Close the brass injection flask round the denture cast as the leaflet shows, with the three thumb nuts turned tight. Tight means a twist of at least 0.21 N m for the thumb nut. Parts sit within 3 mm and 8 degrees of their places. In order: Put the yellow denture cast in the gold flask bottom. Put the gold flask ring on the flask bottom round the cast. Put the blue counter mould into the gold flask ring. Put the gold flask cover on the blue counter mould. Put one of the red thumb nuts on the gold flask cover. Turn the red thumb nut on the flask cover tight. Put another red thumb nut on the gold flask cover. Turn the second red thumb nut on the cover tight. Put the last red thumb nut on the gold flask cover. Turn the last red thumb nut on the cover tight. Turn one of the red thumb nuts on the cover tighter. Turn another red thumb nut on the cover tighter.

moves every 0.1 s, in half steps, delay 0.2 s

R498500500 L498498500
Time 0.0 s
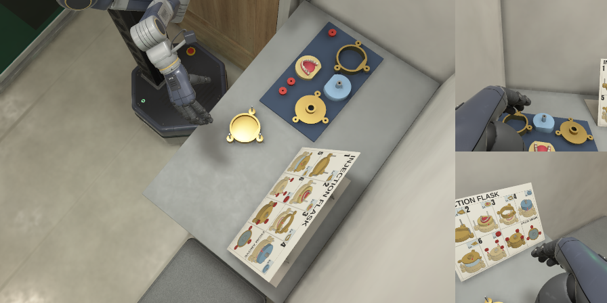C574 R475767358555584503502502400096t515488623i521606624m504606625r487607622l472604602e446775441 L535773444496573432405518526096t515512623i521394624m504394625r487393622l472396602e463800500

hold
Li501500500r500511501l500502501
R496498502 Li502500500m501500500r500542494l502524507
Lm502500500r502564467l506554496
Lr503552448l507561468
Li501500500r502524456l504538454
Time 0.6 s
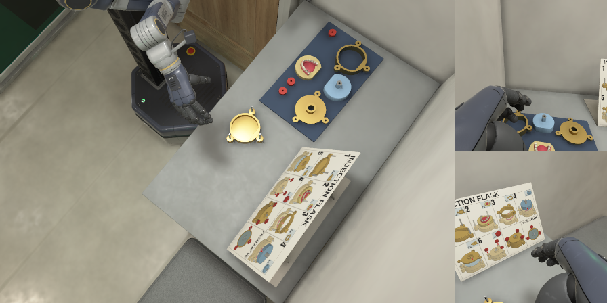C574 R475767358555584503502502400096t515488623i521606624m504606625r487607622l472604602e446775441 L535773443496573432405518526096t515512623i522395624m504394625r487422620l473410608e463800500

Ll502512463
R498500500 Lr500500495l500500483
Lr500499495l501500494
Lr500499496 B500498495
B500492483
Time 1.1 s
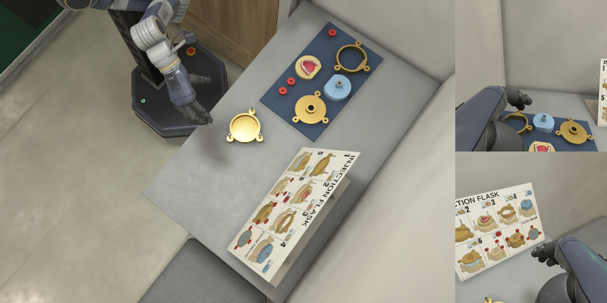C574 R475767358555584503502502400096t515488623i521606624m504606625r487607622l472604602e445775441 L535773444496573432405518526096t515512623i524395624m506394625r490460569l478461560e463800500

B501483468
B501475454
B500470442
L490498495 B500466434
B500465431
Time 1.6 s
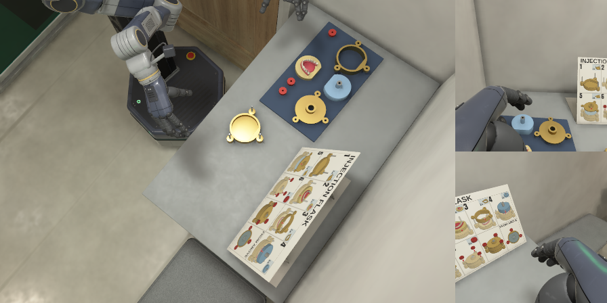C574 R457767345555584497491502400096t515488623i521606624m504606625r487607622l472604602e438775432 L526773424488573433408518536096t515512623i524395624m506394625r490460567l479461559e461800490

B500466433
B500469438
B500473447
B500479460
B500487475
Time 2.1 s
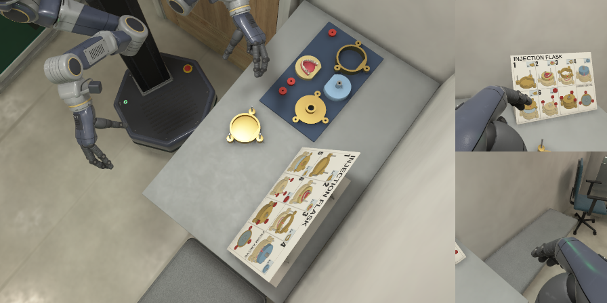C574 R406767324552584483465503406096t515488623i521606624m504606625r487607622l472604602e410775412 L493773382471574439421518559096t515512623i524395624m506394625r490460567l479461559e448800461

B500495490
hold
hold
hold
hold
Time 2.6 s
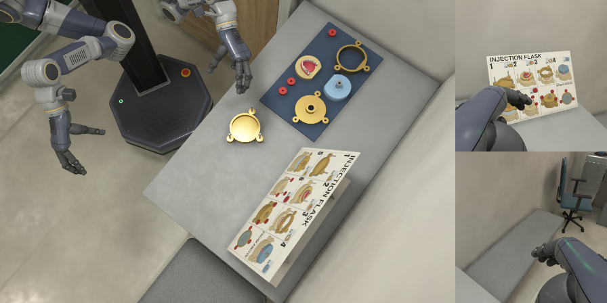C574 R398767322551584480461502408096t515488623i521606624m504606625r487607622l472604602e405775410 L487773376468573440424518562096t515512623i524395624m506394625r490460567l479461559e445800457

hold
hold
hold
hold
L509506509505504488500t500495501i500508501m500505500
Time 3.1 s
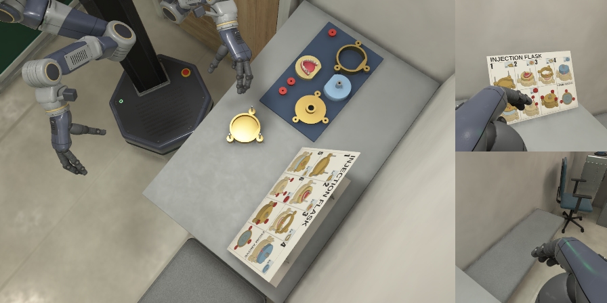C574 R398767322551584480461502408096t515488623i521606624m504606625r487607622l472604602e405775410 L487773376468573440424518562096t515512623i524395624m506394625r490460567l479461559e445800457

L519512513510508475500t500488501i500515501m500512500
L531520520515514463500i500514501m500512500
L540528527520518451500t500487500i500510500m500512500
L550536534526524444500t500494500i500504500m500505500
L555544538530530440500t500494500i500502500m500505500
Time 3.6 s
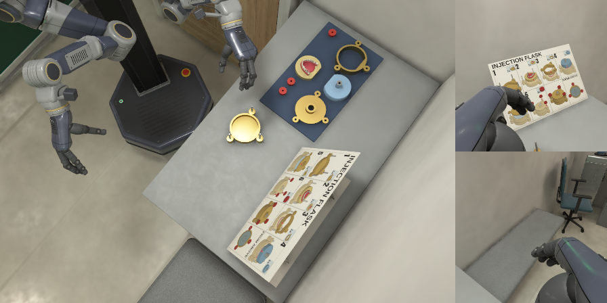C574 R398767322551584480461502408096t515488623i521606624m504606625r487607622l472604602e405775410 L494777380481584449434528570079t515501624i524409626m506405625r490460567l479461559e446800456

L563548543532534442500t500495500i500501500m500502500
L571552545532540446500t500491500i500503500m500504500r500500498l500499499
L577556548529544456500t500498500i500501500m500501500r500500499l500499500
L579558552526546466500t500502500i500499500l500500501
L581558552524548478500r500500501
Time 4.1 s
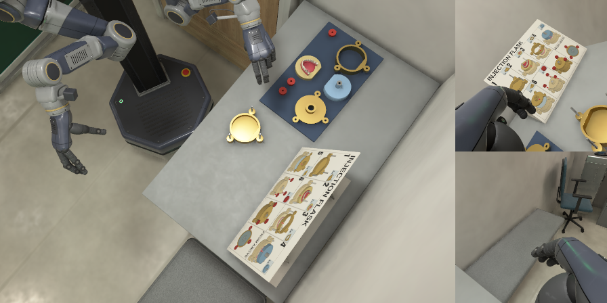C574 R398767322551584480461502408096t515488623i521606624m504606625r487607622l472604602e405775410 L515793393519595476482527595061t515489624i524414626m506413625r490460565l479461559e450800453

L583558552523550488500i500499500
L585556552522552496500
L583554550524552504500
L575550545523546512500
L567544541521542516500
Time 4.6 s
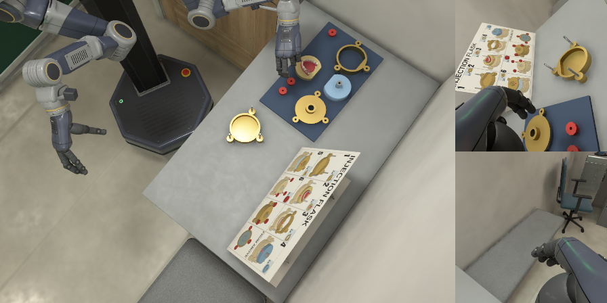C574 R398767322551584480461502408096t515488623i521606624m504606625r487607622l472604602e405775410 L538809407519597487531507595066t515493624i524413626m506412625r490460566l479461560e473793447

L558540536517538515500
L548540529513532515500
L540540525511526513500
L525536518507516509500
L507534509504506502500
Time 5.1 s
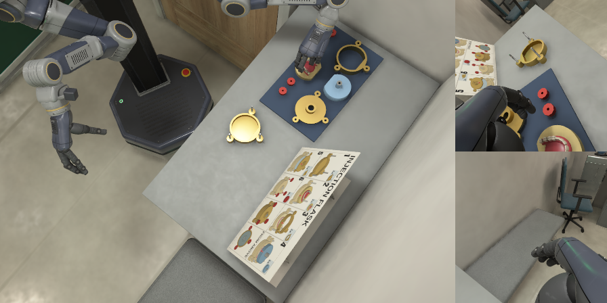C574 R398767322551584480461502408096t515488623i521606624m504606625r487607622l472604602e405775410 L553820416503600497559501581066t515493624i524413626m506412625r490460566l479461560e494780448

L498524504502502500500
hold
hold
L498498500
hold
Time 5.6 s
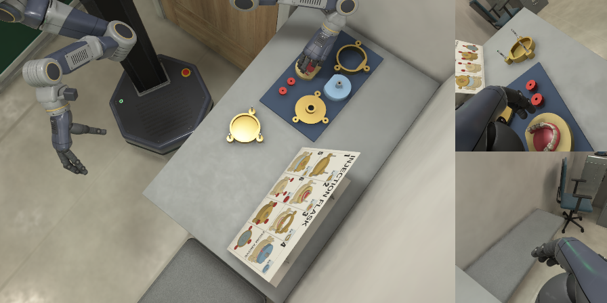C574 R398767322551584480461502408096t515488623i521606624m504606625r487607622l472604602e405775410 L555826418500600500563500578066t515493624i524413626m506412625r490460566l479461560e501773448

Lt500497500i500501500m500502500
L498506496t500495500r500500499l500500499
L501516490500502498500t500498500
L501522492t500495500i500502500m500502500
L498524498t500489500i500505500m500506500r500500498l501500498
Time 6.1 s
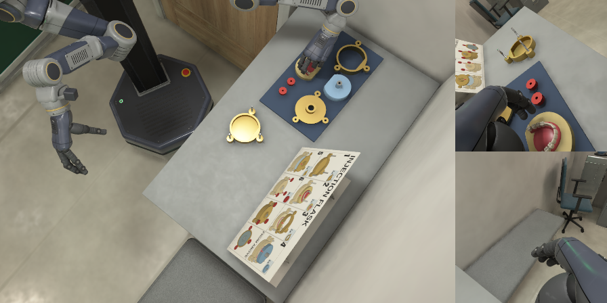C574 R398767322551584480461502408096t515488623i521606624m504606625r487607622l472604602e405775410 L556828417500600500563500578062t515490624i524413626m506414625r490460566l478461560e501773448

L498522500t500501500i500502500m501501500r500500501l501500500
L498516502r500500501
L496508502t500507500
Lt500503500l500500501
hold
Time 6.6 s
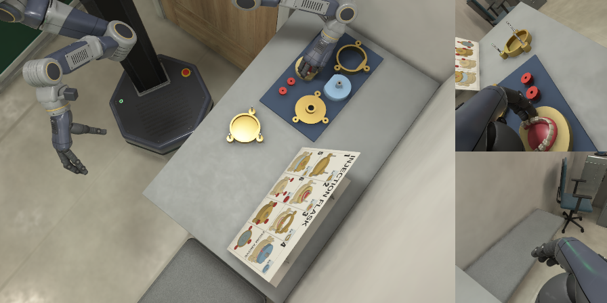C574 R398767322551584480461502408096t515488623i521606624m504606625r487607622l472604602e405775410 L556834416500600500564500577059t515490624i524416626m507416625r490460566l479461559e503771448

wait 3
L496496502
hold
hold
Lt500497500i500502500m500503500
Lt500495500i500504500m500505500
Lt500495500i500504500
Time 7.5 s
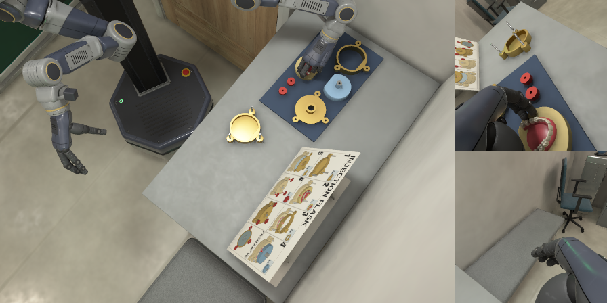C574 R398767322551584480461502408096t515488623i521606624m504606625r487607622l472604602e405775410 L556834416500600500564500577059t515490624i524416626m507416625r490460566l479461560e502772448

Lt500495500i500505500m500505500
Lt500496500i500505500m499500500
Lt500496500i500505500
Lt500501500i500502500
Lt500493499i500504499m500506499r500500499l500500499
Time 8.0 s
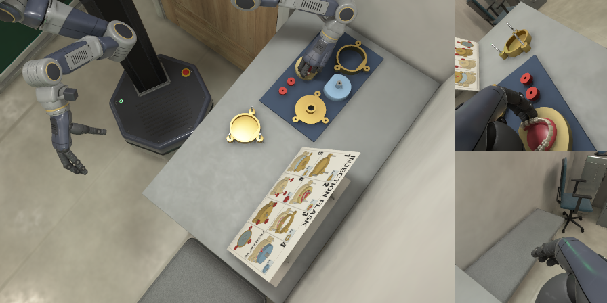C574 R398767322551584480461502408096t515488623i521606624m504606625r487607622l472604602e405775410 L556834416500600500564500577050t515485625i524422626m506418626r490460566l479461560e502772448

Lt501484498i499508499m500511498r500500497l500500497
Lt502475495i499512498m500514497l501500497
Lr500500497
Lt501475495i499513498m500514497r500500497l501499497
hold
Lr500500497
Lt501475494r500500497l500500498
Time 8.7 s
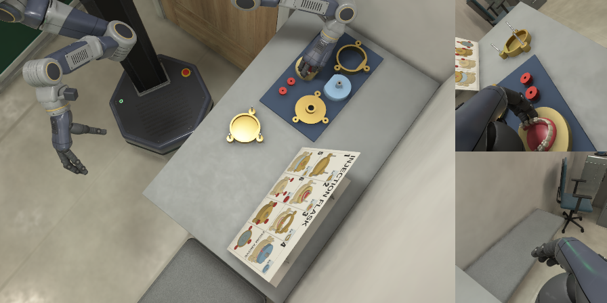C574 R398767322551584480461502408096t515488623i521606624m504606625r487607622l472604602e405775410 L556834416500600500564500577046t515483624i524424625m506421625r490460562l479461556e502772448

L496496502
L496486502r500499497l500500498
L496472500
L496454500
L496440502r500499499l500499499
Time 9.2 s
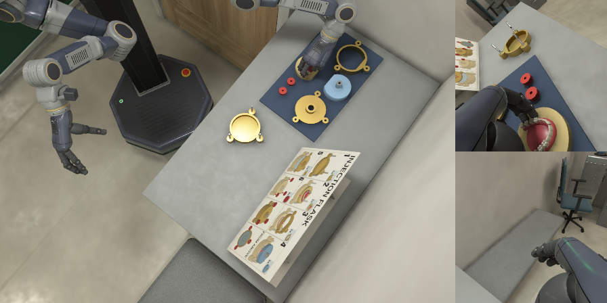C574 R398767322551584480461502408096t515488623i521606624m504606625r487607622l472604602e405775410 L556833416501600500564500577046t515483624i524424626m506421625r490460558l479460553e502772448

L496444502t502475494i498513497m500515496
L496456500
L496474500r499499499l500499499
L498488500
hold
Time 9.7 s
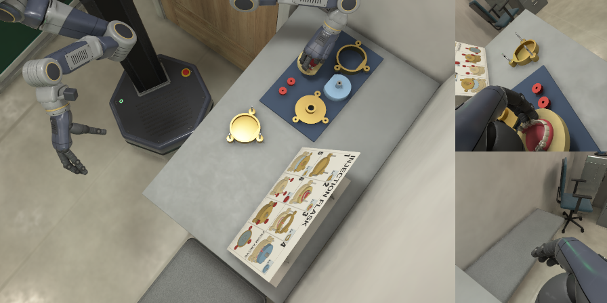C574 R398767322551584480461502408096t515488623i521606624m504606625r487607622l472604602e405775410 L556820416501600500564499577043t515482624i524426625m507422625r490459557l478459551e501773447

hold
L483488489
L466478474498500500500
L447470454498502500500
L432466441498502500500
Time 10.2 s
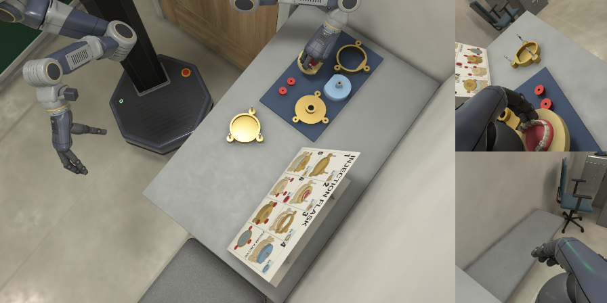C574 R398767322551584480461502408096t515488623i521606624m504606625r487607622l472604602e405775410 L555819415500600500563500577043t515482624i524426625m507422625r490458556l478458551e501773447

L421470430
L413478422498500500500
L411486420496502500500
L409492419496502500500
L409496419496500500500
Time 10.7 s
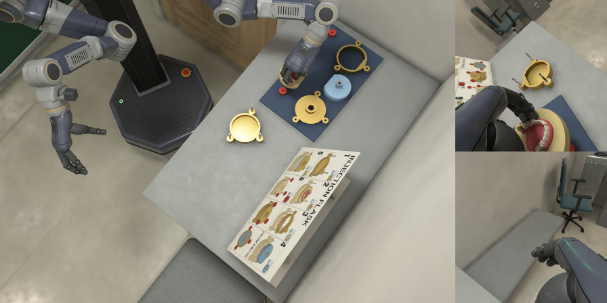C574 R398767322551584480461502408096t515488623i521606624m504606625r487607622l472604602e405775410 L534811396501600498564501577043t515482624i524426625m507422625r490458556l478458551e485785438

L409496419496500500500
L410494417496502500500
L411498420
L421516428496500500500
L434538441
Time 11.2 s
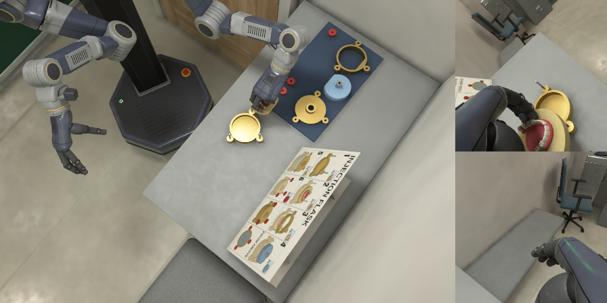C574 R398767322551584480461502408096t515488623i521606624m504606625r487607622l472604602e405775410 L510811373502600495565502576043t515482624i524426625m507422625r490458556l478458551e473790433

L460560469
L486570493
L500560502
L502538502
L500518502
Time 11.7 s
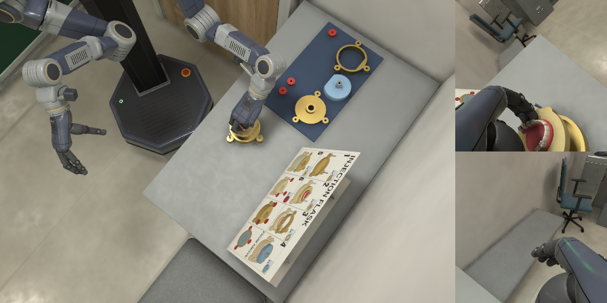C574 R398767322551584480461502408096t515488623i521606624m504606625r487607622l472604602e405775410 L499825362502600494565503576043t515482624i524426625m507422625r490458556l478458551e466793435

hold
hold
L498496502
hold
L498498502500502498500
L498500502498504498500
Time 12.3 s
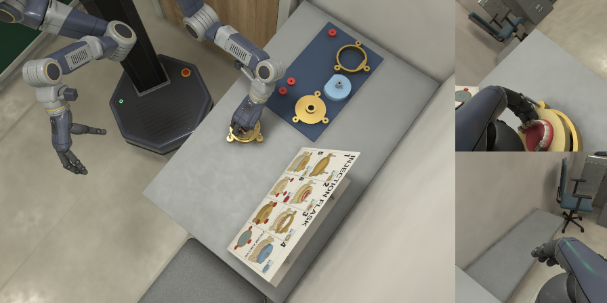C574 R398767322551584480461502408096t515488623i521606624m504606625r487607622l472604602e405775410 L499829362502600494565503576043t515482624i524426625m507422625r490458556l478458551e466793436

L498504502
L498506502
L498510502
L498512502
L498512502
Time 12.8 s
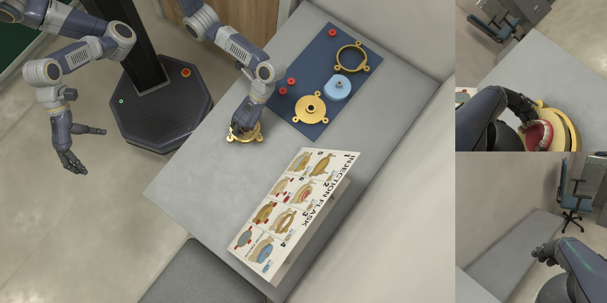C574 R398767322551584480461502408096t515488623i521606624m504606625r487607622l472604602e405775410 L499830362503600493567503575043t515482624i524426625m507422625r490458556l478458551e466793436

L498510502
L496508502
L496506502
hold
L498500502
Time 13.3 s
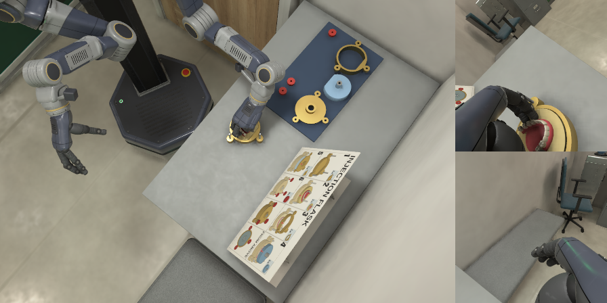C574 R398767322551584480461502408096t515488623i521606624m504606625r487607622l472604602e405775410 L499834362503600493567503575043t515482624i524426625m507422625r490458556l478458551e465794437

hold
hold
Lt499499499i500492500m500494500r500501504l501501504
Lt497517500i500490501m501491501
L498498502500500500500i500490501m501491501r500501504
L498500500t497515499i500490500m501491500r499500505l500501504
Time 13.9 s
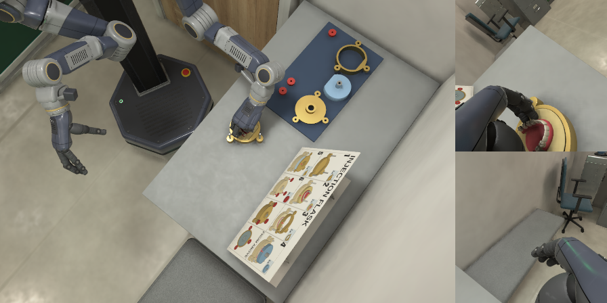C574 R398767322551584480461502408096t515488623i521606624m504606625r487607622l472604602e405775410 L499834362503600493567503575044t515482624i524425625m507421625r490458557l478459551e465794437

Li499493499m498496499r498500505l500501504
Lt500499499i498496499m497500499r498500505l500500504
Lt500497501r499500505l500500504
Lt500496501i499501500r500499505l501500504
Li499501500m499501500r500499505l501500504
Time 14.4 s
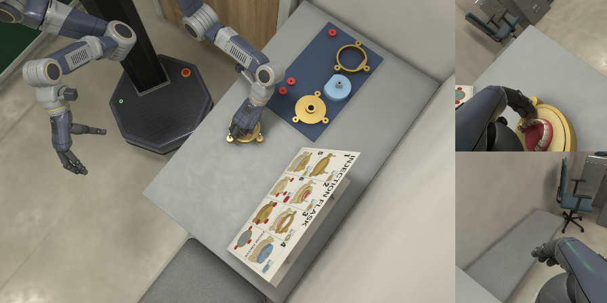C574 R398767322551584480461502408096t515488623i521606624m504606625r487607622l472604602e405775410 L499834362503600493567503575072t512498623i522411625m505411625r488459565l478460559e465794437

L498498502r500499505l501499505
Lr500499505l501499505
Lr500498505l501499505
L498494502r500497507l500498506
L498478502r500497507l500497506
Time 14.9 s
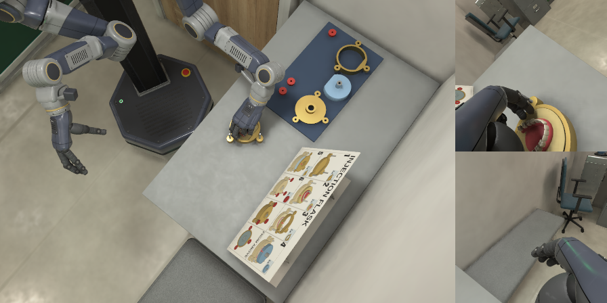C574 R398767322551584480461502408096t515488623i521606624m504606625r487607622l472604602e405775410 L499834362503600493567503575068t512495624i521412625m504412625r488458572l478460565e465794437

L498456502r500496507l500497506
L500428502500498500500r500496507l500496506
L510412507498492498500r500495507l500496506
L540430529490470493500r500495507l499496506
L571460551485446489500r500494507l498496506
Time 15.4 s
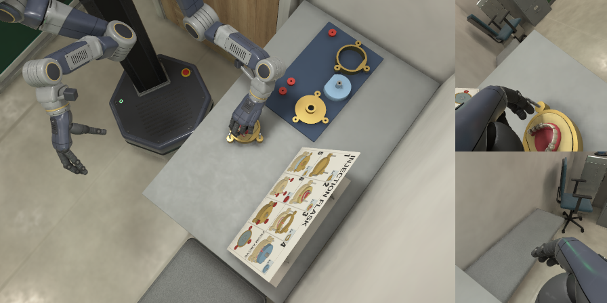C574 R398767322551584480461502408096t515488623i521606624m504606625r487607622l472604602e405775410 L499825363503600493566503575068t512494624i521412625m504412625r488453583l479456575e466793436

L586480562481432491500r500494507l498496506
L592488565477430490500r500493506l499495506
L594492565476430492500r500492506l501494505
L596494563478430496500r500492506l502493505
L596496563480430499500r500492505l502492504
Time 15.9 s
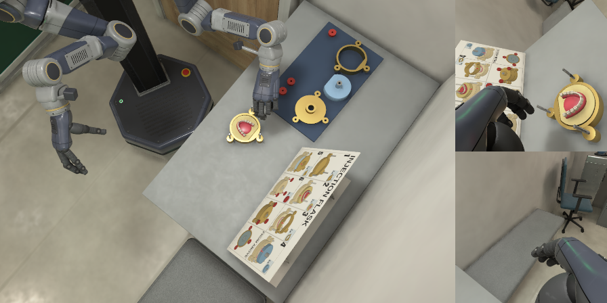C574 R398767322551584480461502408096t515488623i521606624m504606625r487607622l472604602e405775410 L521814377518597482518515597068t512494624i521412625m504412625r488443595l476449585e458798446

L596496563482430503500r500491505l500492504
L598498563484430505500r499491504l500492504
L600502563485428509500r499490504l499491503
L598506561489428513500r499490503l499491503
L598508559493430518500r500489503l498491503
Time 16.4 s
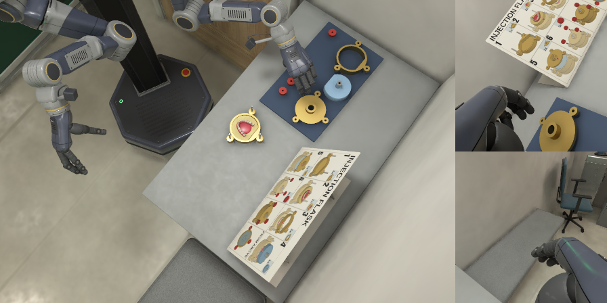C574 R398767322551584480461502408096t515488623i521606624m504606625r487607622l472604602e405775410 L546813392528594481460530587067t512494624i521412625m504412625r488430603l477438592e455799448

L598514557494432524500r500489502l498491502
L598520557498432528500r500490502l498490501
L596522555504432530500r500493502l498490501
L591524553506434530500r500495502l498490500
L573530541508446525500r500496502l498490499
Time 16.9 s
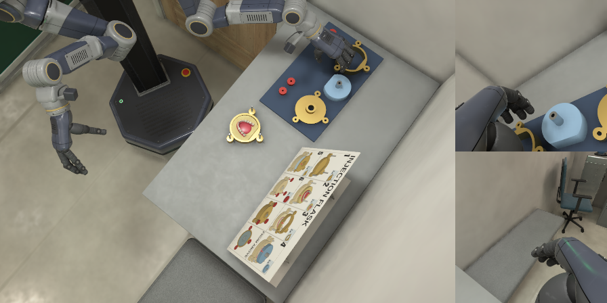C574 R398767322551584480461502408096t515488623i521606624m504606625r487607622l472604602e405775410 L576818411516598492408517534067t512494624i521412625m504412625r487412608l474422596e473791436

L552538530509460517500r500496502l498490499
L527538516505480508500r500496502
L506532504r499496502l499495500
L496518500502500498500r499496502l499496501
Lr500496501l499496501
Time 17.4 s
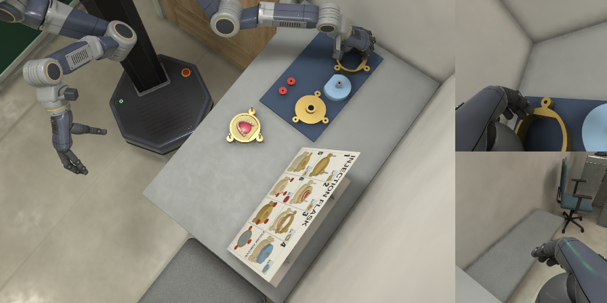C574 R398767322551584480461502408096t515488623i521606624m504606625r487607622l472604602e405775410 L591828420499600499400499499067t512494624i521412625m504412625r487405611l471408595e487781432

Lr500496501l499496500
Lr500496501l499496500
Lt499509500i500495500m500492500r501505504l504503503
Lt498514499i500493500m500486500r501502503l504503503
Lt497515498i501486498m500486499r500494500l502502503
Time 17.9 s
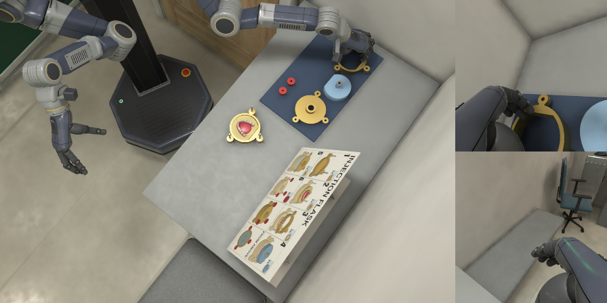C574 R398767322551584480461502408096t515488623i521606624m504606625r487607622l472604602e405775410 L590829420500600500400500499068t511495624i521412625m504412625r486399614l470401596e487781432

Lt497515496i502486497m500486498r499490499l496492497
Lt498512496i502486496m500486497r499491499l495491497
Li501486495m500486496r499494500l496491497
Li501487495m500487497r499495500
Li501487494m500490498r500495500l499496499
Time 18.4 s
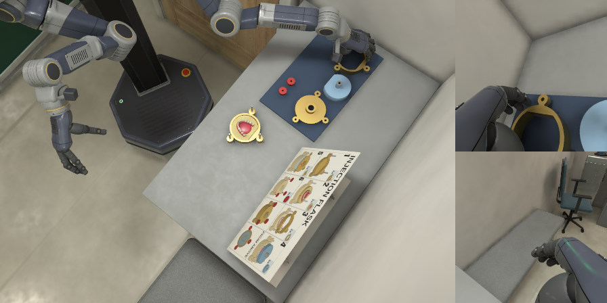C574 R398767322551584480461502408096t515488623i521606624m504606625r487607622l472604602e405775410 L590829420500600500400500499096t508515621i523394622m504391624r486393615l470398597e487781432

Li501487493m500493499r500495500l499496498
Li501489493m500494498r500495500l499496498
Li501492494m500494498r500495499l499496498
Li500495496m500495498r500495499l499497499
Li500497498m500496499r499495499l499497499
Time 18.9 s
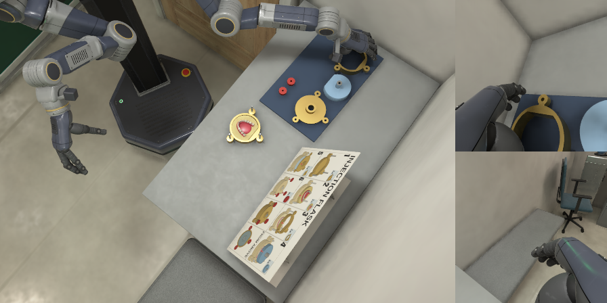C574 R398767322551584480461502408096t515488623i521606624m504606625r487607622l472604602e405775410 L590829420500600500400500499096t508519620i524374613m504376620r486385615l467390594e487781432

L498500500i500499500m500496499r499496499l499497499
L496510500500502500500r499496499l499497498
L494520500m500497499r500496499l499497498
L494526500500502500500r500496499l499497498
L496524500r500496498
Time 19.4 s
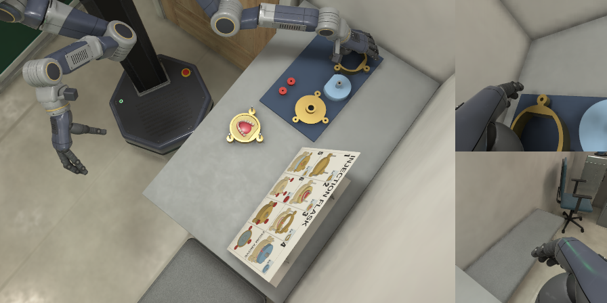C574 R398767322551584480461502408096t515488623i521606624m504606625r487607622l472604602e405775410 L590831419500600500400500500096t508519620i524369610m504368618r485377613l466384592e486782432

L498518500r500495498l499497498
L498512502r500495498l499497498
L498506502l499497497
Lr500499499
hold
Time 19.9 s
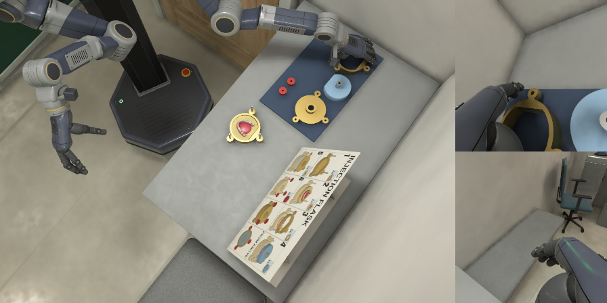C574 R398767322551584480461502408096t515488623i521606624m504606625r487607622l472604602e405775410 L590837419500600500400500500096t508519619i524369610m504366617r485369610l464379588e487782433

hold
Lt502488504i498507505m500513506r502513508
Lt503484505i498511507m500514507r502513508
Lt504475506i498512508m500514506r501513507
Lt504472505i499513507m500515505r501514506
Lt503473503i499513506m500515504r500514505
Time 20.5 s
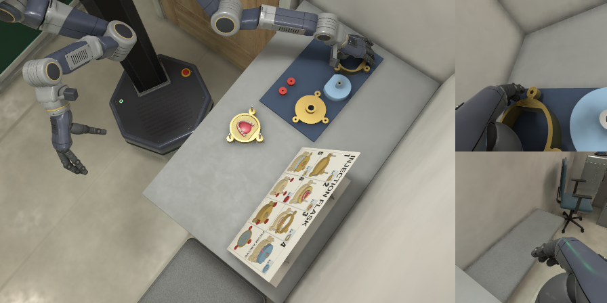C574 R398767322551584480461502408096t515488623i521606624m504606625r487607622l472604602e405775410 L590837419500600500400500500096t510507623i523377615m504378623r486380617l464378587e487782433

Lt504473502i499514506m500515504r501514505
Lt500475501i499514505m500515503r501514504
Lt495477501i499514505m501515503r501514504
Lt493477501m501513503r502514504
Lt494475501i499511504r503514504
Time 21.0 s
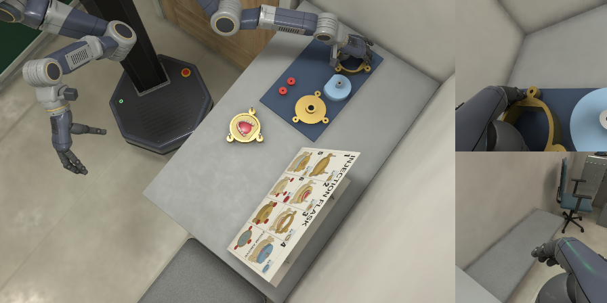C574 R398767322551584480461502408096t515488623i521606624m504606625r487607622l472604602e405775410 L590837419501600500400501500096t515498626i522387621m503386626r486389621l464378587e486782433

Lt496474501i499510503m501511502
Lt498474501i499509503r503514503
L494496502
L494484502
L496468500
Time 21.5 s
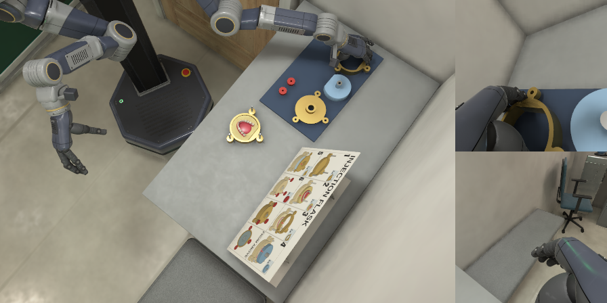C574 R398767322551584480461502408096t515488623i521606624m504606625r487607622l472604602e405775410 L590837419501600500400501500096t512500625i523389621m503388626r486390621l464378587e486782433

L500446500
L500430500
L498432500
L498448500
L498470502
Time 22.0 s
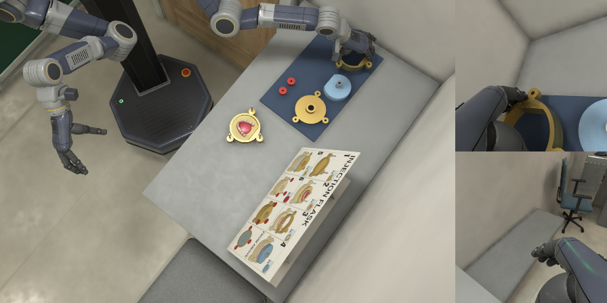C574 R398767322551584480461502408096t515488623i521606624m504606625r487607622l472604602e405775410 L590826419500600500400500500096t512501625i523390622m503389626r486391621l464378587e486781432

L498488502
hold
L498492502
hold
hold
L496492502
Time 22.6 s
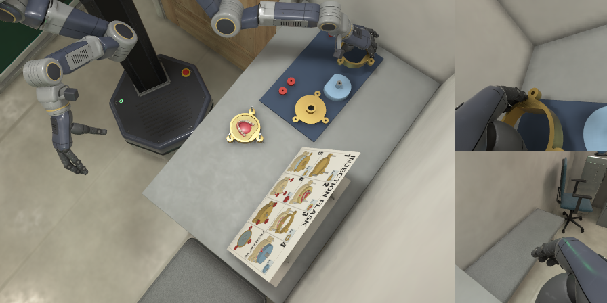C574 R398767322551584480461502408096t515488623i521606624m504606625r487607622l472604602e405775410 L590823419500600500400500500096t512501625i523390622m503389626r486391621l464378587e487781431

L496490502
hold
hold
hold
L481486491
L463476479
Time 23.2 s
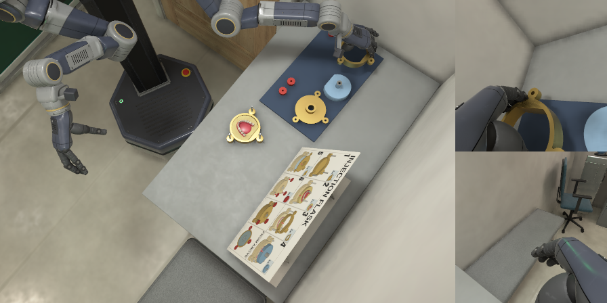C574 R398767322551584480461502408096t515488623i521606624m504606625r487607622l472604602e405775410 L590822419500600500400500500096t512501625i523390622m503389626r486391621l464378587e487781431

L442468466
L427464457500500498500
L415468448
L412474446
L410484445
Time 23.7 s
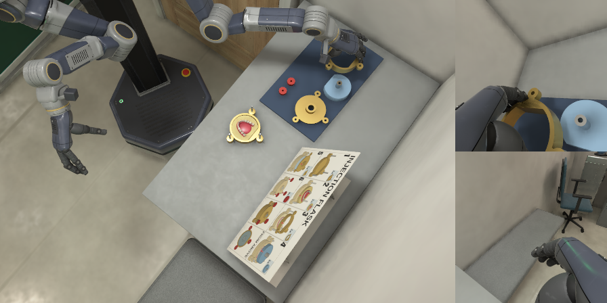C574 R398767322551584480461502408096t515488623i521606624m504606625r487607622l472604602e405775410 L577817411501600500400501500096t512501625i523390622m503389626r486391621l464378587e478785429

L408492445500500498500
L408494443
L408494443
L408492441
L408494443500500500500
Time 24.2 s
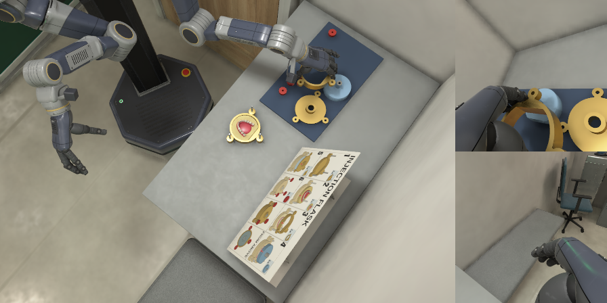C574 R398767322551584480461502408096t515488623i521606624m504606625r487607622l472604602e405775410 L551815394502600500400502500096t512501625i523390622m503389626r486391621l464378587e460793431

L408494443
L408494443
L408494443500498500500
L408494445
L408494445500500498500
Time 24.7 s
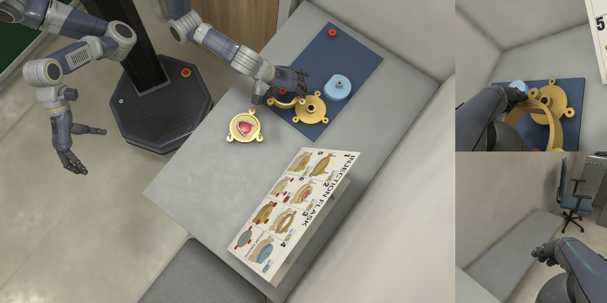C574 R398767322551584480461502408096t515488623i521606624m504606625r487607622l472604602e405775410 L526814377502600499400502499096t512501625i523390622m503389626r486391621l464378587e452795433

L408494443
L410494443
L415500448498500500500
L438522464
L465544481
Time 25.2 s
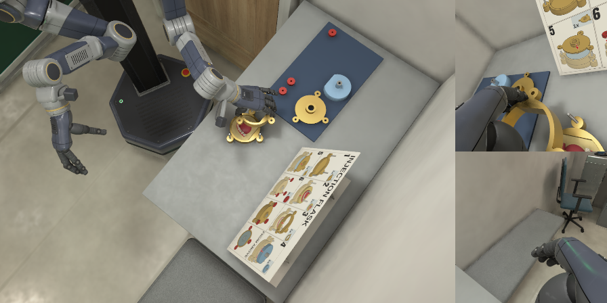C574 R398767322551584480461502408096t515488623i521606624m504606625r487607622l472604602e405775410 L504814363503600499400503499096t512501625i523390622m503389626r486391621l464378587e448795431

L486544493
L496530500
L498512502
hold
hold
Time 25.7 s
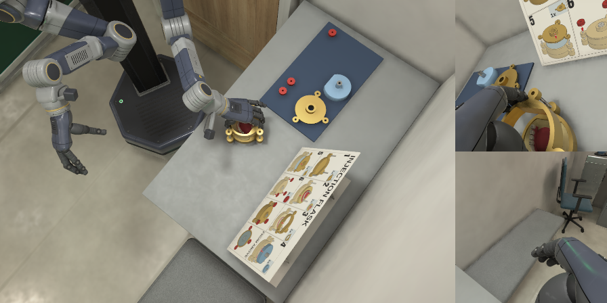C574 R398767322551584480461502408096t515488623i521606624m504606625r487607622l472604602e405775410 L498825359503600499400503499096t512501625i523390622m503389626r486391621l464378587e446795432

hold
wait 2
L500496504
hold
L500494502
hold
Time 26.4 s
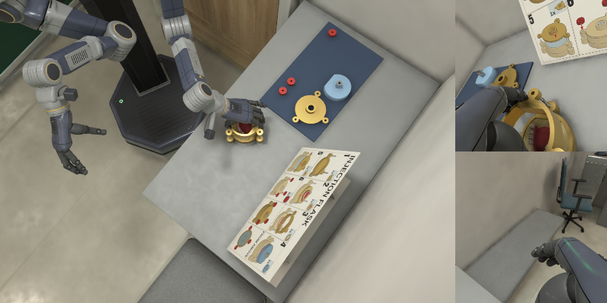C574 R398767322551584480461502408096t515488623i521606624m504606625r487607622l472604602e405775410 L498825359503600498400503499096t512501625i523390622m503389626r486391621l464378587e446796433

hold
L498494500
L498496498
hold
L498496500
L498500502
L498502502
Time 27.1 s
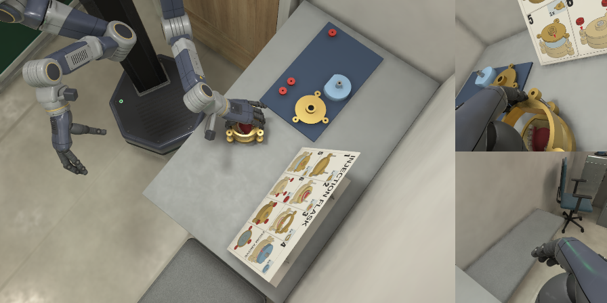C574 R398767322551584480461502408096t515488623i521606624m504606625r487607622l472604602e405775410 L498825359503600498400503499096t512501625i523390622m503389626r486391621l464378587e446795432

L498502502
L498498502500500498500
hold
hold
L498496502
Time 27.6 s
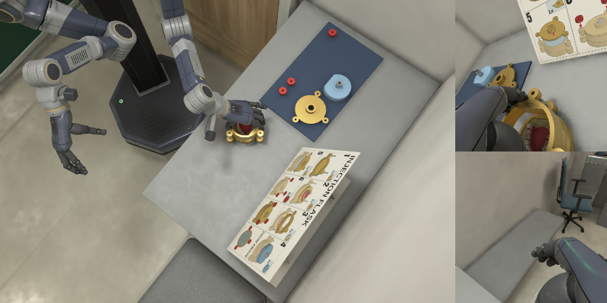C574 R398767322551584480461502408096t515488623i521606624m504606625r487607622l472604602e405775410 L498827359503600498400503499096t512501625i523390622m503389626r486391621l464378587e446795433

L498498502
L498504502
L498510502
L498520504
L498524502
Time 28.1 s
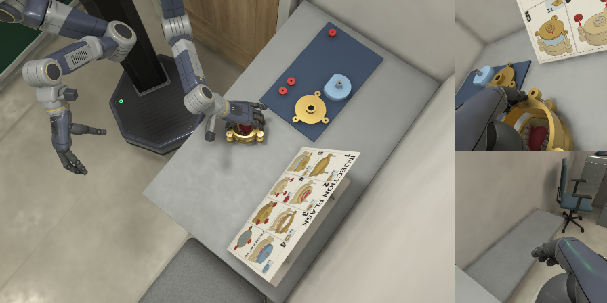C574 R398767322551584480461502408096t515488623i521606624m504606625r487607622l472604602e405775410 L498829358503600498400503499096t512501625i523390622m503389626r486391621l464378587e446796433

L498516502
L498506502
hold
hold
hold
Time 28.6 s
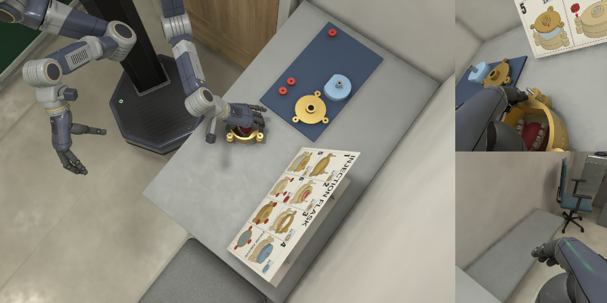C574 R398767322551584480461502408096t515488623i521606624m504606625r487607622l472604602e405775410 L498833359503600498400503499096t512501625i523390622m503389626r486391621l464378587e446796434

Lt495501499i501492496m500491498r499492497l499500500
Lt494515495i502494497m500486495r498486494
Lt493522491i503495496m501486494r497487494
L500504502500500500500t496522491i502495496m500486493r497487493
Lt499507497i500489493r499488493
Lt501498501i499488493m500494497r501492495
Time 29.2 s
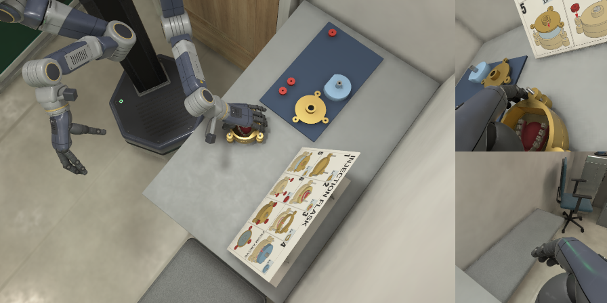C574 R398767322551584480461502408096t515488623i521606624m504606625r487607622l472604602e405775410 L498834359503600498400503499096t505521618i525384618m504373620r483377615l463378587e446796434

Lt501495503i499493496
Li499497499
Li500499500m500499500
L498498502i500498499
Li500496498
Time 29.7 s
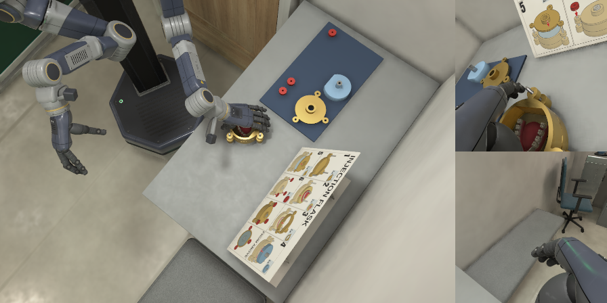C574 R398767322551584480461502408096t515488623i521606624m504606625r487607622l472604602e405775410 L498834359503600498400503499096t506518620i524372611m504367618r484369610l463378587e446796434

hold
L498496502
L498484502
L498468502
L500454500
L500446502
L500452502
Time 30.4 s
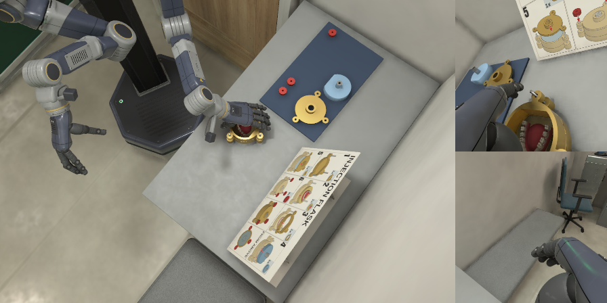C574 R398767322551584480461502408096t515488623i521606624m504606625r487607622l472604602e405775410 L498830359503600498400503499096t506518620i524368609m504367618r484369610l463378587e446796434

L498466502
L498482502
hold
L500498502
hold
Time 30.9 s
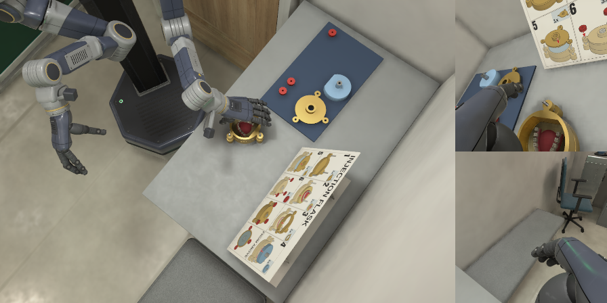C574 R398767322551584480461502408096t515488623i521606624m504606625r487607622l472604602e405775410 L498821359503600498400503499096t506518620i524368609m504367618r484369610l463378587e446795431

L502498502498500500500t509490504i500521512m502525507r501525511l504519514
L515494509494500496500t509482505i499543516m502539508r503572501l512561513
L533488520491498491500t507484504r505587465l516579483
L556482534485498487500t502486502i500525505r505561445l511559458
L575478543479498482500i500515501m501511500
L591478549479498480500t500496500i500513500m501512500
L599478551481498481500t500498499i500511500m500512500
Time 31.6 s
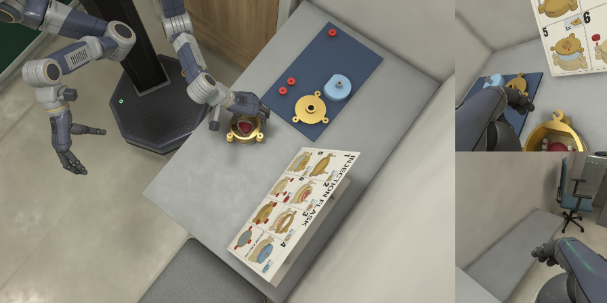C574 R398767322551584480461502408096t515488623i521606624m504606625r487607622l472604602e405775410 L505818362509599491400509497078t515501625i524410625m506405626r489458583l478458577e447796436

L600482553485498483500t500495499i500507500m500512500
L603488551491496485500t500491500i500505500m500512500
L605494550497496490500t500489500i500504500m500507500
L605498550502496496500t500489500i500503500m500506500
L605502550510496505500t500490500
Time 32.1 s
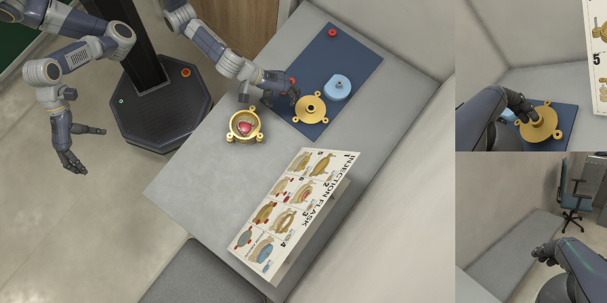C574 R398767322551584480461502408096t515488623i521606624m504606625r487607622l472604602e405775410 L536813377525594477403524492049t515490625i524426625m506424626r490460566l478461560e449798443

L607506550513496513500t500498499i500503499m500505499l501500499
L609510548517498521500t500498500i500501500m500501500l501500500
L607514546520498527500t500497500i500501500m500501500
L593516539520498527500t501492499i500503500m500502499r500499498l500500499
L574520531518498523500t500498500i500499500m500499500r500499500l499500500
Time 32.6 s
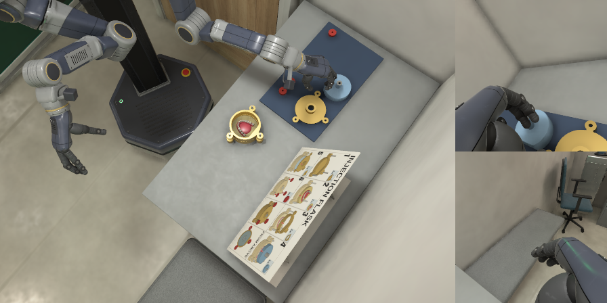C574 R398767322551584480461502408096t515488623i521606624m504606625r487607622l472604602e405775410 L563815389517598487402516492036t515481624i524430625m506430625r490460566l479461560e462793431

L541526519511500513500l500501500
L512528507504500504500r500500501l500500501
L498518500
hold
L496498500
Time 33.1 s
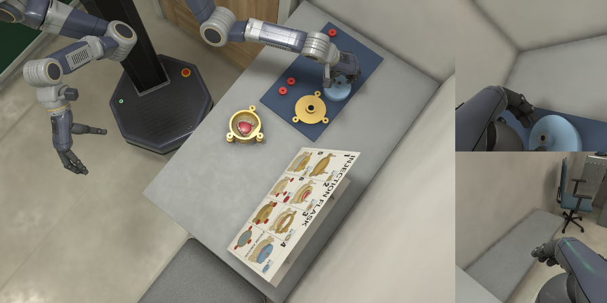C574 R398767322551584480461502408096t515488623i521606624m504606625r487607622l472604602e405775410 L579823397500600499400500492034t515477624i524429625m506429625r490459566l479461560e480782424

hold
hold
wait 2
L496498500
L496498500
hold
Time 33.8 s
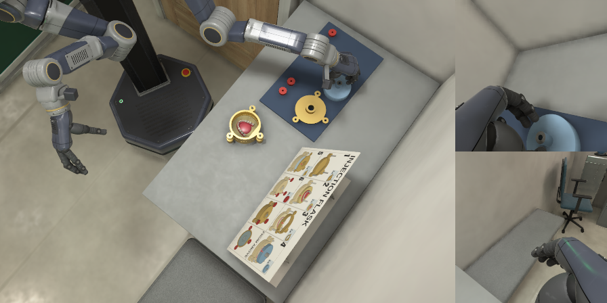C574 R398767322551584480461502408096t515488623i521606624m504606625r487607622l472604602e405775410 L579823396500600499400500492034t515478624i524429625m506429625r490459566l479461560e480782424

hold
L498516502502500500500t500497500i500501500m500501500l500500499
L498532502t500492499i500503500m500503499r500500499l500500498
L496532502t500497500i500501500m500501500r499500500l500500499
L496524502t500494498i500503499m500504499r500500499
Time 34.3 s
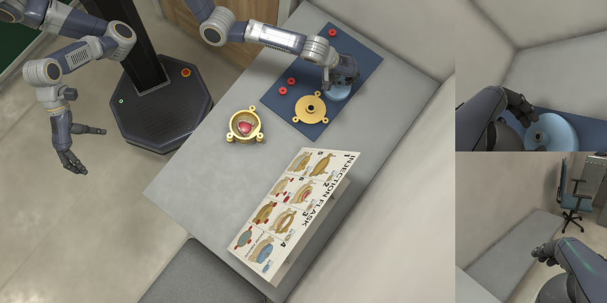C574 R398767322551584480461502408096t515488623i521606624m504606625r487607622l472604602e405775410 L579827396500600500400500492030t515475624i524430625m506430625r490460566l478461559e480782425

L496512504t500503500i500501500m500501500r500500501l500500501
L498502502
hold
hold
Lt500497500i500504500m500503500
Li500505500m500504500
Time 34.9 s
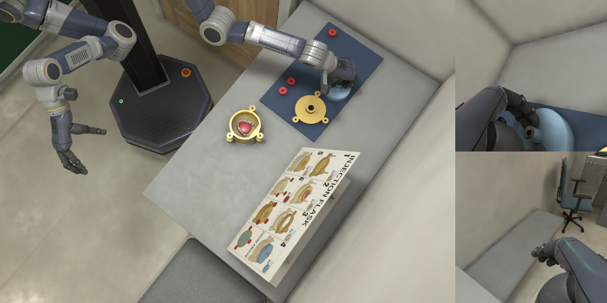C574 R398767322551584480461502408096t515488623i521606624m504606625r487607622l472604602e405775410 L579830396500600500400500492028t515475624i524432625m506432625r490460566l478461560e480783425

Lt500496500i500505500
Lt500497500i500505500m500504500
Lt500497500i500505500m500504500
Lt500497500i500505500m500504500
Lt500497500i500505500m500504500
Lt500497501i500505500m500504501
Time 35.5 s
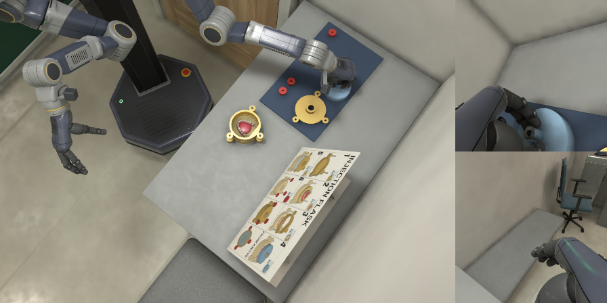C574 R398767322551584480461502408096t515488623i521606624m504606625r487607622l472604602e405775410 L579830396500600500400500492016t515470624i524440625m506438625r490460566l478461560e480783425

Lt500497500i500500499m500502500
Li499503499
Lt500492497i499505498m500503498r500500498l501500498
Lt501487496i498508498m499506497r500500497
Lt501488496l501499497
Lt501487496i498509497m499508497r500500497
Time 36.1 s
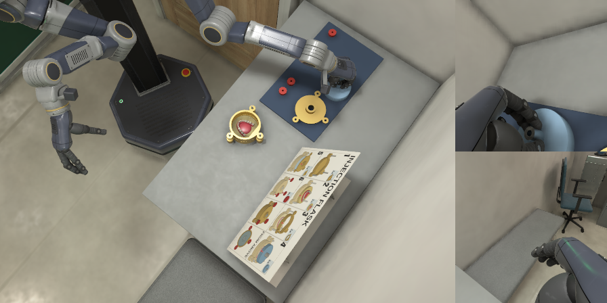C574 R398767322551584480461502408096t515488623i521606624m504606625r487607622l472604602e405775410 L579830396500600500400500492011t515467624i524442626m507440625r490460566l478461559e480783425

Lr500500497l501500498
Lm500507497r500500497l500500498
Li499507498r500500497l500500498
hold
Lr500499497l500499498
L498488502
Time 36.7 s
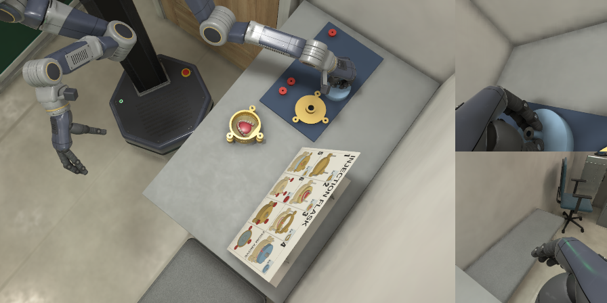C574 R398767322551584480461502408096t515488623i521606624m504606625r487607622l472604602e405775410 L579830396500600500400500492009t516466624i524444625m506441625r490460560l479460554e480783425

L498470502
L498452500r499499498l500499498e501490486
L496446500
L496458500
L498478502
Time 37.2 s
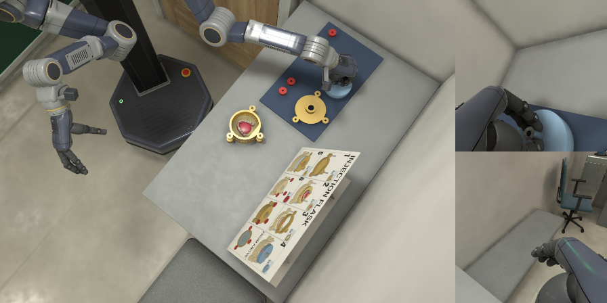C574 R398767322551584480461502408096t515488623i521606624m504606625r487607622l472604602e405775410 L579823396500600500400500492008t516466624i524445625m506441625r490458557l478458551e479781424

hold
hold
hold
L488490497500510500500
L476480492500522500500
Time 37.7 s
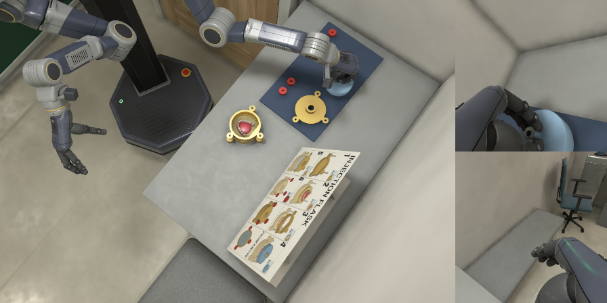C574 R398767322551584480461502408096t515488623i521606624m504606625r487607622l472604602e405775410 L579821396500600500400500492008t516466624i524445625m506441625r490458556l478458551e480781423

L465472487500536500500
L455468483500546500500
L449466480500554500500
L445466478500558502500
L445470478500560502500
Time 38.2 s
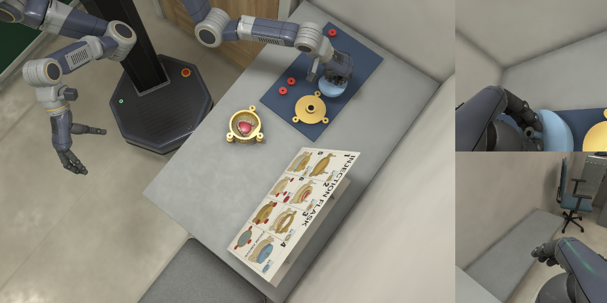C574 R398767322551584480461502408096t515488623i521606624m504606625r487607622l472604602e405775410 L570814392500600500404500527008t516466624i524445625m506441625r490458556l478458551e475786426

L445476478500562502500
L443482480500562502500
L443486480500560502500t500487496i498505498m500507497r500499499
L443490478500560502500
L445494478500560502500
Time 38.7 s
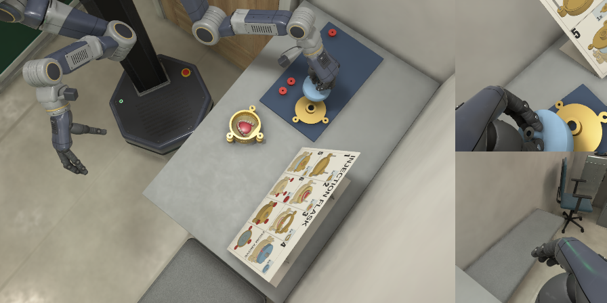C574 R398767322551584480461502408096t515488623i521606624m504606625r487607622l472604602e405775410 L555808386500600501434499575008t515466624i524445625m506441625r490458556l478458551e473788429

L445496478500560502500
L443498478500562504500
L443498480500562504500
L445496480500560502500
L445494478500560502500
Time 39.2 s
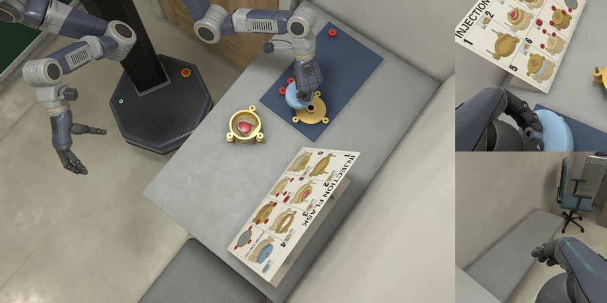C574 R398767322551584480461502408096t515488623i521606624m504606625r487607622l472604602e405775410 L540808380499600502487498599008t515466624i524445625m506441625r490457556l478458551e475787430

L443496478500560502500
L443496478500560502500
L443496478500560504500
L445496480500558504500
L445496478498558502500
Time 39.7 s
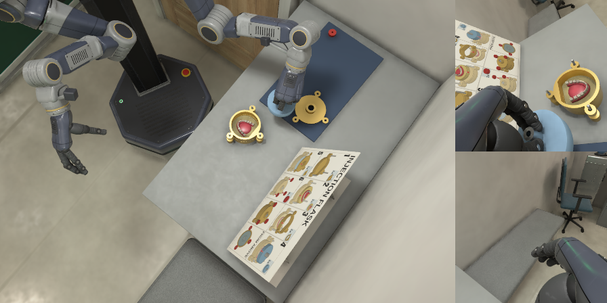C574 R398767322551584480461502408096t515488623i521606624m504606625r487607622l472604602e405775410 L525808373499600502543499590008t515466624i523445625m506441625r490457556l478458551e479784427

L443496478498560502500
L443496478500560502500
L445496478500560502500
L443496478498560502500e527478494
L443498480498560502500e540476507
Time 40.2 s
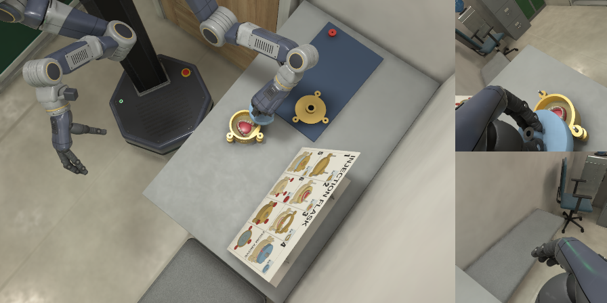C574 R398767322551584480461502408096t515488623i521606624m504606625r487607622l472604602e405775410 L512808368498600503582500558008t515466624i523445625m506441625r490457556l478458551e481781424

L449506484500554502500e538472501
L463528487500540502500e519482493
L476548492500524502500
L486546497500510502500
L494532500
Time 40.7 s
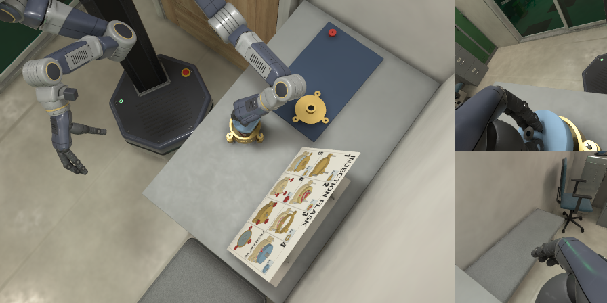C574 R398767322551584480461502408096t515488623i521606624m504606625r487607622l472604602e405775410 L500812363498600503599501513008t515466624i523445625m506441625r490457556l478458551e487775423

L498516502
hold
hold
hold
L498498502498500500500
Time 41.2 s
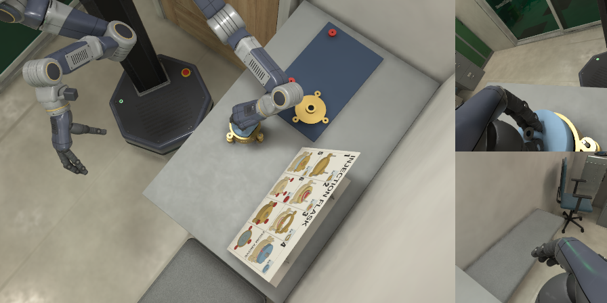C574 R398767322551584480461502408096t515488623i521606624m504606625r487607622l472604602e405775410 L500819362498600503599502511008t515466624i523445625m506441625r490457556l478458551e487776422

L498500502
L498504502498498502500
L498506502
L498510502500500500500
L496512502
L496514502
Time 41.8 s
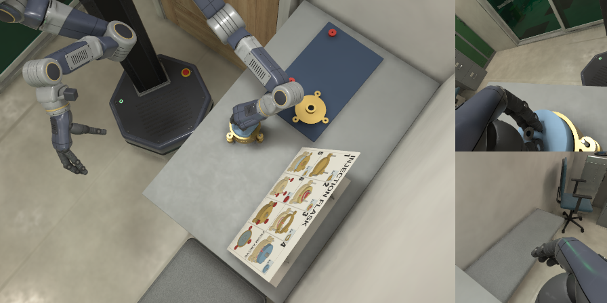C574 R398767322551584480461502408096t515488623i521606624m504606625r487607622l472604602e405775410 L500820362497600501599503512008t515466624i523445625m506441625r490457556l478458551e486776423

L498514502
L498516502
L498516502t499487496i499504499m500508496
L498512502
L498506502
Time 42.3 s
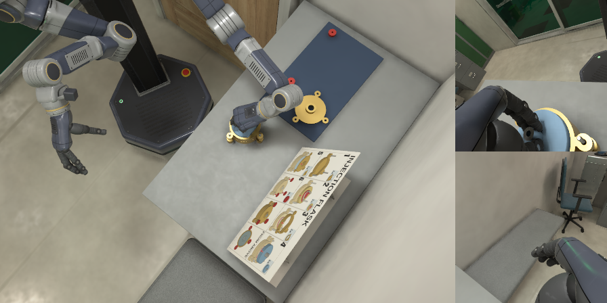C574 R398767322551584480461502408096t515488623i521606624m504606625r487607622l472604602e405775410 L500825362497600502599503511008t515466624i523445625m506441625r490457556l478458551e486777423

hold
hold
L496500502t500490497i499503498m500507497
Lt500497499i500501499m500502499
Lt500501500i500499500m500499500
Lt500502500i500498501m500498500
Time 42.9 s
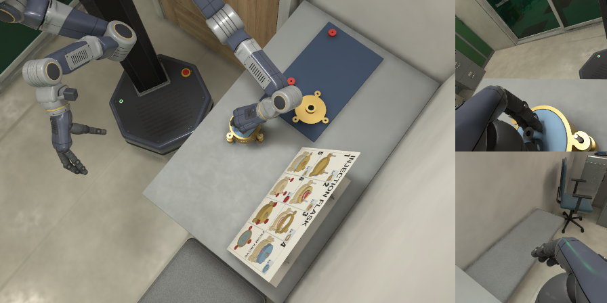C574 R398767322551584480461502408096t515488623i521606624m504606625r487607622l472604602e405775410 L500827362497600502599503511010t514467624i524444625m506440625r490457556l478458551e486777423

Lt500503500i500496500m500497500
Lt500504500i500495500m500496500
L498498500t500512500i500485500m500488500r500500503l501502502
Lt501513500i500483500m500486500r500501503l501503503
Lr500502507l500501504
Lm500495500r500500504l500501503
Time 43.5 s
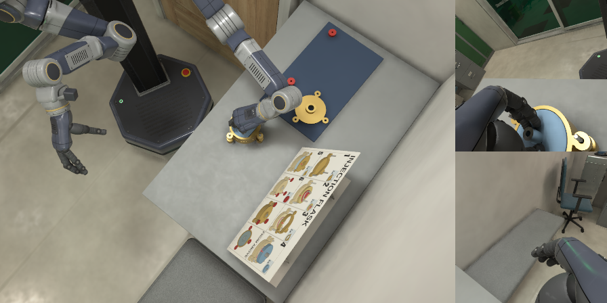C574 R398767322551584480461502408096t515488623i521606624m504606625r487607622l472604602e405775410 L500827362497600502599503511028t514476624i524433626m506431625r490458557l479459552e486777423

Lr500501503
Lr500500502l500500502
Lr500500502l500500502
Lr500500502
Lr500500502l501500502
hold
L498496502r500500502l501500502
L498484502r500501501
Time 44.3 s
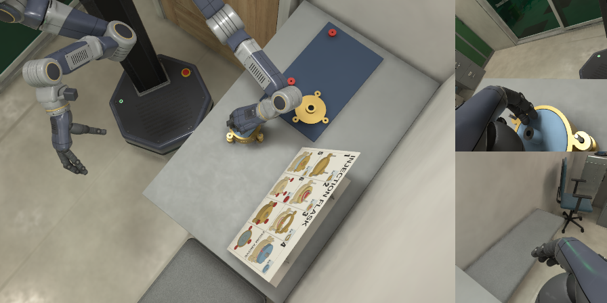C574 R398767322551584480461502408096t515488623i521606624m504606625r487607622l472604602e405775410 L500827362497600502599503511045t515483624i524424625m506424625r490459565l479461558e486777423

L498470502
L498462502
L496460502
L496474502
hold
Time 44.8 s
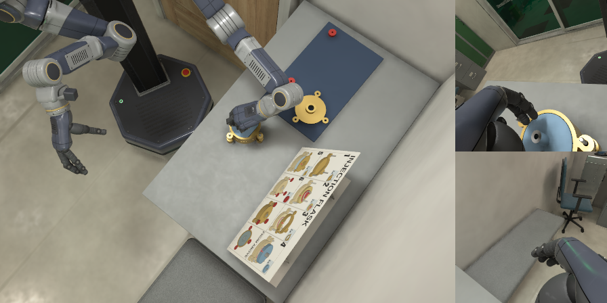C574 R398767322551584480461502408096t515488623i521606624m504606625r487607622l472604602e405775410 L500821362497600502599503511045t515483624i524424625m506424625r490460566l479461560e486776423

hold
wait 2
L512494507498488496500t500504500i500496500m500496500
L527492512494476494500
L543490517489462491500t500503500
L557486520485450487500
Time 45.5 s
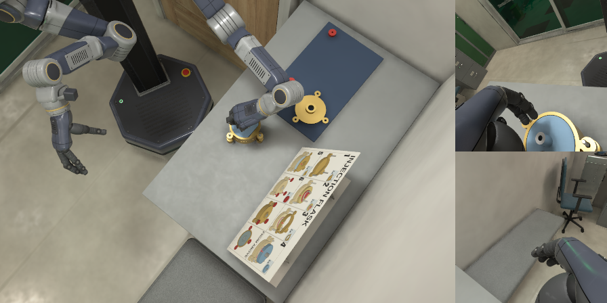C574 R398767322551584480461502408096t515488623i521606624m504606625r487607622l472604602e405775410 L502818363499600501598501517048t515485624i524422625m506422625r490460566l479461560e486778425

L571484523483442487500
L576486525481436491500
L582492526482432497500
L585496524486432501500
L585504524493432508500
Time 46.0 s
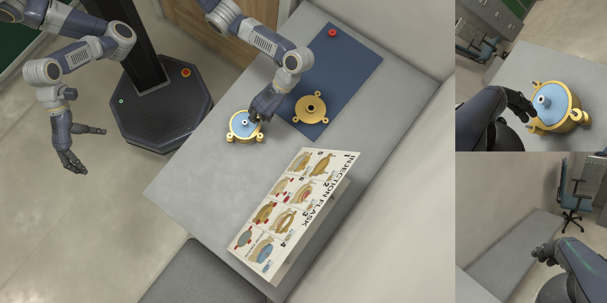C574 R398767322551584480461502408096t515488623i521606624m504606625r487607622l472604602e405775410 L521815368511599488576500565052t515487624i524420625m506420625r490460566l479461560e483786437

L585510522499432512500
L585516522505432514500
L583520520509434517500
L573524517511442515500
L557526514509454511500
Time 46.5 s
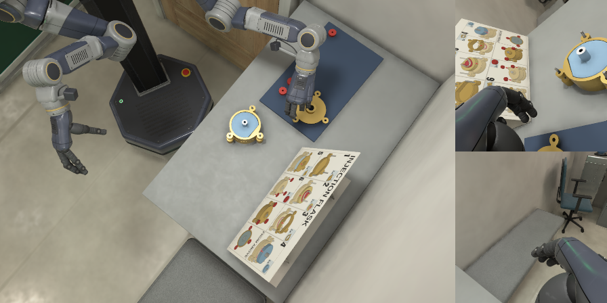C574 R398767322551584480461502408096t515488623i521606624m504606625r487607622l472604602e405775410 L545818375507600493521505598052t515487624i524420625m506420625r490460566l479461560e486785439

L531530508506472506500
L510530503504490502500
L498518500
L496504500500500498500
hold
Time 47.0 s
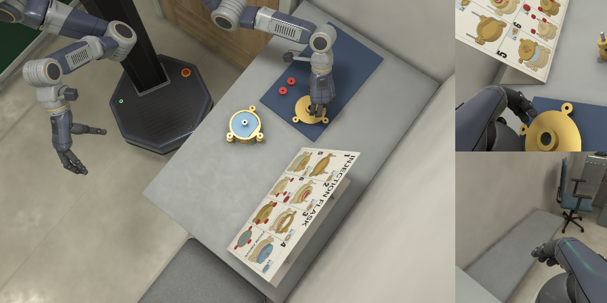C574 R398767322551584480461502408096t515488623i521606624m504606625r487607622l472604602e405775410 L555826377499600500492500600052t515487624i524420625m506420625r490460566l479461560e489782438

hold
L496510500t500498500i500501500m500501500
L496522500t500491499i500504499m500504499r500500499l500500499
L496526500t500496500i500503500m500503500r500499500l500501500
L496524500t500492500i500504500m500504500l500500499
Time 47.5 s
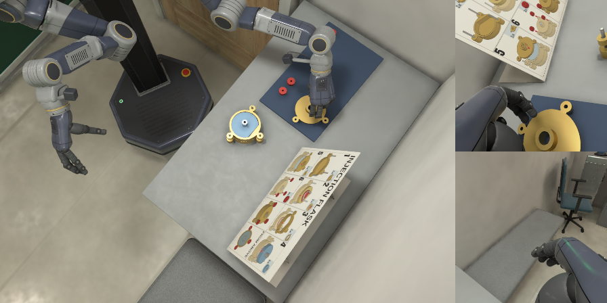C574 R398767322551584480461502408096t515488623i521606624m504606625r487607622l472604602e405775410 L555828377500600500492500600050t515486624i524420625m506420625r490460566l479461560e488783438

L498520502t501485498i499508500m500508499r500500497l500499498
L498514502t500498500i500502500m500502500r500501500l500499500
L498506502t500506500i500499500m500499500r500500501l500500501
Lt499510501r500500502
Lt500506501
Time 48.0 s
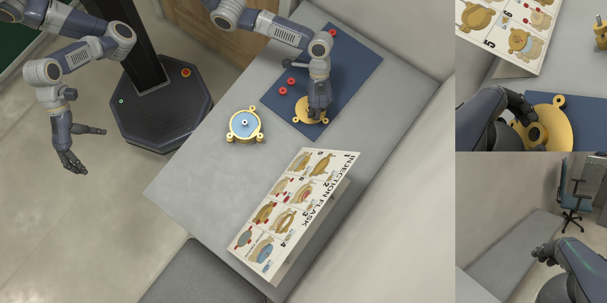C574 R398767322551584480461502408096t515488623i521606624m504606625r487607622l472604602e405775410 L555834377500600500492500600032t516474623i523427625m506427625r490460565l478460558e488783438

Li500499500
hold
L498498498
L498498496500502500500
L498496496
hold
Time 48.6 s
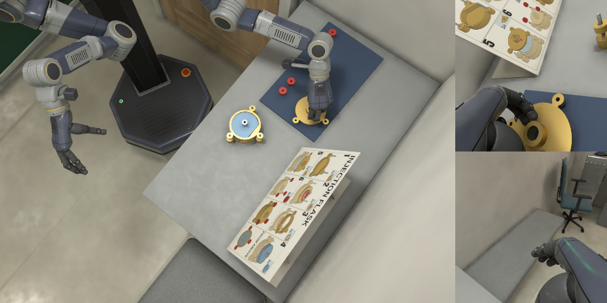C574 R398767322551584480461502408096t515488623i521606624m504606625r487607622l472604602e405775410 L555834377500600500492500600043t515483625i524424625m506425625r490460566l478461559e488782437

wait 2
Lt500494500i500505500m500504500
hold
L498498502t500494500m500504500
Lt500495500i500505500m500504500
Lt500495500m500504500
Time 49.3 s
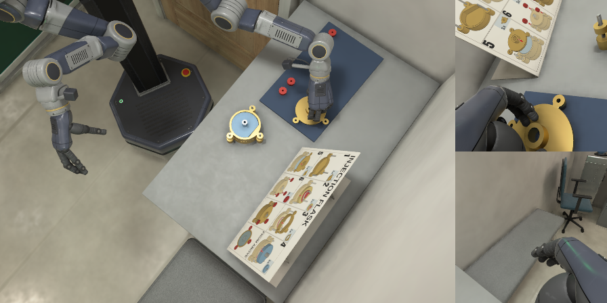C574 R398767322551584480461502408096t515488623i521606624m504606625r487607622l472604602e405775410 L555834376500600500492500600035t515478625i524429625m506428625r490460566l478461559e488782437

Lt500500499i500505500m500504500
Li500505500m500504500
Lt500498499i500501500m500499500
Lt501484497i499505498m500504498r500500499l501500499
Lt502471492i498510496m499510496r500500497l501500497
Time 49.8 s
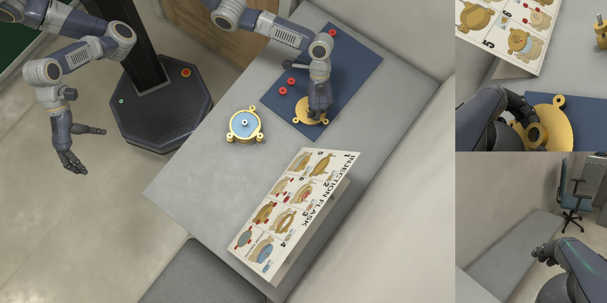C574 R398767322551584480461502408096t515488623i521606624m504606625r487607622l472604602e405775410 L555834376500600500492500600029t515477624i524433626m506433625r490460566l478461559e488782437

Lt503464487i498515495m499515494
Lt503467487i498516495r500500497
Li498517495m500515494r500500497l501500498
Ll501500498
Lm500516494r500500497l500500498
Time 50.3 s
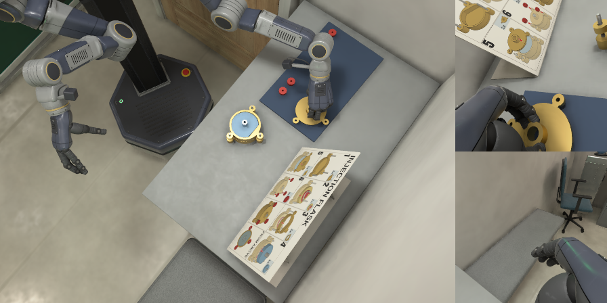C574 R398767322551584480461502408096t515488623i521606624m504606625r487607622l472604602e405775410 L555834377500600500492500600024t516472624i524433625m506433625r490460563l479461557e488782437

Lt501476492i498513496m500512496r500500497l500500498
Lt501478493i498512497m500511496l500500498
L496488502t501476492i498513496m499512496r500499497l500499498
L496470502t502473490i498515496m499514495l500499498
L498452500t503470488i498516495m499515494
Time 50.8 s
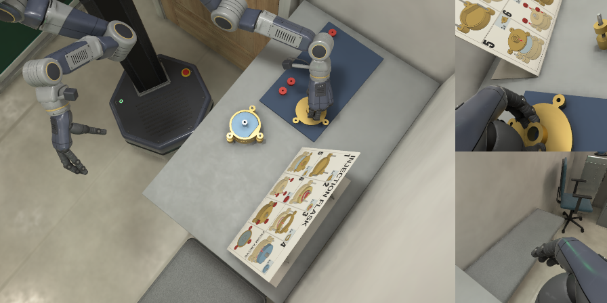C574 R398767322551584480461502408096t515488623i521606624m504606625r487607622l472604602e405775410 L555834376500600500492500600025t516472624i523433625m506432625r491460559l479461553e488782437

L498444500t503468487i498517494m500516493r499499499l500499499
L498452502
L498472502r499498499l500499499
hold
hold
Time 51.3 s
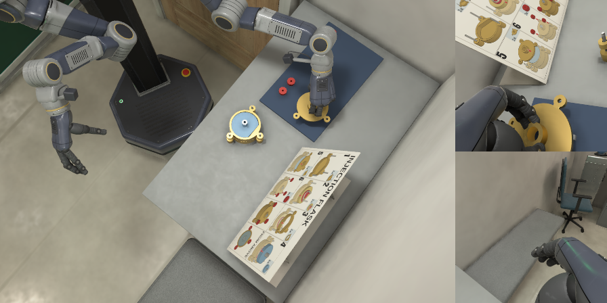C574 R398767322551584480461502408096t515488623i521606624m504606625r487607622l472604602e405775410 L555824376500600500492500600024t515472624i524434625m506432625r490458556l478459551e489782437

hold
L480482497
L463470491500498498500
L441460488500496498500
L423454483500494498500
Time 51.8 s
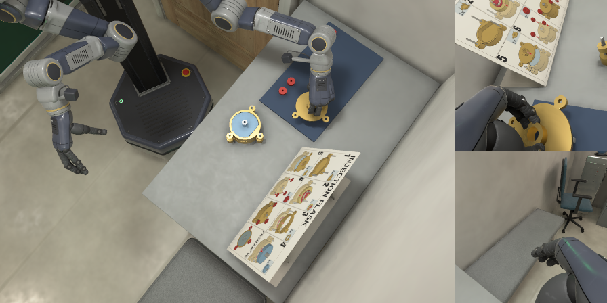C574 R398767322551584480461502408096t515488623i521606624m504606625r487607622l472604602e405775410 L552822375500600500492500600024t515472624i524434625m506432625r490457556l478459551e486784437

L403456477500494500500
L394462474500494500500
L388474474500494500500
L388484472500494498500
L388490472500494498500
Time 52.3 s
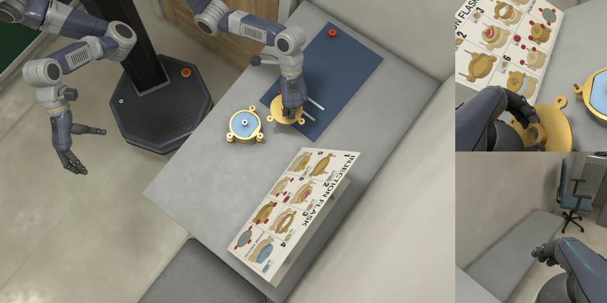C574 R398767322551584480461502408096t515488623i521606624m504606625r487607622l472604602e405775410 L527813369501600500486500599024t514472624i524434625m506432625r490457556l478459551e471793440

L392494474498494498500t505469488m499517493
L407504479498494500500
L429512485500496500500
L459520491
L484524497
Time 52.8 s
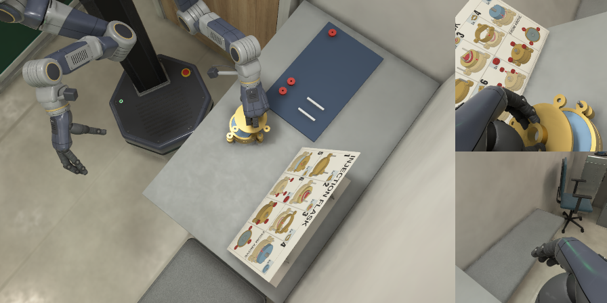C574 R398767322551584480461502408096t515488623i521606624m504606625r487607622l472604602e405775410 L502813363503600500481501598024t516472624i524434625m506433625r490457556l478459551e460797444

L496514500
L498500502
L498496502
hold
hold
L498496502502502498500
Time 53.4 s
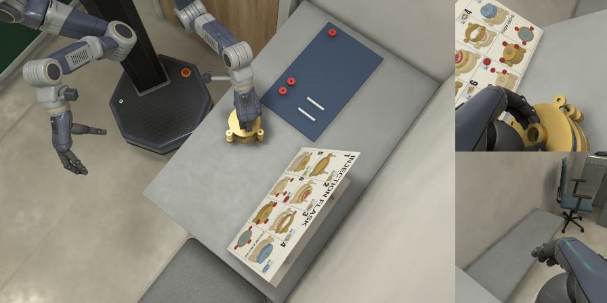C574 R398767322551584480461502408096t515488623i521606624m504606625r487607622l472604602e405775410 L499818362503600500481500598024t516472624i524434625m506433625r490457556l478459551e456798447

L498498502502504498500
L498500502
L498502502500502500500
L498504502
L498504502
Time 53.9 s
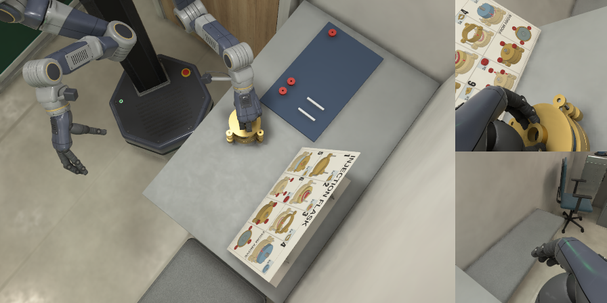C574 R398767322551584480461502408096t515488623i521606624m504606625r487607622l472604602e405775410 L499819362503600501482499598024t516472624i524434625m506433625r490457556l478459551e457798446

Lt502468488m500516493
hold
hold
L498496502500500498500
hold
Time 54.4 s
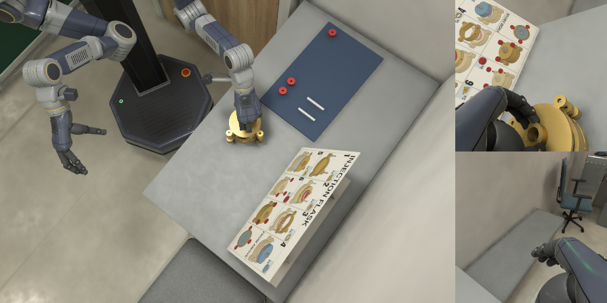C574 R398767322551584480461502408096t515488623i521606624m504606625r487607622l472604602e405775410 L499820362503600501483499599024t515472624i524434625m506433625r490457556l478459551e456798447

L496496502
L496498502
L496502502
L498504502
L498508502
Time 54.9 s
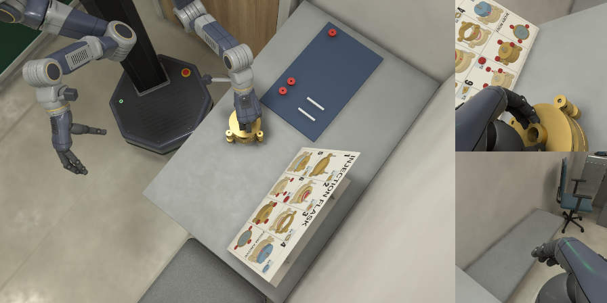C574 R398767322551584480461502408096t515488623i521606624m504606625r487607622l472604602e405775410 L499821362504600502483499599024t515473624i524434625m506433625r490457556l478459551e456798447

L498514502
L498516502
L498506500
L498504502
L498502502
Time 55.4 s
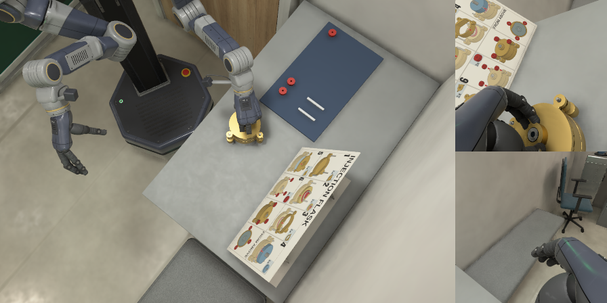C574 R398767322551584480461502408096t515488623i521606624m504606625r487607622l472604602e405775410 L499825362504600502483499598024t516473624i524434625m506433625r490457556l478459551e455799448

hold
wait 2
L498500502t501483495i499508498m500508497
Lt500499500i500500501m500501500
L498500502t500501500i500498500m500498500
Lt500502500i500498500m500497500
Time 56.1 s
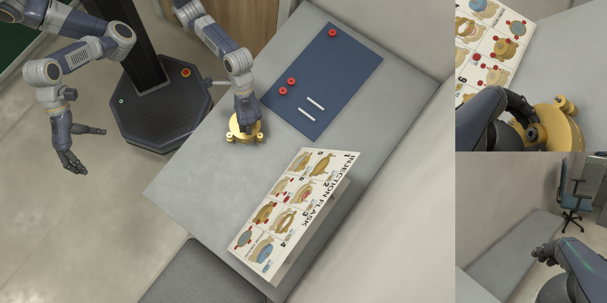C574 R398767322551584480461502408096t515488623i521606624m504606625r487607622l472604602e405775410 L499826362504600502483499599025t516473625i524434625m506433625r490457556l478459551e455799448

Lt500503499i500497499m500497499
Lt500509500i500492500m500493500r500501502l500501501
Lt500509500i500492500r501503503l501502505
Lt500506500i500495500r500502506l500501504
Lt500501500r500501504l500501503
Lr500500503l500501504
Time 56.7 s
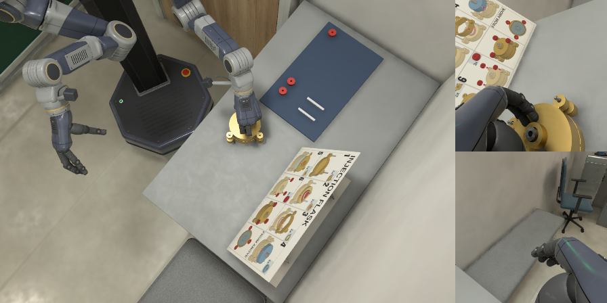C574 R398767322551584480461502408096t515488623i521606624m504606625r487607622l472604602e405775410 L499826362504600502483499599043t515483625i524425625m506425625r490460558l478460553e455799448

Lr500500502l501501504
Lr500500502l501500504
Lr500500502
Li500499500r500500502
L498488502r500500502
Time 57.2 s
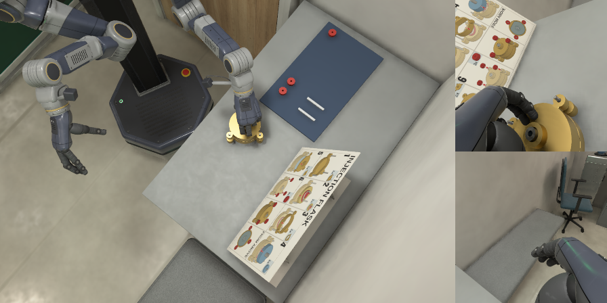C574 R398767322551584480461502408096t515488623i521606624m504606625r487607622l472604602e405775410 L499826362504600502483499599044t515483625i524424625m506424625r490460564l479461559e455799448

L498470502r500500502
L509456511498500498500
L526450528492500495500
L544458551486502493500
L563474571483504491500
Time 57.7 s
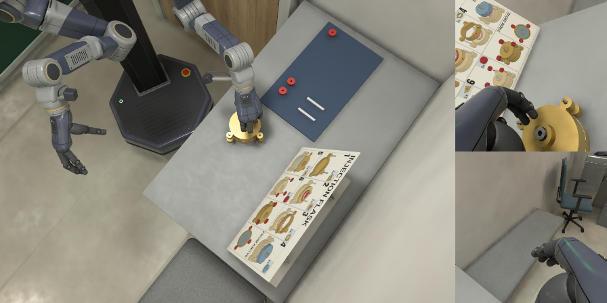C574 R398767322551584480461502408096t515488623i521606624m504606625r487607622l472604602e405775410 L501819363505600500483501599044t515483625i524423625m506424625r490460566l479461560e456798447

L575492579486504493500
L579508580496504500500
L579522578506502506500
L577530572513502511500
L564538559515502513500
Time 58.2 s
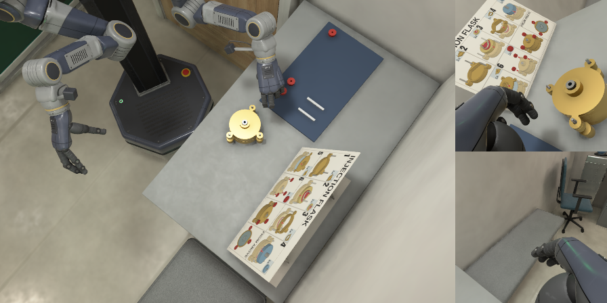C574 R398767322551584480461502408096t515488623i521606624m504606625r487607622l472604602e405775410 L522817385508599491486510599044t515483625i524423625m506424625r490460566l479461560e457799450

L543548541511502511500e536490499
L520548524508500505500
L505538510504500500500
L498524502
L496510500
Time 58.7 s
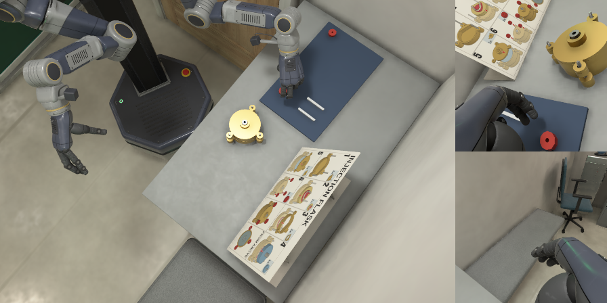C574 R398767322551584480461502408096t515488623i521606624m504606625r487607622l472604602e405775410 L533828395500600500487500599044t515483625i524423625m506424625r490460566l479461560e465797449

hold
L498498502
hold
L498508502t500497500i500501500m500501500
L498524502t500489498i499504500m500505499r500500498l500500499
L498532502t500497500i500501500m500501500r500499500l500501500
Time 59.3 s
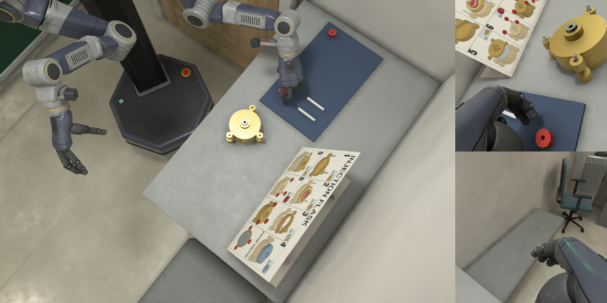C574 R398767322551584480461502408096t515488623i521606624m504606625r487607622l472604602e405775410 L533831395500600500487500599044t515483625i524423625m506424625r490460566l479461560e464797450

L496528502t500489498i499505500m500505499r500499498l500500498
L498518500t500503501i500501501m500500501r500500501l500500501
Lt500496500i500503500m500502500r500501500l501500500
L498498500t500506501i500499500m500499501r500500501l500500501
hold
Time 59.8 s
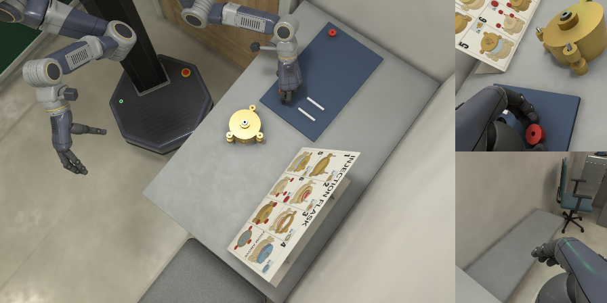C574 R398767322551584480461502408096t515488623i521606624m504606625r487607622l472604602e405775410 L533838395500600500487500599032t515475624i523428626m506428625r490460565l478461559e463797450

Li500499500m500499500
Lt500495500i500509500m500505500
Lt500495500i500511500
Lt500495500i500505500m500505500
Lt500496500i500504500m500505500
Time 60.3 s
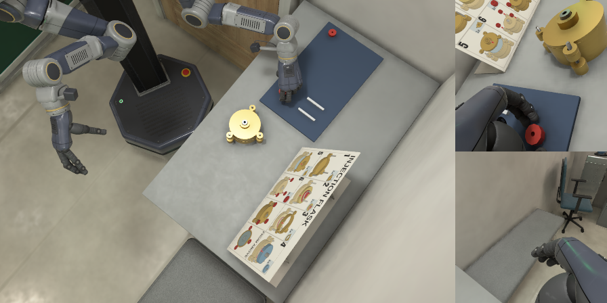C574 R398767322551584480461502408096t515488623i521606624m504606625r487607622l472604602e405775410 L533838395500600500487500599034t515478624i523429625m506428625r490459566l478461560e463797450

Lt500501500i500501500m500505500
Lt500492498i500506499m500504499r500500499l501500499
Lt501486496i499508497m500504497r500500497l501500497
Lt501484495m500504497
Lt502485496i499507498m500505498r500500497l501500497
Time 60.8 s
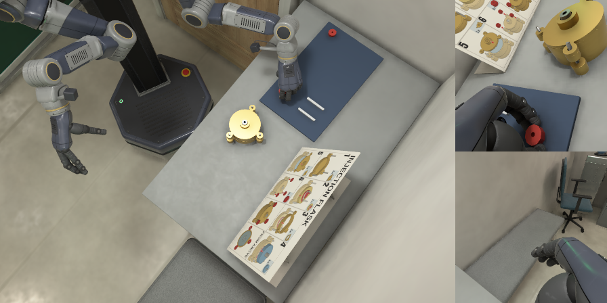C574 R398767322551584480461502408096t515488623i521606624m504606625r487607622l472604602e405775410 L533838395500600500487500599023t515474624i524437626m506436626r490459566l478461560e463797450

Lt502485496i499508498m500506498r500500497l501499497
Lt502484495i498509497m499507497
Lt502483495i498511497m499509497r500500497l500500498
Lr500500497l500500498
L498490502
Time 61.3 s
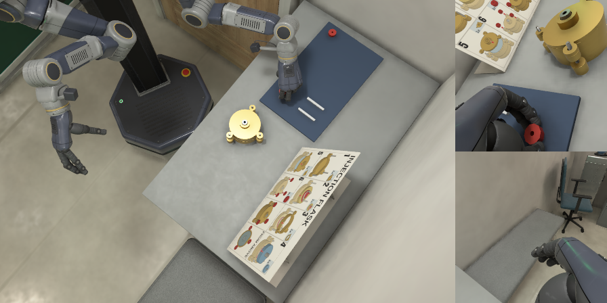C574 R398767322551584480461502408096t515488623i521606624m504606625r487607622l472604602e405775410 L533838395500600500487500599019t515471624i524437625m506435625r490460561l479460555e463797450

L498472502
L498452502t503484495m500507497r499499498l500499498
L498434502
L498432502t502485496i498509497m500506498
L498444500r500498499l500499499
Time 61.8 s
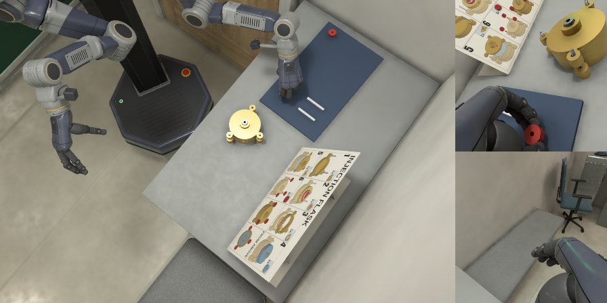C574 R398767322551584480461502408096t515488623i521606624m504606625r487607622l472604602e405775410 L533832395500600500487500599019t515471624i524438625m506436625r490460558l479460552e463797450

L496464500
L496484502
hold
hold
L498498500
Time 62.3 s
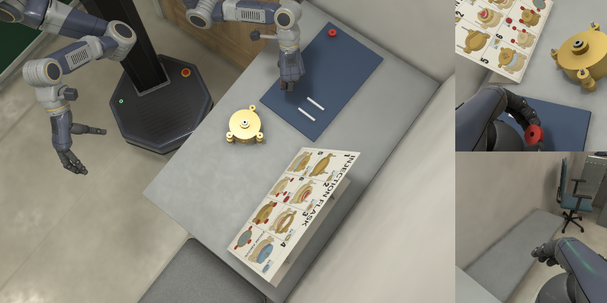C574 R398767322551584480461502408096t515488623i521606624m504606625r487607622l472604602e405775410 L532820395500600500487500599019t515471624i523438625m506436625r490457556l478458551e466796449

L494492498498492500500i499509497
L488484493498480500500t502485496
L481480491500466500500
L473482486500450500500
L467486480500436500500
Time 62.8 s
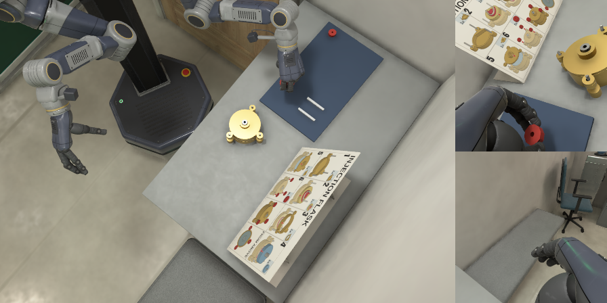C574 R398767322551584480461502408096t515488623i521606624m504606625r487607622l472604602e405775410 L531818394500600500473500596019t515471624i524438625m506436625r490457556l478458551e463797449

L466488478500428500500
L464492475500424500500
L462494475500422500500
L462496475500422500500
L464496475500422500500
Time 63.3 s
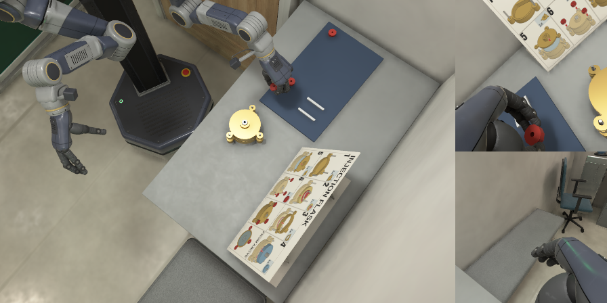C574 R398767322551584480461502408096t515488623i521606624m504606625r487607622l472604602e405775410 L523816388500600500423500564019t515471624i524438625m506436625r490457556l478458551e453799452

L466496476500422500500
L466496476500422500500
L464498475500422502500
L464498475500422502500
L468504478500428500500
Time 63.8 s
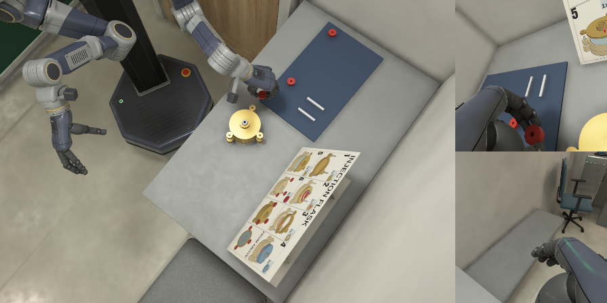C574 R398767322551584480461502408096t515488623i521606624m504606625r487607622l472604602e405775410 L513815381500600499400500496019t515471624i524438625m506436625r490457556l478458551e454798446

L471514482500440500500
L479522488500458502500
L490528495500478502500
L496524502
hold
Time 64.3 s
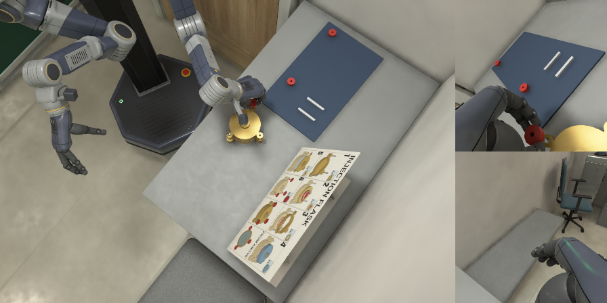C574 R398767322551584480461502408096t515488623i521606624m504606625r487607622l472604602e405775410 L506819375500600499416500445019t515471624i524438625m506436625r490457556l478458551e457794431

L498502502
hold
hold
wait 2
L500498502
hold
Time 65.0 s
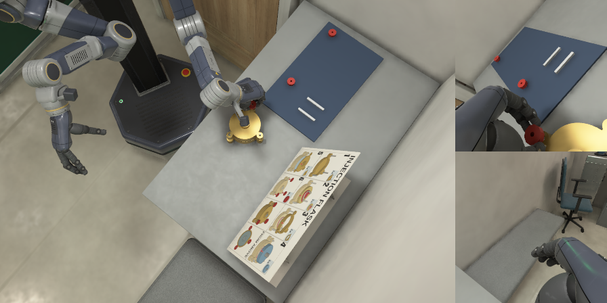C574 R398767322551584480461502408096t515488623i521606624m504606625r487607622l472604602e405775410 L506821376499600499417499445019t515471624i524438625m506436625r490457556l478458551e457794431

Lt503485496m500505498
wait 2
L498500504
L498500506500498500500
L498500504
L498502502
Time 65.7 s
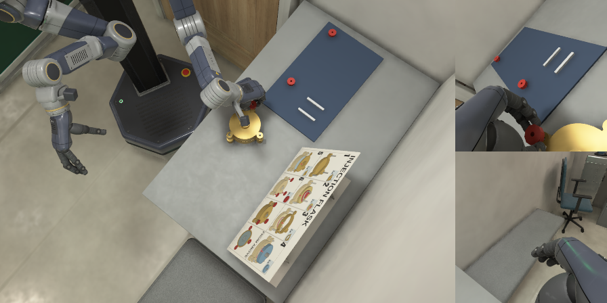C574 R398767322551584480461502408096t515488623i521606624m504606625r487607622l472604602e405775410 L506821376499600499417499445019t516471624i524438625m506436625r490457556l478458551e457794431

L498504502
L498508502
L498510500
L498512500
L498510502
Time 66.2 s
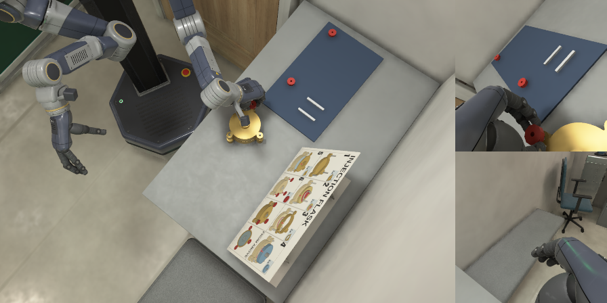C574 R398767322551584480461502408096t515488623i521606624m504606625r487607622l472604602e405775410 L506823376499600499417499444019t516471624i524438625m506436625r490457556l478458551e456794432

L498506502
L500502502
hold
hold
L498500502500512500500
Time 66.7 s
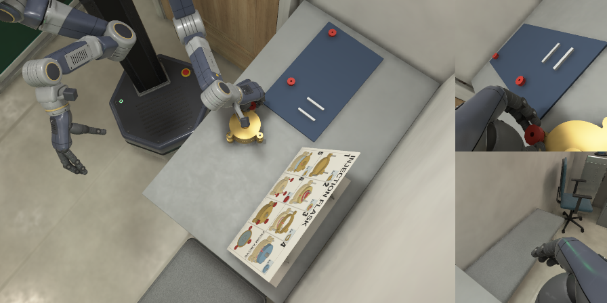C574 R398767322551584480461502408096t515488623i521606624m504606625r487607622l472604602e405775410 L506825376499600499417499444019t516471624i524438625m506436625r490457556l478458551e456794432

L498500502500530500500
L498500502500562500500
L498500502500590500500
L498500502498604498500
L498500502498608498500t500484496i498510497m500504499
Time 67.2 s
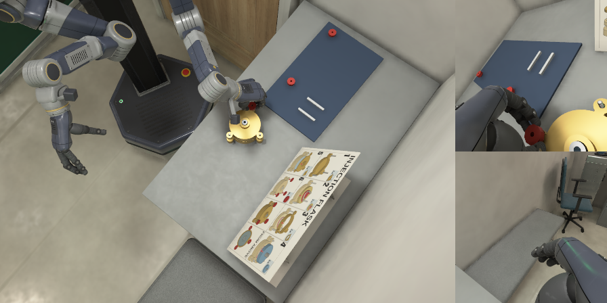C574 R398767322551584480461502408096t515488623i521606624m504606625r487607622l472604602e405775410 L506825376499600500401499484019t516471624i524438625m506437624r490457556l478458551e453798443

L498500502500604498500
L498500502500600498500
L500500502498596500500
L500500502498594500500t501487496i499510497
L500500502498596500500i499509497m500504499
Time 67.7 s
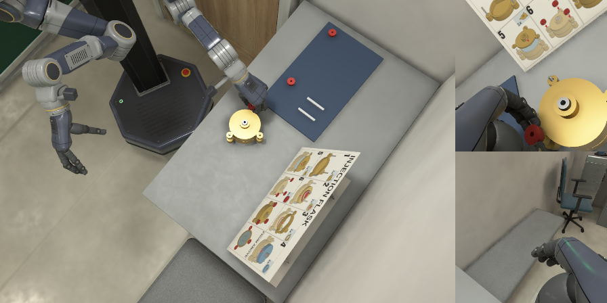C574 R398767322551584480461502408096t515488623i521606624m504606625r487607622l472604602e405775410 L506825376499600500424499565019t516471624i523437625m506436625r490457556l478458551e447800455

L500502502498600500500t501488496
L500500502498604500500m500503499
L500500502498606500500t501487496
L500500502498608500500t501485496i498509497m500504499e583478458
L500500502498608500500t501483495i498510497
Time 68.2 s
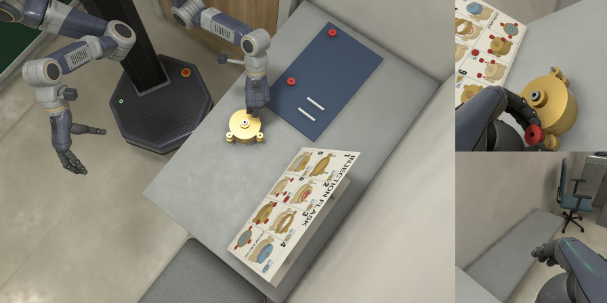C574 R398767322551584480461502408096t515488623i521606624m504606625r487607622l472604602e405775410 L506825376499600500507500600020t516472624i524438625m506436625r490457556l478458551e454799450

L500500502500608500500t501482495m500505499
L500500500500608500500m500505498
L500500500500608500500t501483495
L498500500500608498500
L498500500500602498500t500485496m500504499e559440456
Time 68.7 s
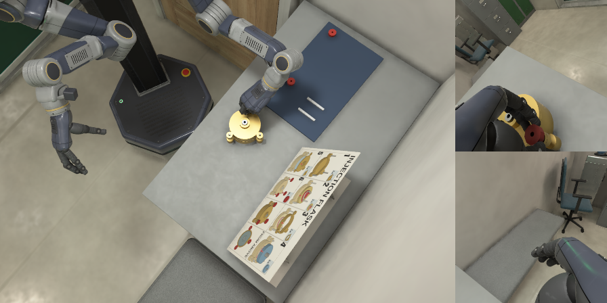C574 R398767322551584480461502408096t515488623i521606624m504606625r487607622l472604602e405775410 L506825376499600499593501538019t516471624i523437625m506437625r490457556l478458551e480787436

L498498500500594500500e560438470
L498498500500584500500e558438478
L500500502500554500500
L498500502500520500500t498486496i499510497m500503499e515480491
Lt499487496
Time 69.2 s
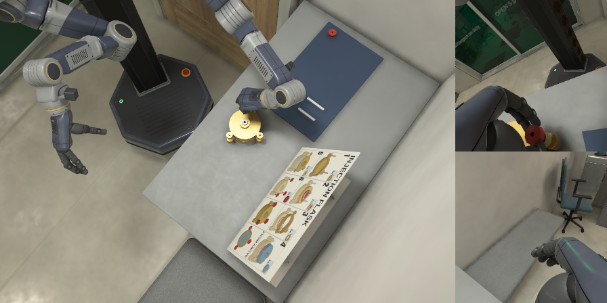C574 R398767322551584480461502408096t515488623i521606624m504606625r487607622l472604602e405775410 L506825376499600499593500463019t517471624i523437625m506436625r490457556l478458551e493775429

Li499509497
L498500500t500489498i499508498m500503499
L498500500500496498500t500495499i499503499m500501499
L498500500500488498500t501500500i500499500m500499500
L498500500500454500500t501502500i500498500m500498500
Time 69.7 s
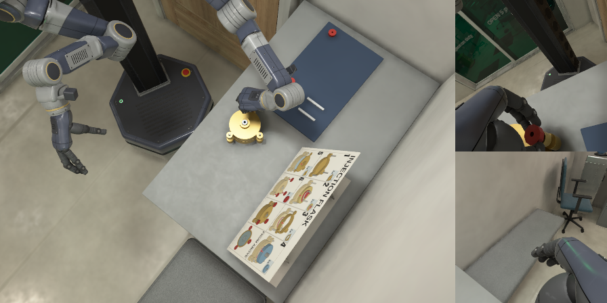C574 R398767322551584480461502408096t515488623i521606624m504606625r487607622l472604602e405775410 L506825376499600499592501460020t515471624i524438625m506436625r490457556l478458551e494772428

L496500500500416500500t501503500i500497500m500497500
L498500502500396500500t500504500i499497500m500497500
L498498502500392500500t500505500i499494500m500496500r500500503l500501503
L498498502500392500500t500502500r500501504
L496498502500392500500t500501500i500497500r500502507l501502506
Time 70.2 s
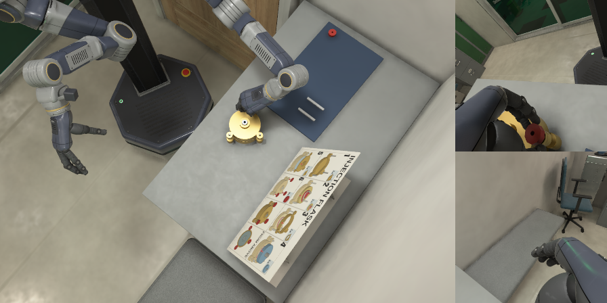C574 R398767322551584480461502408096t515488623i521606624m504606625r487607622l472604602e405775410 L506826376500600499597500524028t515475624i524433626m506432625r490457556l478458551e490781438

L496498502500392502500l500501503
L498498502500392502500r500500503
L498498502502394500500r500500502l500500502
L498498502502394500500r500500502
L496498500500394500500
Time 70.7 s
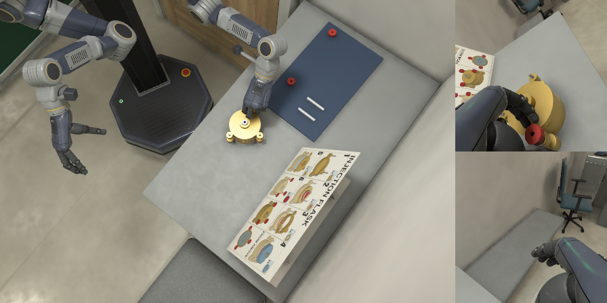C574 R398767322551584480461502408096t515488623i521606624m504606625r487607622l472604602e405775410 L506825376499600499530501595033t515477624i523429626m506429625r490459563l478460556e468796451

L496500500500396500500r500500502l501500502
L496500500502400498500r500501501
L496500498502406498500
L496498498500406500500
L496500498502404500500
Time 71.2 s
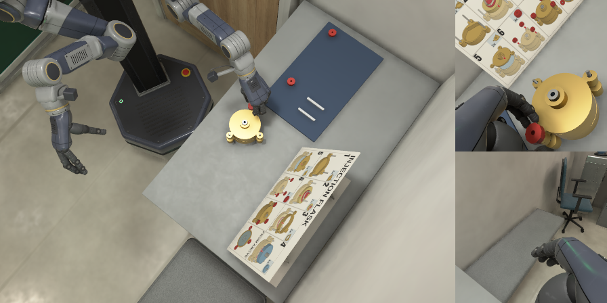C574 R398767322551584480461502408096t515488623i521606624m504606625r487607622l472604602e405775410 L506825377499600499431500572033t515477624i523429626m506429625r490460566l479461559e449800458

L498500498502402500500
L498500498502398500500
L498498500502392500500
L498498500504390500500
L496498500504406500500
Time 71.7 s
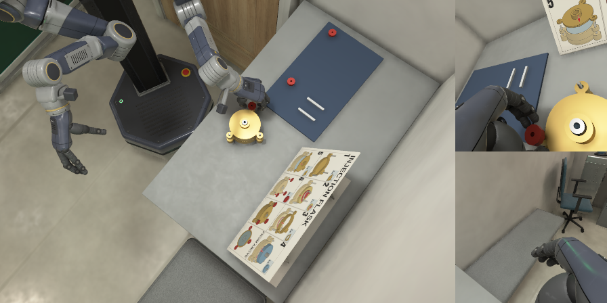C574 R398767322551584480461502408096t515488623i521606624m504606625r487607622l472604602e405775410 L506825376499600498400499496033t515477624i523429626m506429625r490460566l479461559e455799450

L496496500504446500500
L496496502
hold
hold
L498500502500502500500t500495500i500506500m500505500
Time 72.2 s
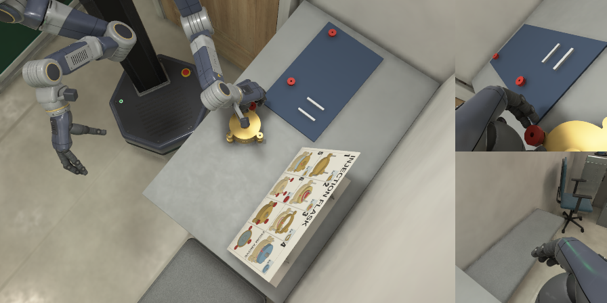C574 R398767322551584480461502408096t515488623i521606624m504606625r487607622l472604602e405775410 L506825376500600499417500444033t515477624i523429626m506429625r490460566l479461559e462794434

L498500500500504500500
L498500500500510500500i500506500m500505500
L498498502500514500500t500496500i500504500m500505500
L498498502500524500500t499496500m500501500
L498498502500536500500t500494499i500504499m500503499
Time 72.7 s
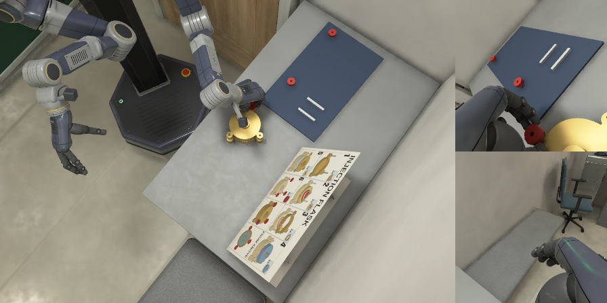C574 R398767322551584480461502408096t515488623i521606624m504606625r487607622l472604602e405775410 L506825376500600500414500448023t516473624i524435626m506434626r490460566l479461559e462794435

L498498502498564500500t501484495i499509497m500508496r500500498l500500498
L498500502498590500500t501478492i498512496m499511495r500500497
L498498502498602500500t501482494i498509497m499509496l501500497
L498498502498604498500t500483495i499510497m499510497r500500497
L498498504498600498500t499484495m500509497r500500497l501500498
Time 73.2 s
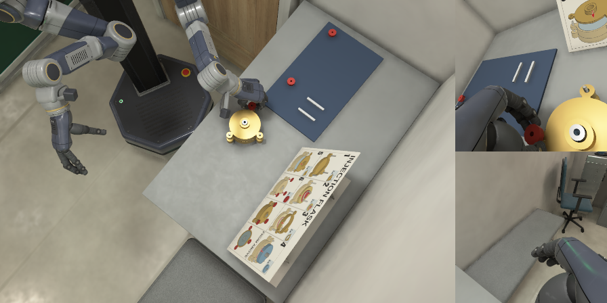C574 R398767322551584480461502408096t515488623i521606624m504606625r487607622l472604602e405775410 L506825376499600500400499503019t517470624i524437625m506436625r490460564l479461558e457798447

L498498502498596498500t499485495i499509497l500500498
L500498502498596498500t499487496m500508497r500500497l500500498
L500498502498596500500t499488496i498507498l500500498
L500498502498596500500m500507497r500499497l500499498
L500498502498600500500t499488497l500499498
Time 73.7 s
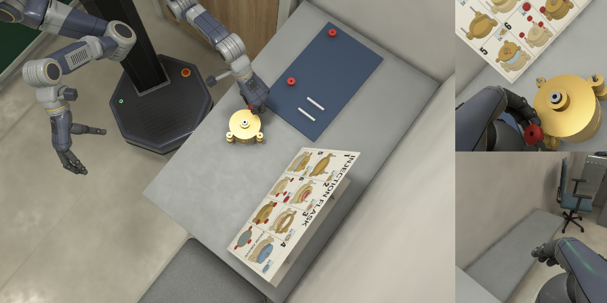C574 R398767322551584480461502408096t515488623i521606624m504606625r487607622l472604602e405775410 L505825376499600500451500587019t516471624i524437625m506436625r490460560l479460554e449800457

L500498502498604500500t499487497l500499498
L500498502498606500500t499486496r499499499e590478472
L500498502500606500500
L500498502500604500500
L500498500500604500500t499487496r500499499l500499499
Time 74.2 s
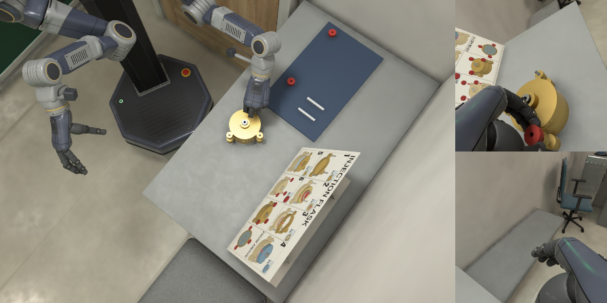C574 R398767322551584480461502408096t515488623i521606624m504606625r487607622l472604602e405775410 L505825376500600499535500594019t516471624i523438625m506436625r490459557l479459552e463797452

L500496500500604502500
L498496500500606502500
L498498500500606500500t498487496m500506498r500498499
L498496500500604500500
L498496500500600500500t498486496m500507498
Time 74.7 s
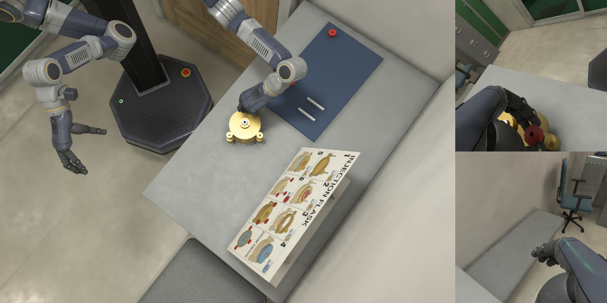C574 R398767322551584480461502408096t515488623i521606624m504606625r487607622l472604602e405775410 L506826376500600499599500513019t516471624i523438625m506436625r490458556l478458551e489782437

L498496500500576500500e527452458
L498496500502538498500
hold
hold
hold
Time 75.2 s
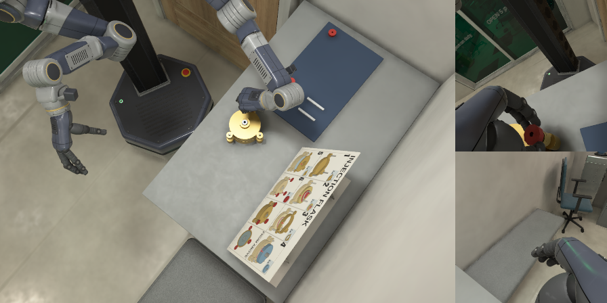C574 R398767322551584480461502408096t515488623i521606624m504606625r487607622l472604602e405775410 L506825376500600500591500459019t516471624i523438625m506436625r490457556l478458551e494773428

L496496500500494500500t499493499i500504499m500504499
L496496500500482500500t501500500i500501500m500501500
L496496500500446500500t500501500i500498500m500499500
L496498500500410500500t500502500i499497500m500497500
L498498500500394500500t499503500i499496500m500496500
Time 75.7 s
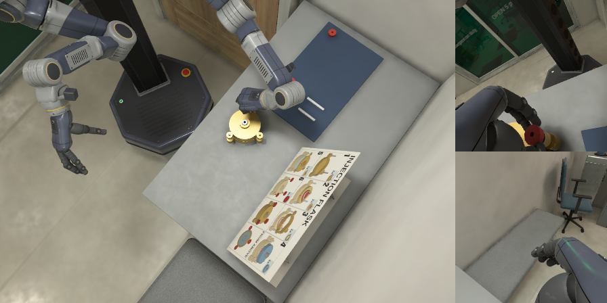C574 R398767322551584480461502408096t515488623i521606624m504606625r487607622l472604602e405775410 L506825376500600500598500478022t516473624i524436626m506435626r490457556l478458551e493775431

L498498502500392500500t500505500i500494500m500494500r500501502l500501501
L496498504500392500500r500504504l501502505
L496498502500392500500t500502500m500498499r500501505l500501504
L498498502500392502500r500501503l501502504
L498500502500394502500r500499504l500501504
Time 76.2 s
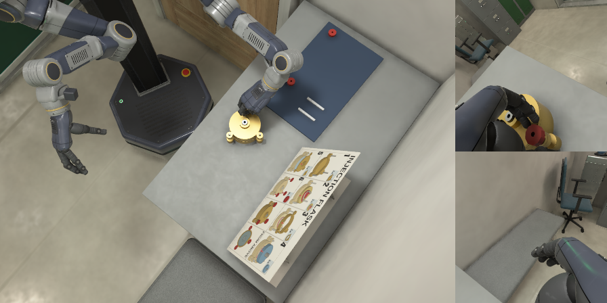C574 R398767322551584480461502408096t515488623i521606624m504606625r487607622l472604602e405775410 L506825376500600500577500564033t515477624i524429626m506429626r490459559l478460553e482788445

L496500500500394500500l501501504
L496498500502392500500r500499503
L496498502502394500500r500500502
L496498500500398498500l500500501
L496500500500402498500r500501501
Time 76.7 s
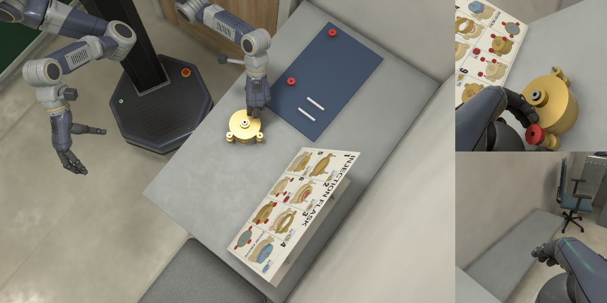C574 R398767322551584480461502408096t515488623i521606624m504606625r487607622l472604602e405775410 L506825376499600500485500599033t515477624i524429626m506429625r490458564l479461559e458799455

L496500500502406500500r500501501
L496500498502406500500
L498498498502404500500r500501501
L498500498502400500500
L498500498502396500500
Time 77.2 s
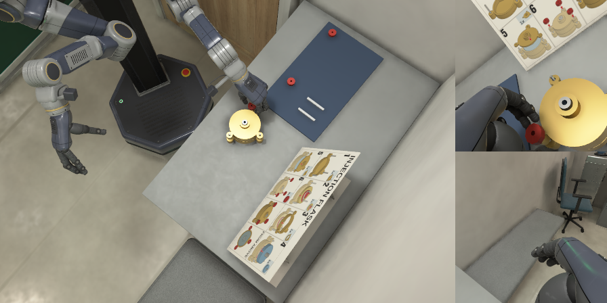C574 R398767322551584480461502408096t515488623i521606624m504606625r487607622l472604602e405775410 L506825377499600499408499540033t515477624i524429626m506429625r490460566l479461559e451800456

L498500500502392500500
L498498500504392500500
L496496500504412500500
L494496500504454500500
hold
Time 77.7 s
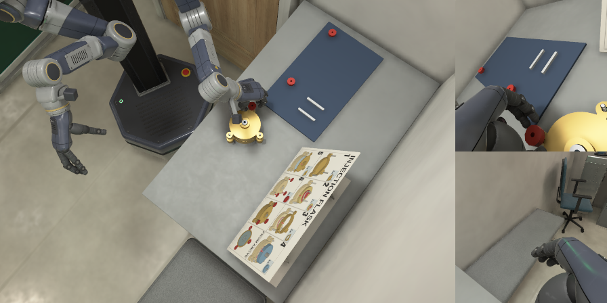C574 R398767322551584480461502408096t515488623i521606624m504606625r487607622l472604602e405775410 L506825376500600498411499454033t515477624i524429626m506429625r490460566l479461559e461796440

hold
hold
L500498502500502500500t500495500i500506500m500504500
L500500500500504500500
L500500502500510500500t500495500i500506500m500505500
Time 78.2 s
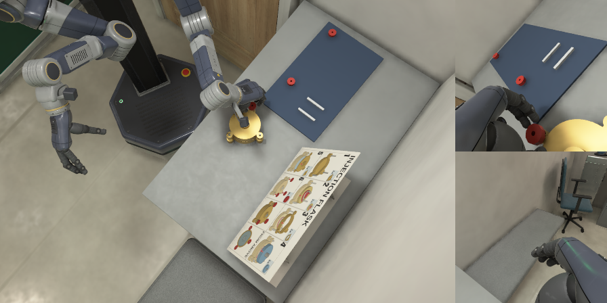C574 R398767322551584480461502408096t515488623i521606624m504606625r487607622l472604602e405775410 L505825376500600499417499444033t515477624i524429626m506429625r490460566l479461559e462794434

L498498502500514500500t500496500i500505499m500505500
L498498502500524500500t499500500i500502500m500502500
L498498502500538500500t500491497i499505498m500503498r500499499l500500499
L498498502498564500500t501482494i498509497m500506497r500500497l501500497
L498500502498590500500t501478492i498511496m500508496
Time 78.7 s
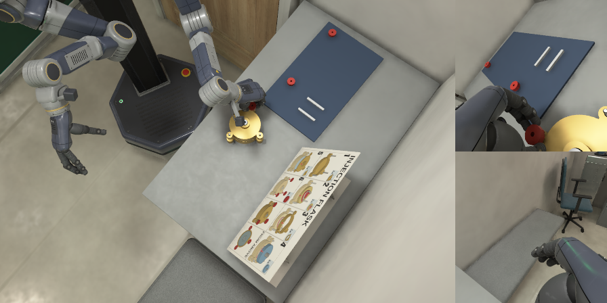C574 R398767322551584480461502408096t515488623i521606624m504606625r487607622l472604602e405775410 L506825376499600500408499462022t516473624i524436626m506435625r490460566l479461559e461796439

L498498504498602498500t501477492i499511496m500509496r500500497
L498498504498602498500i499512496r500500497l501500497
L500498502498600498500
L500498502498598498500t501479493m499509497r500500497
L500496502498594498500t501480493i498511497r500500497l500500498
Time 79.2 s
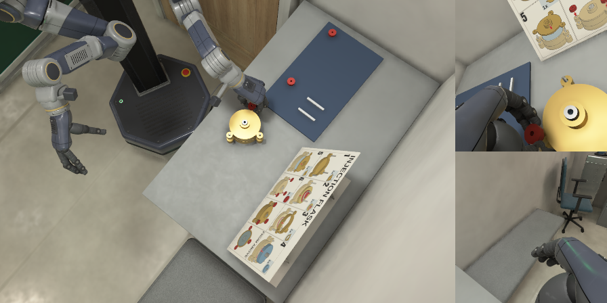C574 R398767322551584480461502408096t515488623i521606624m504606625r487607622l472604602e405775410 L505826376499600500413499549019t516470624i524437625m507436624r491460561l480461555e450800456

L500496502498594500500t501481494i498510497m499508497
L500498500498598500500t500482494r499499498l500499498
L500498500498602500500t500483495i498509497m500507497r499499498
L500498500498604500500t500484495l500499499e578486475
L500498500498604500500m500506498r500499499l500499499
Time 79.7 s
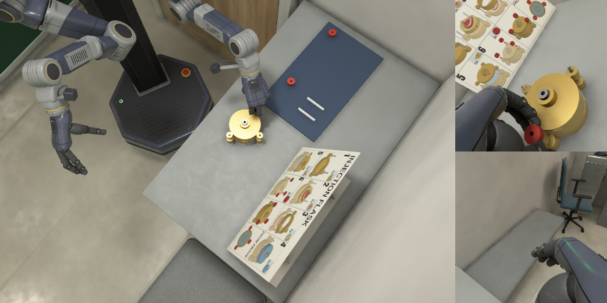C574 R398767322551584480461502408096t515488623i521606624m504606625r487607622l472604602e405775410 L505825376500600500486500599019t516470624i524437625m506436624r490460558l479460552e455799455

L500498500500604500500t500484495i499508498
L500496500500606500500r500499499l500499499
L498496500500606502500
L498498500500606502500
L498496500500606500500r500498499
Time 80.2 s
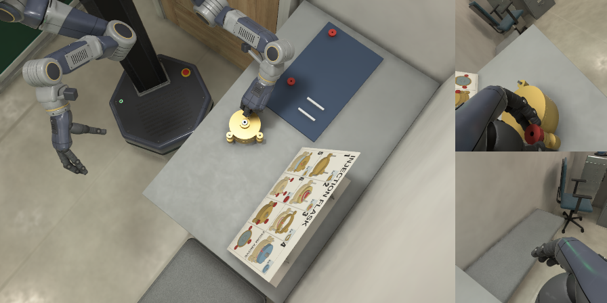C574 R398767322551584480461502408096t515488623i521606624m504606625r487607622l472604602e405775410 L506825376500600500575500566019t516471624i524437625m506436624r490459556l478459551e478791446

L498496500500604500500
L498496500500602500500
L496496500500602500500
L496496500500578500500e527452456
L498496502500538500500t500485496
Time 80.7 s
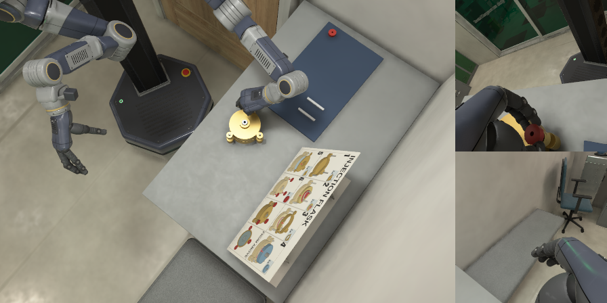C574 R398767322551584480461502408096t515488623i521606624m504606625r487607622l472604602e405775410 L506825376500600499597500475019t516470624i524437625m506436624r490457556l478459551e492776430

hold
Lm500505498
Lt500486496
Li498507498
hold
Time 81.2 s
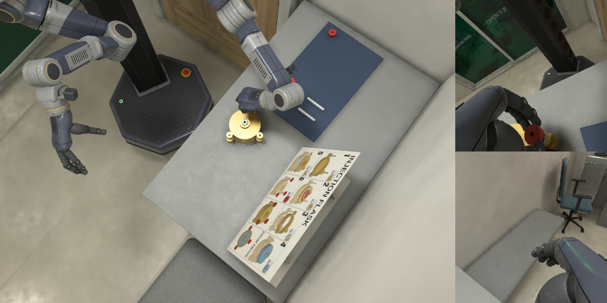C574 R398767322551584480461502408096t515488623i521606624m504606625r487607622l472604602e405775410 L506825376500600499591500459019t516471624i524437625m506436624r490457556l478459551e494773429

L494496500
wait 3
L494496500500494500500t500490497i499506498m500504499
L494496500500482500500t500496499i500502499m500501499
L494496500500446500500t500501500i500499500m500499500
L494496500500410500500t500502500i500497500m500498500
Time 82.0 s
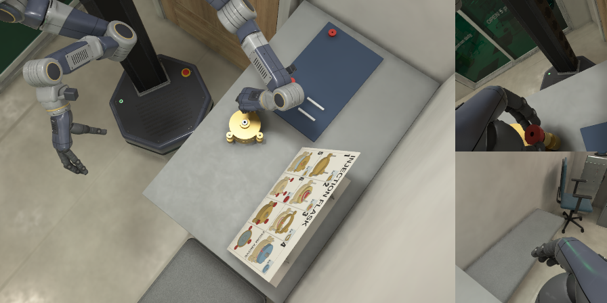C574 R398767322551584480461502408096t515488623i521606624m504606625r487607622l472604602e405775410 L506825376500600499592500461020t515471624i523437625m506435625r490457556l478459551e494773429

L496496502500394502500t500503500i499496500m500496500
L498498502500392502500t500503500i500496500m500495500e453558565
L498500502500392500500t500503500i500495500m500497500r500502504l500500503
L496500502500392500500t501503500m500498501l500501503
L498498502500392500500t500501500r500502507l501502506
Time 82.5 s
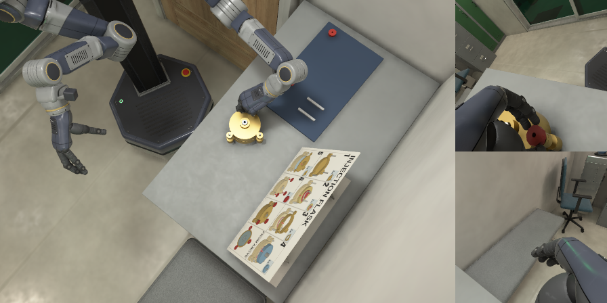C574 R398767322551584480461502408096t515488623i521606624m504606625r487607622l472604602e405775410 L505825376499600499593501537028t515475624i523433625m506431625r490457556l478459551e487785442

L498498502500392500500r500500504l500501504
L496498502502392500500r500500502l500500503
L496500502502394500500r500500502l500500502
L496500500500396500500
L498500500500396500500
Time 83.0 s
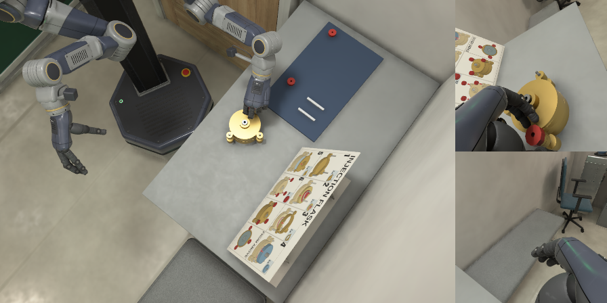C574 R398767322551584480461502408096t515488623i521606624m504606625r487607622l472604602e405775410 L506825376499600500506500600033t515477624i524429625m506429625r490459562l478460557e458799455

L498498500500400500500r500500502l500500501
L496498500502406498500
L496500500502406498500
L498500498502404500500r500501501l501500501
L498500498502400500500
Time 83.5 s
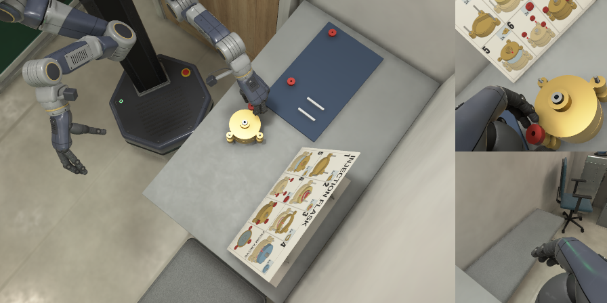C574 R398767322551584480461502408096t515488623i521606624m504606625r487607622l472604602e405775410 L505825376499600499422500563033t515477624i524429625m506429625r490459565l478460559e450800457

L498500500502396500500
L498500500502394500500
L498498500504392500500
L496496500504412500500
L494496500502454500500
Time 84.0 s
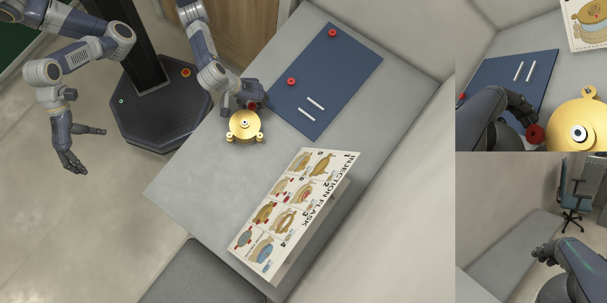C574 R398767322551584480461502408096t515488623i521606624m504606625r487607622l472604602e405775410 L506825376499600498402499482033t515477624i524429625m506429625r490460566l479460560e459797445

hold
hold
hold
hold
L500500500
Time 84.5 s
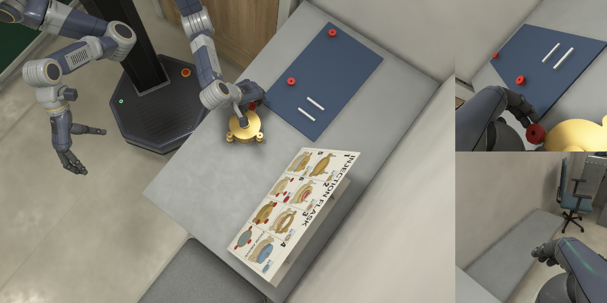C574 R398767322551584480461502408096t515488623i521606624m504606625r487607622l472604602e405775410 L505825376500600499417499444033t515477624i524429625m506429625r490460566l479460560e463794435

L502502500
hold
hold
hold
L498500502500502500500t500495500i500505500m500505500
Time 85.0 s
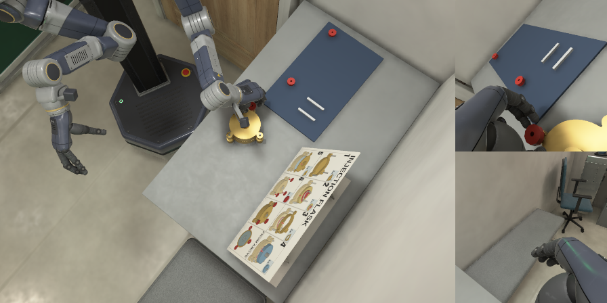C574 R398767322551584480461502408096t515488623i521606624m504606625r487607622l472604602e405775410 L506825376500600499417499444033t515477624i524429625m506429625r490460566l479460560e463794435

L498500502500504500500
L498498502500508500500t500495500i500505500m500505500
L498498502500514500500t500496500i500505500m500505500
L498498502500524500500t500496500
L498498502500536500500t501490497i499505498m500505497r500500499l500500499
L498500502500564500500t501479493i499509497m500509495r500500497l500500497
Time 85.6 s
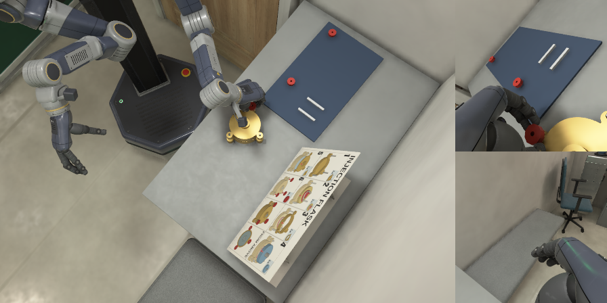C574 R398767322551584480461502408096t515488623i521606624m504606625r487607622l472604602e405775410 L506825376499600499414499450023t515472624i524435625m506435626r490460566l479460560e463794436

L498500502498590500500t501477492i499509497m500510495
L498498502498602498500t500479493i499509497r500500497
L498498502498604498500r500500497l501500498
L498498502498600498500t500481494l501499498
L498498502498596498500t500482495m499510497r500500497l500500498
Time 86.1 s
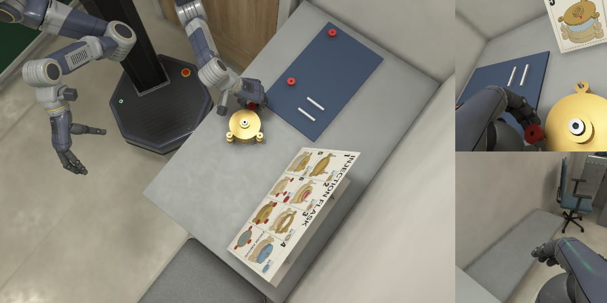C574 R398767322551584480461502408096t515488623i521606624m504606625r487607622l472604602e405775410 L505826376499600500403499523019t516470624i524437625m507436625r491460563l479460557e452800454

L500498500498594500500i498508498r500500497l500500498
L500498500498594500500t500483495m499509497l500500498
L500498502498598498500t500484495i499507498r499499497l500499498
L500498502498602500500t499485495m500507497l500499498
L500498500500604500500t499486495i500506498
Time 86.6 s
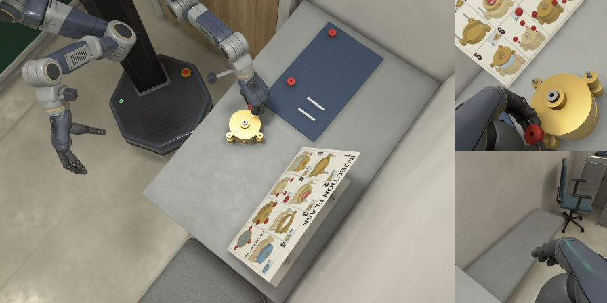C574 R398767322551584480461502408096t515488623i521606624m504606625r487607622l472604602e405775410 L506826376499600500458500591019t516470624i523437625m506436625r491460559l479460553e451800456

L498498500500606500500t499487496r500499499l500499499
L498498500498606500500i499505499m500506498r500498499l500499499e598468471
L498498500498604502500t499485496
L498496502500604502500t499483495m500506497
L498496500502606500500t499484495i499506498m500507497r500499499
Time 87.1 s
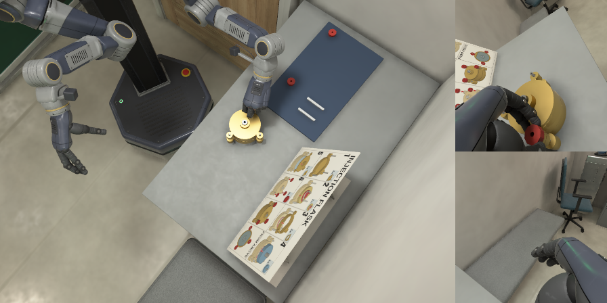C574 R398767322551584480461502408096t515488623i521606624m504606625r487607622l472604602e405775410 L506826376500600499552501585020t516471624i524437625m506436625r490458556l478458551e474793449

L498498500500606500500t499485496
L496496500500606500500
L496496500500604500500
L496496500502604500500
L498496500502578500500e521452451
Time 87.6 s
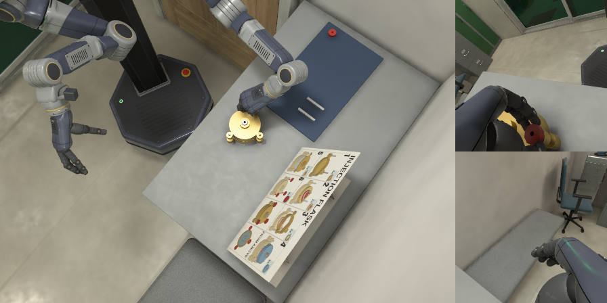C574 R398767322551584480461502408096t515488623i521606624m504606625r487607622l472604602e405775410 L506826376500600499599500513019t516471624i524437625m506436625r490457556l478458551e489781437

L498496502502536500500
L496496502
hold
Lt499487496m500507498
L496496502500496500500t499494498i500503499m500503499
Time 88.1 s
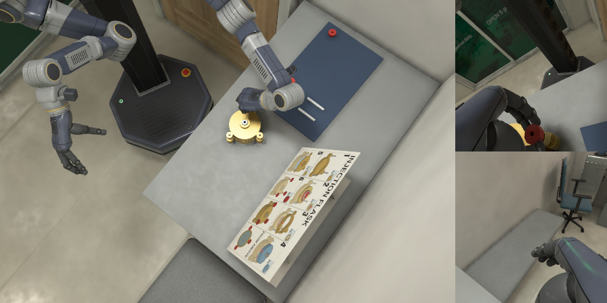C574 R398767322551584480461502408096t515488623i521606624m504606625r487607622l472604602e405775410 L506826376499600499591500459019t516471624i524437625m506436625r490457556l478458551e494773428

L496496502500490500500t500501500i500499500m500500499
L496496500500462500500t500501500i500498500m500498500
L496498500500424500500t500502500i500497500m500497500
L496498502500400500500t500503500i500496500m500496500
L498498504500392500500t500504500i500495500m500496500r500502502l500501502
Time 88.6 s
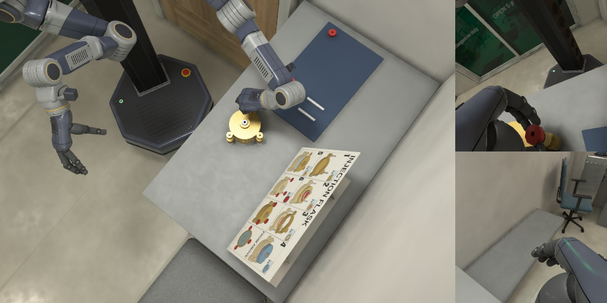C574 R398767322551584480461502408096t515488623i521606624m504606625r487607622l472604602e405775410 L506825376499600499598500480024t515473624i524435625m506434625r490457556l478458551e492777433

L498498504500392500500t500504500m500497500r500501503l500501503
L498498502502392500500r500502507l501502506
L496498500502392502500t500501500l500501504
L496500500500392502500l500500503
L498500502500392500500r500500502l500500502
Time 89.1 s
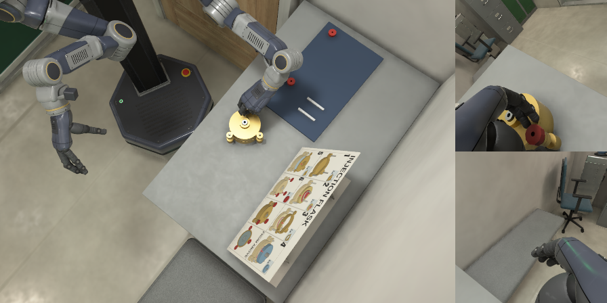C574 R398767322551584480461502408096t515488623i521606624m504606625r487607622l472604602e405775410 L506825376500600500569500573033t515478624i524429625m506430625r490459561l478460555e475793448

L498498502500392500500r500500502
L496498502500394500500r500500502
L496498500502398500500r500500502l500500501
L496500498502400500500r500500502
L496500498502404498500
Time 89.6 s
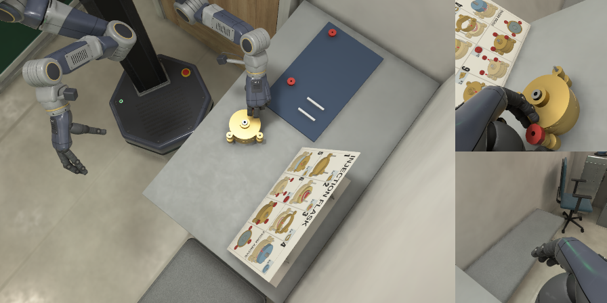C574 R398767322551584480461502408096t515488623i521606624m504606625r487607622l472604602e405775410 L506825377499600499483501599033t515478624i524429625m506430625r490460564l478460558e455799456

L496500500502406498500l501501501
L496500500502404500500
L496500498502402500500e545494465
L498500498502398500500
L500498500502394498500
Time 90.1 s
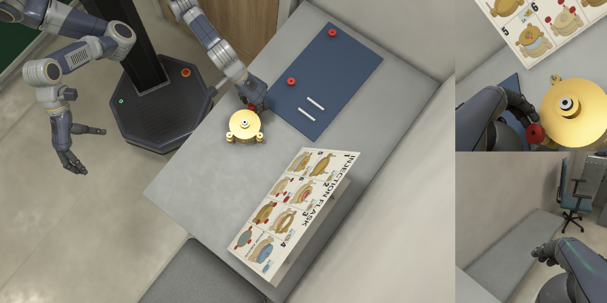C574 R398767322551584480461502408096t515488623i521606624m504606625r487607622l472604602e405775410 L506825377498600499411499546033t515478624i524429625m506430625r490460566l479461559e450800456

L498498500504392500500
L496498500504398500500
L496496500504438500500
L496496502502478500500
hold
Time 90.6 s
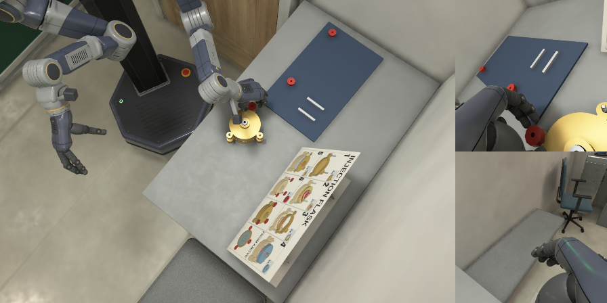C574 R398767322551584480461502408096t515488623i521606624m504606625r487607622l472604602e405775410 L506826376500600499415499447033t515478624i524429625m506430625r490460566l479461559e463794435

hold
hold
hold
L498500498500502500500t500495500i500505500m500505500
L500500500500506500500
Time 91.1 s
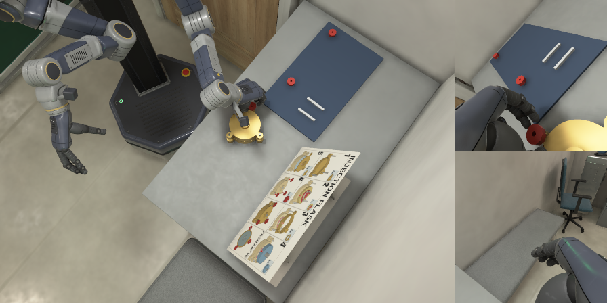C574 R398767322551584480461502408096t515488623i521606624m504606625r487607622l472604602e405775410 L506825376500600499417499444033t515478624i524429625m506430625r490460566l479461559e463794435

L500500502500510500500t500495500m500505500
L498498502500514500500t500496500i499505500m500505500
L498498500500522500500t500496500m500501500
L498498502500536500500t500494498i499502499m500504498r500500499
L498500502500564500500t501483495i499506498m499509496r500500497l500500498
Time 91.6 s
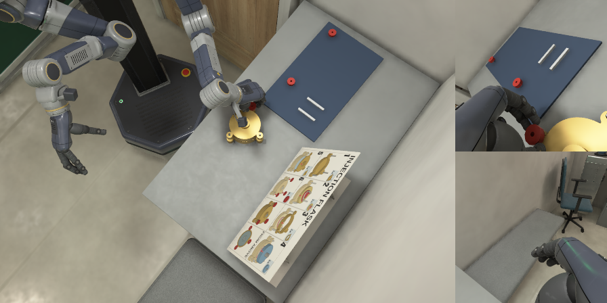C574 R398767322551584480461502408096t515488623i521606624m504606625r487607622l472604602e405775410 L506825376500600499412499452022t515472625i524435625m506435626r490460566l479461559e463795437

L498500502500590500500t500482494i499507497m499510496
L498498502498602498500t500484495m500508497r500500497l501500497
L498498502498604498500t500482494i499507498m500509496r500500497
L500498502498600498500t500480493i499508498m500510496r500500497l501499497
L500498502498596500500r500500497
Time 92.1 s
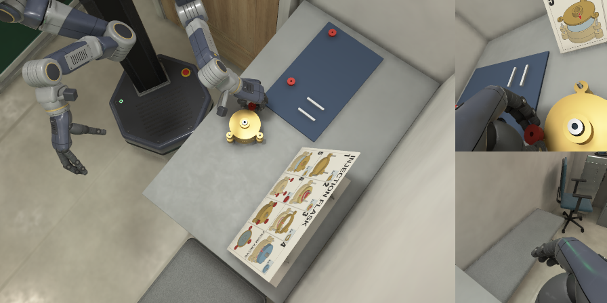C574 R398767322551584480461502408096t515488623i521606624m504606625r487607622l472604602e405775410 L505826376499600500403499523019t517470624i523437624m506436625r490460563l479461557e453799454

L500496502498594500500r500500497l500500498
L500498500498594498500t499481494r500500497l500500498
L500498500498598500500
L500498500498602500500t498483494i499507498m500509496r499499498l500499498e563492484
L500498500498604500500t498484495i499506498m500509497
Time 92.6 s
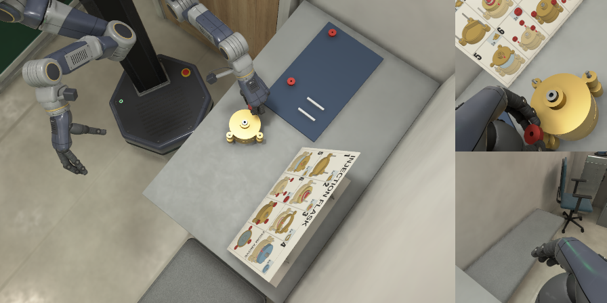C574 R398767322551584480461502408096t515488623i521606624m504606625r487607622l472604602e405775410 L505826376500600500458500591018t517470624i523437625m506436625r491460559l479460553e452800457

L500498500498604500500i499505498m500508497
L500496500500606502500t498485495m500507497r500499499l500499499
L500496500500606502500i500504499
L500498498500606502500r500498499
L498496498500604500500t498483495i499506499m499508497
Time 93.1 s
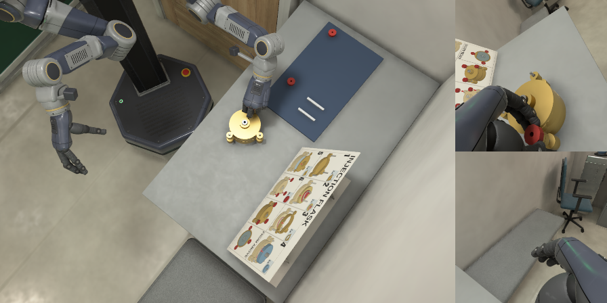C574 R398767322551584480461502408096t515488623i521606624m504606625r487607622l472604602e405775410 L506826376500600500544500590019t516470624i523437624m506436625r490459557l479459552e470795452

L498496498500604500500t498482494i499506498
L498496498500606500500i499507498m499509496
L498496498500606500500
L496496498500604500500t497483494
L496496500500576500500
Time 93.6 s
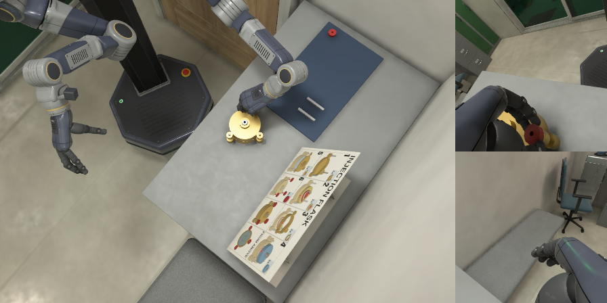C574 R398767322551584480461502408096t515488623i521606624m504606625r487607622l472604602e405775410 L506826376500600499600500503019t516470624i524437625m506436625r490457556l478458551e492777434

L496494500502534502500
hold
L496496500500502500500
hold
hold
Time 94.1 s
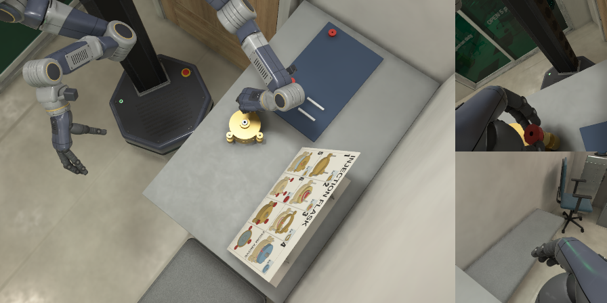C574 R398767322551584480461502408096t515488623i521606624m504606625r487607622l472604602e405775410 L506826376499600499592501460019t516470624i524437625m506435625r490457556l478458551e494772428

L494494498502496500500t499492498i499503499m500505498
L494494498502490500500t501500500i500499500m500499500
L494496498500462500500t500501500i500498500m500498500
L494496498500422500500t500503500i500497500m500497500
L496496502502398500500t499503500i500497500m500497500e476552562
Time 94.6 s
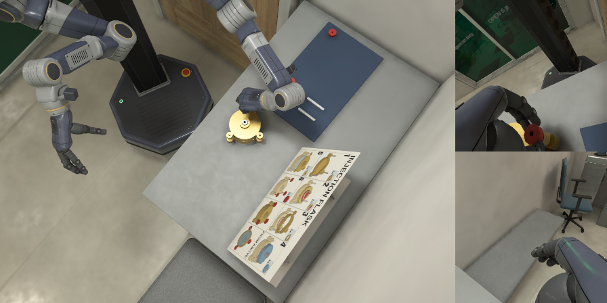C574 R398767322551584480461502408096t515488623i521606624m504606625r487607622l472604602e405775410 L506826376499600499594500465021t516471624i524436625m506434625r490457556l478458551e494774430

L498496504502392500500t500503500m500497500
L496498502500392500500i500498500
L496498502500392500500
L496498502500392502500t500501500i500498500r500502503l501502502
L498498500500392502500t500501500m500499500r500502506l501502506
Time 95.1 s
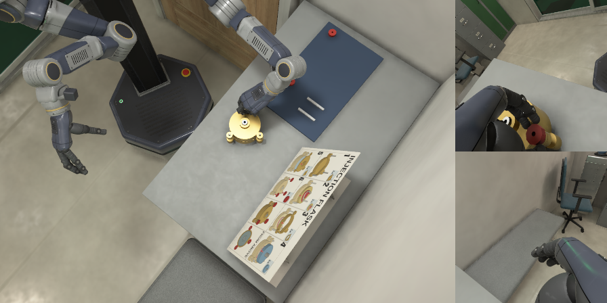C574 R398767322551584480461502408096t515488623i521606624m504606625r487607622l472604602e405775410 L506826376500600499582500557029t515475624i524432625m506430625r490457556l478458551e480790447

L498498500500392500500t500501500
L496498502502394500500t500501500
L496498502502396500500r500500502l500500502
L496500500500396500500i499499500r500500502l500500502
L496500500500398498500r500500502
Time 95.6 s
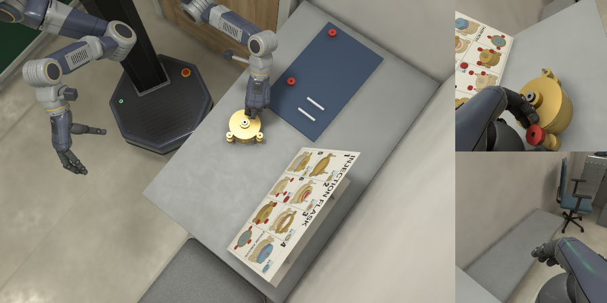C574 R398767322551584480461502408096t515488623i521606624m504606625r487607622l472604602e405775410 L506825376499600500494500600031t515476624i524430625m506429625r490459562l479461557e456799456

L496498500502404498500r500500502l500500502
L496498498502406500500r500500502
L498500498502404500500
L498500498502402500500
L498500498502398500500
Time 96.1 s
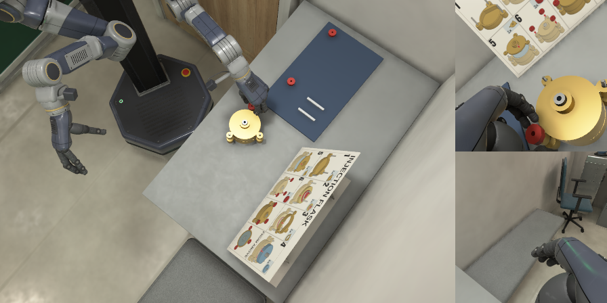C574 R398767322551584480461502408096t515488623i521606624m504606625r487607622l472604602e405775410 L505825376499600499416499554032t515476624i523429625m506429625r490460565l479461560e451800456

L498500500502394500500
L498498500502392500500
L498496500504400500500
L496496500504438500500
L494498502502478500500
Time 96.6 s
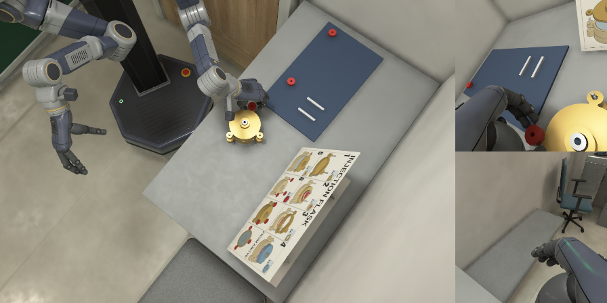C574 R398767322551584480461502408096t515488623i521606624m504606625r487607622l472604602e405775410 L506826376500600498408499460032t515476624i523429625m506429625r490459566l479461560e462795437

hold
hold
hold
L500498500
Lt500497500i500504500m500504500
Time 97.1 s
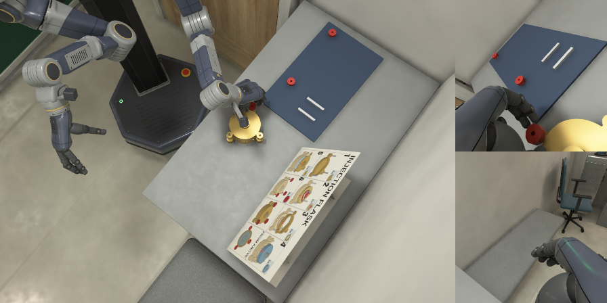C574 R398767322551584480461502408096t515488623i521606624m504606625r487607622l472604602e405775410 L505825376500600499417499444032t515476624i523429625m506429625r490459566l479461560e463794435

L500500500500502500500
L500500502500506500500m500504500
L498498502500510500500t500497500i500504500m500504500
L498498502500518500500m500504500
L498498502500528500500i500504500m501500500
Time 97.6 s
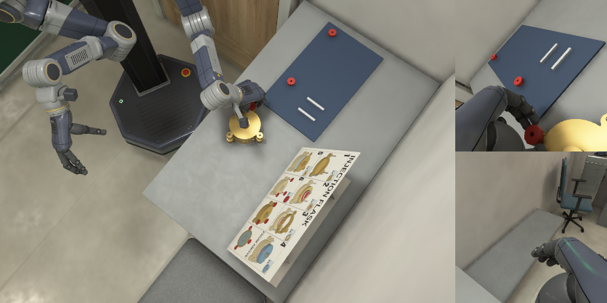C574 R398767322551584480461502408096t515488623i521606624m504606625r487607622l472604602e405775410 L506826376500600499416499446026t515474624i523433625m506433625r490459566l479461560e463794435

L498500502500550500500t500501500i500499500m501500500
L498500500500580500500t500488497i500505499m500506498r500500499l500500499
L498500502498598500500t501478493i499510497m499511496r500500497l501500497
L498498504498604500500t502470488i498514495m499515493
L498498504498602498500t502472490m499514494r500500497
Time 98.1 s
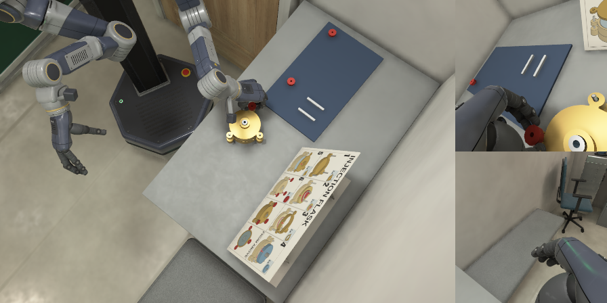C574 R398767322551584480461502408096t515488623i521606624m504606625r487607622l472604602e405775410 L506826376499600500401499484022t516472624i523436625m507435625r490459566l478461560e459797445

L500498502498598498500t501474490r500500497l501500498
L500496502498594498500t500476492i499512497l500500498
L502496502498594498500t500479493i499510497m500512496r500500497l500500498
L502498502498596500500t500480493i499509497m500511496l500500498
L502498502498600500500t499482494i498508497m500509496r500499497l500499498
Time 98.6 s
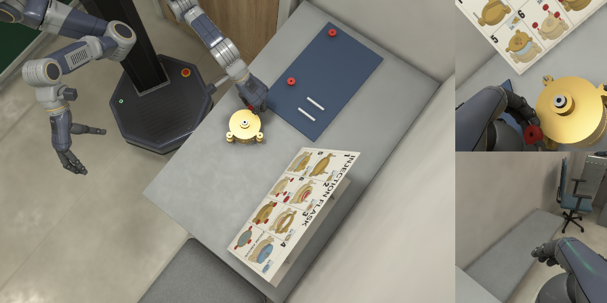C574 R398767322551584480461502408096t515488623i521606624m504606625r487607622l472604602e405775410 L505826376499600500436499577018t517470624i524438625m505436625r490460561l479461555e449800457

L502498500498602500500t499484495i499506498m500508497l500499498
L502498500498604500500t498486496i499506498m500507497r500499498l500499498
L502498500498606500500t498486496i499505498l500499498e594472473
L502498500498606502500t498486496r499499499
L502498500498604502500t498486496i499504499m500506498l500499499
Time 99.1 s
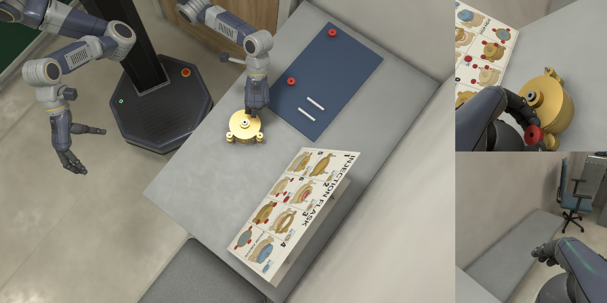C574 R398767322551584480461502408096t515488623i521606624m504606625r487607622l472604602e405775410 L505826376500600500525500597019t517471624i524438625m506437625r490459557l478459552e466796451

L500496498500604500500t498485495i499506498m500507497r500499499
L500496498500604500500t498483495i499507498m500508497r500499499
L500496498500606500500i499508498
L498496498500606500500t498482495m500509497
L498496496500604500500m500510496
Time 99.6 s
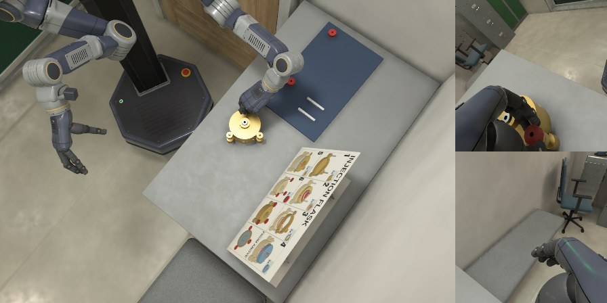C574 R398767322551584480461502408096t515488623i521606624m504606625r487607622l472604602e405775410 L506826377500600500591500542019t517471624i523437625m506436625r490458556l478458551e485786442

L498496498500594502500t498483494m500509496
L496496498500556502500t497485495
L496496498500520500500t497486496i499507498m499509497
Lt497487496m499508497
hold
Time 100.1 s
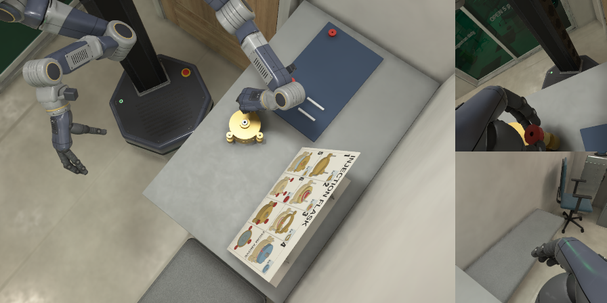C574 R398767322551584480461502408096t515488623i521606624m504606625r487607622l472604602e405775410 L506826376499600499592501460019t517470624i524437625m507436625r490457556l478458551e493773428

L496496498500498500500t498491498i499505499m500506498
L494496498500492500500t500497499i500501499m500502499
L494496498500480500500t500501500i500499500m500499500
L494498498500448500500t500502500i500497500m500498500
L496498498500418500500t500503500i500496500m500496500e487536547
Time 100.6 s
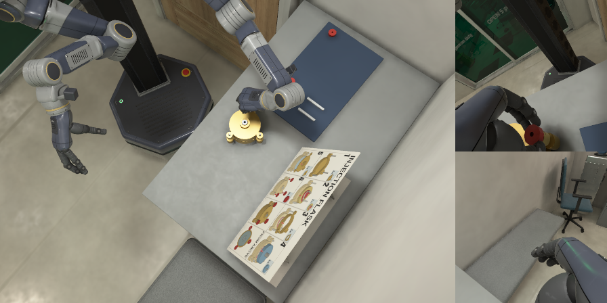C574 R398767322551584480461502408096t515488623i521606624m504606625r487607622l472604602e405775410 L506826376499600499592500461020t516471624i524437625m506435626r490457556l478458551e493773428

L498498502502406500500t500504500i500495500m500495500
L498498504502404502500t499504500i500495500r500502503l500501501
L496498502500404502500i500497500r500502506l501502505
L498498500500404500500r500501505l500502504
L496498502500404500500r500500503l501501506
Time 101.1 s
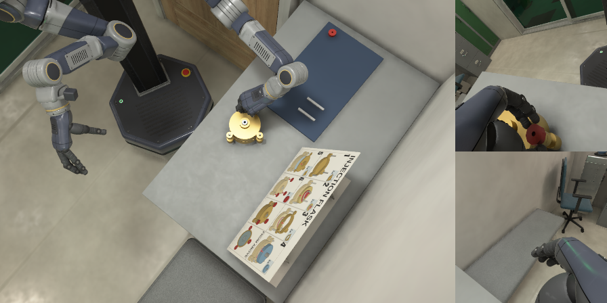C574 R398767322551584480461502408096t515488623i521606624m504606625r487607622l472604602e405775410 L506826376499600500595501531031t516476624i524430625m506430626r490458556l478458551e487784440

L496498502500404500500r500500502
L498498502500404500500r500500502l501500504
L498498500500404500500r500500502l500500502
L496498500502406500500r500500502
L496498500502406500500r500500502
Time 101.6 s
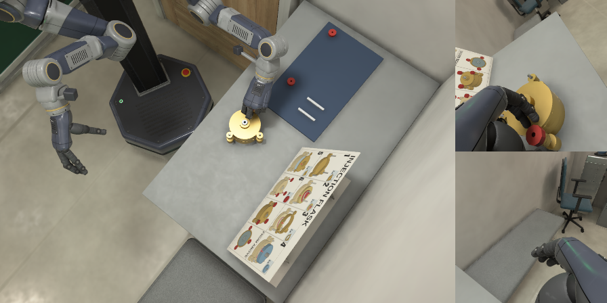C574 R398767322551584480461502408096t515488623i521606624m504606625r487607622l472604602e405775410 L506826376499600499533501594033t515477624i524429625m506429626r490459563l479461558e466796452

L496500500500404500500
L496500500500404500500
L496500500502404500500r500501501
L496498500502414498500
L498498500500448498500
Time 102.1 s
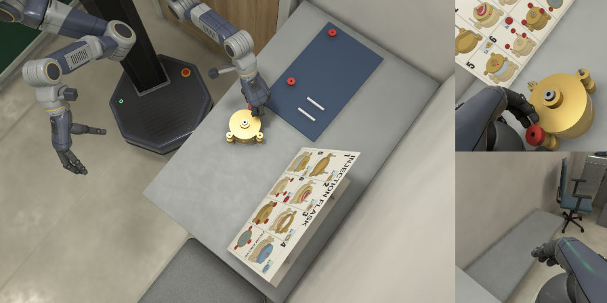C574 R398767322551584480461502408096t515488623i521606624m504606625r487607622l472604602e405775410 L506826376499600499438500579033t515477624i524429625m506429626r490459565l478461559e449800458

hold
hold
hold
hold
hold
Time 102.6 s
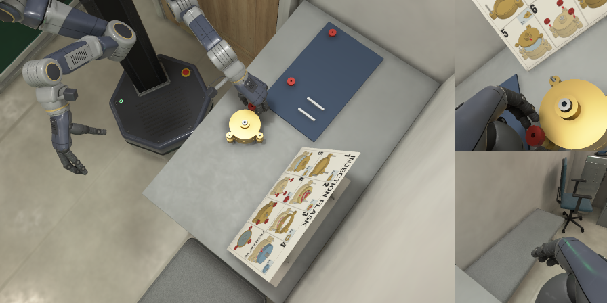C574 R398767322551584480461502408096t515488623i521606624m504606625r487607622l472604602e405775410 L506825376500600499417500555033t515477624i524429625m506429626r490460566l478461559e449800457

hold
L496500502
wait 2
Lm500501500
L500498502500502500500t500496500i500504500m500506500
L500498502500504500500
L500498502500508500500t500496500i500504500m500506500
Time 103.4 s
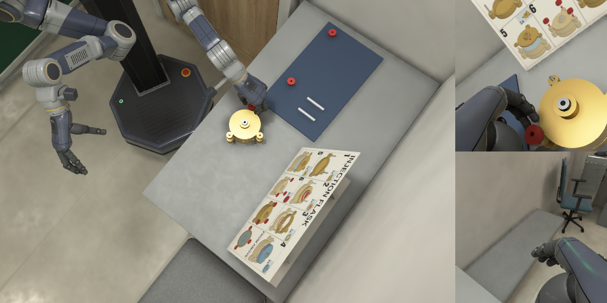C574 R398767322551584480461502408096t515488623i521606624m504606625r487607622l472604602e405775410 L505826376500600499417500556033t515477624i524429625m506430626r490460566l478461559e449800457

L498500502500514500500t500496500i500505500m500504499
L498500502500524500500m500501499
L498498502500536500500t499500500i499500500m500502499
L498498502500556500500t500489497i499504499m500507498r500499499l501500499
L496500500498576500500t501480494i498509497m499511496r500500497l501500497
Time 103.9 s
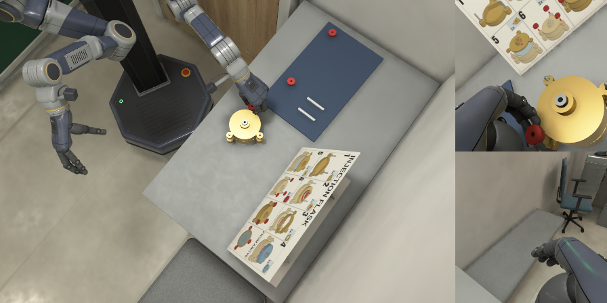C574 R398767322551584480461502408096t515488623i521606624m504606625r487607622l472604602e405775410 L506826376499600500429500570023t516473624i524435626m506435625r490460566l478461559e448800458

L496500500498586500500t501482494
L496498500498588498500t501482494r500500497e551496486
L498498500500588498500t501481494i499509497m500510496r500500497l500500498
L498498500500586500500t502479493i499509497l500500498
L496498500498586500500t501480493r500500497l500499498
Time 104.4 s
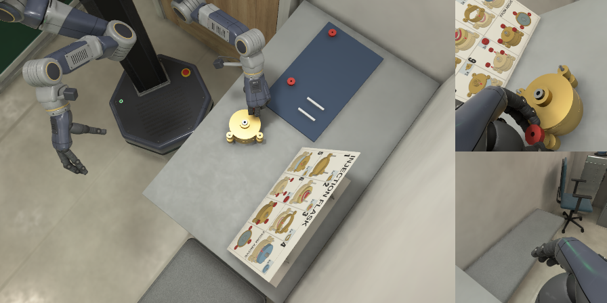C574 R398767322551584480461502408096t515488623i521606624m504606625r487607622l472604602e405775410 L506826376500600500499500600019t516471624i524436625m505437625r490460562l479460556e458799455

L496498502498580500500t501481493r500500497l501499498
L498496502500550500500t500482494i499508498m501509496l500499498
L496496500500518500500t500486496i499506498m501507497r500499497l500499498
Lt499489497i499505499m501506498l500500498
L496498502t499489497i499504499l500499498
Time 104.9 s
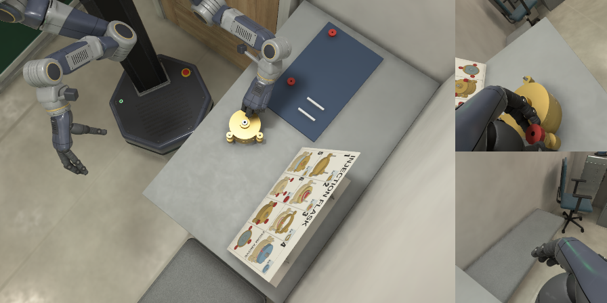C574 R398767322551584480461502408096t515488623i521606624m504606625r487607622l472604602e405775410 L506826376500600500551501586019t516471624i524436625m506438625r490460559l479459553e471795450

Lt499491498i499503499m500504498
Lt500497499i500501499m500502499l500500501
Lt501501500i500499500m500500499r500500501
Lt501502500i500498500m500498500
Lt500503500i500497500m500497500
Lt500504500i500496500m500496500
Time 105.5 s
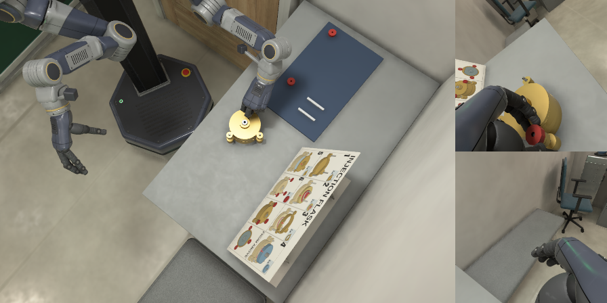C574 R398767322551584480461502408096t515488623i521606624m504606625r487607622l472604602e405775410 L506826376500600499551501586022t516473624i524435625m506436625r490459557l478459552e472795450

Lt500509500i500491500m500487500r500500503l501502502
Lt500508500m500490500r500500504l500501504
Lt499505500i500494500r500501503
Lr500500502l500500502
Lr500500502l500500502
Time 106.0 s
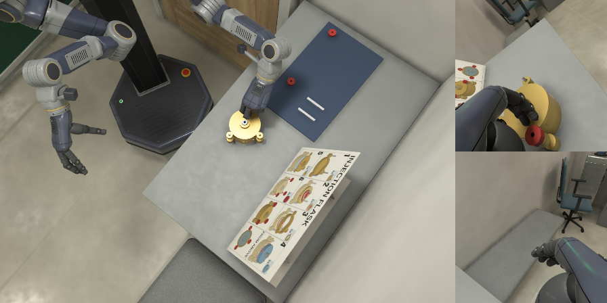C574 R398767322551584480461502408096t515488623i521606624m504606625r487607622l472604602e405775410 L506826376500600499551501586042t516482624i524425625m506425625r491460561l478460556e471795450

Lm500498500r500500502
L498494500r500500502l500500502
L498480500m500498501r500500502
L500464504500498500500r500500502
L515452517496488496500m500501500l501501501
L534450532493474491500
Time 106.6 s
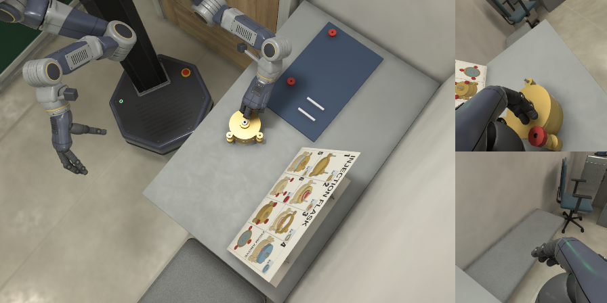C574 R398767322551584480461502408096t515488623i521606624m504606625r487607622l472604602e405775410 L506822376499600499551501586044t515482624i524424625m506422626r491460565l478460559e472794450

L555464550487458489500
L572482565485446489500
L579500570490440495500r499500501
L581516568498440504500
L580528562505442512500
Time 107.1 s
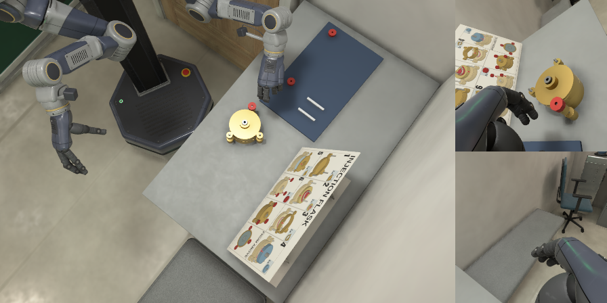C574 R398767322551584480461502408096t515488623i521606624m504606625r487607622l472604602e405775410 L520814388509599491518507598044t515482624i524424625m506424625r491460565l479461559e467797454

L576536558509446517500
L555544542509460513500
L530548526508476507500
L511542511
L500532504
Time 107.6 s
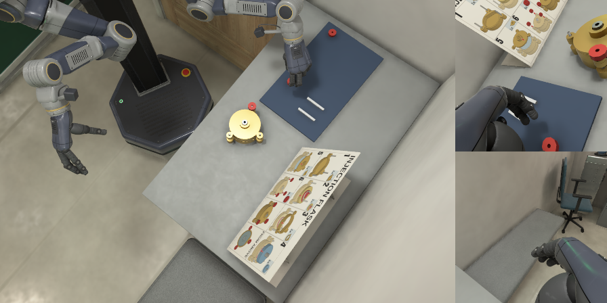C574 R398767322551584480461502408096t515488623i521606624m504606625r487607622l472604602e405775410 L539824403500600499471501596044t515482624i524424625m506424625r490460566l479461559e467797456

L496516500500500498500
L496504500
hold
L498498500500500500500
L498500500t500497500i500503500m500503500
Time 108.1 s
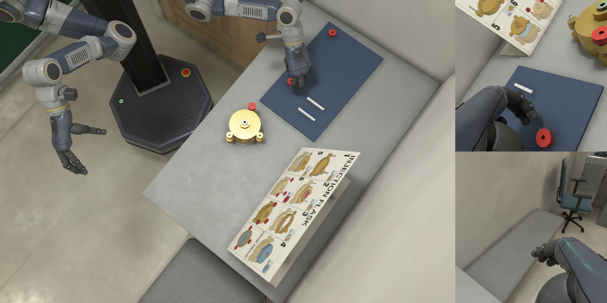C574 R398767322551584480461502408096t515488623i521606624m504606625r487607622l472604602e405775410 L540830404500600500468500595044t515482624i524424625m506424625r490460566l479461559e465797456

L496516500t500494499i499502500r500500499
L496532500t500497500i500502500m500503500r501500500
L496534500t500494499i499502500m500503499r500500499
L498524500t501487498i499507499m500507498r500500497l500500498
L498512502t500499500i500500501m500501500r500499500l500499500
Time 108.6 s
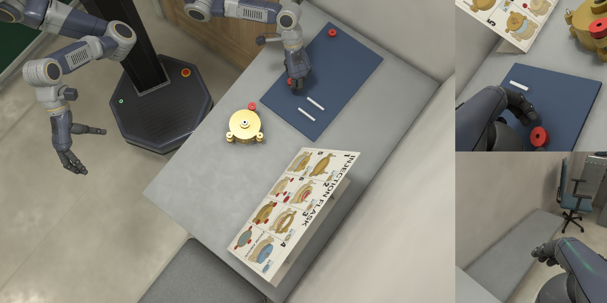C574 R398767322551584480461502408096t515488623i521606624m504606625r487607622l472604602e405775410 L540836403500600500468500595036t515478624i524427625m506427625r490460566l479461559e464797456

Lt500505501m500498501r500500501l500500501
Li501497501
hold
hold
hold
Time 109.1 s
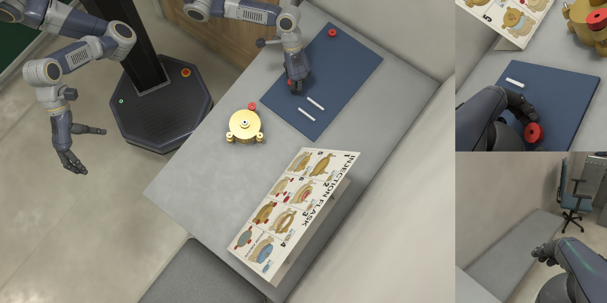C574 R398767322551584480461502408096t515488623i521606624m504606625r487607622l472604602e405775410 L540838403500600500468500595036t515479624i524428626m506427625r490460566l479461560e464798456

L498498500
L498496500
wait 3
L500500498
L500500496
hold
L498498500
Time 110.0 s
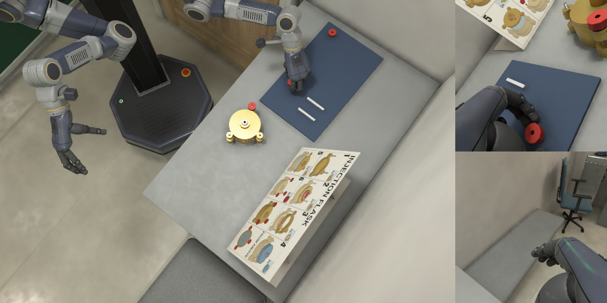C574 R398767322551584480461502408096t515488623i521606624m504606625r487607622l472604602e405775410 L540838403500600500468500595036t515479624i524428626m506427625r490460566l479461560e464797456

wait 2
Lt500492500i500506500m500508500
Lt500490500m500510500
Lt500496500i500506500m500505500
Lt500497500i500506500m500504500
Lt501491498i499506499m500505498r500500499l500500499
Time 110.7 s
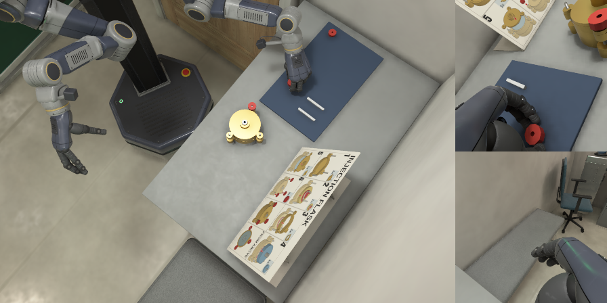C574 R398767322551584480461502408096t515488623i521606624m504606625r487607622l472604602e405775410 L540838403500600500468500595023t515472624i524433626m506434626r490460566l479461560e464797456

Lt502478493i498510496m499511495r500500497l501500497
Lt503472489i498512495m499513494
Lt501481493i499508497m500509496r500500497l501499497
Lt501484495m500509497r500500497l501499497
Lt500485496i499508498
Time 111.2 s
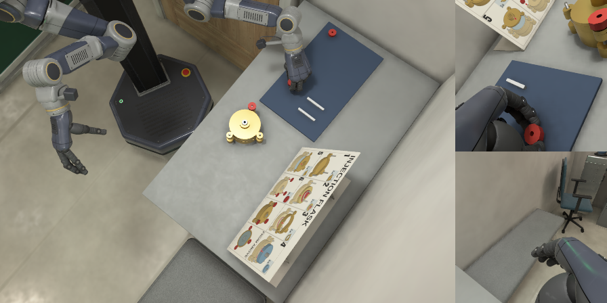C574 R398767322551584480461502408096t515488623i521606624m504606625r487607622l472604602e405775410 L540838403500600500468500595019t516470624i524437625m506436625r490460563l479461557e464797456

Lt500485496i499507498r500500497l500500498
L498490502t500486496m500508497r500500497l500500498
L498474502t500486496i499505498l500500498
L498452502t500487497i499505499m500507498r500499498l500499498
L498434500t500488497
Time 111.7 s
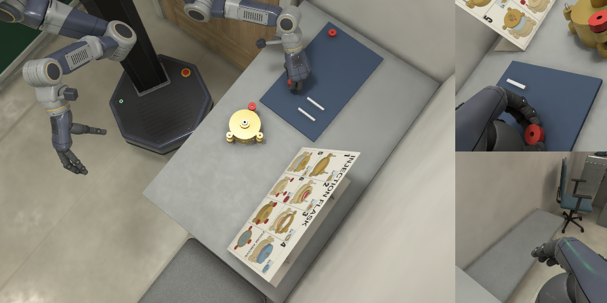C574 R398767322551584480461502408096t515488623i521606624m504606625r487607622l472604602e405775410 L540836403500600500468500595019t515471624i524437625m506436625r490460559l479460553e465797456

L496434500r500499499l500499499
L496446502i499505499r500499499l500499499e520494503
L498464502t500489497i499504499m499507497
Lt500490498r499499499l500499499
L498494500m500506498r499499499
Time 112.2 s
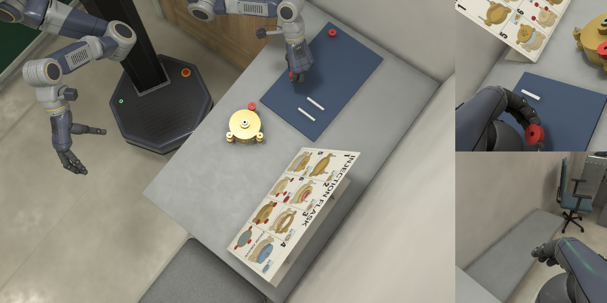C574 R398767322551584480461502408096t515488623i521606624m504606625r487607622l472604602e405775410 L540821403500600500468500595020t515471624i524436625m506436626r490459557l478459551e468796456

Lt500491498
Li500503499m500505498r500498499
L490496495498494500500
L479492484498482500500
L464486469500468500500t500492497
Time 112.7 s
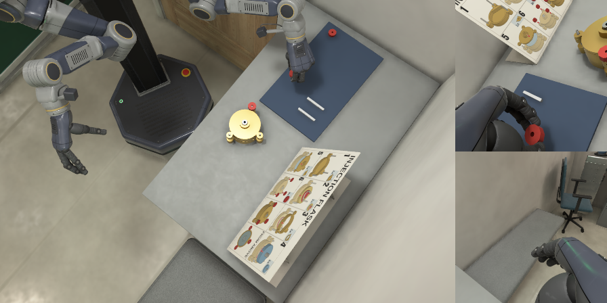C574 R398767322551584480461502408096t515488623i521606624m504606625r487607622l472604602e405775410 L540821402500600500467500594020t515471624i524436625m506436625r490457556l478458551e468796456

L449482456502452500500t500491497
L438480445500440500500t500490497
L430482437500430500500t500487496i499505498m500507497
L427486433500426500500t501482495i499507498m500509496
L427490433500424500500t501481494i499508498m500510496
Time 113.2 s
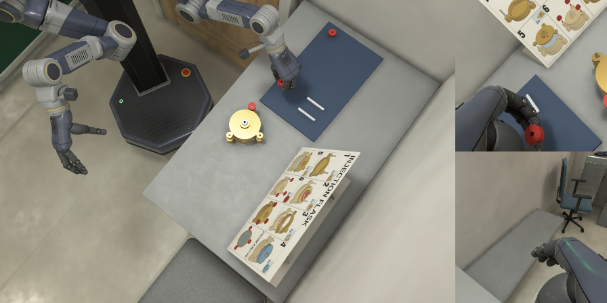C574 R398767322551584480461502408096t515488623i521606624m504606625r487607622l472604602e405775410 L528817391500600500432500573020t515471624i524436625m506436625r490457556l478458551e458799455

L427494433500424500500t501480494m500511496
L427496433500424500500
L427496433500422500500t501482494
L427496433500422500500
L436496441500432500500t501484495i498506498m499510496
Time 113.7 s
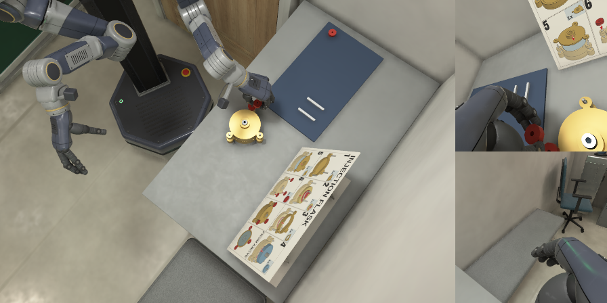C574 R398767322551584480461502408096t515488623i521606624m504606625r487607622l472604602e405775410 L508815372500600500401500511019t515470624i524437625m507435625r490457556l478458551e460798447

L451496456500450500500t500485495
L462496467500462500500t500486496m499509496
L468494470498464502500e476472440
L466502470498464502500e448474438
L460516467500462502500t501484495e442470438
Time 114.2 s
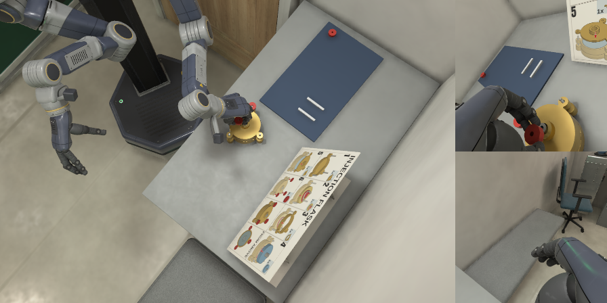C574 R398767322551584480461502408096t515488623i521606624m504606625r487607622l472604602e405775410 L494815359501600500408501460019t515470624i523437625m506436625r490457556l478458551e463789424

L464526471500468500500e457472451
L481528485500484500500
L494524500
L500512504t500486496i500505499m500508497
L502502504498500500500t500489497i500504499m500507498
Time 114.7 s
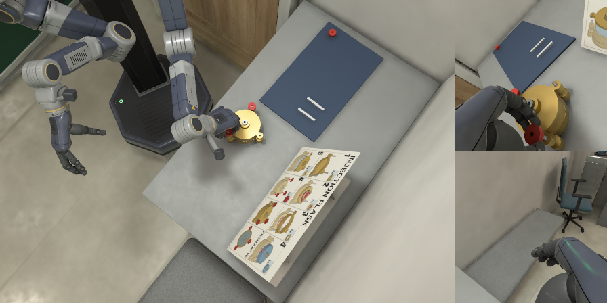C574 R398767322551584480461502408096t515488623i521606624m504606625r487607622l472604602e405775410 L486821352500600500422500438019t515471624i523437625m506436625r490457556l478458551e451783411

L500498502
hold
Li499504499
L500498500500498500500
L502498500
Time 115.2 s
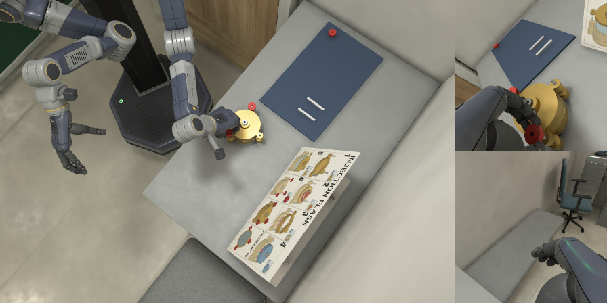C574 R398767322551584480461502408096t515488623i521606624m504606625r487607622l472604602e405775410 L487821352500600499422499438020t515471624i524437625m506435626r490457556l478458551e451783412

L502500500t500490497m500507497
L500504502
L498506502i499503499
L498510504t500489497i499504499
L498512504t500488497
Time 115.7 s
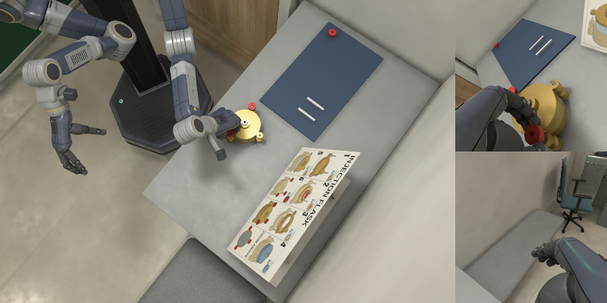C574 R398767322551584480461502408096t515488623i521606624m504606625r487607622l472604602e405775410 L487822352500600499422499437020t515471624i524437625m506436625r490457556l478458551e452783411

L498512502m500507497
L500510500
Lm500508497
L498500502
Lt501486496i499505498m499509497
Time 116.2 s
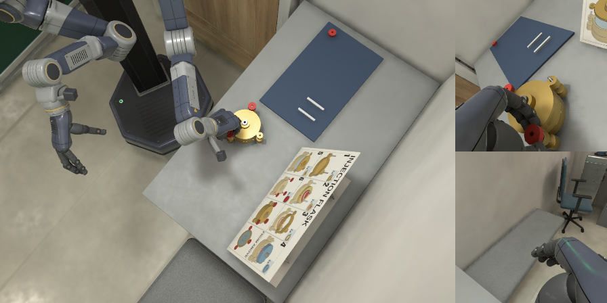C574 R398767322551584480461502408096t515488623i521606624m504606625r487607622l472604602e405775410 L487825352500600500422499437020t515471624i523436625m506435625r490457556l478458551e451783412

Lt500488497i500505499m499508498
Lt501487496m500509497
L498498502500504500500
L498498502500516500500t501486496i499506498
L500498502500540500500t500488497i499505499
L500500502500574500500t499490497i499504498m499508497
L500500502500598500500i499503499m499507497
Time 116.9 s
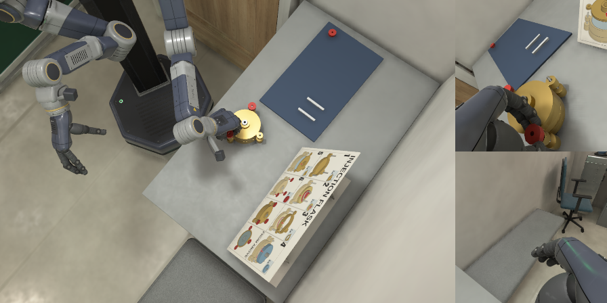C574 R398767322551584480461502408096t515488623i521606624m504606625r487607622l472604602e405775410 L487825352500600500419500441019t515470624i524436626m507435625r490457556l478458551e451784413

L500498502498606500500t500489497
L498498502498606500500t500486496i499504499m500508497
L498500502500606498500t501482495i499506499m500509497
L498500502500606498500t500481494i499507498m500510496
L500498502498604500500
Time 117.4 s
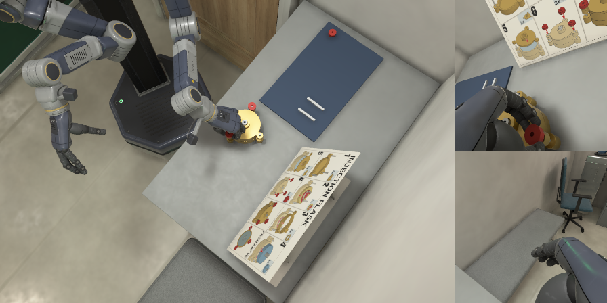C574 R398767322551584480461502408096t515488623i521606624m504606625r487607622l472604602e405775410 L487825352499600500406499533020t515471624i524437625m506436625r490457556l478458551e452797439

L500498500498602500500t500484495e520504535
L500498500498602498500e543498521
L500498502498602498500i499505499m500509497
L500498502500604500500
L500500500500608500500
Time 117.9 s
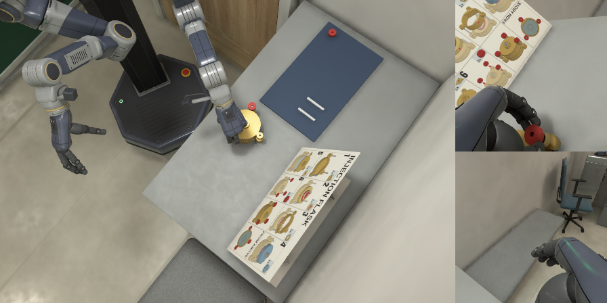C574 R398767322551584480461502408096t515488623i521606624m504606625r487607622l472604602e405775410 L487825352500600500466500594019t515471624i524437625m506436625r490457556l478458551e456798447

L498500500500608500500t499485496
L498498500500608500500t499486496i500504499m499508497
L498498500502608500500m499507497
L498500500502608500500t498486496
L498498500500608500500t498487496
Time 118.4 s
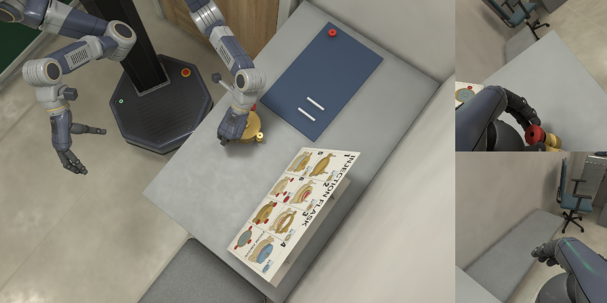C574 R398767322551584480461502408096t515488623i521606624m504606625r487607622l472604602e405775410 L487825352500600499568500573019t516471624i524437625m506437625r490457556l478458551e477789434

L498498500500608500500i499503499
L498498500502608500500
L498498500502594500500t498486496i499505498
L496496500502554500500t498486496i499506498m500509497
L496496502502518498500t498485495i499507498m500510496
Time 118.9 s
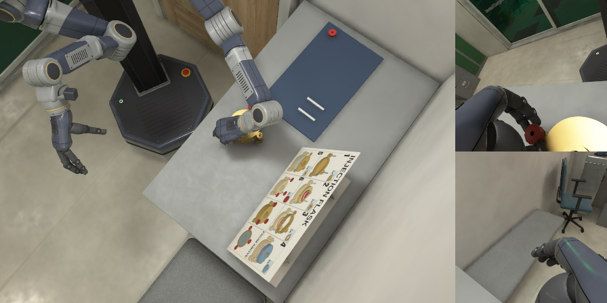C574 R398767322551584480461502408096t515488623i521606624m504606625r487607622l472604602e405775410 L487825352500600499598500482019t516470624i524436626m506436625r490457556l478458551e485768412

Lt497484495
hold
Lt498490497i499505499m500507498
L496496500500494500500t500498500i500501500m500502500
L496498502500476500500t501501500i500499500m500499500
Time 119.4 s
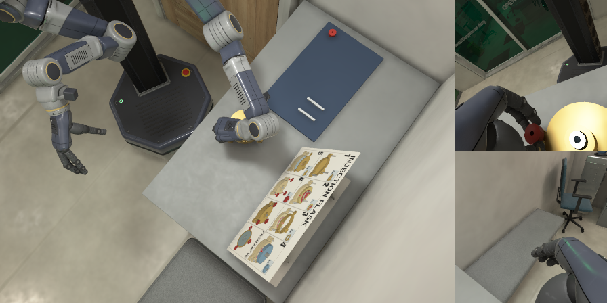C574 R398767322551584480461502408096t515488623i521606624m504606625r487607622l472604602e405775410 L487825352500600499595500468019t515470624i524436625m506436625r490457556l478458551e485766410

L496498502500438498500t501502500i500497500m500498500e508546553
L496498502502406500500t500503500i500496500m500497500
L498498504500394502500t500504500i500495500m500495500r500501501l500500501
L498500504500392500500t500504500i500496500r500502504l500502504
L496498502500392500500r500501503l500501503
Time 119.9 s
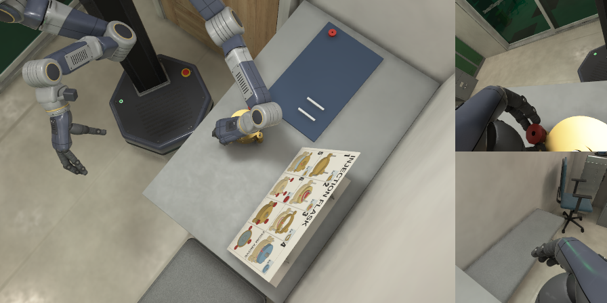C574 R398767322551584480461502408096t515488623i521606624m504606625r487607622l472604602e405775410 L487825352500600500598500520027t516474624i524432626m506433626r490457556l478458551e484780426

L496498502500392500500t499501500i499499500r500502506l500501504
L498498502500392500500r500501504
L498498500500392500500r500500504l501502504
L496498500500396500500r500500503
L496500500500398500500l501501503
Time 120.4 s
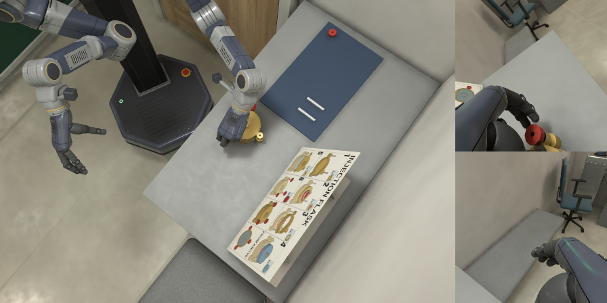C574 R398767322551584480461502408096t515488623i521606624m504606625r487607622l472604602e405775410 L487825352500600500543500590033t515477624i524429626m506429626r490459562l478460555e469794441

L496500500500396500500r500500502e447512508
L498498500500394498500r500500502e449506488
L496500500502394498500e464500469
L496500500502394500500
L498500500502394498500
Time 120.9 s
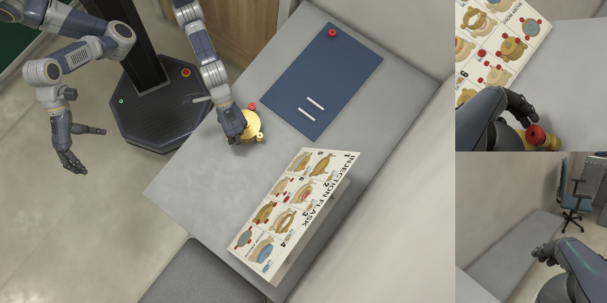C574 R398767322551584480461502408096t515488623i521606624m504606625r487607622l472604602e405775410 L487825352499600499448500585033t515477624i524429626m506429626r490459566l479461559e453798446

L498500500502392498500
L496498500502392500500
L496496500502392500500
L496496502502392500500
L496498502502400500500
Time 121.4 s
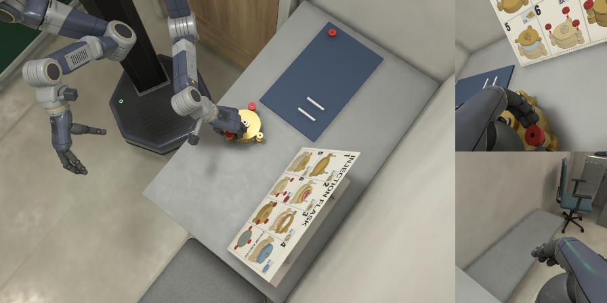C574 R398767322551584480461502408096t515488623i521606624m504606625r487607622l472604602e405775410 L487825352499600498400499491033t515477624i524429626m506429626r490459566l479461559e451792424

L494498502504438500500
L496496502502478500500
hold
hold
hold
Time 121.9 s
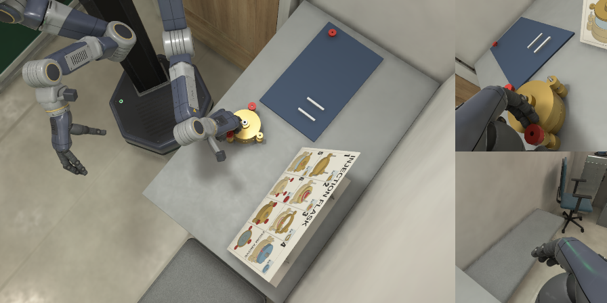C574 R398767322551584480461502408096t515488623i521606624m504606625r487607622l472604602e405775410 L487825352500600500422500437033t515477624i524429626m506429626r490459566l479461559e450784412

hold
hold
L500500502
L500500502
hold
hold
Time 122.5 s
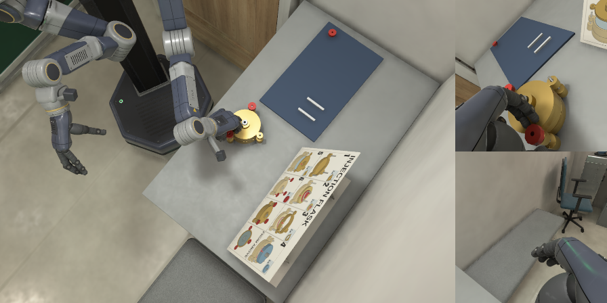C574 R398767322551584480461502408096t515488623i521606624m504606625r487607622l472604602e405775410 L487825352500600499422500437033t515477624i524429626m506429626r490459566l479461559e450784412

L498498502500502500500t500497501i500505500m500505500
L498498502500504500500t500496501i500506500m500506500
L500498502500508500500t500495500i500506500m500506500
L500498502500514500500t500494500i500505500m500505500
L498498502500524500500t501493498i500503499m500503498r500500499
L498500502500536500500t501487496i499505498m500505497r500500497l500500498
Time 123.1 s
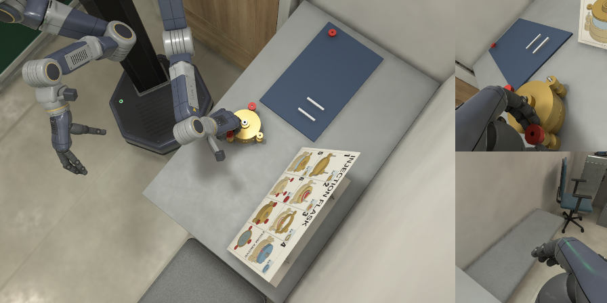C574 R398767322551584480461502408096t515488623i521606624m504606625r487607622l472604602e405775410 L487825352500600500420500440024t515473625i524434626m506434626r490459566l479461559e450784412

L500500502500564500500t501486495i499506497m500507496l501500497
L500498502498590500500t499490497i499504498m500505498r500500497
L500498502498602500500t499488497i499505499m500506498r500500497l501499497
L500498502500604498500t500484495i499507498m500508497r500500497
L500498502500604498500t500480493i499509497m500510496r500500497l500500498
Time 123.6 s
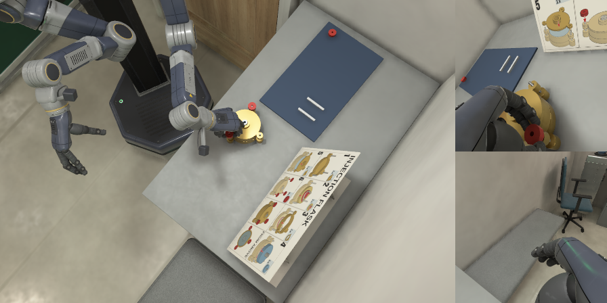C574 R398767322551584480461502408096t515488623i521606624m504606625r487607622l472604602e405775410 L487825352499600500401499485020t516471624i523436625m506435625r490459563l479461557e451792425

L500498502500602500500t500478492i499510497m500510496r500500497l500500498
L500498502500602500500t500479493i499509497l500500498
L500498502498600500500t500480493r500499497l500499498
L500498502498598500500t500481493e521500514
L500498502498598500500t499482494i499508498m500509497l500499499
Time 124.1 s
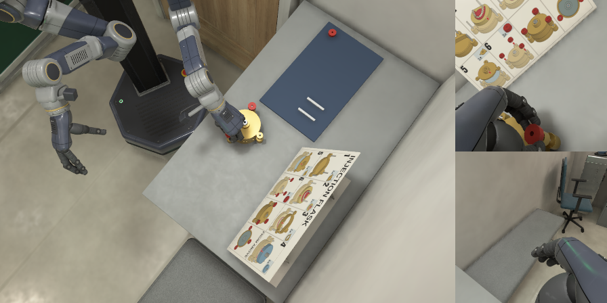C574 R398767322551584480461502408096t515488623i521606624m504606625r487607622l472604602e405775410 L487825352500600501440499580019t516470624i524437625m506436625r490459559l479460553e452799446

L500498500500602500500r499499499l500499499
L500498500500604500500
L500498500500604502500t499483495i498507498l500499499
L498498500500604502500t499484495i498506498m500508497r500499499
L498498500500606502500t499485495
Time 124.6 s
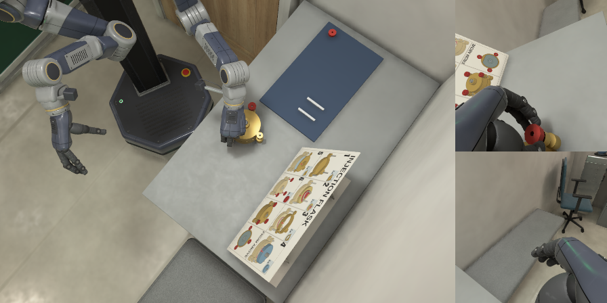C574 R398767322551584480461502408096t515488623i521606624m504606625r487607622l472604602e405775410 L487825352501600500530500595019t516470624i524437625m506436625r490458557l478459551e463795439

L500498500500606500500m500507497
L498496500502606500500t498485495
L498496500502604500500t498484495
L498496500502604500500t498482495i499508498m499508497
L498496502502602500500t498482494
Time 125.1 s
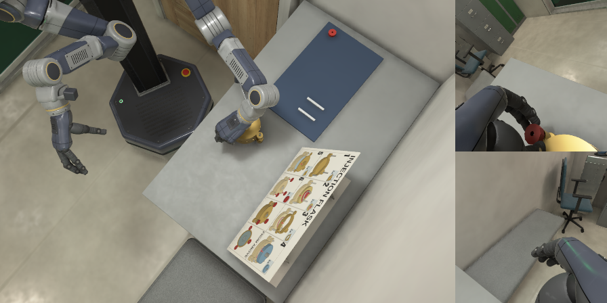C574 R398767322551584480461502408096t515488623i521606624m504606625r487607622l472604602e405775410 L487825352501600499593500536019t516471624i523436625m506436625r490457556l478458551e478784425

L498496502502570500500
L498496502502528500500
Lt497484495
hold
Lt498487496i499507498m500507497
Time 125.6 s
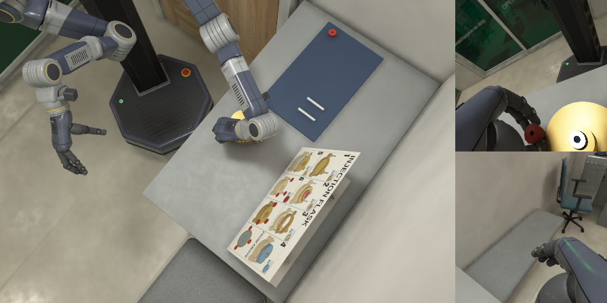C574 R398767322551584480461502408096t515488623i521606624m504606625r487607622l472604602e405775410 L487825352500600499595500468019t516470624i524436625m505435625r490457556l478458551e482768409

L496496502500496500500t500494499i500503500m500503499
L496496502500488500500t501500500i500499500m500499500
L496496502500454500500t501502500i500498500m500498500
L496498502500416500500t501502500i500496500m500497500
L498498502500396500500t500503500i500496500m500496500
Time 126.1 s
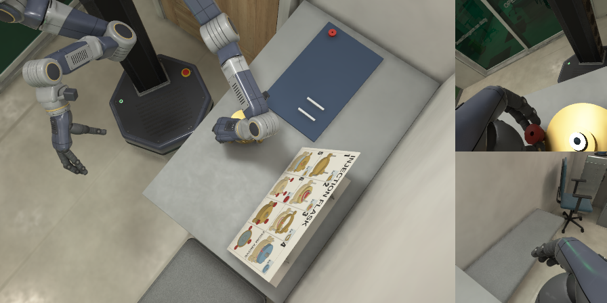C574 R398767322551584480461502408096t515488623i521606624m504606625r487607622l472604602e405775410 L487825352500600499597500476022t516471624i524435625m505434625r490457556l478458551e482771413

L498498504500392502500t501503500
L496498504500392502500
L496500502500392500500t500502500m500499500r500501502l500501501
L498500500500392500500i500499500r500501504l500502504
L498498502500392500500t499501500m501499500l501503504
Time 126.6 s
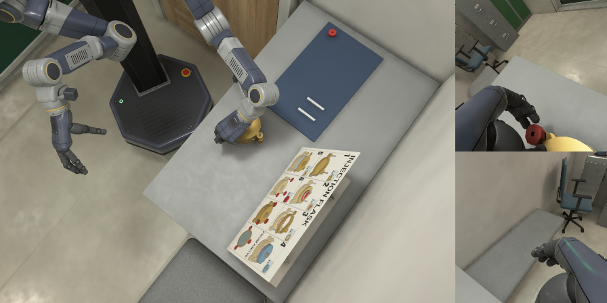C574 R398767322551584480461502408096t515488623i521606624m504606625r487607622l472604602e405775410 L487825352500600499581501559030t516475624i524431625m505430625r490457556l478458551e473788430

L498498502500394500500r500501506l501501505
L496498500500396500500
L496498500500396500500r500501505l500500502
L496498500500394500500r500501503l500500502e454506501
L498500500500394498500r500500502e453500479
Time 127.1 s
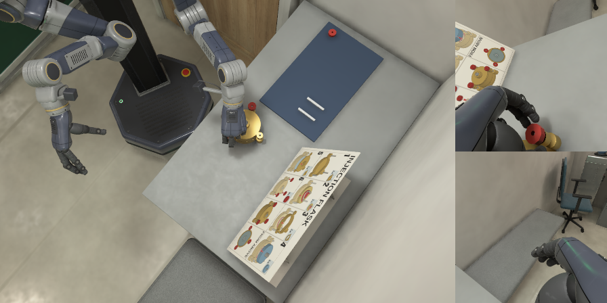C574 R398767322551584480461502408096t515488623i521606624m504606625r487607622l472604602e405775410 L487825353499600500483500598032t515477624i524430625m506429625r490459563l479460557e454798446

L496502500502396498500r500500501l500500502
L496500500502396500500
L496498498502394500500
L496498498502392500500l501500501
L496498500502392500500
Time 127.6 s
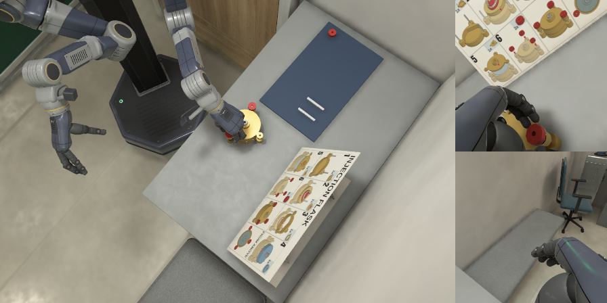C574 R398767322551584480461502408096t515488623i521606624m504606625r487607622l472604602e405775410 L487825353499600499412500548032t515477624i524430625m506429625r490460566l478461559e447798440

L496498502502392500500
L496498502504392500500
L496496500504420500500
L496496500502464500500
L498498504
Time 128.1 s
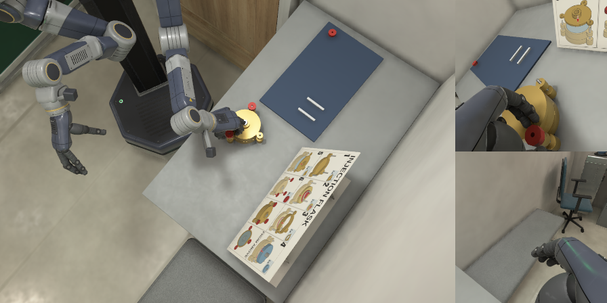C574 R398767322551584480461502408096t515488623i521606624m504606625r487607622l472604602e405775410 L487825352500600499417499444032t515477624i524430625m506429625r490460566l479461560e446784412

hold
hold
hold
L498500500500502500500t500495500i500505500m500505500
L500500500500504500500
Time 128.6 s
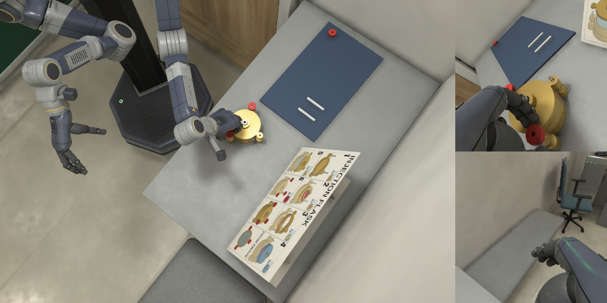C574 R398767322551584480461502408096t515488623i521606624m504606625r487607622l472604602e405775410 L487825352500600500422500437032t515477624i524430625m506429625r490460566l479461560e446783411

L500498502500508500500i500506500m500505500
L500498502500514500500t500496500i500504500m500505500
L498498502500524500500t500496499i499503499m500503499
L498498502500538500500t501484495i498508497m499507496r500500498l500500498
L498498502498564500500t502474490i498512495m499512494r500500497
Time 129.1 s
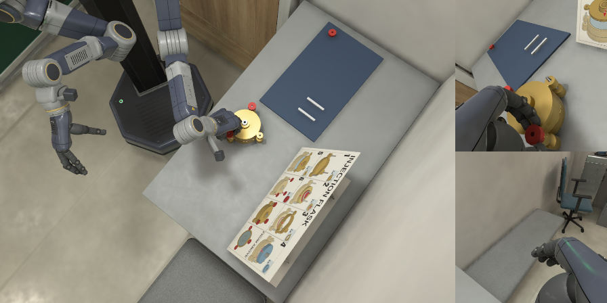C574 R398767322551584480461502408096t515488623i521606624m504606625r487607622l472604602e405775410 L487825352500600500419500442023t516472624i524435626m506434626r490460566l479461560e446784412

L500498502498590500500t501479493i499510497m500510496l501500497
L500498502500602498500t499486496i499507498m500507498r500500497
L500498502500604498500t499484495i499507498m500508497r500500497l501500498
L500498502500604500500t500483494i498508498l500500498
L500498502498604500500t500481494m500509497r500500497l500500498
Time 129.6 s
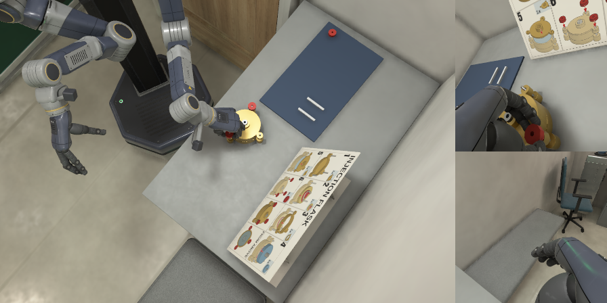C574 R398767322551584480461502408096t515488623i521606624m504606625r487607622l472604602e405775410 L487825352500600500400500505019t516470624i524437625m506435625r490460563l479461557e447794429

L500498502498602500500t500480493i498510497m500511496l500500498
L500498502498598500500t499481494i499510497m500510496r500499497l500499498
L500498500498598500500t499482494l500499498e527500510
L500498500500600500500t499483495i499509498m500509497r500499498l500499498
L500498502500602500500t499483495i499508498
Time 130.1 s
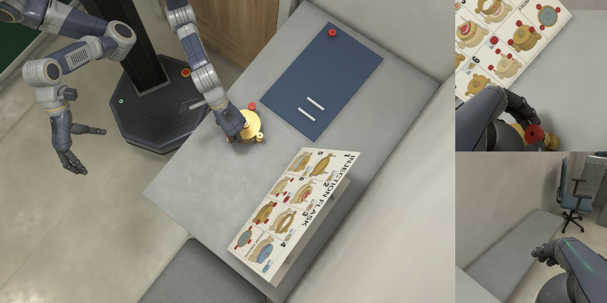C574 R398767322551584480461502408096t515488623i521606624m504606625r487607622l472604602e405775410 L487825352500600500447500585019t516470624i523437625m506435625r490460559l479460554e449799445

L500498500500602500500t499484495i499507498m500508497r499499499l500499499
L500498500500604500500t499485496r499499499l500499499
L500498500500606502500t499486496i499506498m500507497
L500498500500606502500t499487496m500506498r500499499
L498498500500604500500i499505498r500498499
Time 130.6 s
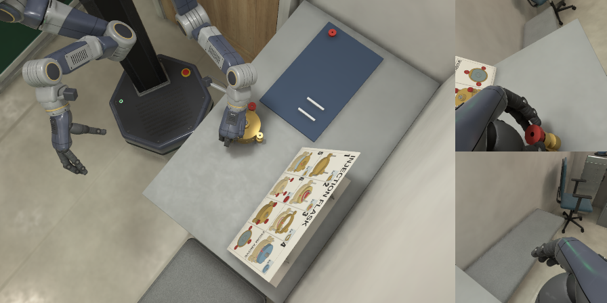C574 R398767322551584480461502408096t515488623i521606624m504606625r487607622l472604602e405775410 L487825352501600500548500588019t516471624i524438625m506436625r490458557l478458551e464793434

L498498500500604500500t498487496
L498498500502604500500t498486496
L498498500502606500500t498485495i498506498m500507497
L498496500502602500500t498484495i498507498
L498496502502568500500i498508498m500508497
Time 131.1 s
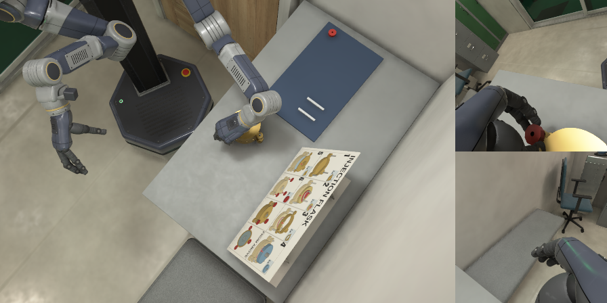C574 R398767322551584480461502408096t515488623i521606624m504606625r487607622l472604602e405775410 L487825352501600499598500518019t516471624i524437625m506436625r490457556l478458551e477780419

L496496502502528500500t498483495i499509498m500509497
hold
hold
L496496502500494500500t499486496i498507498m500508497
L496496500500482500500t500494498i499503499m500503499
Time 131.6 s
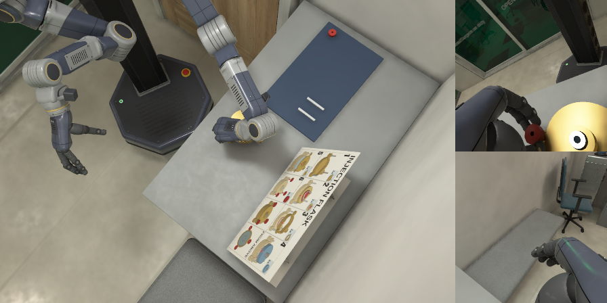C574 R398767322551584480461502408096t515488623i521606624m504606625r487607622l472604602e405775410 L487825352500600499595500468019t516470624i524437625m506435625r490457556l478458551e480768408

L496498500500446500500t501500500i500499500m500499500
L496498500500410500500t501502500i500498500m500498500
L496498502500394500500t500503500i500497500m500497500
L498498502500392502500t500503500i500496500m500496500
L498498504500392502500t500504500i500495500m500496500r500502504l500501503
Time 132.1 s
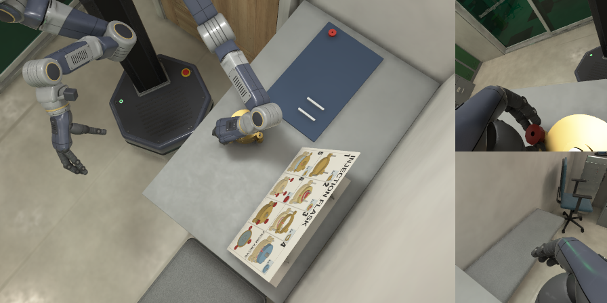C574 R398767322551584480461502408096t515488623i521606624m504606625r487607622l472604602e405775410 L487825352500600499599500516024t516473624i525435626m506434625r490457556l478458551e476782421

L496500504502392500500t500504500r500501503
L496500502500392500500t500502500i499498500r500502507l501502506
L498498502500392500500r500500504l500501503
L498498502500394500500r500500504l500500503
L498500500500396500500r500500502l500500502
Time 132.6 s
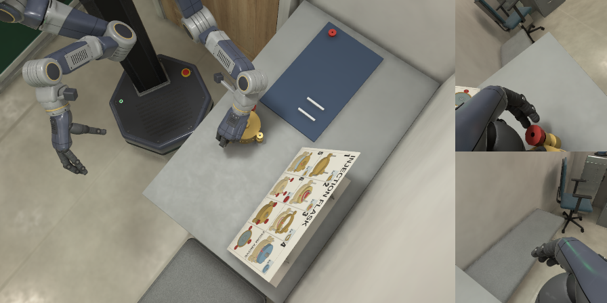C574 R398767322551584480461502408096t515488623i521606624m504606625r487607622l472604602e405775410 L487825352500600500547500588033t515477624i524430625m506429625r490458560l478460554e462794436

L496500500500396500500r500500502e454510523
L496500500500394500500e452504501
L498500500500394498500r500501501l501500501e457498479
L496500500502396498500r500501501
L496500500502396500500
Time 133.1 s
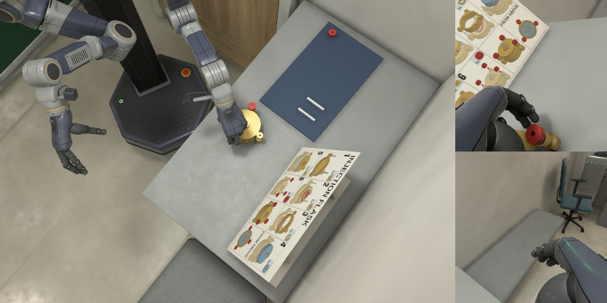C574 R398767322551584480461502408096t515488623i521606624m504606625r487607622l472604602e405775410 L487825352499600499451500587033t515477624i524430625m506429625r490459564l478460558e448799445

L498500500502392500500r500501501l500501501
L498500500502390500500
L496498500504392500500r500500501
L496498502504392500500
L496496502502394500500
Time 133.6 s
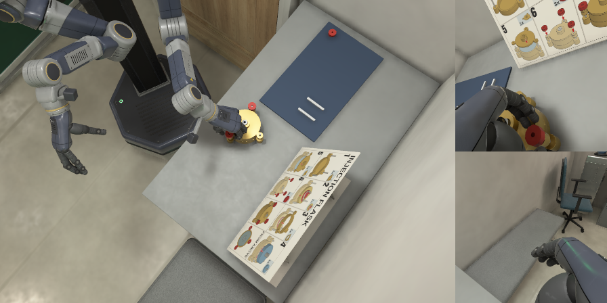C574 R398767322551584480461502408096t515488623i521606624m504606625r487607622l472604602e405775410 L487825352499600498400499505033t515477624i524430625m506429625r490460566l479461560e443794429

L496496502502428500500
L498496502502472500500
hold
hold
hold
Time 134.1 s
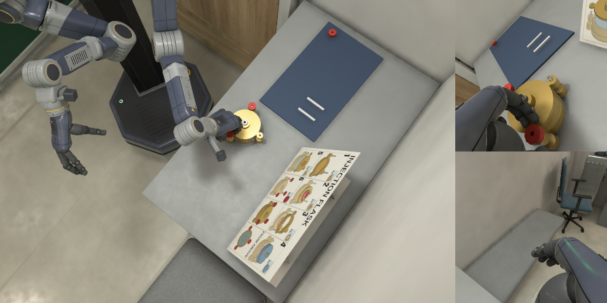C574 R398767322551584480461502408096t515488623i521606624m504606625r487607622l472604602e405775410 L487825352500600499423499437033t515477624i524430625m506429625r490460566l478461560e442783410

hold
L498500502500502500500t500495500i500505500m500505500
L498500502500504500500
L498500502500508500500i500506500m500505500
L500498502500514500500t500496500i500505500m500505500
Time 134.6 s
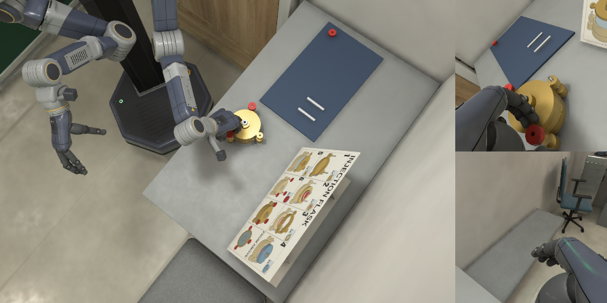C574 R398767322551584480461502408096t515488623i521606624m504606625r487607622l472604602e405775410 L487825352500600499422499438028t515475624i524432626m506432625r490460566l478461560e442783410

L500498502500524500500t500496500i500501500
L498498502500538500500t500496499i500503499m500502499
L498500502500564500500t501486496i499508498m500506497r500500497l501499498
L500500502500590498500t501478492i498512496m500510495
L498498502498602498500t500480494r500500497l501500497
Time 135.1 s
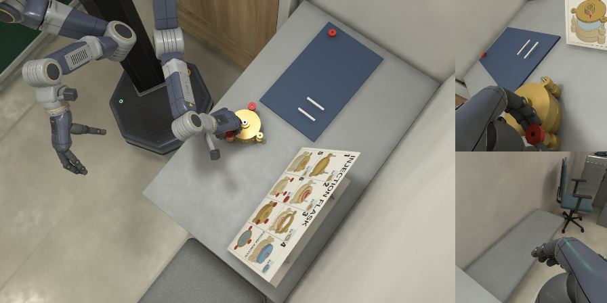C574 R398767322551584480461502408096t515488623i521606624m504606625r487607622l472604602e405775410 L487825352499600500409499459021t516472624i524436626m506435626r490460566l479461560e442789419

L498498502498604500500t500481494m500510496r500500497l501500497
L500498502500604500500t500483494i499510497r500500497
L500498502500604500500t500483495m500509497r500500497l500500498
L498498502498602500500t500484495i499509497r500500497l500500498
L498498502498600500500t499486496i498508498m499508497l500500498
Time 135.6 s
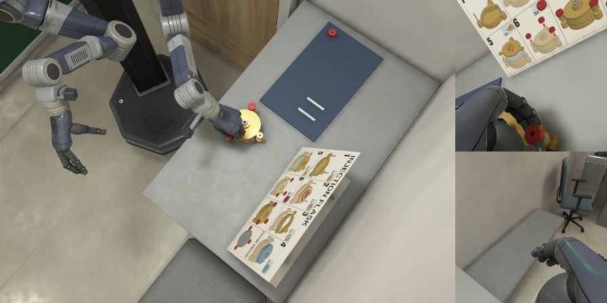C574 R398767322551584480461502408096t515488623i521606624m504606625r487607622l472604602e405775410 L487826352500600500414499552019t516470624i524437625m506436625r490460561l479461555e445798440

L500498500498598500500r500499497l500499498e529500508
L500498502500598500500t500487496i499507498l500499498
L500498502500600500500t500487496m500507497
L500498500500604500500t500488497m501507498r499499499l500499499
L500498502498606500500l500499499
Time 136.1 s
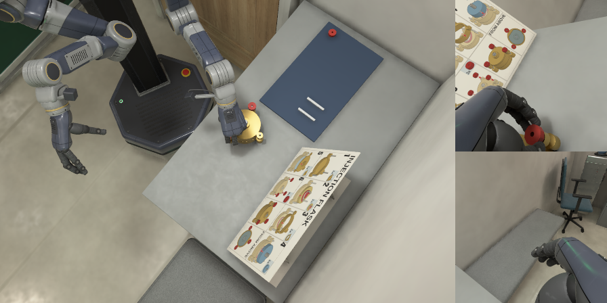C574 R398767322551584480461502408096t515488623i521606624m504606625r487607622l472604602e405775410 L487825352500600500491500600019t516471624i524437625m505436625r490459558l479460552e452798441

L498498502498604500500i499506499m500506498r500499499
L498498500500604500500i499505499r500499499l500499499
L498498500502606500500
L498498502502606500500t499489497m500505498r500499499
L498498502500604500500t499490497i499504498m500504498
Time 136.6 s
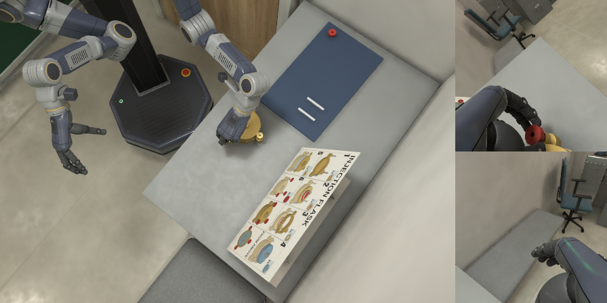C574 R398767322551584480461502408096t515488623i521606624m504606625r487607622l472604602e405775410 L487825352500600499572500570020t516472624i524438626m506437625r490458556l478458551e465791429

L498498500500604500500
L498498500502602500500i499504499
L498496502502570500500t499488497i499506499m500506498
Lt499484495i498509497m500508497
L498496502500506498500i498509497
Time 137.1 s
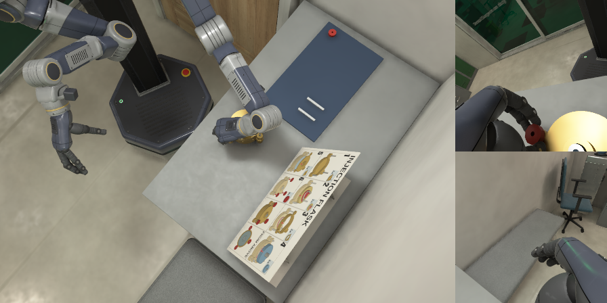C574 R398767322551584480461502408096t515488623i521606624m504606625r487607622l472604602e405775410 L487825352499600499596500473020t517471624i524436626m506436625r490457556l478458551e479769408

Lt499485496
Lt499488497i499507498m500507498
L496496502500494500500t500495499i500503499m500503499
L496498502500486500500t500501500i500499500m500499500
L496498502500456500500t500502500i500498500m500498500
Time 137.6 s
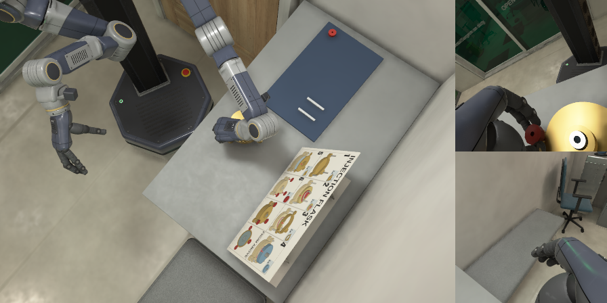C574 R398767322551584480461502408096t515488623i521606624m504606625r487607622l472604602e405775410 L487825352500600499595500467019t516471624i524437625m507436625r490457556l478458551e479769407

L496498502500418500500t500503500i500497500m500497500
L498498502500396500500t500503500i500496500m500496500
L500498504500392500500t500504500i500494500m500495500r500500503l500502503
L498500504500392500500r500501503l500501503
L498500502500392502500t499501500i499498500r500502507l501502506
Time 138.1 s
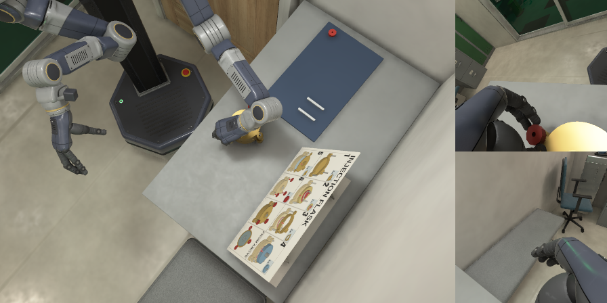C574 R398767322551584480461502408096t515488623i521606624m504606625r487607622l472604602e405775410 L487825352500600499595500532028t516475624i524433625m507432626r490457556l478458551e471785422

L496498500500392502500r500501504l500500504
L496498500500392500500l500500503
L498498502500394500500r500500502l500500502
L498498502500396500500
L496498500500396500500r500500502e454510529
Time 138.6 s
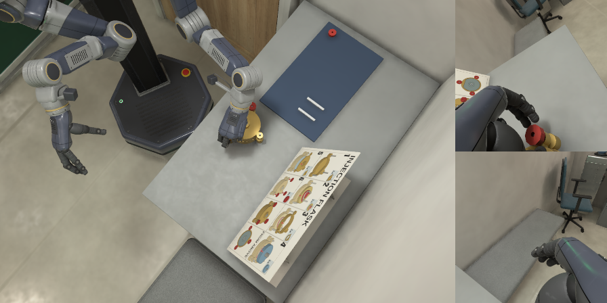C574 R398767322551584480461502408096t515488623i521606624m504606625r487607622l472604602e405775410 L487825352500600500532500595033t515477624i523429625m507429626r490459562l478460557e457796437

L496498498500394498500r500500502l501500501e450504504
L496500498500394498500e453498483
L496500500502396500500
L496500500502396500500r500501501l500501501
L498500500502394500500
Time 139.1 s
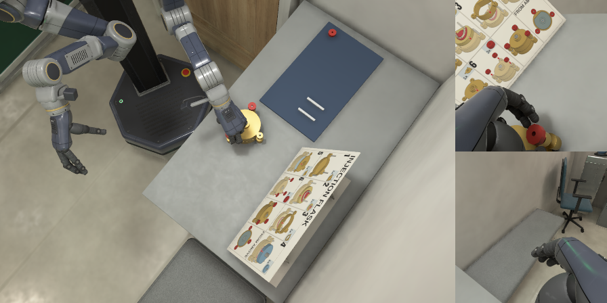C574 R398767322551584480461502408096t515488623i521606624m504606625r487607622l472604602e405775410 L487825352499600499430500571033t515477624i523429625m507429626r490459565l479460559e443798441

L496498500502392500500
L496498500502392500500e475454400
L496498500502392500500
L494498500504392500500
L496496500504420500500
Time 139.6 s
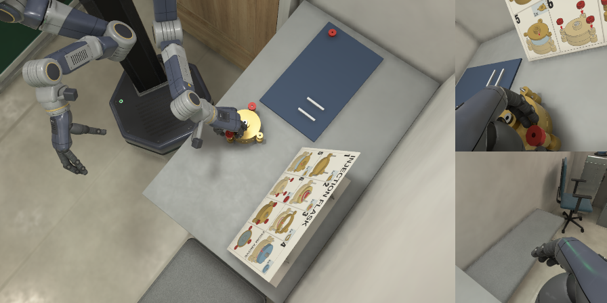C574 R398767322551584480461502408096t515488623i521606624m504606625r487607622l472604602e405775410 L487826352499600498401499489033t515477624i523430625m507429626r490460566l479461560e438792424

L496494502502464500500
L498496504
hold
Li500501500m500501500
L498500502500502500500t500495500i500505500m500506500
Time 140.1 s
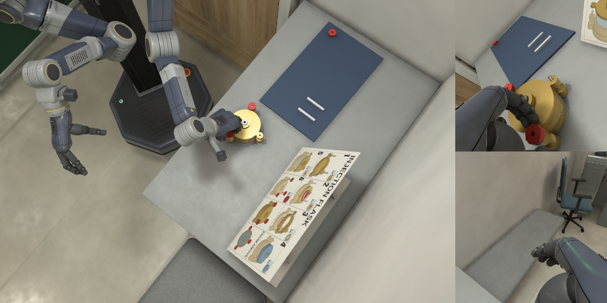C574 R398767322551584480461502408096t515488623i521606624m504606625r487607622l472604602e405775410 L487825352500600500423500437033t515477624i523430625m507429626r490460566l479461560e438781409

L500502500500504500500
L500500502500506500500i500505500m500506500
L500498502500510500500t500496500i500505500m500502500
L498498502500520500500t500499500i500501500
L498498502500530500500t501488497i499505498m499506497r500500498l500500499
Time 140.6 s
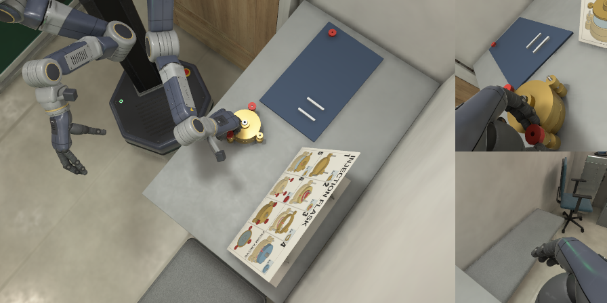C574 R398767322551584480461502408096t515488623i521606624m504606625r487607622l472604602e405775410 L487825352500600500420500440023t515473624i523434626m507435626r490460566l479461560e438782410

L498500502498552500500t502479493i499510496m499511495r500500497l501500497
L500500502498582500500t500485495i499507497m499508496
L500498504500600500500i499507498m500508497r500500497l501499497
L500498502500604498500t500485496r500500497l501500497
L500498502498604498500t500481494i499509498m500510497l500500498
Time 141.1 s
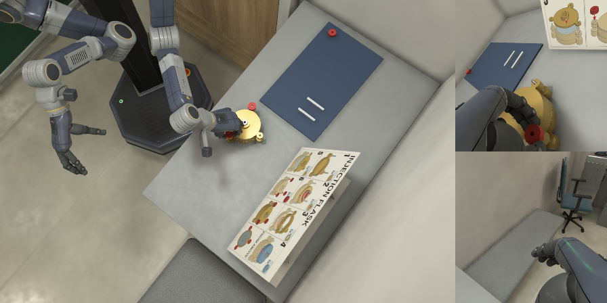C574 R398767322551584480461502408096t515488623i521606624m504606625r487607622l472604602e405775410 L487826352499600499403499478019t516470624i524437625m506436625r490460563l479461557e438790421

L500498502498604500500t500479493i499510497m500511496r500500497l500500498
L500498502500602500500t500478493i499511497l500500498
L500498502500600500500t499480493i499510497r500499497l500499498
L500498500498600500500t499482494i499508497m500510496l500499498e531504516
L500498502498602500500t499484495i498507498m500509497e544498501
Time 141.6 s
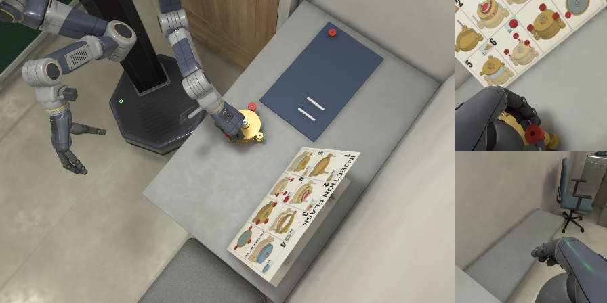C574 R398767322551584480461502408096t515488623i521606624m504606625r487607622l472604602e405775410 L487826352500600501434499575019t516470624i524437625m506436625r491460559l479461553e443798442

L500498502500604500500t499485495r499499499l500499499
L500498502500604500500m499508497l500499499
L500498500500604502500t499486496i499507498r499499499
L500498500500604502500i500506498r500499499l500499499
L500498500500604500500
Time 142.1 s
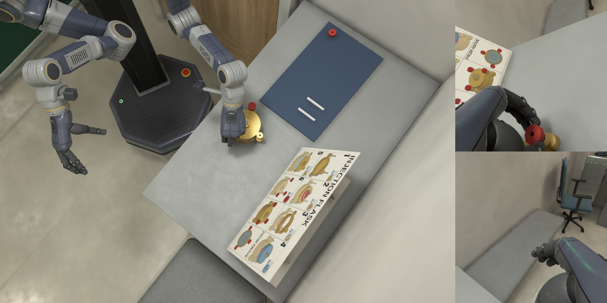C574 R398767322551584480461502408096t515488623i521606624m504606625r487607622l472604602e405775410 L487826352501600500515500599019t516470624i523437625m506436625r490459557l478459552e452797438

L498498500500606500500
L498498500500606502500
L498498500502604500500
L498498500502604500500
L498498502502604500500t498484495r500499500
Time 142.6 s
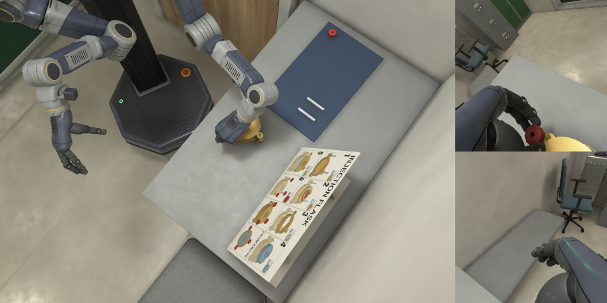C574 R398767322551584480461502408096t515488623i521606624m504606625r487607622l472604602e405775410 L487826352500600499591500542019t516471624i524437625m506436625r490458556l478458551e469785421

L498496502502582500500
L498496502502540500500
hold
hold
L496496502500494500500t498488497i499505499m500506498
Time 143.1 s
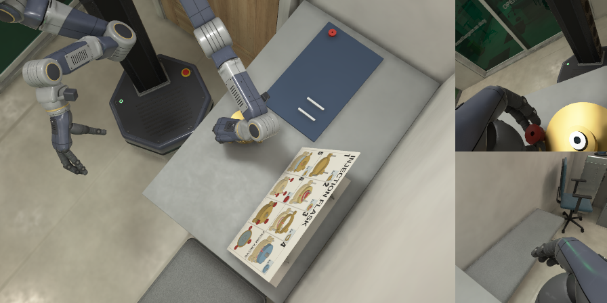C574 R398767322551584480461502408096t515488623i521606624m504606625r487607622l472604602e405775410 L487826352500600499595500468019t516470624i524437625m506436625r490457556l478458551e478769407

L496498502500482500500t500496499i500502500m500502499
L496498502500446500500t500501500i500499500m500499500
L496498500500412500500t501502500i500497500m500498500
L498498502500396500500t501503500i500496500m500497500
L498498504500392500500t501503500i500496500m500496500
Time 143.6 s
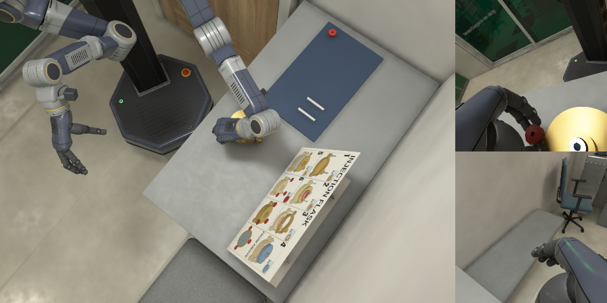C574 R398767322551584480461502408096t515488623i521606624m504606625r487607622l472604602e405775410 L487826352500600499599500487021t515472624i525436625m506435625r490457556l478458551e477773411

L498498504500390500500t500504500i500496500m500496500r500500503l500502504
L498498502500392500500i499497500r500501504l500501503
L498498502500392500500r500502507l501502506
L498500500500392500500
L496500500500394500500r500500503l500500503
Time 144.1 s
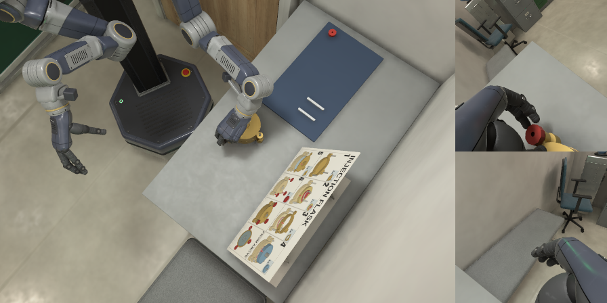C574 R398767322551584480461502408096t515488623i521606624m504606625r487607622l472604602e405775410 L487825352500600500564500577032t516477624i524430625m506430625r490458559l478459553e462792429

L496498500500398500500r500500502l500500502
L498498500500396500500r500500502l500500502e454510527
L498498500500394500500l501501502e448502502
L496498500500394500500e451496482
L496498498500396498500r500501501
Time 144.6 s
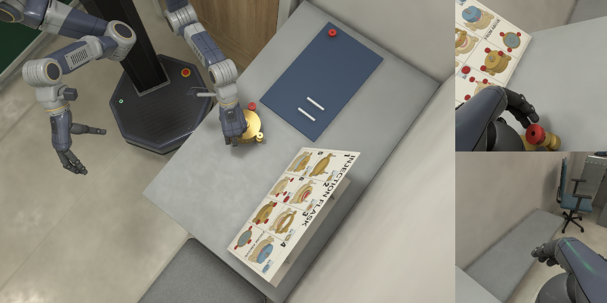C574 R398767322551584480461502408096t515488623i521606624m504606625r487607622l472604602e405775410 L487826353499600500460500592033t516478624i524430625m506430625r490459565l478460559e445798443

L496500500502396498500
L496500500502392500500
L496500500502390500500
L496498500502392500500
L496498500502392500500
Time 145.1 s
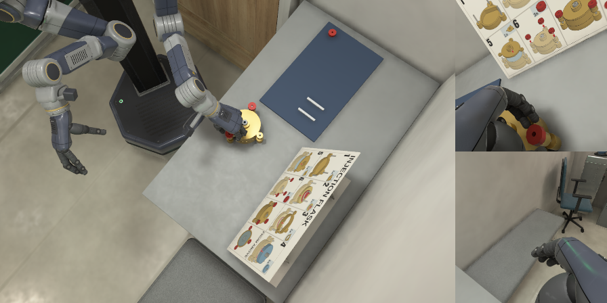C574 R398767322551584480461502408096t515488623i521606624m504606625r487607622l472604602e405775410 L487826352499600499403500525033t516478624i524430625m506430625r490460566l479461559e438795433

L498496502502394500500
L498494502502428500500
L498496502502472500500
hold
hold
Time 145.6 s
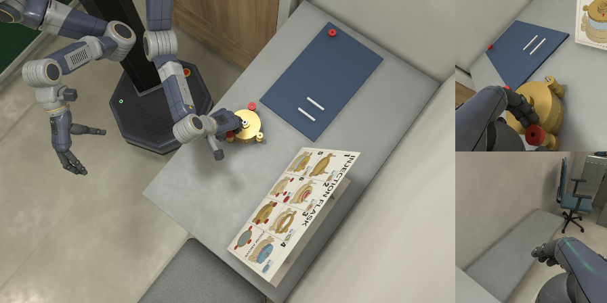C574 R398767322551584480461502408096t515488623i521606624m504606625r487607622l472604602e405775410 L487825352500600499421500439033t516478624i524430625m506430625r490460566l479461559e437781410

L498498502
hold
Lt499495500i500504500m500505500
L498500500500502500500
L498500502500506500500i500504500m500505500
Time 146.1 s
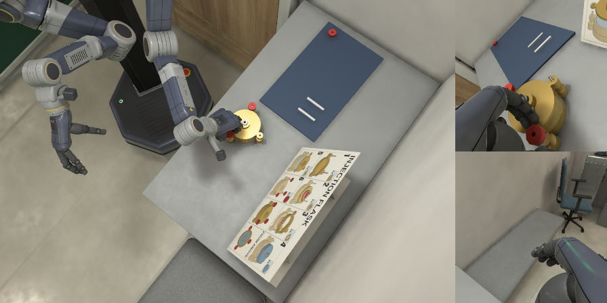C574 R398767322551584480461502408096t515488623i521606624m504606625r487607622l472604602e405775410 L487825352500600499422500437033t516478624i524430625m506430625r490460566l479461559e437781409

L498500502500510500500t500496500i500504500m500505500
L500498502500516500500t500496500i500504500m501500500
L500498502500526500500t500498500i500501500m500502499e491514519
L498500502500544500500t501487496i499505498m500507496r500500498l500500499
L498500502500574500500t502481494i499508498m499511496r500500497l500500497
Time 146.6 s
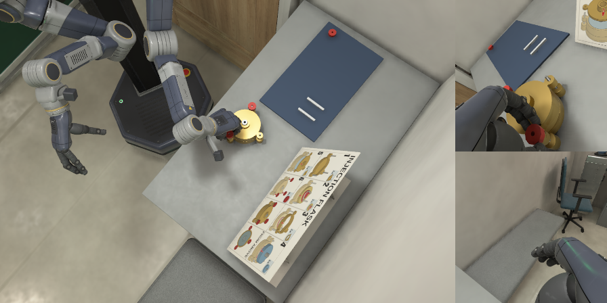C574 R398767322551584480461502408096t515488623i521606624m504606625r487607622l472604602e405775410 L487826352500600500416500445022t515472625i524435625m506434626r490460566l479461559e436783412

L500498502500596500500t500484495i499507498m500509497l501500497
L500498504498602500500t500484495i499508498m500510497r500500497
L500498502498604500500t500483494r500500497l501499497
L500498502500604500500t500481494i499509497m499511496
L500498502500602500500r500500497l500500498
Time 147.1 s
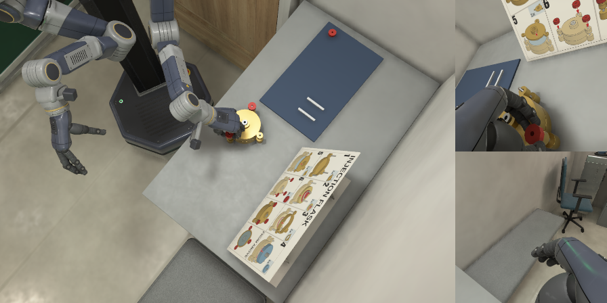C574 R398767322551584480461502408096t515488623i521606624m504606625r487607622l472604602e405775410 L487826352500600500401500511019t516470624i524436625m506436625r490460563l479461557e437794429

L500498502498600500500t499483494i499508497m500510496r500500497l500500498
L500498502498600500500t499484495i499506498m500509497l500500498e529506520
L500498500498600500500m500508497r500499498e542502503
L500498500498600500500l500499499
L500498500500602500500r499499499l500499499
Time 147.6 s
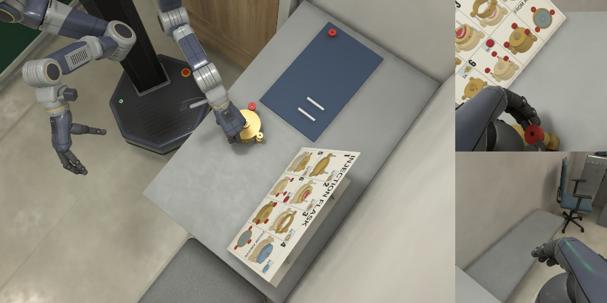C574 R398767322551584480461502408096t515488623i521606624m504606625r487607622l472604602e405775410 L487826352500600500452500588019t516470624i524437625m506436625r491460558l479460553e443798443

L500498500500604500500t499485496r499499499
L500498500500604502500
L500498500500604502500r500499499l500499499
L500498500500604502500
L498498500500604502500i499505499m500507497r500498499
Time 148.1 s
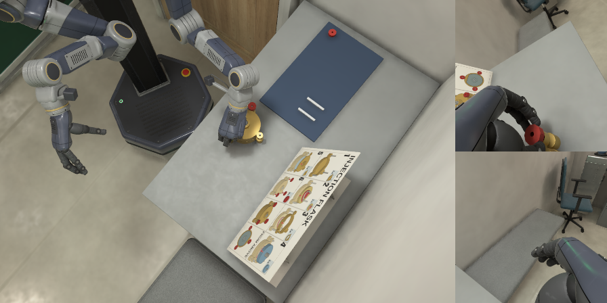C574 R398767322551584480461502408096t515488623i521606624m504606625r487607622l472604602e405775410 L487826352501600500553500585019t516471624i524437625m506437625r490459557l479459552e459792428

L498498500502606500500
L498498500502606500500i499504499
L498496500502604500500m500506498
L498496500502594500500
L498496502502556500500t498486496
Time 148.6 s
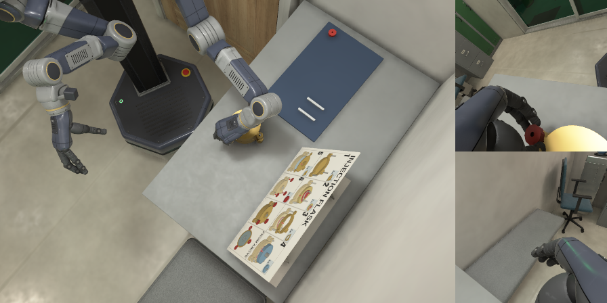C574 R398767322551584480461502408096t515488623i521606624m504606625r487607622l472604602e405775410 L487826352500600499599500512019t516471624i524437625m506437625r490457556l478458551e472779415

hold
L498496502500504500500
hold
hold
L496498502502492500500t498491497i500504499m500505498
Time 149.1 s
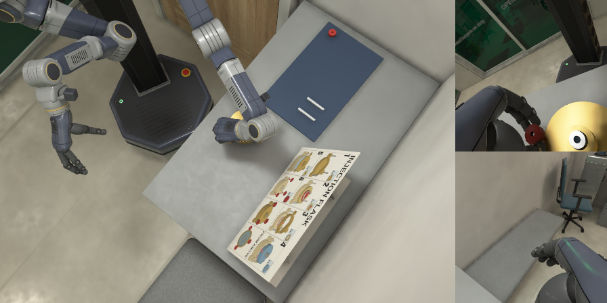C574 R398767322551584480461502408096t515488623i521606624m504606625r487607622l472604602e405775410 L487826352500600499594500467020t516471624i524436625m506436625r490457556l478458551e476769406

L496498502502480500500t499497500i500501500m500501500
L496498500502450500500t500501500i500499500m500499500
L496498500500420500500t501502500i500497500m500498500
L498498502500404500500t501503500i500496500m500496500
L498498504502400502500t501503500i499496500m500494500
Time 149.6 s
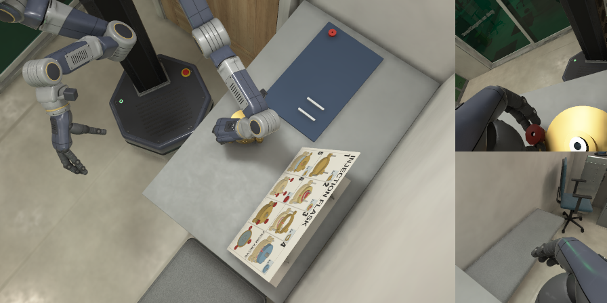C574 R398767322551584480461502408096t515488623i521606624m504606625r487607622l472604602e405775410 L487826352500600499600500493023t515473625i524435625m506435626r490457556l478458551e474777413

L498498504502402502500t500504500i500496500r500501502l500501501
L498498504500402500500r500502506l501502505
L498498502500402500500t499501500r500502504l500502504
L498498502500404500500r500503504l501502504
L498498502500404500500r500501505l501502503
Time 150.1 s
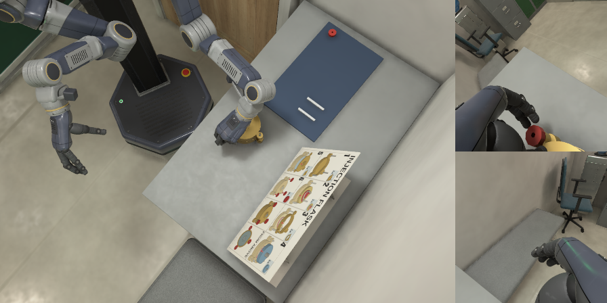C574 R398767322551584480461502408096t515488623i521606624m504606625r487607622l472604602e405775410 L487826352500600500572500569033t516477625i524430625m506429625r490458558l478459552e462790426

L498498502500402500500
L498498502500402500500l500500502
L498498502500404500500
L498500500500404500500r500500501
L498500500500402500500l500499501
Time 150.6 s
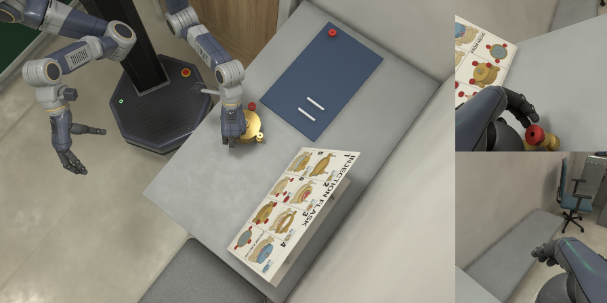C574 R398767322551584480461502408096t515488623i521606624m504606625r487607622l472604602e405775410 L487826352500600500488500599033t515477625i524430625m506429625r490460565l479462558e449798441

L498500500500402500500
L498500500500408498500
L498498500500442498500
hold
hold
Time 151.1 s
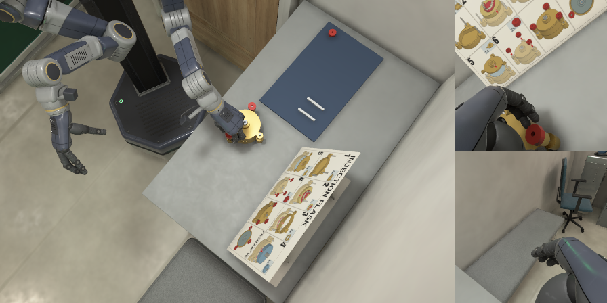C574 R398767322551584480461502408096t515488623i521606624m504606625r487607622l472604602e405775410 L487826352500600499415500553033t515477625i524430625m506429625r490460566l479461559e445798440

L500500502502500500500
hold
Lt500495500i500503500m500505500
L498498502500502500500t500494500i500504500
L498498502500504500500t500494500i500504500m500505500
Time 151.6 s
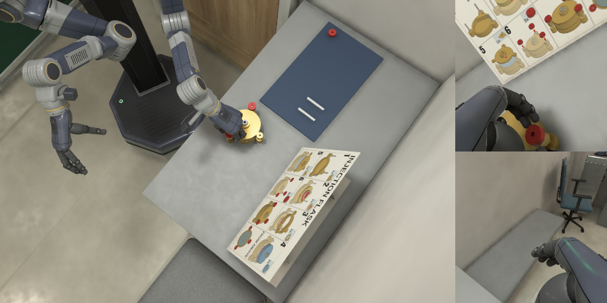C574 R398767322551584480461502408096t515488623i521606624m504606625r487607622l472604602e405775410 L487826352500600499411500545033t515477625i524430625m506429625r490460566l479461559e444797438

L500500502500508500500t500495500i500504500m500505500
L500500502500514500500t500500499i500504501
L500500502500524500500t500493498i499501500m500503499
L498500502500536500500t501483495i499505498m500506497r500500498l500500498
L498500502500558500500t501476492i498508496m500509495r500500497l501500497
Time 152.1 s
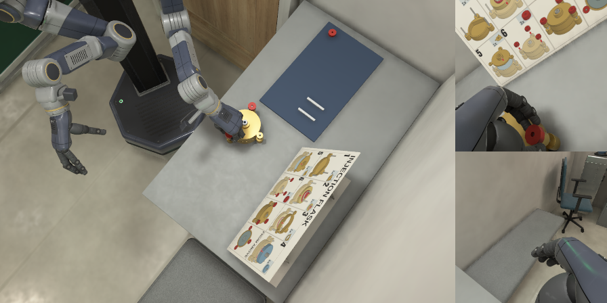C574 R398767322551584480461502408096t515488623i521606624m504606625r487607622l472604602e405775410 L487826352500600499415500552023t516473625i524435626m506436626r490460566l479461559e445798440

L498498502500580500500t501479493m500508496
L498498500500590500500i499510497m500509496r500500497l501499497
L498498500498592500500t501478493i499511497m499511496r500500497
L498498500498592500500l500500498
L498498500498592500500r500500497l500500498
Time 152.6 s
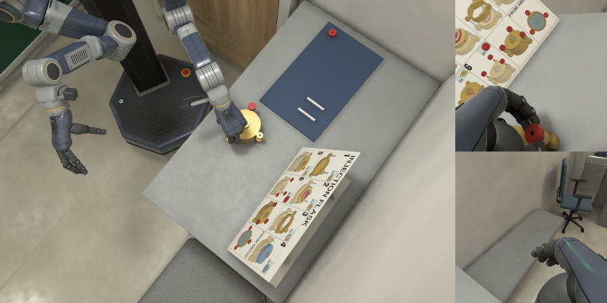C574 R398767322551584480461502408096t515488623i521606624m504606625r487607622l472604602e405775410 L487826353500600501457499590019t516470624i523435625m506436625r490460563l479461556e447799444

L498498500498594500500t501479493m500509496l500500498
L498498500500588500500t500480493i498509497r500499497l500499498
L498498500500554500500t500481494m500508497
L496496500498520500500i499509498l500499499
Lt499482494m500507497r499499499l500499499
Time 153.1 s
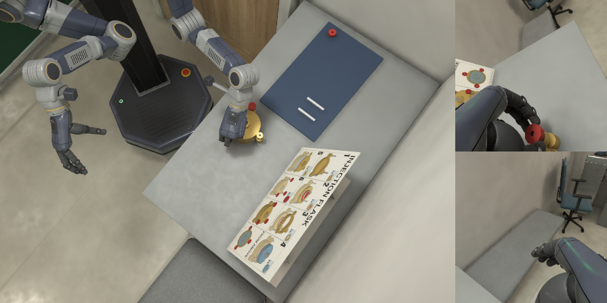C574 R398767322551584480461502408096t515488623i521606624m504606625r487607622l472604602e405775410 L487826352500600500544500590019t516470624i524435625m506437625r490460558l479460552e457794433

hold
L496498500t499487496i499506498m500506498r500499499
Lt500495499i499502499m500502499r501500500
Lt500501500i500499500m500499500l500501501
Lt500502500i500497500m500498500r500501501
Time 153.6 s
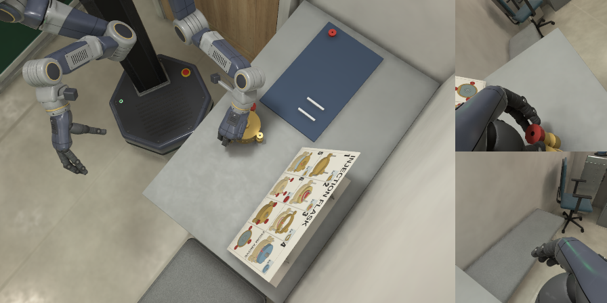C574 R398767322551584480461502408096t515488623i521606624m504606625r487607622l472604602e405775410 L487826352500600499548501588020t516471624i524435625m506437625r490459557l478458551e457794432

Lt500502500i500496500m500497500
Lt500503500i500495500m500495500
Lt499510500i500491500m500489500r500500502l500500502
Lr500500506l500500503
Lt499507500l501501503
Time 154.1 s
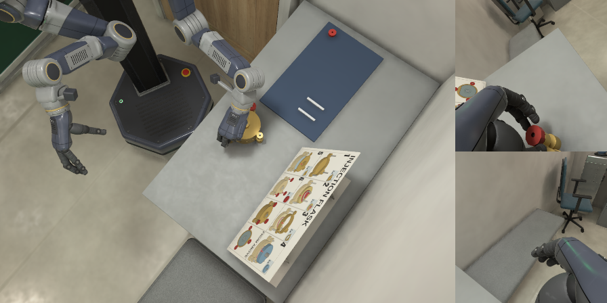C574 R398767322551584480461502408096t515488623i521606624m504606625r487607622l472604602e405775410 L487826352500600499548501588032t516477625i524429625m506430625r490460558l478460553e457794432

Lt500502500m501498500r500501503l501502503
Lr500500502l501502503
Lr500500502
L498496502l500500502
L498478502r500500502
L502460504500496498500
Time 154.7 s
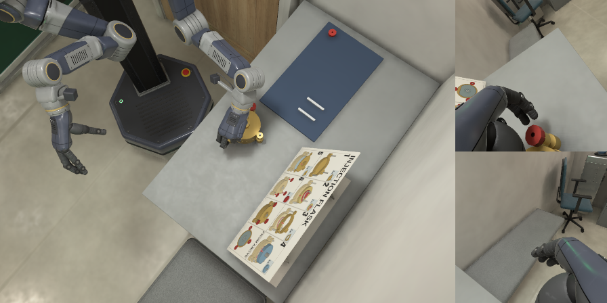C574 R398767322551584480461502408096t515488623i521606624m504606625r487607622l472604602e405775410 L487826352500600499548501588044t515483625i524424625m507424625r491460565l479462558e457794432

L518452523496480496500l500499501
L537456547490462493500
L553470566485446491500
L565484577483436489500
L568492583481432491500
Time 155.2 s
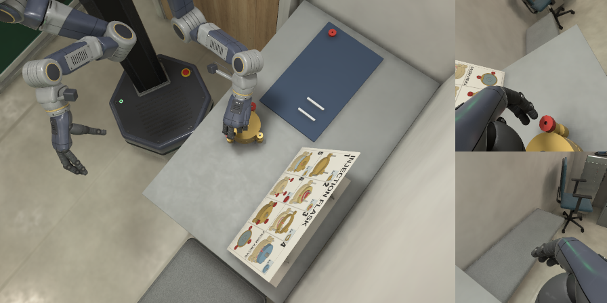C574 R398767322551584480461502408096t515488623i521606624m504606625r487607622l472604602e405775410 L493816359504600494529504596044t515483625i524424625m507424625r491460566l479461559e456796436

L568492583476430492500
L570492583476430494500
L570494581478432496500
L572496581480432501500
L572496583484430503500
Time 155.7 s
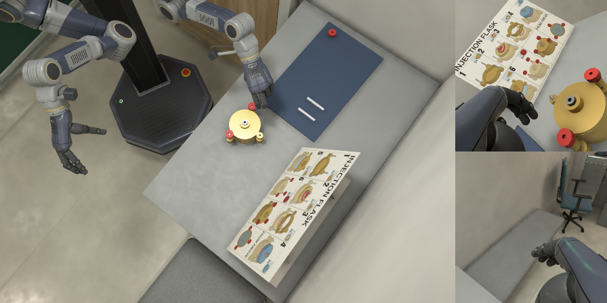C574 R398767322551584480461502408096t515488623i521606624m504606625r487607622l472604602e405775410 L513813381519597482466524591044t515483625i524424625m507424625r491460566l479461559e443800457

L572498583486430505500
L573498579488430505500
L574500581490428505500
L574500581487428507500
L574504581489430511500
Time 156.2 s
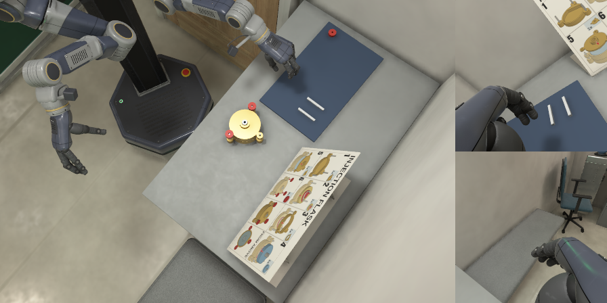C574 R398767322551584480461502408096t515488623i521606624m504606625r487607622l472604602e405775410 L536813405528595484414532540044t515483625i524424625m507424625r491460566l479461559e438799464

L575508579489430513500
L575510579491430517500
L577514580492430522500
L577518578496430524500e587478406
L575520577498430526500
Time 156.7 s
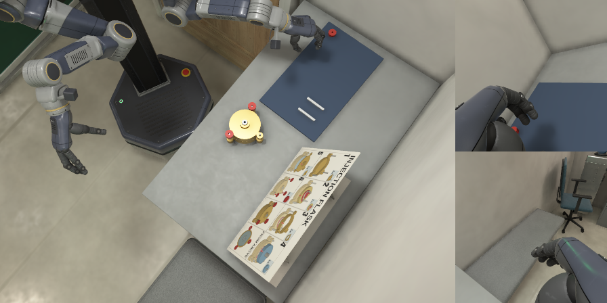C574 R398767322551584480461502408096t515488623i521606624m504606625r487607622l472604602e405775410 L557815428522597491405519475044t515483625i524424625m507424625r491460566l479461559e450799449

L571518575500430526500
L569520573502434524500
L556528558505446518500
L537538541505462512500
L517538519504480506500
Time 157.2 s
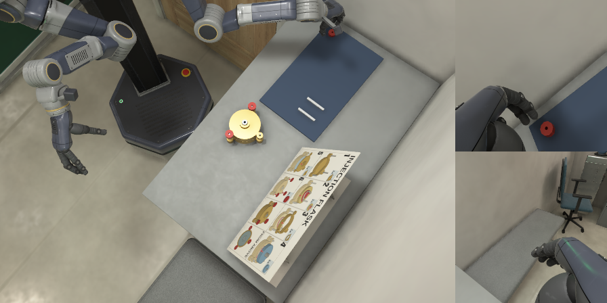C574 R398767322551584480461502408096t515488623i521606624m504606625r487607622l472604602e405775410 L574821446505600498432502427044t515483625i524424625m507424625r491460566l479461559e473789432

L504532504
L498518498
L496504500
hold
hold
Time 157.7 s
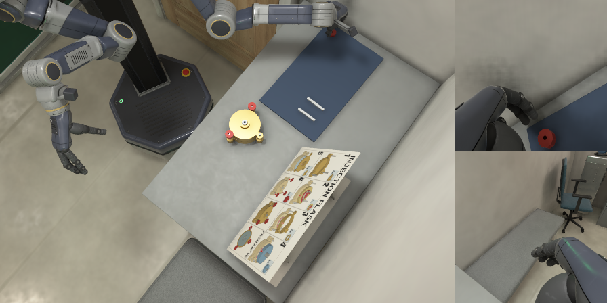C574 R398767322551584480461502408096t515488623i521606624m504606625r487607622l472604602e405775410 L578830450500600501442501419044t515483625i524424625m507424625r491460566l479461559e482784431

hold
hold
hold
L496496502
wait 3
L500510498t500497500i500501500m500501500
L502524498498502500500t500489498i499505499m500505499r499500498l500500499
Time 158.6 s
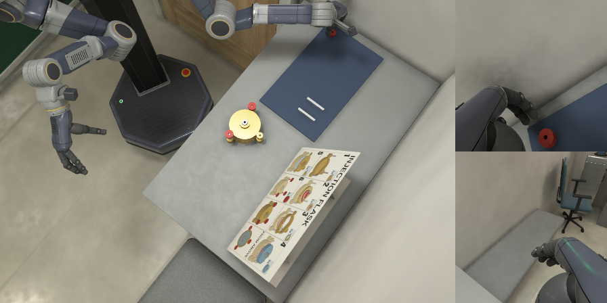C574 R398767322551584480461502408096t515488623i521606624m504606625r487607622l472604602e405775410 L578830450500600501442501419044t515483625i524424625m507424625r491460566l479461559e482784431

L500528500t500497500i500501500m500501500r499500500l501500500
L498528502t500489498i499505500m500505499r500500498l500500499
L498522500t500503501i500500501m500500501r500500501l500500501
L498514500t500496500i500502500m500502500r500499500l500501500
L498506500t500506501i501499500m500499501r500500501l500500501
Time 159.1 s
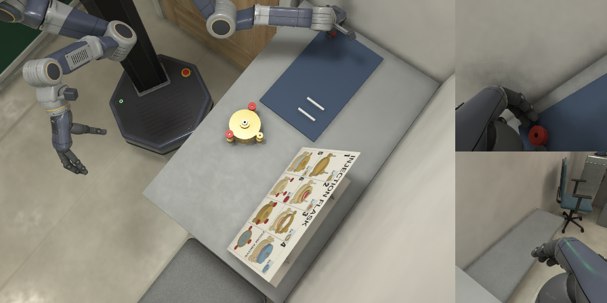C574 R398767322551584480461502408096t515488623i521606624m504606625r487607622l472604602e405775410 L578836450500600500441500419031t515474624i523428625m507428624r490460565l479461559e483784432

hold
Li500499500
hold
Lt500495500i500504500m500505500
Li500511500
Lt500495500i500510500m500506500
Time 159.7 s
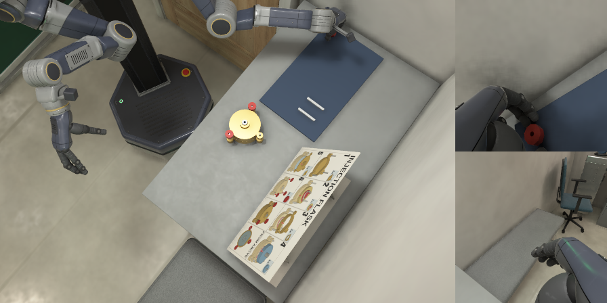C574 R398767322551584480461502408096t515488623i521606624m504606625r487607622l472604602e405775410 L578838450500600500441500419037t515479624i524427625m507428625r490460566l478461560e483784433

Lt500496500i500505500m500506500
L496498502t500496500m500505500
Lt500490497i499505498m500504498r500500499l501500499
Lt501480494i498510497m499508496r500500497l501500497
Lt502477492i498512496m499509495
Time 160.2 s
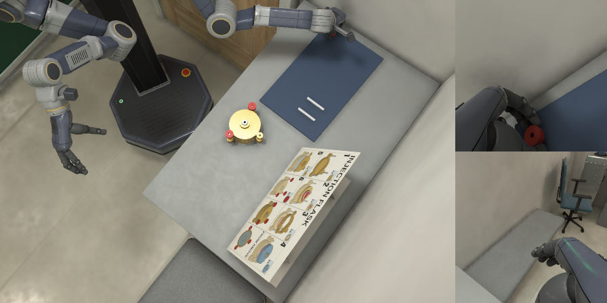C574 R398767322551584480461502408096t515488623i521606624m504606625r487607622l472604602e405775410 L578838450500600500441500419023t515473625i524436625m507435626r490460566l478461560e482785433

Lt502480493r500500497
Lt502483495i499511497m500508497r500500497l501500498
Lt501485496i499510498l501499498
Lm500507498r500500497l500500498
Lt501486496i498508498r500500497l500500498
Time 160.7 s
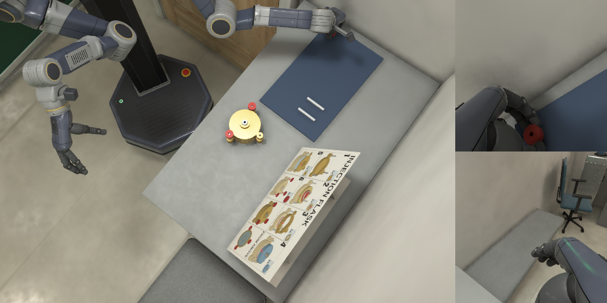C574 R398767322551584480461502408096t515488623i521606624m504606625r487607622l472604602e405775410 L578838450500600500441500419019t515471624i524437625m506436624r490460562l479461556e482785433

L498494502t501488497i498506498m500506498l500500498
L498478502t501490497m500505498r500499497l500499498
L498462500t500491498l500499498
L498452500i499506498
L498454500i499505498m501504499r500499499l500499499
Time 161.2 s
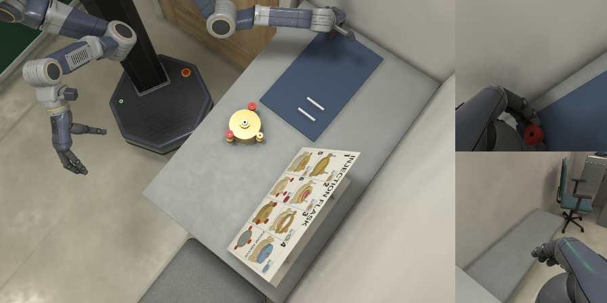C574 R398767322551584480461502408096t515488623i521606624m504606625r487607622l472604602e405775410 L578836450500600500441500419020t515471624i524438626m506436625r490460558l479460553e482784433

L498472502l500499499
L496490502r499498499
hold
hold
L489486487
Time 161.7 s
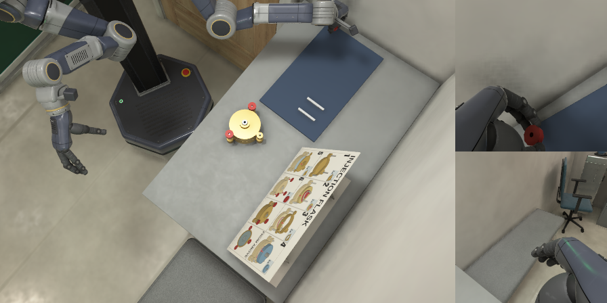C574 R398767322551584480461502408096t515488623i521606624m504606625r487607622l472604602e405775410 L578828450500600500441500419020t515472624i524438625m506435625r490458556l478458551e483784431

L476472468
L462458447500498500500
L451452432
L440456416t502489497i499506498m500505498
L433466405t502488497i498507498m500506498
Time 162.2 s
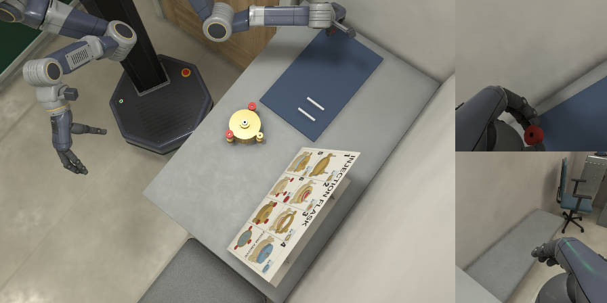C574 R398767322551584480461502408096t515488623i521606624m504606625r487607622l472604602e405775410 L574823443500600500441500419020t515472624i524438625m506435625r490458556l478458551e480784429

L429480399500498502500t502486496m500507497
L429492399t502485496i498508498
L429496397
L429498397500498500500t501485496
L429498397
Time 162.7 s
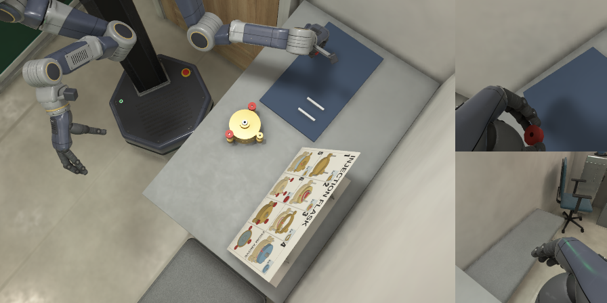C574 R398767322551584480461502408096t515488623i521606624m504606625r487607622l472604602e405775410 L557816417500600500442500418020t516472624i524438625m506436625r490458556l478458551e469786422

L427496399500498502500
L427496399500498502500
L429496399t501487496m500506498
L429496399t500489497i499507498m500505498
L429496399500498502500t500488496
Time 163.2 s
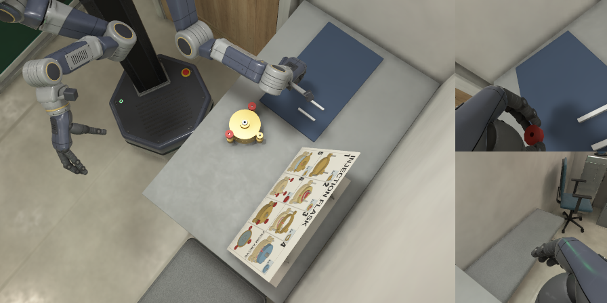C574 R398767322551584480461502408096t515488623i521606624m504606625r487607622l472604602e405775410 L536815386500600500444501417020t516471624i524438625m506436625r490458556l478458551e460782412

L429498399t500489497
L433498403498498500500t501491498i498506498m500504499
L442506418t501488497i498507498m500505498
L454518437t501486496i498508497m500506498
L474528466t501485496
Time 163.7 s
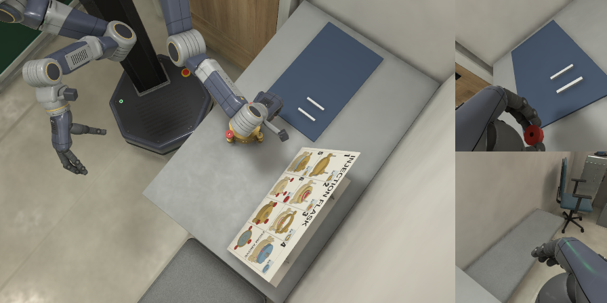C574 R398767322551584480461502408096t515488623i521606624m504606625r487607622l472604602e405775410 L519815361500600501445501416020t515472624i524438625m506436625r490458556l478458551e457772401

L491528489m500507498
L498518502t501487497i499507498m500506498
Lt501490497i499506498m500505498
Lm500504498
L498498502
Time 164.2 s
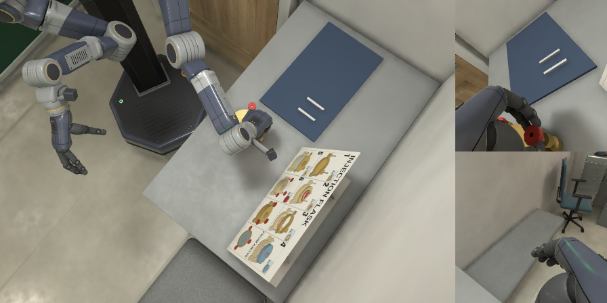C574 R398767322551584480461502408096t515488623i521606624m504606625r487607622l472604602e405775410 L512821352500600500445500416020t515472624i524438625m506436625r490458556l478458551e458766397

hold
Lt502487497i498507498m500505498
L498500502m500506498
L498502504t502486497
L498504504
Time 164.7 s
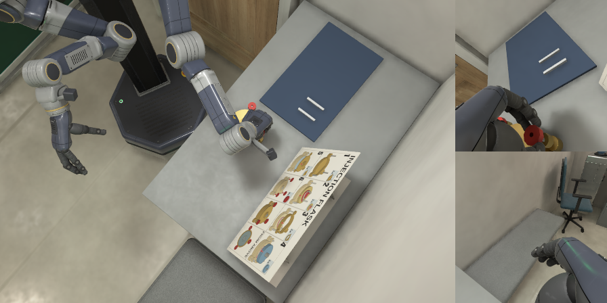C574 R398767322551584480461502408096t515488623i521606624m504606625r487607622l472604602e405775410 L512822351500600500445500416020t515472624i524438625m506436625r490458556l478458551e458766397

L498508502t501487497
L498510502t501488497m500505499
L498512504t501489497
L498510504t501490497
L500506502t500491497i499507498m500504498
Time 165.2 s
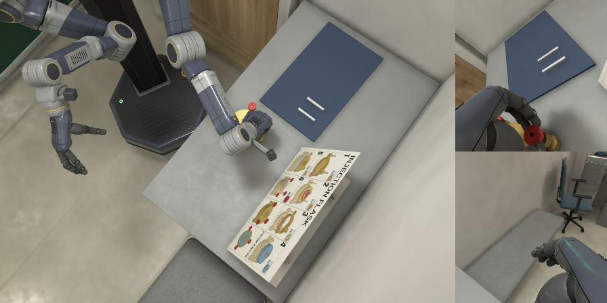C574 R398767322551584480461502408096t515488623i521606624m504606625r487607622l472604602e405775410 L512824352500600500445500416020t516471624i524438625m506435625r490458556l478458551e458766397

Lt500491498i499506498
Lt501489497i499507498
Lt501486496i498508497m500506498
Lt502483495i498509497m500507498
L498500502500502500500t502483495m500508497
L496500504500512500500t502482495i498510497
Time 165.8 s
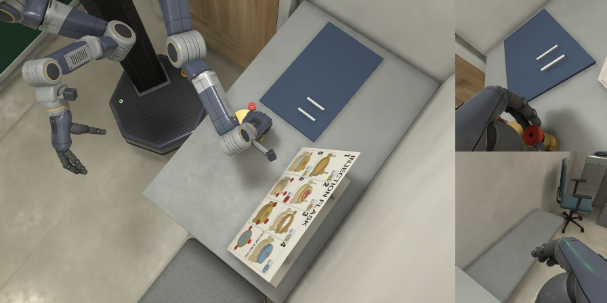C574 R398767322551584480461502408096t515488623i521606624m504606625r487607622l472604602e405775410 L512825352500600500445500416019t515471624i524438625m506436625r490458556l478458551e459766397

L496500504500526500500e471530516
L496500502500554500500
L496500502500580500500t500484495m500507498
L496500504500596500500
L498500504500604500500
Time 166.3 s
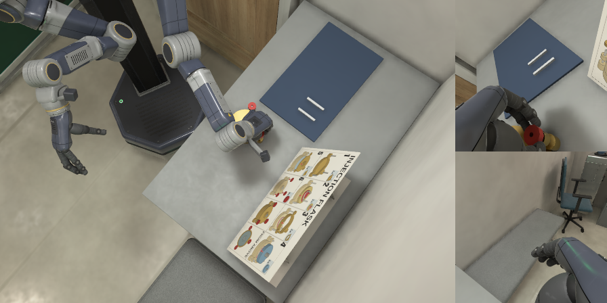C574 R398767322551584480461502408096t515488623i521606624m504606625r487607622l472604602e405775410 L512825352500600500429500430019t516471624i524438625m506436625r490458556l478458551e453773401

L498500504500608500500t500486496i498509497m501506498
L498500504500608498500
L498500504500606498500t499486496
L498500504500604500500i499509497m500505498
L500500504500604500500t499487496e531514542
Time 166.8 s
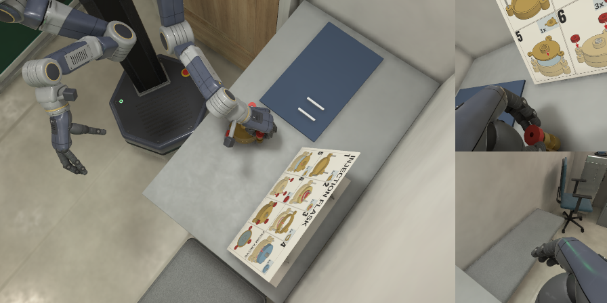C574 R398767322551584480461502408096t515488623i521606624m504606625r487607622l472604602e405775410 L512825352500600500402500518019t516471624i523438625m506436625r490458556l478458551e447792424

L500500502500606500500e554508536
L500500504498606500500e563498520
L500500504498604500500
L500500502500604500500t499484496m500506498
L500500502500608500500
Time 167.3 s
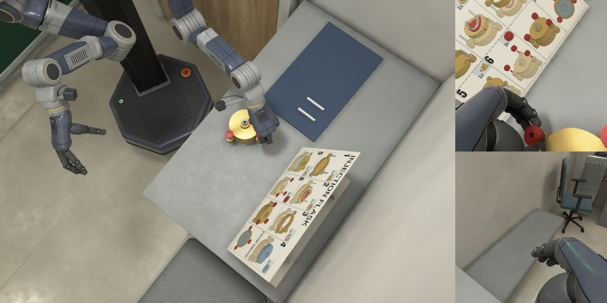C574 R398767322551584480461502408096t515488623i521606624m504606625r487607622l472604602e405775410 L512825352500600500469500595019t516471624i524438625m506436625r490458556l478458551e460794434

L502500502498608500500
L502500502498608502500
L502500500500602502500
L502500500500590500500t499486496m500505499
L500498500498580500500
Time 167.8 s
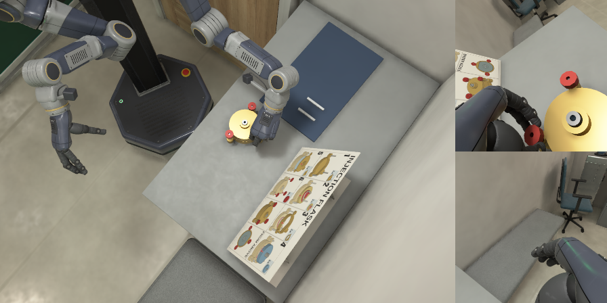C574 R398767322551584480461502408096t515488623i521606624m504606625r487607622l472604602e405775410 L512825352500600500555500583019t516472624i524439625m506436625r490458556l478458551e476784425

L500498500498554500500t498487496m500504498
Lt498488496i498508497
Lt497488497i498508498
Lt497487496i498509497
Lt498487497i498508498
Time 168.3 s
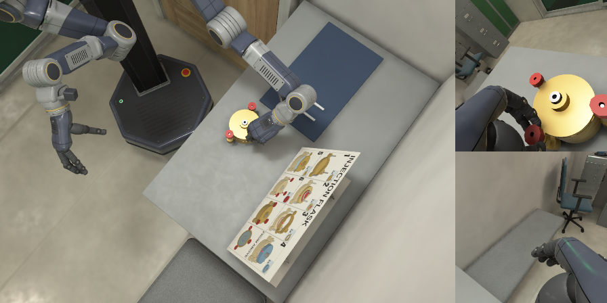C574 R398767322551584480461502408096t515488623i521606624m504606625r487607622l472604602e405775410 L512825352500600500592500539019t516471624i524438625m506436625r490458556l478458551e488768415

L500498500500496498500t500495499i499503499m500502500
L500498498500488498500t501501500i500499500m500499500
L500498498500462500500t500502500i500498500m500498500
L500500498500434500500t500503500i500497500m500497500
L498500500500414500500t500504500i500497500m500496500
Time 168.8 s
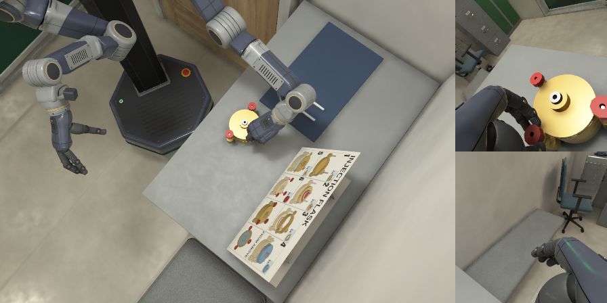C574 R398767322551584480461502408096t515488623i521606624m504606625r487607622l472604602e405775410 L512825352500600500589500546022t517472624i524436625m506435625r490458556l478458551e485773417

L496498502500402498500i500497500
L496498504500396498500
L496498504498392500500t499501500i500497500m500499500r500502502l500501501
L496498502498392500500m500499500r500502506l500501503
L498498500500396500500i499498500r500500505l500501503
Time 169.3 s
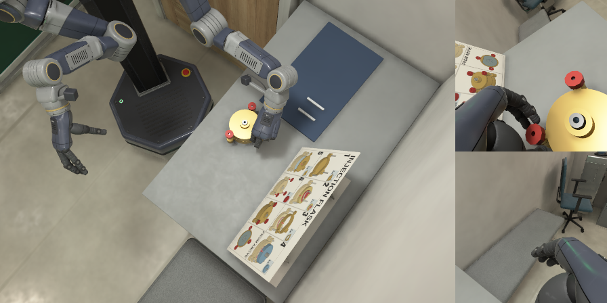C574 R398767322551584480461502408096t515488623i521606624m504606625r487607622l472604602e405775410 L512825352500600501521499598030t517477624i524432626m506431625r490458556l478458551e466791431

L498498498500396500500m500499500r500500503l501502506e436514501
L498498498500394498500r500500502l501501503e428502475
L496498500500394498500r500500502l500500503e433492459
L496498500502396500500r500500502l500500502
L496500500502396500500r500500502
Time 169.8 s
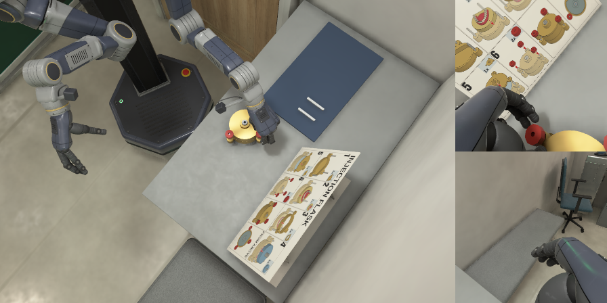C574 R398767322551584480461502408096t515488623i521606624m504606625r487607622l472604602e405775410 L512825352499600500436500577032t516477624i523430625m506430625r490459562l478461557e452795433

L498500500502394498500r500500502
L496498500502392500500r500500502l501500501
L496498500502392500500
L496498500502394500500r500501501
L496496500502404500500
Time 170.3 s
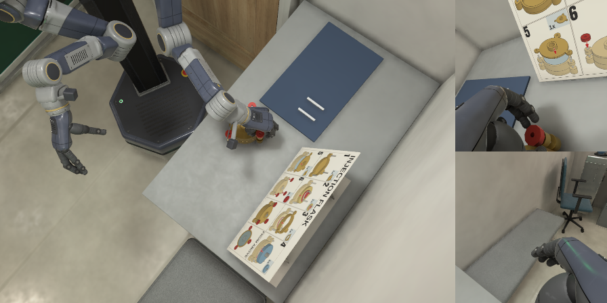C574 R398767322551584480461502408096t515488623i521606624m504606625r487607622l472604602e405775410 L512825352500600499401499488033t516477624i523429625m506429625r490459565l478461559e446788417

L498496502502414500500
L500496502500434500500
L500494502500468500500
L498496504
hold
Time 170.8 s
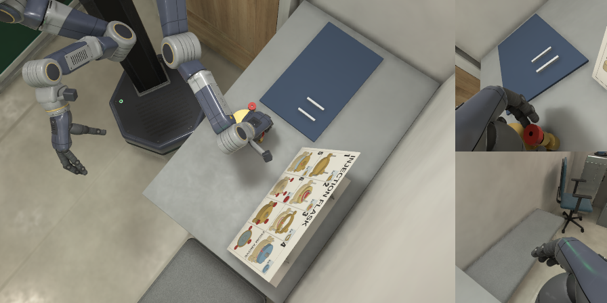C574 R398767322551584480461502408096t515488623i521606624m504606625r487607622l472604602e405775410 L512825351501600500445500417033t516477624i523429625m506429625r490460566l479461559e457766396

hold
hold
hold
hold
hold
L498498504
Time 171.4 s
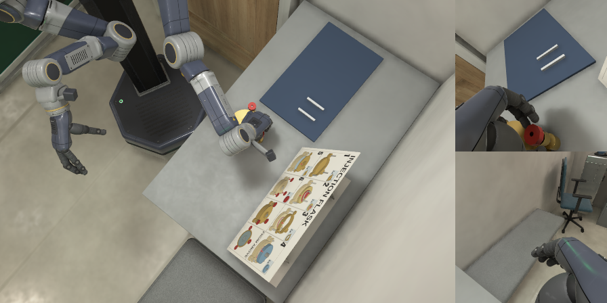C574 R398767322551584480461502408096t515488623i521606624m504606625r487607622l472604602e405775410 L512825352500600500445500416033t516477624i523429625m506429625r490460566l479461559e457766396

hold
hold
L498498504500502500500t499497500i500504500m500503500
L498498504500504500500t499495500i500505500m500504500
L498498502500508500500i500505500m500504500
L498498502500514500500t500496500i500505500m500504500
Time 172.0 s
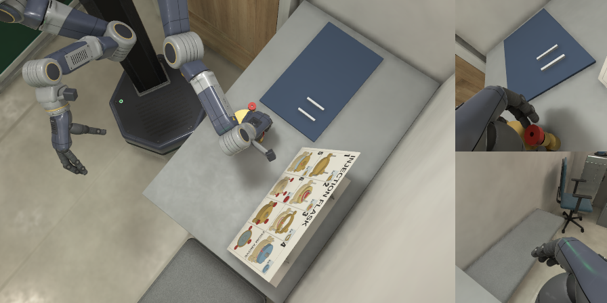C574 R398767322551584480461502408096t515488623i521606624m504606625r487607622l472604602e405775410 L512825352500600500444500417030t515476624i523431626m506431625r490460566l479461559e456767397

L498498504500524500500t500501500m500504500
L498498504500536500500t501494498i500503499m500502499
L498500502500564500500t501484495i499507497m500505497r500500498l500500498
L498500502500590500500t502476492i499510496m500507496r500500497e455574569
L500498502498600500500t501480494m500506498l501500497
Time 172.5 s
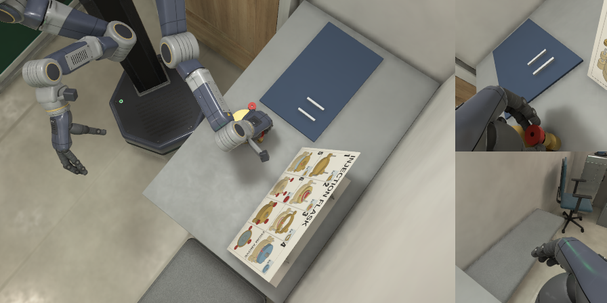C574 R398767322551584480461502408096t515488623i521606624m504606625r487607622l472604602e405775410 L512825352499600500426500433022t515473624i524436625m506436625r490460566l479461559e450776404

L500498502498602500500t501480494m500507498r500500497
L500498502500604498500t502478492i498512496m500508497r500500497l501499498
L500498502500604498500t502476491i498513496m500509496l500500498
L500498502500602500500t502475491i497515496m500510496r500500497l500500498
L500498502500600500500t502477492i498514496l500500498
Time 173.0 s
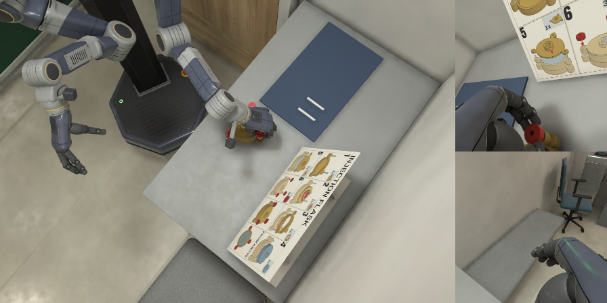C574 R398767322551584480461502408096t515488623i521606624m504606625r487607622l472604602e405775410 L512825352499600500401499512019t515470624i524436625m506436624r490460562l479460556e445791422

L500498500498598500500t502478493i498513496m499509497r500499497l500499498
L500498502498598500500t502481494i498512496m499507498l500499498
L498498502500600500500t501482495i498510497m500506498r500499498l500499498
L500498500500602500500t501484495r500499499
L500498500500604502500i499510497m500505498r500499499l500499499
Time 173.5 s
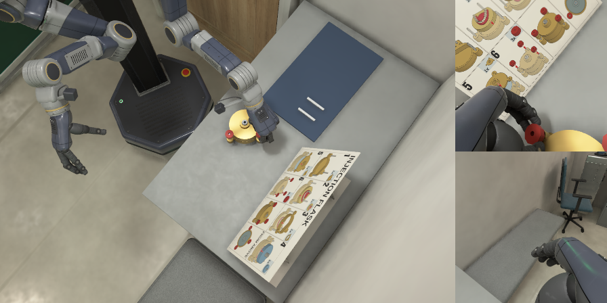C574 R398767322551584480461502408096t515488623i521606624m504606625r487607622l472604602e405775410 L512825352500600500452500588019t515470624i524436625m506437624r490459558l478460553e451795431

L498498502500604502500t501485495i499509497r500499499
L498498502500604502500t501485496m500504499r500499499
L498498500502604502500r499499499
L498498502500598500500t501484495m500505498r499499499
L498498502500588500500
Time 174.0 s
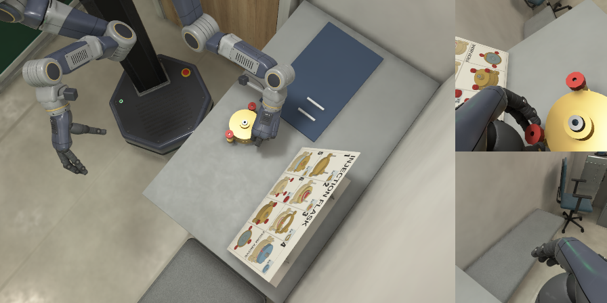C574 R398767322551584480461502408096t515488623i521606624m504606625r487607622l472604602e405775410 L512825352500600500554500584020t515471624i524437625m506437625r490458556l478458551e473782419

L498496502502570500500
L498496504502538500500
L498496504500512500500t500483495i498510497
Lt499488497i498508498m500503499r500499500
hold
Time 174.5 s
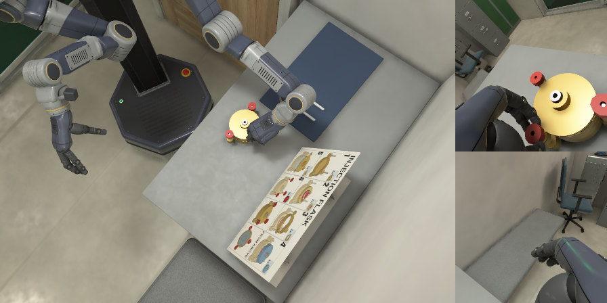C574 R398767322551584480461502408096t515488623i521606624m504606625r487607622l472604602e405775410 L512825352500600500592500540019t516471624i524436625m506437624r490457556l478458551e485769412

hold
Lt500489497
hold
L496496502
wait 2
L496496502500494500500t500493499i499505499m500502500
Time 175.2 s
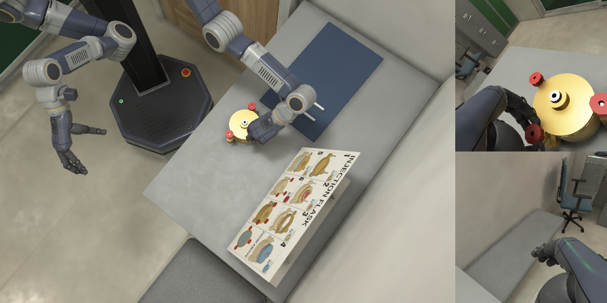C574 R398767322551584480461502408096t515488623i521606624m504606625r487607622l472604602e405775410 L512825352500600500592500539020t515471624i524436626m506436625r490457556l478458551e485769412

L496496502500484500500t500499500i500501500m500501500
L496496502500454500500t500501500i500499500m500499500e463544515
L496498502500422500500t501502500i500497500m500497500
L496498502500404500500t501503500i500496500m500496500
L496498502500396500500t501504500i500494500m500495500r500501501l500501501
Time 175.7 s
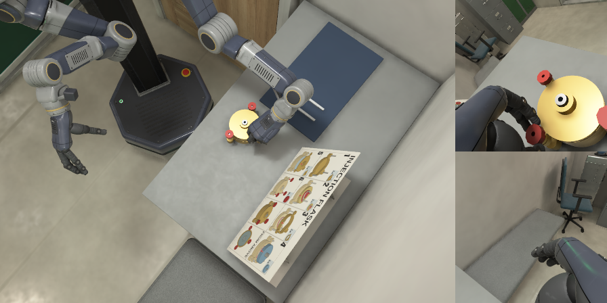C574 R398767322551584480461502408096t515488623i521606624m504606625r487607622l472604602e405775410 L512825352500600500574500568024t514474624i524434626m506434625r490457556l478458551e476778416

L498498502500394500500t500503500i500496500r500500503l500500503
L498498502500392500500r500501505l500501503
L498498500500394500500r500503505l501502506
L498498500500396498500r500502505e438522528
L498498500500396498500r500501504l500500503e434508501
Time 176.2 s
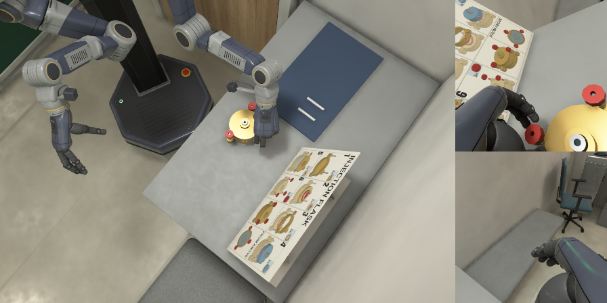C574 R398767322551584480461502408096t515488623i521606624m504606625r487607622l472604602e405775410 L512825352500600500492500600032t515477624i524429626m506430625r490458560l478459554e459791426

L498498500500394500500r500499503l500500502e424490471
L498498498500394500500r500500502e425474449
L494500498502396500500r500500502
L494500500502396500500l501500501
L496500500502394498500
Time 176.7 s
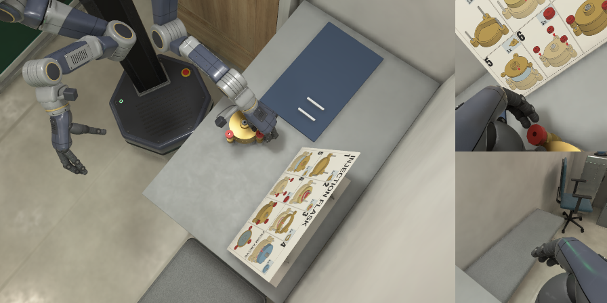C574 R398767322551584480461502408096t515488623i521606624m504606625r487607622l472604602e405775410 L512825352499600499412500548033t515477624i524429626m506429625r490459565l478461559e440792425

L496498500502392498500
L498496500502392500500
L498496500502396500500
L498496500502406500500
L500496502502418500500
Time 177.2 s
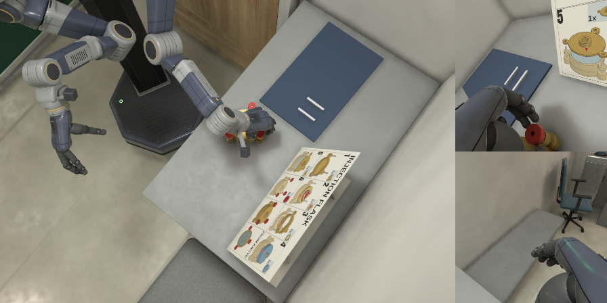C574 R398767322551584480461502408096t515488623i521606624m504606625r487607622l472604602e405775410 L512826352500600499417500444033t515477624i524429626m506429625r490459566l479461560e442774402

L500494504500450500500
L500494504500482500500
hold
hold
Lt500496500i500505500m500503500
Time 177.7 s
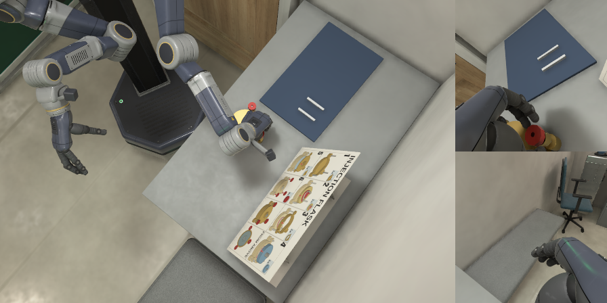C574 R398767322551584480461502408096t515488623i521606624m504606625r487607622l472604602e405775410 L512825352500600500446500416033t515477624i524429626m506429625r490459566l479461560e453763394

L498500500500504500500t500495500i500506500m500505500
L498500500500510500500t500495500i500506500m500505500
L498498502500514500500t500495500i500505500m500505500
L498498504498524500500t500496499i500504499m500502499
L498498504498536500500t501485495i499508497m500506497r500500497l500500498e459532519
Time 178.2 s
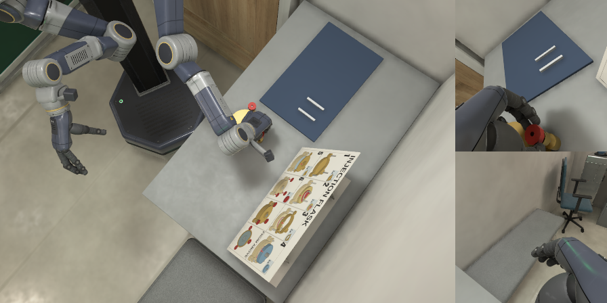C574 R398767322551584480461502408096t515488623i521606624m504606625r487607622l472604602e405775410 L512825352500600500440500420023t515472625i524435626m506434625r490459566l479461560e451765395

L496498502500564500500t502476491i498511495m500510495
L498498502500590500500t501479493i498510497m500509497r500500497l501500497
L498498504500602500500t500486496i499508498m500507498r500500497
L498496504500604498500t500484495i499510498m499509497l501499498
L498498502500604498500t500482494i499511497r500500497l500500498
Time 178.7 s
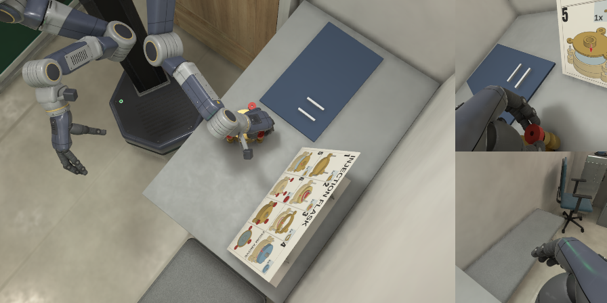C574 R398767322551584480461502408096t515488623i521606624m504606625r487607622l472604602e405775410 L512825352499600499407499464019t516470624i524436625m506435625r490459563l479461557e440777404

L500498502500602500500t500480493i498512496m500511496r500500497l500500498
L498498502500600500500t499481494i498511497m500510497l500500498
L498498502500600500500t499483495i498510497m500509497r500499497l500499498
L498498502500600500500t499484495i498509497l500499498
L500498502498598502500t500486496i499508498m500508497r500499498l500499498e540500495
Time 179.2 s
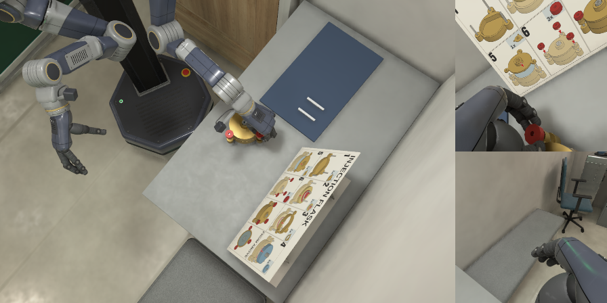C574 R398767322551584480461502408096t515488623i521606624m504606625r487607622l472604602e405775410 L512825352500600501423500564019t516470624i524437625m506435625r490459559l479460553e440792425

L500498502500600502500t500486496i499507498m500507497r500499498
L498498502500602502500t499487496l500499499
L498498502500604502500r500499499
L498498500500604502500t499488497i499506498m500506498r499499499
L500498500500604502500e585446454
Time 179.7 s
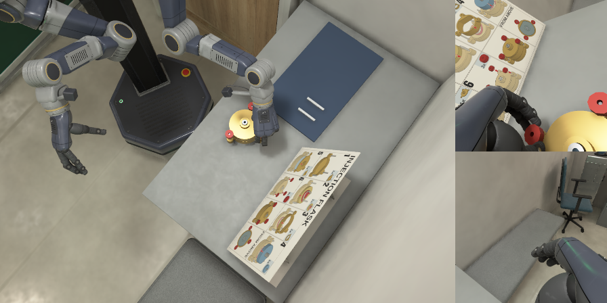C574 R398767322551584480461502408096t515488623i521606624m504606625r487607622l472604602e405775410 L512825352501600501508499600019t515471624i524437625m506435625r490458556l478458551e455789420

L498496502498604502500
L498496502500596500500t500486496r500499500
L498498500500588500500
L498496500500572500500
L498496502500538500500
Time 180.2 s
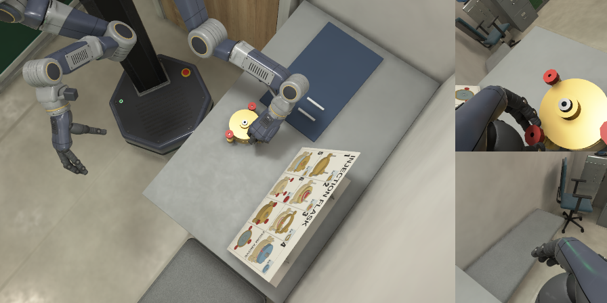C574 R398767322551584480461502408096t515488623i521606624m504606625r487607622l472604602e405775410 L512825352500600500584500554019t516471624i524438625m506436625r490457556l478458551e477773410

hold
Lt499489497i499505499m500504498
Lt498491498i499504499m500503499
L498496502500498500500t499494498i499502499m500502499
L498498502500492500500t500499500i500501500m500501500
L496498500500476500500t500501500i500499500m500499500
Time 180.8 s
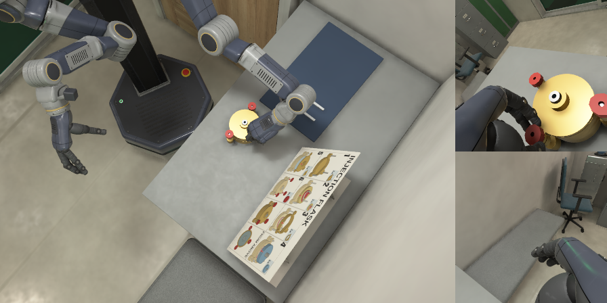C574 R398767322551584480461502408096t515488623i521606624m504606625r487607622l472604602e405775410 L512825352500600500592500539020t516471624i524437625m506435625r490457556l478458551e481768409

L496498500500446500500t500503500i500498500m500498500
L496498500500420500500t500503500i500497500m500497500
L496498502500404500500t500504500i500494500m500495500r500501501l500501501e416564528
L496498502500396500500t500504500r500500503l500500503
L498500504500394500500r500501504l500501504
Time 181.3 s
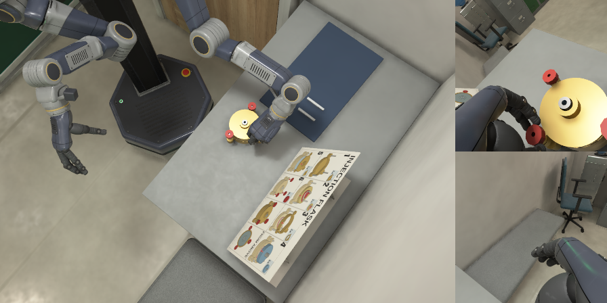C574 R398767322551584480461502408096t515488623i521606624m504606625r487607622l472604602e405775410 L512825352500600500564500577027t515475624i524434626m506432625r490457556l478458551e467781414

L498500504500392498500t500501500i499499500r500503505l501503504
L498498502500394498500r500502506l501502505e423532537
L498498500500396500500t500499500
L498498500500400500500e441506508
L498498500500402498500r500500502l501500501
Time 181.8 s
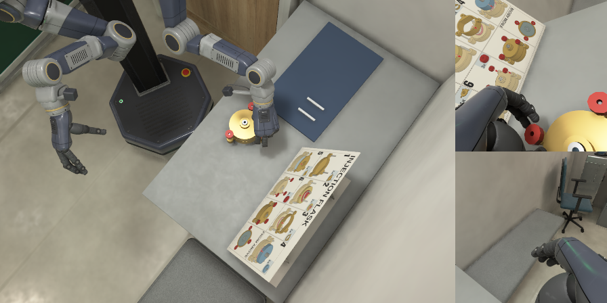C574 R398767322551584480461502408096t515488623i521606624m504606625r487607622l472604602e405775410 L512825352500600500469500595034t515478624i524429626m506429625r490460563l478461557e446792424

L498498498500400498500
L498500498502398500500l500500501
L496500500502396500500
L496498500502394500500
L498498498502392500500
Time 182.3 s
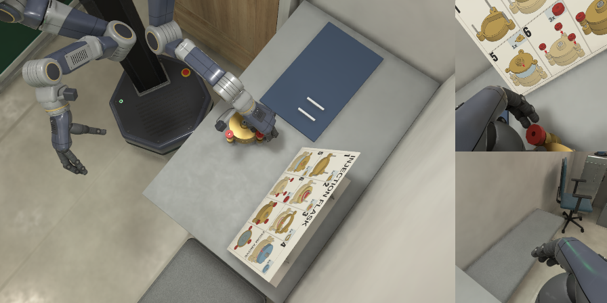C574 R398767322551584480461502408096t515488623i521606624m504606625r487607622l472604602e405775410 L512825352499600499405499530033t515477624i523429626m506429625r490460566l479461559e435787417

L498498500502392500500
L500496500502398498500
L500494502502408498500
L500494502502418500500
L500496502502448500500
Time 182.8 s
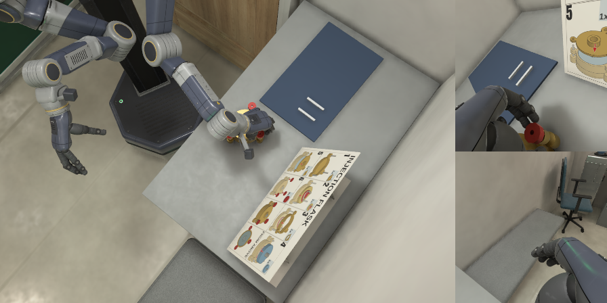C574 R398767322551584480461502408096t515488623i521606624m504606625r487607622l472604602e405775410 L511826352500600499417499444033t515477624i523429626m506429625r490460566l478461560e441773401

L500494504500480500500
hold
hold
L498498502500504500500t500496500i500504500m500503500
L500500502500506500500t500495500i500506500m500505500
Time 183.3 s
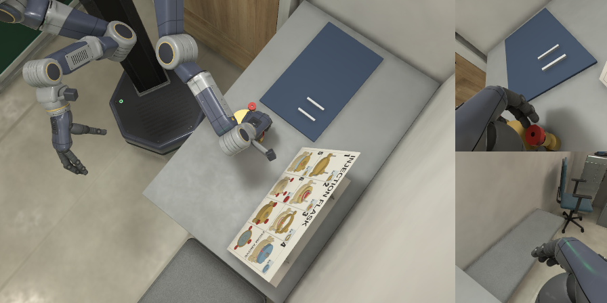C574 R398767322551584480461502408096t515488623i521606624m504606625r487607622l472604602e405775410 L512825352500600500446500416033t515477624i523429626m506429625r490460566l478461560e453763394

L500500502500508500500t500495500i500506500
L498498502500514500500t500495500i500505500m500505500
L498498504500524500500t500499500i500501500m501500500
L498500502500536500500t501491497i499505498m500503498r500500499l501500499e461528517
L498500502500564500500t501484495i499509497m500506497r500500497l501500497
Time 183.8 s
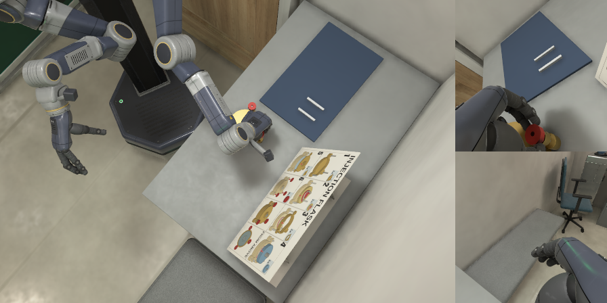C574 R398767322551584480461502408096t515488623i521606624m504606625r487607622l472604602e405775410 L512825352500600500438500421023t515473625i524435626m506435625r490460566l478461560e449766396

L498498504500590500500t500484495
L498498504500600498500t500483495i499510497m500507498r500500497l501500497e460580581
L498498502500604498500t500481494i498511497m500508498r500500497l501499497
L498498502500604500500t501479493i498512496m500508497
L500498502500604500500t501479493i498513496r500500497l500500498
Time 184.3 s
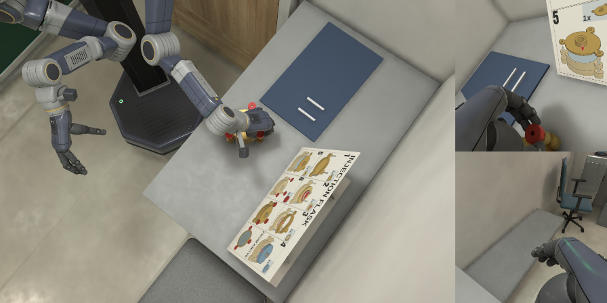C574 R398767322551584480461502408096t515488623i521606624m504606625r487607622l472604602e405775410 L512825352500600500404500473020t516471624i524436625m506436624r490460563l479461557e437780408

L500498502500602500500t501480493i499512496r500499497l500500498
L498498502498600500500t501481494l500500498
L498498500498598502500t501482494i499511496m499507497r500499497l500499498
L498498500500598502500t501483495i498510497
L498498500500600502500t501484495m499506498r500499498l500499499
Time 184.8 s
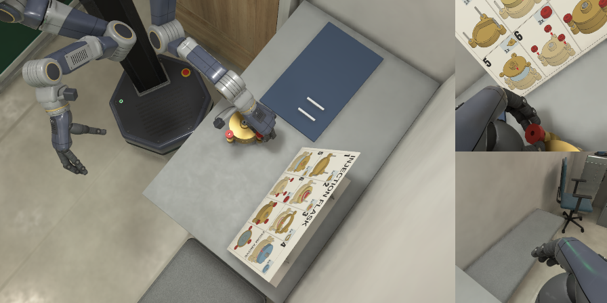C574 R398767322551584480461502408096t515488623i521606624m504606625r487607622l472604602e405775410 L512825352501600500430500571019t515470624i524436625m507436625r490459558l479460553e442792425

L498498500498602500500m500506498l500499499
L498498500498604500500r499499499
L498496500500604500500e577456453
L498496500500604500500
L496496500498604502500
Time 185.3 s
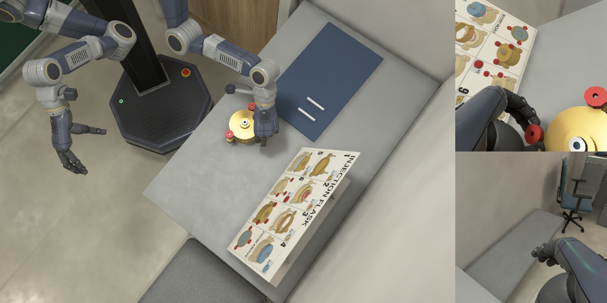C574 R398767322551584480461502408096t515488623i521606624m504606625r487607622l472604602e405775410 L512825352500600500508500600020t515471624i523436625m506436624r490458556l478458551e455789420

L498496502498596500500
L496496500500588500500
L496496502500570500500
L496496502500538500500t500483495i499508498m500504499r500499500
L496496502t499485496m500503499
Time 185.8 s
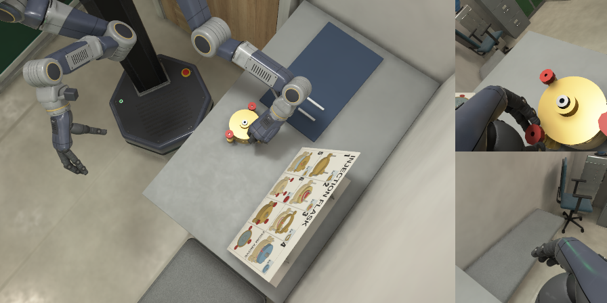C574 R398767322551584480461502408096t515488623i521606624m504606625r487607622l472604602e405775410 L512825352500600500588500548020t516471624i523436625m506437624r490458556l478458551e481769409

Lt499488497i500506498m500502499
Lt499489497
Lt500490497m500502499
Lt500491498i499505499
L496496502500496500500t500496499i499502500m500501500
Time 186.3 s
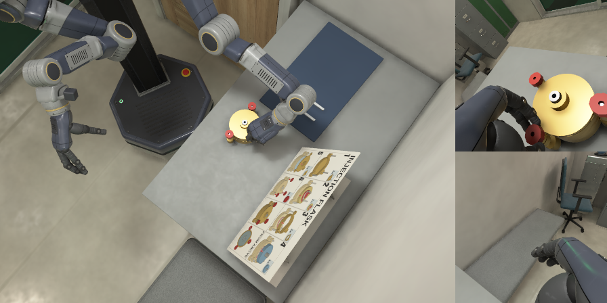C574 R398767322551584480461502408096t515488623i521606624m504606625r487607622l472604602e405775410 L512825352500600500592500539020t515471624i524436625m506436625r490457556l478458551e482767409

L496496502500488500500t500501500i500499500m500499500
L496498500500460500500t500502500i500498500m500498500
L496498500500430498500t500503500i500497500m500497500
L496498502500412498500t500503500i500496500m500496500e418570524
L496498504500400500500t501503500i500496500m500496500r500502503l500501503
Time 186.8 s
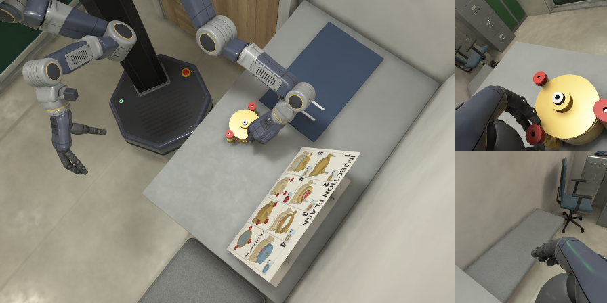C574 R398767322551584480461502408096t515488623i521606624m504606625r487607622l472604602e405775410 L512825352500600500582500558025t514474624i524435625m506435625r490457556l478458551e474776412

L498500504500394500500i500497500m500497500r500503504
L498498502500392500500i500498500r500502506l501502506
L498498500500394500500
L498498500500396498500l500500503e429524535
L498498500500398498500r500500502l500500502e434512519
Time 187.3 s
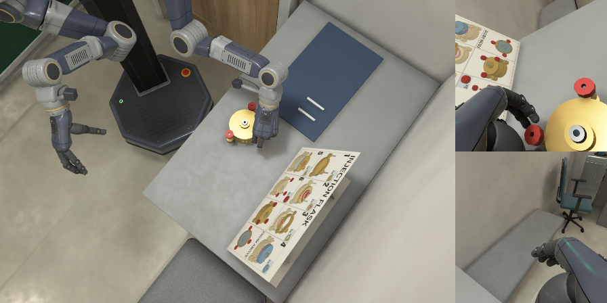C574 R398767322551584480461502408096t515488623i521606624m504606625r487607622l472604602e405775410 L512825352499600500499499600032t515477624i524430625m506430625r490460561l478460556e451790422

L498498500500400498500r500500502
L498498500500400500500r500500502e453492487
L498500500500400500500r500500502l501500501
L496500498500398500500
L498498500502394498500
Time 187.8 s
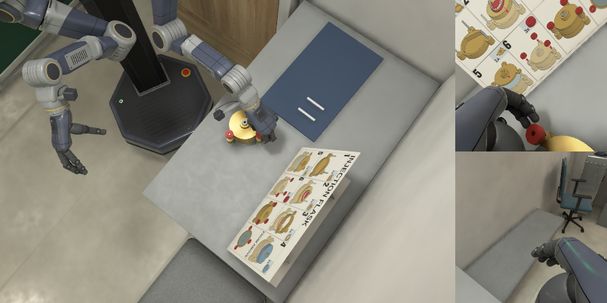C574 R398767322551584480461502408096t515488623i521606624m504606625r487607622l472604602e405775410 L512825352499600500423500564033t515477624i524429625m506430625r490460564l478461558e439792424

L498498500502392500500
L498498500502392500500
L498498500502394500500
L500496500502402500500
L500494502502410500500
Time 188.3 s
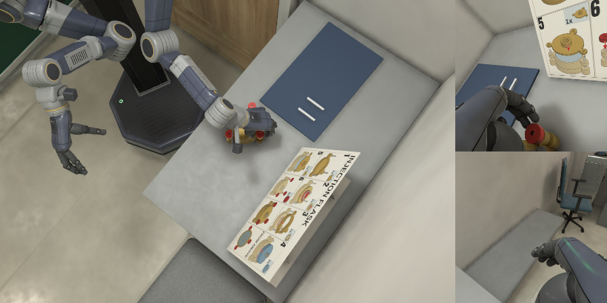C574 R398767322551584480461502408096t515488623i521606624m504606625r487607622l472604602e405775410 L511826352500600499408499461033t515477624i524429625m506430625r490460566l479461559e440776403

L500494504502432500500
L500494504500466500500
hold
hold
hold
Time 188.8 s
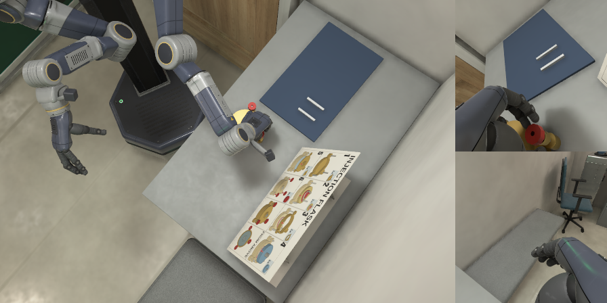C574 R398767322551584480461502408096t515488623i521606624m504606625r487607622l472604602e405775410 L512825352500600500445500416033t515477624i524429625m506430625r490460566l479461559e452763394

L498500502500502500500t500495500i500505500m500504500
L500500502500504500500
L500498502500510500500i500505500m500504500
L498498502500514500500t500496500i500505500m500504500
L498500502500524500500t500496500m500504500
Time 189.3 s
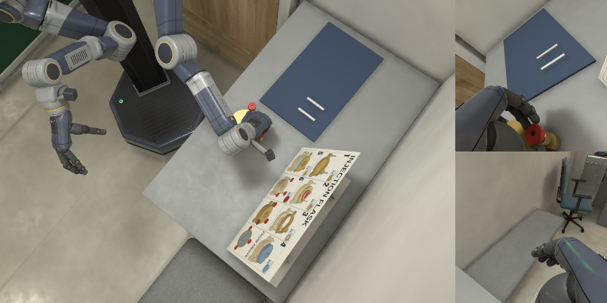C574 R398767322551584480461502408096t515488623i521606624m504606625r487607622l472604602e405775410 L512825352500600500444500417025t515473624i524434626m506433625r490460566l479461559e451764394

L498500502500536500500t499500500i500501500m500499500
L496500502500564500500t500489497i499506498m500505498r500500499l500500499e443550536
L496500502500590500500t501478492i498511496m500509496r500500497l500500497
L498498504500602498500t502478492i498512496m500511496
L498496504500604498500t501479493i498512496m500512496r500500497
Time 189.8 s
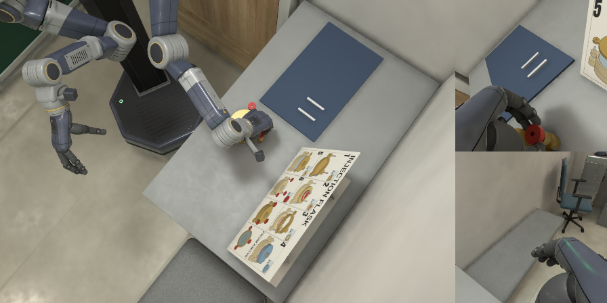C574 R398767322551584480461502408096t515488623i521606624m504606625r487607622l472604602e405775410 L512826352499600500415499447020t516470624i524436626m506435625r490460565l479461559e439776403

L500496504500604500500t500481494m499511496r500500497l501499498
L500498502500602500500t500482494l501499498
L498496502498602500500t500483495i498510497m499509497r500500497l501499498
L498496502498600500500t499485495i499509497m500508497r500499497l500500498
L500498502498598500500t499486496l500500498
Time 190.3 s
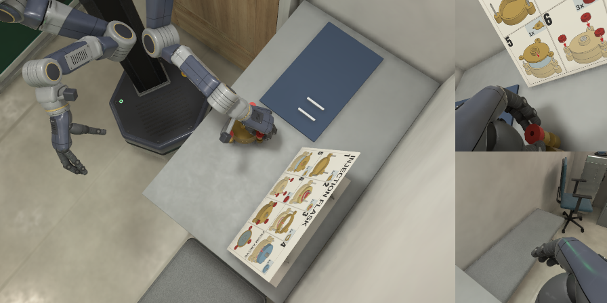C574 R398767322551584480461502408096t515488623i521606624m504606625r487607622l472604602e405775410 L512826352500600501405499531018t517470624i524437625m506436625r490460561l479460555e436788419

L500496502498598500500t499487496i499508498m501507497r500499497l500500498e542500497
L498496502498600502500l500499498
L498498500498604502500i498507498r500499498
L498498500500604502500t499487496
L498496502500604500500t500487497m499506498r500498499
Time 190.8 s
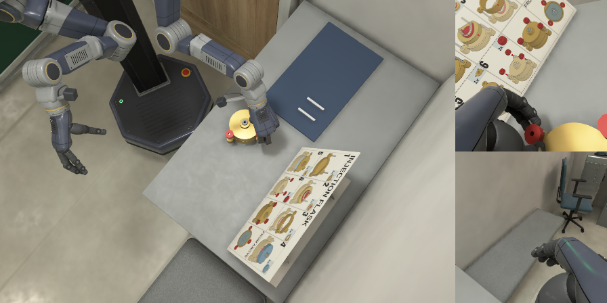C574 R398767322551584480461502408096t515488623i521606624m504606625r487607622l472604602e405775410 L512826352500600501469499595019t516470624i524437625m506435625r490459557l478459552e446791422

L498496502498604500500i499506498
L498496500498602502500t500487496e589438458
L500496500500596500500i499505499
L498496500500588500500
L498496500500570500500
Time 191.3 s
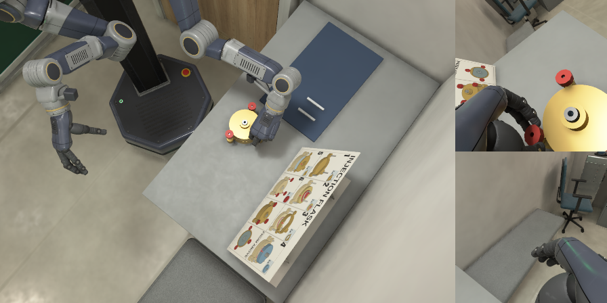C574 R398767322551584480461502408096t515488623i521606624m504606625r487607622l472604602e405775410 L512826352500600500562500579019t515471624i524438625m506436625r490457556l478459551e468780412

L498496502498538500500
hold
Lt498491498i500505498m501504498
Lt498492498
hold
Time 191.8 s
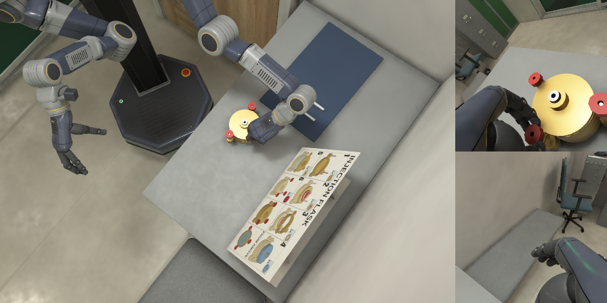C574 R398767322551584480461502408096t515488623i521606624m504606625r487607622l472604602e405775410 L512826352500600500592500539019t516471624i524437626m506436625r490457556l478459551e481767408

Lt499492498i499503499m500504499
L496496500500496500500t500497500i499501500m500502500
L496496500500488500500t500501500i500499500m500499500
L496496500500460498500t500502500i500498500m500498500
L496498500500430498500t500503500i500497500m500497500
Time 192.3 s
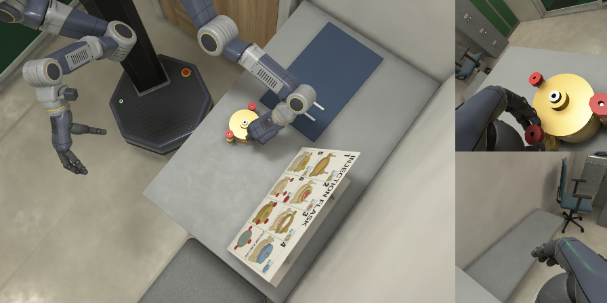C574 R398767322551584480461502408096t515488623i521606624m504606625r487607622l472604602e405775410 L512826352500600500592500540021t515472624i524437625m507435625r490457556l478459551e481767408

L496500502500410500500t500503500i500496500m500496500
L498500502500400500500t500504500i500494500m500496500r500502504l500501501e414560528
L498498504500394500500i500496500l501502505
L498498504500392500500t500501500r500502507l500501504
L498498502500394500500l500501503
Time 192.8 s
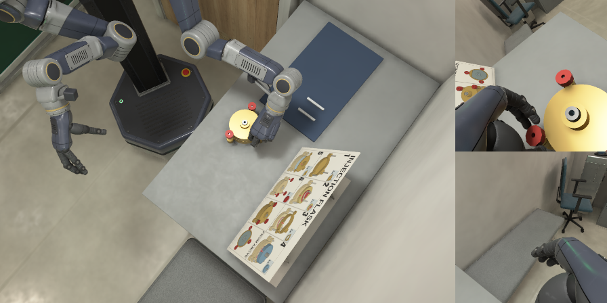C574 R398767322551584480461502408096t515488623i521606624m504606625r487607622l472604602e405775410 L512825352500600500548500588030t515476625i524432625m507431625r490457556l478459551e464782414

L498498500500396500500l500500502e429526533
L498498500500398500500r500500502e433512515
L498498500500400498500r500500502l500500502
L498500500500402498500
L498500500500402500500r500500502l500500502e460476469
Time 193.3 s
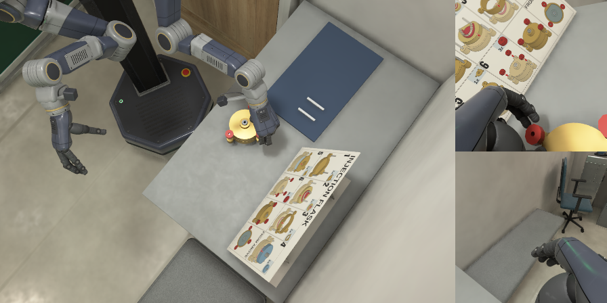C574 R398767322551584480461502408096t515488623i521606624m504606625r487607622l472604602e405775410 L512825352499600500452500588033t515477625i524429625m507429625r490459563l478460556e443791423

L496498500502402500500
L496498498502398500500
L496500498502394500500l501500501e513454433
L498498500502392500500
L502498502502392500500
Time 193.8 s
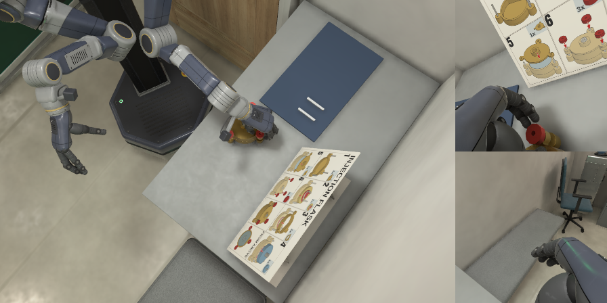C574 R398767322551584480461502408096t515488623i521606624m504606625r487607622l472604602e405775410 L511826352499600499400499503033t515477625i524429625m507429625r490459566l478460559e435783412

L500496500502400500500
L500496502502410500500
L500494504502430498500
L500494504500462500500
hold
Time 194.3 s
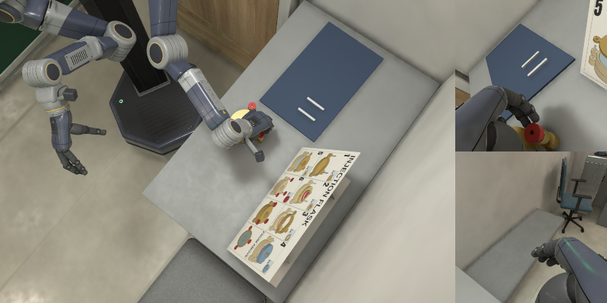C574 R398767322551584480461502408096t515488623i521606624m504606625r487607622l472604602e405775410 L512826352500600500437500422033t515477625i524429625m507429625r490459566l479461559e451764394

L498498504500500500500
hold
Lt500494500i500505500m500505500
L498498502500502500500
L500498502500506500500i500506500m500505500
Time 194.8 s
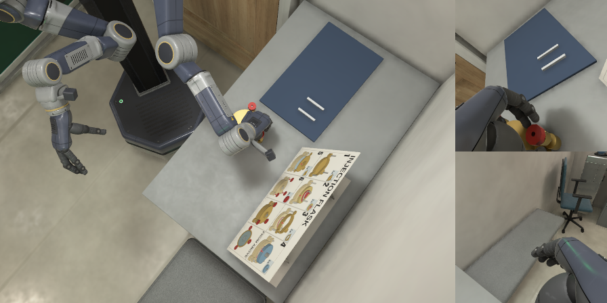C574 R398767322551584480461502408096t515488623i521606624m504606625r487607622l472604602e405775410 L512825352500600500445500416033t515477625i524430625m507429625r490459566l479461559e453763394

L500498502500510500500i499502500
L498498504500516500500t500494498i499503499m499502499r500500499
L498498504500526500500t501484495i499507498m499506497r500500497l500500498
L498500502500544500500t502476492i499511497m499510496
L498498502500572500500t501480494i499510497m500508497r500500497l501500497
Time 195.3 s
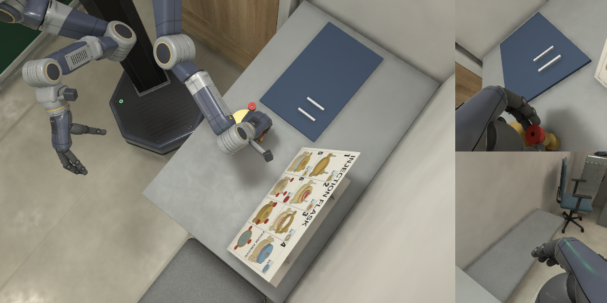C574 R398767322551584480461502408096t515488623i521606624m504606625r487607622l472604602e405775410 L512825352500600500439500421023t515473625i524435626m506435625r490459566l479461559e450765395

L498498502498594500500t501483495i499509497m500507498r500500497
L500498502500604500500t501482494i498510497l501500498e453568573
L500498502500604500500t501481494i498511497m500508497r500500497l500500498
L500498502500604498500l500500498
L500498502500602498500t501482494r499500497l500500498
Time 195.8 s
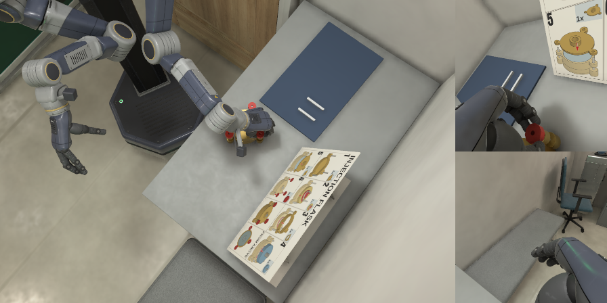C574 R398767322551584480461502408096t515488623i521606624m504606625r487607622l472604602e405775410 L512826352499600500401499489019t515470624i524435625m506436625r491460561l479460556e435784413

L498498502500600500500t501482494i499510497m500507497l500499498
L498498500500600500500t501484495i499509497m500506498r500499498l500499498
L498498500500600500500r500499498l500499498
L498498500498600500500t500485496i499508498
L498498500498600502500r500499499l500499499
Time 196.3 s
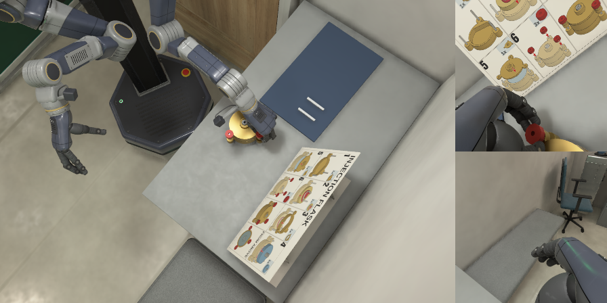C574 R398767322551584480461502408096t515488623i521606624m504606625r487607622l472604602e405775410 L512826352500600501434500575019t515470624i524436625m506436625r490459558l479459552e442792424

L498498500500602502500e565474461
L496498500500604500500m500505498r500498499
L496498500500606500500
L496498500500606502500t501485496i499506498
L496498502500602502500t501486496m500504499
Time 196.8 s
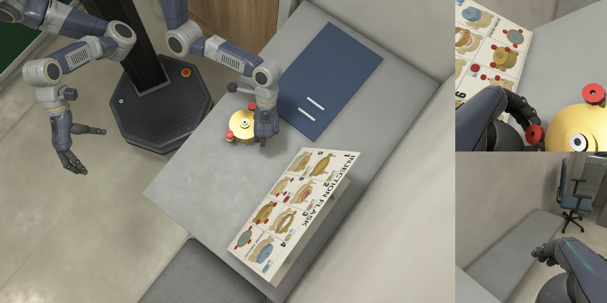C574 R398767322551584480461502408096t515488623i521606624m504606625r487607622l472604602e405775410 L512826352501600500513499599020t515471624i524436625m506437625r490458556l478458551e455788418

L496498502500594500500m500503499
L496498500500586500500
L496496502500562500500
hold
L496498502500506500500t500488497i499506499
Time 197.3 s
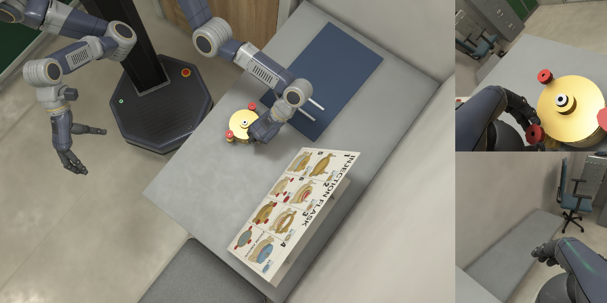C574 R398767322551584480461502408096t515488623i521606624m504606625r487607622l472604602e405775410 L512826352500600500587500550020t515471624i524436625m506437625r490457556l478458551e479771409

Lt499490497i499505498m500502499r499500500
Lm500503499
Li499505498m500503499
hold
Lt500488497i499506499m500504499
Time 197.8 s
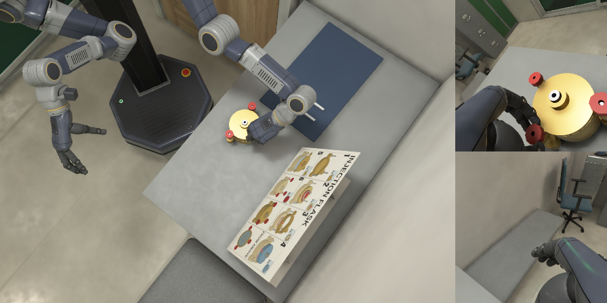C574 R398767322551584480461502408096t515488623i521606624m504606625r487607622l472604602e405775410 L512826352500600500592500538020t515471624i524436625m506436625r490457556l478458551e482767408

Lt500487496
L494498502t501486496i499507498m500505498
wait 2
L494498502500494500500t500489497i499505499m500504499
L494498502500482500500t500497500i500501500m500501500
L494498500500454500500t500501500i500499500m500499500e457540509
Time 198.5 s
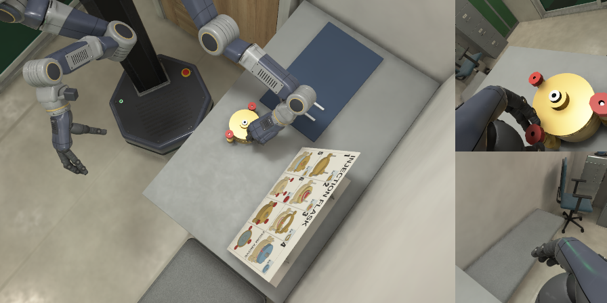C574 R398767322551584480461502408096t515488623i521606624m504606625r487607622l472604602e405775410 L512826352500600500592500539020t515471624i524436625m506437625r490457556l478458551e482767408

L496498500500426500500t501502500i500497500m500498500
L496498502500408500500t501502499i500496500m500496500
L496498502500398500500t501503500i500495500m500495500
L498498502500392498500t501503500
L498500502500392498500e411546538
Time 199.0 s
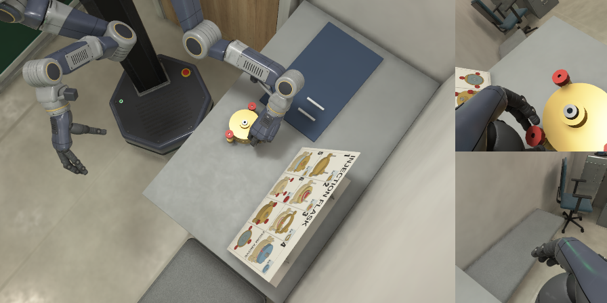C574 R398767322551584480461502408096t515488623i521606624m504606625r487607622l472604602e405775410 L511826352499600500544500590028t514476624i524432625m506433625r490457556l478458551e463783415

L498498502500394500500i500499500m500499500r500501504l501502502
L498498502500396500500m500499500l501503503
L498498500500398498500i500499500r501503504l501502505e437510518
L498498500500400498500r500501505l500501504
L498498500500402498500r500501505
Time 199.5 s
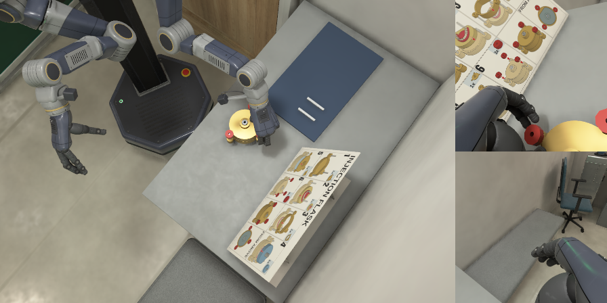C574 R398767322551584480461502408096t515488623i521606624m504606625r487607622l472604602e405775410 L511826352499600500457499590032t515477624i524430625m506430625r490458559l479461554e446791423

L498498500500402498500r500500504l500500502e462476465
L498500498500400500500
L496500498502398500500r500500502l501500502
L498498500502394500500r500500501
L498498500502392500500
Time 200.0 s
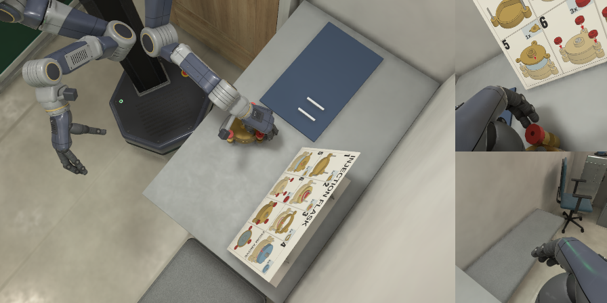C574 R398767322551584480461502408096t515488623i521606624m504606625r487607622l472604602e405775410 L511826352499600499400499509033t515477624i524429625m506430625r490460565l479461558e434785414

L500498500502394500500l500500501
L500496500502402500500
L500494502502412500500
L500494504502436500500
L500494504502470500500
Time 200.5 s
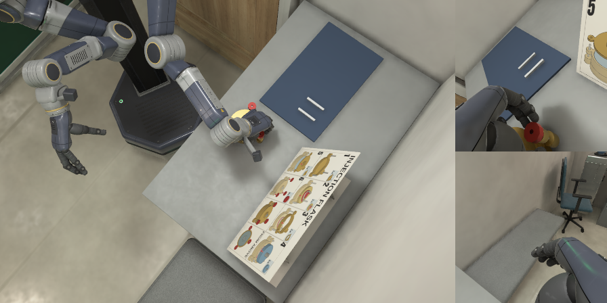C574 R398767322551584480461502408096t515488623i521606624m504606625r487607622l472604602e405775410 L511826352500600499435499424033t515477624i524429625m506430625r490460566l479461560e447766395

L500496504500492500500
hold
hold
hold
hold
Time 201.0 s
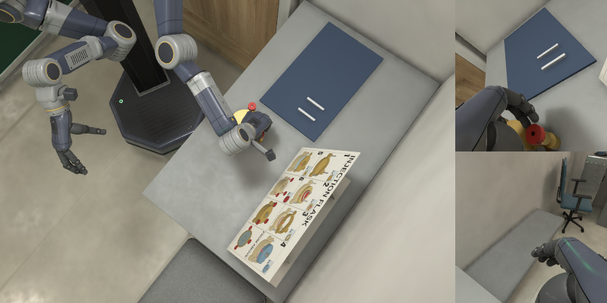C574 R398767322551584480461502408096t515488623i521606624m504606625r487607622l472604602e405775410 L512825352500600500446500416033t515477624i524429625m506430625r490460566l479461560e452762393

L500500502
hold
L500498504
hold
hold
L498498502500502500500t500496500i500503500m500503500
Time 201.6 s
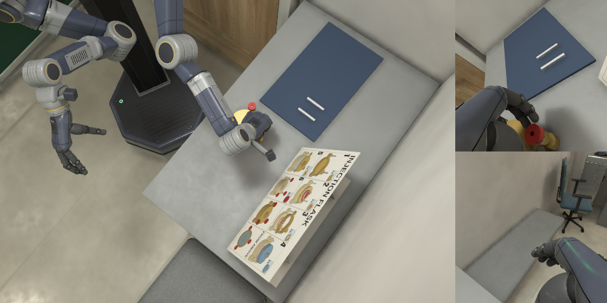C574 R398767322551584480461502408096t515488623i521606624m504606625r487607622l472604602e405775410 L512826352500600500445500416033t515477624i524429625m506430625r490460566l479461560e453762393

L498498502500504500500t500495500i500504500m500504500
L498498504500508500500i500504500m500504500
L498498504500514500500t500496500i500504500m500504500
L498498502500524498500t500496500i500504500m500504500
L498498502500536500500t500498500i500502500m500499500
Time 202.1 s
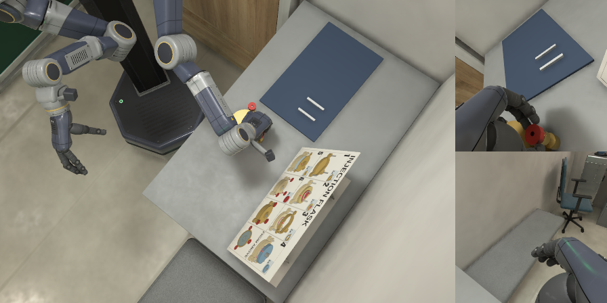C574 R398767322551584480461502408096t515488623i521606624m504606625r487607622l472604602e405775410 L512826352500600500442500419025t515473624i524433625m506434625r490460566l479461560e450764394

L498500502500564500500t501489497i499504499m500505498r500500499l500499499
L498500502500590500500t501478493i498509497m499510496r500500497l501500497
L500498504500600498500t501477491i498510496m499512495
L500498504500604498500t500476491i499512496m499513495r500500497l501500497e478574585
L500498504500604500500t500477492r500500497l501500497
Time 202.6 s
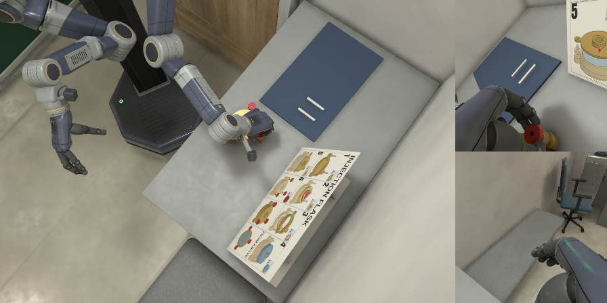C574 R398767322551584480461502408096t515488623i521606624m504606625r487607622l472604602e405775410 L512826352499600500407499464019t517469624i523436625m506435625r490460564l479461558e437780407

L500496504500604500500t499478492i499511497
L500498504498602500500t499479492i498510497r500500497l500500498
L500498504498600500500t499481493i498509497m500511496r500500497l500500498
L500498502498598500500t498482494i499508498m500510496
L502498502498598500500t498484495r500499498l500499498
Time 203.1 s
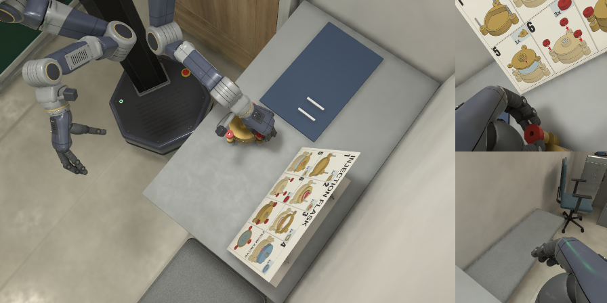C574 R398767322551584480461502408096t515488623i521606624m504606625r487607622l472604602e405775410 L511826352500600501418500557018t517469624i523437625m505436625r490460560l479461554e440792424

L502498502500600502500i499507498m500509497
L500498502500602502500t498484495r499499498
L500498502498604502500t498484495i499506498m500508497r499499499l500499499
L500498500498604502500t498485495e580456452
L500496500500604502500t498485495i499505498r500498499l500499499
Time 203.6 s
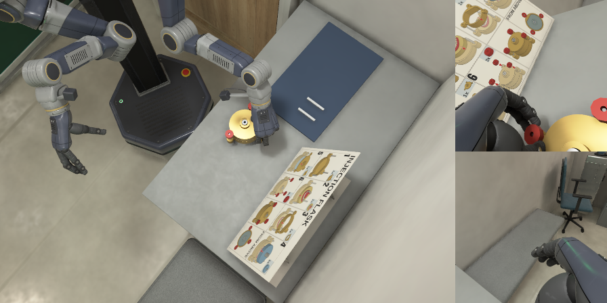C574 R398767322551584480461502408096t515488623i521606624m504606625r487607622l472604602e405775410 L511826352501600501488499599019t516470624i523437625m506436625r490459557l479460552e451791422

L500496500500604502500
L500496500500596502500
L500496500500588502500t498482494l500499500
L500496500500570502500t498481494i499506499m500508497
L498496500500538502500t497480494m500509497
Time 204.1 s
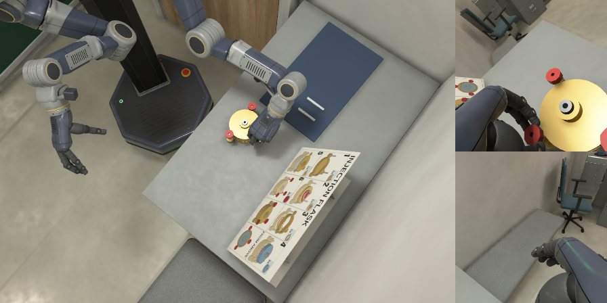C574 R398767322551584480461502408096t515488623i521606624m504606625r487607622l472604602e405775410 L512826352501600500580499560019t516471624i523437624m506436625r490457556l478459551e477773410

L498496500i499507498
Lt497482494
hold
L498496500500498500500t498490497i500504499m500505498
L498496500500492500500t500498500i500501500m500501500
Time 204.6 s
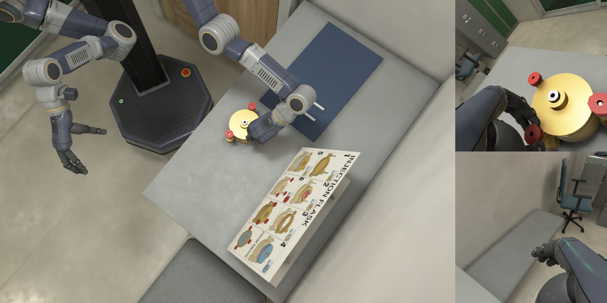C574 R398767322551584480461502408096t515488623i521606624m504606625r487607622l472604602e405775410 L512826352500600500592500539019t516470624i523437625m506436625r490457556l478458551e482767409

L496496498500474500500t500501500i500499500m500499500
L496496498500444500500t500502500i499497500m500498500
L498498500500418500500t500503500i499496500m500496500
L498498502500404502500t500504500i500495500m500495500r500501501l500501501e418564528
L496498504500396502500t500504500r500502504
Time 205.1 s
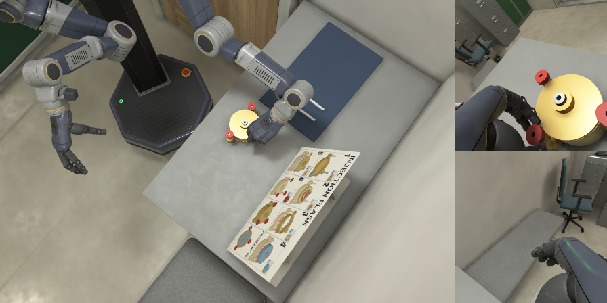C574 R398767322551584480461502408096t515488623i521606624m504606625r487607622l472604602e405775410 L512826352501600500582500557024t516473625i524435625m506435625r490457556l478458551e476774411

L496498504502392500500t499503499r500501504l500501504
L498498504500392500500t499501500i500499500r500501507l501502506
L498498502500394500500e425532537
L498498500500396500500r500501505l500500503
L498498500500400498500r500500502l500500502e441506510
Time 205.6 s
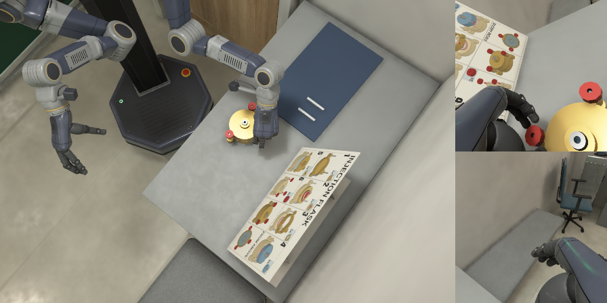C574 R398767322551584480461502408096t515488623i521606624m504606625r487607622l472604602e405775410 L512826352500600500499500600033t515478624i524430625m506430625r490459561l478460555e453790421

L500500500500402498500r500500502
L498500500500400500500l501501502
L498500500502398500500
L498498500502396500500
L496498500502394500500
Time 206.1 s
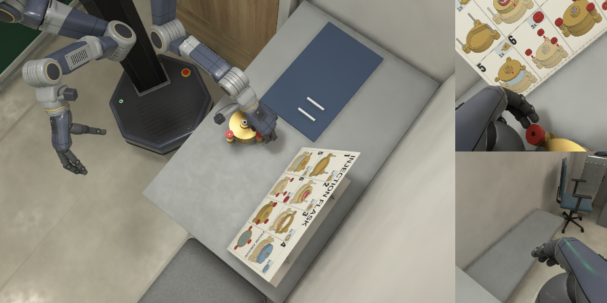C574 R398767322551584480461502408096t515488623i521606624m504606625r487607622l472604602e405775410 L512826352499600499412500548033t515478625i523430625m506430625r490460566l479461559e437790421

L498498500502392500500
L498498500502392500500
L500496500502398500500
L500496502504408500500
L500496502502418500500
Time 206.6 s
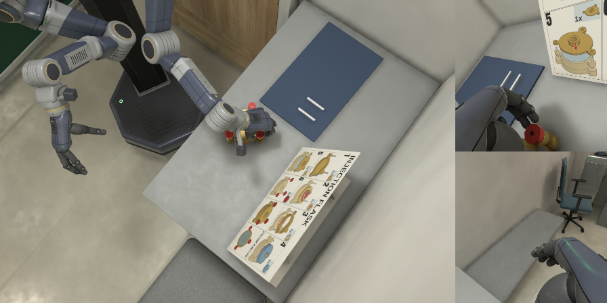C574 R398767322551584480461502408096t515488623i521606624m504606625r487607622l472604602e405775410 L511826352499600499408499461033t515478625i523430625m506430625r490460566l479461560e438778405

L500494504500448498500
L500494504
hold
L498498504500500502500
L498498502
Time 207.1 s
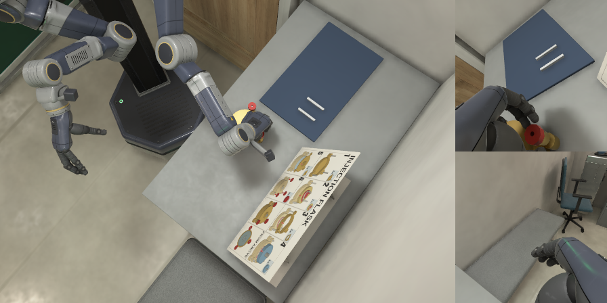C574 R398767322551584480461502408096t515488623i521606624m504606625r487607622l472604602e405775410 L512826352501600500444500417033t515478625i523430625m506430625r490460566l479461560e452763394

hold
Lt500495500i500502500m500503500
Lt500494500i500504500m500505500
L498498504t500494500
L498500504t500495500i500504500m500505500
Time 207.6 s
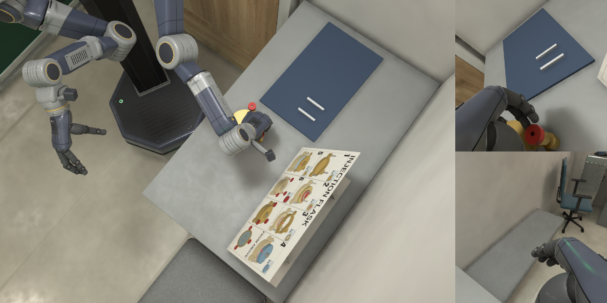C574 R398767322551584480461502408096t515488623i521606624m504606625r487607622l472604602e405775410 L512826352500600500445500417032t515477625i523430625m506430625r490460566l479461560e453763394

Lt500499500i500504500m500504500
Li500504500m501500500
Lt500493498i500501500m500502499r500500499
Lt502481494i499505498m500507497r500500497l500499498
Lt503472490i499510496m499512495l501500497
L500498502500510500500t503475491r500500497l501500497
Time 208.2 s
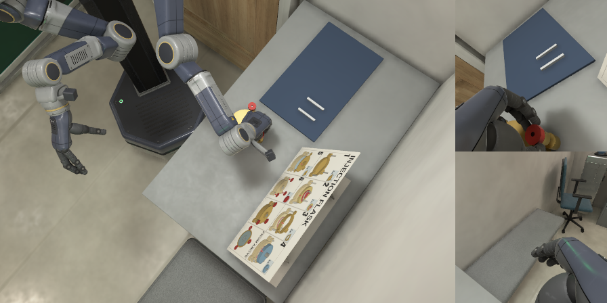C574 R398767322551584480461502408096t515488623i521606624m504606625r487607622l472604602e405775410 L512826352500600500444500417022t515473625i524436625m506435625r490460566l479461560e453763394

L500498504500524500500r500500497l501500498
L500498504500552500500t503477492i498510497r500500497l500500498e444544526
L500498502500580498500t502478492m500510496r500500497l500500498
L500498502500596498500r500500497l500500498
L500498502500602500500t501478493m500509496l500499498
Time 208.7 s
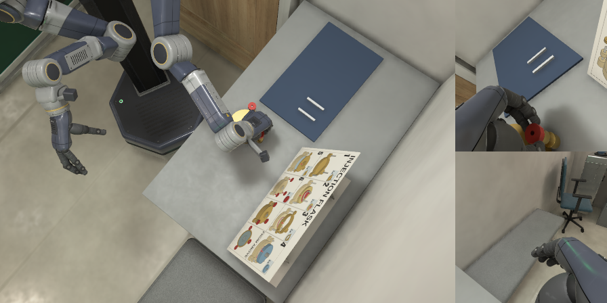C574 R398767322551584480461502408096t515488623i521606624m504606625r487607622l472604602e405775410 L512826352499600500423499436019t516470624i523435625m505437625r490460561l479461555e442773400

L500498502500604500500t501479493r500499497l500499498
L500498502498604498500
L500498500498602498500
L500498500500600500500t500480494m500508497r499499499l500499499
L500496500500600500500i499509498e541522537
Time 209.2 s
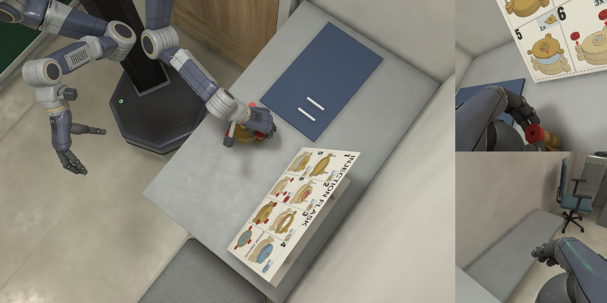C574 R398767322551584480461502408096t515488623i521606624m504606625r487607622l472604602e405775410 L512826352500600500402500518019t516470624i523435625m505437625r490459558l479460553e435787417

L500498500500600500500l500499499e560518532
L498498500500602500500r500499499
L498498500500604502500t500481493i499508497m501507497
L498498500498606502500t499483494r500499499
L496498500498606502500t499484495i500508498m500506498
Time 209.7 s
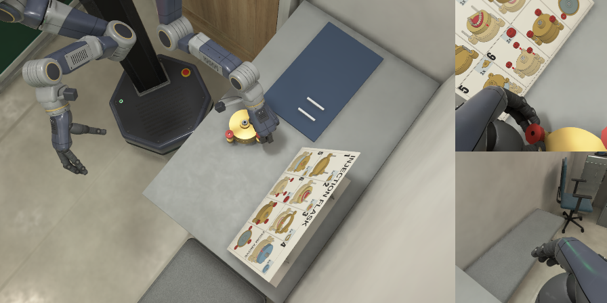C574 R398767322551584480461502408096t515488623i521606624m504606625r487607622l472604602e405775410 L512826352500600501466499594019t516470624i523435625m505437625r490458556l478458551e450792425

L496498500498594500500t498482495
L496496502498574500500t497480493i499509497m500507497
L496496502500562500500
L494498502500558500500t494482494m501506498
L494496502500554500500
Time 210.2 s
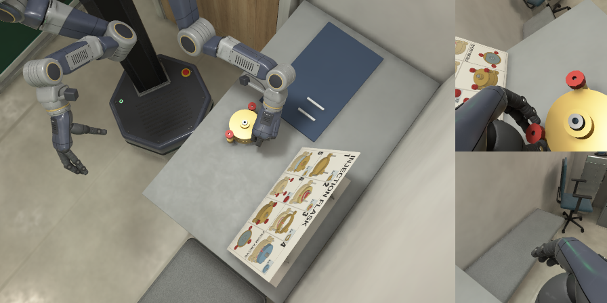C574 R398767322551584480461502408096t515488623i521606624m504606625r487607622l472604602e405775410 L512826352500600500542500591018t519470624i524435625m505438625r490457556l478458551e464785418

L494496502500550500500
L494498504500536500500
L494496504502518500500t492482494i499511497
hold
hold
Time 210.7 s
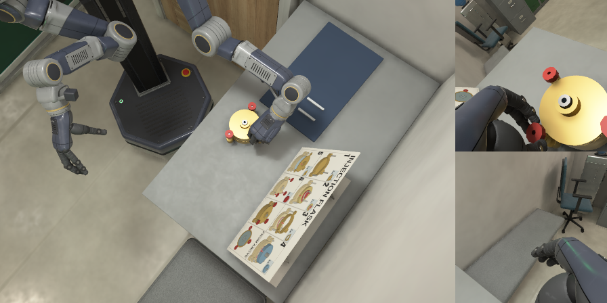C574 R398767322551584480461502408096t515488623i521606624m504606625r487607622l472604602e405775410 L512826352500600499578500563018t519469624i523434625m506439625r490457556l478458551e476776413

Lt491483494i499510497m501505497
L494498506500498500500t495492498i499505499m500502499
L494498506500492500500t501500500i499500500m500501500
L492498503500472500500t500502500i500498500m500499500
L494498504500440500500t500503500i500497500m500497500e447540516
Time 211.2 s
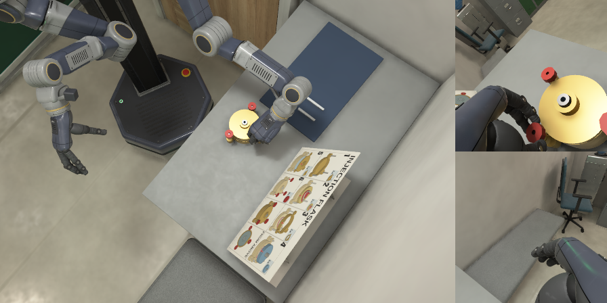C574 R398767322551584480461502408096t515488623i521606624m504606625r487607622l472604602e405775410 L512826352500600499577500563019t519470624i524434625m505438625r490457556l478458551e476776413

L494498504502418500500t500503500i500496500m500496500
L496500504502412500500t500504500i500496500m500492500r500501502l500501501
L498500502500410500500t498504500i500499500m501494500r500503503l500501504
L498500502500412498500t497503500r500502506l500501503
L500498502500432498500r500501504l501501505
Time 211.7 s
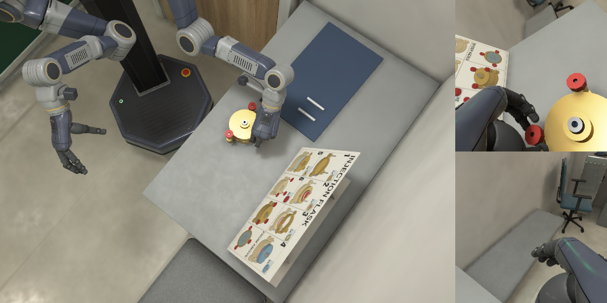C574 R398767322551584480461502408096t515488623i521606624m504606625r487607622l472604602e405775410 L512826352500600500526500596030t519475625i524429625m505432625r490458557l478459552e462786418

L500498502498468500500r500500503l501501504
Lt499500500r500500502l500500503
Lr500500502l500500502
L498498502500500498500i500499500r500500502
Lr500500502
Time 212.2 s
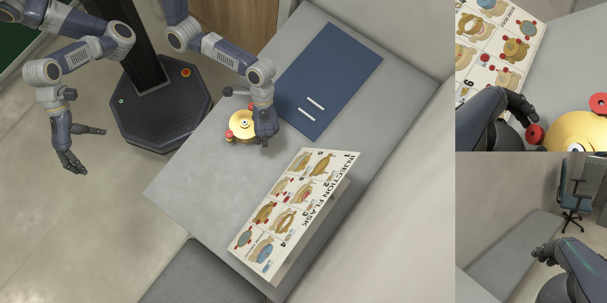C574 R398767322551584480461502408096t515488623i521606624m504606625r487607622l472604602e405775410 L512826352500600499487501599033t516477625i524430625m506429625r490460563l478460558e452791425

Lr500500502l501500501
Lr500500502
Lt500495500i500504500m500504500l501501501
L498500500t500494500i500510500m500505500
Li500507500m500505500
L498498500t500495500i500505500m500505500
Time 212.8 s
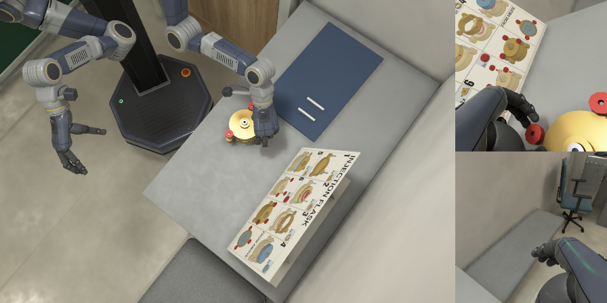C574 R398767322551584480461502408096t515488623i521606624m504606625r487607622l472604602e405775410 L512826352500600500487501599032t515476625i524430625m506430625r490460566l479461560e452792425

Lt499500500i499500500m500505500
Lt500494498i499504499m500502499
Lt501482494i498510497m500506497r500500497l500500498
Lt502478493i499512496m500508496
Lt502480494i499511497r500500497l501500497
Lr500500497l501499497
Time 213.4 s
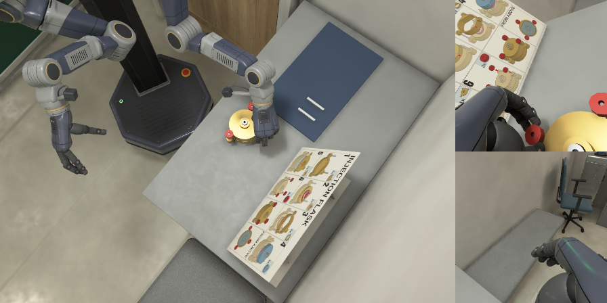C574 R398767322551584480461502408096t515488623i521606624m504606625r487607622l472604602e405775410 L512826352500600500487500599020t515471624i524436625m506436625r490460565l479461559e452791425

L498498500500502500500r500500497
L498498500500512500500r500500497l500500498
L498498500500526500500t502482494r500500497l500500498
L498498500500552500500t501483495i498509497l500500498
L498498502502576500500t500481494i498510497r500499497l500499498e555468460
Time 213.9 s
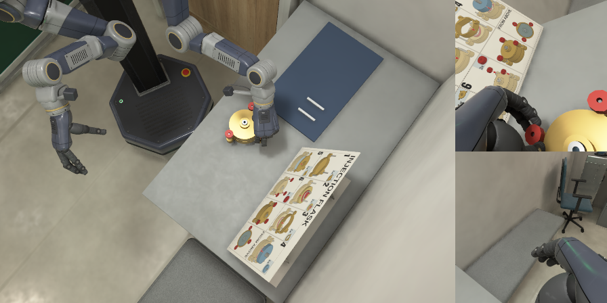C574 R398767322551584480461502408096t515488623i521606624m504606625r487607622l472604602e405775410 L512826352500600500497500600019t516471624i525437625m506437625r490460560l479461555e454791424

L498498502500586500500t499479493i498511497m500508497l500499498
L498498502500582500500t497478492i498512496m500509496l500499498
L498496502500550500500t494478492m500508497r500499499
L498496502500518500500t490480493i498512496m500506498l500499499
hold
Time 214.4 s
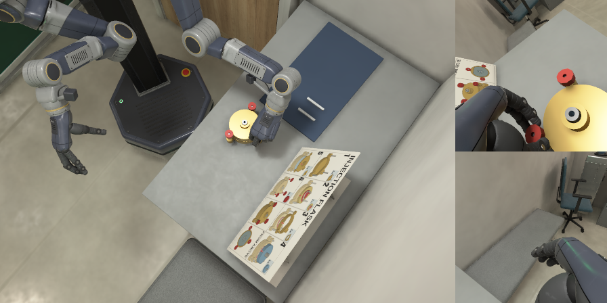C574 R398767322551584480461502408096t515488623i521606624m504606625r487607622l472604602e405775410 L512826352500600500558500581016t524469624i524437626m506439624r490459557l478459552e469782415

Lt487481493i498512496r499499499
L498498502
Lt486482494i498511497m500505498r499498499
Lt494491498i499506499m500503499r500499500
Lt501500500i501500500m501500500r501501500
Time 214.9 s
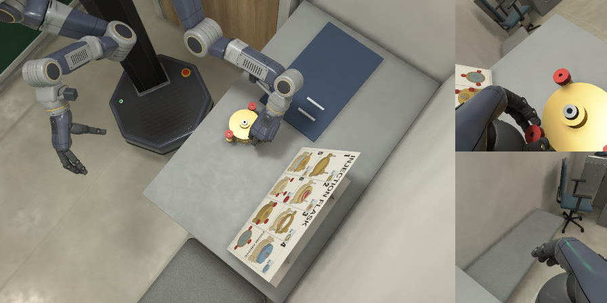C574 R398767322551584480461502408096t515488623i521606624m504606625r487607622l472604602e405775410 L512826352500600500559500581017t523469624i524437626m505438624r490457556l478458551e469782415

Lt501501500i500499500m500499500
Lt500503500i500497500m500497500r500501500
Lt498504500i499496500m500496500
Lt496508500i500491499m500491500r500501502l500501501
Lt494508500m501491500r500501504l501503503
L498498502t494506500r500501507l501502505
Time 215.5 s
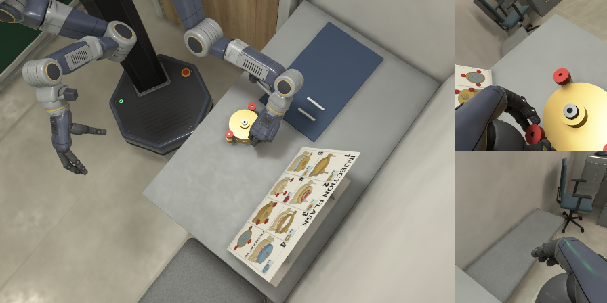C574 R398767322551584480461502408096t515488623i521606624m504606625r487607622l472604602e405775410 L512826352500600500559500580025t524473624i524433626m505434625r490459556l478458551e469781415

Lt495503500l500501503
Lt496501500l500500502
Lr500500502l500500502
Lr500500502
Lr500500502
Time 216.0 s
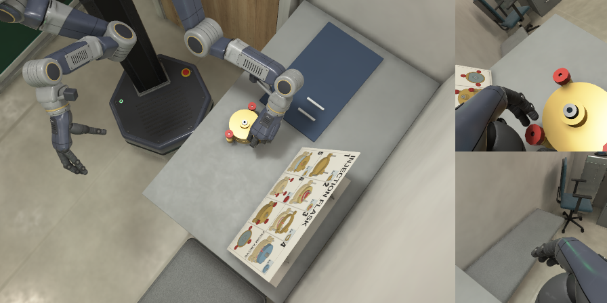C574 R398767322551584480461502408096t515488623i521606624m504606625r487607622l472604602e405775410 L512826352500600500560500580039t516480624i524426625m506426625r490460564l478461556e469781415

Lr500500502l500500502
L498486502
L498466502
L496454506500484500500l501500501
L493458516500456500500
L490472527500434500500
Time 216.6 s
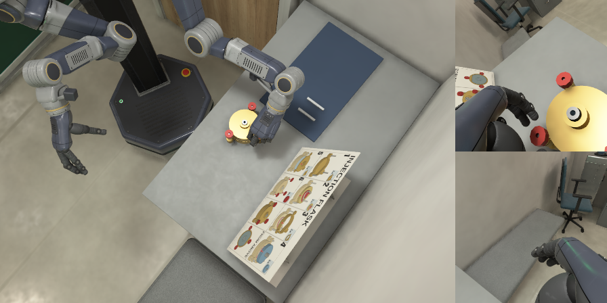C574 R398767322551584480461502408096t515488623i521606624m504606625r487607622l472604602e405775410 L512820352500600500556500583039t515480624i524426625m506426625r490460566l478461559e468782415

L490486531500422500500
L490496531500416500500e428540547
L490500531500414500500e432534551
L492500531500414500500e442530554
L492498531500414500500
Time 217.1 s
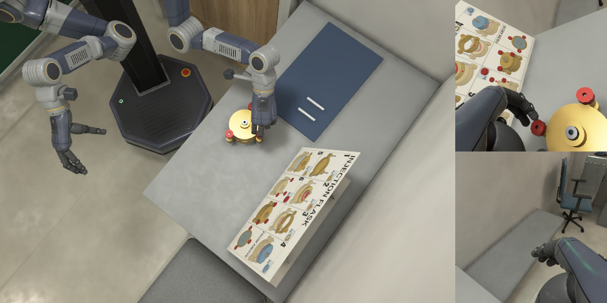C574 R398766322551584480461502408096t515488623i521606624m504606625r487607622l472604602e405775410 L510816359500600500494500600039t515480624i524426625m506426625r490460566l479461559e454791424

L490498531500414500500
L490498531500414500500
L492500531500414500500
L492500531500412500500
L490502531500414500500
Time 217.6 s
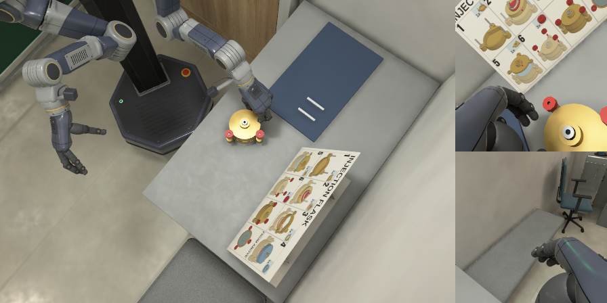C574 R398767322551584480461502408096t515488623i521606624m504606625r487607622l472604602e405775410 L508816369500600500418500558039t515480624i524426625m506426625r490460566l479461559e441797439

L490504529500416502500
L490514527502426502500
L493532520502448502500
L495542512502470500500
L498538506
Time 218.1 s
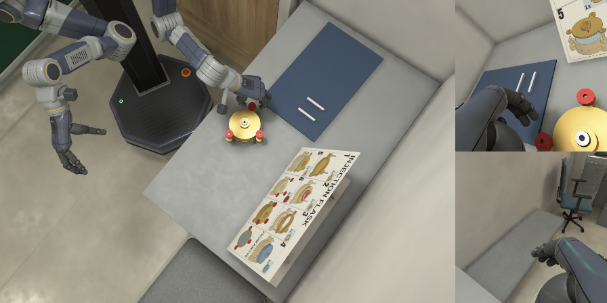C574 R398767322551584480461502408096t515488623i521606624m504606625r487607622l472604602e405775410 L506820376500600499400500492039t515480624i524426625m506426625r490460566l479461559e438796436

L498526502500498502500
hold
L498502502500500500500
hold
hold
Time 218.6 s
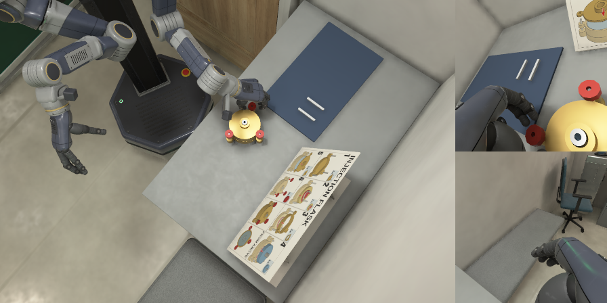C574 R398767322551584480461502408096t515488623i521606624m504606625r487607622l472604602e405775410 L506826376500600500401500487039t515480624i524426625m506426625r490460566l479461559e438797437

Lt500492500i500508500m500507500
L498498500t500488500i500511500m500511500
Li500511500m500511500
Lt500492498i499503499m500503499r500500499l500500499
L498498502t501483494i498506498m500506497r500500497l500500498
Lt503472489i498510496m499511494l500500497
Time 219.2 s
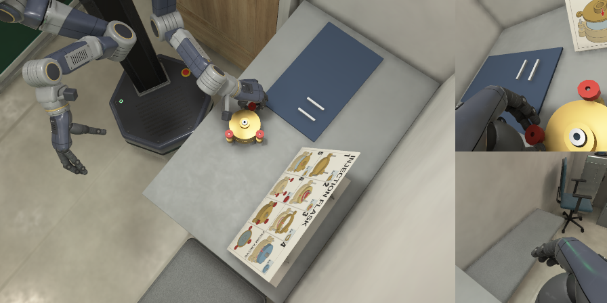C574 R398767322551584480461502408096t515488623i521606624m504606625r487607622l472604602e405775410 L506826376500600500401500487022t515472625i524435625m506435625r490460566l479461559e438797437

L498498502500506500500t503473489i498512496m499512494r500500497
L500498502500516500500t503473489i498513496m499513495r500500497l501499497
L500498502500542500500t503471488i498514495m500515494r500500497
L500498502500574500500t502472489r500500497l501499498
L500498502500596500500t501473490i499513496m500513495r500500497l500500498
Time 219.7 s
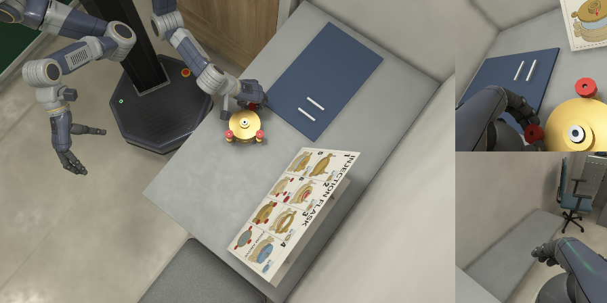C574 R398767322551584480461502408096t515488623i521606624m504606625r487607622l472604602e405775410 L505826376500600500400500492019t516469623i523436625m505435624r490460562l479461556e438797438

L500498502500602500500t500474490i499512496m500512495l500500498
L500498502498602500500t499476491i499511497m500511496r500499497l500500498
L500498500498600500500t498477492l500499498e518500505
L498498500498600500500t498479492i498510497m500510496e527498484
L498498500498600500500t498480493i499509498r499499499
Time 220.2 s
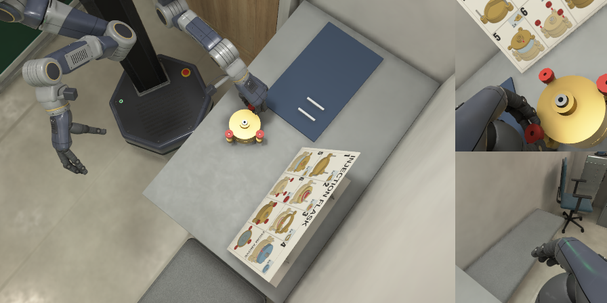C574 R398767322551584480461502408096t515488623i521606624m504606625r487607622l472604602e405775410 L506826376500600501428499569018t517469624i524436625m506436624r491460558l479460553e441800452

L498498500500602500500t498481493i499508497m500509496l500499499
L498498500500604500500t497481494m499509497r499499499
L498498500500604502500r500498499
L498498500500604502500
L498498500500596500500t496480493
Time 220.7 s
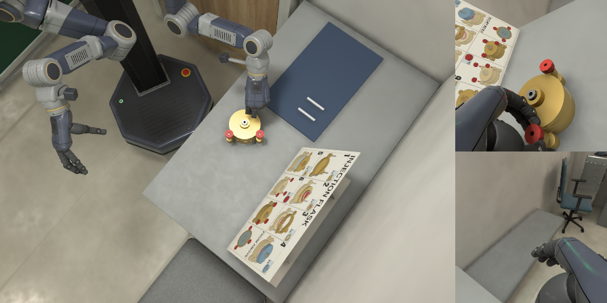C574 R398767322551584480461502408096t515488623i521606624m504606625r487607622l472604602e405775410 L506826376501600501514499599018t517470624i524437625m506436624r490459556l478458551e451797440

L498498500500576500500
L496498500500562500500
L496498500500558500500t492480493m501507497
L496498500502556500500
L496498500502552500500
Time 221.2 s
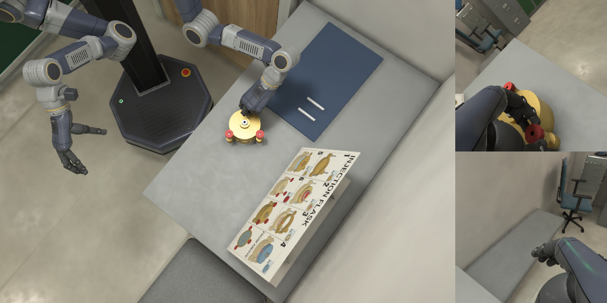C574 R398767322551584480461502408096t515488623i521606624m504606625r487607622l472604602e405775410 L506826376500600499580500560018t520469624i524436624m505437624r490457556l478458550e467790428

L496498500502540500500t490480492i499509498e534482496
hold
L496498502500506500500t488480492
hold
Lt487481493
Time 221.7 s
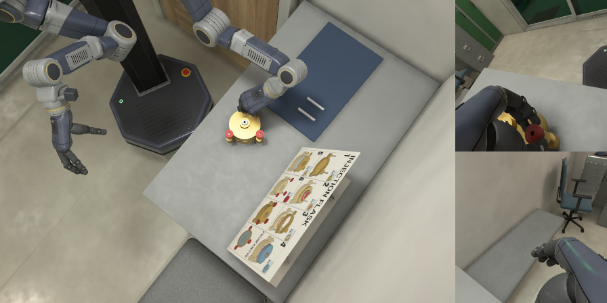C574 R398767322551584480461502408096t515488623i521606624m504606625r487607622l472604602e405775410 L506826376500600500597500526018t521469624i524436625m506437624r490457556l478458550e475786426

L496498500500500500500t494490497i499505499m500504499
L496498500500494500500t499499500i500501500m500501500
L496498500500478500500t500501500i500498500m500499500
L496498500500450500500t500502500i500497500m500497500
L496498502500430500500t499503500i500496500m500496500
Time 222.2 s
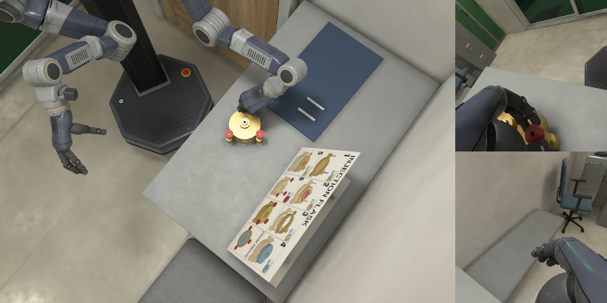C574 R398767322551584480461502408096t515488623i521606624m504606625r487607622l472604602e405775410 L506826376500600500594500534020t522471624i524435625m505437625r490457556l478458550e474787427

L496498502500422500500t498504500i500496500m500495500r500501502l500501501
L498498502500436500500t496505500i500497500m500496500r500502504l500501503
L498498502500468500500t496503500m501497500r500501503l500502506
Lt496502500i500499500r500501506
Lm501499501l500501502
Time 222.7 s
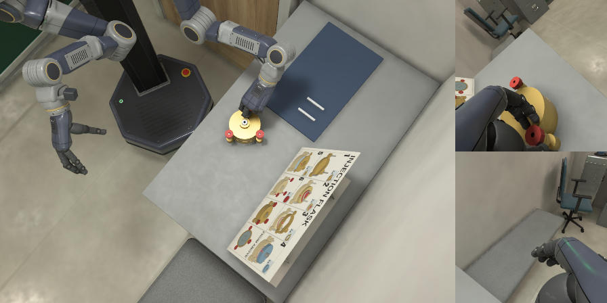C574 R398767322551584480461502408096t515488623i521606624m504606625r487607622l472604602e405775410 L505826376500600500562500578031t518477624i524430625m506431625r490459559l478460554e463793433

Ll500500502
Lt499495500i500504500m500507500r500501504l501501503
L500498502m500505500
Li500504500m500506500r500500502l501500502
Lt500496500i500505500m500505500
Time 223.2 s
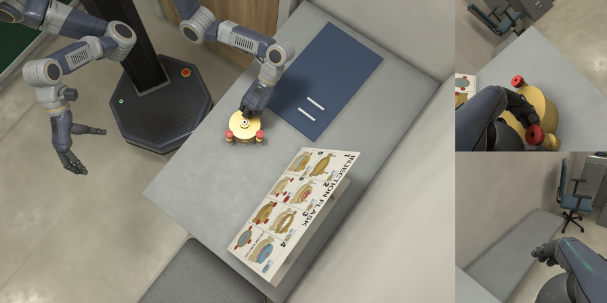C574 R398767322551584480461502408096t515488623i521606624m504606625r487607622l472604602e405775410 L506826376500600500562500578028t515475624i524432625m507433625r490460565l478461558e463793434

L498500502500506500500t500496500m500501500
L498500502500516500500t500499500i499500500m500502499
L498500502500536498500t501489497i499504499m499506498r500500499l500500499
L498500502500562498500t502478492i498510496m499512495r500500497l500500497
L498498502500574500500t501475491i498513496m499513495
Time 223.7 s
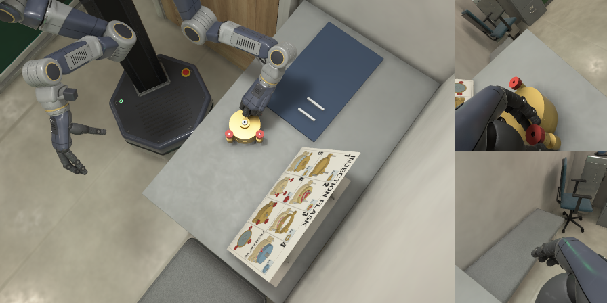C574 R398767322551584480461502408096t515488623i521606624m504606625r487607622l472604602e405775410 L506826376500600500569500572022t516472625i524435626m506436626r490460566l479461559e465793433

L498498502502568500500t499478492i498511496m500512495r500500497l501500497
L496496502500560500500t496479493i499511497r500500497l501499498e545470485
L496496504500548500500t493475491i499514496m501512495l501499498e546476503
L498498506500526500500m501510496r500500497l500500498
Lt488476491i498513496m500509496l500500498
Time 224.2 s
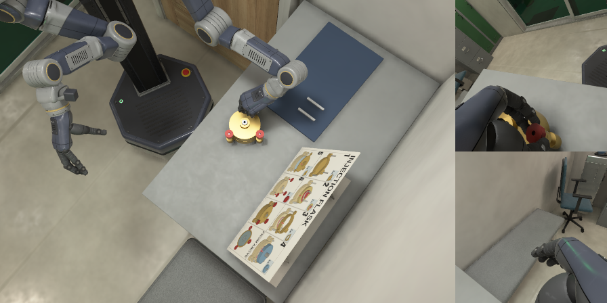C574 R398767322551584480461502408096t515488623i521606624m504606625r487607622l472604602e405775410 L506826376500600500598500520017t524470624i523436625m505440625r490460562l479460555e476785427

Lt487479492i498512496m500509496r500500497l500500498
L498498504t486481493m500508497l500499498
Lt492488497i500507498m501505498l500500499
Lt499498500i500501500m500501500r500500501l500500501
Lt501501500i500499500m500499500
Lt500502500i500498500m500498500
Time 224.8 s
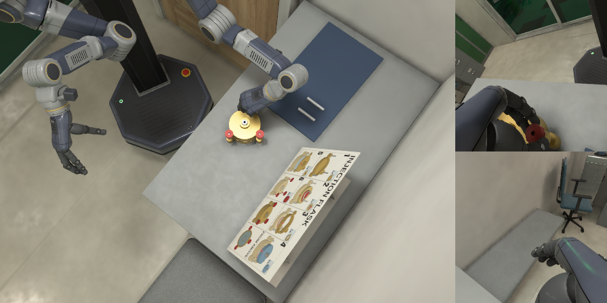C574 R398767322551584480461502408096t515488623i521606624m504606625r487607622l472604602e405775410 L506826376500600499599500514017t523470624i523435625m505439625r491460558l479460552e480784428

Lt500503500i500497500m500497500
Lt498506500i500494500m500493500r500500501l500501501
Lt495508500i500492500m501488499r500500503l500501503
Lt493507500i500495500r500500504l500501504
Lt494504500m501495500r499500504
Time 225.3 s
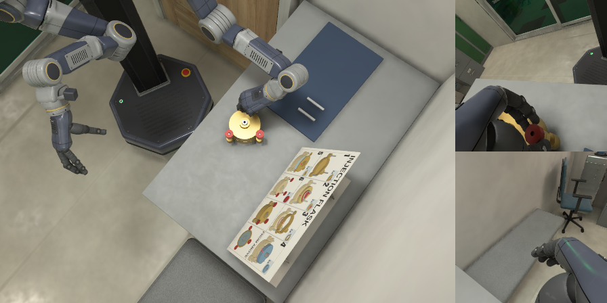C574 R398767322551584480461502408096t515488623i521606624m504606625r487607622l472604602e405775410 L506826376500600500599500513025t524473624i523431626m505434626r491460560l479460554e480784428

Lt496502500r499499503l500500503
Lm500501501r500500502
Lt498501500r500500502
Lt499500500
Lt499500500
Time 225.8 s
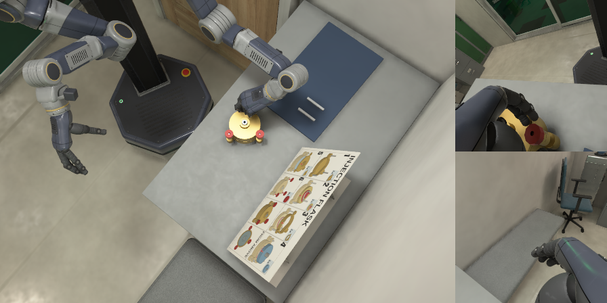C574 R398767322551584480461502408096t515488623i521606624m504606625r487607622l472604602e405775410 L506826376500600500599500513039t516480624i523426626m506426626r490460565l478461559e480784428

L498490500l501500501e514496507
L498470500e534492524
L496458500500490500500e536492533
L490458495500464500500e506506527
L485468487500440500500e476524520
L481482483500426500500
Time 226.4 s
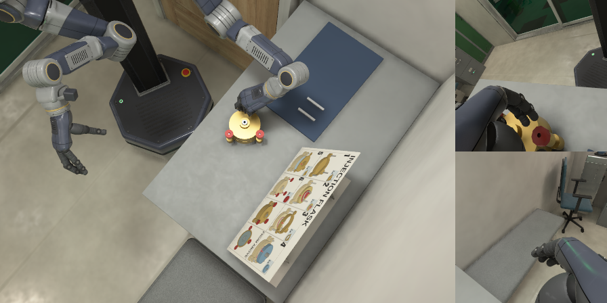C574 R398767322551584480461502408096t515488623i521606624m504606625r487607622l472604602e405775410 L506821376500600500599500516039t515480624i523426626m506426626r490460566l479461560e485783432

L479492480500420500500
L479498480500416500500
L479500480500416500500
L479498480500416500500
L479498480498416500500
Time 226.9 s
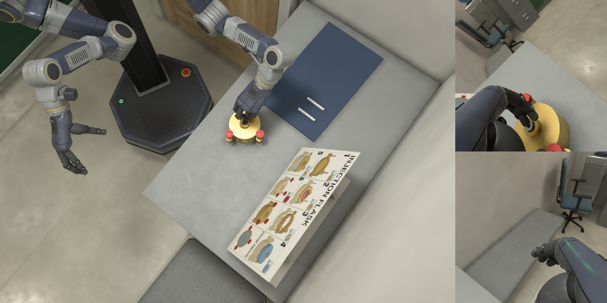C574 R398767322551584480461502408096t515488623i521606624m504606625r487607622l472604602e405775410 L501817370500600501560499580039t515480624i523426626m506426626r490460566l479461560e469794441

L479500480498416500500
L481500481500416500500
L479498480500416500500
L479498478500416498500
L479498478500416498500
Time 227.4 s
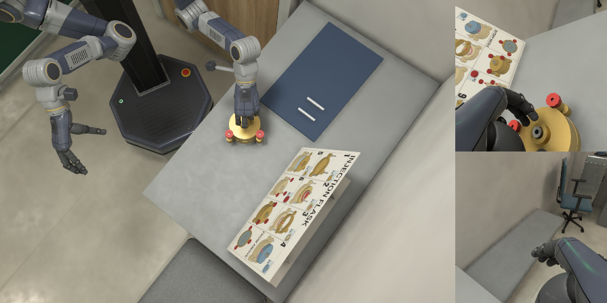C574 R398767322551584480461502408096t515488623i521606624m504606625r487607622l472604602e405775410 L497817365500600500492500600039t515480624i523426626m506426626r490460566l479461560e457798447

L481498481500416500500
L481500481500416500500
L481500479500416500500
L481498479500416498500
L481498481500416498500
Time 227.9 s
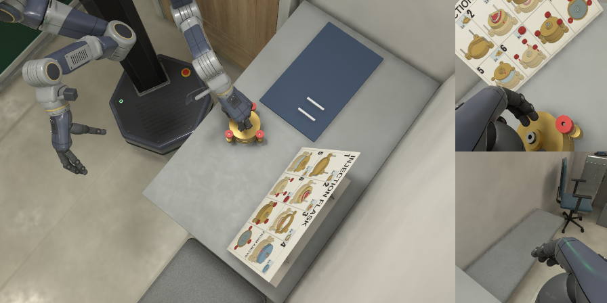C574 R398767322551584480461502408096t515488623i521606624m504606625r487607622l472604602e405775410 L492817359500600501423499564039t515480624i523426626m506426626r490460566l479461560e453798445

L481502481500416500500
L483512483500426500500
L489528489500448500500
L492538495500470500500
L498536500500486500500
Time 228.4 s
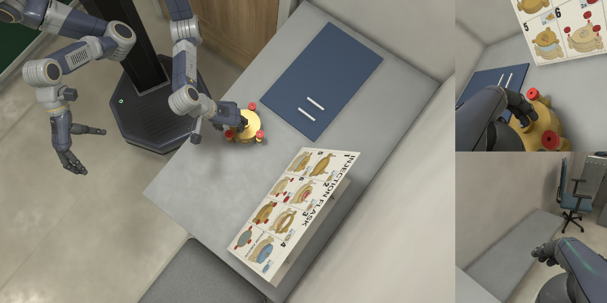C574 R398767322551584480461502408096t515488623i521606624m504606625r487607622l472604602e405775410 L487819353500600500401500489039t515480624i523426626m506426626r490460566l479461560e453791424

L500526502
hold
L498502502
hold
hold
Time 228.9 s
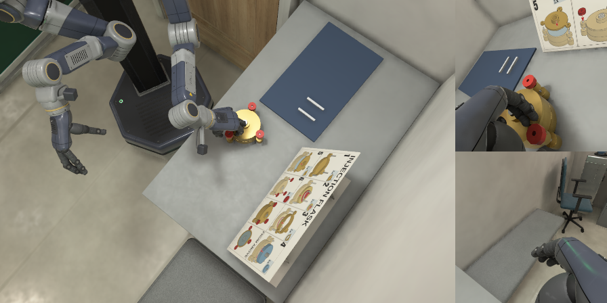C574 R398767322551584480461502408096t515488623i521606624m504606625r487607622l472604602e405775410 L487826353500600501402500479039t515480624i523426626m506426626r490460566l479461560e453791424

L500500500t500493500i500507500m501508500
L500498498500502500500t500496500i500505500m501504500
L500498500500512500500t501490498i500505499m500505498r500500499l500500499
L500498500500528500500t502479494i499511497m499510496r500500497l500500497
L498500502500558500500t503469489i498516495m499515494
L500500504498586500500t499505501i501500501m500499501r500500501l500500501
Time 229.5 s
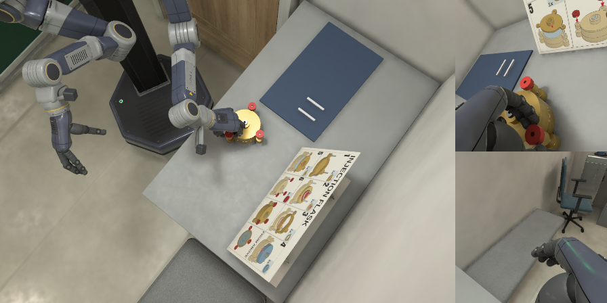C574 R398767322551584480461502408096t515488623i521606624m504606625r487607622l472604602e405775410 L487826352500600501401500489022t516471623i523434625m506433624r490460565l479461559e453792426

L500498504498598502500t499493499i500501500m500502500r500500501l500500501
L500498502500600500500t500481494i499508498m500508498r500499498l500499499
L500500502500600500500t501470488i498513495m500513495r500500497
L500500502498598500500t501472488r500500497l501499497
L502498502498598500500t501471488i498515495m500514494r500500497
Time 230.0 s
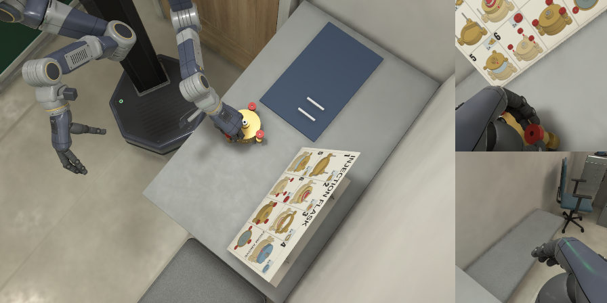C574 R398767322551584480461502408096t515488623i521606624m504606625r487607622l472604602e405775410 L486826352500600501429499570018t517469623i523436625m506435624r490459563l478460557e453798444

L502498500498598500500l501499498
L502498500498598502500t500473489i499514496m499514495r500500497l500500498
L500498500500600502500t500474489i499512496m499513495l500500498
L500498500500604500500t499475491m499511496r500499497l500500498
L500498500498602502500t498477491i498510497m500510496l500499498
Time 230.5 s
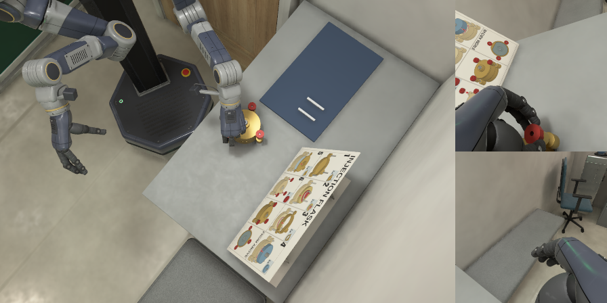C574 R398767322551584480461502408096t515488623i521606624m504606625r487607622l472604602e405775410 L487826353500600501513499599018t518469624i524437625m506436624r490460559l479460554e459797443

L500498500498588502500t497478492e565466455
L498498500500570502500t496479492i499509497m501508497r500499499l500499499
L498498500500558502500t495480493
L498498500500556502500t494481493r499499499
L496498500500554500500t493481493m500507497r499499499l500500499
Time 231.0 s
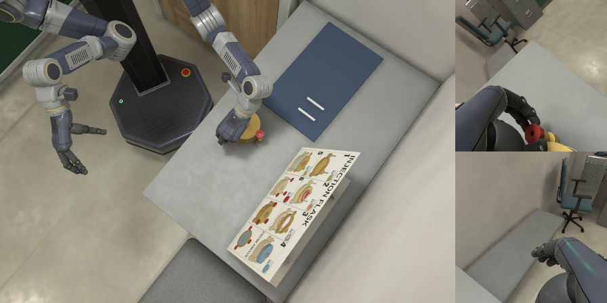C574 R398767322551584480461502408096t515488623i521606624m504606625r487607622l472604602e405775410 L487826353500600500574500568018t520469624i524436625m506437624r490458557l478458552e472791434

L496498502500548500500t492480493
L496498502500532500500
hold
Lt490480492
hold
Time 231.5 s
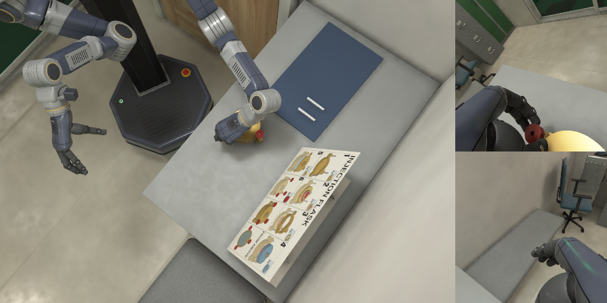C574 R398767322551584480461502408096t515488623i521606624m504606625r487607622l472604602e405775410 L487826352500600500594500535018t521469624i524436625m506437624r490457556l478458551e479783425

Lt492483494i499509498m500506498
L496498502500498500500t496493498i499504499m500503499
L496498502500490500500t500501500i500499500m500499500
L496498500500468500500t500502500i500498500m500498500
L498498500500442500500t500502500i500496500m500497500
L498498502500428500500t500503500i500495500m500496500
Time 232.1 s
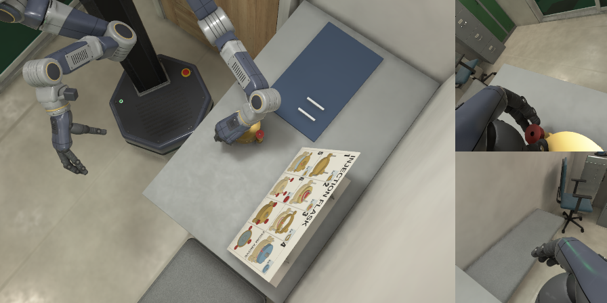C574 R398767322551584480461502408096t515488623i521606624m504606625r487607622l472604602e405775410 L487826352500600500591500541021t521471624i524435625m505436624r490457556l478458551e477785427

L498498502500426500500i500497500
L498498502500450500500t500502500i500499500
Lt498502500m500498500r500500503l500501503
L498500500500498498500t496502500i500499500r500501504
Lt495502501m501498501r500502507l501502506
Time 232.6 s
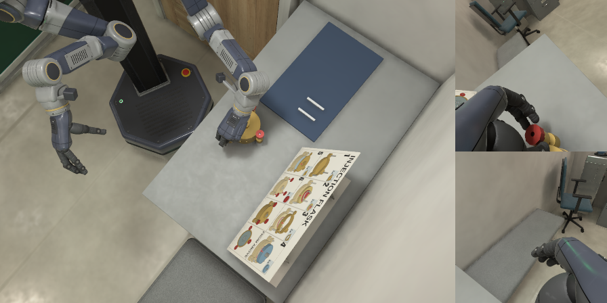C574 R398767322551584480461502408096t515488623i521606624m504606625r487607622l472604602e405775410 L487826353499600500556500583028t521474624i524431625m505432624r490457556l478458551e468793436

Lt496499500i500501500m501501501r500502508l501502507
Lt497496501i500509501m501509501
Lt499495500i500509500m500505500
Lt500495500i500505500m500505500
Lt500499499i500503499m500502499
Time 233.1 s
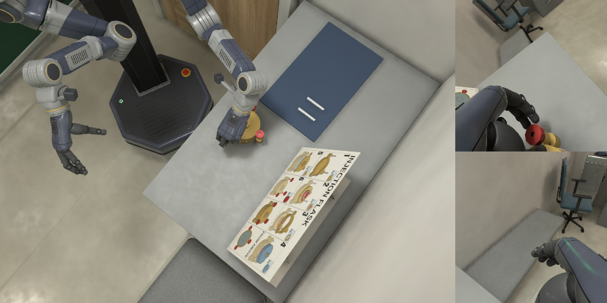C574 R398767322551584480461502408096t515488623i521606624m504606625r487607622l472604602e405775410 L487826352500600501557499582024t515474625i524434626m507435626r490460566l478461559e468793436

Lt501491497i499506498m500506498r500500499l501500499
Lt502481494i498511497m499510496r500500497l501500497
Lt503472490i497515495m499514494
Lt503471489i497516494m499514493r500500497l501500497
Lt503472490m500513494r500500497l501500497
Lt503474491i498515495
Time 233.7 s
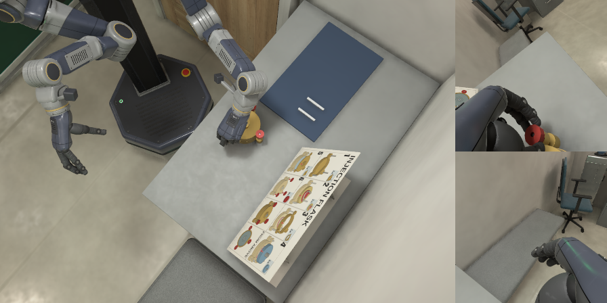C574 R398767322551584480461502408096t515488623i521606624m504606625r487607622l472604602e405775410 L487826352500600501557499582018t515471624i524437625m506437625r490460563l479461557e468793436

L500498502500508500500t503475491i498514495m500512495r500500497l500500498
L498498502500522500500t503477492i498512496m499511496r500499497l500500498
L498498502500548500500t501479493i497511496m499510496l500499498
L498498502500572500500t500481494m500509497r500499497l500499498
L498498502500584500500t498481494
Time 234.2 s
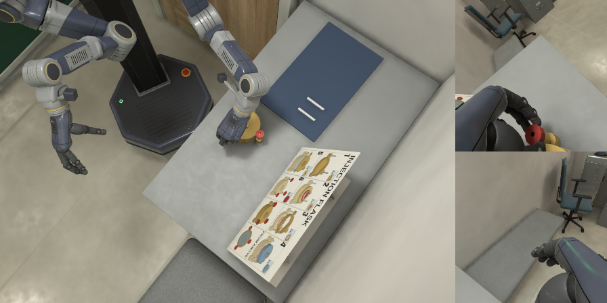C574 R398767322551584480461502408096t515488623i521606624m504606625r487607622l472604602e405775410 L487826352500600500566499575018t517471624i524438625m506438625r490460559l479461554e470792435

L498498504500586500500t495481494r500499498l500499499
L498498504500558502500t492482494i499511497m500507497l500499499
hold
L498498504500506500500t487483494r500499499l500499499
hold
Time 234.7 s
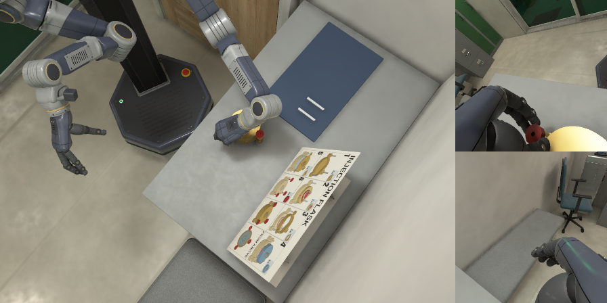C574 R398767322551584480461502408096t515488623i521606624m504606625r487607622l472604602e405775410 L487826352500600500598500521017t524470624i523437626m506439625r490458557l478459551e480780422

Lt486484494m501505497
L500498502t489487496i499509497m501505498
Lt495495499i500504499m500502499
Lt501501500i500499500m500501500
Lt500502500i500498500m500499500
Lt500503500i499497500m500497500
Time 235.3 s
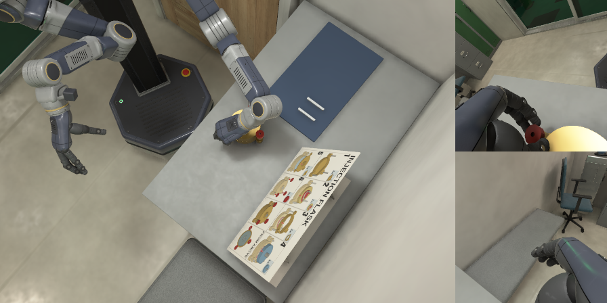C574 R398767322551584480461502408096t515488623i521606624m504606625r487607622l472604602e405775410 L487826352500600500598500521018t523470624i524436626m505438625r490458556l478458551e480780422

Lt499504500i499496500m500496500
Lt496511500i500490499m500488499r500501504l501502502
Lt494518500i500483499m500479499l501502505
Lt494515500m501483500r500503504l500501504
Lt495509500i500491500r500501505l500501503
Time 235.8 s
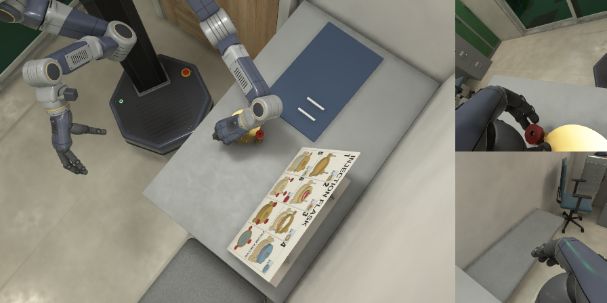C574 R398767322551584480461502408096t515488623i521606624m504606625r487607622l472604602e405775410 L487826352500600500598500520042t521482624i523425625m505425625r490459559l479460553e481780421

Ll500501504
Lt498501500r500499503
Lr500500502l500499503
Lr500500502l501500502
hold
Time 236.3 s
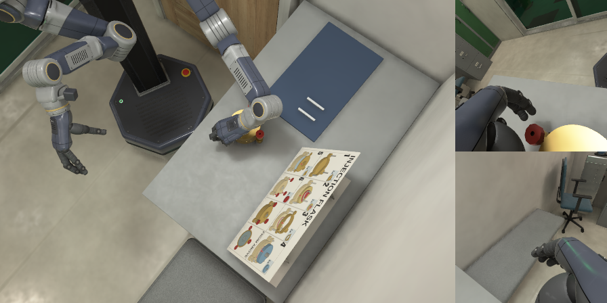C574 R398767322551584480461502408096t515488623i521606624m504606625r487607622l472604602e405775410 L487826352500600500598500520060t515491624i523416625m506416625r490460564l478461559e481780421

hold
L498496502
L496480502
L496458502
L495432510496488498500
L490412521492472497500
L483418535488456497500
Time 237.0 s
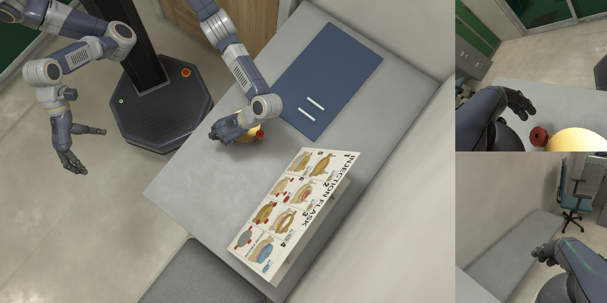C574 R398767322551584480461502408096t515488623i521606624m504606625r487607622l472604602e405775410 L487820352500600500598500521060t515491624i523416625m506416625r490460566l479461560e481780423

L481436543484442497500
L480446549480434501500
L478446551478430502500
L478446551476430504500
L479450547477434506500
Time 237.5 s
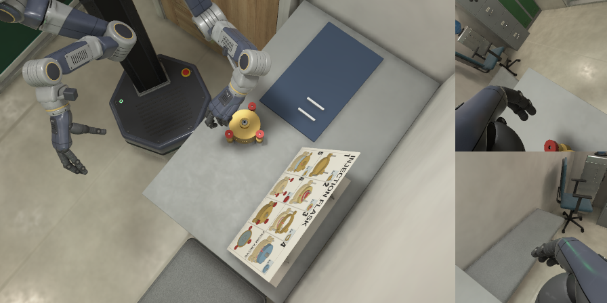C574 R398767322551584480461502408096t515488623i521606624m504606625r487607622l472604602e405775410 L483802361505599488580504560060t515491624i523416625m506416625r490460566l479461560e471791436

L483458541481446507500
L488470529486462505500
L491482517492478503500
hold
L498498502498498500500
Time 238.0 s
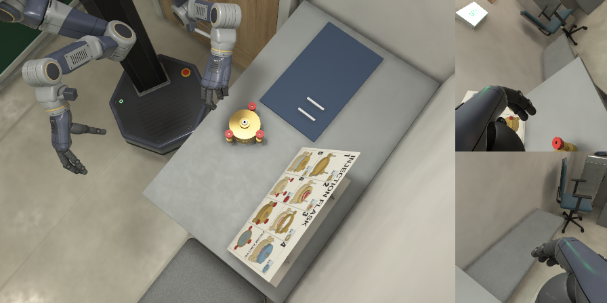C574 R398767322551584480461502408096t515488623i521606624m504606625r487607622l472604602e405775410 L479790372511595472535522591060t515491624i523416625m506416625r490460566l479461560e452799452

hold
hold
hold
hold
hold
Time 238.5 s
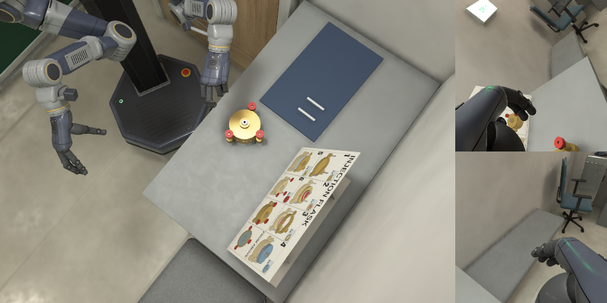C574 R398767322551584480461502408096t515488623i521606624m504606625r487607622l472604602e405775410 L479789372511595471533524592060t515491624i523416625m506416625r490460566l479461560e452800453

hold
hold
hold
hold
hold
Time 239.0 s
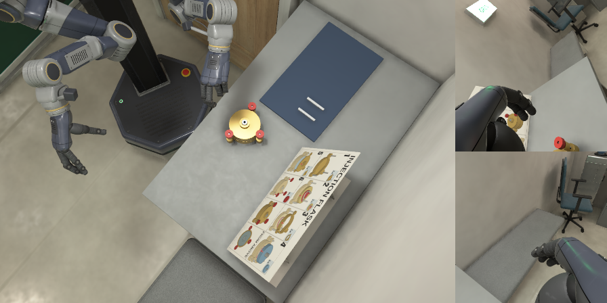C574 R398767322551584480461502408096t515488623i521606624m504606625r487607622l472604602e405775410 L479789372511595472533523591060t515491624i523416625m506416625r490460566l479461560e452800453

hold
hold
hold
hold
hold
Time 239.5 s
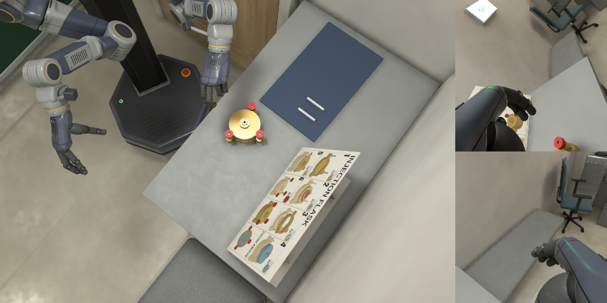C574 R398767322551584480461502408096t515488623i521606624m504606625r487607622l472604602e405775410 L479789372511595472533523591060t515491624i523416625m506416625r490460566l479461560e452800453

done
